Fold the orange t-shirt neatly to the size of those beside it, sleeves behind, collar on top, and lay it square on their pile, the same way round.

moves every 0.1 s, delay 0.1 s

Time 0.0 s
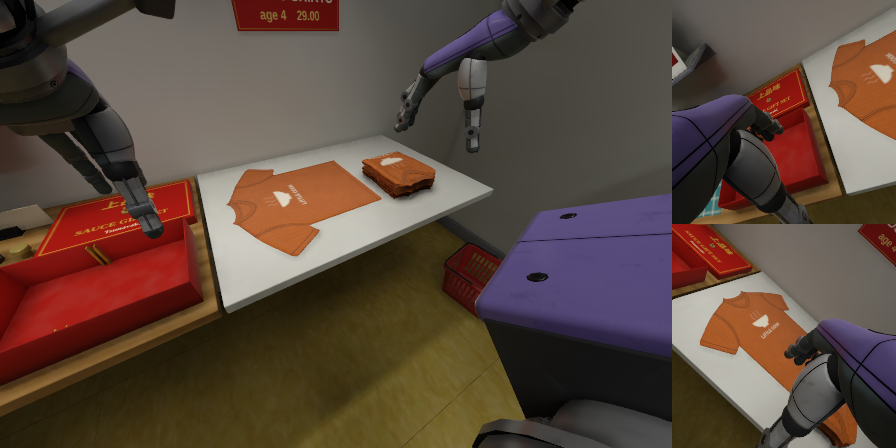C541 R537530334500600500433500575096t515488623i521606624m504606625r487607622e607493266 L447535298500600500567500425096t515512623i521394624m504394625r487393622e409497227 E458541

hold
E510503
E535511
E568522
E600532
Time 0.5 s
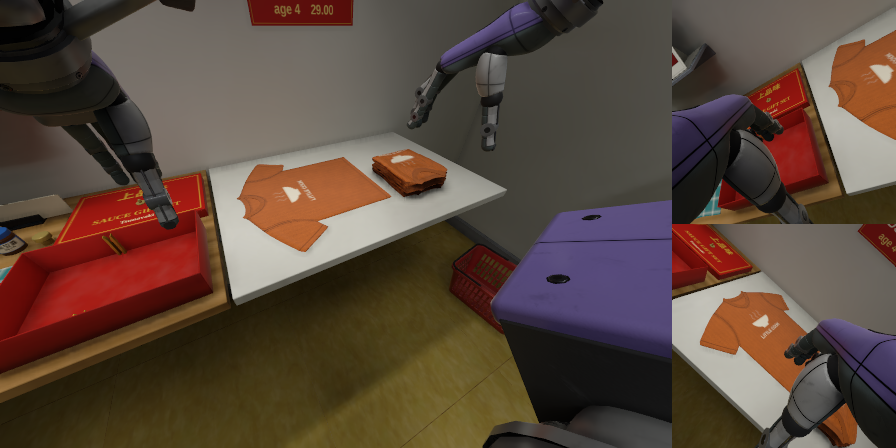C542 R545529331500600500439500580096t515488623i521606624m504606625r487607622e610492258 L452534303500600500561500421096t515512623i521394624m504394625r487393622e410496234 E462542

E617538
E619539
E601533
E569522
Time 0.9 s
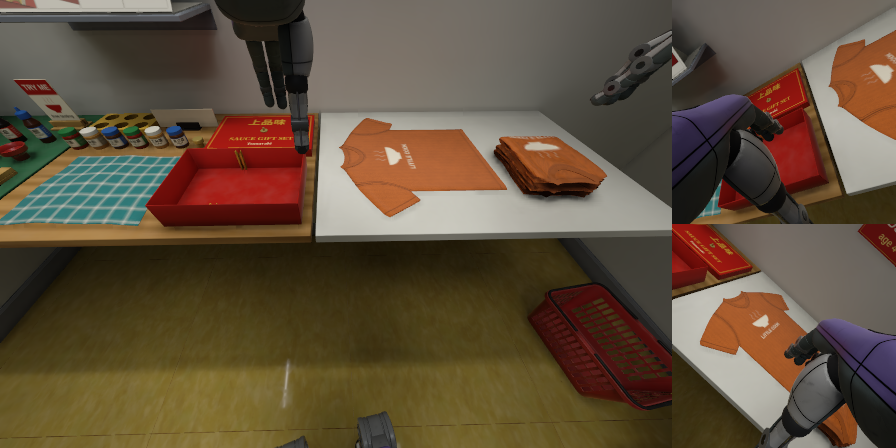C551 R588525300500600500483500599096t515488623i521606624m504606625r487607622e612489205 L493531318500600500517500401096t515512623i521394624m504394625r487393622e423493277 E490551

hold
hold
hold
hold
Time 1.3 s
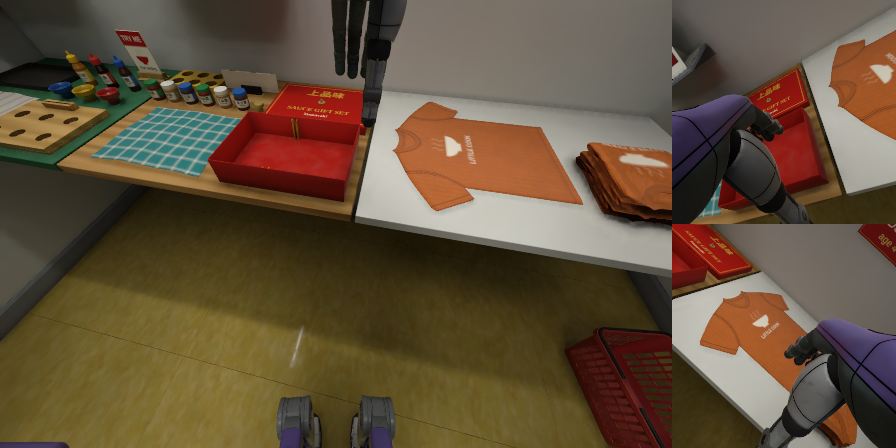C554 R600524284500600500501500600096t515488623i521606624m504606625r487607622e606487186 L508529318500600500500500400096t515512623i521394624m504394625r487393622e433491290 E500554

hold
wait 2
R500497500e504502501 L500497500e501504503
R500490499e509503502 L500490499e503507507
R500482500501500500500e512499503 L501482499e505505508
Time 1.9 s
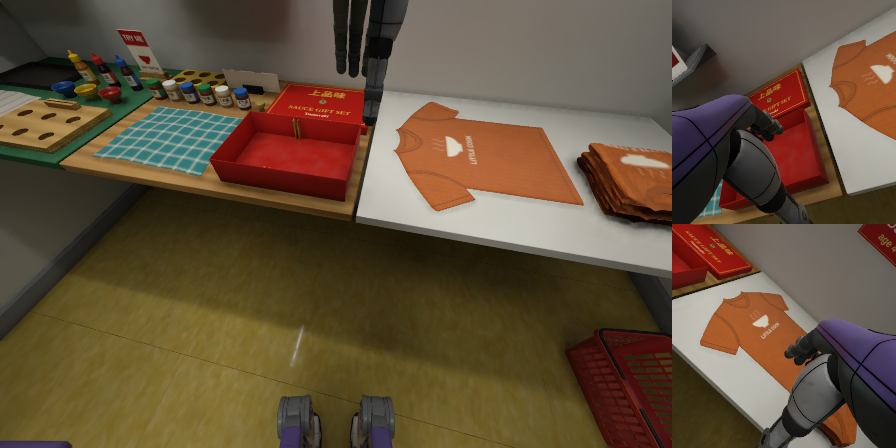C554 R600524284500600500501500600096t515488623i521606624m504606625r487607622e606489187 L509529318500600500499500400096t515512623i521394624m504394625r487393622e433493291 E500554

R500477500e511494504 L500476500501500500500e506500507
R500473500e510490505 L500472500e507497505
R500475499e508488504 L500476500e506494503
R500477500e507486503 L500477500e505491502
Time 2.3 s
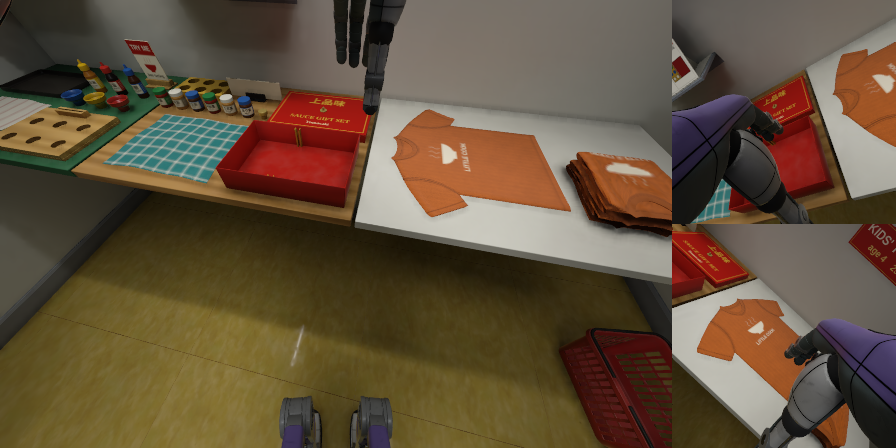C554 R600522285500600501501499600096t515488623i521606624m504606625r487607622e611495190 L509526320500600501499501400096t515512623i521394624m504394625r487393622e436502296 E500554

R500479500e506485503 L500478500e505491501
R500480500e506485503 L500480500e505492501
R500480500e506485503 L500480500e505492501
R500482501e506485503 L500483500e506495501
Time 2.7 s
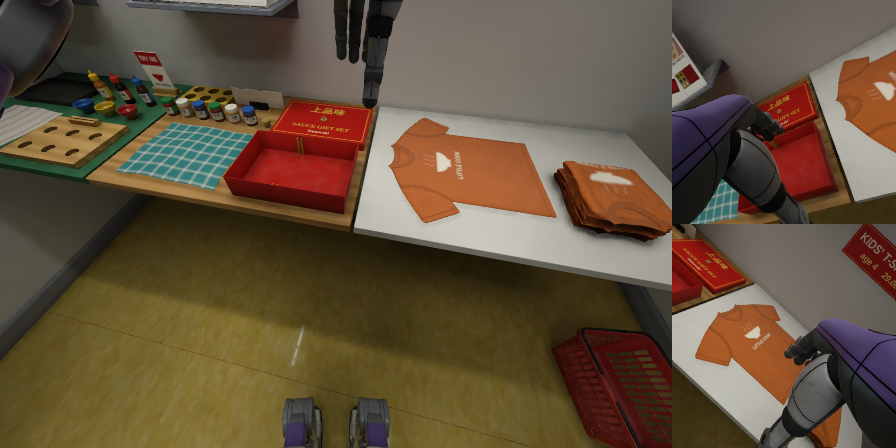C554 R600522288500600501501499600096t515488623i521606624m504606625r487607622e614498193 L509527322500600501499501400096t515512623i521394624m504394625r487393622e438507298 E500554

R500488501e506486503 L501489501e506500501
R500496502499500500500e505493503 L500498501499500500500e505506501
L500502501e502505501
Le502504501
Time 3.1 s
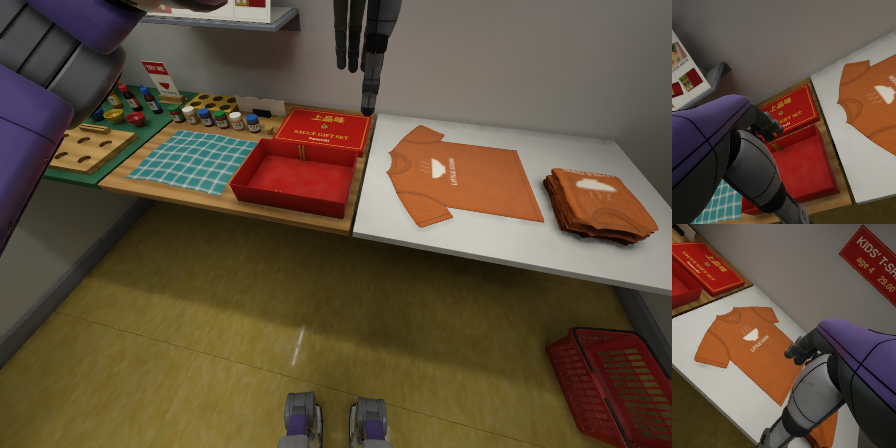C554 R600526290500600500501500600096t515488623i521606624m504606625r487607622e616500197 L509531325500600500499500400096t515512623i521394624m504394625r487393622e440514301 E500554

R500498499
R500499499
hold
B502498499
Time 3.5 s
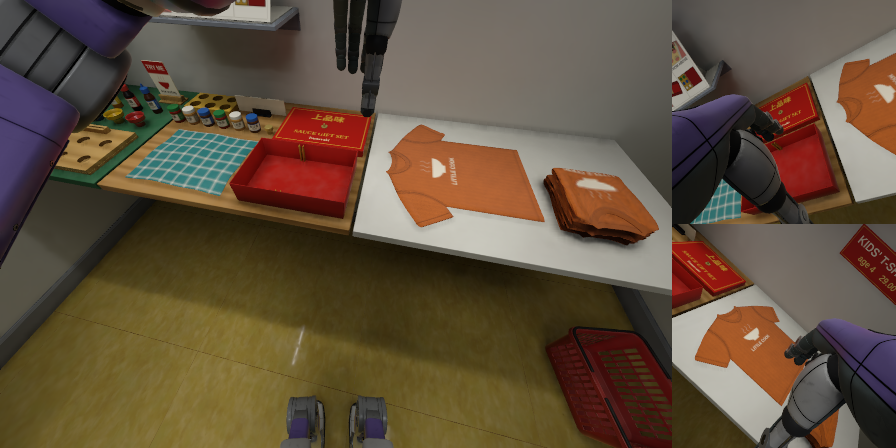C554 R600525290500600500501500600096t515488623i521606624m504606625r487607622e616500197 L509531325500600500499500400096t515512623i521394624m504394625r487393622e441515301 E500554

B505494497
B509489495
B512484492
B516479490
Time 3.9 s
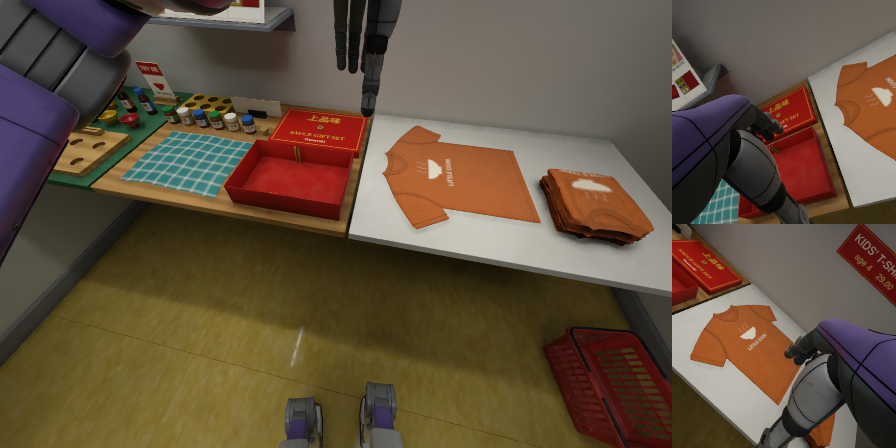C554 R600525290500600500501500600096t515488623i521606624m504606625r487607622e616500197 L509530325500600500499500400096t515512623i521394624m504394625r487393622e440515301 E500554

B519475489
B521472487
B523470485
B525467484
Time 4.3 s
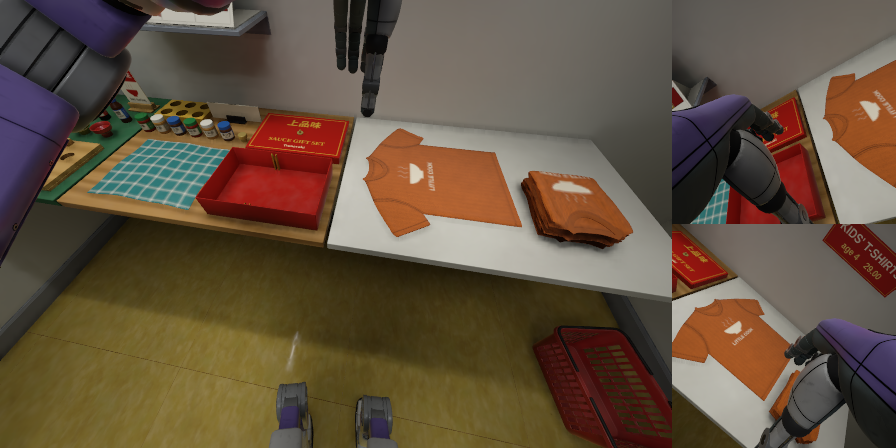C554 R600525290500600500501500600096t515488623i521606624m504606625r487607622e615500196 L509530325500600500499500400096t515512623i521394624m504394625r487393622e439515300 E500554

B527464483
B528463483
B529462482
B530461482
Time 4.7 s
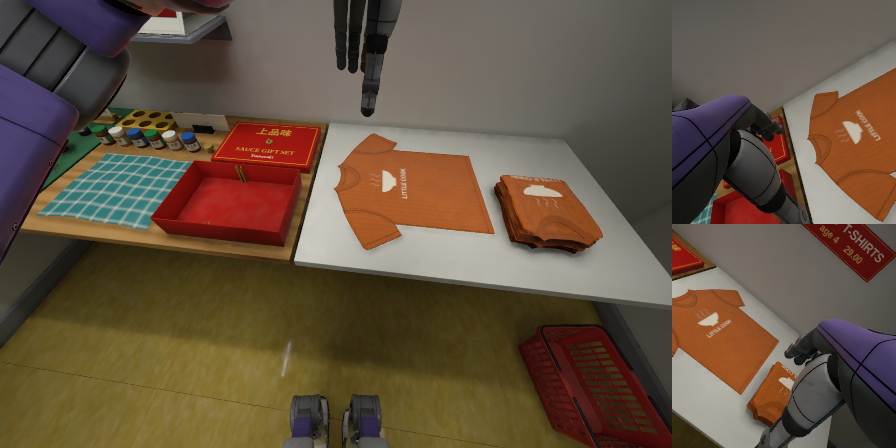C554 R600525290500600500501500600096t515488623i521606624m504606625r487607622e614500196 L509530325500600500499500400096t515512623i521394624m504394625r487393622e438515299 E500554

B529462482
B527464483
B527464483
B525467484
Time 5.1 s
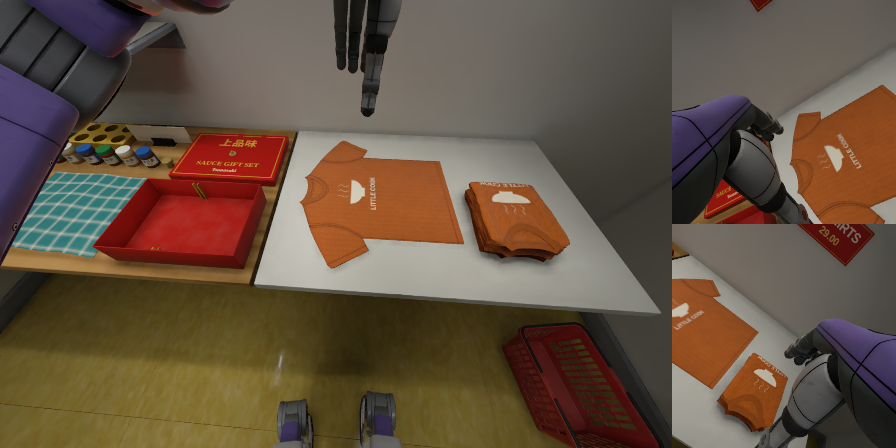C554 R600525290500600500501500600096t515488623i521606624m504606625r487607622e614500196 L509530325500600500499500400096t515512623i521394624m504394625r487393622e438515299 E500554

B524469485
B522471486
B520474488
B517479490
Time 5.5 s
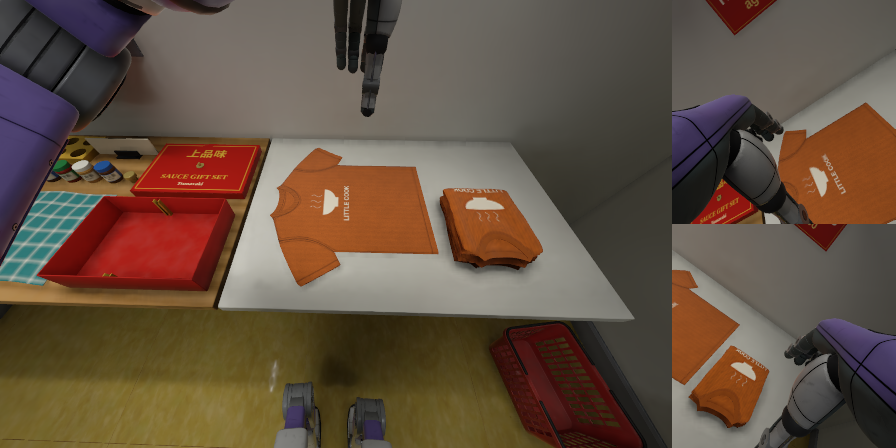C554 R600525290500600500501500600096t515488623i521606624m504606625r487607622e615500196 L509530325500600500499500400096t515512623i521394624m504394625r487393622e439515300 E500554

B513483492
B509488494
B506492496
hold
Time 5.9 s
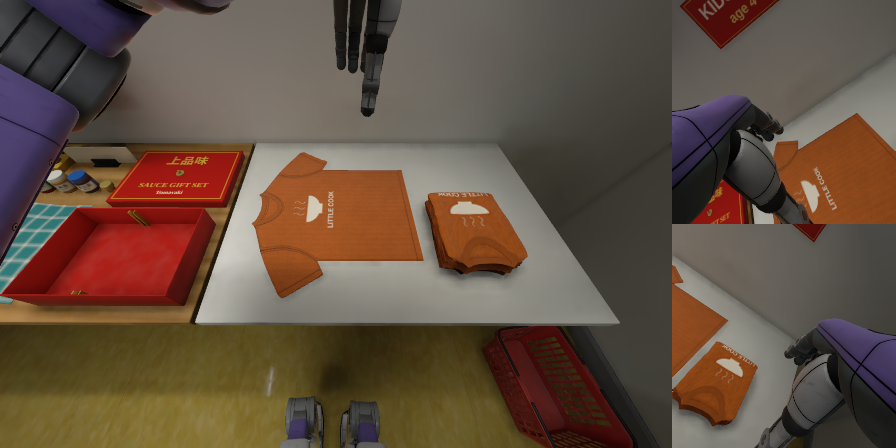C554 R600525290500600500501500600096t515488623i521606624m504606625r487607622e616500197 L509530325500600500499500400096t515512623i521394624m504394625r487393622e440515301 E500554

hold
hold
hold
hold
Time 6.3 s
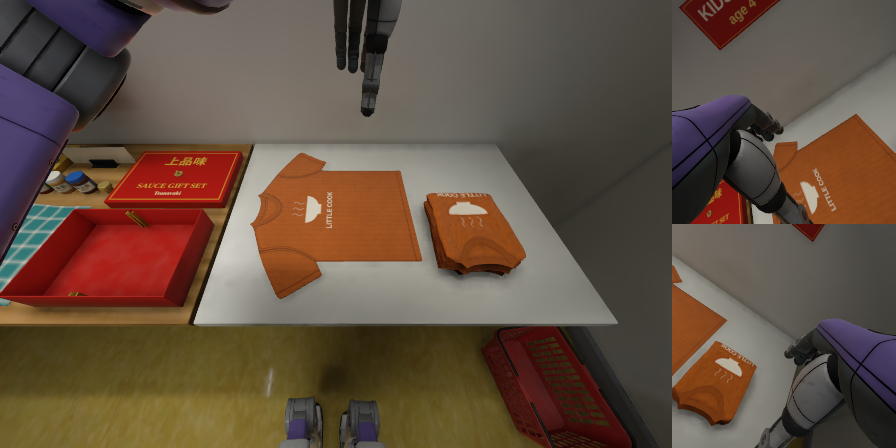C554 R600525290500600500501500600096t515488623i521606624m504606625r487607622e616500197 L509530325500600500499500400096t515512623i521394624m504394625r487393622e441515301 E500554

hold
hold
hold
R496507503t500505501i500495501m500495500r500495500 L496506500t500495501i500505501m500505500r500505500e493500499
R492514506t500510501i500490501m500489500r500489500 L491513501t500490501i500510501m500511500r500511500e484499497
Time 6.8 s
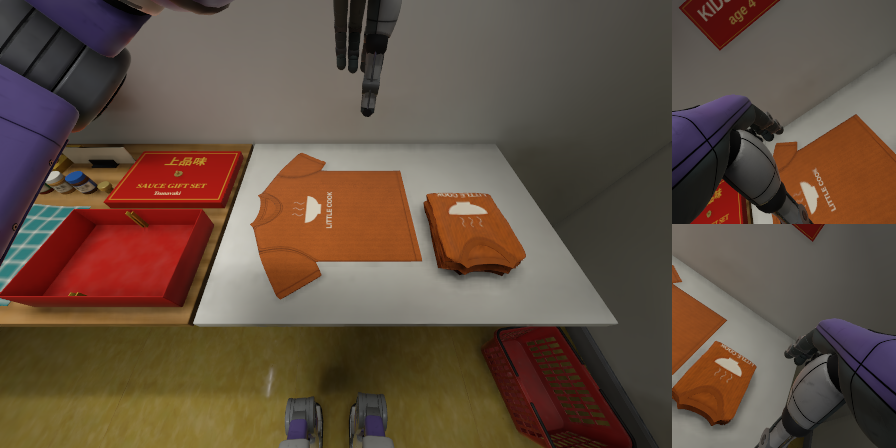C554 R600525290500600500501500600096t515488623i521606624m504606625r487607622e616500197 L509530325500600500499500400096t515512623i521394624m504394625r487393622e441515301 E500554

R488519508t500511501i500488501m500488500r500488500 L487518501t500489501i500512501m500512500r500512500e477497495
R487521509t500513500i500488500m500488500r500488500 L486520501t500487500i500512500m500512500r500512500e476497494
R485525510t500512500i500489500m500488500r500488500 L485523501t500488500i500511500m500512500r500512500e475497493
R484526511t500512500i500489500m500488500r500488500 L484525501t500488500i500511500m500512500r500512500e474494491
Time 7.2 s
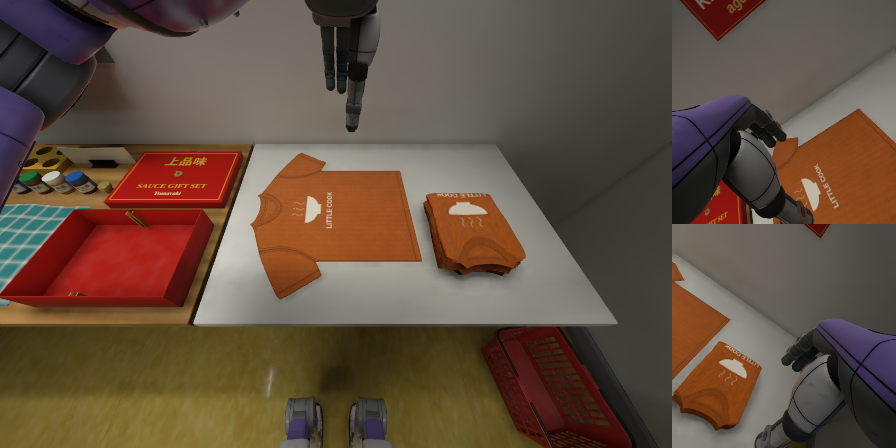C554 R596533294500600500501500600077t515501624i521592626m504593625r488593622e617501199 L504537325500600500499500400077t515499624i521408626m504407625r488407622e432514300 E500554

R483528512t500505500i500498500m500498500r500494500 L482527501t500495500i500502500m500502500r500506500e475499491
R482530513t501517499i500492500m500496500r500496500 L480528501t501483499i500509500m500504500r500504500e476508492
R480533514t500503500i500497500m500497500 L479531501t500497500i500503500m500503500r500502500e477517493
R480533515t500509499i500493499m500495499 L479531501t500491499i500507499m500505499e477519492
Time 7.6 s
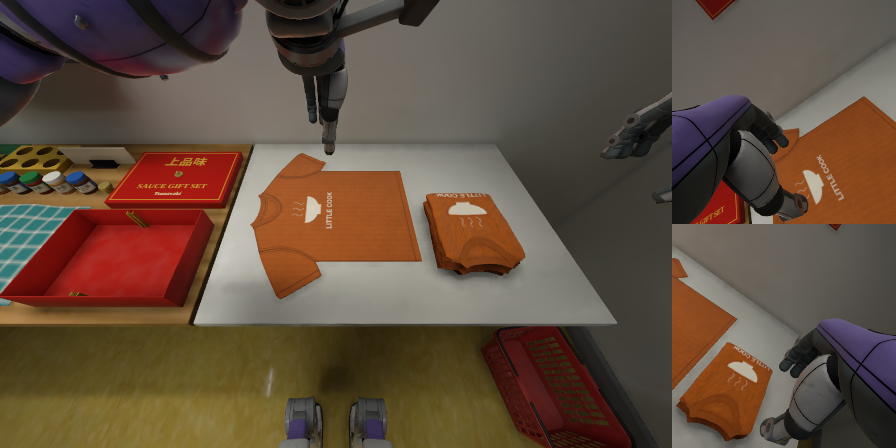C554 R588545299500600500501500600056t515513624i521583626m504585625r488583622e620502206 L496549326500600500499500400055t515487624i521417626m504415625r488417622e422515296 E500554

R480533515t499495500i500501500m500498500 L479531501t499505500i500499500m500502500e479518491
R479535515 L478532502e478518489
R479536515 L477534502
R478536516 L476534502
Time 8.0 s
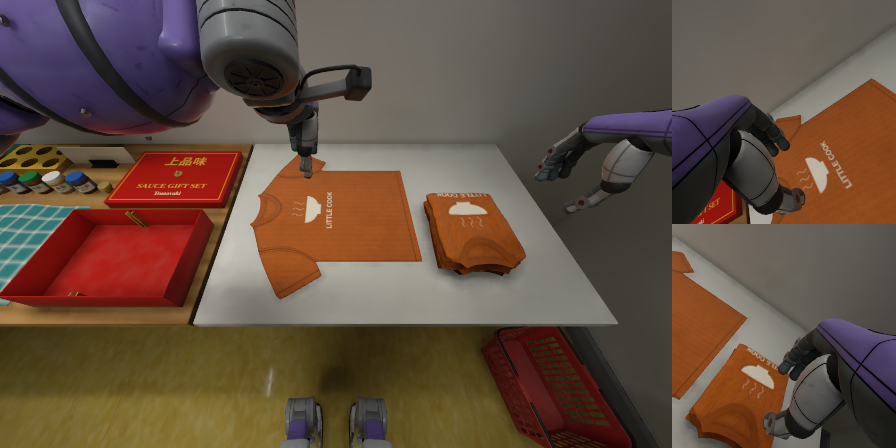C554 R579560305500600500501500600049t515516624i521580626m504580625r488581622e624510220 L487563326500600500499500400049t515484624i521421626m504420625r488419622e412523292 E500554

R478536516 L477535501
R478537515 L477535501
R478537515 L477535501
R478536515e486546525 L477534501
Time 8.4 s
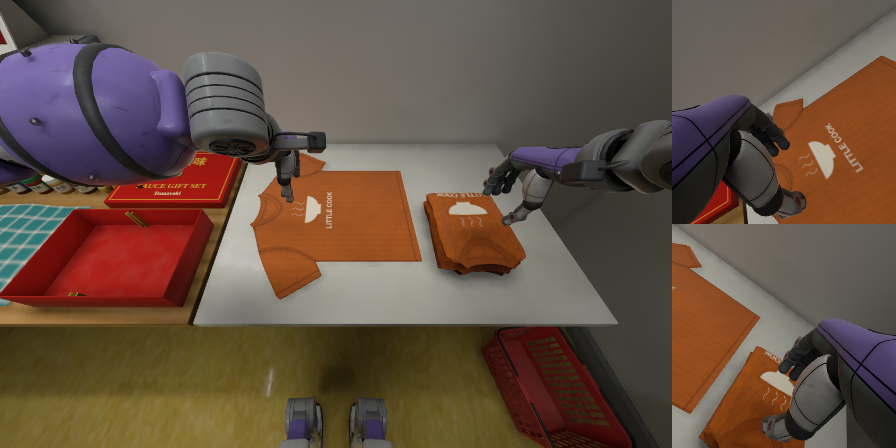C554 R570575312500600500501500600052t515514624i521580626m504580625r488581622e624536235 L477578327500600500499500400051t515486624i521420626m504420625r488419622e402532286 E500554

R479535515 L478533501
R480533515 L479531502
R481533513 L480530502
R481532513 L480530501
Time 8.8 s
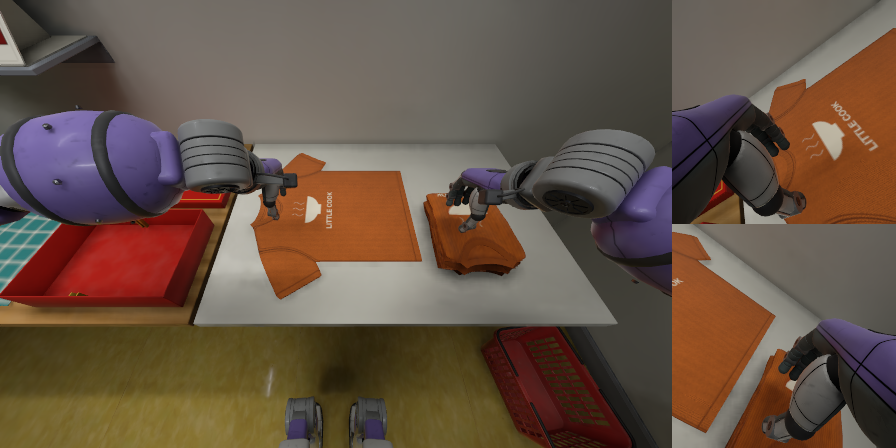C554 R561591319500600500501500600052t515514624i521580626m504580625r488581622e618554245 L468592328500600500499500400051t515486624i521420626m504420625r488419622e395538278 E500554

R483529512 L481527501
R484527512 L482525501
R485524511 L484523501
R486523509 L486522500
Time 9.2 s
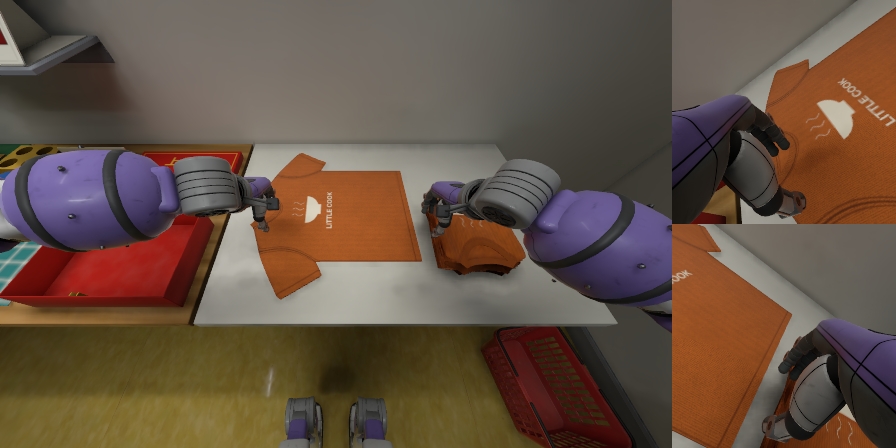C554 R554604324500600500501500600052t515514624i521580626m504580625r488581622e610566250 L459604328500600500499500400051t515486624i521420626m504420625r488419622e391543272 E500554

R489519508 L488518501
R491515507 L490515501
R495509504 L494509500
R498503501
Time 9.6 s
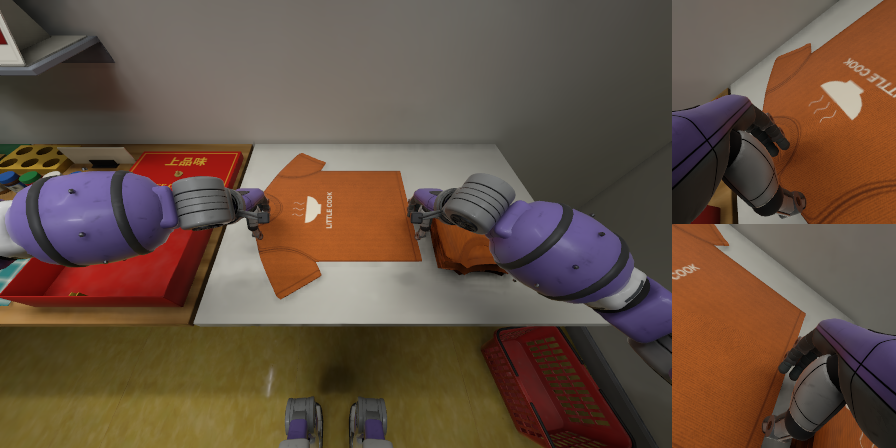C554 R549611327500600500501500600052t515514624i521580626m504580625r488581622e604572253 L454612329500600500499500400051t515486624i521420626m504420625r488419622e389545268 E500554

R500500500
hold
L500501500
R500503500 L500503501
R500506500 L500506501
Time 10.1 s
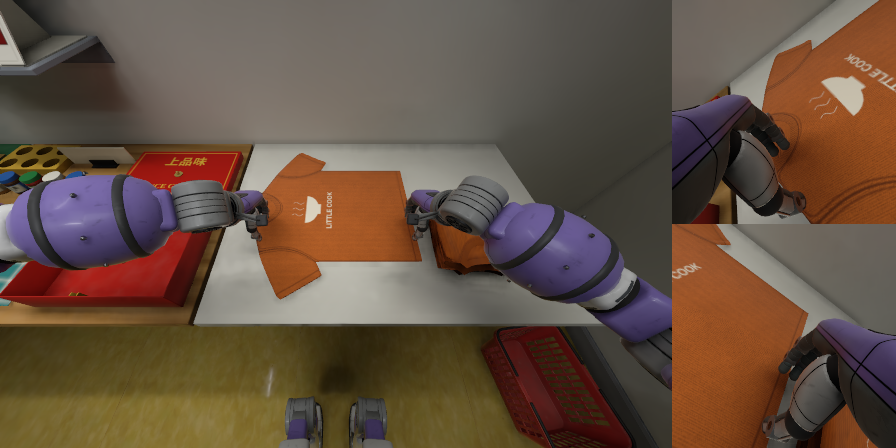C554 R548613328500600500501500600052t515514624i521580626m504580625r488581622e604573253 L453613329500600500499500400051t515486624i521420626m504420625r488419622e389546268 E500554

R500509500 L500508500
R500510500 L500510500
R500511500 L500512500e502502503
R500512500 L500512500
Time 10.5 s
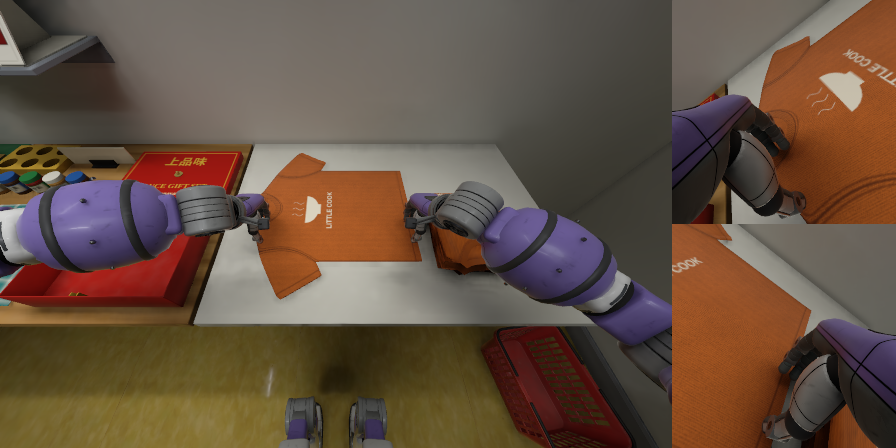C554 R548616328500600500501500600052t515514624i521580626m504580625r488581622e603574252 L453617329500600500499500400051t515486624i521420626m504420625r488419622e389547268 E500554

R500512500 L500510501
R500510501 L499510500
R500509500 L499509500
R500507500e501499499 L500507500
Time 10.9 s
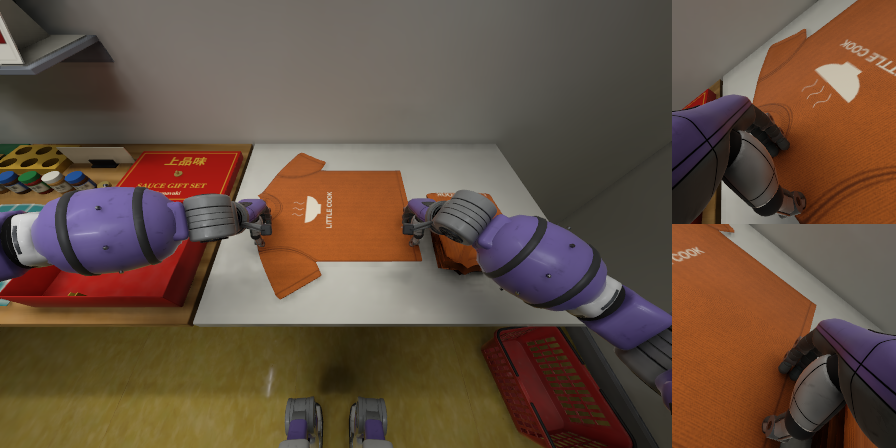C554 R548621328500600500501500600052t515514624i521580626m504580625r488581622e603575251 L453621329500600500499500400051t515486624i521420626m504420625r488419622e390548269 E500554

R500504500 L500504500
hold
Rt501499500 L500504500
hold
Rt501503500i500497499m500498500r500497500 Lt501497500i500503500m500502500r500503500
Rt500505500i500495500m500495500r500495500 Lt501495500i500505500m500505500r500505500
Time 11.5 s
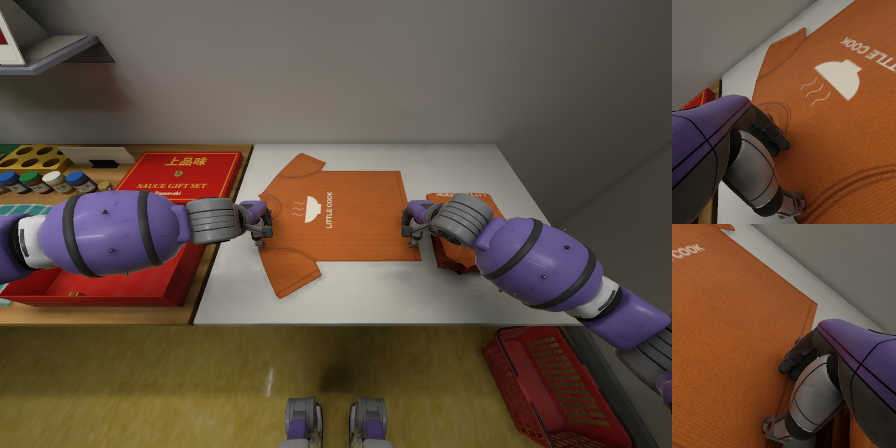C554 R548622329500600501501499600052t515513624i521580626m504580625r488581622e603575251 L453622329500600501499501400051t514487624i521421625m504420625r488419622e390549269 E500554

Rr500495500 Lr500505500
Rt500505500i500495500m500495500r500495500 Lt500495500i500505500m500505500r500505500
Rt500504500i500495500m500496500r500495500 Lt500496500i500505500m500504500r500505500
Rt500504500i500495500m500496500r500495500 Lt500496500i500505500m500504500r500505500
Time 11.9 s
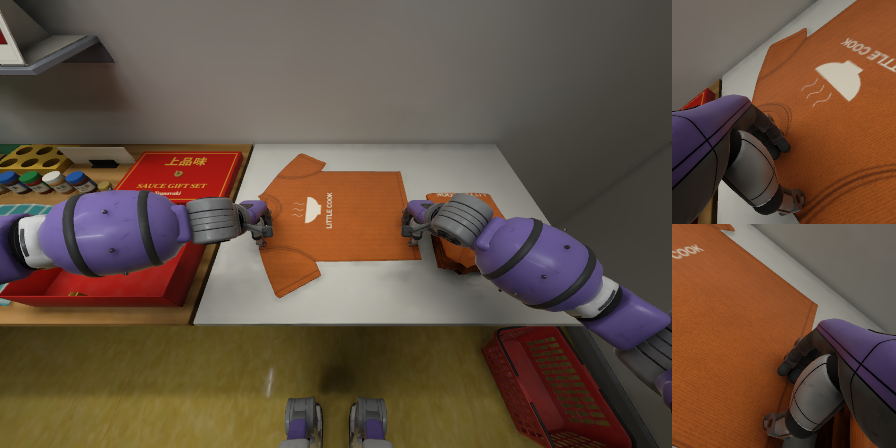C554 R548622329500600501501499600044t515517624i521576625m504575625r488576622e603575251 L453622329500600501499501400043t515483624i521424626m504425625r488424622e390549269 E500554

Rt500504500i500495500m500496500r500495500 Lt500496500i500505500m500504500r500505500
Rt500504500i500495500m500496500r500495500 Lt500496500i500505500m500504500r500505500
Rt500504500i500495500m500496500r500495500 Lt500496500i500506500m500504500r500505500
Rt500504500i500495500m500496500r500495500 Lt500496500i500506500m500504500r500505500
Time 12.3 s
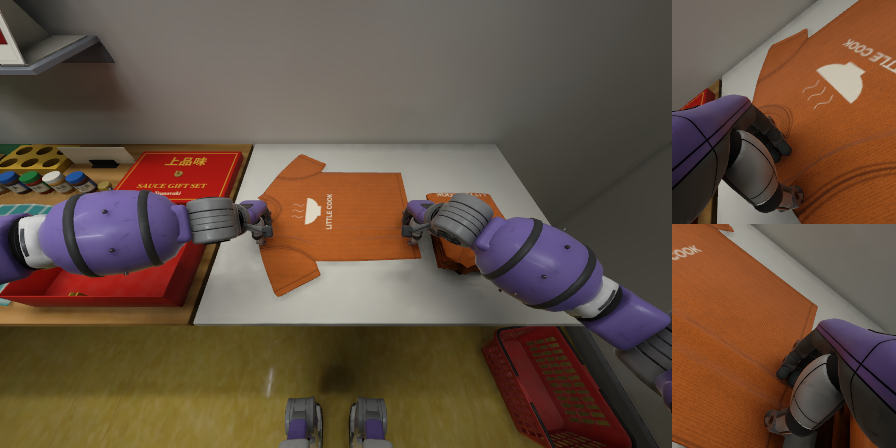C554 R548622329500600501501499600035t515520624i521571625m504570625r488569622e603575251 L453622329500600501499501400035t515480624i521430626m504430625r488431622e390549269 E500554

Rt500504500i500495500m500496500r500495500 Lt500496500i500506500m500504500r500505500
Rt500505500i500495500m500496501r500495500 Lt500495500i500506500m500504500r500505500
Ri500495500m500496501r500495500 Lt500495500i500506500m500504501r500505500
Rt500505500i500494500m500496500r500495500 Lt500495500i500506500m500504501r500505500
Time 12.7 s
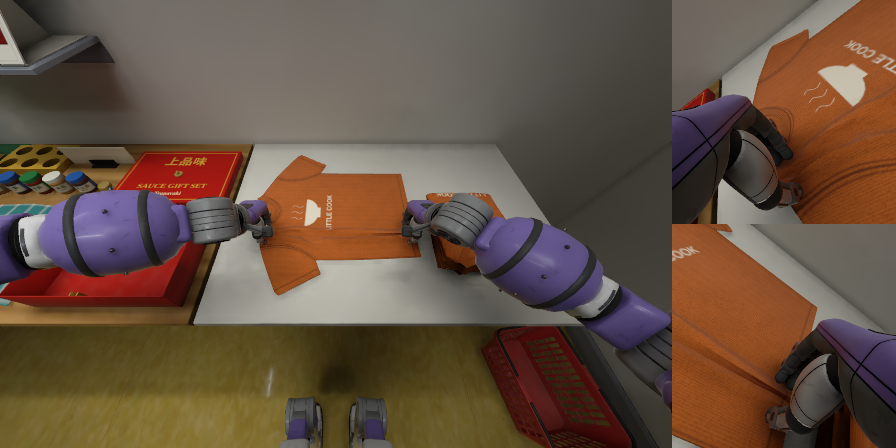C554 R548622329500600501501499600028t515523624i521566625m504566625r488564622e603575251 L453622329500600501499501400027t515477624i521435626m504434625r488436622e390549269 E500554

Rt500505500i500494500m500495500r500495500 Lt500495500i500507500m500505500r500505500
Rt500505500i500494500m500495500r500494500 Lt500495500i500507500m500505500r500505500
Rt500505500i500494500m500495500r500494500 Lt500495500i500507499m500505500r500505500
Rt500505500i500494500m500495500r500494500 Lt500494500i500508499m500505500r500505500
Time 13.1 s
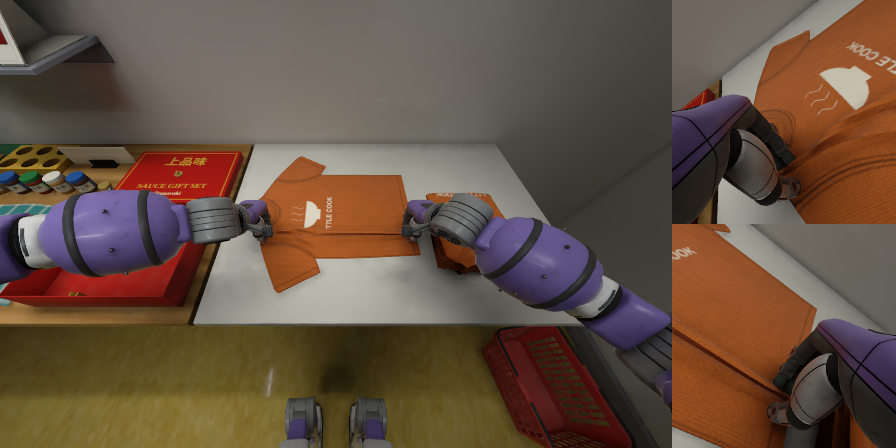C554 R548622329500600501501499600017t515528624i521559626m504560625r488557622e603575251 L453622330500600501499501400015t515471624i521442626m504440625r488443622e390549269 E500554

Rt500506500i500493499m500495500r500494500 Lt500494500i500507499m500505500r500506500
Rt500506500i500493499m500495500r500494500 Lt500493500i500506499m500505500r500506500
Rt500506500i500493499m500495500 L499505499t500496499i500506498m500505500r500505500
Rt500502499m500495499 Lt500497499m500505500
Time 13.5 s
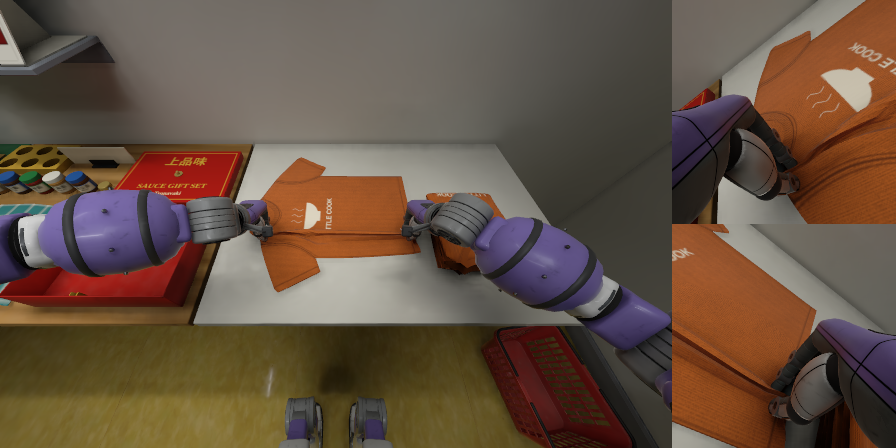C554 R548622329500600501501499600006t515533625i521553626m504554626r487549622e603575252 L453622329500600501499501400005t515468625i521449626m504447626r488450622e390549269 E500554

Ri500494498m500494499 Li500502500m500506500
Rt501512497i499493498m500497499 Lt501481495i499508497m500503498
Rt503527491i498486495m501494497 Lt503467488i498516493m501506496
Rt505540482i497479490m501491494 Lt505457479i497522489m501509494
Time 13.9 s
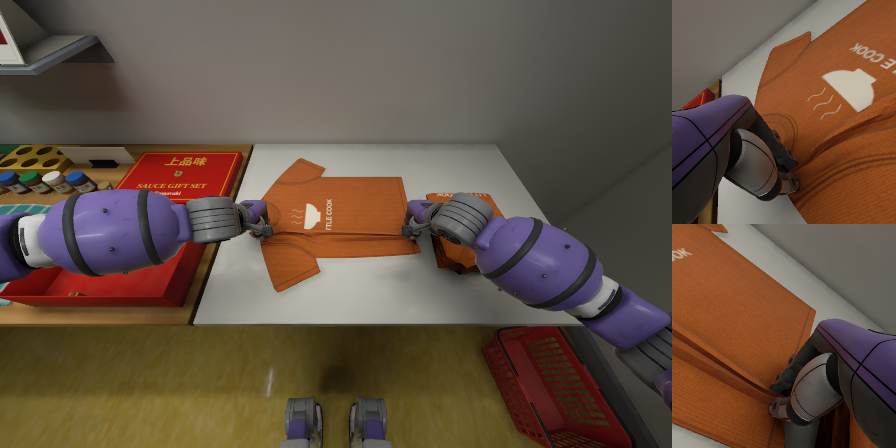C554 R548622329500600500501500600003t515531625i521550625m504550626r488547622e603575251 L453622329500600501499501400002t515468625i521451625m504451626r488453622e390549269 E500554

Rt506542479i498476488m501489493 Lt505458479m501511494
Li497523488
Lt505458479
hold
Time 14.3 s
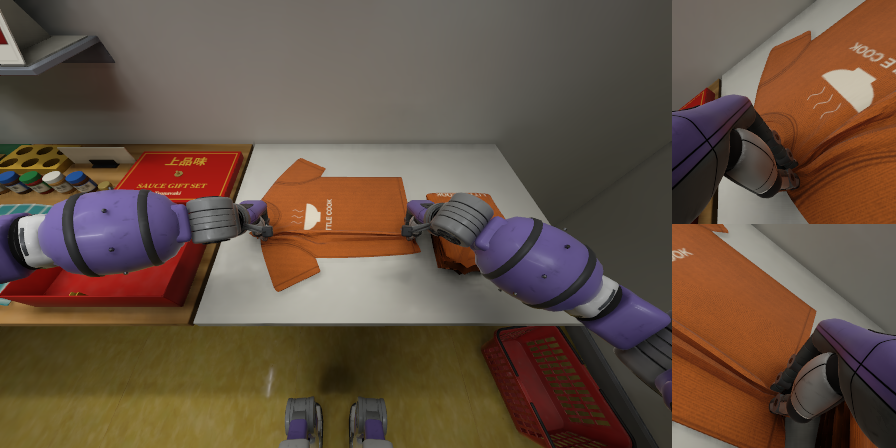C554 R548622329500600500501500600002t515534625i521550626m505551625r488547622e603575252 L453622329500600500499500400000t516466625i521451625m508450625r488453622e390549269 E500554

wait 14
R501501501 L499501500
R501497501 L499497501
R501491502 L499492502
R501487503 L499488503
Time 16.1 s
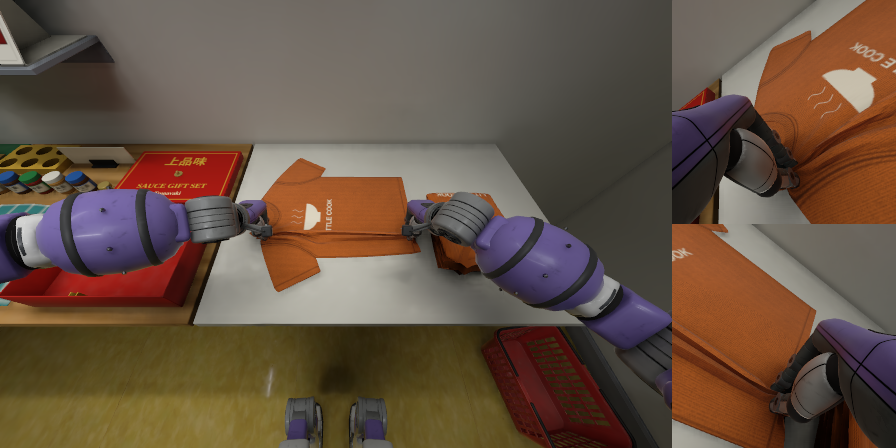C554 R548621328500600500501500600002t515534625i521550626m505551625r488547622e603575251 L453621329500600500499500400000t516465625i521450626m508450625r488453622e390548269 E500554

R500485503 L499485503
R500485503 L500485503
R501484503 L500484503
R501484503 L500484503
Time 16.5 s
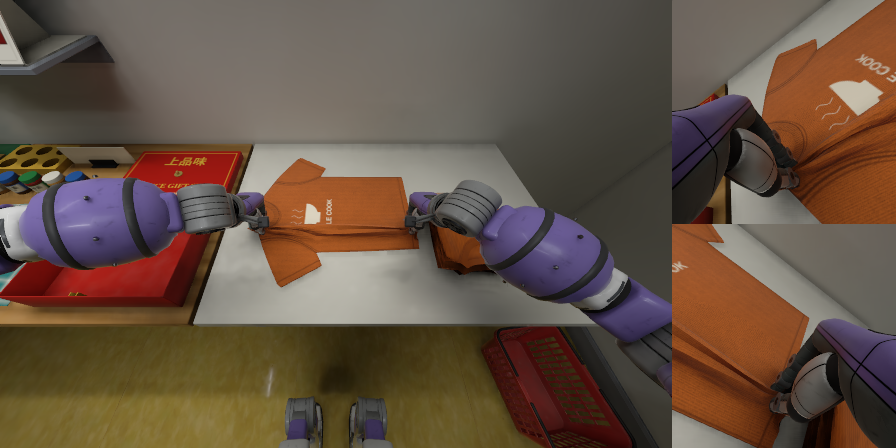C554 R548615330500600500501500600001t515534625i521550626m505551625r488547622e603573253 L453616330500600500499500400000t516465625i521450626m508450625r488453622e389546269 E500554

R501486502 L499486502
R501487502 L499487502
R500488502 L499488502
R500491502 L500491502
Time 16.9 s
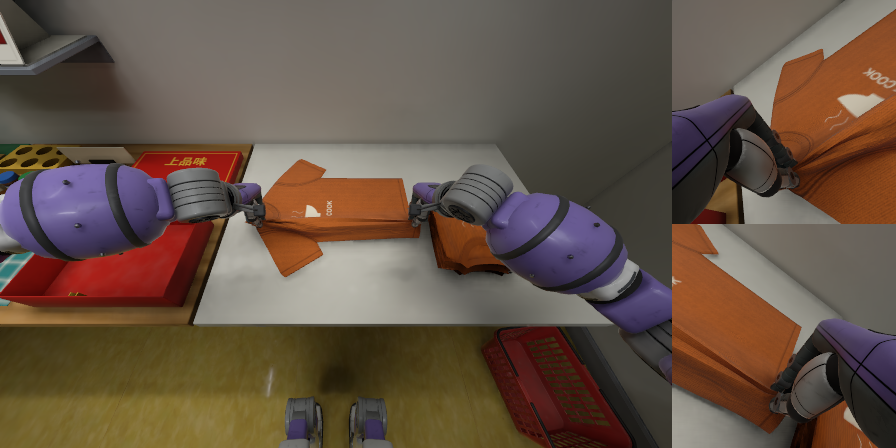C554 R548609331500600500501500600001t515534625i521550626m505551625r488547622e604572255 L453609331500600500499500400000t516465625i521450626m508450625r488453622e389544269 E500554

R500496501 L500496501
hold
hold
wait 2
R500496504 L500497504
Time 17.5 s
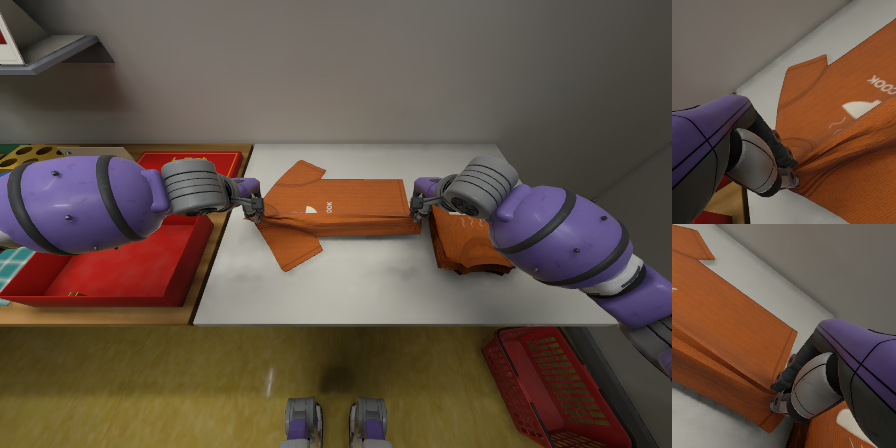C554 R548607331500600500501500600001t515534625i521550626m505551625r488547622e604571256 L453607332500600500499500400000t516465625i521450626m508450625r488453622e389543269 E500554

R500493509 L500493508e502494505
R500491512 L499490512
R500489514 L499489514
R500487516 L500487516
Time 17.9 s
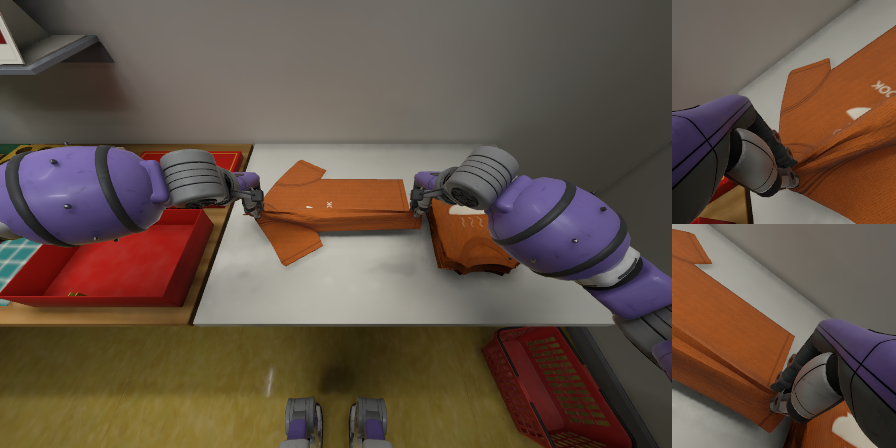C554 R548604334500600500501500600001t515534625i521550626m505551625r488547622e602570259 L453604335500600500499500400000t516465625i521450626m508450625r488453622e389541270 E500554

R500486517 L500486517
R500486518 L500486518
R501485519e494491515 L500485519
R500484520 L500484521
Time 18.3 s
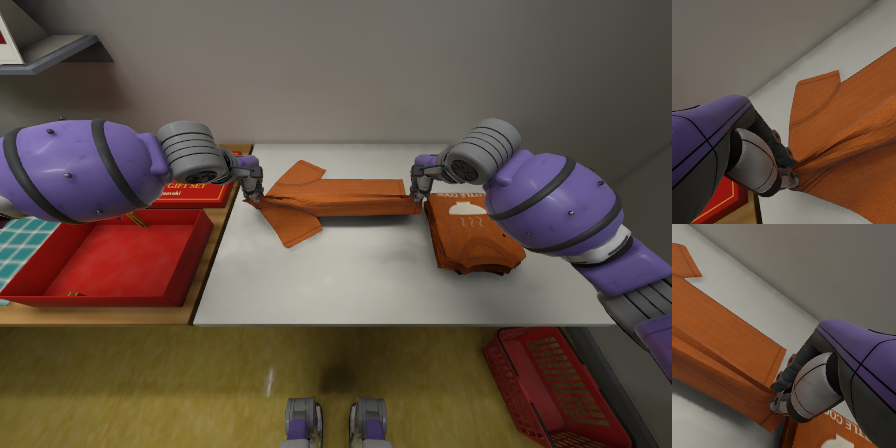C554 R548598342500600500501500600001t515534625i521550626m505551625r488547622e599569265 L453598342500600500499500400000t516465625i521450626m508450625r488453622e391539274 E500554

R500483521 L500484521
R500484520 L500484520
R500484519 L500484520
R500485519 L500485519
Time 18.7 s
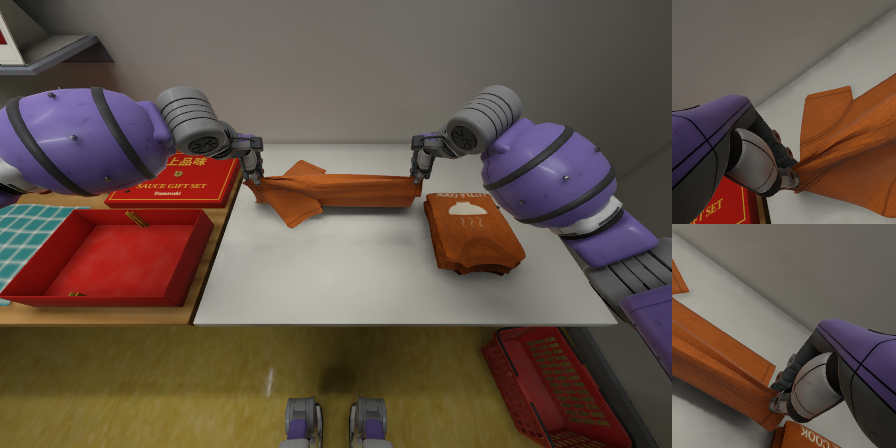C554 R548591350500600500501500600001t515534625i521550626m505551625r488547622e596565272 L453591351500600500499500400000t516465625i521450626m508450625r488453622e394536278 E500554

R500486518 L499486517e508492509
R500486517 L500486516e508492509
R500488514 L500488515e507493508
R500491512 L500491512
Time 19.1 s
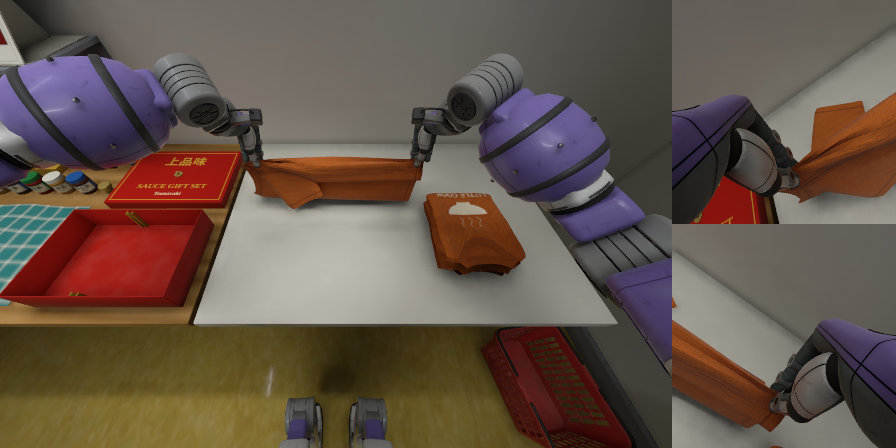C554 R548585358500600500501500600001t515534625i521551626m505551625r488547622e592562278 L453585359500600500499500400000t516465625i521450626m508450625r488453622e398533282 E500554

R500492510 L499491510
R500495506 L499495506
L500498502
R500500500
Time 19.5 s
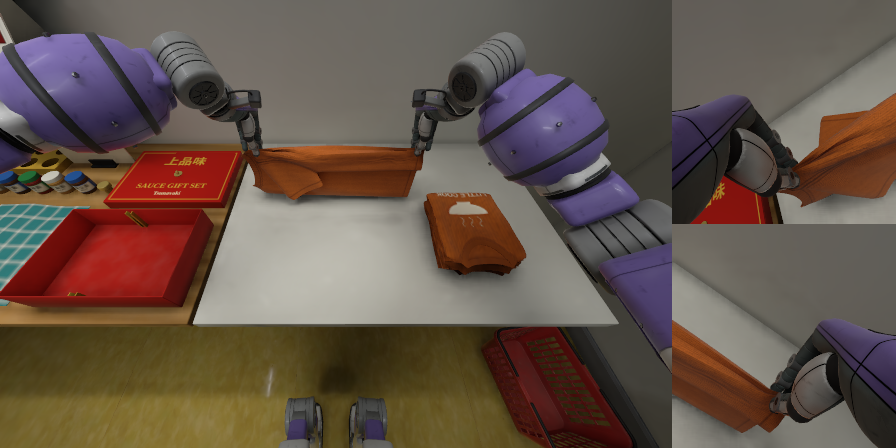C554 R548581362500600500501500600001t515534625i521551626m505551625r488547622e590560281 L453581363500600500499500400000t516465625i521450626m508450625r488453622e400531284 E500554

hold
hold
hold
hold
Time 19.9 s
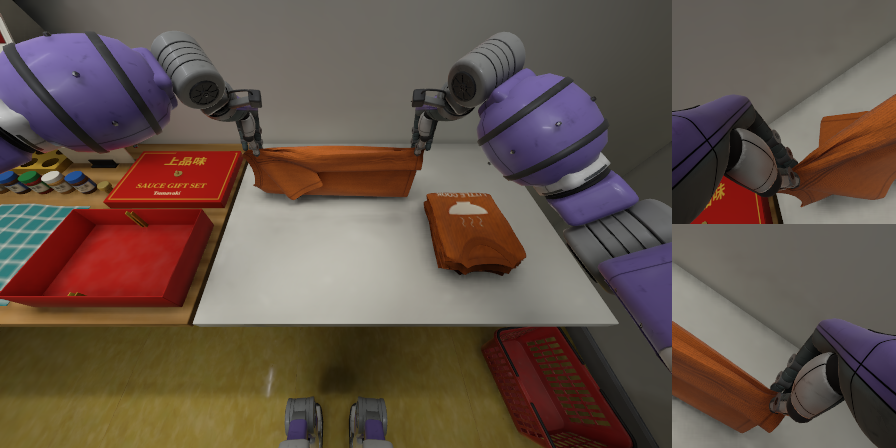C554 R548581362500600500501500600001t515534625i521551626m505551625r488547622e590560281 L453581363500600500499500400000t516465625i521450626m508450625r488453622e400531284 E500554

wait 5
R501504498501500500500 L500505498501500500500
R501509495503500500500 L500509495502500500500
R500511493503500500500 L500511493503500500500
R500511493503500500500 L500511493503500500500
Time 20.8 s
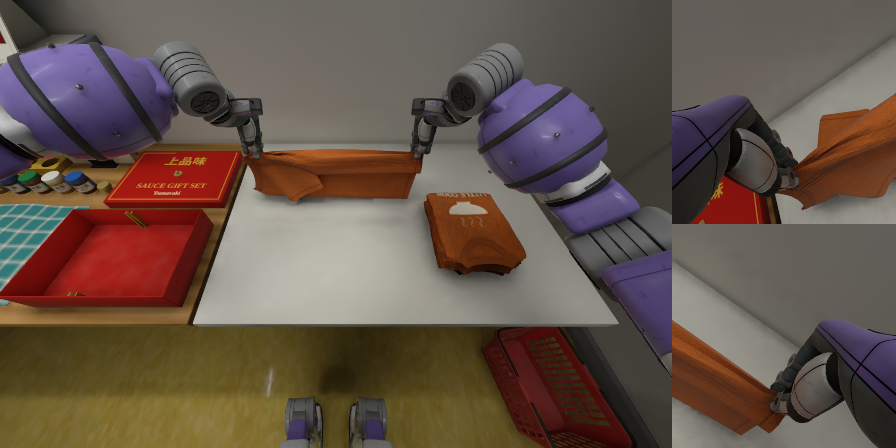C554 R548584361500600503501497600001t515535625i521551626m505551625r488547622e591561279 L453584362500600502499502400000t516465625i521450626m508450625r488453622e399532283 E500554

R500511493503500500500 L499511493503500500500
R500511492503500500500 L500511492504500500500
R500511491505500500500i497475487 L500512491505500500500
R500510490506500500500 L500511490506500500500
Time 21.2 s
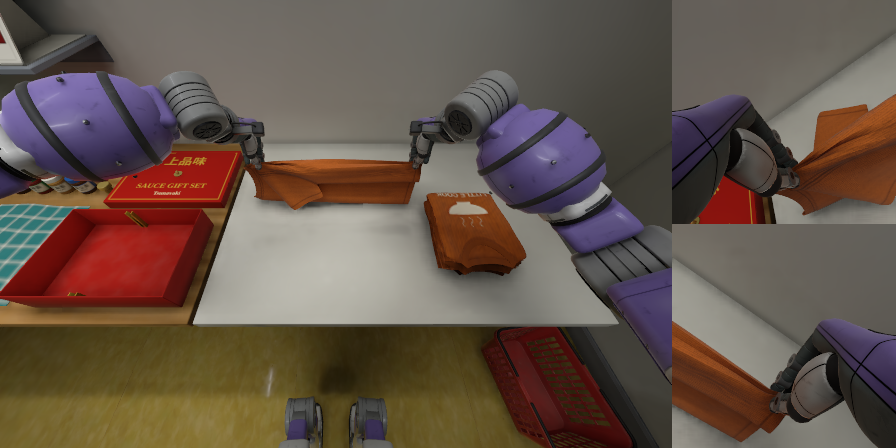C554 R548588358500600508501492600001t515535625i521551626m505551626r488547622e593565275 L453589359500600508499508400000t516465625i521450626m508450626r488453622e397535280 E500554

R500511489507500500500 L500510489506500500500
R501511488507500500500 L500511488507500500500
R500511488507499500500t506541479 L500511488507500500500
R500512487507500500500e510505481 L500512487507500500500
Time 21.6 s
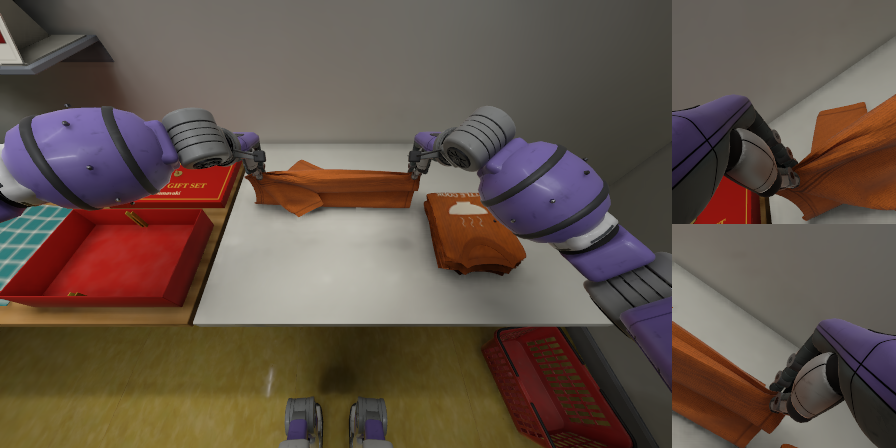C554 R548593354500598518501482598001t514535625i522550626m505552626r488547622e597569268 L453593354500598518499518402000t516465625i521450626m508450626r488453622e393539276 E500554

R500512487507500500500 L500512487507500500500
R500512487506500500500 L500512486507500500500
R500512486506500500500m500487493 L500513486507500500500
R501511486507500500500 L499512486507500500500
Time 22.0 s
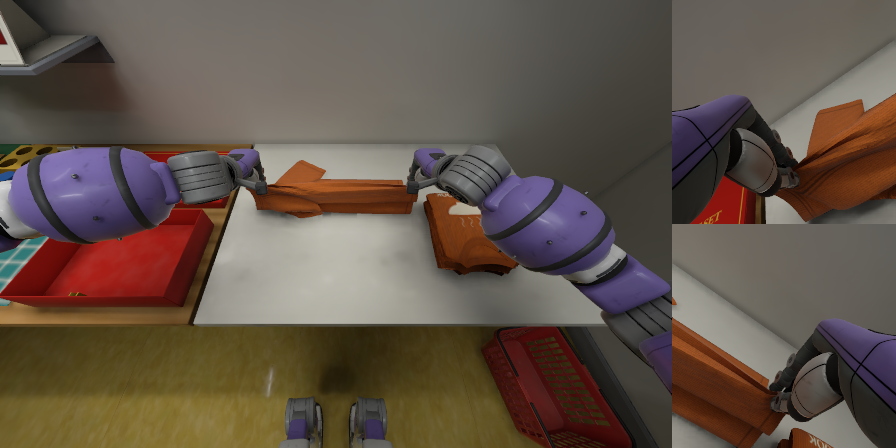C554 R548599348500596528500472596000t514536625i522550626m505552626r488547622e601572260 L453599349500596528499528404000t516465625i521450626m508450626r488453622e391544271 E500554

R501511485507500500500 L499511486507500500500
R500511485507500500500 L500511486507500500500e496506492
R500511487507500500500 L500511486506500500500e497507492
R500511487507500500500t507539480 L500510486506500500500e497509491
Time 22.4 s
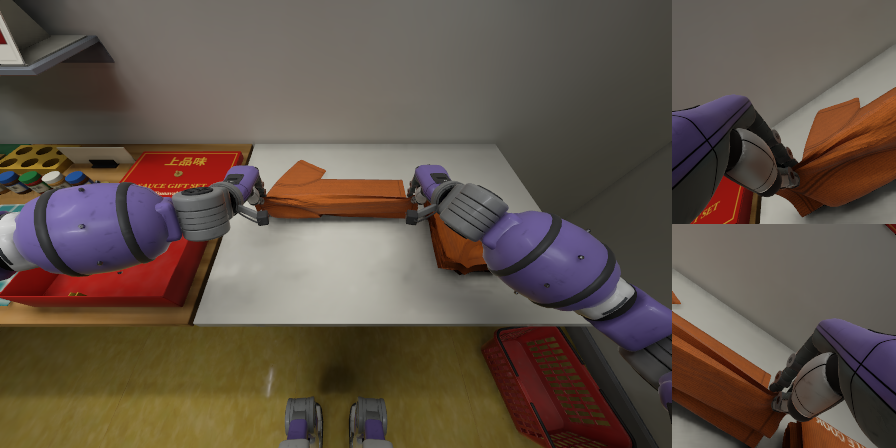C554 R548603342500593538500462593000t513537624i522550626m501552626r488547622e603575251 L453603343500593538499538407000t516465625i521449626m508450626r488453622e389547267 E500554

R500511486507500500500 L500510486507500500500
R501511487506500500500 L500510487507500500500
R501510488505500500500 L500510488505500500500
R500510488504500500500 L499510488504500500500
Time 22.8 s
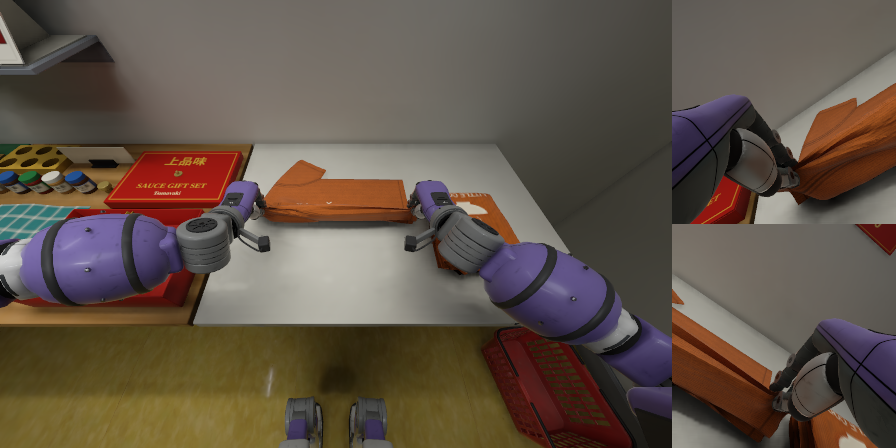C554 R548607337500588547500453588000t512537624i522550626m501552626r488547622e604577242 L453607338501588547499547412000t516465625i521449626m508449626r488453622e387551263 E500554

R500509488503500500500 L499509488504500500500
R500509488503500500500 L500510488503500500500
R500509488503500500500 L500509488503500500500
R500509488503500500500e501501488 L500509488503500500500
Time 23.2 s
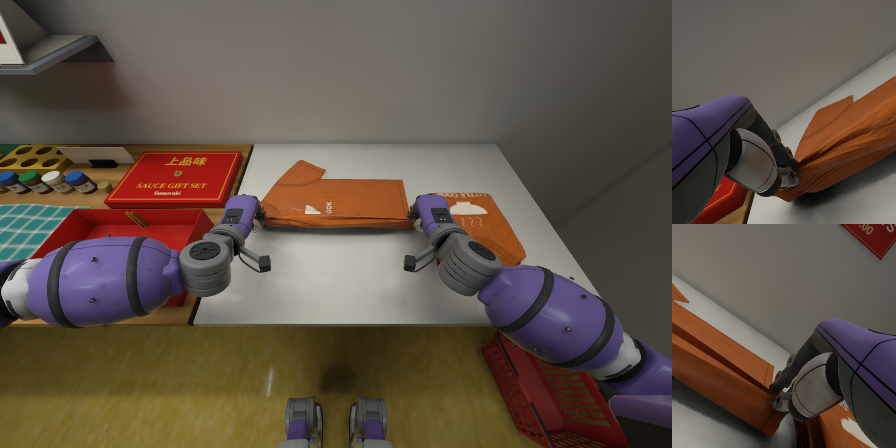C554 R548611332500586551500449586000t512537624i522550626m501552626r488547622e605579236 L453611333501586551499551414000t516464625i521449626m508449626r488453622e387555260 E500554

R500509488503500500500 L499509488503499500500
R500508488503500500500 L500508489503500500500
R501507488503500500500 L500507488504500500500
R501506489503500500500 L500505489
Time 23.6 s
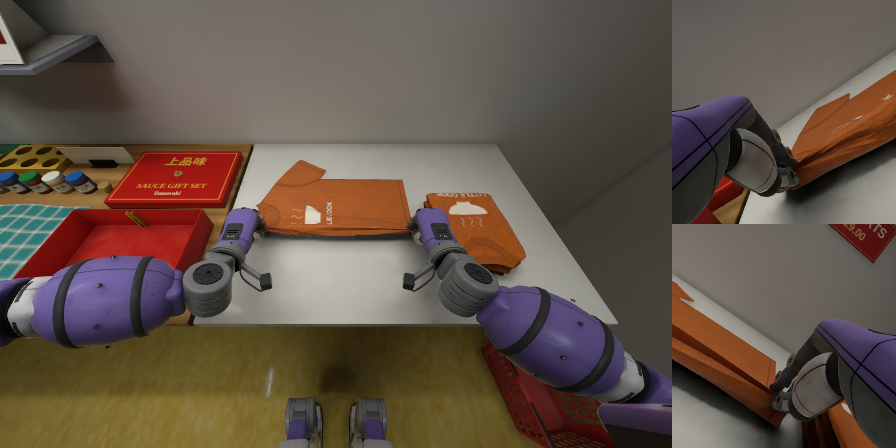C554 R548615327500583555500445583000t512538624i522550626m501552626r488547622e605580230 L453615328501583555500555417000t516464625i521449626m508449626r488453622e387558257 E500554

R500505489 L500505489502500500500
R500504489 L500505489
R500504489 L499505489e499500498
R500504489 L499504489
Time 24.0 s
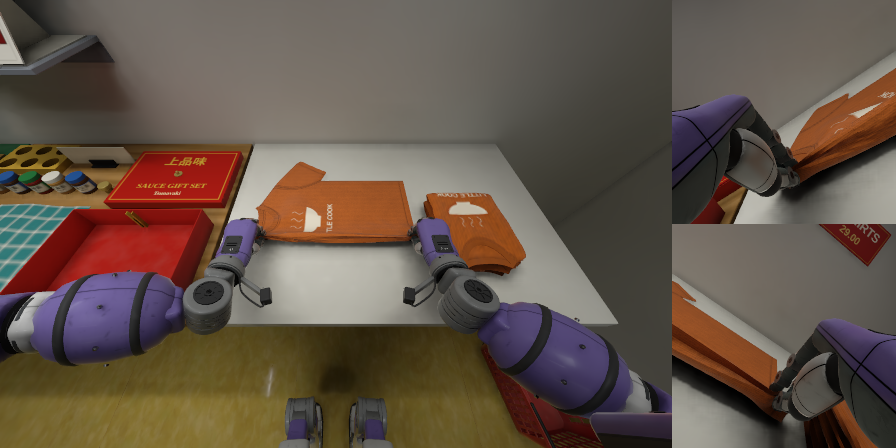C554 R548617322500582557500443582000t512538624i522550626m501552626r488547622e605580225 L453617323501582558500558418000t516464625i521449626m508449626r488453622e387560255 E500554

R501504490 L500503490
R501503490 L500503490
R500502490 L500502489
R500502490 L500502490
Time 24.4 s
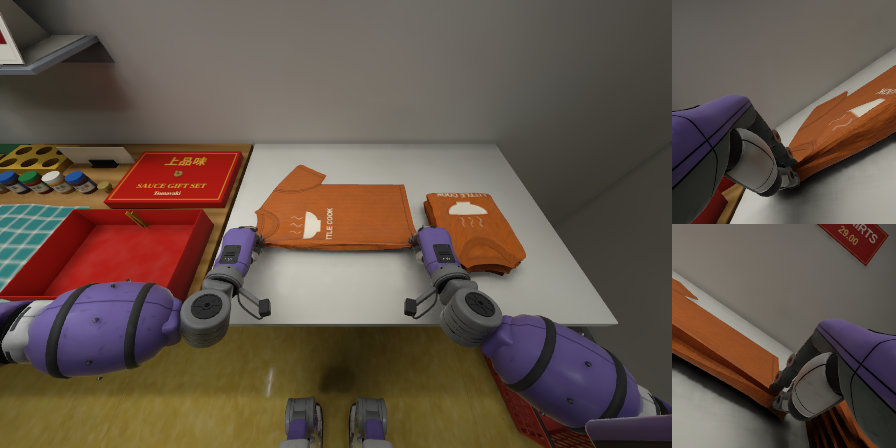C554 R548618318500582557500443582000t512538624i522550626m501552626r488547622e605580222 L453618318501582557500557418000t516464625i521449626m508449626r488453622e386560254 E500554

R500501494 L500501494
hold
hold
hold
hold
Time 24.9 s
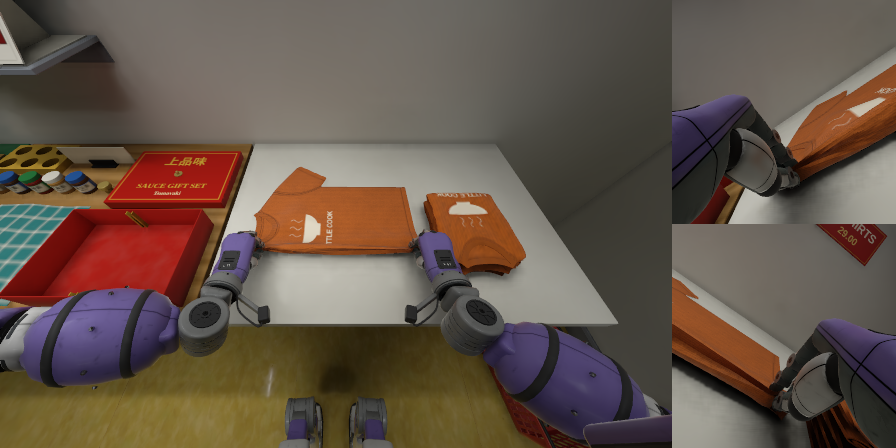C554 R548618315500582557500443582000t512538624i522550626m501552626r488547622e605580220 L453619316501582557500557418000t516464625i521449626m508449626r488453622e386560252 E500554

Rt507534483i496479489m504489494r500502500 Lt504464482i497521490m496510494r500498500
Rt505517493i498496498m503498497r500508500 Lt501481492i499507496m496501497r500492500
Rt503497499i499510500m501510499r499520502 Lt500501498i499490500m498489499r499480502
Rt502489500i499515499m501512499r500514500 Lt500509499i499485500m500488499r500486500
Rt502486501i499515499m501513499 Lt500512500i499483499m500485500
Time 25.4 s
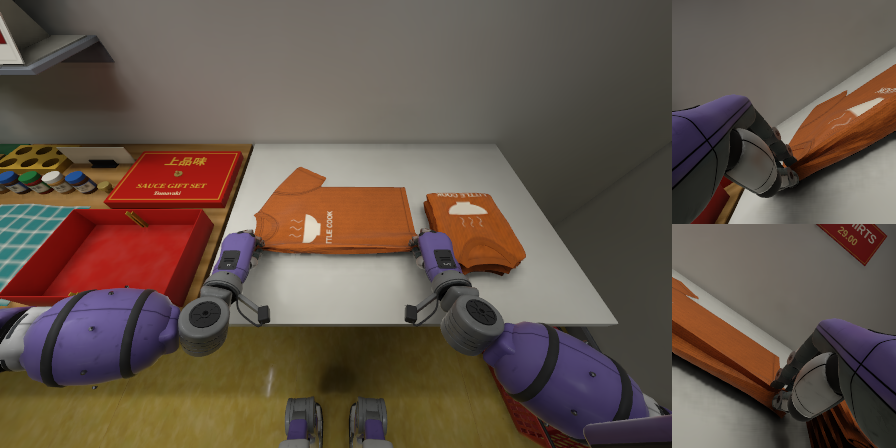C554 R548618315500582557500443582002t513539623i521555626m503556626r487556623e605580220 L453619316501582557500557418002t515463624i521446626m504445625r487444623e386560252 E500554

Ri500510499m501507500r501505498 Li500491499m500492500r500495498
Rt500497500i500503500m500502500 Lt500503501i500498500m500497501
Ri500499500 Lr500497500
Rt500501500
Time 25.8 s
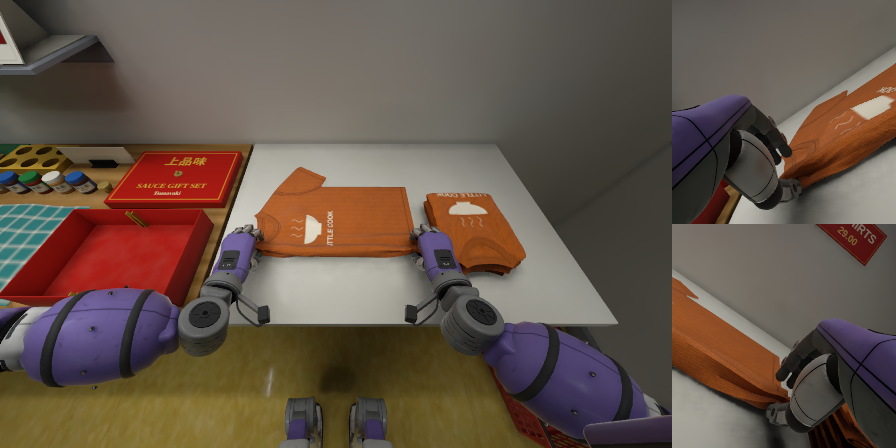C554 R548618315500582557500443582027t515526624i521568625m504568625r488566621e605580220 L453619316501582558500558418027t515474624i521432625m504433625r487434621e386560252 E500554

hold
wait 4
R500500495e503497499 L500500495499500500500
R501500490e504495497 L500500490
R501499488499500500500 L500499488499500500500
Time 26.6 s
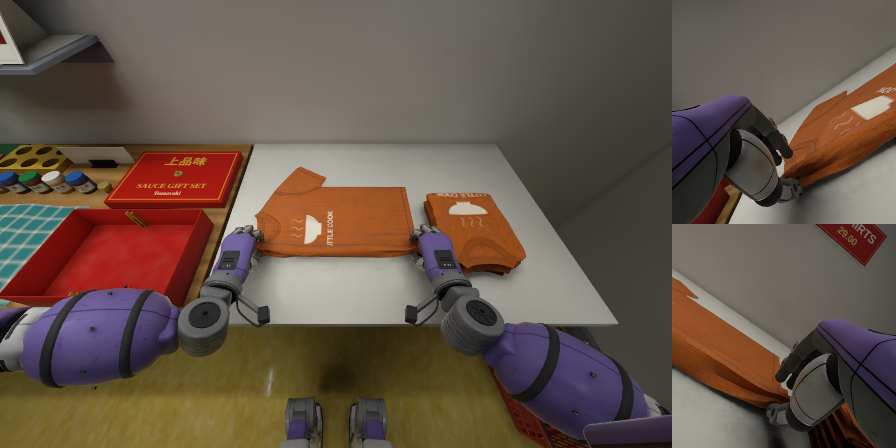C554 R548618315500582557500443582025t515527624i521567625m504567625r488567621e606579219 L453619315501582557500557418025t515473625i521433626m504433626r487433622e386560252 E500554

R500499489 L500499489499500500500
R500499491499500500500 L500499491499500500500
R500499492499500500500 L500498492499500500500
R500498494499500500500 L500498494498500500500
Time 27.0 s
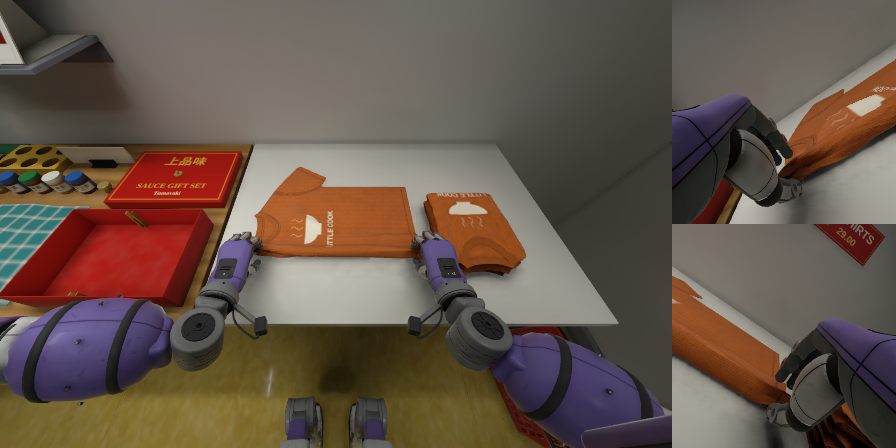C554 R548618310500583556500444583025t515527624i521567625m504567625r488567621e607577217 L453618311501583556500556417025t515473625i521433626m504433626r487433622e385560250 E500554

R500497496498500500500 L500497496498500500500
R500494498495500500500 L500495498495500501500
R500491500492500500500 L500492499492500500500
R500488500490500500500 L500488500490500500500
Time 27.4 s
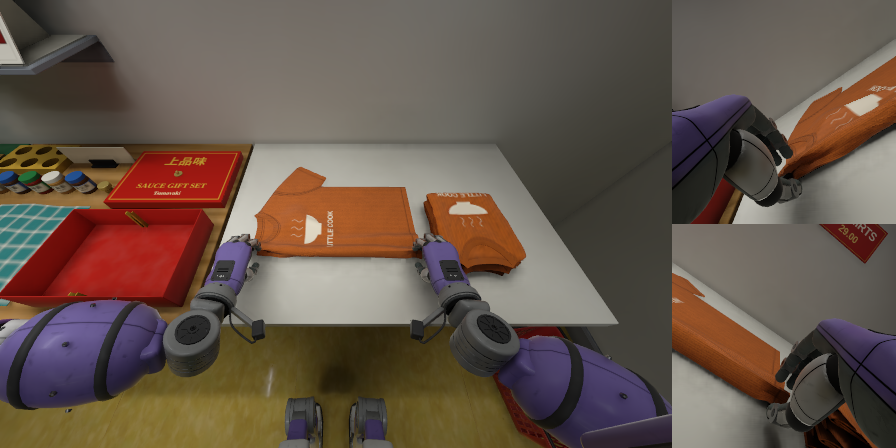C554 R548617308500585552500448585025t515527624i521567625m504567625r488567621e609575218 L453617308500585552500552415025t515473625i521433626m504433626r487433622e384558250 E500554

R500486500490500500500 L500485501490500500500
R500485501490500500500 L500484501490500500500
R500485501489500500500 L500485501490500500500e497484506
R500486504489500500500 L500486504489500500500
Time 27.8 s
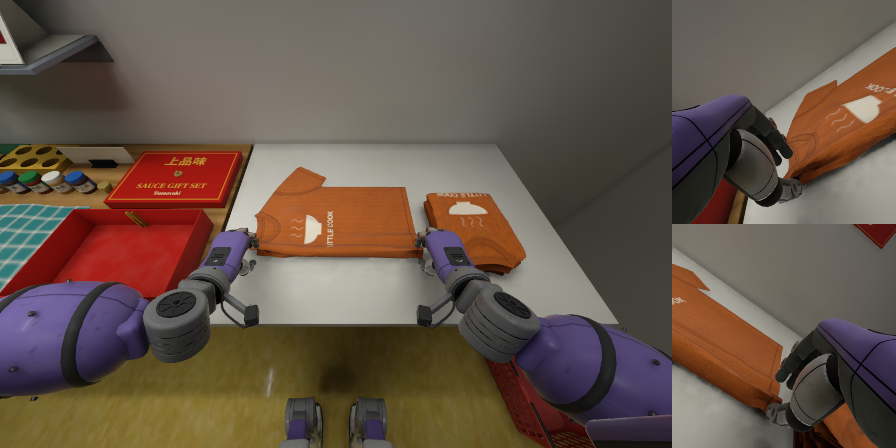C554 R548611308500592540501460592025t515527624i521567625m504567625r488567621e612572224 L453611308500592539500539408025t515473625i521433626m504433626r487433622e382553250 E500554

R500487507489500500500 L500487507489500500500
R500487512488500500500 L500488511488500500500
R500488515488500500500 L500489515488500500500
R500488519488500500500 L500488519488500500500
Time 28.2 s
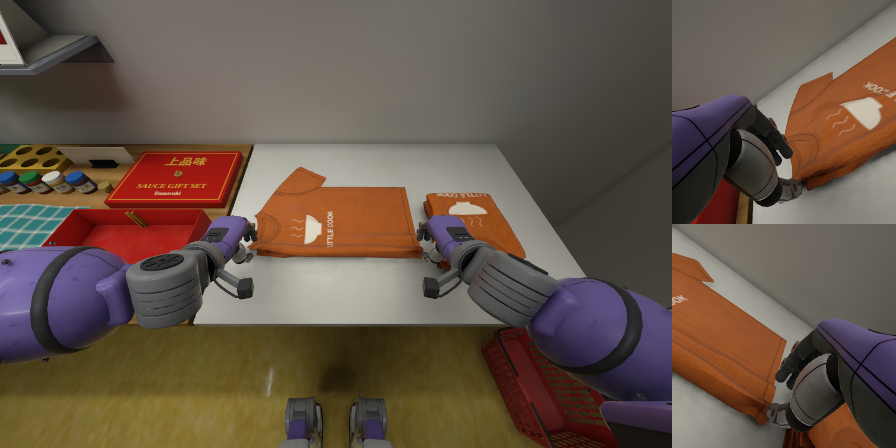C554 R548606310500597524501476597025t515527624i521567625m504567625r488567621e612571233 L452606310500597523500523403025t515473625i521433626m504433626r487433622e381547254 E500554

R500489519489500500500 L500489520489500500500
R499493512493500500500 L500493512493500500500
hold
hold
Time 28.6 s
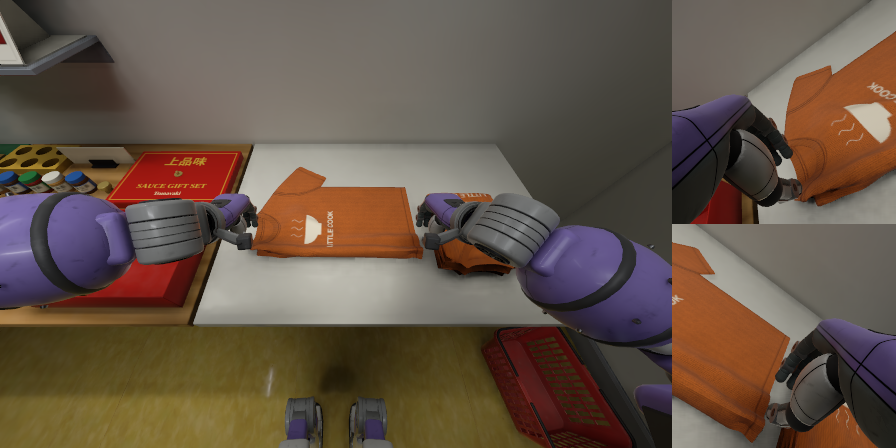C554 R548602316500600509501491600025t515527624i521567625m504567625r488567621e609571244 L453602317500600509500509400025t515473625i521433626m504433626r487433622e383543259 E500554

L500500500
R500500503t500496500i500504500m500503500r500504500 L500500503t500502500i500498500m500498500r500498500
R500501516499500500500t500491500i500509500m500509500r500509500 L502501516499500500500t500507500i500493500m500492500r500492500
R500501529t500490500i500509500m500510500r500509500 L503501529t500510500i500490500m500490500r500490500
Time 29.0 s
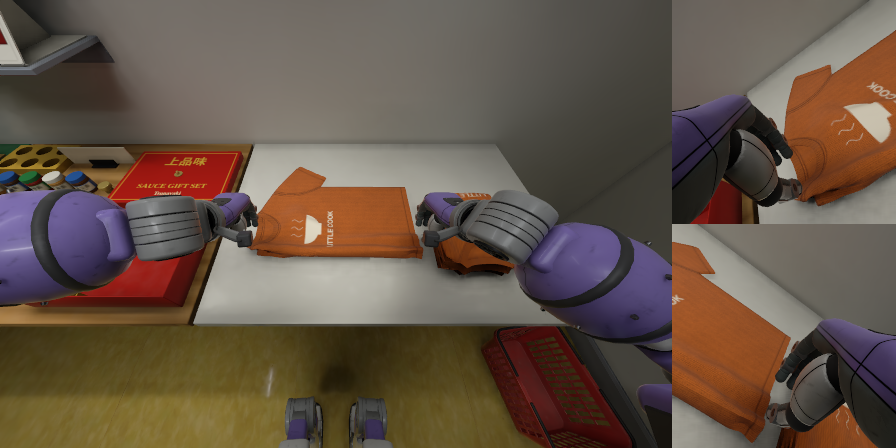C554 R548602317500600509501491600027t515526624i521568625m504568625r488568621e608572244 L453602317500600509500509400026t515474625i521433626m504433626r487432622e383544260 E500554

R500502534498500500500 L503502534498500500500e511498520
R500503534498500500500t500497500 L502503533498500500500e511498519
R499504531498500500500 L502504531498500500500
R499505528e489500519 L502505529
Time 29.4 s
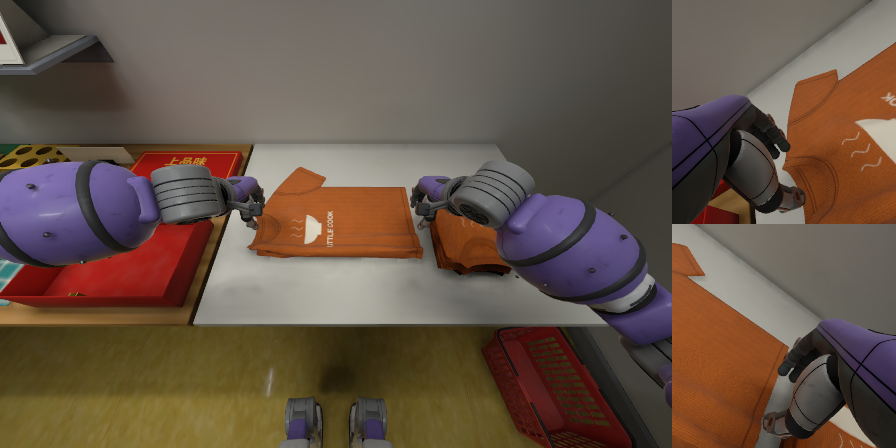C554 R548602330500600506501494600045t515517624i521577625m504577625r488577621e603574253 L454602330500600506500506400045t515483625i521423626m504423626r487423622e388543267 E500554

R500505527499500500500 L502505528499500500500
R500506525499500500500 L502505524498500500500
R500506523498500500500 L502506522
R500507520 L501507520499500500500
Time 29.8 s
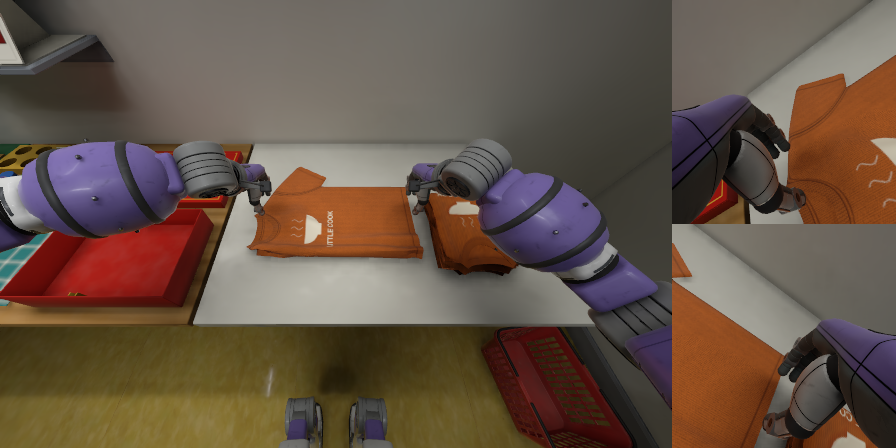C554 R548605342500600503500497600046t515516624i521577625m504578625r488577621e598574261 L455605342500600502500502400045t515483625i521423626m504423626r487423622e393545274 E500554

R500508517499500500500 L501508517498500500500
R500508514499500500500 L501508515
R500509512499500500500 L500510513
R500512511 L500513511
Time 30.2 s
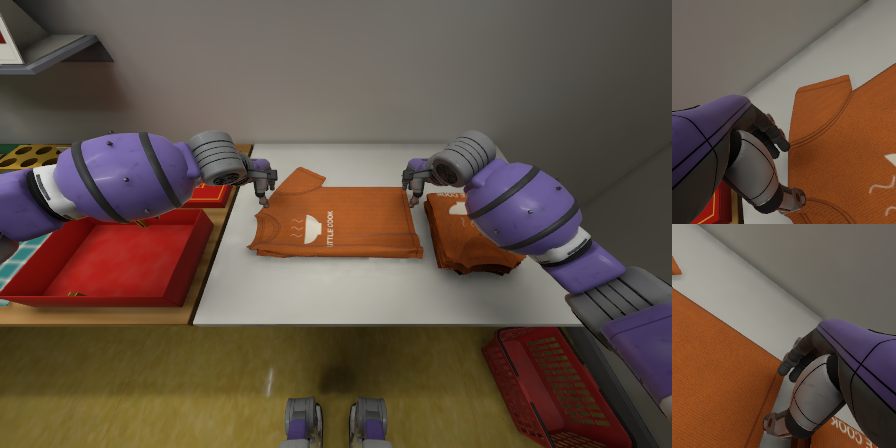C554 R548607349500600501500499600046t515516624i521577625m504578625r488577621e594574266 L455607349500600500500500400045t515483625i521423626m504423626r487422622e397546278 E500554

R500515510 L500515509500500500500
R500516509 L500516508e507504504
R500516506 L500516506e506504504
R500514504 L500514505
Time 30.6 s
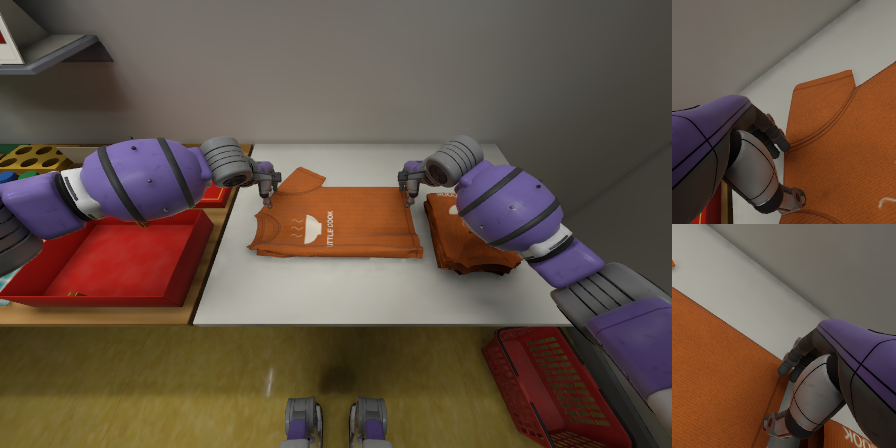C554 R548614354500600500500500600046t515516624i521577625m504578625r488577621e590576267 L455614354500600500500500400045t515483625i521423626m504423626r487422622e400549280 E500554

R500512502 L500512502
R500508501 L500508501
R500508500 L500508500
R500508500 L500507500
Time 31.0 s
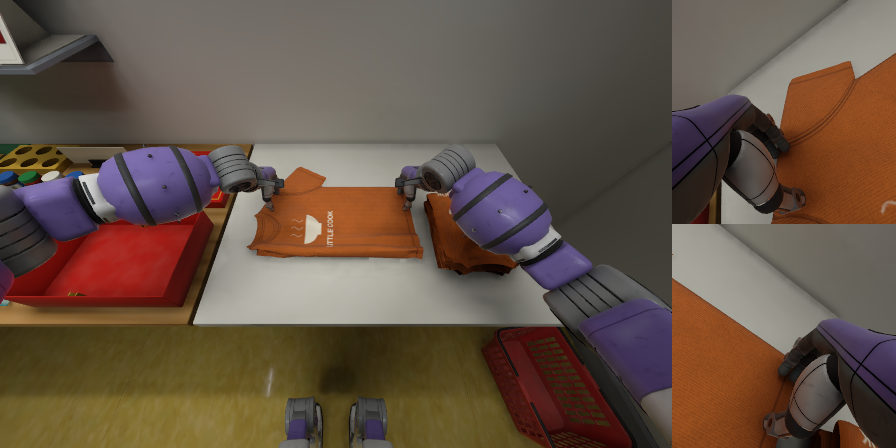C554 R548619355500600500500500600046t515516624i521577625m504578625r488577621e589577267 L455619355500600500500500400045t515483625i521423626m504423626r487422622e402551281 E500554

R500507500 L500506500
R500505500 L500505500
R500504500 L500504500
R500503500 L499504499
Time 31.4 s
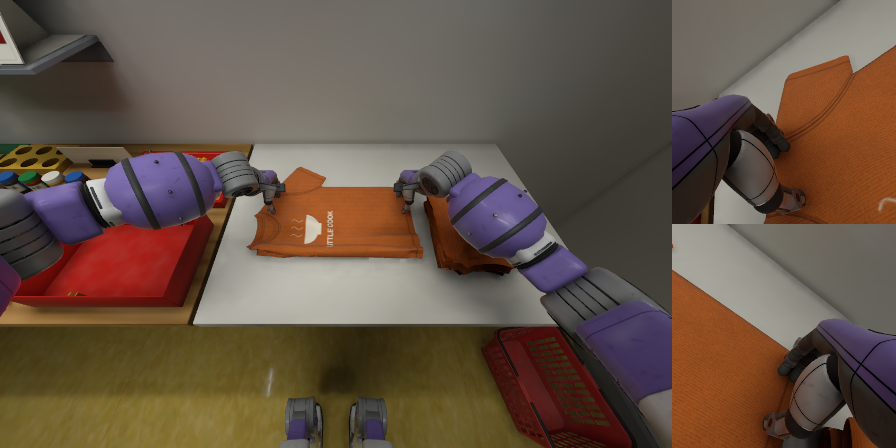C554 R548622355500600500500500600046t515516624i521577625m504578625r488577621e588578267 L455622356500600500499500400045t515483625i521423626m504423626r487422622e403552281 E500554

R500503500 Lm500499500
Ri500501500 Lt499500500
L500504500
Rm500500501 Li501500500
Ri500501501
Rt500503500i500498500m500498500r500498500 L499504499t500497500i500503500m500503500r500503500
R500503499t500505500i500495500m500495500r500496500 L499504498t500495500i500505500m500505500r500505500
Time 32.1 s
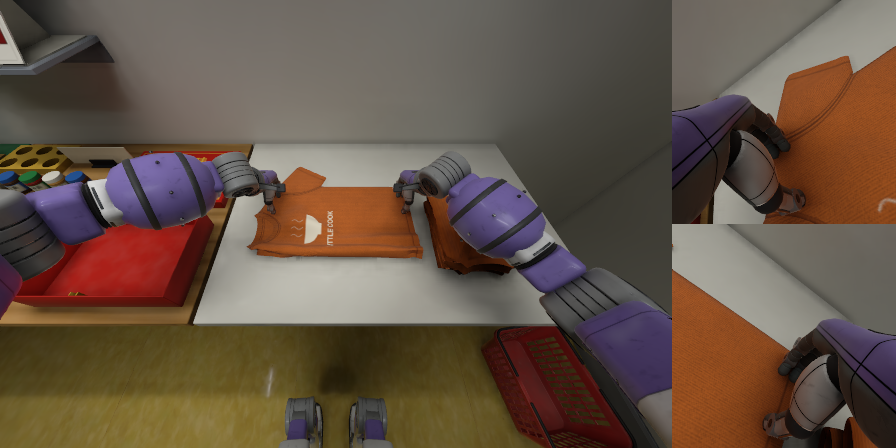C554 R548622355500600500500500600046t515516624i521577625m504577625r488577621e588578267 L455622356500600500500500400046t515484625i521423626m504423625r487422622e403552281 E500554

R500503497i500495500r500496500 L499504497t500495500i500505500r500505500
R500503497t500505500i500495500m500495500r500496500 L499504497t500495500i500505500m500505500r500505500
R501503497i500495500m500495500r500496500 L499504497t500495500i500505500m500505500r500505500
R501503497t501504500i500495500m500495500r500496500 L499504497t500495500i500506500m500505500r500505500
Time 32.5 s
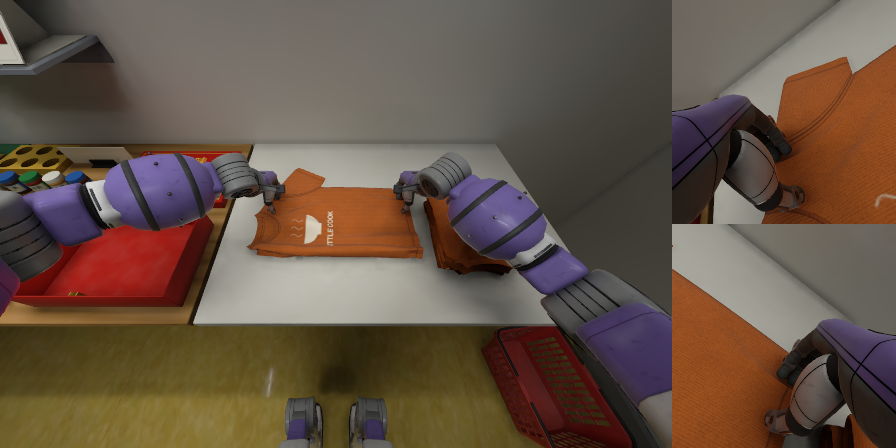C554 R548622354500600500500500600036t514520624i521572625m504572625r488572621e589579266 L455622355500600500499500400036t515480625i521428626m504429625r487429622e402552280 E500554

R500503497t500504500i500495500m500495500r500496500 L499504497t500495500i500506500m500505500r500506500
R500503498t500504500i500495500m500496500r500496500 L499504497t500494500i500506500m500505500r500506500
R500503498t500504500i500495500m500496500r500496500 L499504497t500494500i500506500m500505500r500506500
R500503497t500504500i500495500m500496500r500496500 L499505497t500494500i500506500m500505500r500506500
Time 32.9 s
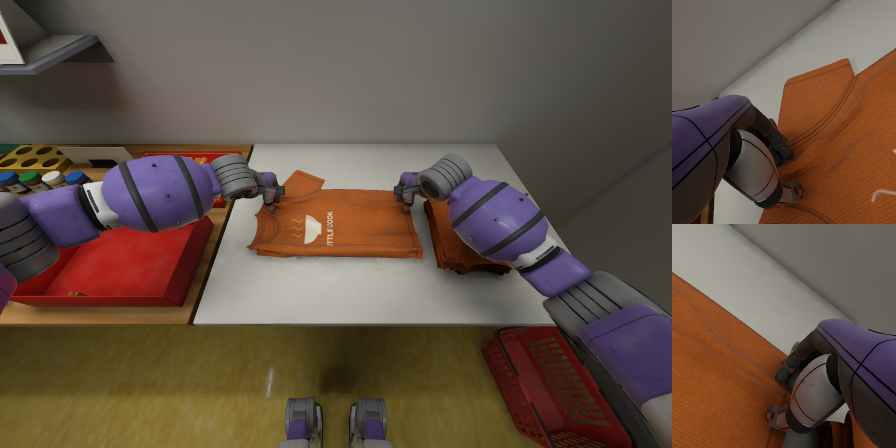C554 R548622353500600500500500600026t515524624i521566625m504566625r488567621e589579266 L455622354500600500500500400025t515475625i521435626m504435625r487436622e402552280 E500554

R500503497t500504500i500495500m500496500r500496500 L500505497t500493500i500506500m500505500r500506500
R500503497t500504500i500495500m500496500r500496500 L499505496t500493500i500506500m500505500r500506500
R500503497t500504500i500494500m500496500r500496500 L499505497t500493499i500506499m500505500r500506500
Rt501504500i500494500m500496500r500496500 L499505498t500493499i500507499m500505500r500506500
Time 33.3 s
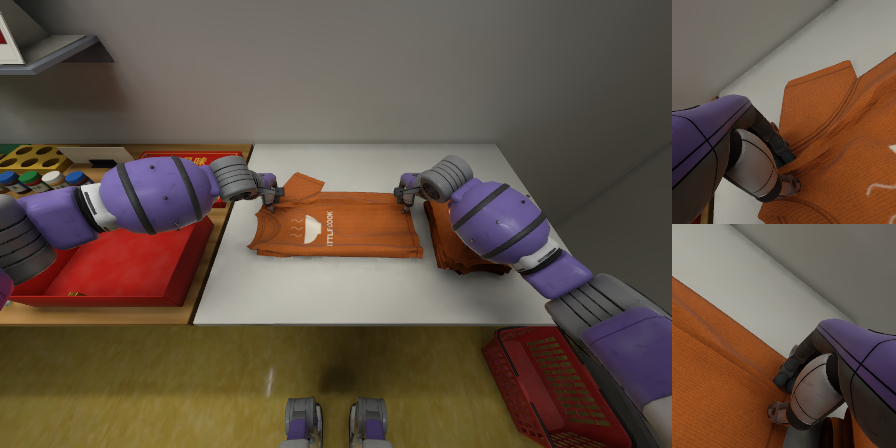C554 R548622352500600501500499600017t515529624i521560626m504561625r488562621e590579265 L455622353500600500500500400012t515469625i521442626m504442625r487444622e401553279 E500554

Rt500504500i500494500m500496500r500496500 Lt500493500i500506500m500505500r500506500
Rt500505500i500494499m500496500r500496500 Lt500495500m500505500r500506500
Rt500505500i500494499m500496500r500496500 Li500506499m500505500r500505499
Rt500506500i500494499m500496500r500496500 Lt500499499i500506498m500506499
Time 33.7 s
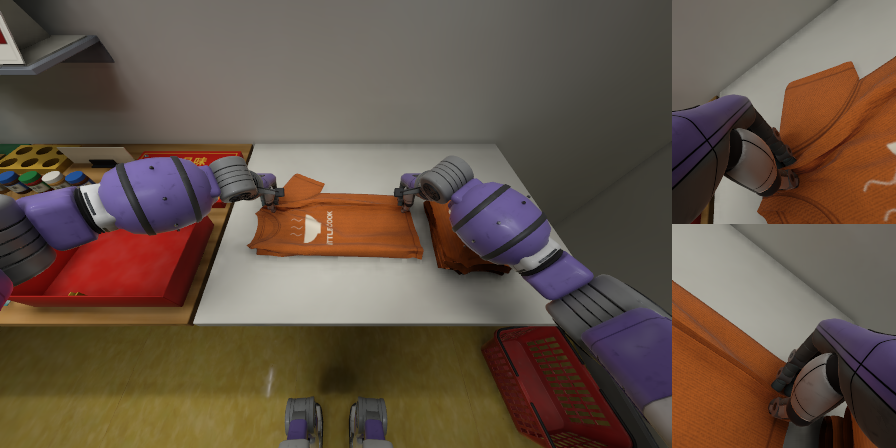C554 R548622352500600501500499600007t515533625i521553626m504556625r488557621e590579265 L455622353500600500500500400003t515465625i521447626m504447626r487451622e401553279 E500554

Rt500506499m500496500r500496500 Lt500496499i500504499m500504499
Rt500502499i500495498m500495500r500496500 Lt501481494i498510496m500504497
Ri500497499m500495500r500496500 Lt503468486i497517492m501507495
Ri500498500m500495500r500496500 Lt505459479i497523488m501510494
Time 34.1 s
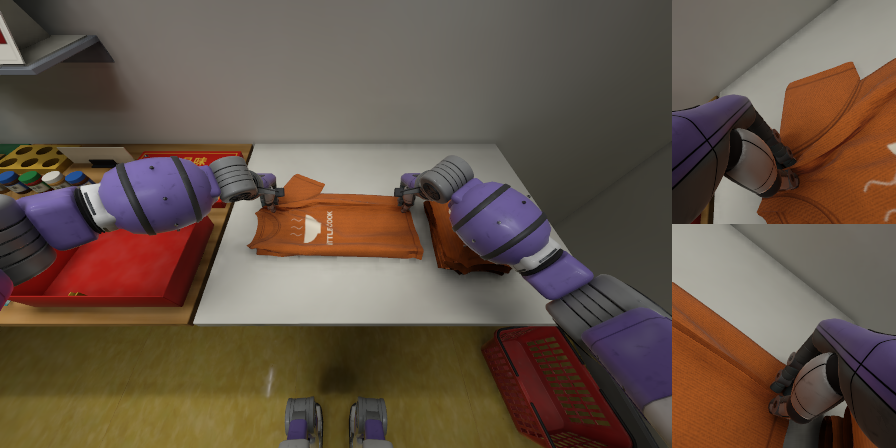C554 R548622352500600500500500600003t515533625i521551626m504551626r488552621e590579265 L455622353500600500500500400001t515465625i521449626m504449625r487453621e401553279 E500554

Rt501512497i499494498m500498499r500495500
Rt503527491i498486494m501495496
Rt505539482i497479490m501491494
Rt505541480i498479489m501490494
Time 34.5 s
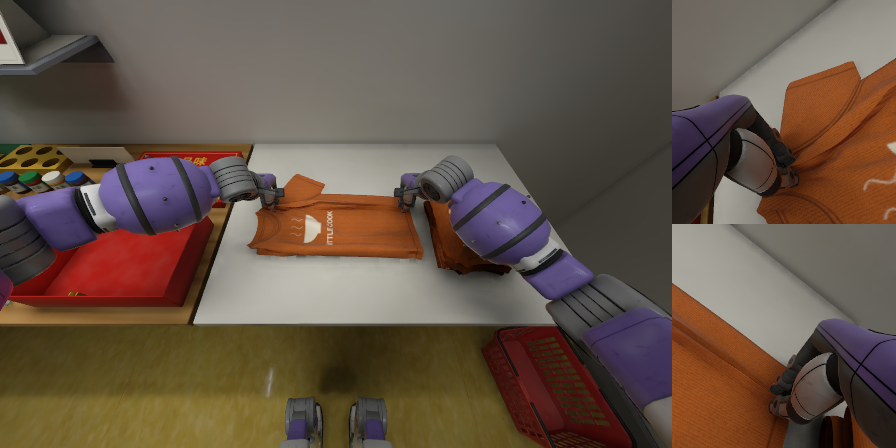C554 R548622352500600500500500600001t514534625i520549625m504550625r488547621e590579265 L455622353500600500499500400000t516463625i522449626m505449625r487453621e401553279 E500554

Ri498478489
Rm501489494
Rt505539480i497476488
L499503499
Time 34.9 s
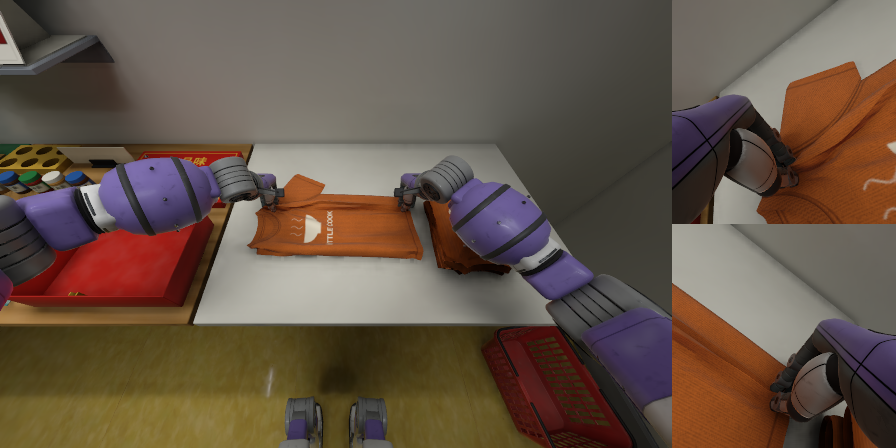C554 R548622352500600500500500600000t515536625i521551626m504550625r488547621e590579265 L455622353500600501499501400000t516463625i522449626m505449625r487453621e401553279 E500554

R501498499499500500500 L499499499499500500500
R501493499t506539480m501488494 L499494499498500500500
R500489498499500500500 L499489498498500500500
R500487497498500500500 L499487496
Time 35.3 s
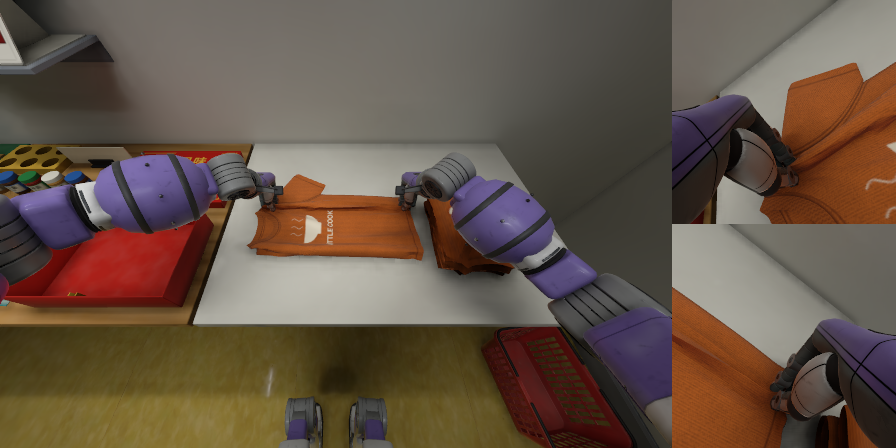C554 R548620351500600499500501600000t515537624i522551626m505550626r488547621e590578264 L455620352500600499499499400000t516463625i522448626m505449625r487453621e400552279 E500554

R501487496 L499487496499500500500
R501487496499500500500 L500487496498500500500e497490501
R501487495498500500500 L500487495
R500487495498500500500 L500487495498500500500
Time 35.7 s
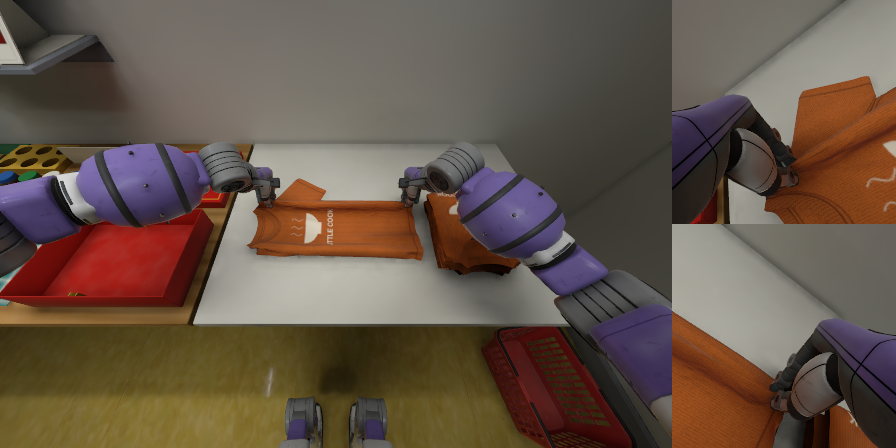C554 R548614349500600497500503600000t515537624i522551626m506550626r488547621e592577265 L455614350500600497500497400000t516463625i522448626m505449625r487453621e399549278 E500554

R501488494498500500500 L499488494
R501488494 L500487494498500500500
R501487494498500500500 L499487493498500500500
R501486493497500500500e505492503 L499487493497500500500
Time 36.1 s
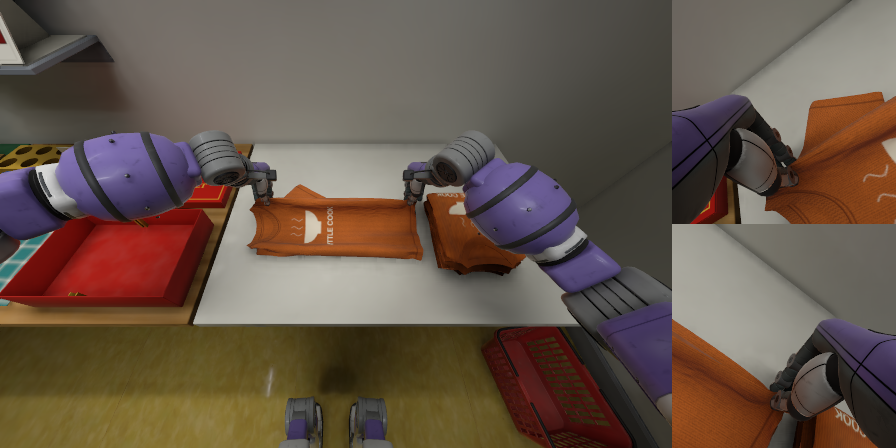C554 R549609347500600495500505600000t515537624i522551626m506550626r488547621e593575265 L455609347500600495500495400000t516463625i522448626m505449625r487453621e397546278 E500554

R500486491497500500500e505492502 L499486492497500500500
R500486489497500500500e505493501 L501485490497500500500
R500486488497500500500 L500486488497500500500
R500485488497500500500 L500486487497500500500
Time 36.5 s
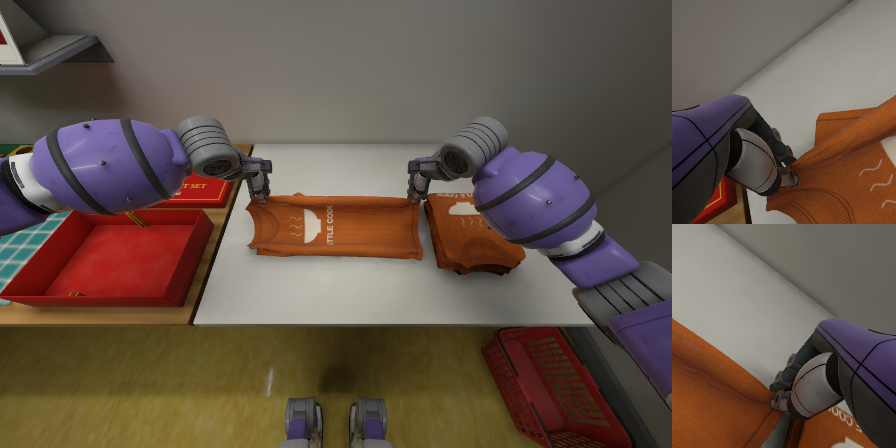C554 R549603342500600491500509600000t515537624i522551626m506550626r488547621e595572266 L455603343500600491500491400000t516463625i522448626m505449625r487453621e395543277 E500554

R500486487497500500500 L500486486497500500500
R500486486497500500500 L500487486497500500500
R500488485497500500500 L500488486497500500500
R500488485497500500500 L500488486497500500500
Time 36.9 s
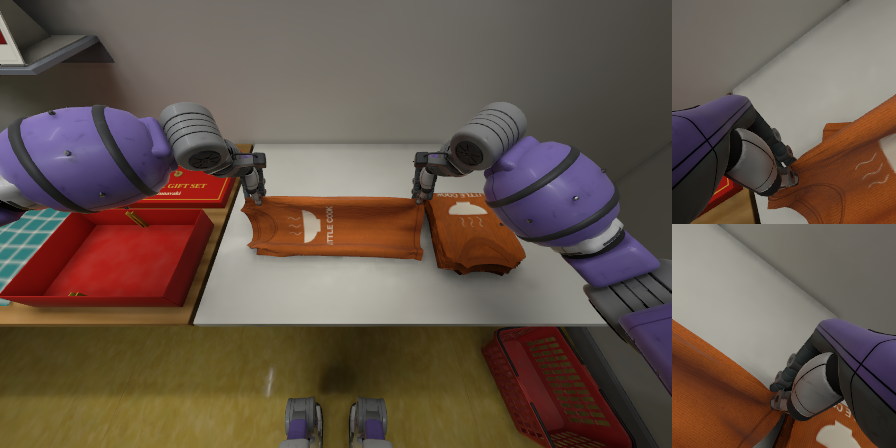C554 R549597337500599487500513599000t515537624i522551626m506550626r488547621e597570266 L455597337500599487500487401000t516463625i522448626m505449625r487453621e393540275 E500554

R500490486497500500500 L500489486497500500500
R500491486497500500500 L500491485497500500500
R500492486496500500500 L500492486497500500500
R500493486496500500500 L500492486496500500500
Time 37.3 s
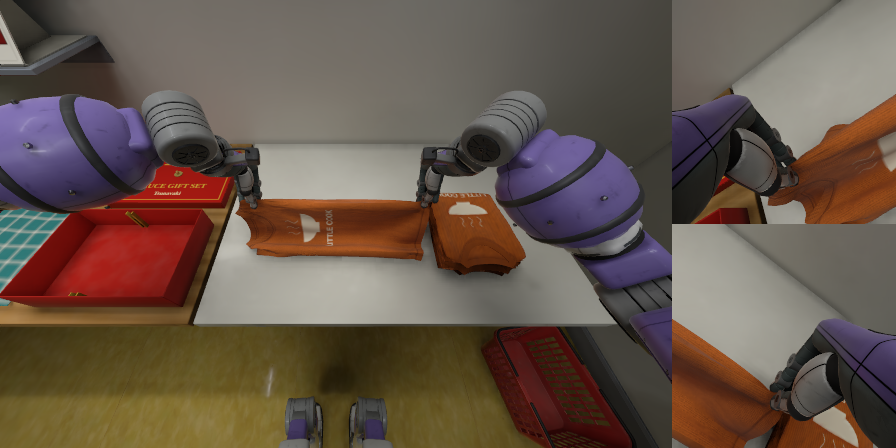C554 R549592330500599483500517599000t515537624i522551626m506550626r488547621e599569265 L455592331500599483500483401000t516463625i522448626m505449625r487453621e391538273 E500554

R500493486497500500500 L500493486496500500500
R500494486497500500500 L500494486497500500500e497493497
R500494485496500500500 L500494485497500500500
R500494485496500500500e507492499 L500495485496500500500
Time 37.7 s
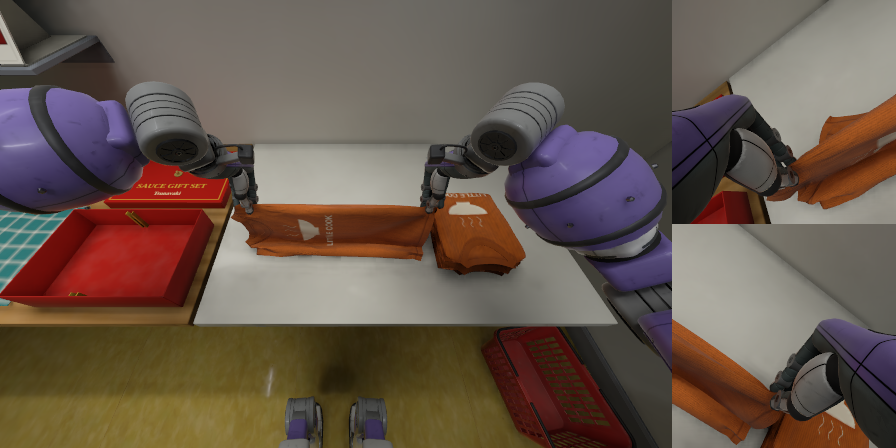C554 R549589324500598478501522598000t515537624i522551626m506550626r488547621e600568265 L455589324500598478500478402000t516463625i522448626m505449625r487453621e389536272 E500554

R500495485497500500500e511486499 L500495485496500500500
R500495485497500500500e512484499 L500495485497500500500
R500496484496500500500e511485498 L500496484497500500500
R500496484496500500500e508489498 L499496484497500501500
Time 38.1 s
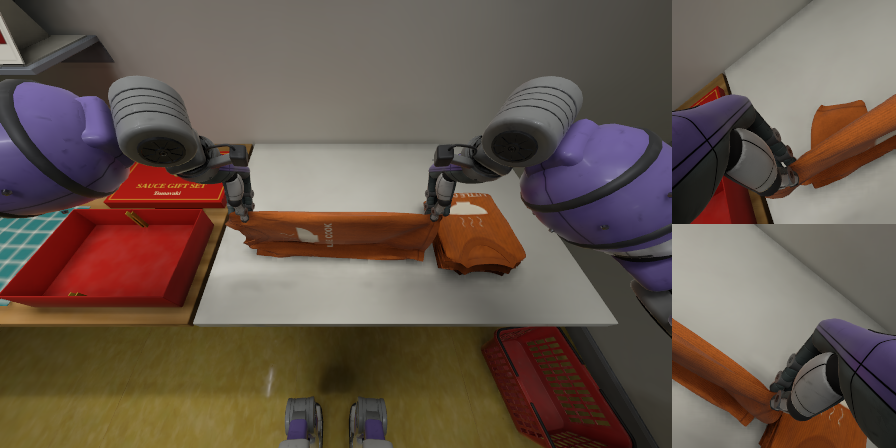C554 R548587317500597474501526597000t515537624i522551626m506550626r488547621e604563264 L455587317500596474500474404000t516463625i522448626m505449625r487453621e388534270 E500554

R500497484497500500500e508490496 L500497483496500500500
R501498485497500500500e509489496 L500498485496500500500
R500499490e506491498 L500499491
L500500497
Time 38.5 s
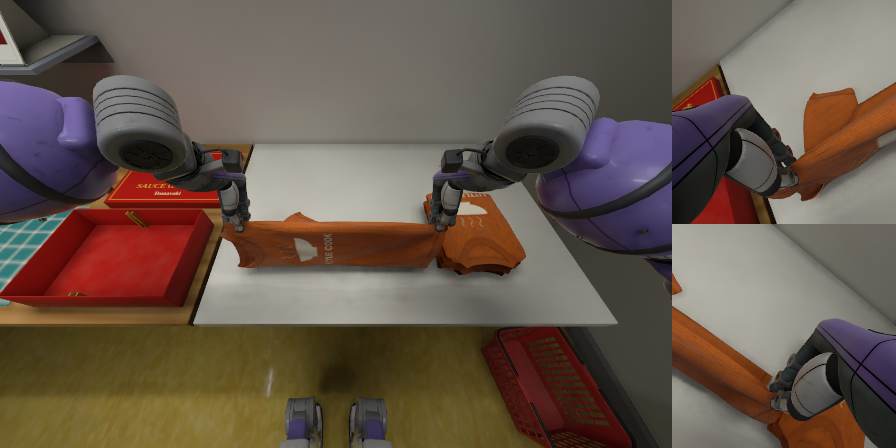C554 R549586310500595470501530595000t515537624i522551626m506550626r488547621e608558263 L454586311500595469500469405000t516463625i522448626m505449625r487453621e386533268 E500554

hold
hold
hold
hold
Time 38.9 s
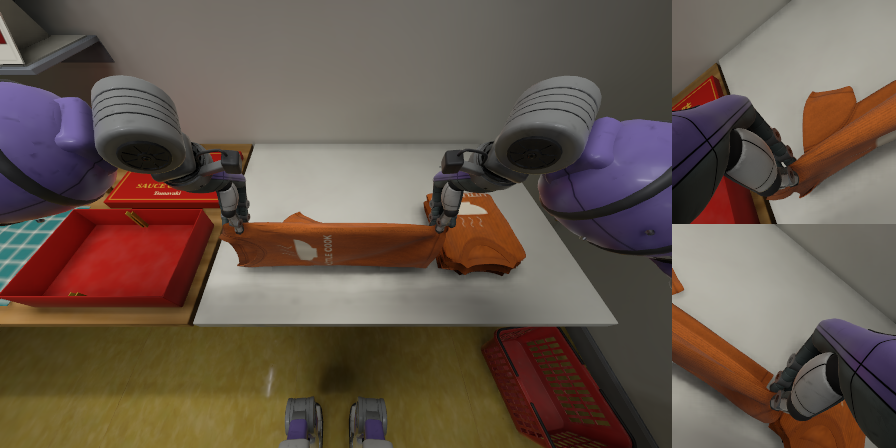C554 R548586310500595469501531595000t515537624i522551626m506550626r488547621e609557262 L454586310500595469500469405000t516463625i522448626m505449625r487453621e386533268 E500554

hold
hold
hold
hold
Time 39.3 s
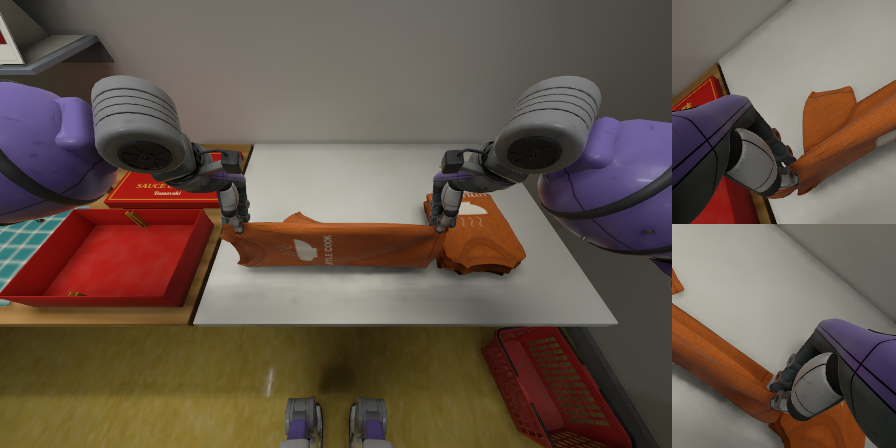C554 R548586310500595469501531595000t515537624i522551626m506550626r488547621e609557262 L454586310500595469500469405000t516463625i522448626m505449625r487453621e386533268 E500554

hold
hold
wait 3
R500501504499500500500 L500501504499500500500
R500501507498500500500 L500502507498500500500
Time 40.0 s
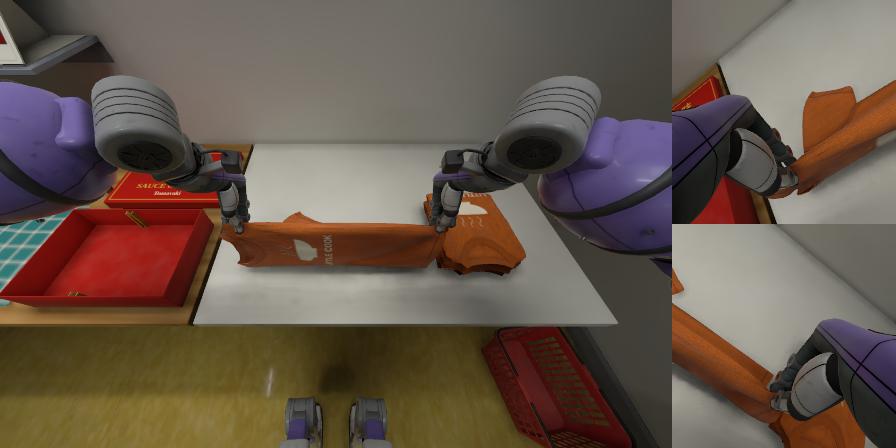C554 R548586310500595469501531595000t515537624i522551626m506550626r488547621e609557262 L454586310500595469500469405000t516463625i522448626m505449625r487453621e386533268 E500554

R500502509497500500500 L500502509498500500500
R500503509 L500503509498500500500
R500504509498500500500 L500504509498500500500
R500504509498500500500 L500504509498500500500
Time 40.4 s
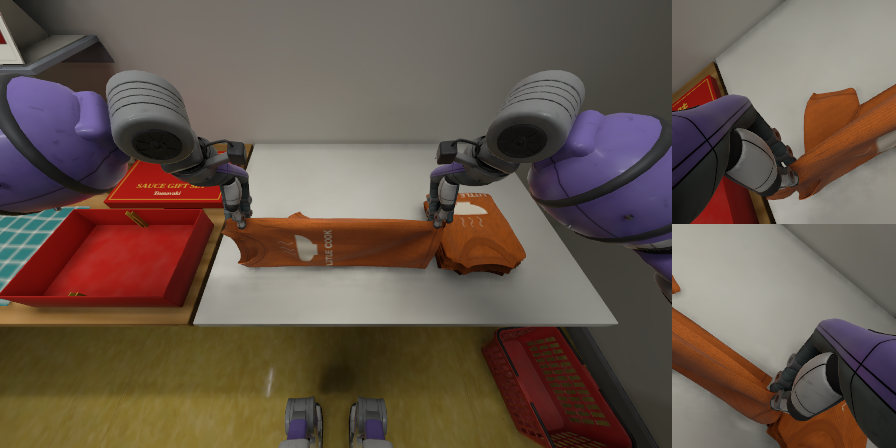C554 R548587313500594466501534594000t515537624i522551626m506550626r488547621e607558265 L454587314500594466500466406000t516463625i522448626m505449625r487453621e388534270 E500554

R500504509498500500500 L500504509498500500500
R500505509498500500500 L500505509497500500500
R500506509497500500500 L500506509497500500500
R500507510497500500500 L500507509497500500500
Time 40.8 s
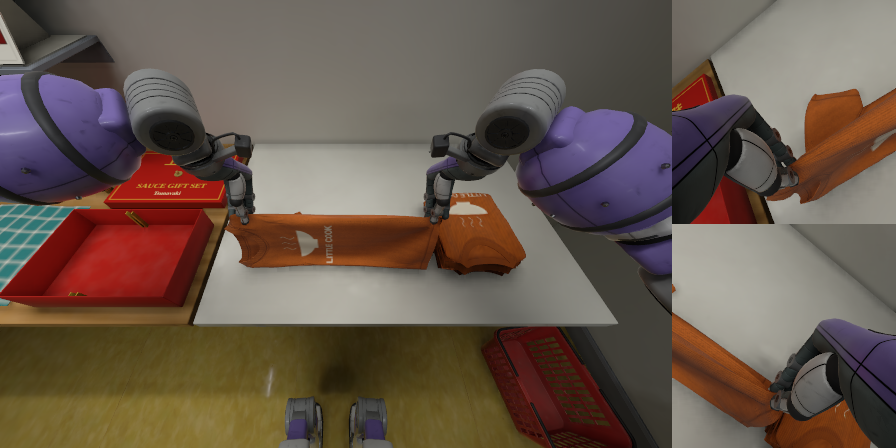C554 R548589317499593462501538593000t515537624i522551626m506550626r488547621e605558267 L455589318500592462500462408000t516463625i522448626m505449625r487453621e390535273 E500554

R500508510497500500500 L500508510497500500500
R500509510497500500500 L500509510497500500500
R500510510497500500500 L500511510497500500500
R501511510498500500500 L500511510497500500500
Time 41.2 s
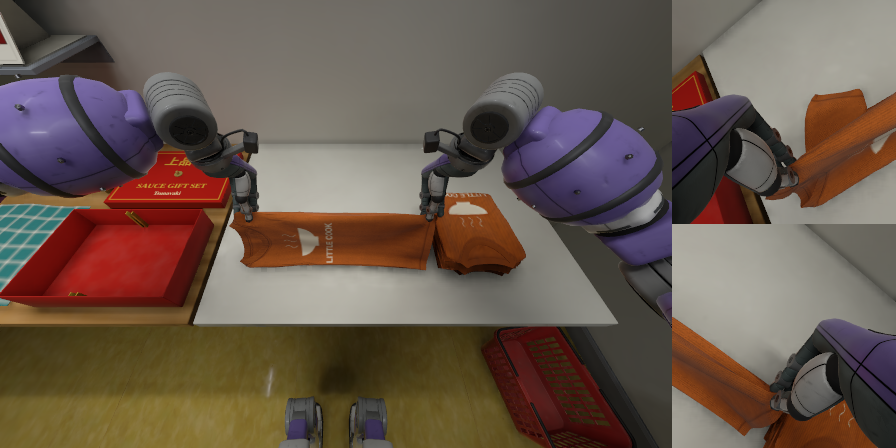C554 R548593321499591458501542591000t515537624i522551626m506550626r488547621e602560270 L454593322500591458500458409000t516463625i522448626m505449625r487453621e392536276 E500554

R500512510497500500500 L500512510497500500500
R500513510497500500500 L500513510497500500500
R500513510497500500500 L500513510497500500500
R500514510497500500500 L500513510498500500500e507502507
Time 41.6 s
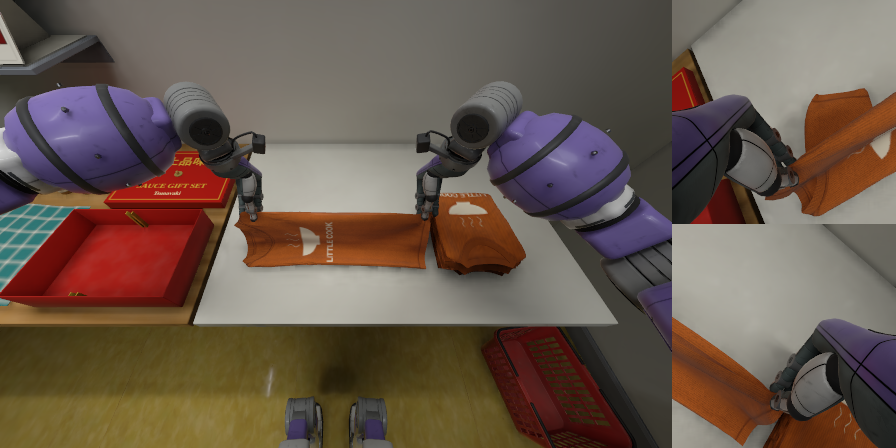C554 R548598326499589454500546589000t515537624i522551626m506550626r488547621e599561272 L455598326500588453500453412000t516463625i522448626m505449625r487453621e396539278 E500554

R500514510497500499500 L500513510498500500500
R500513510497500499500 L499513510497500500500
R500512511498500500500 L500513510497500500500
R500513511497500500500 L500513511497500500500
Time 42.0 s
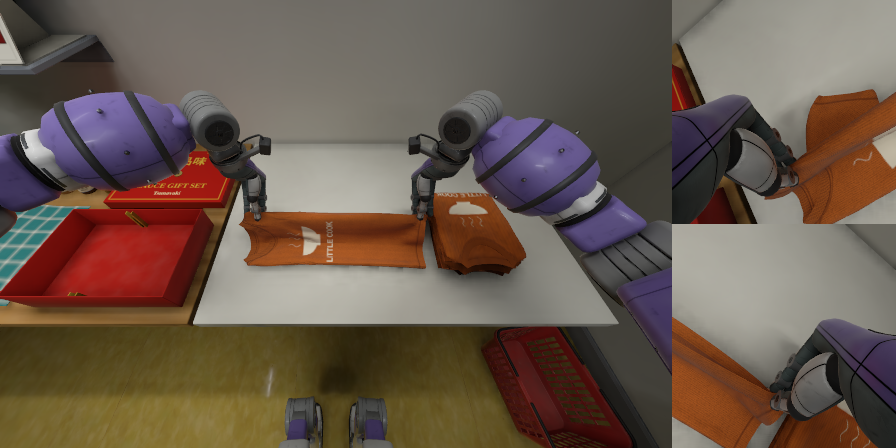C554 R549603330500586449501551586000t515537624i522551626m506550626r488547621e595563275 L454603330500586449500449414000t516463625i522448626m505449625r487453621e399540282 E500554

R501512511497500500500 L500512511497500500500
R500511511497500500500 L500512511497500500500
R500510510498500500500 L500511511498500500500
R500510510 L500510511499500500500
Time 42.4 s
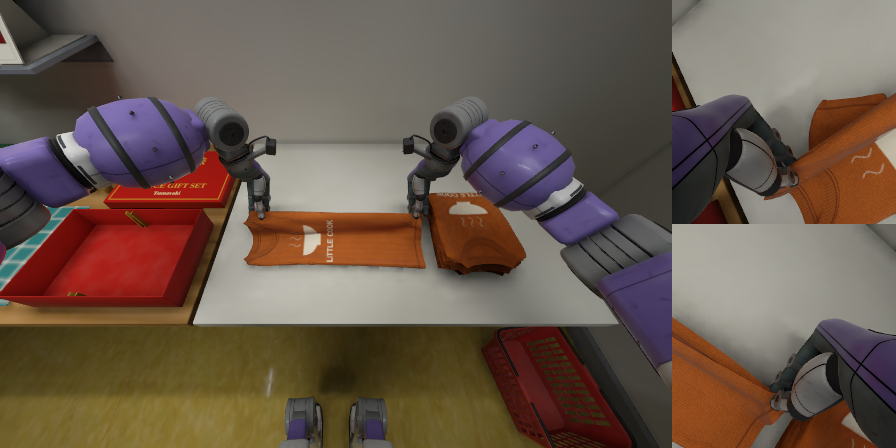C554 R549608334500584445501555584000t515537624i522551626m506550626r488547621e591563278 L455609335500584446500446416000t516463625i522448626m505449625r487453621e404543285 E500554

R500510511499500500500 L500509511499500500500
R500510512 L500509511
R500509512 L500509511499500500500
R500509511499500500500 L500509511
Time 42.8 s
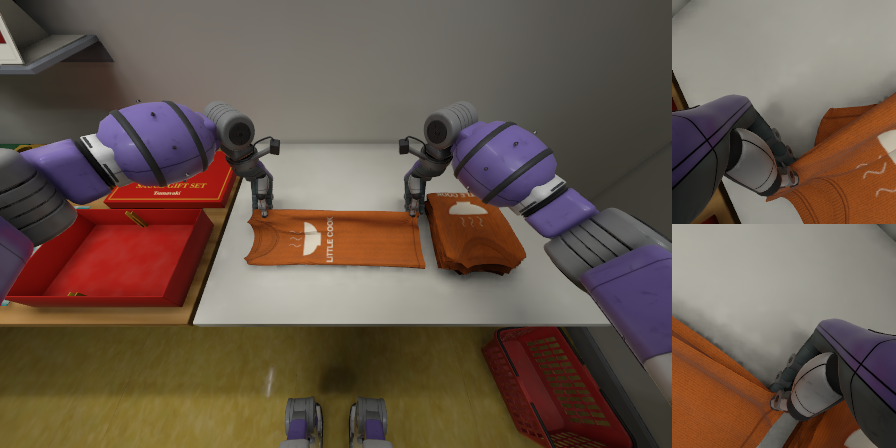C554 R549613339500583444501556583000t515537624i522551626m506550626r488547621e587564281 L455612340500583444500444417000t516463625i522448626m505450625r487453621e408545287 E500554

R500508510 L500508511499500500500
R500506510 L500507510
R500505510500500500500 L500506510
R500505510 L500505510
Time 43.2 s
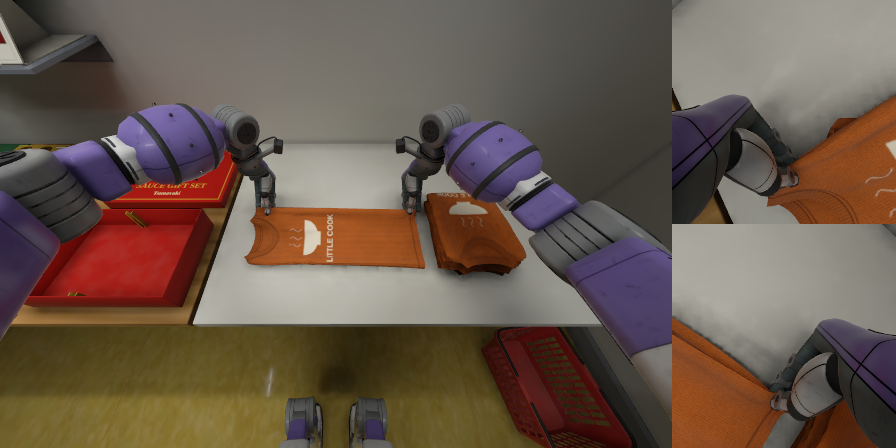C554 R549615343499582443500557582000t515537624i522551626m506550626r488547621e582563283 L455616344500582443500443418000t516463625i522448626m505450625r487453621e413547290 E500554

R500505509 L500505509
R500505509 L500504508
R500504508 L500504508
R500503508 L500503508
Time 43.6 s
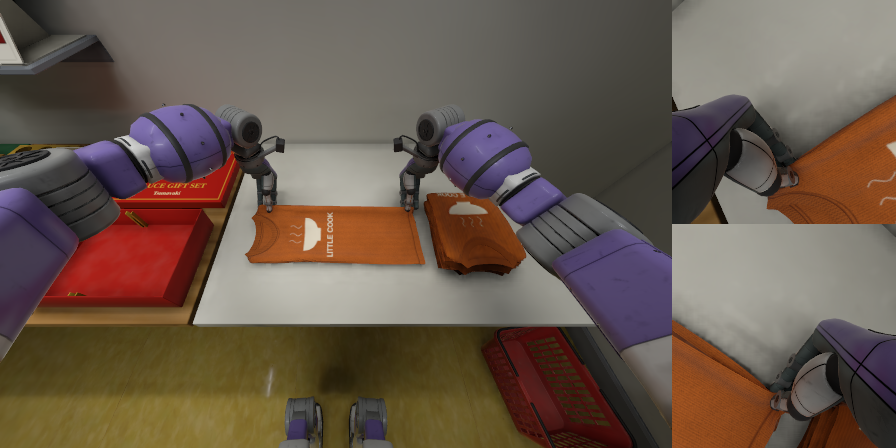C554 R549618348499582443500557582000t515537624i522551626m506550626r488547621e578563286 L455618348500582443500443418000t516463625i522448626m505450625r487453621e417548292 E500554

R500503508 L500503508
R500502507 L500502507
R500501504 L500501504
hold
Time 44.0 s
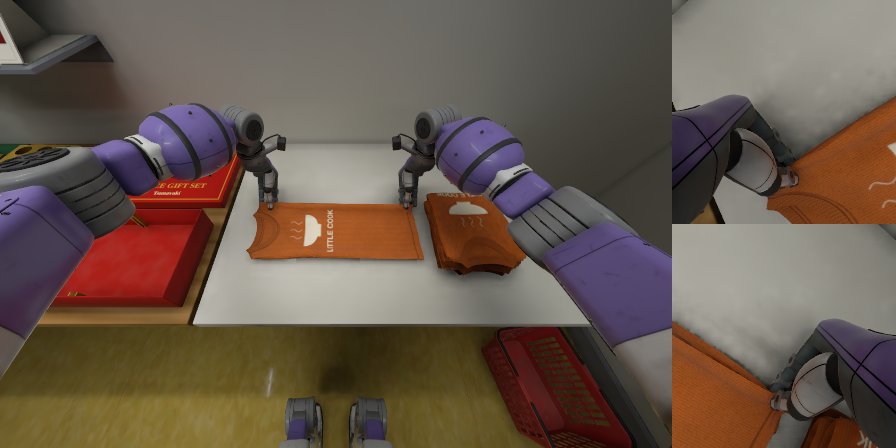C554 R549619351499582443500557582000t515537624i522551626m506550626r488547621e575562288 L455619351500582443500443418000t516463625i522448626m505450625r487453621e421548293 E500554

L500500500
hold
hold
L500500500499500500500
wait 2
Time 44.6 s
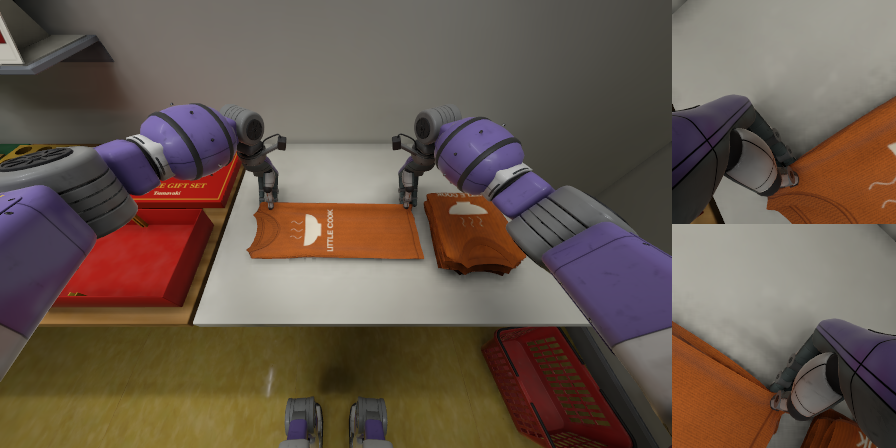C554 R549619351499582443500557582000t515537624i522551626m506550626r488547621e575562288 L455619351500582443500443418000t516463625i522448626m505450625r487453621e422549294 E500554

hold
Rt504529486i498484492m499494495r499505501 Lt503470486i498516492m500505496r500496501
Rt501509496i499501499m498506499r499511501 Lt501490495i499500498m499494499r500489501
Rt501492500i500514501m498515501r500515500 Lt500507499i501486500m499485500r500480502
Rt501488500i501513499m499513499r500515500 Lt501512500i503486499m499485500r500486500
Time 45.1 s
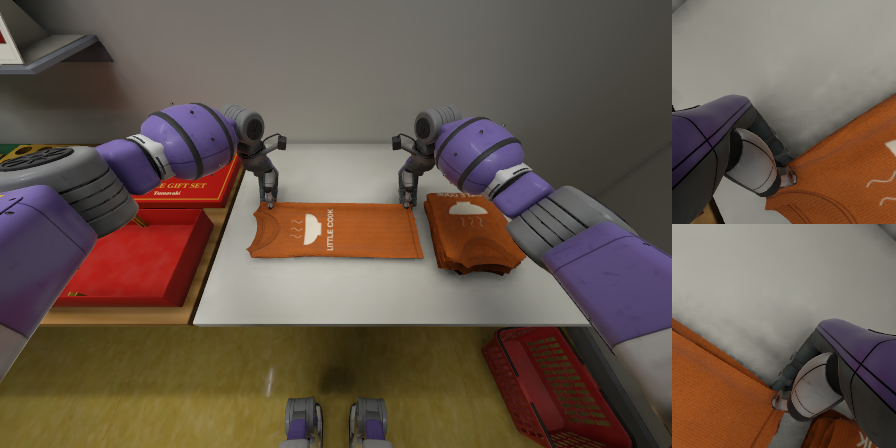C554 R549619351499582443500557582000t514539623i520555626m505554625r487554622e575562288 L455619351500582443500443418001t515461624i519445626m504445624r487446622e422549294 E500554

Rt501485501i501514499m500512500r500511500 Lt500515501i502487499m500488500r501492499
Rt500493501i500506499m500505500r500506500 Lt500507501i500495500m500496501r500497499
Rt500498500i500502500 Li500500501
Rt500501500i500499500 Lt500499500
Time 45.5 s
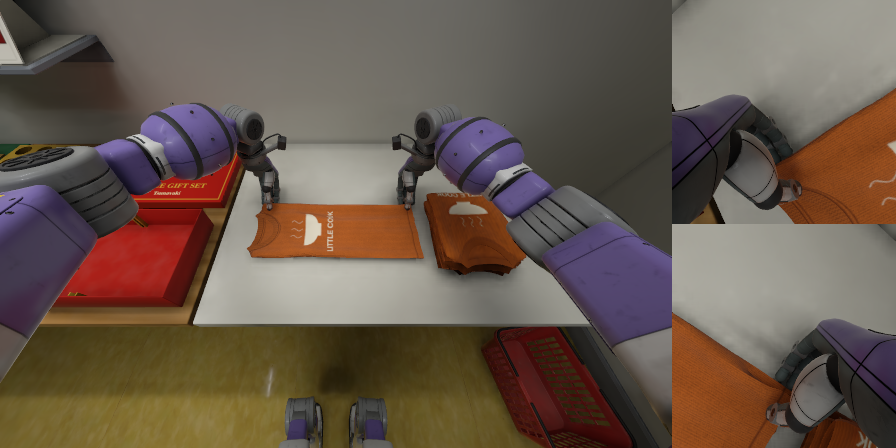C554 R549619351499582443500557582027t515525624i521568625m504567625r487567622e575562288 L455619351500582443500443418028t515475624i521432625m504432625r487434622e422549294 E500554

Ri500499500 Li500501500m500501500
hold
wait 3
R500500505 L500500505501500500500
R500499510 L500500510
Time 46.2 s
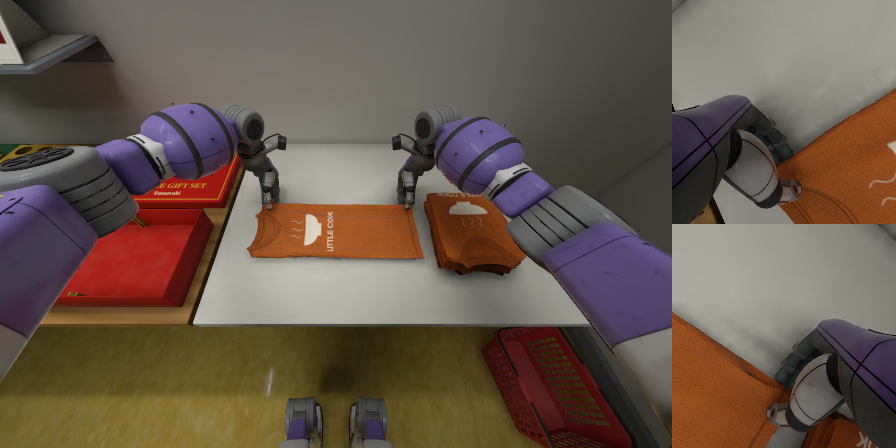C554 R549619351499582443500557582026t515526624i521567625m504567626r487567622e575562288 L455619352500582443500443418025t515474624i521433625m504433626r487433622e422549294 E500554

R500499512501500500500 L500499512501500500500
R500499511 L500499511
R500499509502500500500 L500498509501500500500
R499498509 L500498508502500500500
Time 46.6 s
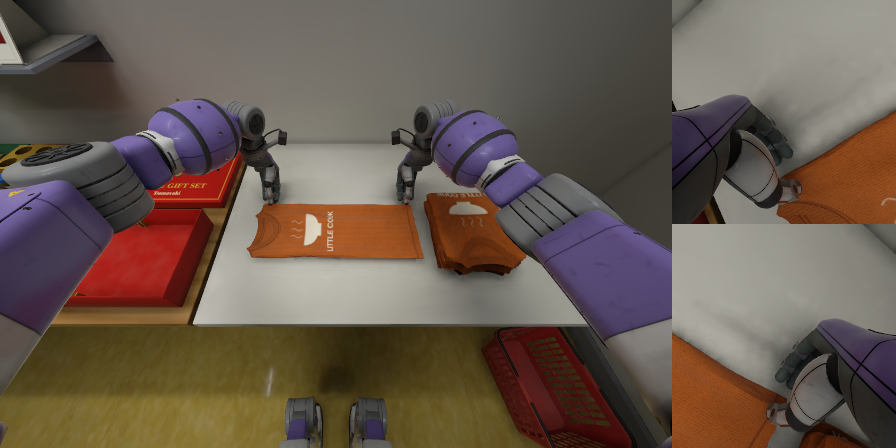C554 R549619356499583444500556583026t515526624i521567625m504567626r487567622e571559291 L455619356500583444500444417025t515474624i521433625m504433626r487433622e426548296 E500554

R500497507 L500498507
R500497505502500500500 L500497506502500500500
R500495503505500500500 L500494504505500500500e490494498
R500491502509500500500 L500491501509500500500
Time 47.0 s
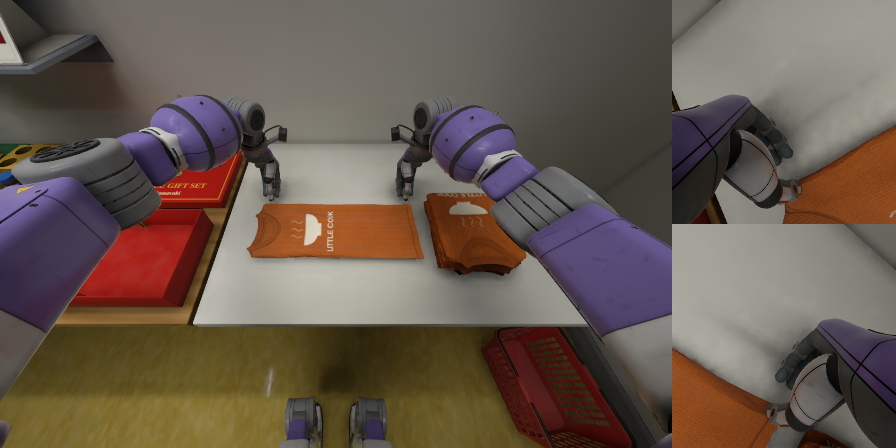C554 R549617359499584446500554584026t515526624i521567625m504567626r487567622e569557292 L455617359500584446500446416025t515474624i521433625m504433626r487433622e429548296 E500554

R500487500510500500500 L500487500510500500500
R500484500510500500500 L500484500510500500500
R500482499510500500500e521499490 L500482499510500500500
R500482499510500500500 L500483498510500500500
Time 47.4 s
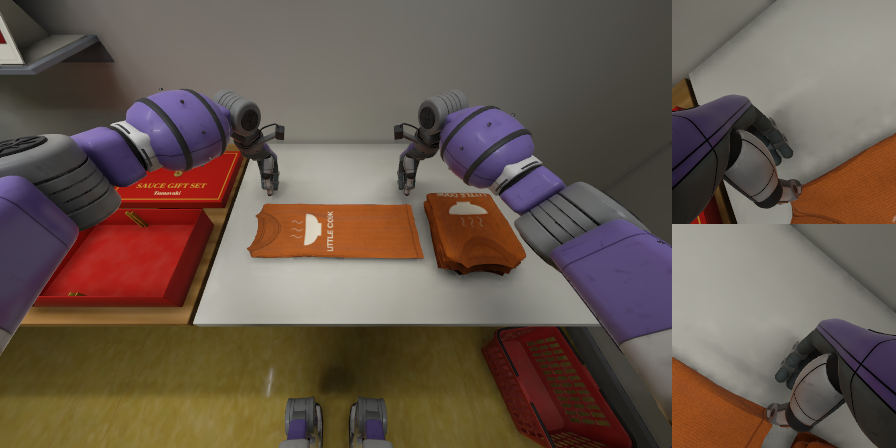C554 R549613360500591458500542591026t515526624i521567625m504567626r487567622e577560288 L455613360500591458500458409025t515474624i521433625m504433626r487433622e419545294 E500554

R500484498510500500500 L500483498510500500500
R500485496511500500500 L499484497510500500500
R500483495511500500500 L499483495511500500500
R500484493511500500500 L500484493512500500500
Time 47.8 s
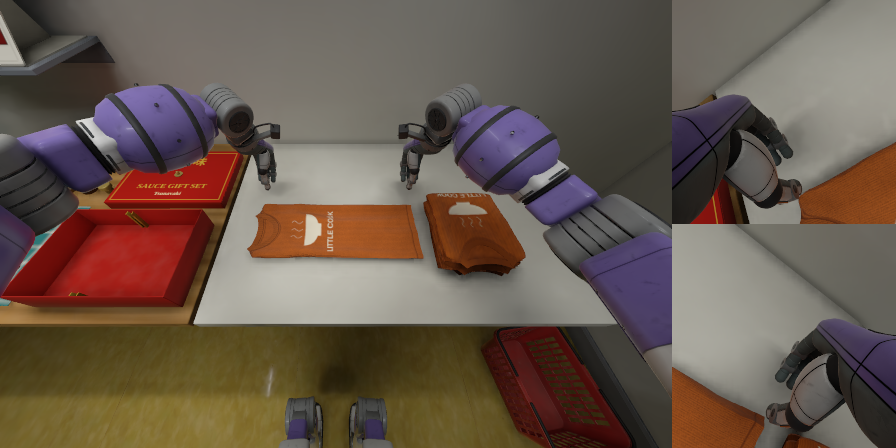C554 R549605359500597475501525597026t515526624i521567625m504567626r487567622e585561283 L455605360500597475500475403025t515474624i521433625m504433626r487433622e410542289 E500554

R500483492511500500500 L500483492512500500500
R500484491511500500500 L500483491511500500500
R500483490511500501500 L500483490511500500500
R500484489510500501500 L500485489510500500500
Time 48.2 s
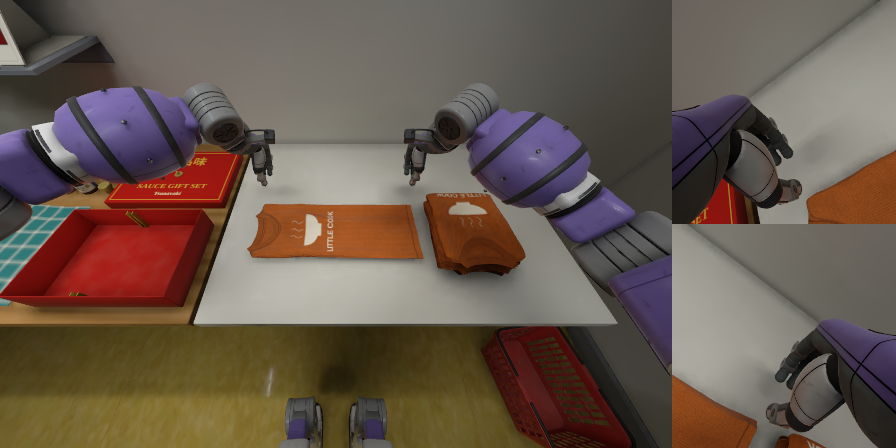C554 R549598356500600492501508600026t515526624i521567625m504567626r487567622e593561277 L455598357500600492500492400025t515474624i521433625m504433626r487433622e402540284 E500554

R500490493507500500500 L500490493506500499500
R500497497
L500501500500500500500
L500501500
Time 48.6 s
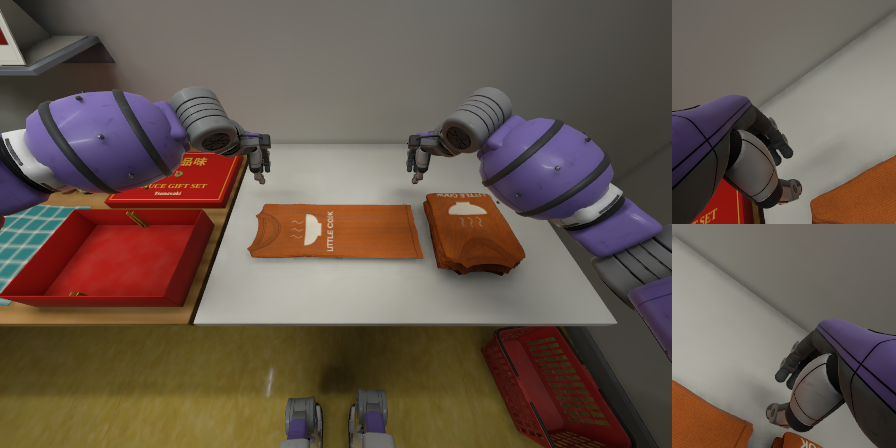C554 R549594354500600501501499600026t515526624i521567625m504567626r487567622e597562273 L455594355500600500500500400025t515474624i521433625m504433626r487433622e397540280 E500554

hold
hold
B499503497
B499507491
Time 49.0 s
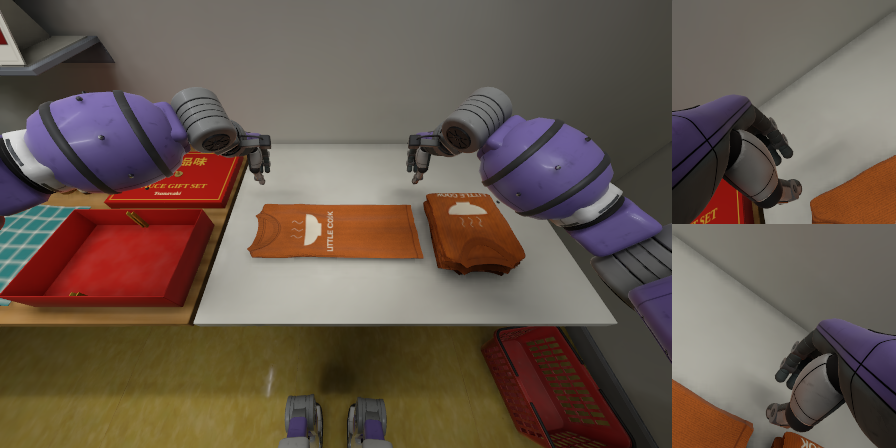C554 R549594354500600500501500600026t515527624i521567625m504567626r487567622e597562273 L455594355500600500500500400025t515474624i521433625m504433626r487433622e397540280 E500554

B498512484
B498518477
B497522471
B496526466
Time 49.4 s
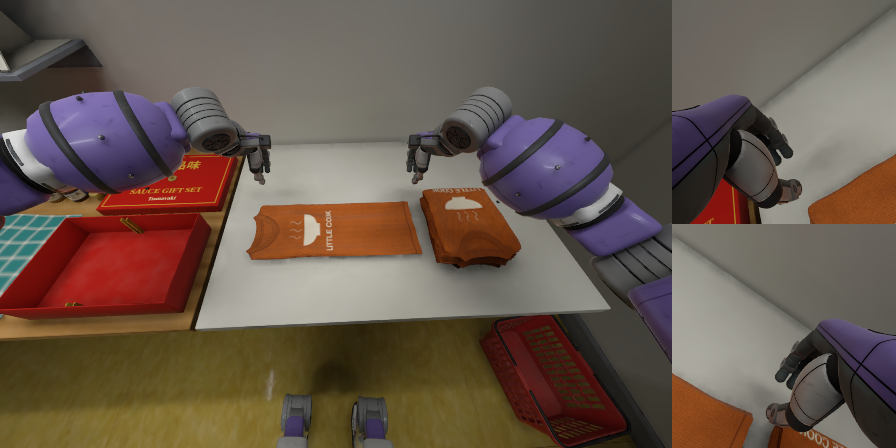C554 R548594354500600500501500600026t515526624i521567625m504567626r487567622e597562275 L455594355500600500500500400025t515474624i521433625m504433626r487433622e397540279 E500554

B496529462
B496532458
B496535455
B496536453
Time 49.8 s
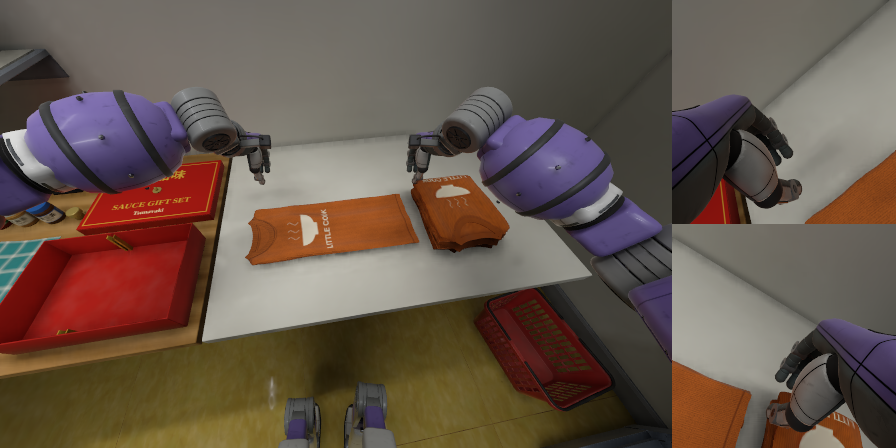C554 R549594354500600500501500600026t515527624i521567625m504567626r487567622e598562275 L455594355500600500500500400025t515474624i521433625m504433626r487433622e398540279 E500554

B496537452
B495537451
B495537452
B496535454
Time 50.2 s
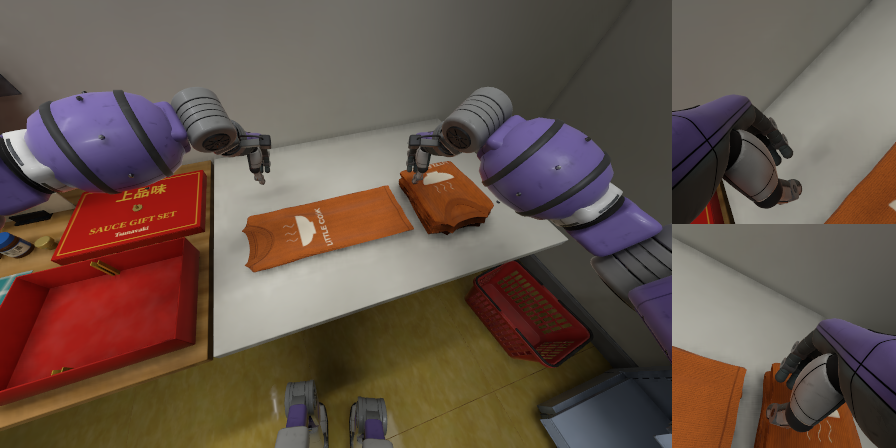C554 R549594354500600500501500600026t515526624i521567625m504567626r487567622e598562275 L455594355500600500500500400025t515474624i521433625m504433626r487433622e398540278 E500554

B496533457
B496529462
B496526465
B497522471
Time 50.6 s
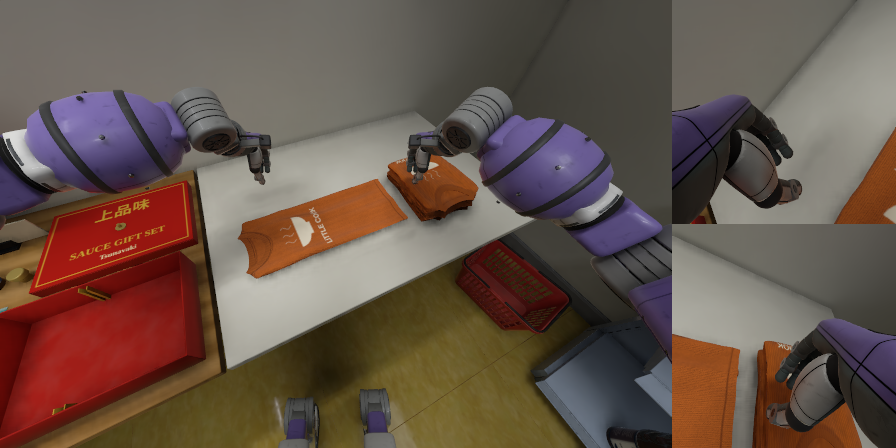C554 R549594354500600500501500600026t515526624i521567625m504567626r487567622e598562275 L455594355500600500500500400025t515474624i521433625m504433626r487433622e398540279 E500554

B498519476
B498514482
B499508489
hold
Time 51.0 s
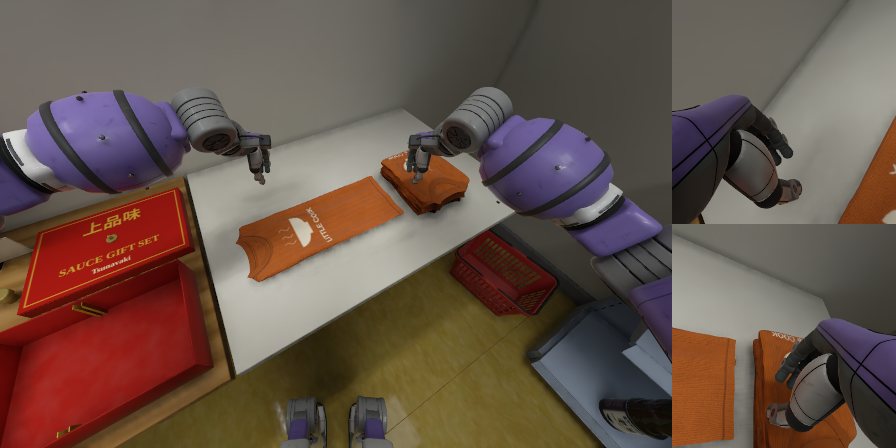C554 R549594354500600500501500600026t515526624i521567625m504567626r487567622e598562274 L455594354500600500500500400025t515474624i521433625m504433626r487433622e398540280 E500554

hold
hold
hold
hold
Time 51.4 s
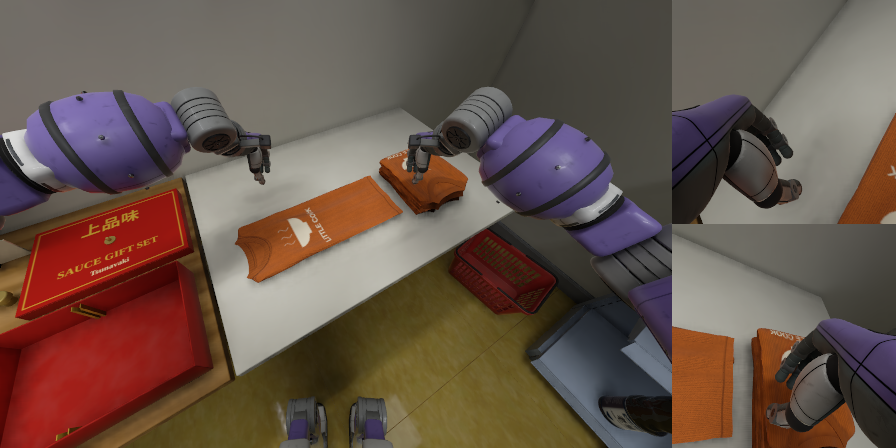C554 R549594354500600500501500600026t515526624i521567625m504567626r487567622e597562273 L455594354500600500500500400025t515474624i521433625m504433626r487433622e397540280 E500554

R488500492500504500500t500494500i500506500m500506500r500506500 L508500501500506500500t500506500i500494500m500494500r500493500
R477501484500508501500t500489500i500511500m500511500r500511500 L516500503500511499500t500511500i500489500m500489500r500489500
R472501480500509501500 L519501503500513499500r500490500
R473501481500509500500 L518502503499514499500
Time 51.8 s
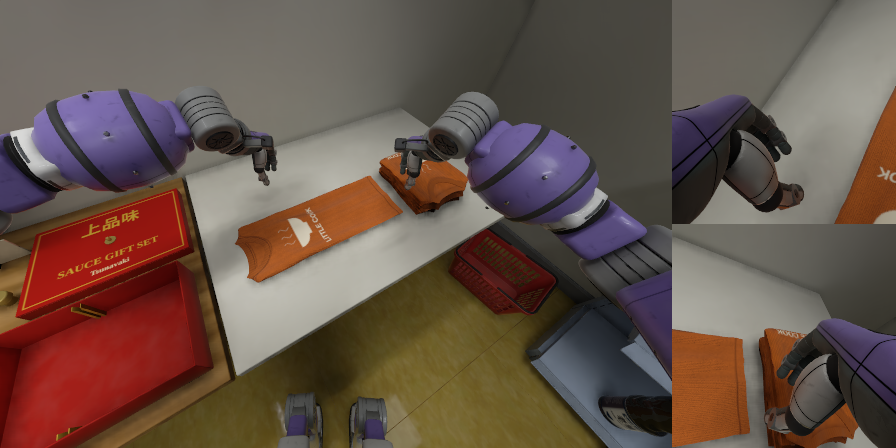C554 R542595350499600501508500600041t515519624i521575625m504575626r487575622e595564274 L459594355501600500489500401041t515481624i521425626m504425626r487425622e398540281 E500554

R474502482500509500500 L517502502499514499500
R475503483500509501500 L516502502500513499500
R476503483500509501500 L515503502500513499500
R475503484500509501500 L515503502500514499500
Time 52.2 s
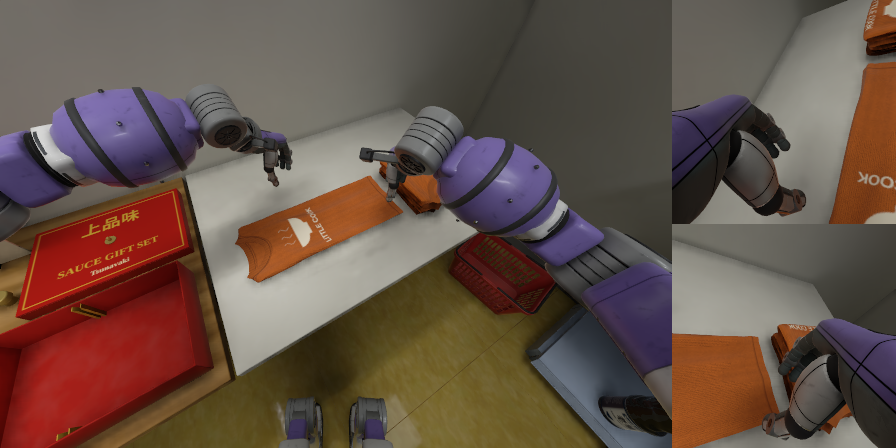C554 R531595342498600501522499598048t515516624i521578625m504578626r487578622e588568276 L466595356502600499469499405047t515484624i521422626m504422626r487422622e401541283 E500554

R477504486500509501500 L513503502500513499500
R478504486500509500500 L513504501499513499500
R480505486500509500500e480506506 L512505500499513500500
R480505487500509501500 L512505501500514500500
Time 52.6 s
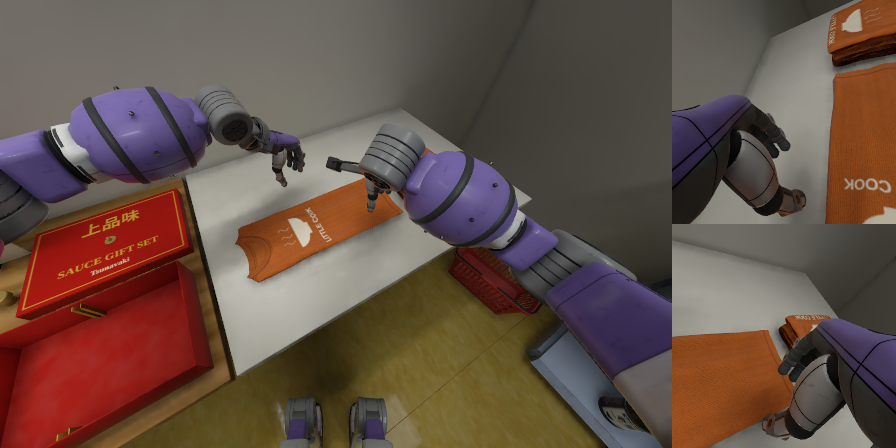C554 R521597336498600502535499594048t515516624i521578625m504578626r487578622e579573279 L472597357502600498450499413047t515484624i521422626m504422626r487422622e404542285 E500554

R482505489500509501500 L510505501500513499500
R482506489500509501500 L510505500499514499500e507500505
R482506490500509501500e486494510 L509506500499514499500
R483506490500509500500e495475521 L509506500500513499500
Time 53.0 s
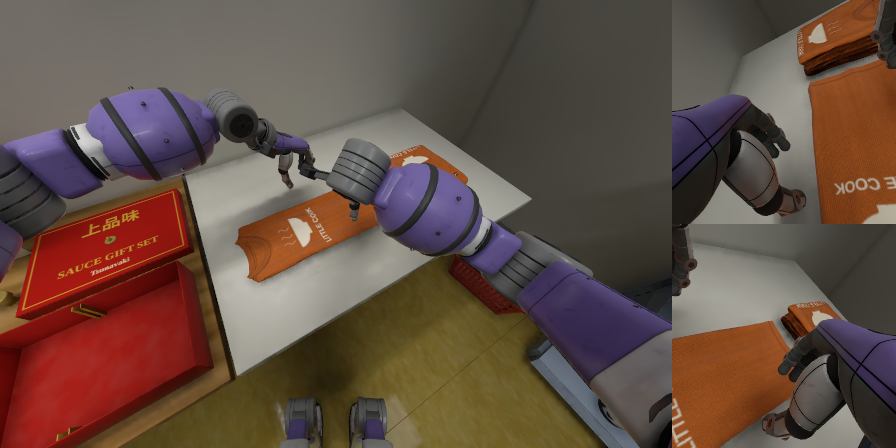C554 R513599331496600503548500588048t515516624i521578625m504578626r487578622e570576280 L477599357502600496434499425047t515484624i521422626m504422626r487422622e407542288 E500554

R486506492500509500500e497468524 L508507500500513499500
R488507493500509501500e494471521 L507507500499514499500
R488507493500509501500e490477517 L506507499499514499500
R489506494500509501500e487482513 L505507499500513500500
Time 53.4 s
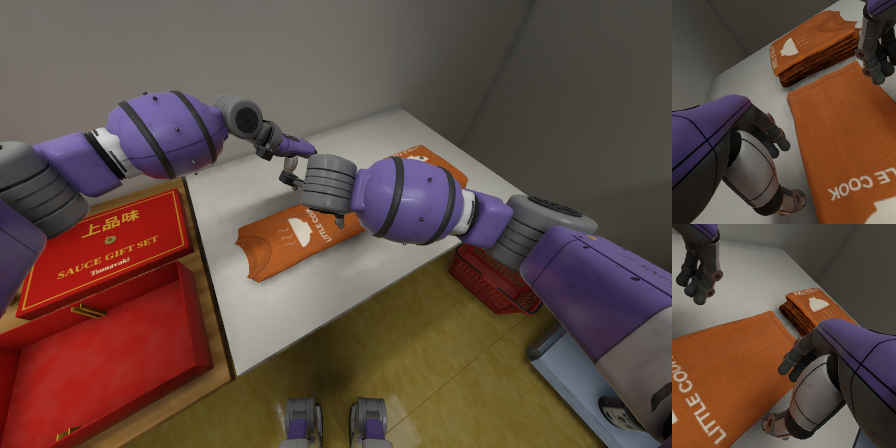C554 R508602328496600504558499582048t515516624i521578625m504578626r487578622e568565289 L480602357503600495421499438047t515484624i521422626m504422626r487422622e411544290 E500554

R489506495500510501500e486485510 L505507499500513500500
R490507496500510501500e485488509 L504507499500513499500
R492508497500509501500e487492507 L503508498500513499500
R493508498500508501500e488495505 L502508498500513499500
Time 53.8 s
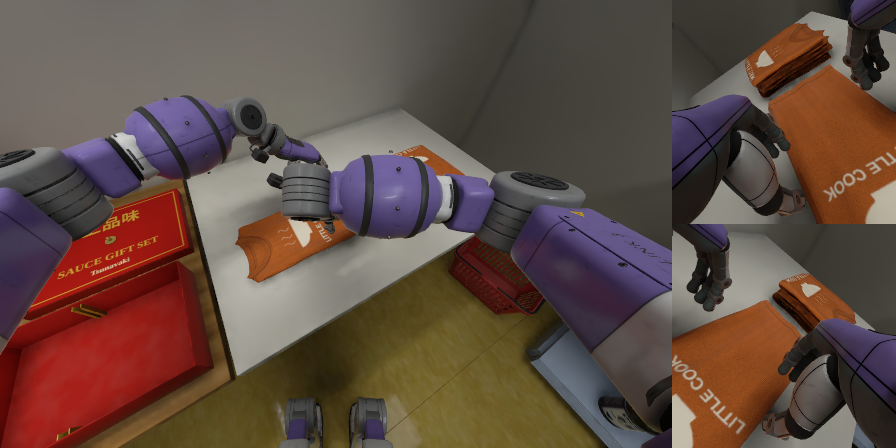C554 R503605325496600505570499571048t515516624i521578625m504578626r487578622e562558294 L482605356503600494410500457047t515484624i521422626m504422626r487422622e415547291 E500554

R493509498500506501500e489497503 L502509498500509500500
R493512499e491498502 L500512497499504500500
R494514500500501500500e491498501 L500515497500502500500
R495515500500502500500e492501500 L499516497
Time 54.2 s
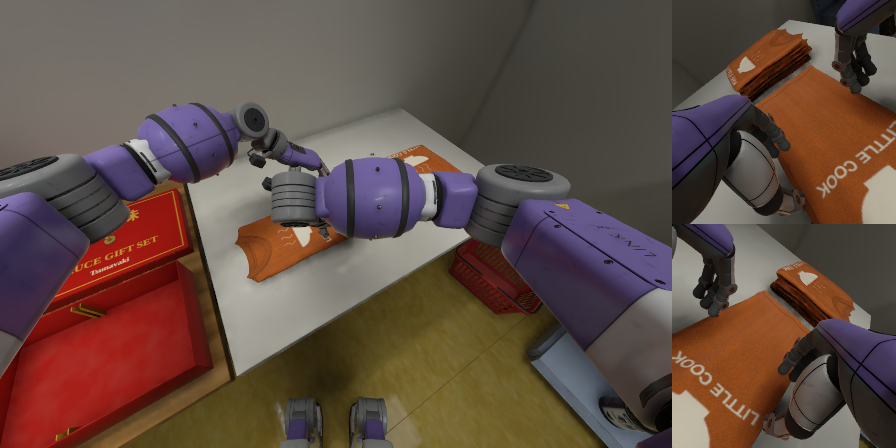C554 R500610325495600505575500566048t515516624i521578625m504578626r487578622e557557296 L482610355503600493405500467047t515484624i521422626m504422626r487422622e419550292 E500554

R496515500 L499515497500501500500
R497514500500501500500 L498514497
R499511500 L499511499500501500500
R500510500 L500510500
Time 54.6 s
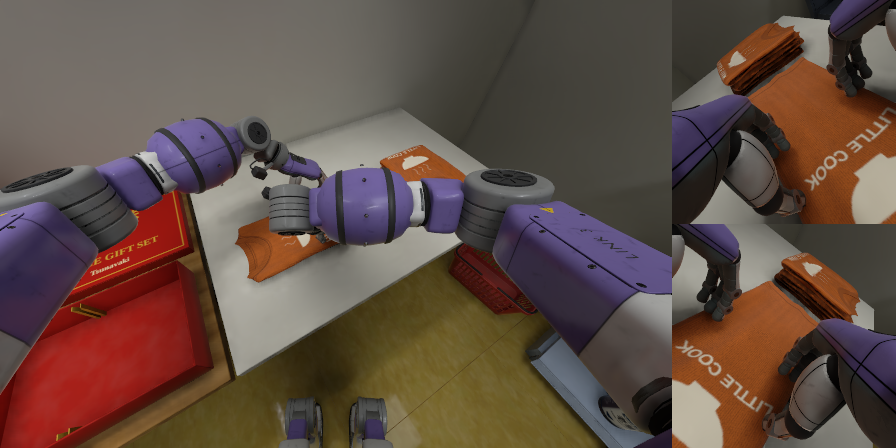C554 R498616325496600506577500564048t515516624i521578625m504578626r487578622e554558295 L482616354503600493405500469047t515484624i521422626m504422626r487422622e419553291 E500554

R500509500 L501509500
R500509500 L500509500
R500508500 L500508500
R500507500 L500507500
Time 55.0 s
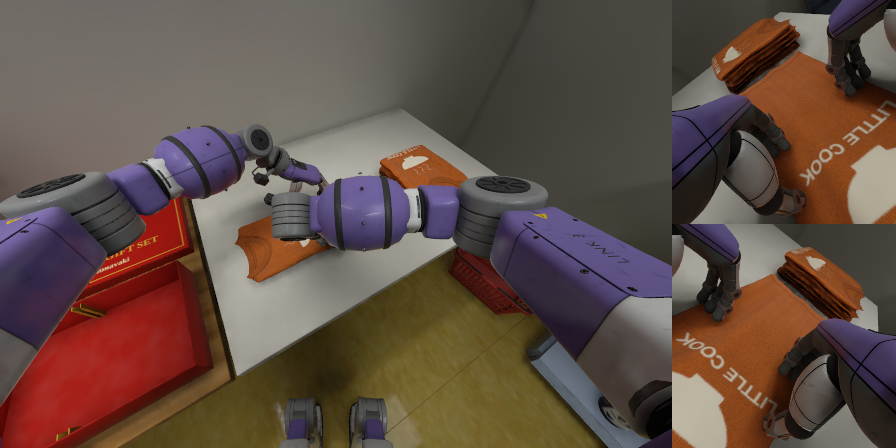C554 R498620325496600506577500564048t515516624i521578625m504578626r487578622e554560294 L482620354503600493405500469047t515484624i521422626m504422626r487422622e421556291 E500554

R500506500 L500506500
R500505500 L500505500
hold
Lm500499500
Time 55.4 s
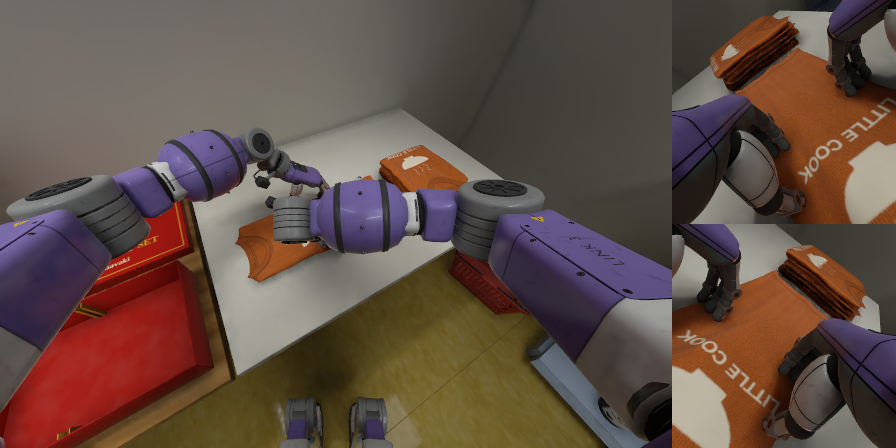C554 R498622325496600506577499564048t515515624i521578625m504578625r487578622e553562294 L482622354503600494405501469047t515485624i521422625m504422625r487422622e422557291 E500554

hold
Li500499500r501499500
Rt500503500i500498500m500498500r500497500 Lt499497501i500503500m500502501r501503500
R500503500t500505500i500495500m500495500r500495500 L499504500t500495500i500505500m500504500r500505500
R500504500t500505500r500495500 Li500505500m500504500r500505500
Rt500505500i500495500m500496500r500494500 Lt500495500i500505500m500505500r500505500
Ri500495500m500496501r500494500 Lt500496500i500505500r500506500
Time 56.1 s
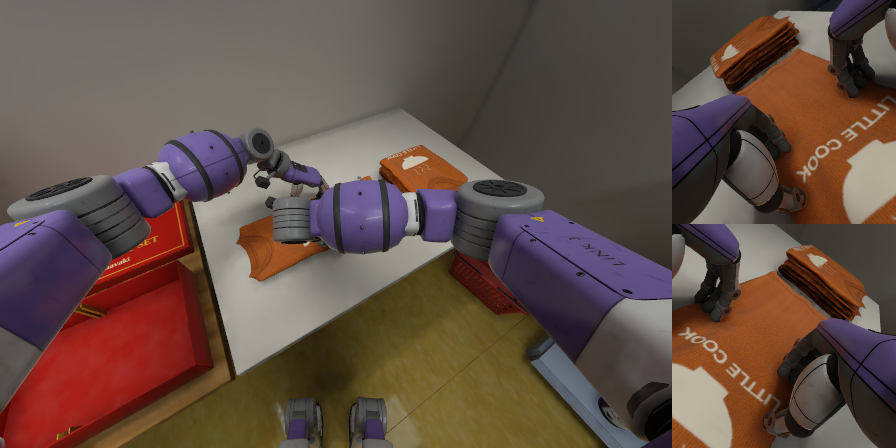C554 R498622325496600506577499564041t515518624i521574625m504574625r487574622e553562294 L482622354503600494405501469041t515482624i521426625m504425625r488426622e422557291 E500554

Rt500504500m500496501r500494500 Lt500496500i500505500m500504501r500506500
Rt500504500i500495500m500496501r500494500 Lt500495500i500506500m500504501r500506500
Rt500504500i500495500m500496500r500494500 Li500506500m500504500r500506500
Rt500505500i500495500m500496500r500494500 Lt500495500i500506500m500505500r500506500
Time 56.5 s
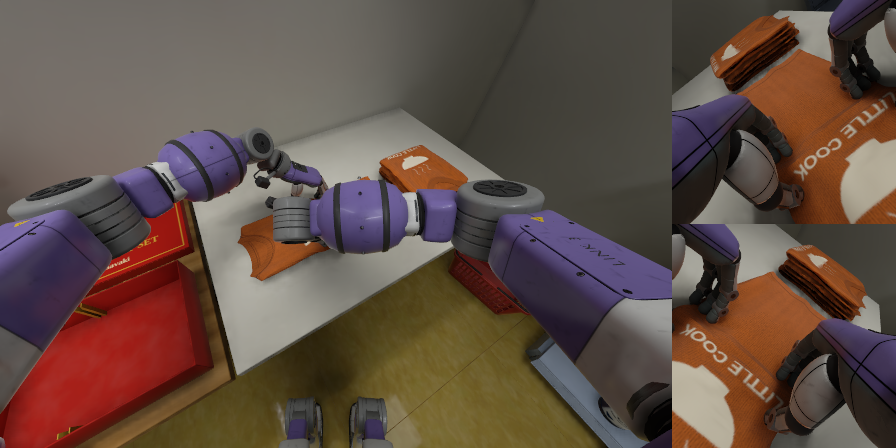C554 R498622325496600506577499564033t515521624i521569625m504570625r487567622e553562294 L482622354503600494405501469033t515479625i521431626m504430625r488433622e422557291 E500554

Ri500495500m500496501r500494500 Lt500495500i500506500m500505500r500506500
Rt500505500i500495500m500496501r500494500 Lt500494500i500506500r500506500
Rt499505500i500495500m500496501r500494500 Lt499494500i500507500m500504501r500506500
R500504500t499506500i500495500m500496501r500494500 Lt499494499i500507499m500504500r500506500
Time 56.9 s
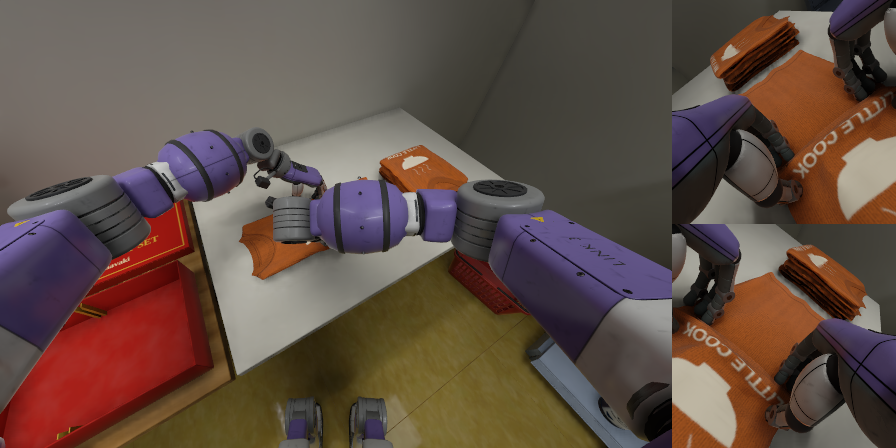C554 R498622325496600506577500564024t516525625i521563626m504564625r487559622e553562294 L482622354503600494405501469022t516474625i521438626m504436625r488440622e422557291 E500554

Rt499506500i500494500m500496501r500494499 Lt500493499i499508499m500505500r500506500
Rt500506500i500494500m500496501r500494499 Li499507499m500505500r500506499
R500504500t500507499i500494499m500495500r500494500 Lt500495500i500506500r500506499
Rt500507499i500493499m500495500 Lt500495500i500506499m500504500r500505500
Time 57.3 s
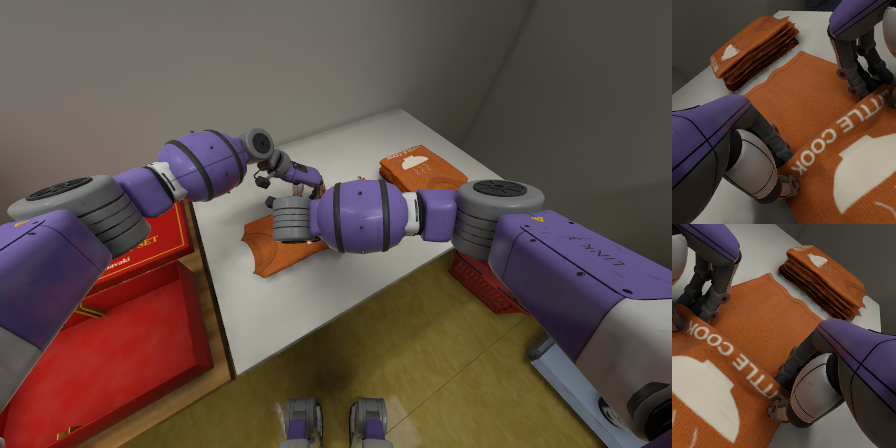C554 R498622325496600506577499564013t515530625i521558626m504559625r487552621e553562294 L482622354503600494405501469010t515469624i521445626m504442625r488448622e422557291 E500554

Rt500507499i500494499m500495500r500497500 Lt500494500i500507498m500505500
Rt500506500i500494500m500496501 Lt500498499
Rt500501500i500494499m500496500 Li500502499m500505500
Ri499494498m499500500 Lm500505500
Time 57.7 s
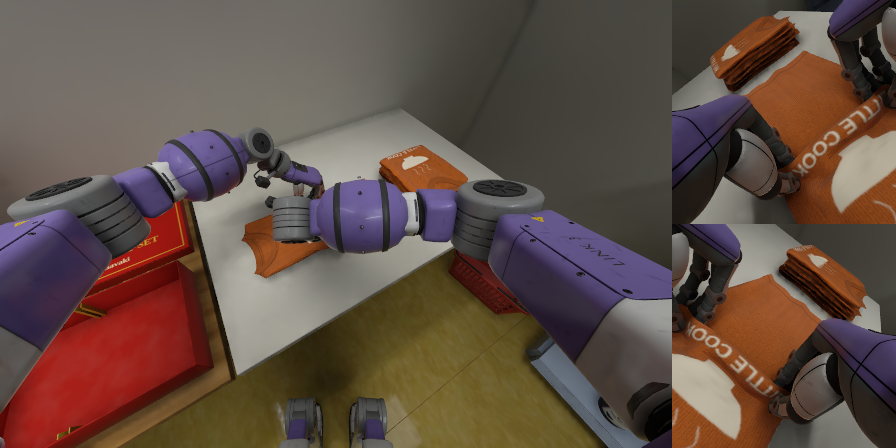C554 R498622325496600506577499564005t515533625i522553626m504553625r487547622e553562294 L482622354503600494405501469006t515469625i522448626m504446626r487453622e422557291 E500554

R500504499499500500500t501519494i498490496m500495498 Lm500505500
R500504499t503533487i498484493m500492496 Lt500491498i499504499m500502499
Rt505542479i498478488m501489494 Lt502476492i498512495m500505496
Ri499477488 Lt504464484i498520490m501509494
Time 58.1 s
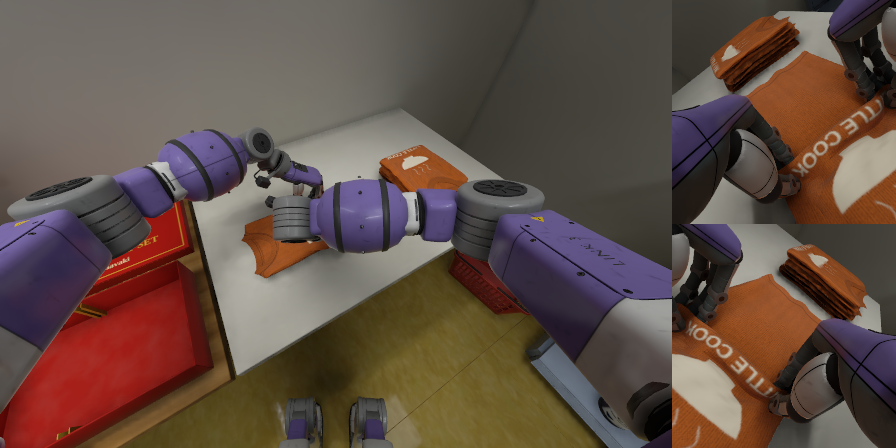C554 R498622325495600506577500564002t515534625i520551626m504552625r487547622e553562294 L482622354503600494405501469005t516469625i521448626m504449626r488453622e422557291 E500554

Lt504461481i498522488m501511494
hold
Rm501489494
Ri497476488 Li498523488
R500499500 L499499500m500512494
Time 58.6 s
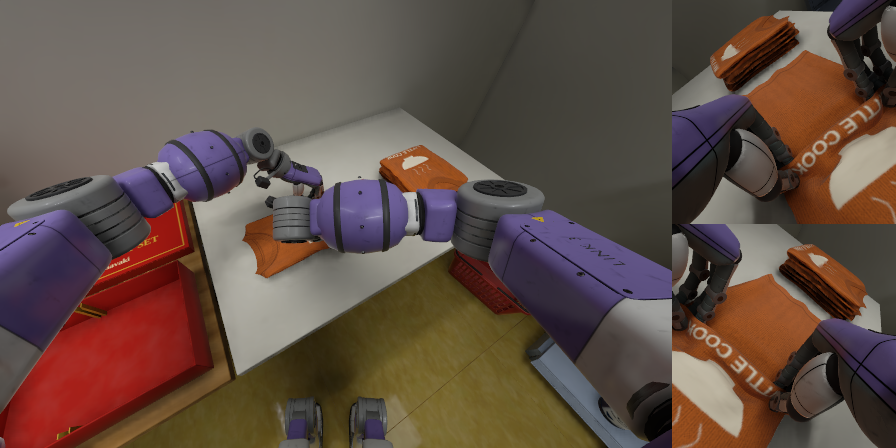C554 R498622325495600506577500564001t516536625i521552626m504552625r487547622e553562294 L482622354503600494405501469002t516466624i521449625m505448625r488453622e422557291 E500554

R501494500t505540479 L499494500
R501490500 L499490500t504462481
R500487499e501492504 L499487500
R500486499e501491504 L500486500i498524488
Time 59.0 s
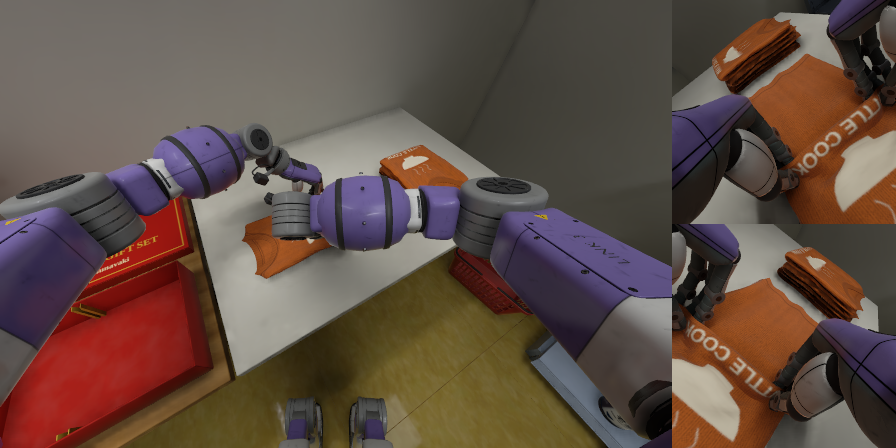C554 R498619325496600505577500564001t516536625i522552626m503552625r487547622e554561294 L482619354503600493405500469002t516465624i521448626m504448625r488453622e421556291 E500554

R500487500e501492503 L500487501
R500486500e501488504 L500487501
R501486500e500483507 L500486500m501513494
R501486500e500480508 L500485500
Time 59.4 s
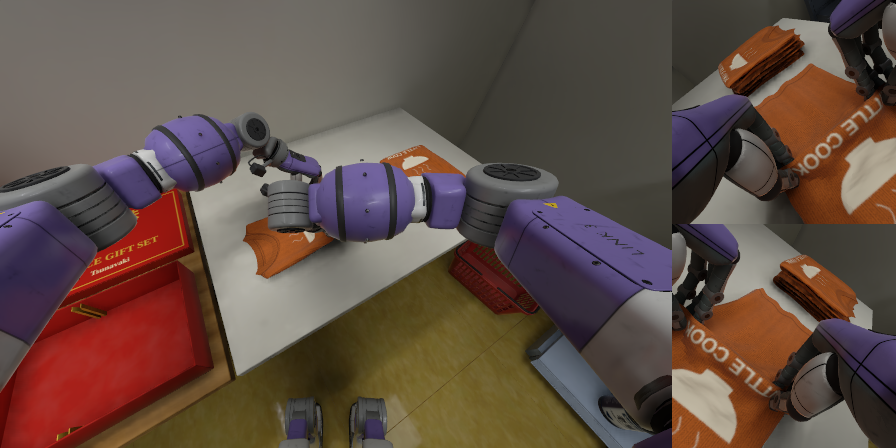C554 R498613325496600505577500564001t516536625i522552626m503552625r487547622e554557296 L482613354503600493405500469002t516465624i521448626m505448625r488453622e419553291 E500554

R500485499e500479507 L499485500
R500484500e500477506 L500484501500500501500i498524488
R500483500499500501500e501477506 L500483501499500502500
R500483500e503482504 L501483500
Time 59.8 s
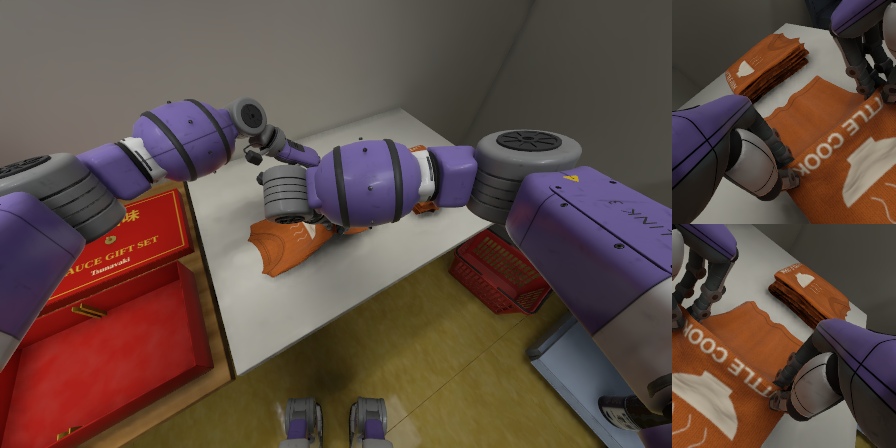C554 R498606325495600505577500564000t516537625i522552626m503552625r487547622e554547299 L482606354502600493405500469002t517466624i521449626m509448626r488453622e418550292 E500554

R501481500499500502500e503481504 L501481500499500501500
R500479500499500502500m502488494e503477504 L500479500499500501500
R500479500e501476503 L499480500499500502500
R500479500499500501500e501474502 L500479501
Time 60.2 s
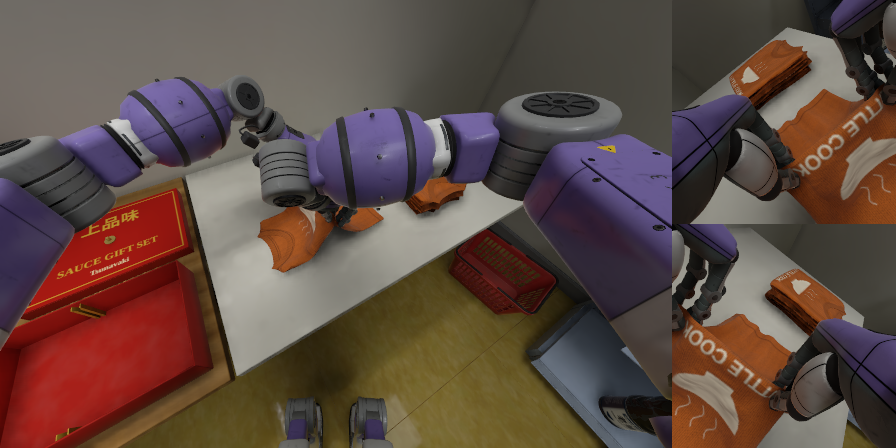C554 R498597324493600504577503564001t516537625i522552626m506552625r487547622e556538301 L482597354500600492405497469002t517466624i521449626m509449626r488453622e417545293 E500554

R500479500498500501500e502477501 L500479500499500501500
R500479500498500501500e503479501 L500480500499500501500
R500478500499500502500e503476500 L500477501499500502500
R501479500e503479499 L500479500
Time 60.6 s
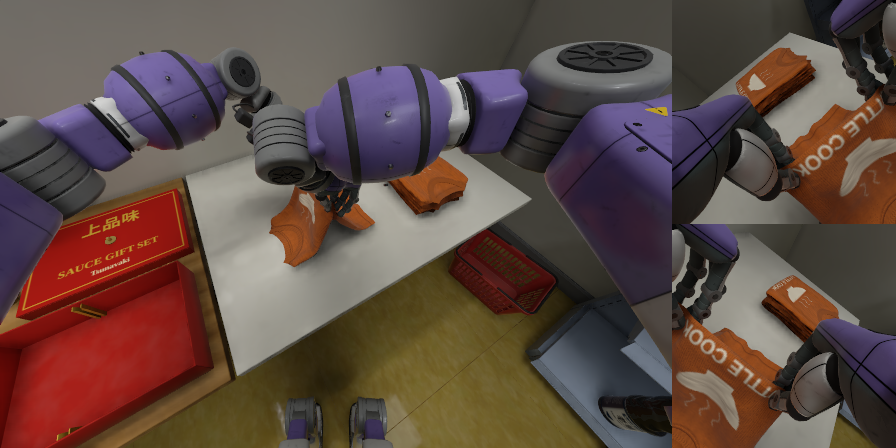C554 R498588324491600502577505564001t517537625i522552626m507552625r487547622e556528301 L482588354498600491405495469002t517466624i521449626m509449626r488453622e417540294 E500554

R501478500499500501500e501479499 L501478500499500501500
R500480500499500501500e502477498 L500481500499500502500e502487503
R500481500499500501500e504480497 L500481500
R500480501499500502500e504483497 L500479501500500501500
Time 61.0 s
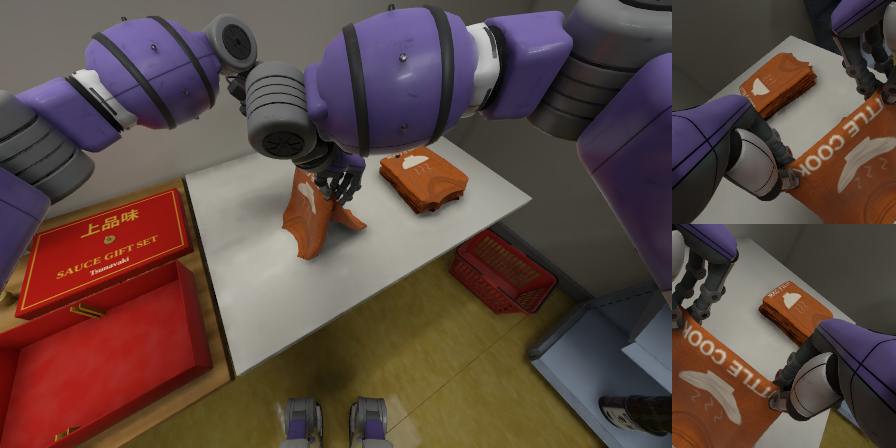C554 R498580324490599501577507564001t517537625i522552626m507552625r487547622e557518301 L482580354496599490405493469002t517466624i521449626m509449626r488453622e418535295 E500554

R500484500e503487498 L500485500498500502500
R500485500499500501500e501484497 L501485500
R500484500499499501500e502482496 L501484500499500501500
R501486500499496502500 L500486500499497501500
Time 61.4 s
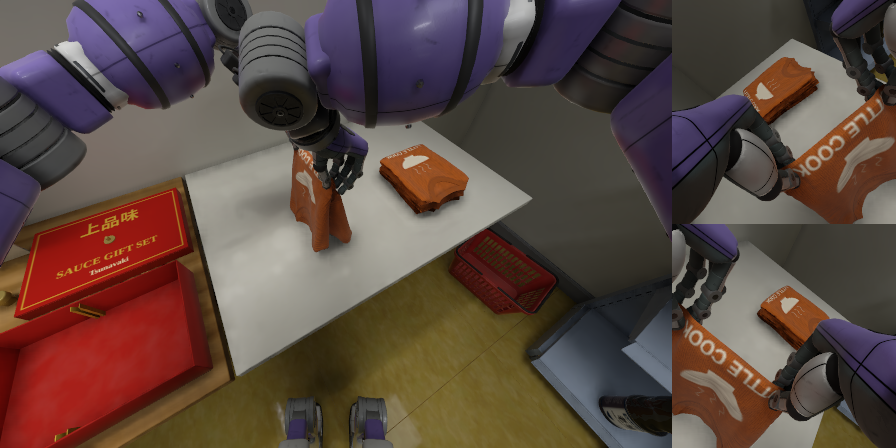C554 R498572325487599500576510564001t517537625i522552626m507552625r487547622e558511300 L482571354494599489405491469002t517466624i521449626m509449626r488453622e419531296 E500554

R502489500499493502500 L499490498498493502500
R503488500499491502500 L499488498499491502500
R504489500498491502500 L499489496499491502500
R505489500498491502500 L499490495498491502500
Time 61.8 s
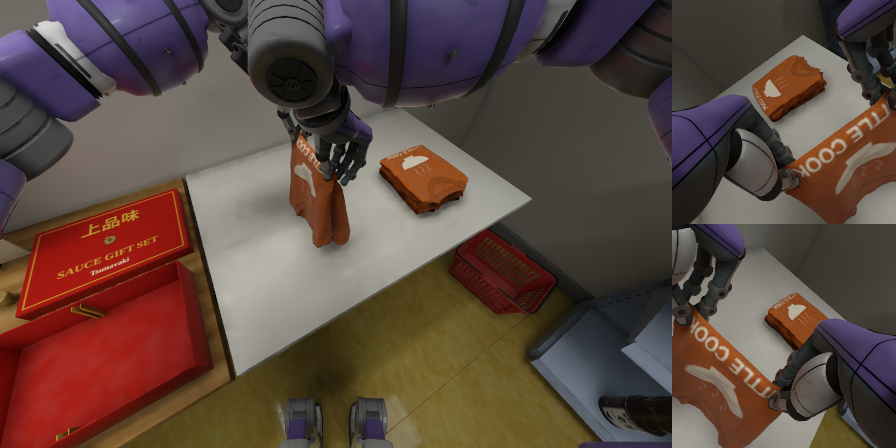C554 R499566324485599497569513572000t517537625i522552626m507552625r487547622e562507298 L482567353493599486409487460002t516466624i521449626m509449626r488453622e418527295 E500554

R506490500498491502500 L499489494498490502500
R507490500499491502500 L499490492498490502500
R507491500499491501500 L498491491498491502500
R507491500498490501500 L498491491498491502500
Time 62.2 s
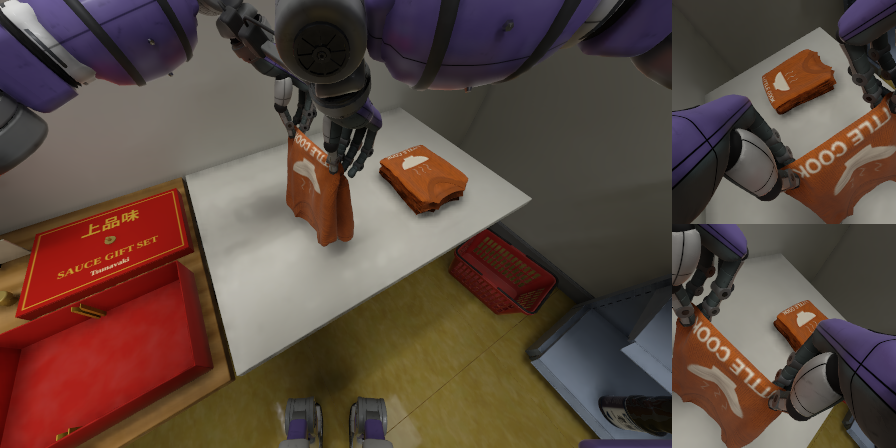C554 R502562324483598493558516580000t517537625i522552626m507552625r487547622e569506296 L481562350492598482416484448002t516466624i521449626m509449626r488453622e416524294 E500554

R508492499498490502500 L498492491498491502500
R509492500498491502500 L498492489498491502500e492489494
R509493500498491502500 L498493489499491502500
R509494500499491502500 L498494489499491501500
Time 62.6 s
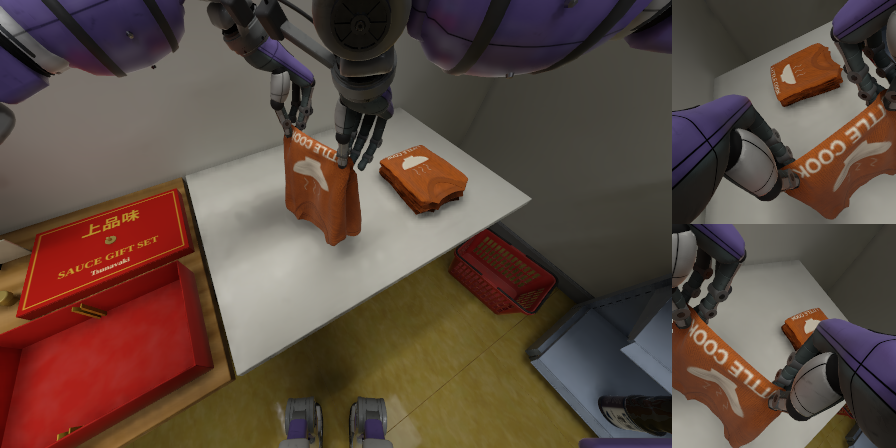C554 R505559324482597487546520587000t517537625i522552626m507552625r487547622e576506294 L480559346492597479425480437002t516466624i521449626m509448626r488453622e412521292 E500554

R509495499499492502500 L498496490498492501500
R506496500499495501500 L498496494498495501500
hold
L500500500
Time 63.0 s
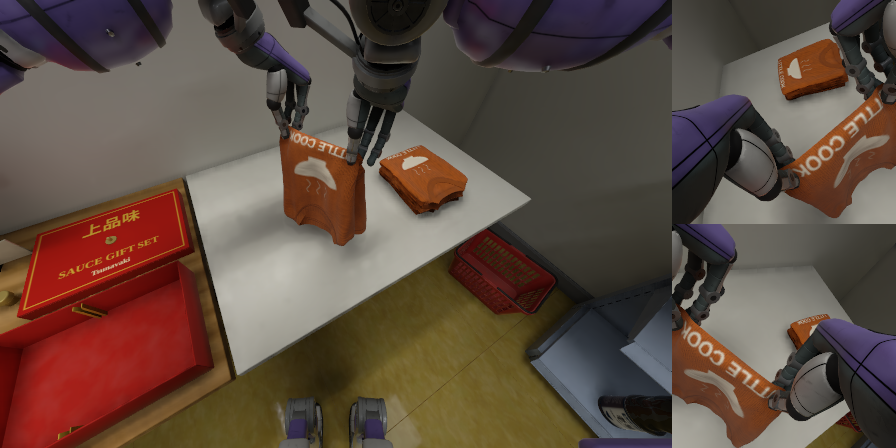C554 R508557324481597484537522590000t517537625i522552626m507552625r487547622e582507291 L479557342493597476431478431002t516466624i521449626m509448626r488453622e410519291 E500554

L500500500500500500500
hold
hold
R500500500500499500500
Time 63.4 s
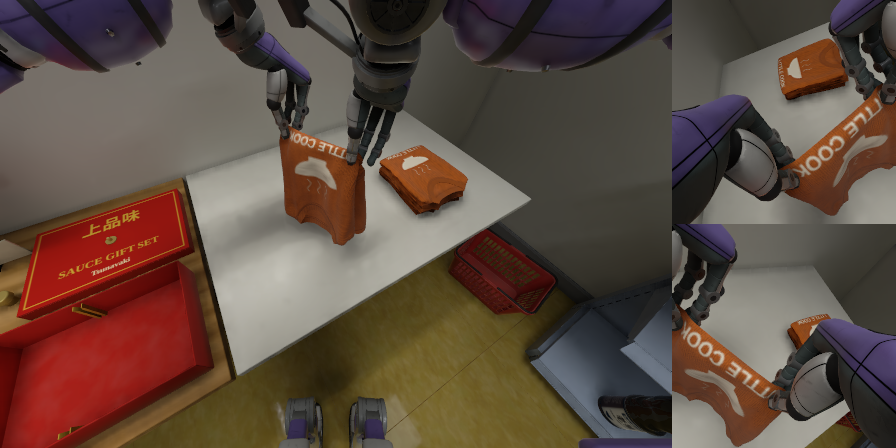C554 R508557324481597484537522590000t517537625i522552626m507552625r487547622e582507291 L480557342493597476432478431002t516466624i521449626m509448626r488453622e410519291 E500554

hold
hold
hold
hold
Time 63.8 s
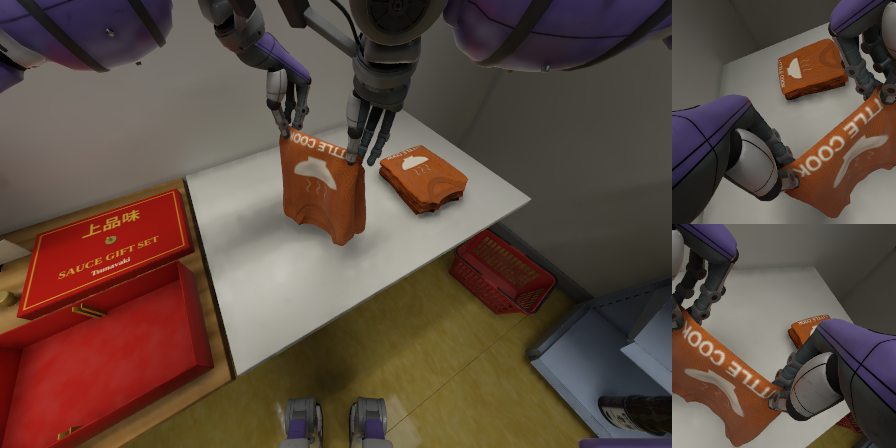C554 R508557324481597484536522591000t517537625i522552626m507552625r487547622e582507291 L480557342493597476431478431002t516466624i521449626m509448626r488453622e410519291 E500554

hold
hold
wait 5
R502500497500499500500 L502500496500498500500
R504500494499497500500 L503499491500496500500
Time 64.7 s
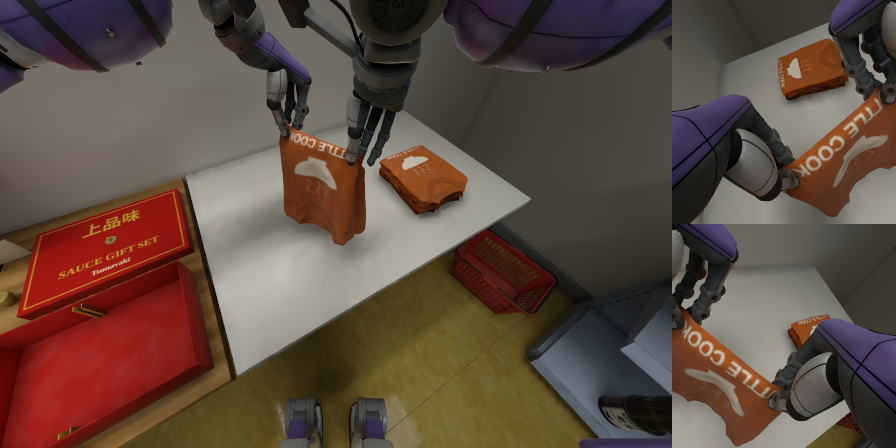C554 R508557324481597484536522591000t517537625i522552626m507552625r487547622e582507291 L480557342493597476432478430002t516466624i521449626m509448626r488453622e410519291 E500554

R506499492499496501500 L504499488499496501500
R507498492499495501500 L505499486498495501500
R508498491498494500500 L507499485498495500500
R509499490498494500500 L507499483498494500500
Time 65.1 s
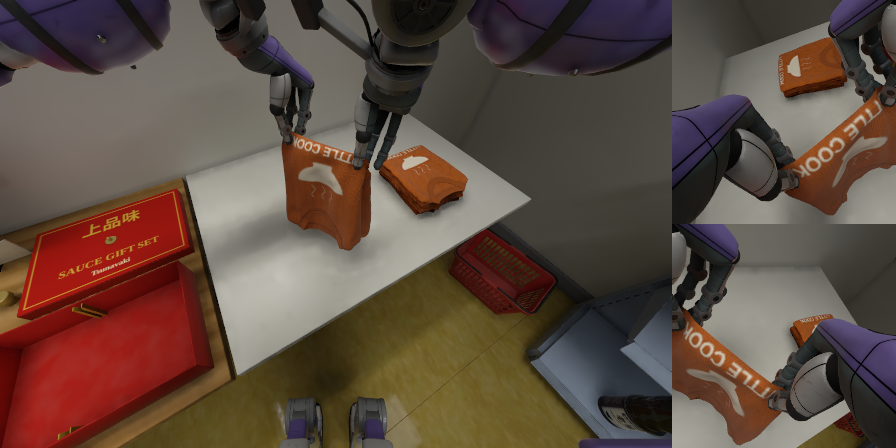C554 R511557320482597481530524592000t517537625i522552626m507552625r487547622e585507289 L482557337494596474437476426002t516466624i521449626m509448626r488453622e409518290 E500554

R509499489498493501500 L506498481498493501500
R510499488498493501500 L507498480498493501500
R511498488498493500500e514499490 L508498480498493501500
R511498488497492500500e514499489 L508498479498493501500e498492497
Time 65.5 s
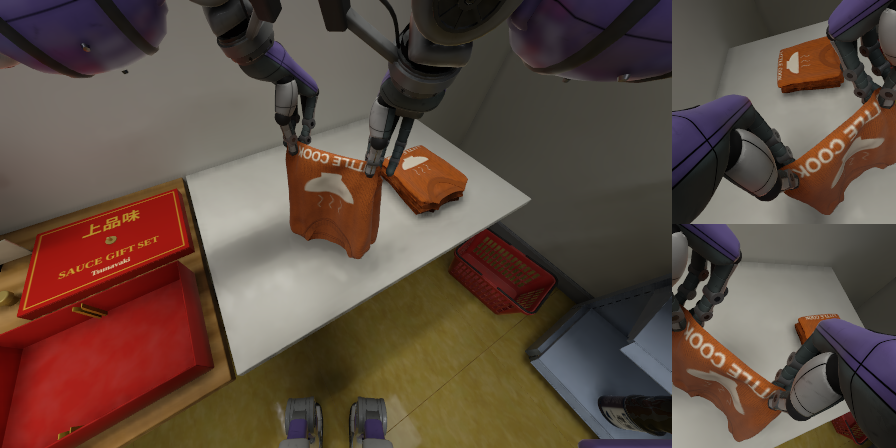C554 R515556315483596477520526594000t517537625i522552626m507552625r487547622e591508286 L485556328496596471445474421002t515466624i521449626m509448626r488453622e407517289 E500554

R510498488497492501500 L508498479497492500500
R511498487498492501500 L509498478497492500500
R511498487498492501500 L509498478498492501500
R511499487497492501500 L508498478498492501500
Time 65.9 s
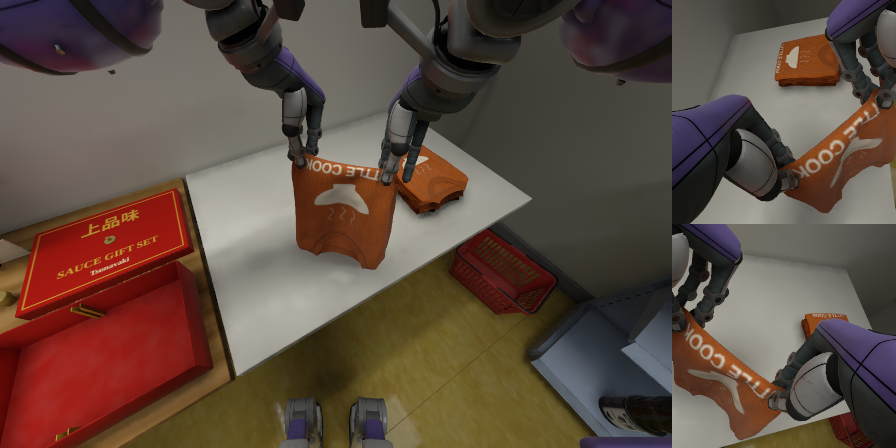C554 R520555309485595472509530595000t517537625i522552626m507552625r487547622e597508281 L489555318499595468455471416002t515466624i521449626m509448626r488453622e407513288 E500554

R511498487497492500500 L508498479497493501500
R510498487498492500500 L508498479497493501500
R510498488498493501500 L508499479498492501500
R510499489498493501500 L507499480498493500500
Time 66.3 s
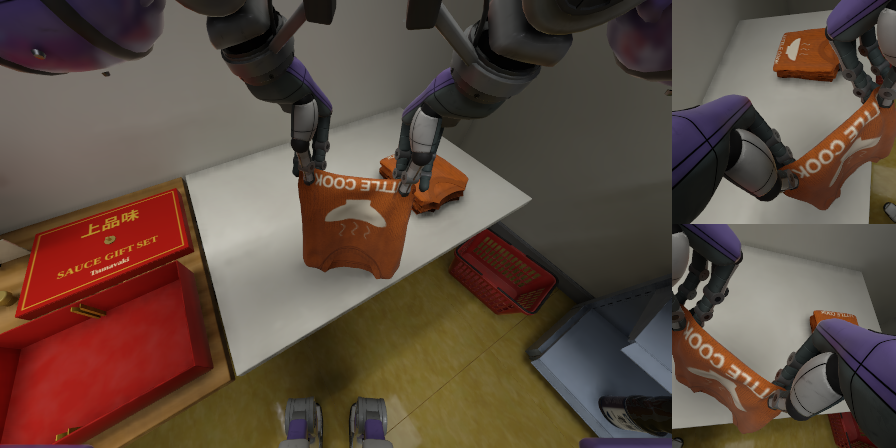C554 R524554303488594467497533594000t518537625i522552626m507552625r487547622e603510276 L492554309501594465465467412002t515466624i521450626m509448626r488453622e409511288 E500554

R509499489498493500500 L507498481498494500500e505490500
R508498490498494500500 L507498483498494501500e505490501
R508498490498494500500 L506499484498494501500
R508499492498495501500 L505499486498495500500
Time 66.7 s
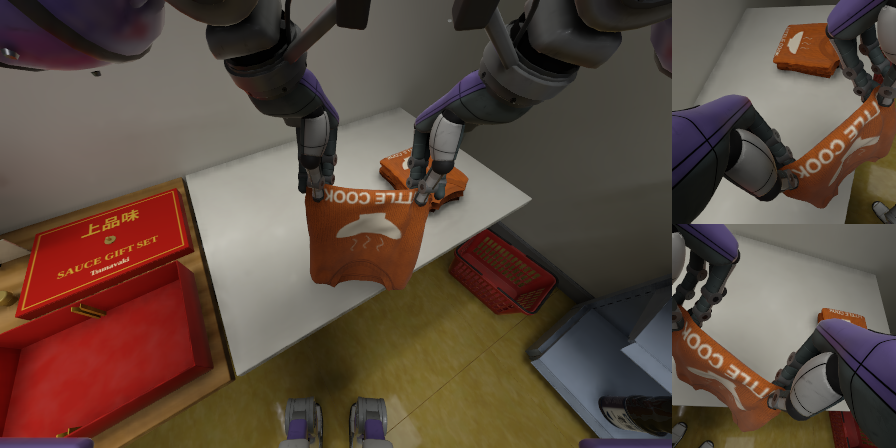C554 R528553299491593464488535593000t518537625i522553626m507552625r487547622e607511272 L495553301504593463474465410002t514466624i521450626m509448626r488453622e411507289 E500554

R507499493498496501500 L505499487498496500500
R505499494499496500500 L504499490499497500500
L502499494499498500500
Rt502538480
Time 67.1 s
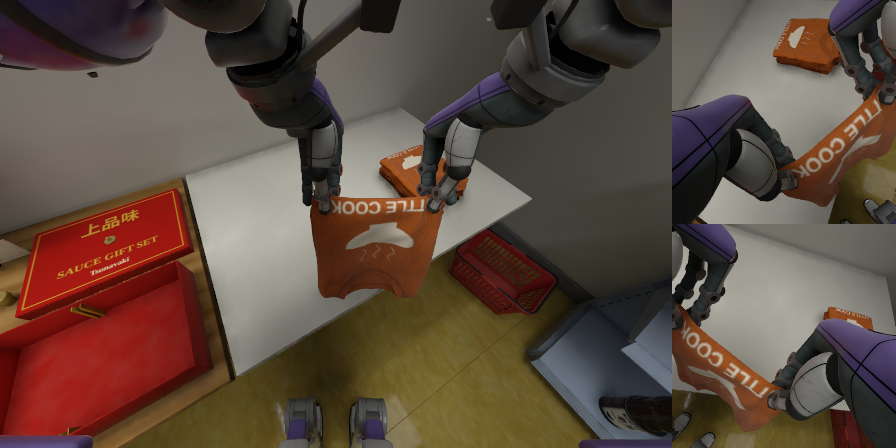C554 R531553296493592461482537591000t518537625i522553626m507552625r487547622e610513269 L497553296507592461479463409002t514466624i521450626m509448626r488453622e413506289 E500554

hold
hold
hold
hold
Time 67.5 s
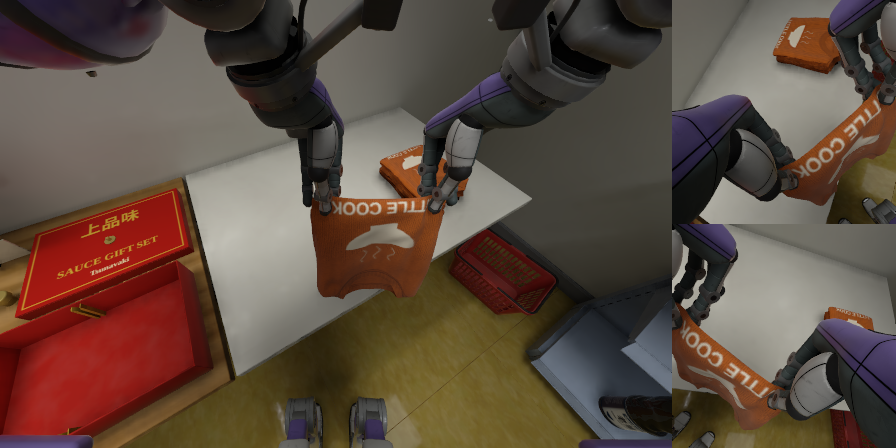C554 R531553295493592461482537591000t518537625i522553626m507552625r487547622e610513268 L497553296507592461480463409002t514466624i521450626m509448626r488453622e413505289 E500554

hold
hold
hold
hold
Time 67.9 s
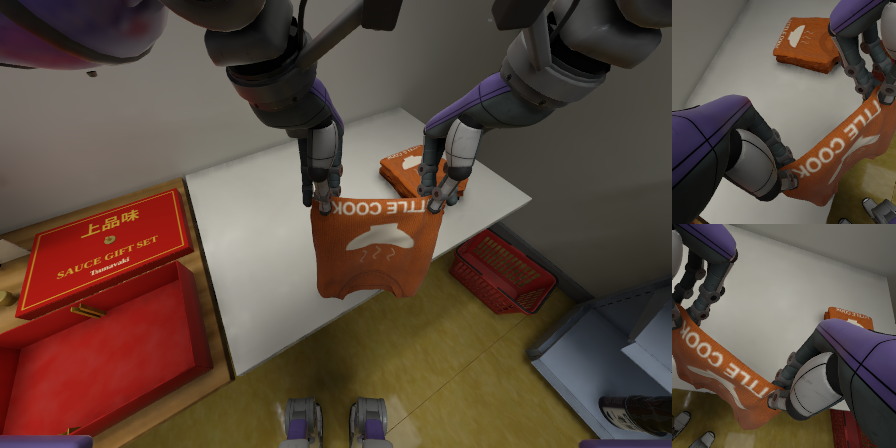C554 R531553296493592461482537591000t518537625i522553626m507552625r487547622e610513268 L497553296507592461480463409002t514466624i521450626m509448626r488453622e413505289 E500554

hold
hold
hold
hold
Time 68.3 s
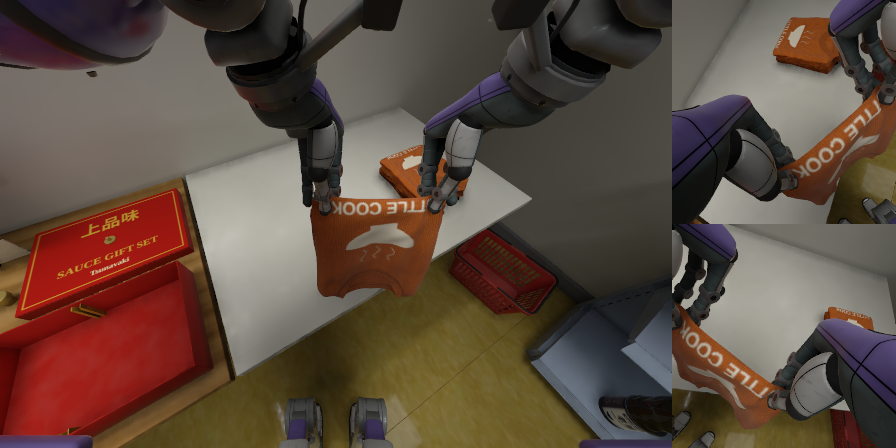C554 R531553296493592461482537591000t518537625i522553626m507552625r487547622e610513268 L497553296507592461480463409002t514466624i521450626m509448626r488453622e413505289 E500554

hold
hold
hold
hold
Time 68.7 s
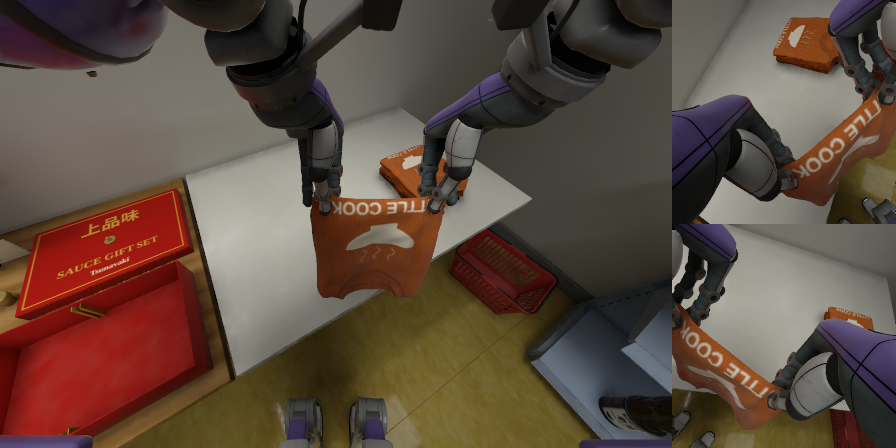C554 R531553296493592461482537591000t518537625i522553626m507552625r487547622e610513269 L497553296507592461480463409002t514466624i521450626m509448626r488453622e413505289 E500554

hold
hold
hold
hold
B500498501
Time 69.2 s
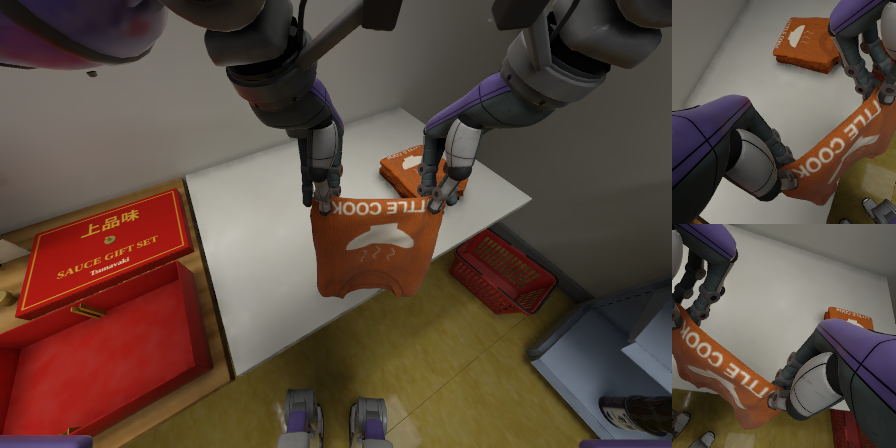C554 R531553296493592461482537591000t518537625i522553626m507552625r487547622e610513268 L497553296507592461480463409002t514466624i521450626m509448626r488453622e413505289 E500554

B501496502
B502493504
B502491506
B502488507
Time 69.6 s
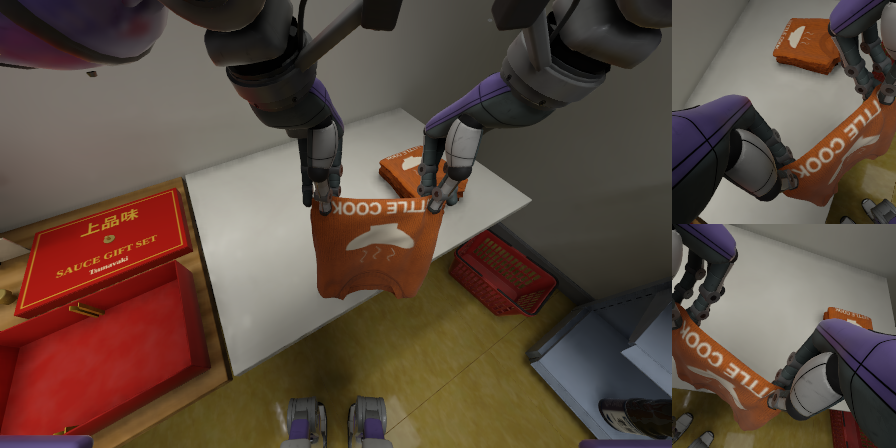C554 R531553296493592461482537591000t518537625i522553626m507552625r487547622e610513268 L497553296507592461480463409002t514466624i521450626m509448626r488453622e413505290 E500554

B503485508
L500500500501500501500 B504482510
B504480512
B505478513
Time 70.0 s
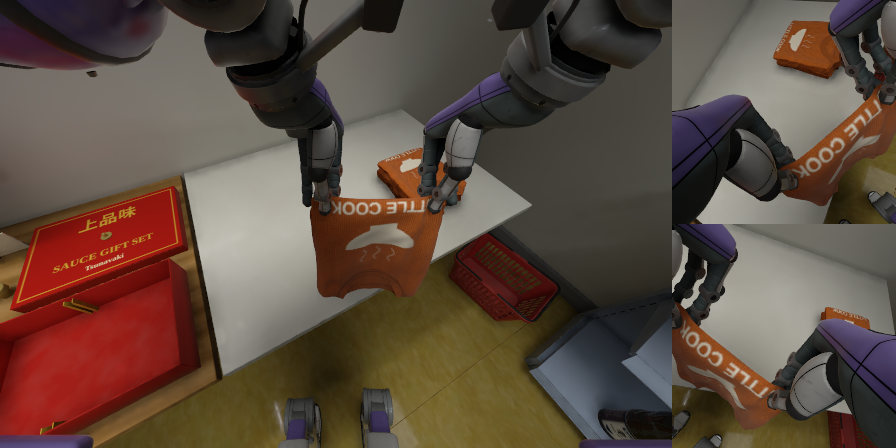C554 R531553296493592461482537591000t518537625i522553626m507552625r487547622e609513268 L497553296506592462480464409002t514466624i521450626m509448626r488453622e412505290 E500554

B505476514
B506474516
B506472517
B507469518
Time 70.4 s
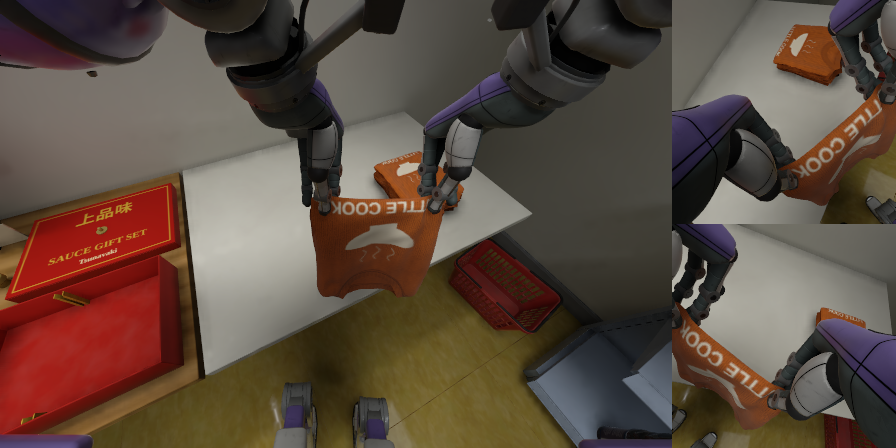C554 R531553296493592461482537591000t518537625i522553626m507552625r487547622e609513268 L497553296506592462480464409002t514466624i521450626m509448626r488453622e412505290 E500554

B507468519
B508466520
B508464521
B508463522
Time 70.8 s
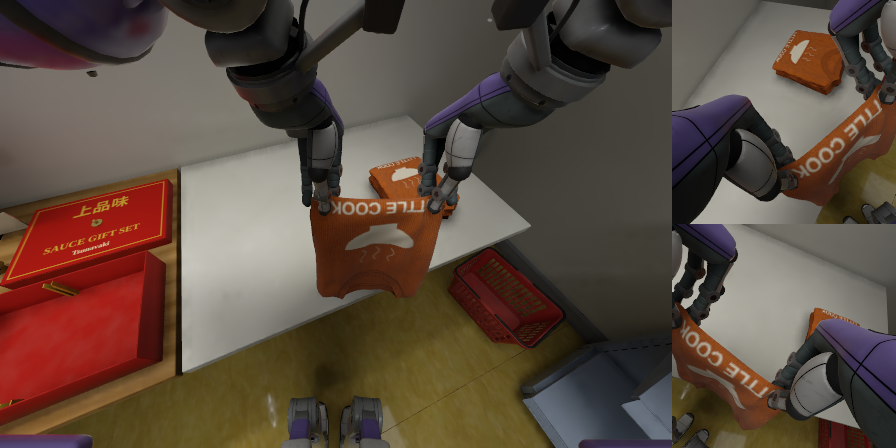C554 R531553296493592461482537591000t518537625i522553626m507552625r487547622e610513269 L497553296506592462480464409002t514466624i521450626m509448626r488453622e413505290 E500554

B508463522
B509462523
R500500500 B509461523
B509460523
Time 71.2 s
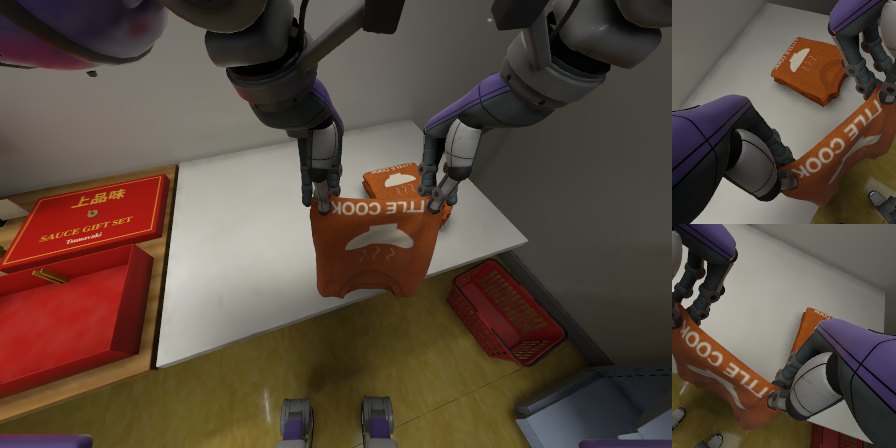C554 R531553296493592461482537591000t518537625i522553626m507552625r487547622e609513267 L497553296506592462480464409002t514466624i521450626m509448626r488453622e412505290 E500554

B509460523
B509461523
L499500500 B509460524
B509460524
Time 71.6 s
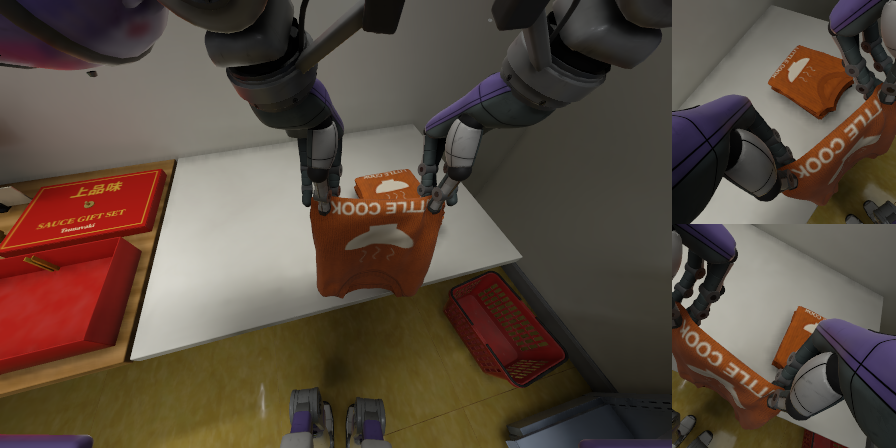C554 R531553295493592461482537591000t518537625i522553626m507552625r487547622e610513269 L497553296506592462480464409002t514466624i521450626m509448626r488453622e413505290 E500554

B508461523
B508461523
B508463522
B509463522
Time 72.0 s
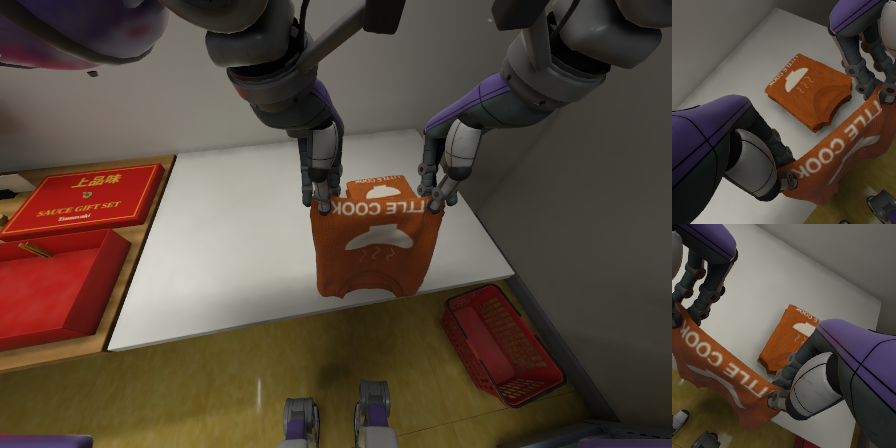C554 R531553295493592461482537591000t518537625i522553626m507552625r487547622e608513267 L497553296506592462480464409002t514466624i521450626m509448627r488453622e412505290 E500554

B508464521
B508465520
B507467519
B507469519
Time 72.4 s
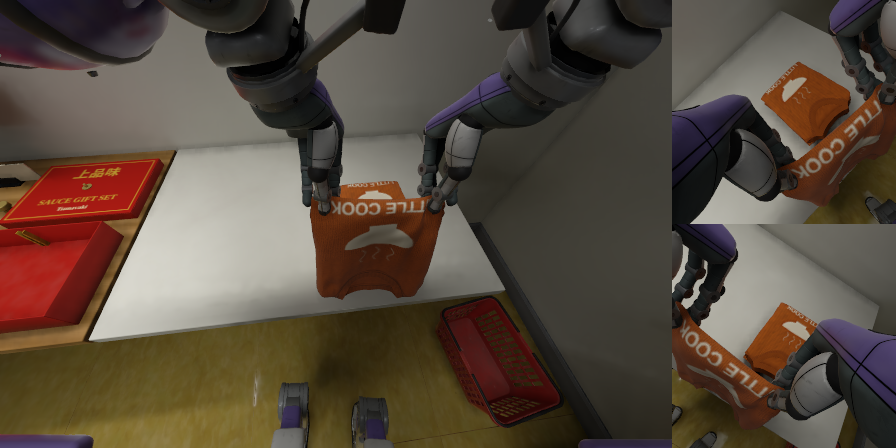C554 R531553295493592461482537591000t518537625i522553626m507552625r487547622e608513267 L497553296506592462480463409002t514466624i521450626m509448627r488453622e412505290 E500554

B507471518
B506473516
B505475514
B505477513
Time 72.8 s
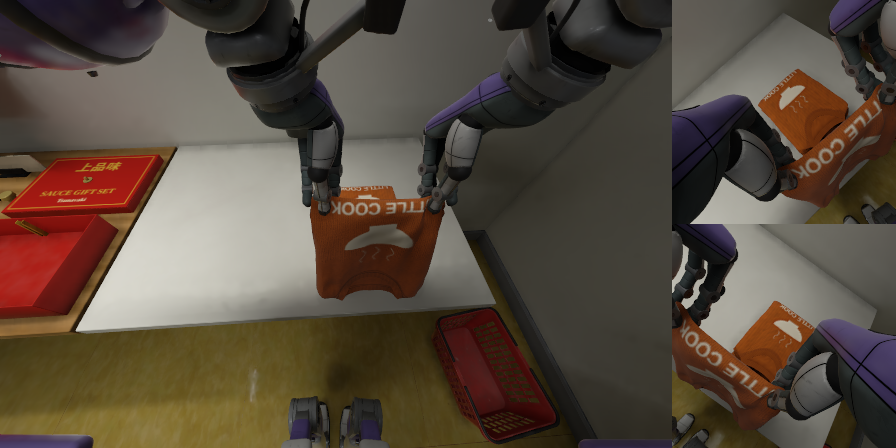C554 R531553295493592461482537591000t518537625i522553626m507552625r487547622e609513267 L497553296506592462480463409002t513465624i521450626m509448627r488453622e412505289 E500554

B504479512
B504482511
B503485509
B503487508
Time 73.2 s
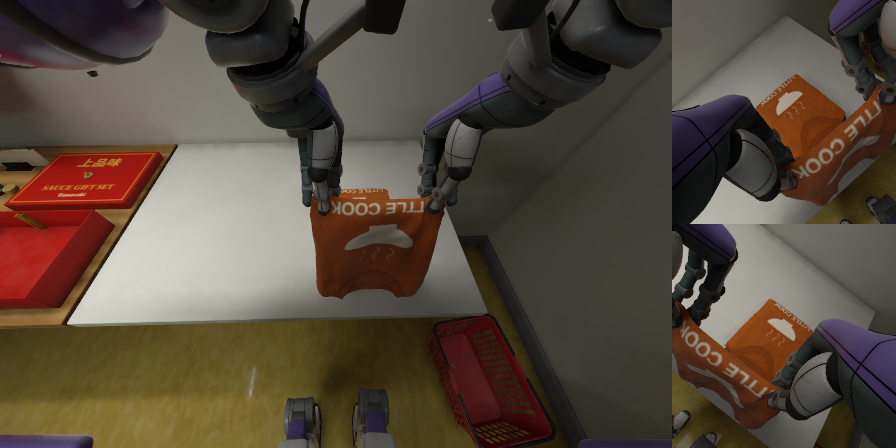C554 R531553295493592461482537591000t518537625i522553626m507552625r487547622e609513268 L497553296506592462480463409002t513465624i521450626m509448627r488453622e412505290 E500554

B502490506
B502493504
B501495503
hold
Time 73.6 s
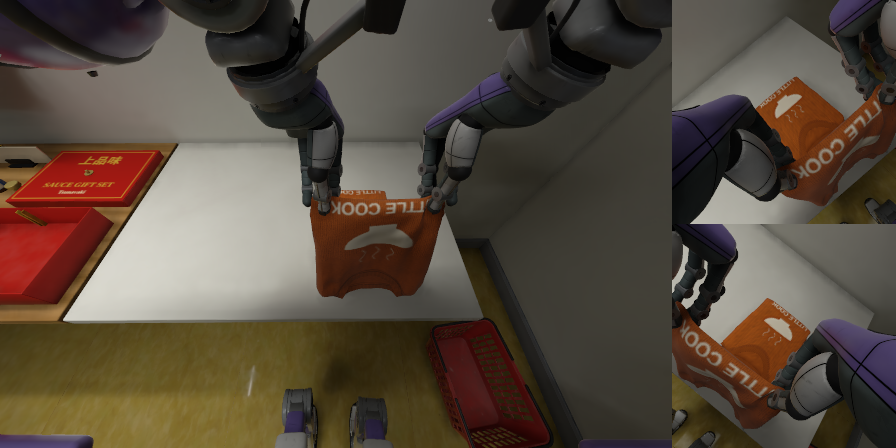C554 R531553295493592461482537591000t518537625i522553626m507552625r487547622e610513268 L497553296506592462480463409002t513465624i521450626m509448627r488453622e413505290 E500554

hold
hold
hold
hold
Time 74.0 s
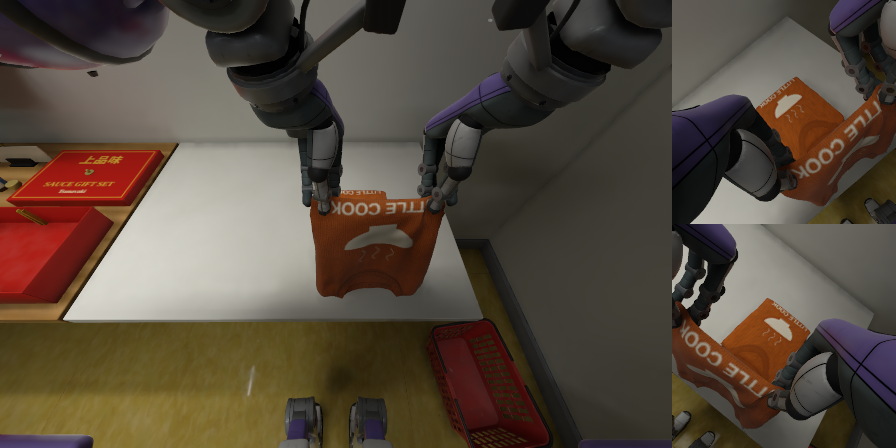C554 R531553295493592461482537591000t518537625i522553626m507552625r487547622e610513269 L497553296506592462480463409002t513465624i521450626m509448627r488453622e413505290 E500554

hold
hold
hold
hold
hold
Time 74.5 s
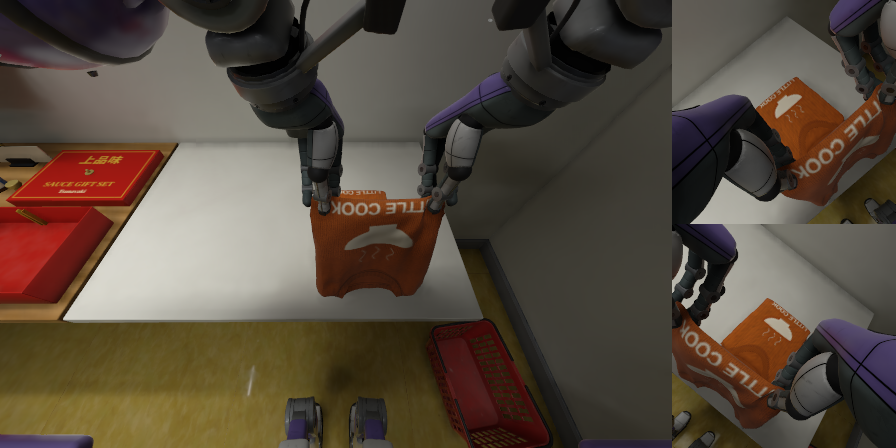C554 R531553295493592461482537591000t518537625i522553626m507552625r487547622e610513268 L497553296506592462480463409002t513465624i521450626m509448627r488453622e413505290 E500554

hold
hold
hold
hold
R500507497 L500507497
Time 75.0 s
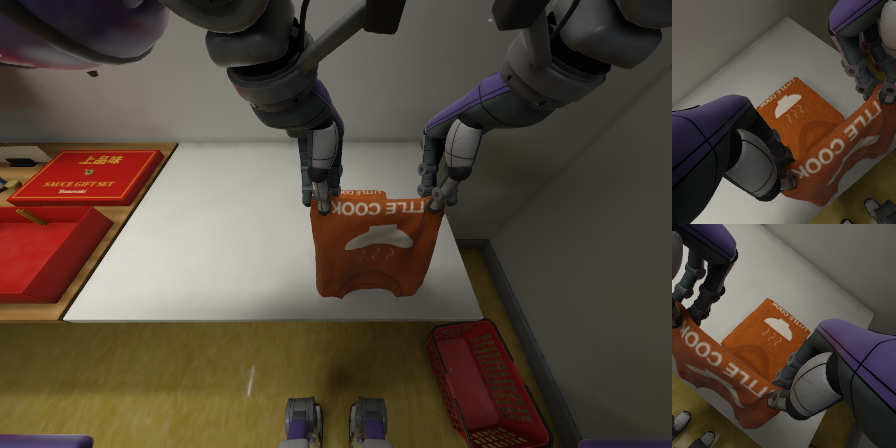C554 R531553295493592461482537591000t518537625i522553626m507552625r487547622e610513268 L497553296506592462480463409002t513465624i521450626m509448627r488453622e413505290 E500554

R500514495 L499513494
R500516495 L499516494
R500515496 L499515496500499500500
R500514497500499500500 L499515497
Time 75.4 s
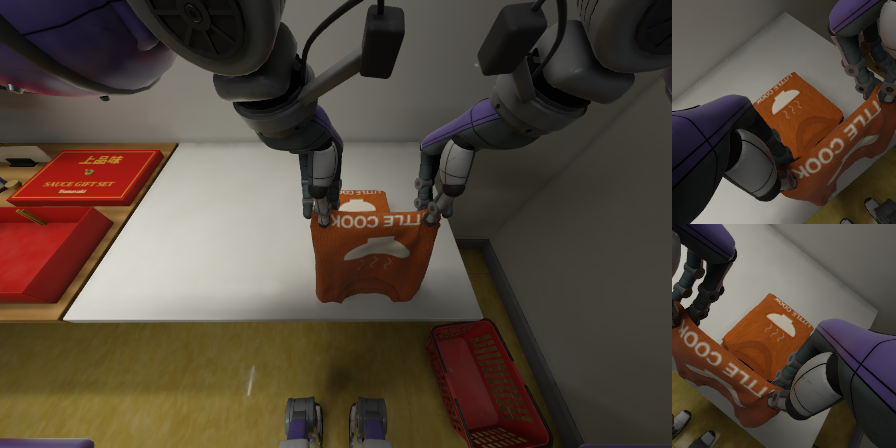C554 R531558294493592461482537591000t518537625i522553626m507551625r487547622e611515268 L497558294506592462480463409002t513465624i521450626m509448627r488453622e413507290 E500554

R500513499 L499513498
R500512499 L499512499
R500511500 L499511500499499500500
R500510503 L500510502
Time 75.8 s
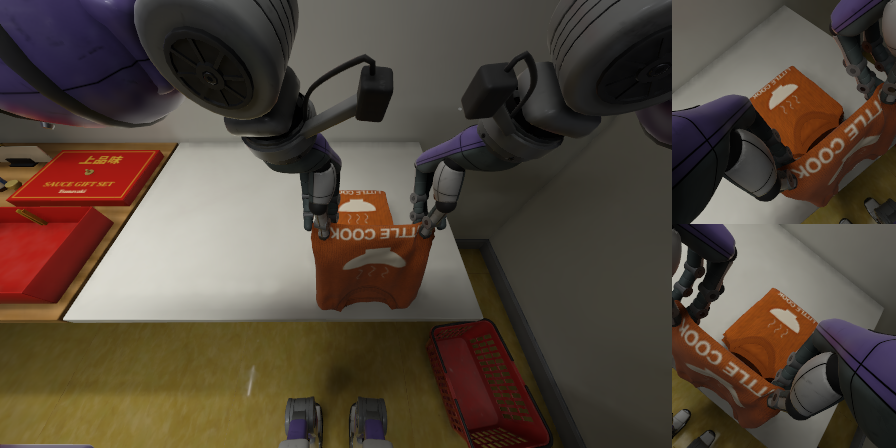C554 R531564293493592461481537591000t518537625i522553626m507552625r487547622e611517268 L497564293506592461481463409002t513465624i521450626m509448627r488453622e413510291 E500554

R500509505499500500500 L500508505499500500500
R500508509498500500500 L500507509498500500500
R500507512498500500500 L499507512498500500500
R500506515498499500500 L499507515498500500500
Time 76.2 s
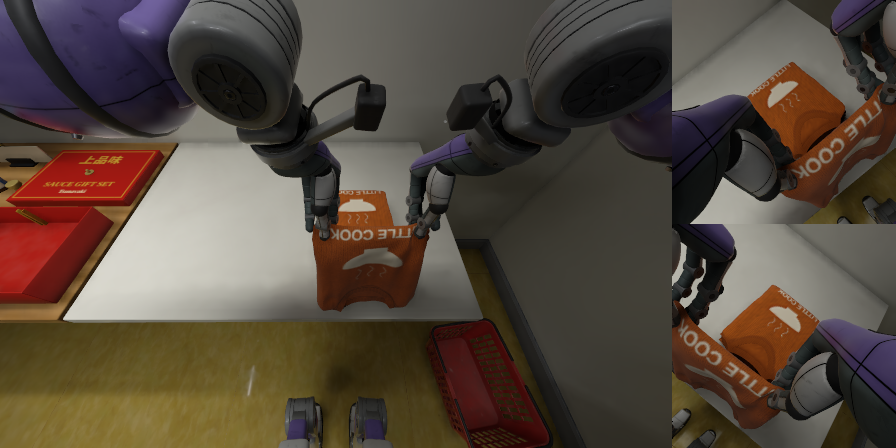C554 R531568296493591459481539590000t518537625i522553626m507551625r487547622e611519269 L497567296507591459482461410002t513465624i521450626m509448627r488453622e413513291 E500554

R500506517498500500500 L500506518498500500500
R500506519498500500500 L500506519498500500500e500502501
R500506519 L500506518
R500507518499500500500 L500507518499500500500
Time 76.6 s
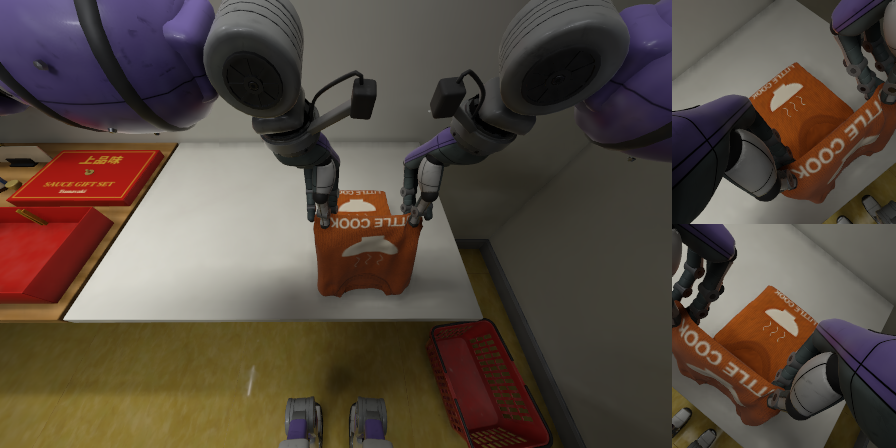C554 R531570303493590457481542589000t518537625i522553626m507551625r487547622e609521272 L496570303507590457481458411002t513465624i521450626m509448627r488453622e413516292 E500554

R500508517498500500500 L499508517498500500500
R500508516498500500500e494500507 L499508516498500500500
R500509515498500500500 L500508515498500500500
R500509514 L500509514
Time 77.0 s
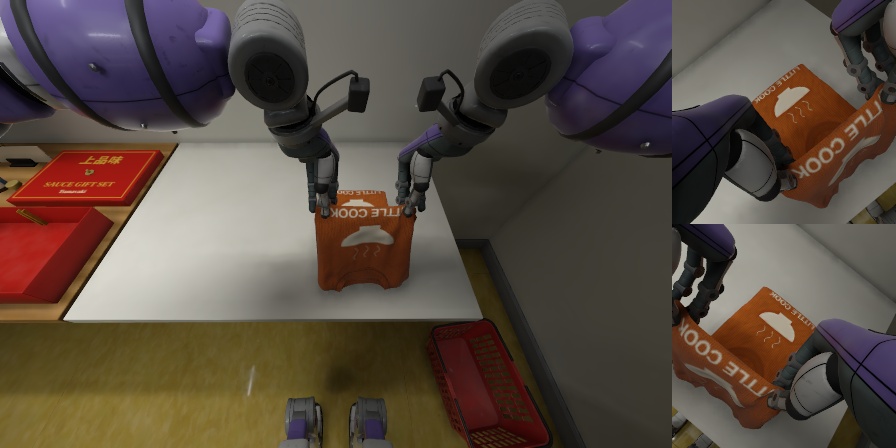C554 R530574310493589454481544588000t518537625i522553626m507551625r487547622e606522275 L496574310507589454481456412002t513465624i521450626m509448627r488453622e414518293 E500554

R500509514498500500500 L500510513498500499500
R500510514498500500500 L500510513498500500500
R500510513498500500500 L500510514498500500500
R500511513 L500511514498500500500
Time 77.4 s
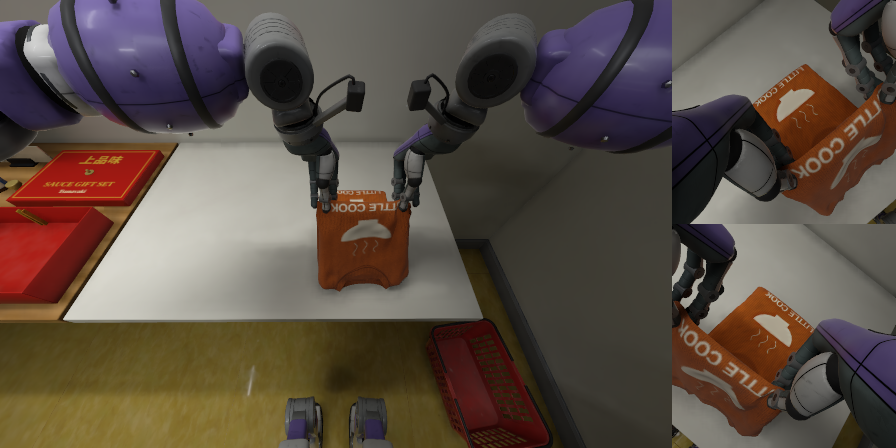C554 R531578316493587451481547586000t518537625i522553626m507551625r487547622e604524278 L497578316507587451481453414002t513465624i521450626m509448627r488453622e416521294 E500554

R500511514499500500500 L499511513498500500500
R500511514498500500500 L499511513
R500511514498500500500 L500512514498500500500
R500512514498500500500 L500512514
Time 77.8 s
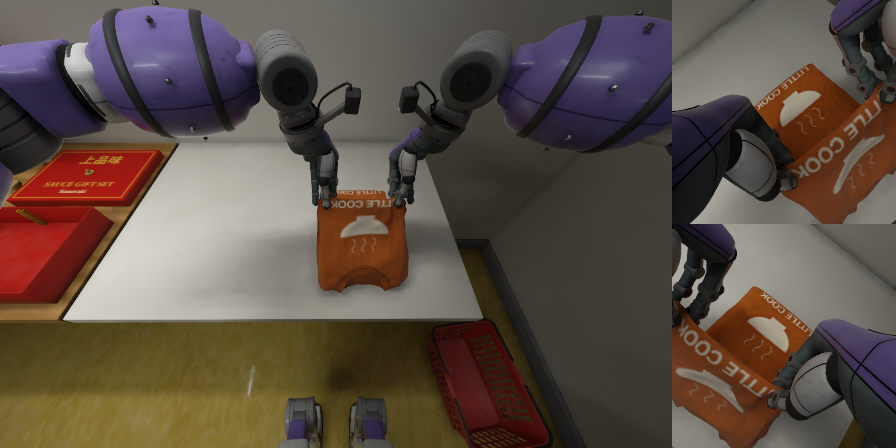C554 R530583322493586449481549585000t518537625i522553626m507551625r487547622e600526281 L496583322507586449481451415002t513466624i521450626m509448627r488453622e418524296 E500554

R500512514498500500500 L500511514498500500500
R500512514 L500511514
R500511514499500500500 L500511514498500500500e508504503
R501511514498500500500 L499512514e508504503
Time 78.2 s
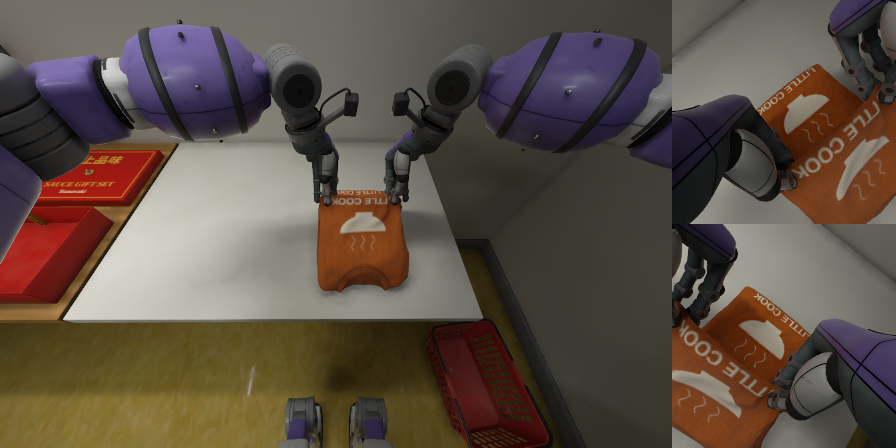C554 R530588328493584446481552583000t518537625i522553626m507551625r487547622e597529285 L497588328507584446481448417002t513466624i521450626m509448627r488453622e422528297 E500554

R500511514498500500500 L500512514498500500500e508506503
R500512514 L500512514
R500512514499500500500 L500512515499499500500
R500513515e488503508 L500512515
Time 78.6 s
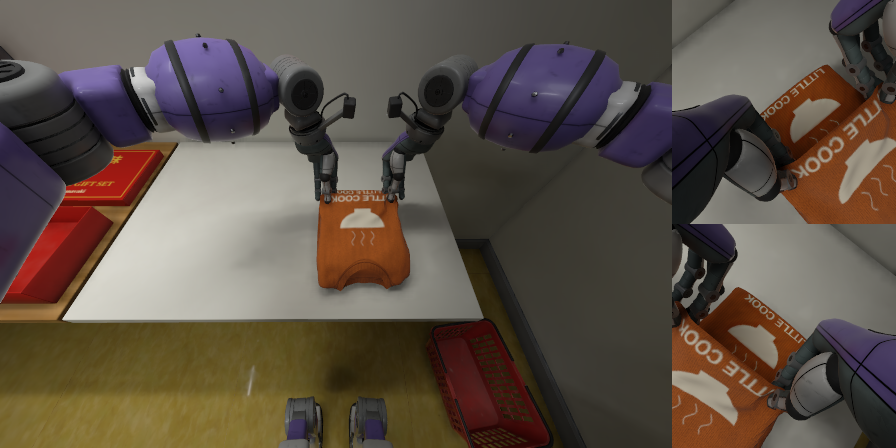C554 R531592334493583444481554582000t518537625i522553626m507551625r487547622e592531288 L496592334507583444481446418002t513466624i521450626m509448627r488453622e426530298 E500554

R500514515499500500500 L499514515499500500500
R500512515499500500500 L500513515
R500512515 L500512515499500500500
R500510515499500500500 L500510514499500500500
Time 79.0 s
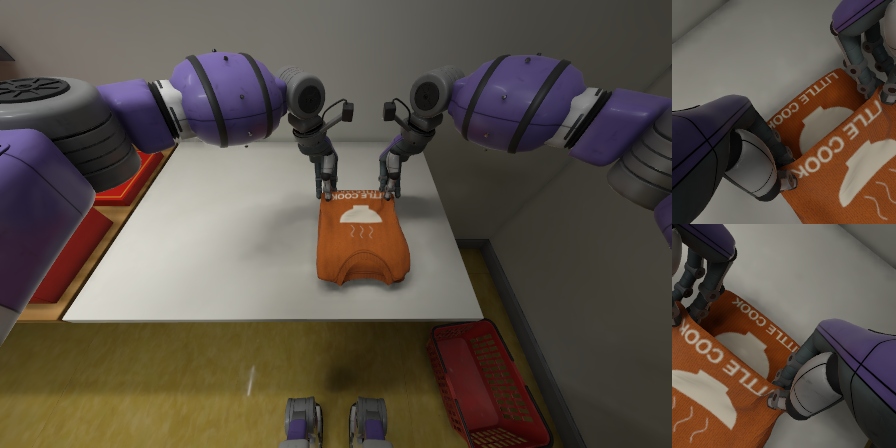C554 R530598341493581442480556581000t518537625i522553626m507551625r487547622e587534291 L497598341507582443481445419002t513466624i521450626m509448627r488453622e431534300 E500554

R500509513 L500509513499500500500
R500507512 L499508512
R500506512 L500506512
R500505511 L500504511
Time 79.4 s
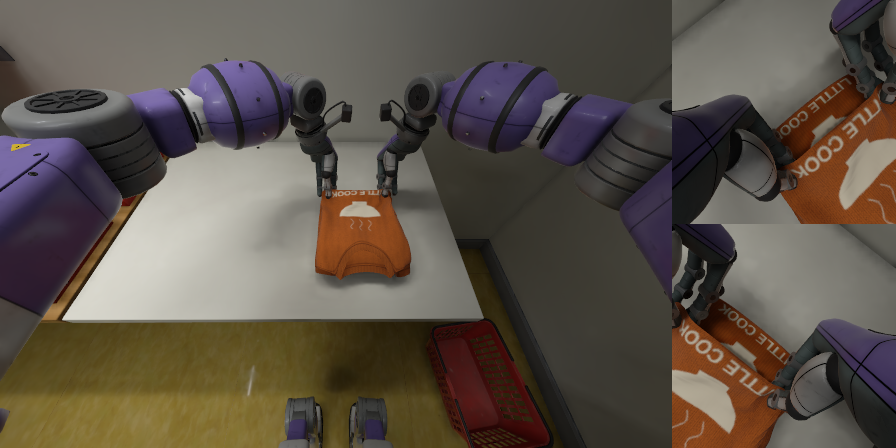C554 R531601346493581442480556580000t518537625i522553626m507551625r487547622e581536294 L496602346507581441481443420002t513466624i521450626m509448627r488453622e436537301 E500554

R500504510 L500504510
R500503510 L499503510
R500502509 L500502509
R500501505 L500501505
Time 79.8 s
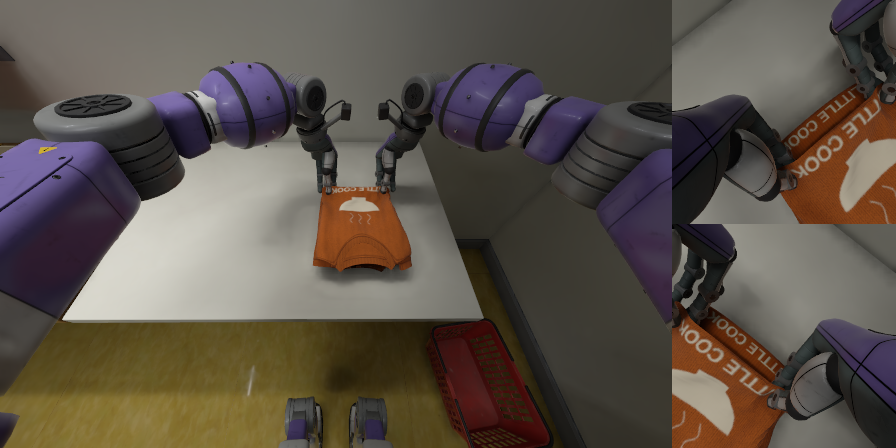C554 R530603351493581442481556580000t518537625i522553626m507551625r487547622e577538295 L496603351507581441481443420002t513466624i521450626m509448627r488453622e441538301 E500554

hold
hold
hold
hold
hold
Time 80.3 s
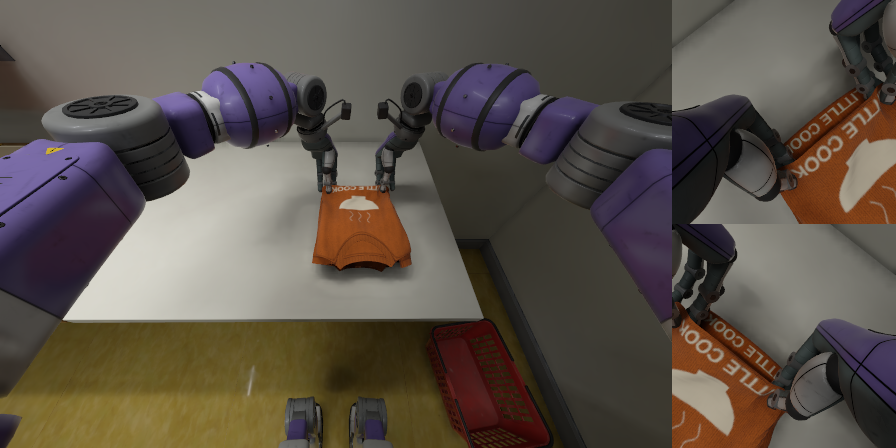C554 R530603351493581442481556580000t518537625i522553626m507551625r487547622e576538296 L496603351507581442481444420002t513466624i521450626m509448627r488453622e442538301 E500554

hold
R500500502499500500500 L500500502499500500500
R500501504 L500501504
R500502505498500500500 L500502505498500500500
R499501505497500500500 L499501505497500500500
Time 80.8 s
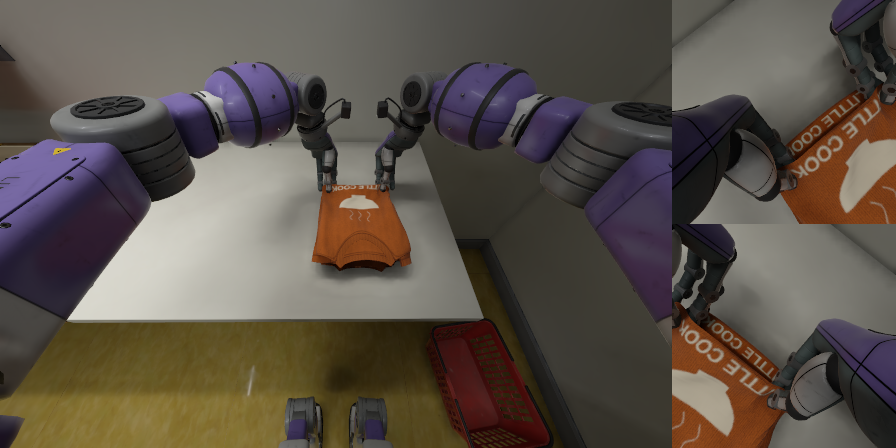C554 R530603352493580441481557580000t518537625i522553626m507551625r487547622e574538296 L496603352507580441481443420002t513466624i521450626m509448627r488453622e444539302 E500554

R499501505497500500500 L499501505497500500500
R500502505497500499500 L500502505497500500500
R500502505497500499500 L500502505
R500501505498500500500 L499502505498500500500
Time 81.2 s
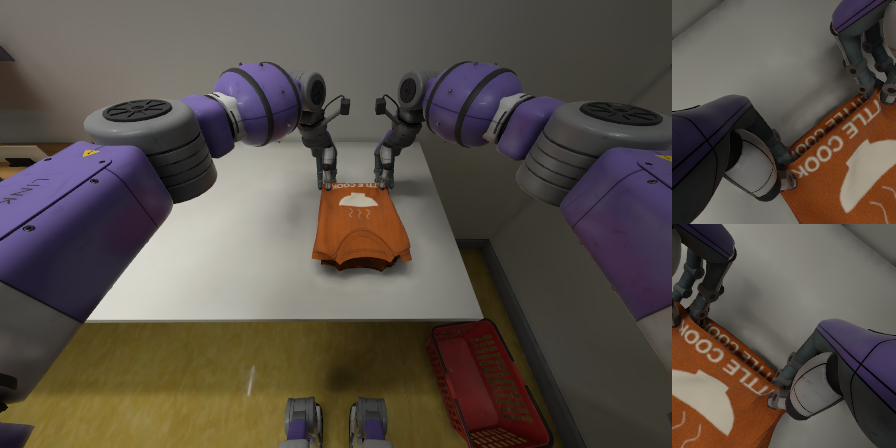C554 R530604355493577437481561577000t518537625i522553626m507551625r487547622e568539298 L496604354507577437481439423002t513466624i521450626m509448627r488453622e450540302 E500554

R499501504498500500500 L499501505498500500500
R499501503 L500501503498500501500
R500501502499499500500
hold
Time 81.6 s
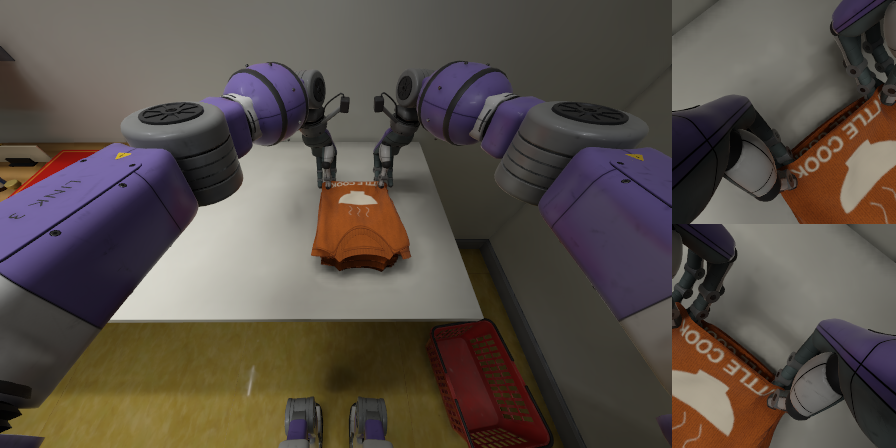C554 R530604356493576435481563576000t518537625i522553626m507551625r487547622e562540300 L496604356507576435481437424002t513466624i521450626m509448627r488453622e459540301 E500554

R500500500500500500500
hold
hold
hold
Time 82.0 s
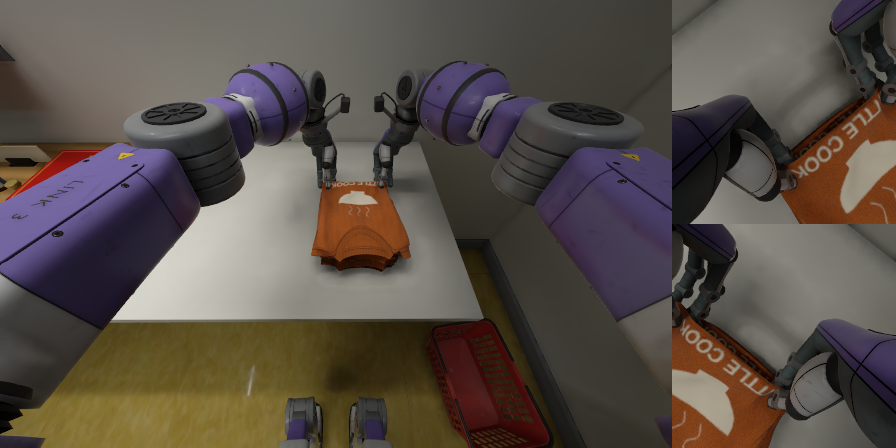C554 R530604356494576435481563575000t518537625i522553626m507551625r487547622e561540300 L496604356507576435482437425002t513466624i521450625m509448627r488453622e459540301 E500554

hold
Rt500529487i498483492m498493496r500505501 Lt505470487i498515493m496509494r499496500
Rt498507496i499500498m497506499r499514501 Lt503491496i500494500m496496498r499486501
Rt497490499i501513499m498516501r500518501 Lt501508500i500484500m496485500r499480500
Rt498486500i503515499m499513500r500518500 Lt501511501i497482500m498485500r500483500
Rt498484501i502515499m499512500r501510499 Lt501514501i497485498m498487499r501491499
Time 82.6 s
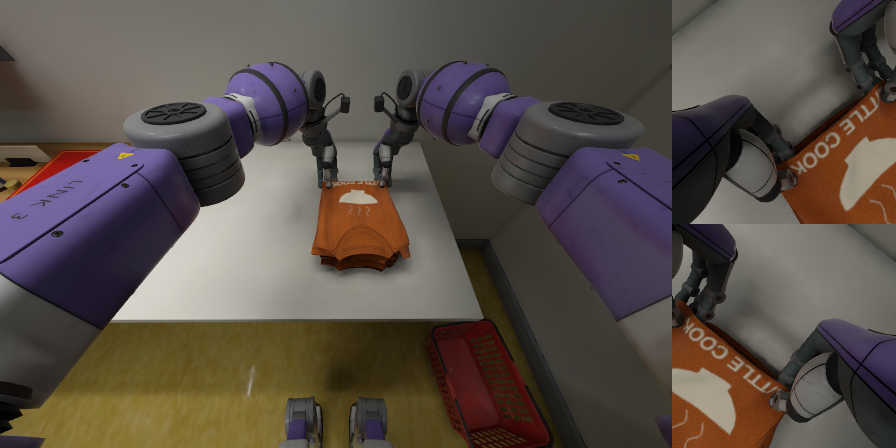C554 R530604356494576435481563575006t516537623i520557626m505558625r487559623e561540300 L496604356507576435482437425007t515464623i523443626m505441626r486440622e459540301 E500554

Rt500493501i501507500m499505500 Lt500506501i498493500m499496499r501496499
Rt500499500i500501500 Lt500501500i499499500
Lr500499500
Rt500501500
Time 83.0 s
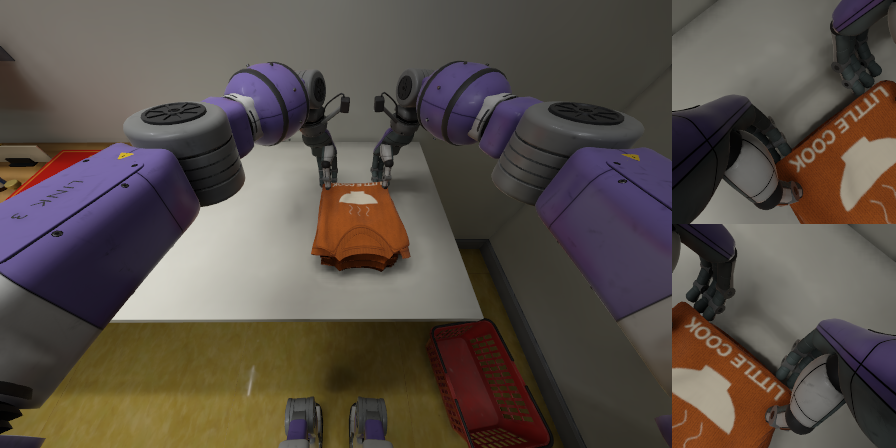C554 R530604356494576435481563575031t515524624i521570625m504569625r488569622e561540300 L496604356507576435482437425031t515476624i521429625m504430625r487431621e459540301 E500554

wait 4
R499500505502500500500 L500500504502500499500
R499499509504500500500 L501499509504500499500
R499499510505500500500 L500499510505500500500
R499499509505500500500 L501498509505500501500
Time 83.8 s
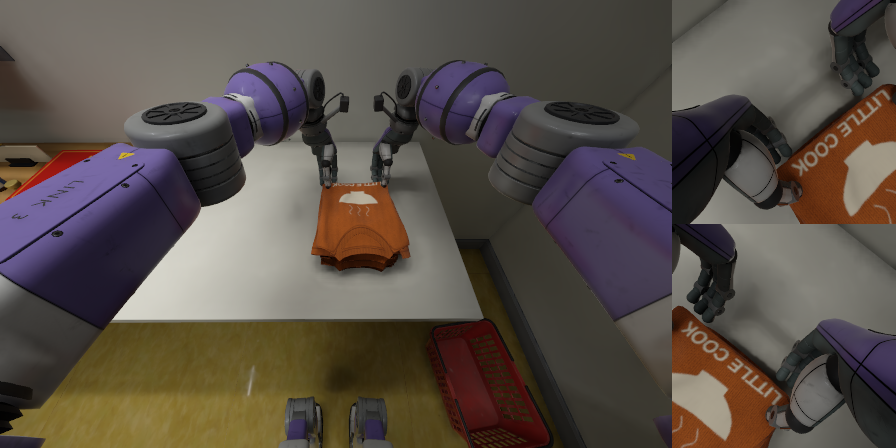C554 R530604358494577437481561577030t515524624i521569625m504569625r488569622e560539300 L496604358508577437481439423030t515475624i521431625m504431625r487430621e461540301 E500554

R499498508505500500500 L499498508505500500500
R500497507506500500500 L499498507506500500500
R502498505506500500500 L499498505506500500500
R502497503506500500500 L500497504506500500500
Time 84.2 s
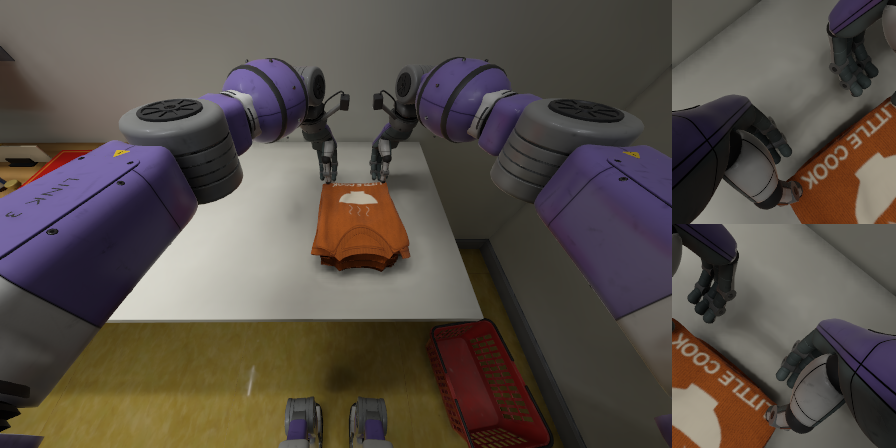C554 R530604362494582443481555582030t515524624i521569625m504569625r488569622e561539300 L496604362507582444481445418030t515475624i521431625m504431625r487430621e458539302 E500554

R503494502507501500500e522492496 L499494503507500500500e477492500
R503490501510500500500 L498490501509500500500e469488500
R503485499511500501500 L496485500511500500500
R503482498510500501500 L496482499511500500500
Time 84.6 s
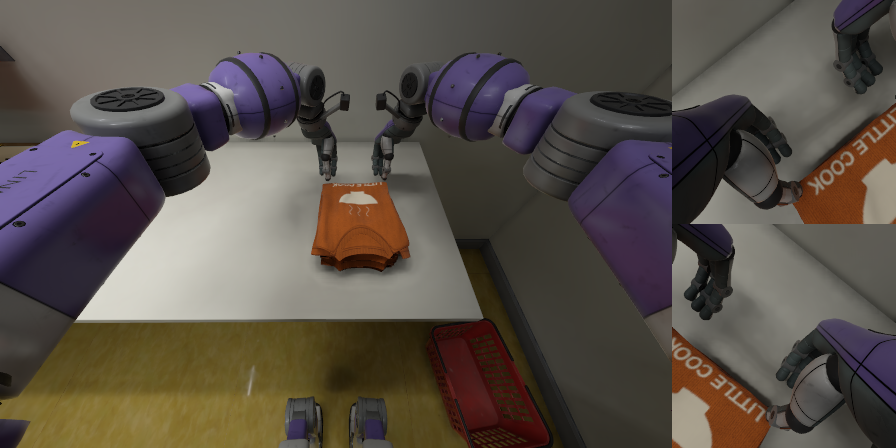C554 R531601363494588453481545587030t515524624i521569625m504569625r488569622e570536298 L496601363507588453481455413030t515475624i521431625m504431625r487430621e448536302 E500554

R504480499510500500500 L496480499510500500500
R505481499510500500500 L495481498510500500500
R507482496509501500500 L493482494509499501500
R508483492508503499500 L492483490508497501500
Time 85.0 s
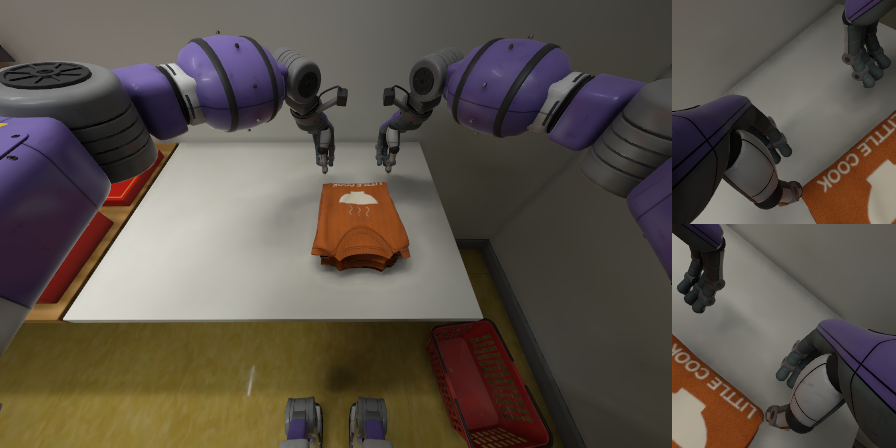C554 R532594363494594468481530593030t515524624i521569625m504569625r488569622e582532294 L494594363507594468481469407030t515475624i521431625m504431625r487430621e435531301 E500554

R510483486507504498500 L490483485507497501500
R512483480507503498500 L488483480507497502500e473482490
R514484476507503499500 L487484476507497502500e472482488
R514487473506503499500 L487486473506497502500
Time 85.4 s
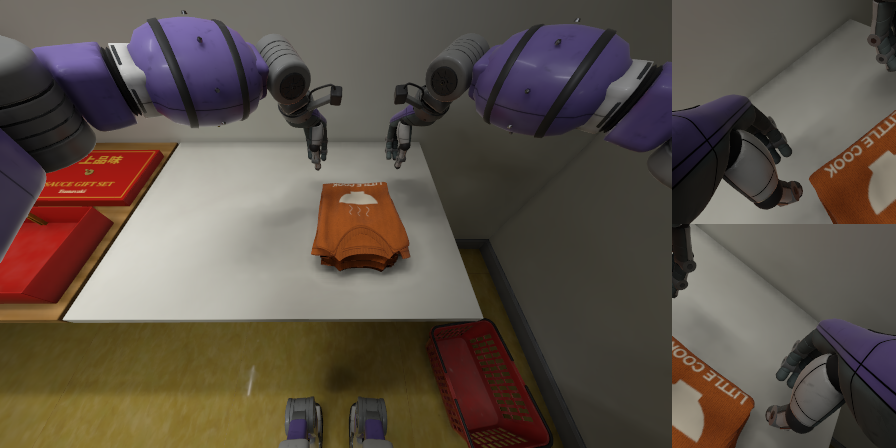C554 R537586358495598480486519597030t515524624i521569625m504569625r488569622e593527288 L489586358506598480486481403030t515475624i521431625m504431625r487430621e423524298 E500554

R513491473506503498500e524493479 L487491473506497502500
R512494474506503498500e522494479 L488493475506497502500
R512497476504502499500 L489497476504497501500
R511500478502502499500 L490500478502498501500
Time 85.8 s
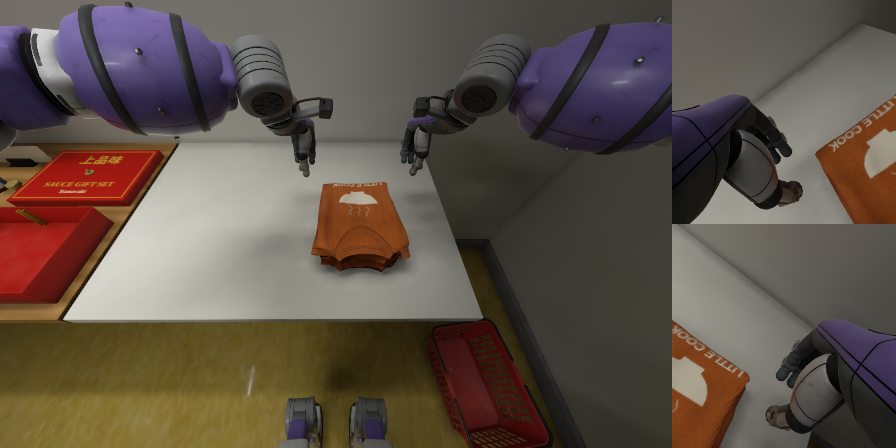C554 R543582347496599491491509599030t515524624i521569625m504569625r488569622e604524278 L483582347504599491491491401030t515475624i521431625m504431625r487430621e413519292 E500554

R510499479502502499500 L490500478501499501500
R510500478501502499500 L490500478501498501500
R510500477501502499500 L490500477502498501500e489496491
R510500477502502499500 L491500477502498501500
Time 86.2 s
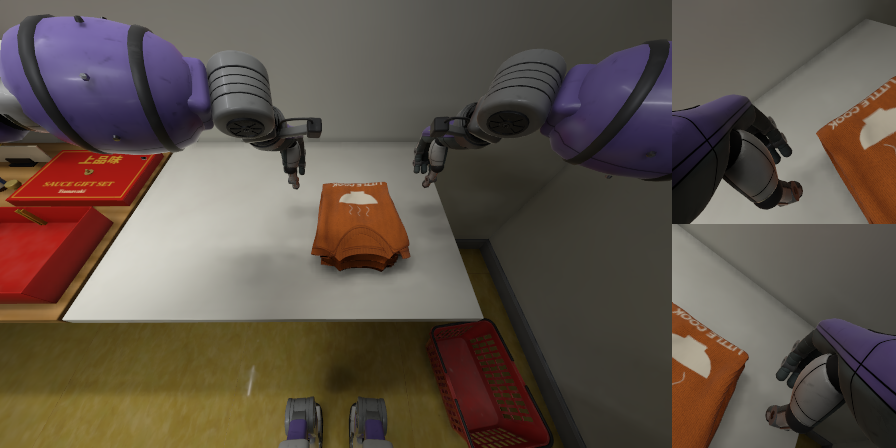C554 R547581337498600494494506600030t515524624i521569625m504569625r488569622e611525270 L479581337503600494494494400030t515475624i521431625m504431625r487430621e406519288 E500554

R510500477 L491500477501498501500
R509501477501501499500 L491501477501498501500
R509500476502502499500 L491500476501498501500
R509500476502502499500 L492500476501499501500
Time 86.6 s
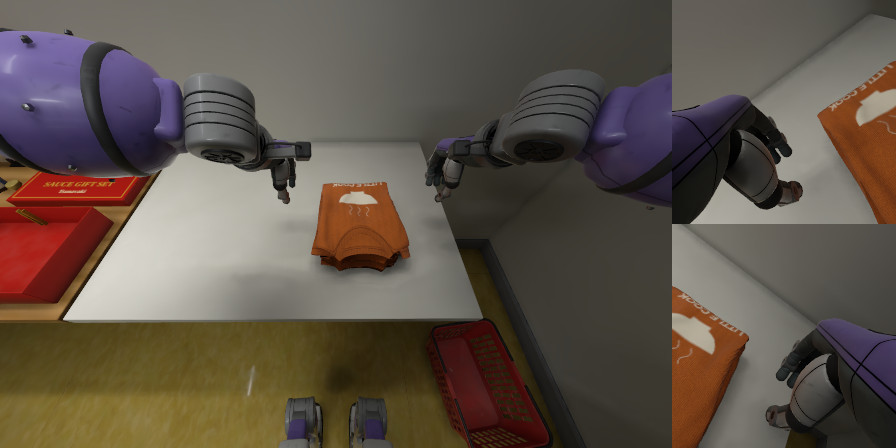C554 R551582327499600497497503600030t515524624i521569625m504569625r488569622e616526262 L475582327502600497498497400030t515475624i521431625m504431625r487430621e401519284 E500554

R509500476501502499500 L492500476502499501500
R508500478501502499500 L492500477502498501500e494498493
R505500486 L495500485
hold
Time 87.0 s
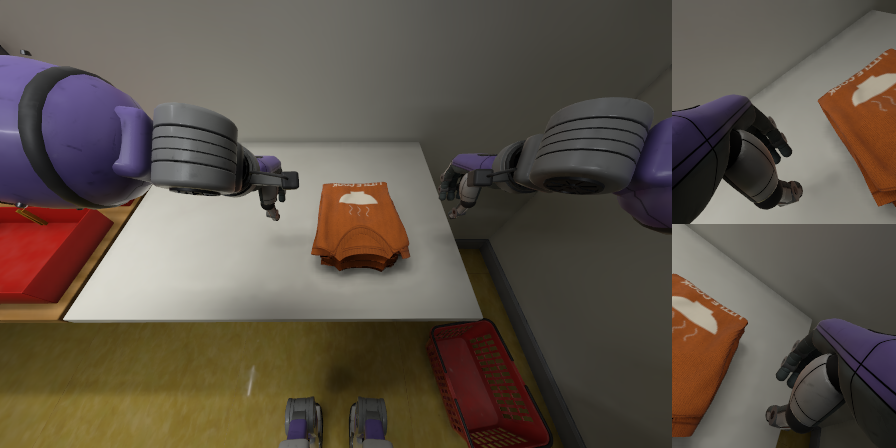C554 R555582317500600500500500600030t515524624i521569625m504569625r488569622e620527253 L471582317501600500500500400030t515475624i521431625m504431625r487430621e397519280 E500554

hold
hold
R498508503500501502500t500497500i500503500m500503500r500504500 L503508503500499499500t500503500i500497500m500497500r500497500
R497516505500501503500t500491500i500509500m500509500r500509500 L505516505500498497500t500509500i500491500m500491500r500491500
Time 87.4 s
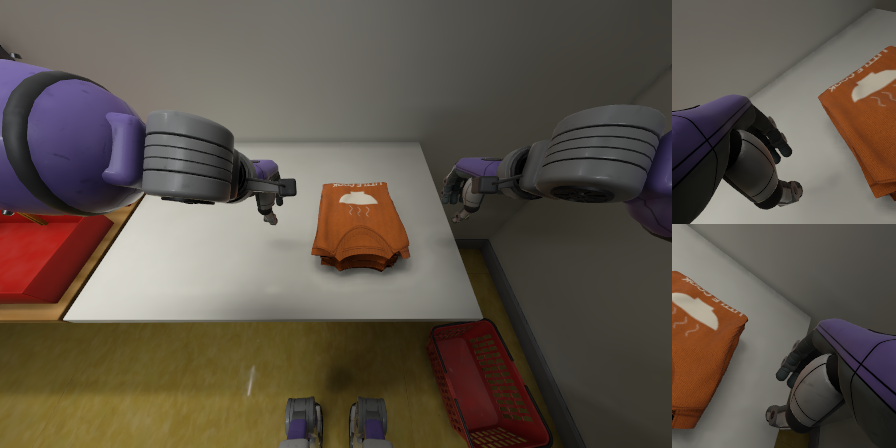C554 R556582316500600500500500600030t515524624i521569625m504569625r488569622e621527252 L471582315501600500500500400030t515475624i521431625m504431625r487430621e396519280 E500554

R496520506500502504500t500489500i500511500m500511500r500511500 L506519506500498496500t500511500i500489500m500490500r500489500
R496519506500502504500e498503505 L506519506500499496500
R497518505500502504500 L505518505500498496500
R497516505501502504500 L505517505500498496500
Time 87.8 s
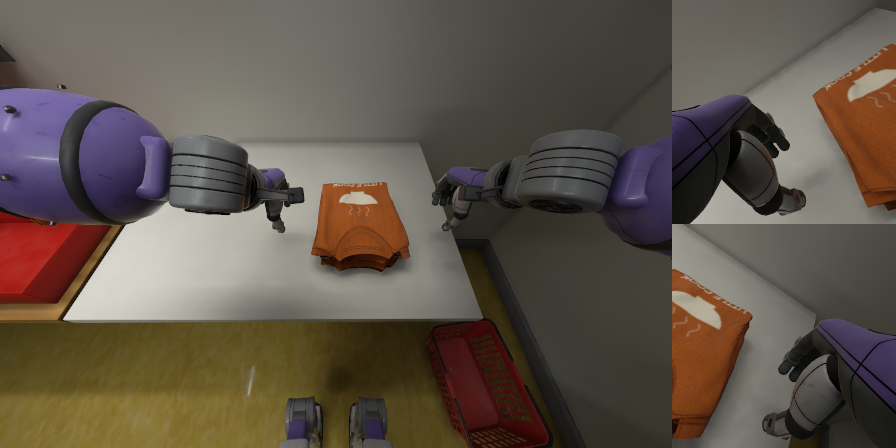C554 R554589318495600500503500600050t515515624i521580625m504580626r488580622e620529254 L473589318505600500503500400050t515485624i521420625m504421625r487420622e398524282 E500554

R496517504501502504500 L505517504501498496500
R496517504500502504500 L504517504501498496500
R497516503500502504500 L504516503500498496500
R497515502500502504500 L504515503500498496500e502508502
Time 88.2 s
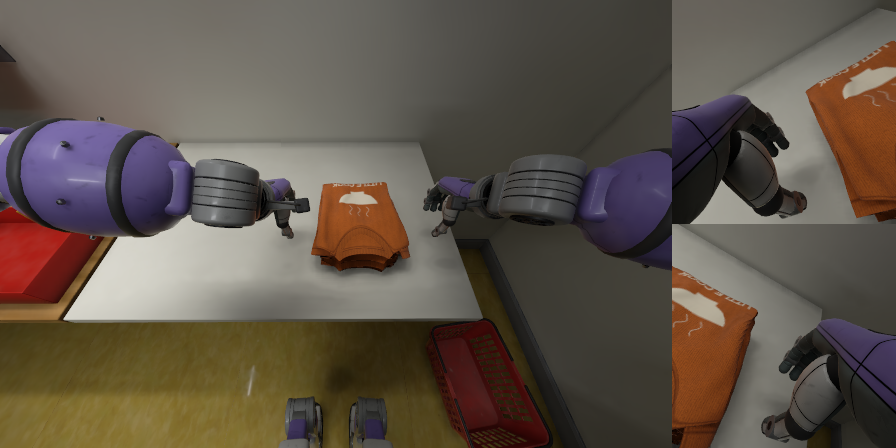C554 R552597320489599500506500600052t515513624i521581625m504581625r488581622e619532256 L475597320511599501506500400052t515487624i521419625m504420625r487419621e399530283 E500554

R497515501500502504500 L504515502500498496500
R498515501500502503500 L503514501501498497500
R498513501501501502500 L503514501500499498500
R497513500 L503514501500500499500
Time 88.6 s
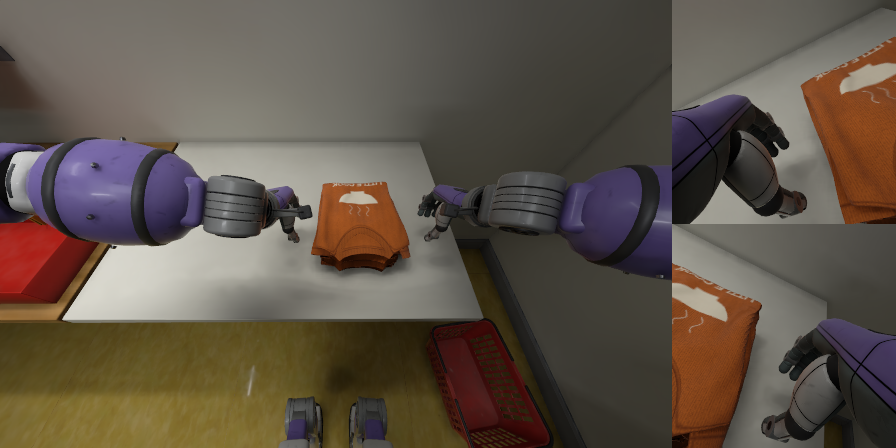C554 R551603321484599501508500600052t515513624i521581625m504581625r488581622e618535256 L477602321516599502509500400052t515487624i521419625m504420625r487419621e400534283 E500554

R497513500e497503505 L503513501
R497513500e497502506 L503513500
R498512501 L503511500
R498512500 L502512499
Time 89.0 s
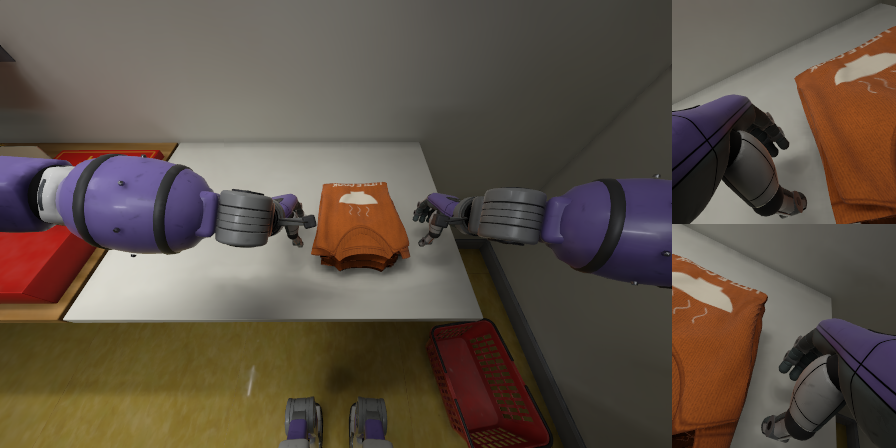C554 R549609321483598502509500600052t515513624i521581625m504581625r488581622e617537258 L479608321517598502509500400052t515487624i521419625m504420625r487419621e401537284 E500554

R498511500 L502511500
R497510499 L502511499
R498506500 L501506499
hold
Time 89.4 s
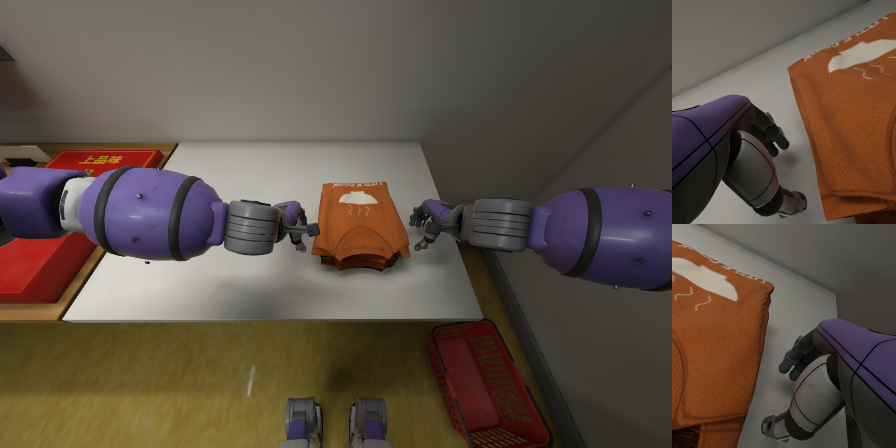C554 R548613321483599502509500600052t515513624i521581625m504581625r488581622e616539260 L480613321517598501509500400052t515487624i521419625m504420625r487419621e403541285 E500554

hold
hold
R497500500 L504500500e503498503
R493500500 L508500500e508498506
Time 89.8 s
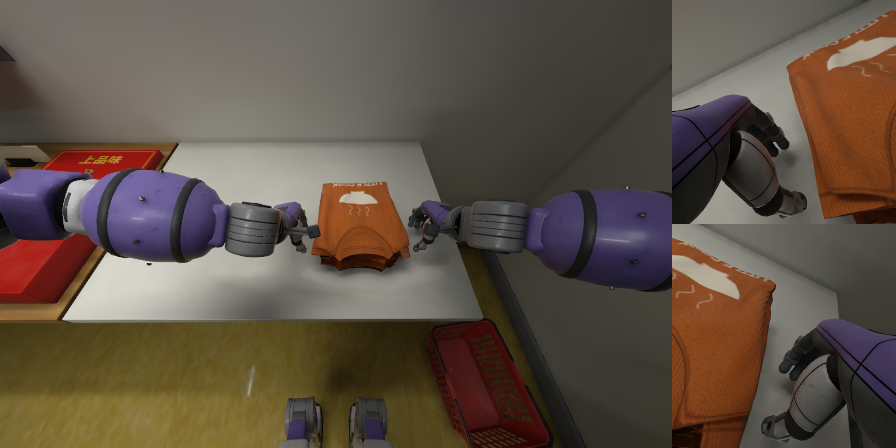C554 R548614321483599502509500600052t515513624i521581625m504581625r488581622e616539260 L480614321517598502509500400052t515487624i521419625m504420625r487419621e403541285 E500554

R491500500 L509500501
R492500500 L508500501
R492499500 L508499500
R492499500 L507499499
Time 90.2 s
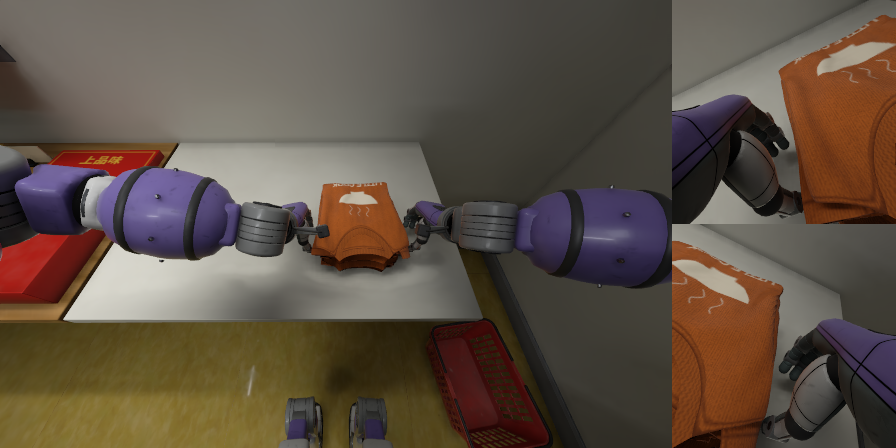C554 R545614321483599502509500600052t515513624i521581625m504581625r488581622e614540262 L484614321517598501509500400052t515487624i521419625m504420625r487419621e406541287 E500554

R493499500 L506499500
R495499500 L506499500
R495499500 L505499500
R496499500 L504499500
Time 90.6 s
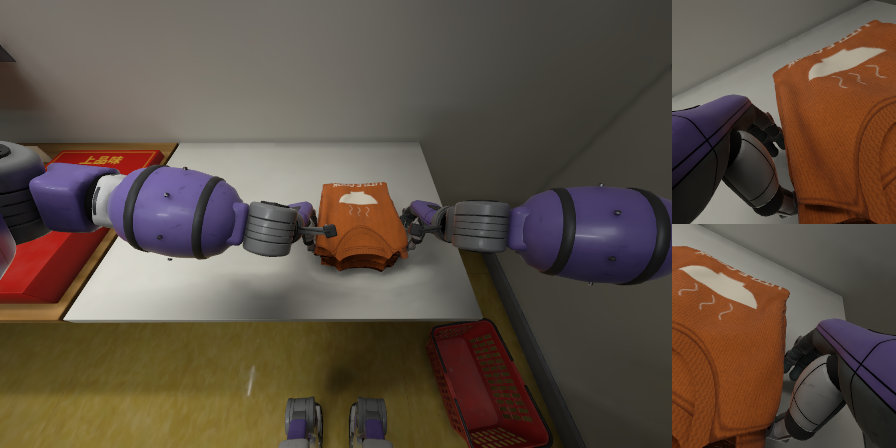C554 R542614321483599502509500600052t515513624i521581625m504581625r488581622e613541265 L486614321517598501509500400052t515487624i521419625m504420625r487419621e408542288 E500554

R497497500 L503498500
R498496500 L502496500
R498495500 L502495500
R498494500 L502494500
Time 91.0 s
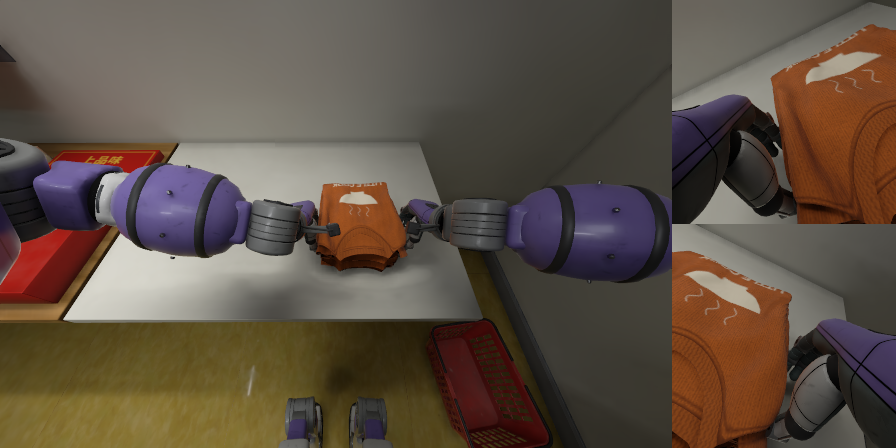C554 R541612321483599502509500600052t515513624i521581625m504581625r488581622e612541265 L487612321517598502509500400052t515487624i521419625m504420625r487419621e409542289 E500554

R498494500 L502494500
R498494500t501500500 L502494500
R497495500 L503495500
R496496500 L505495500
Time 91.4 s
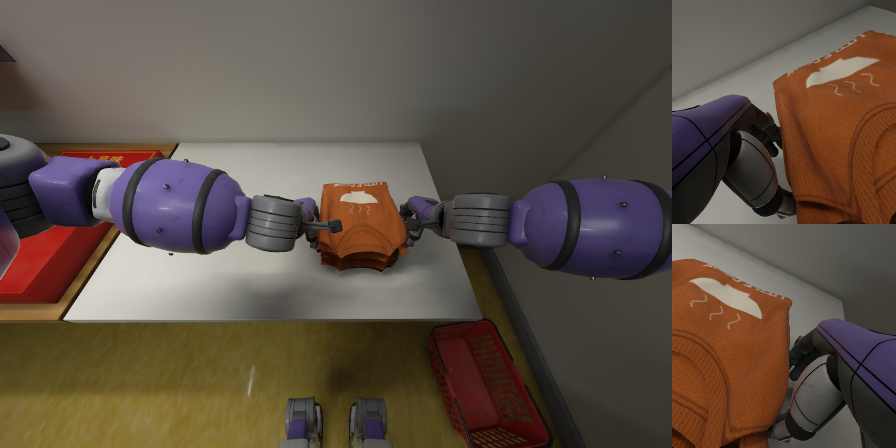C554 R540610321483599502509500600052t513513624i521581625m504581625r488581622e612540266 L488610321517599502509500400052t514487624i520419625m504420625r487419621e410541289 E500554

R494496500t504500501 L506496500t502500500i501501500
R493496500 L507496500
R492497500t509501501 L508497500t505501500e507497505
R490497500t511502501 L510497499t506502501i502502500
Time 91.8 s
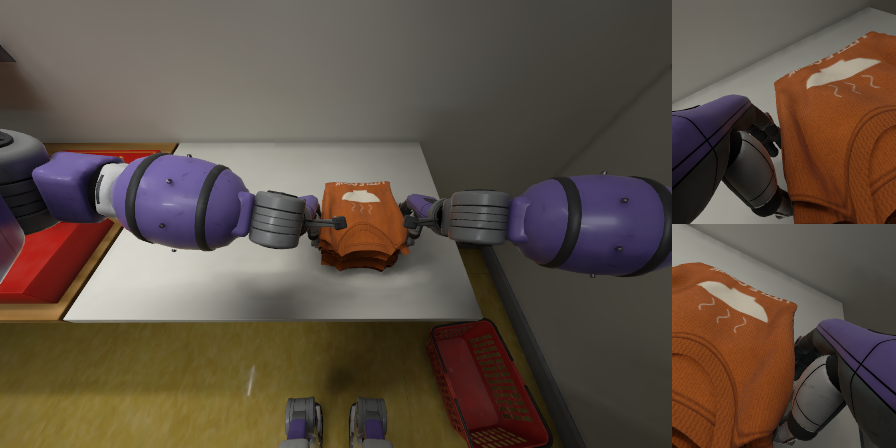C554 R539609321484599501508500600054t508512624i520581625m504581625r488581622e612540267 L489609321517599502510500400051t511485624i520419625m504420625r487419621e411540290 E500554

Rt509503500i501498500m500499499r500496500 Lt508502501
Rt509507500i501496500m500497499r500494500 Lt509503501
Rt510511500i501493500m500496500 Lt511503501i503503500
Rt510509500m500497500r500496500 Lt512503501
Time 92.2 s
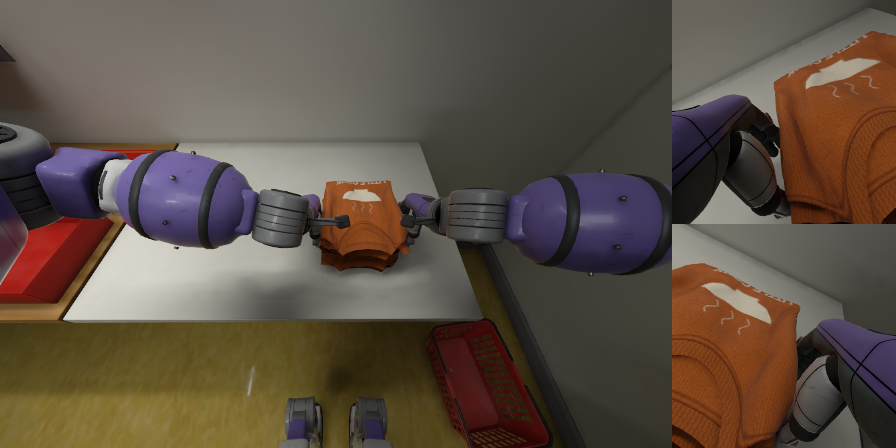C554 R538608321484599502509500600051t504513623i519580625m504579625r488576622e611540267 L490608321516599502510500400051t510485624i519418625m504420625r487419621e412539291 E500554

Rt511506501i502495500r500497500 Li504503500
Rt511504501m500499500r500497500 Lt512503500i504503500
Rt511503501 L506499499t513502500
Rt511502501r500498500
R494500499 Lt512502500i503502500
R494501499t512501501i501497500 L505501499t513501500
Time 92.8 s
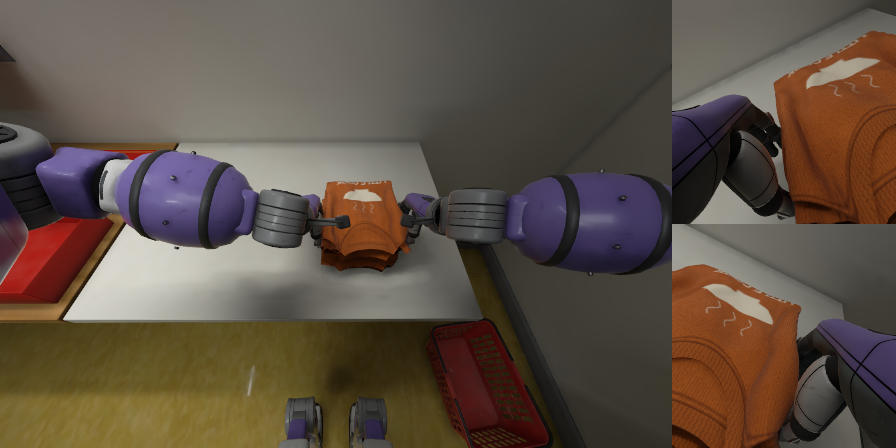C554 R538608321484599502509500600047t503515623i520578625m504576625r488571622e611540267 L490608321516599501510500400052t513487624i521420625m504420625r487419621e412539291 E500554

R495503499 L504502499
R496503500 L504503499i502502501
R496504500i501498500 L504503499
R497504499 L503503499
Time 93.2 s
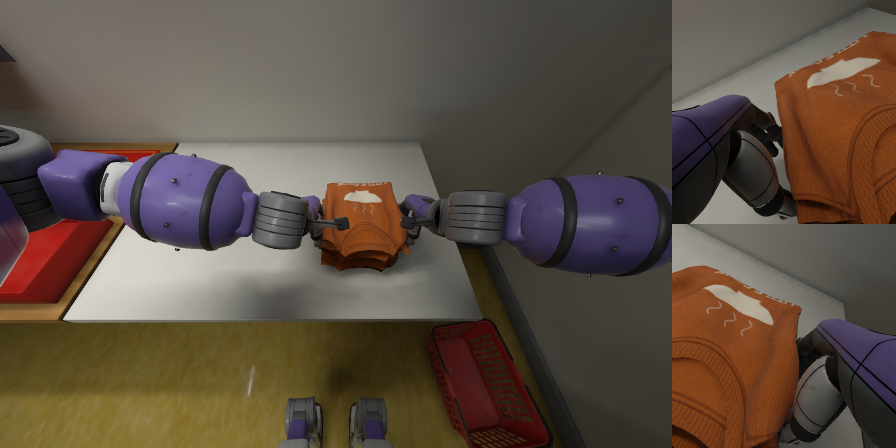C554 R538609321484599502508500600047t503515623i520577625m504576625r488571622e611540267 L490609321516599501509500400052t515488624i523420626m504420625r487419621e412540291 E500554

R497504499t512501501 L502504499t511500500i500501500
R498505499 L501505499
R498505500 L501504499t510499500
R498504500t510501501 L501504500i499500499
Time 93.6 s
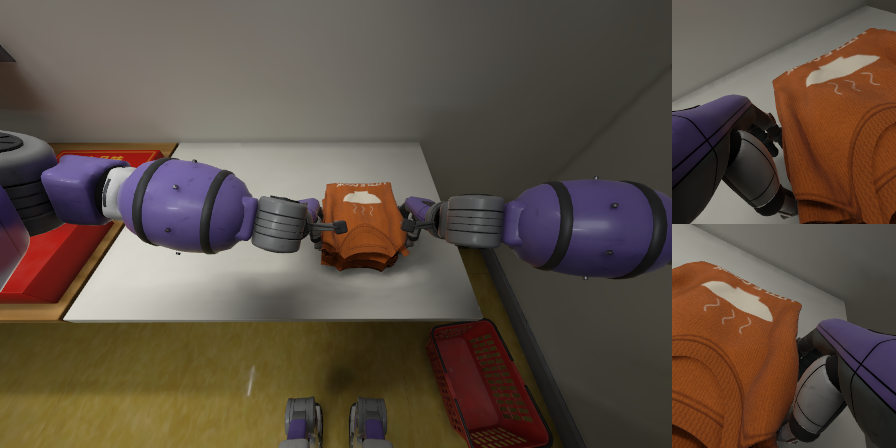C554 R539611321483599502508500600046t506515623i521576625m504576625r488571622e611541267 L490611321517599502509500400052t517488624i523421626m504420625r487419621e411541291 E500554

R498503500 L501503500t509499500
R498503499 L501503500
R498503499m500499500r500499500 Lt508499500i499499500
hold
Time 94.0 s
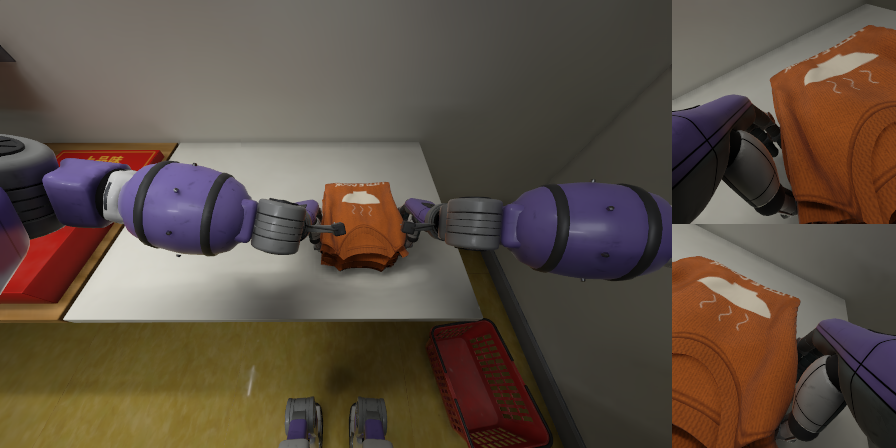C554 R539612321483599502508500600044t507517623i521576625m504576625r488571622e611542267 L489612321517599502508500400051t517487624i522421625m504420625r487419621e411542290 E500554

Ri500499500
Rt507500501 Lt507499500i500499500
R498500500 L502501500
R505501500 L495502500
R515503500e508494490 L484504500t507499500
R522503500m500499500r500499500 L477504499
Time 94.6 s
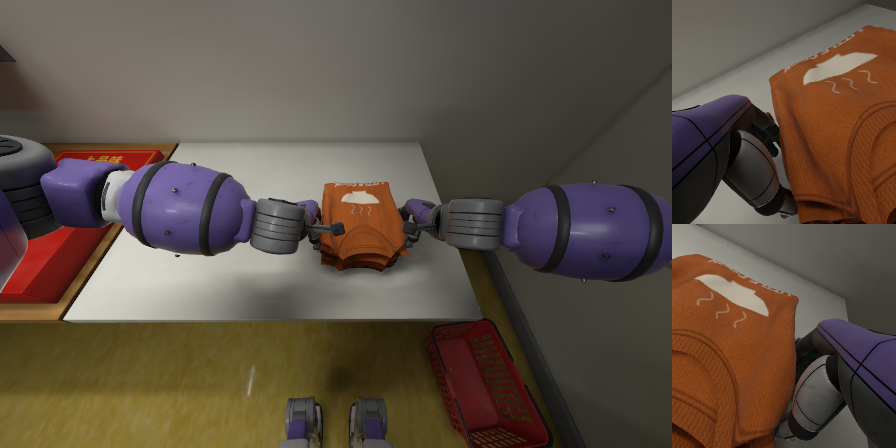C554 R540613321483599502508500600043t510517624i521575625m504575625r488570622e612541266 L488612321517598501508500400052t518487624i521420625m504420625r487419621e410542290 E500554

R522502500t502500500i500501500m500501500r500502500 L477503499t498499500e482495488
R520497500t501496500i500505500m500506500r500511500 L480497500t494500500
R518491501 L483491501t493500500
R515485501i500504500 L485485500
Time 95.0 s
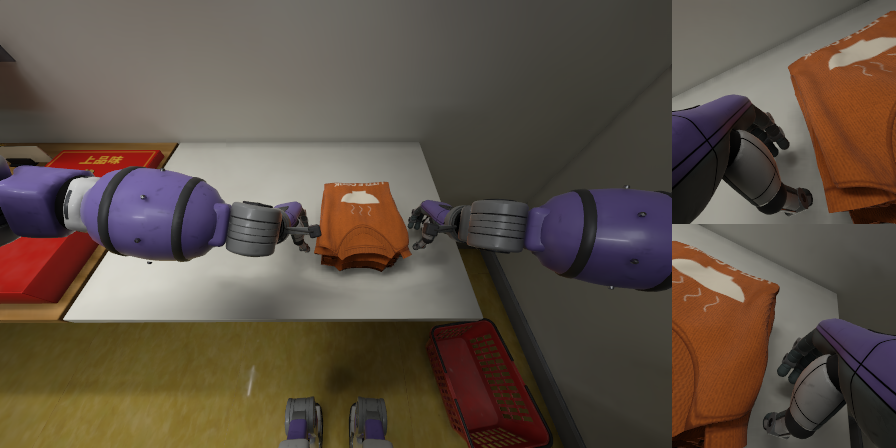C554 R549613321483599502509500600045t515516624i521576625m504577625r488573622e616539259 L479613321517598501509500400051t520486624i521420625m504420625r487419621e402540284 E500554

R513481500 L487481499
R510479499 L490480499
R507481498 L493481499
R505482498 L494481499e494486495
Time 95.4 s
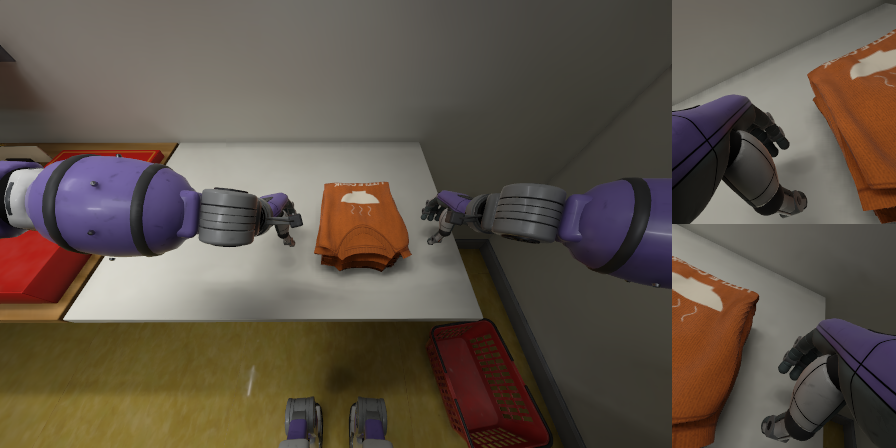C554 R555605321483598502509500600052t515513624i521580625m504581625r488581622e620535253 L473605321517598502509500400051t516486624i521420625m504420625r487419621e396535280 E500554

R505481498 L494481499
R504481498 L495481498
R503482498 L496481498
R503480498 L497480498
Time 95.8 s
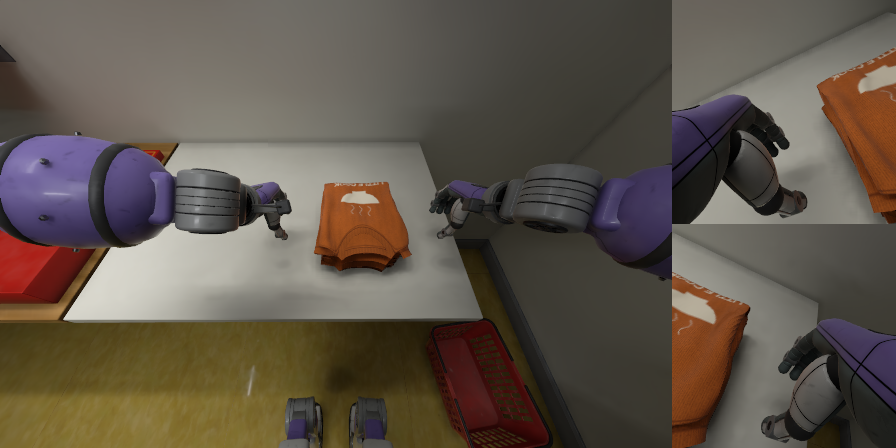C554 R557597320483598502509500600052t515513624i521580625m504581625r488581622e621532249 L471597320517598502509500400051t516486624i521420625m504420625r487419621e393530277 E500554

R503480497 L497480497
R503480497 L499480497
R502480497 L499481496e498487497
R501486498 L500486497
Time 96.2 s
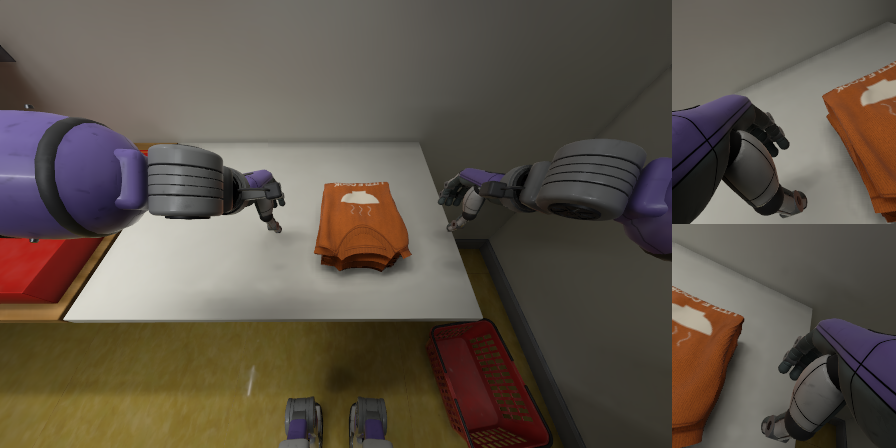C554 R558589319483599502509500600052t515513624i521580625m504581625r488581622e623530246 L470589319517598502509500400051t516486624i521420625m504420625r487419621e391526275 E500554

L500493499
R500499500
hold
Ri500501500r500501500 Lt499501500i500499500m500499500r500499500
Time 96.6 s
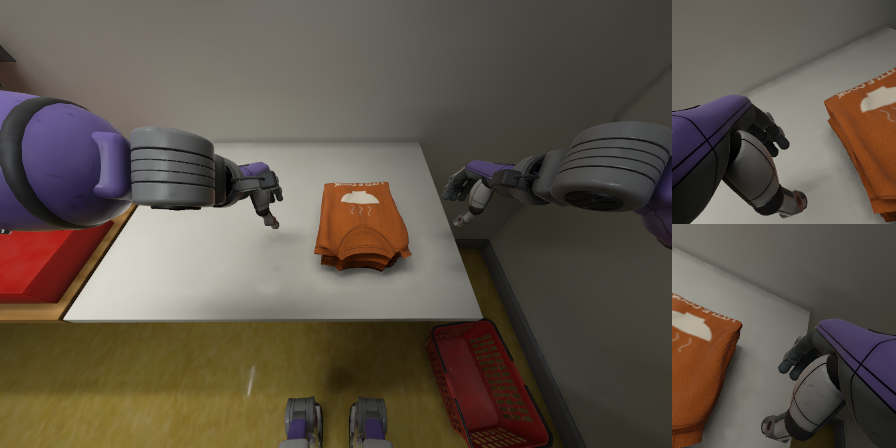C554 R558585318483599502509500600052t515513624i521580625m504581625r488581622e623529245 L470585318517598502509500400051t516486624i521420625m504420625r487419621e391523275 E500554

R500498499499499499500t500494500i500506500m500506500r500507500 L498498498499500500500t499507500i500494500m500493500r500494500
R501495497498499499500t500488500i500512500m500511500r500512500 L496495496498501501500t500512500i500488500m500488500r500488500
R503492495497499498500t500484500i500516500m500516500r500515500 L493492494497501502500t500516500i500484500m500484500r500485500
R504490493496499498500t500483499i500516500m500517500r500515500 L491491493496502503500t500517499i500484500m500483500r500483500
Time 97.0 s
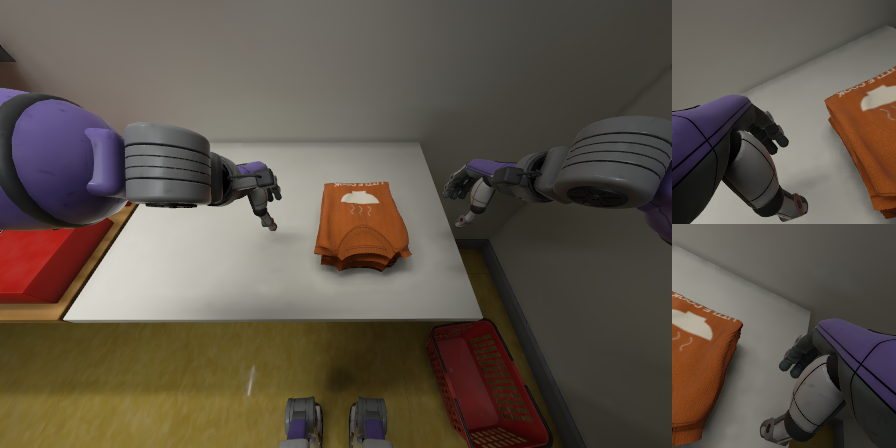C554 R558584318484599500508501600064t515508624i521586625m504586625r488587622e623528245 L469584317517599500508499400064t515492625i521413625m504414625r487413622e390523274 E500554

R504489492495498497500t500485498m500515500r500514500 L489489492495502503500t500515499m501485500r500490500
R504488491495498497500t500491499i500507499 L488488491495502503500i500493499r500493500
R505487491495498497500r500505500 L487487491495502503500t500504499m500496500r500495500
R505487490495498497500 L487486491494502503500
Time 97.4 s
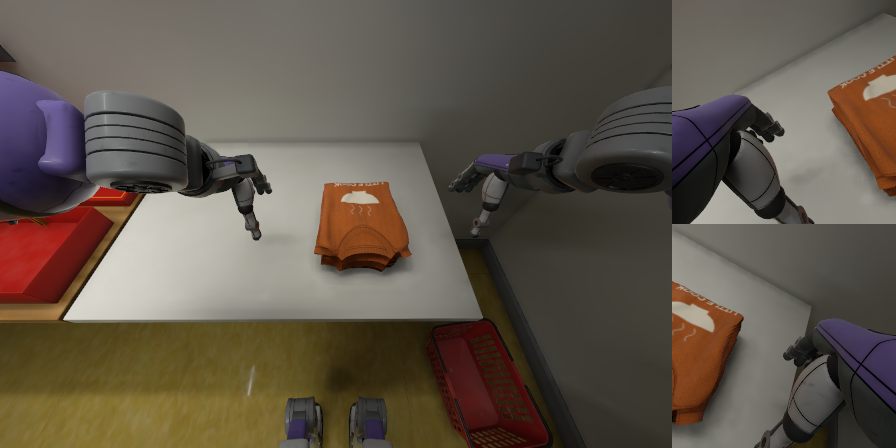C554 R560579314488599493506508600096t515489623i521603625m504605625r488605622e623527244 L464579314513599493506492400096t515511623i521397625m504394626r487397622e387520269 E500554

R505486490494497496500i500502499 L487486490494502503500
R505486491494497496500 L487487490494502504500
R505487491494498497500 L487487491495503504500
R505487491495498497500 L487487491495502503500
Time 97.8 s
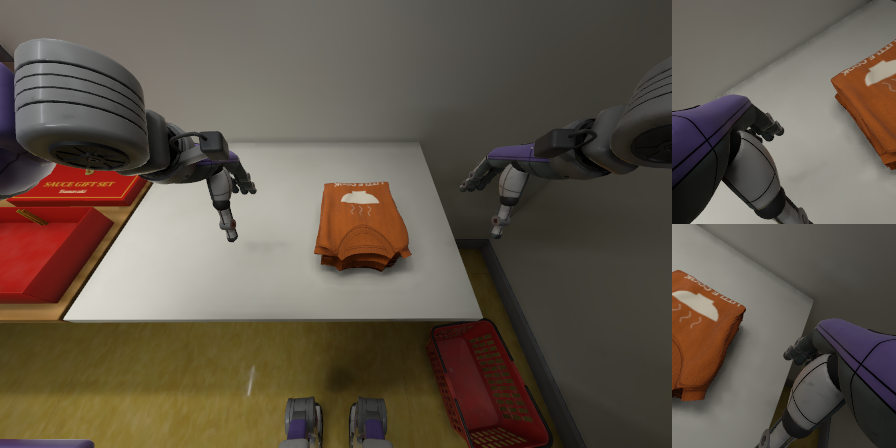C554 R563573310493599485502515599096t515488623i521602625m504606625r487607622e623525243 L458573309508599485503484401096t515512623i521396625m504393626r487393622e385517265 E500554

R505488491495498497500 L489488491495502503500
R504489492495498497500 L490489492495502503500
R503491494496498497500e500494502 L491491494496502503500
R503492495497499498500e500494502 L492492495496501502500
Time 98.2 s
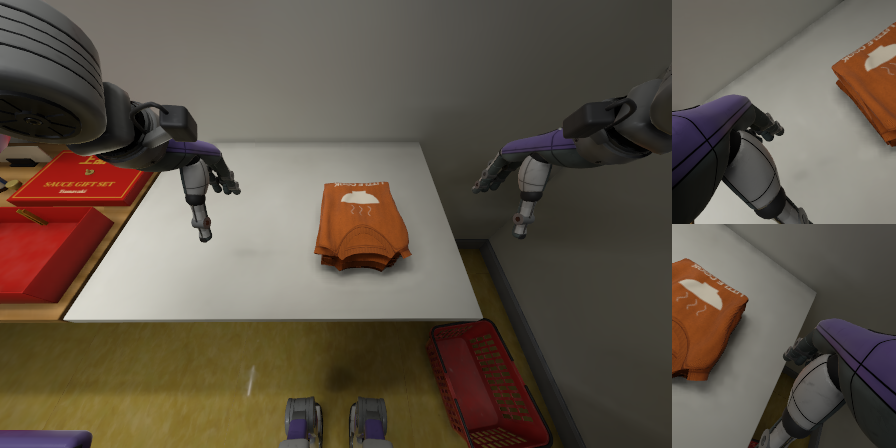C554 R565568305498597477500523597096t515488623i521602626m504606625r487607622e623524243 L453568305502597478501478403096t515512623i521396625m504393626r487393622e383515261 E500554

R502495497498500499500 L495495496
hold
hold
R500500500
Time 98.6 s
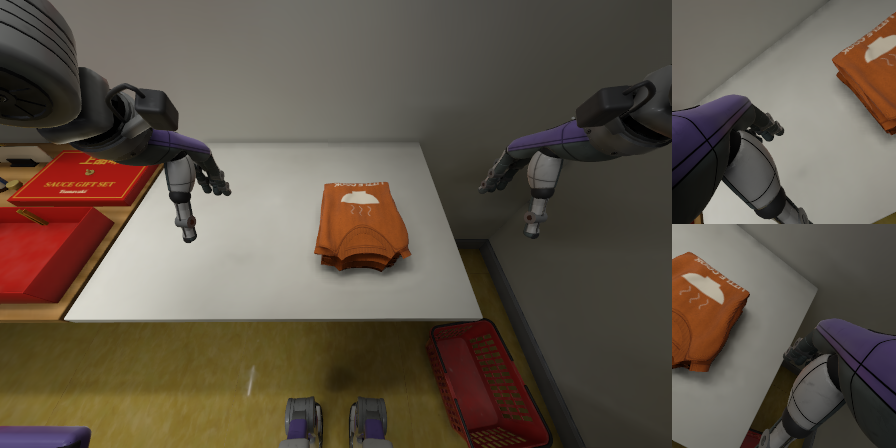C554 R566566304500597474500526597096t515488623i521602626m504606625r487607622e623522244 L451566303501597474501474403096t515512623i521396625m504393626r487393622e382515259 E500554

hold
hold
hold
hold
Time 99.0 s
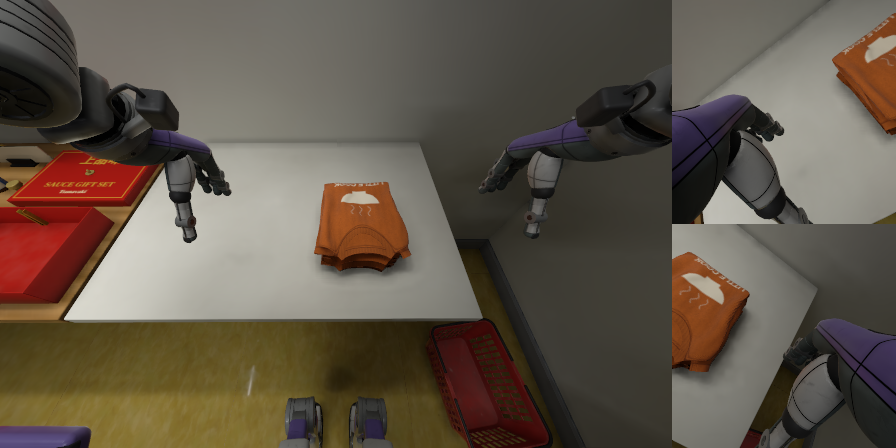C554 R566566304500597474500526597096t515488623i521602626m504606625r487607622e623522243 L451566303501597474501474403096t515512623i521396625m504393626r487393622e382515259 E500554

hold
hold
hold
hold
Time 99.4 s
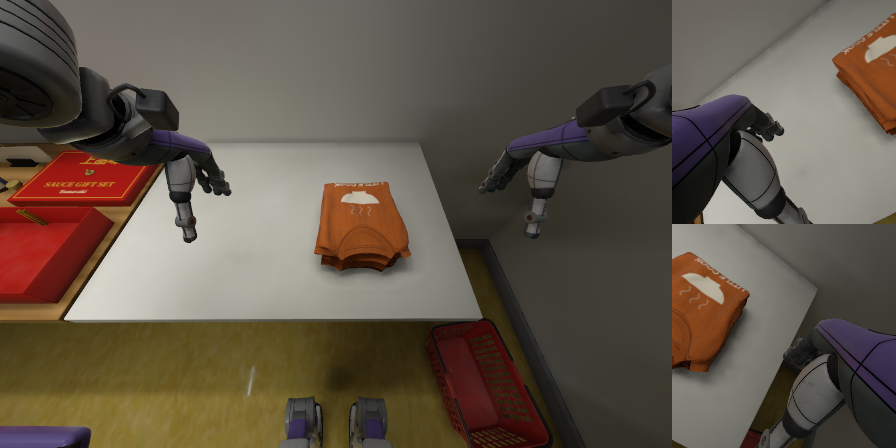C554 R566566304500597474500526597096t515488623i521602626m504606625r487607622e623522243 L451566303501597474501474403096t515512623i521396625m504393626r487393622e382515259 E500554

done
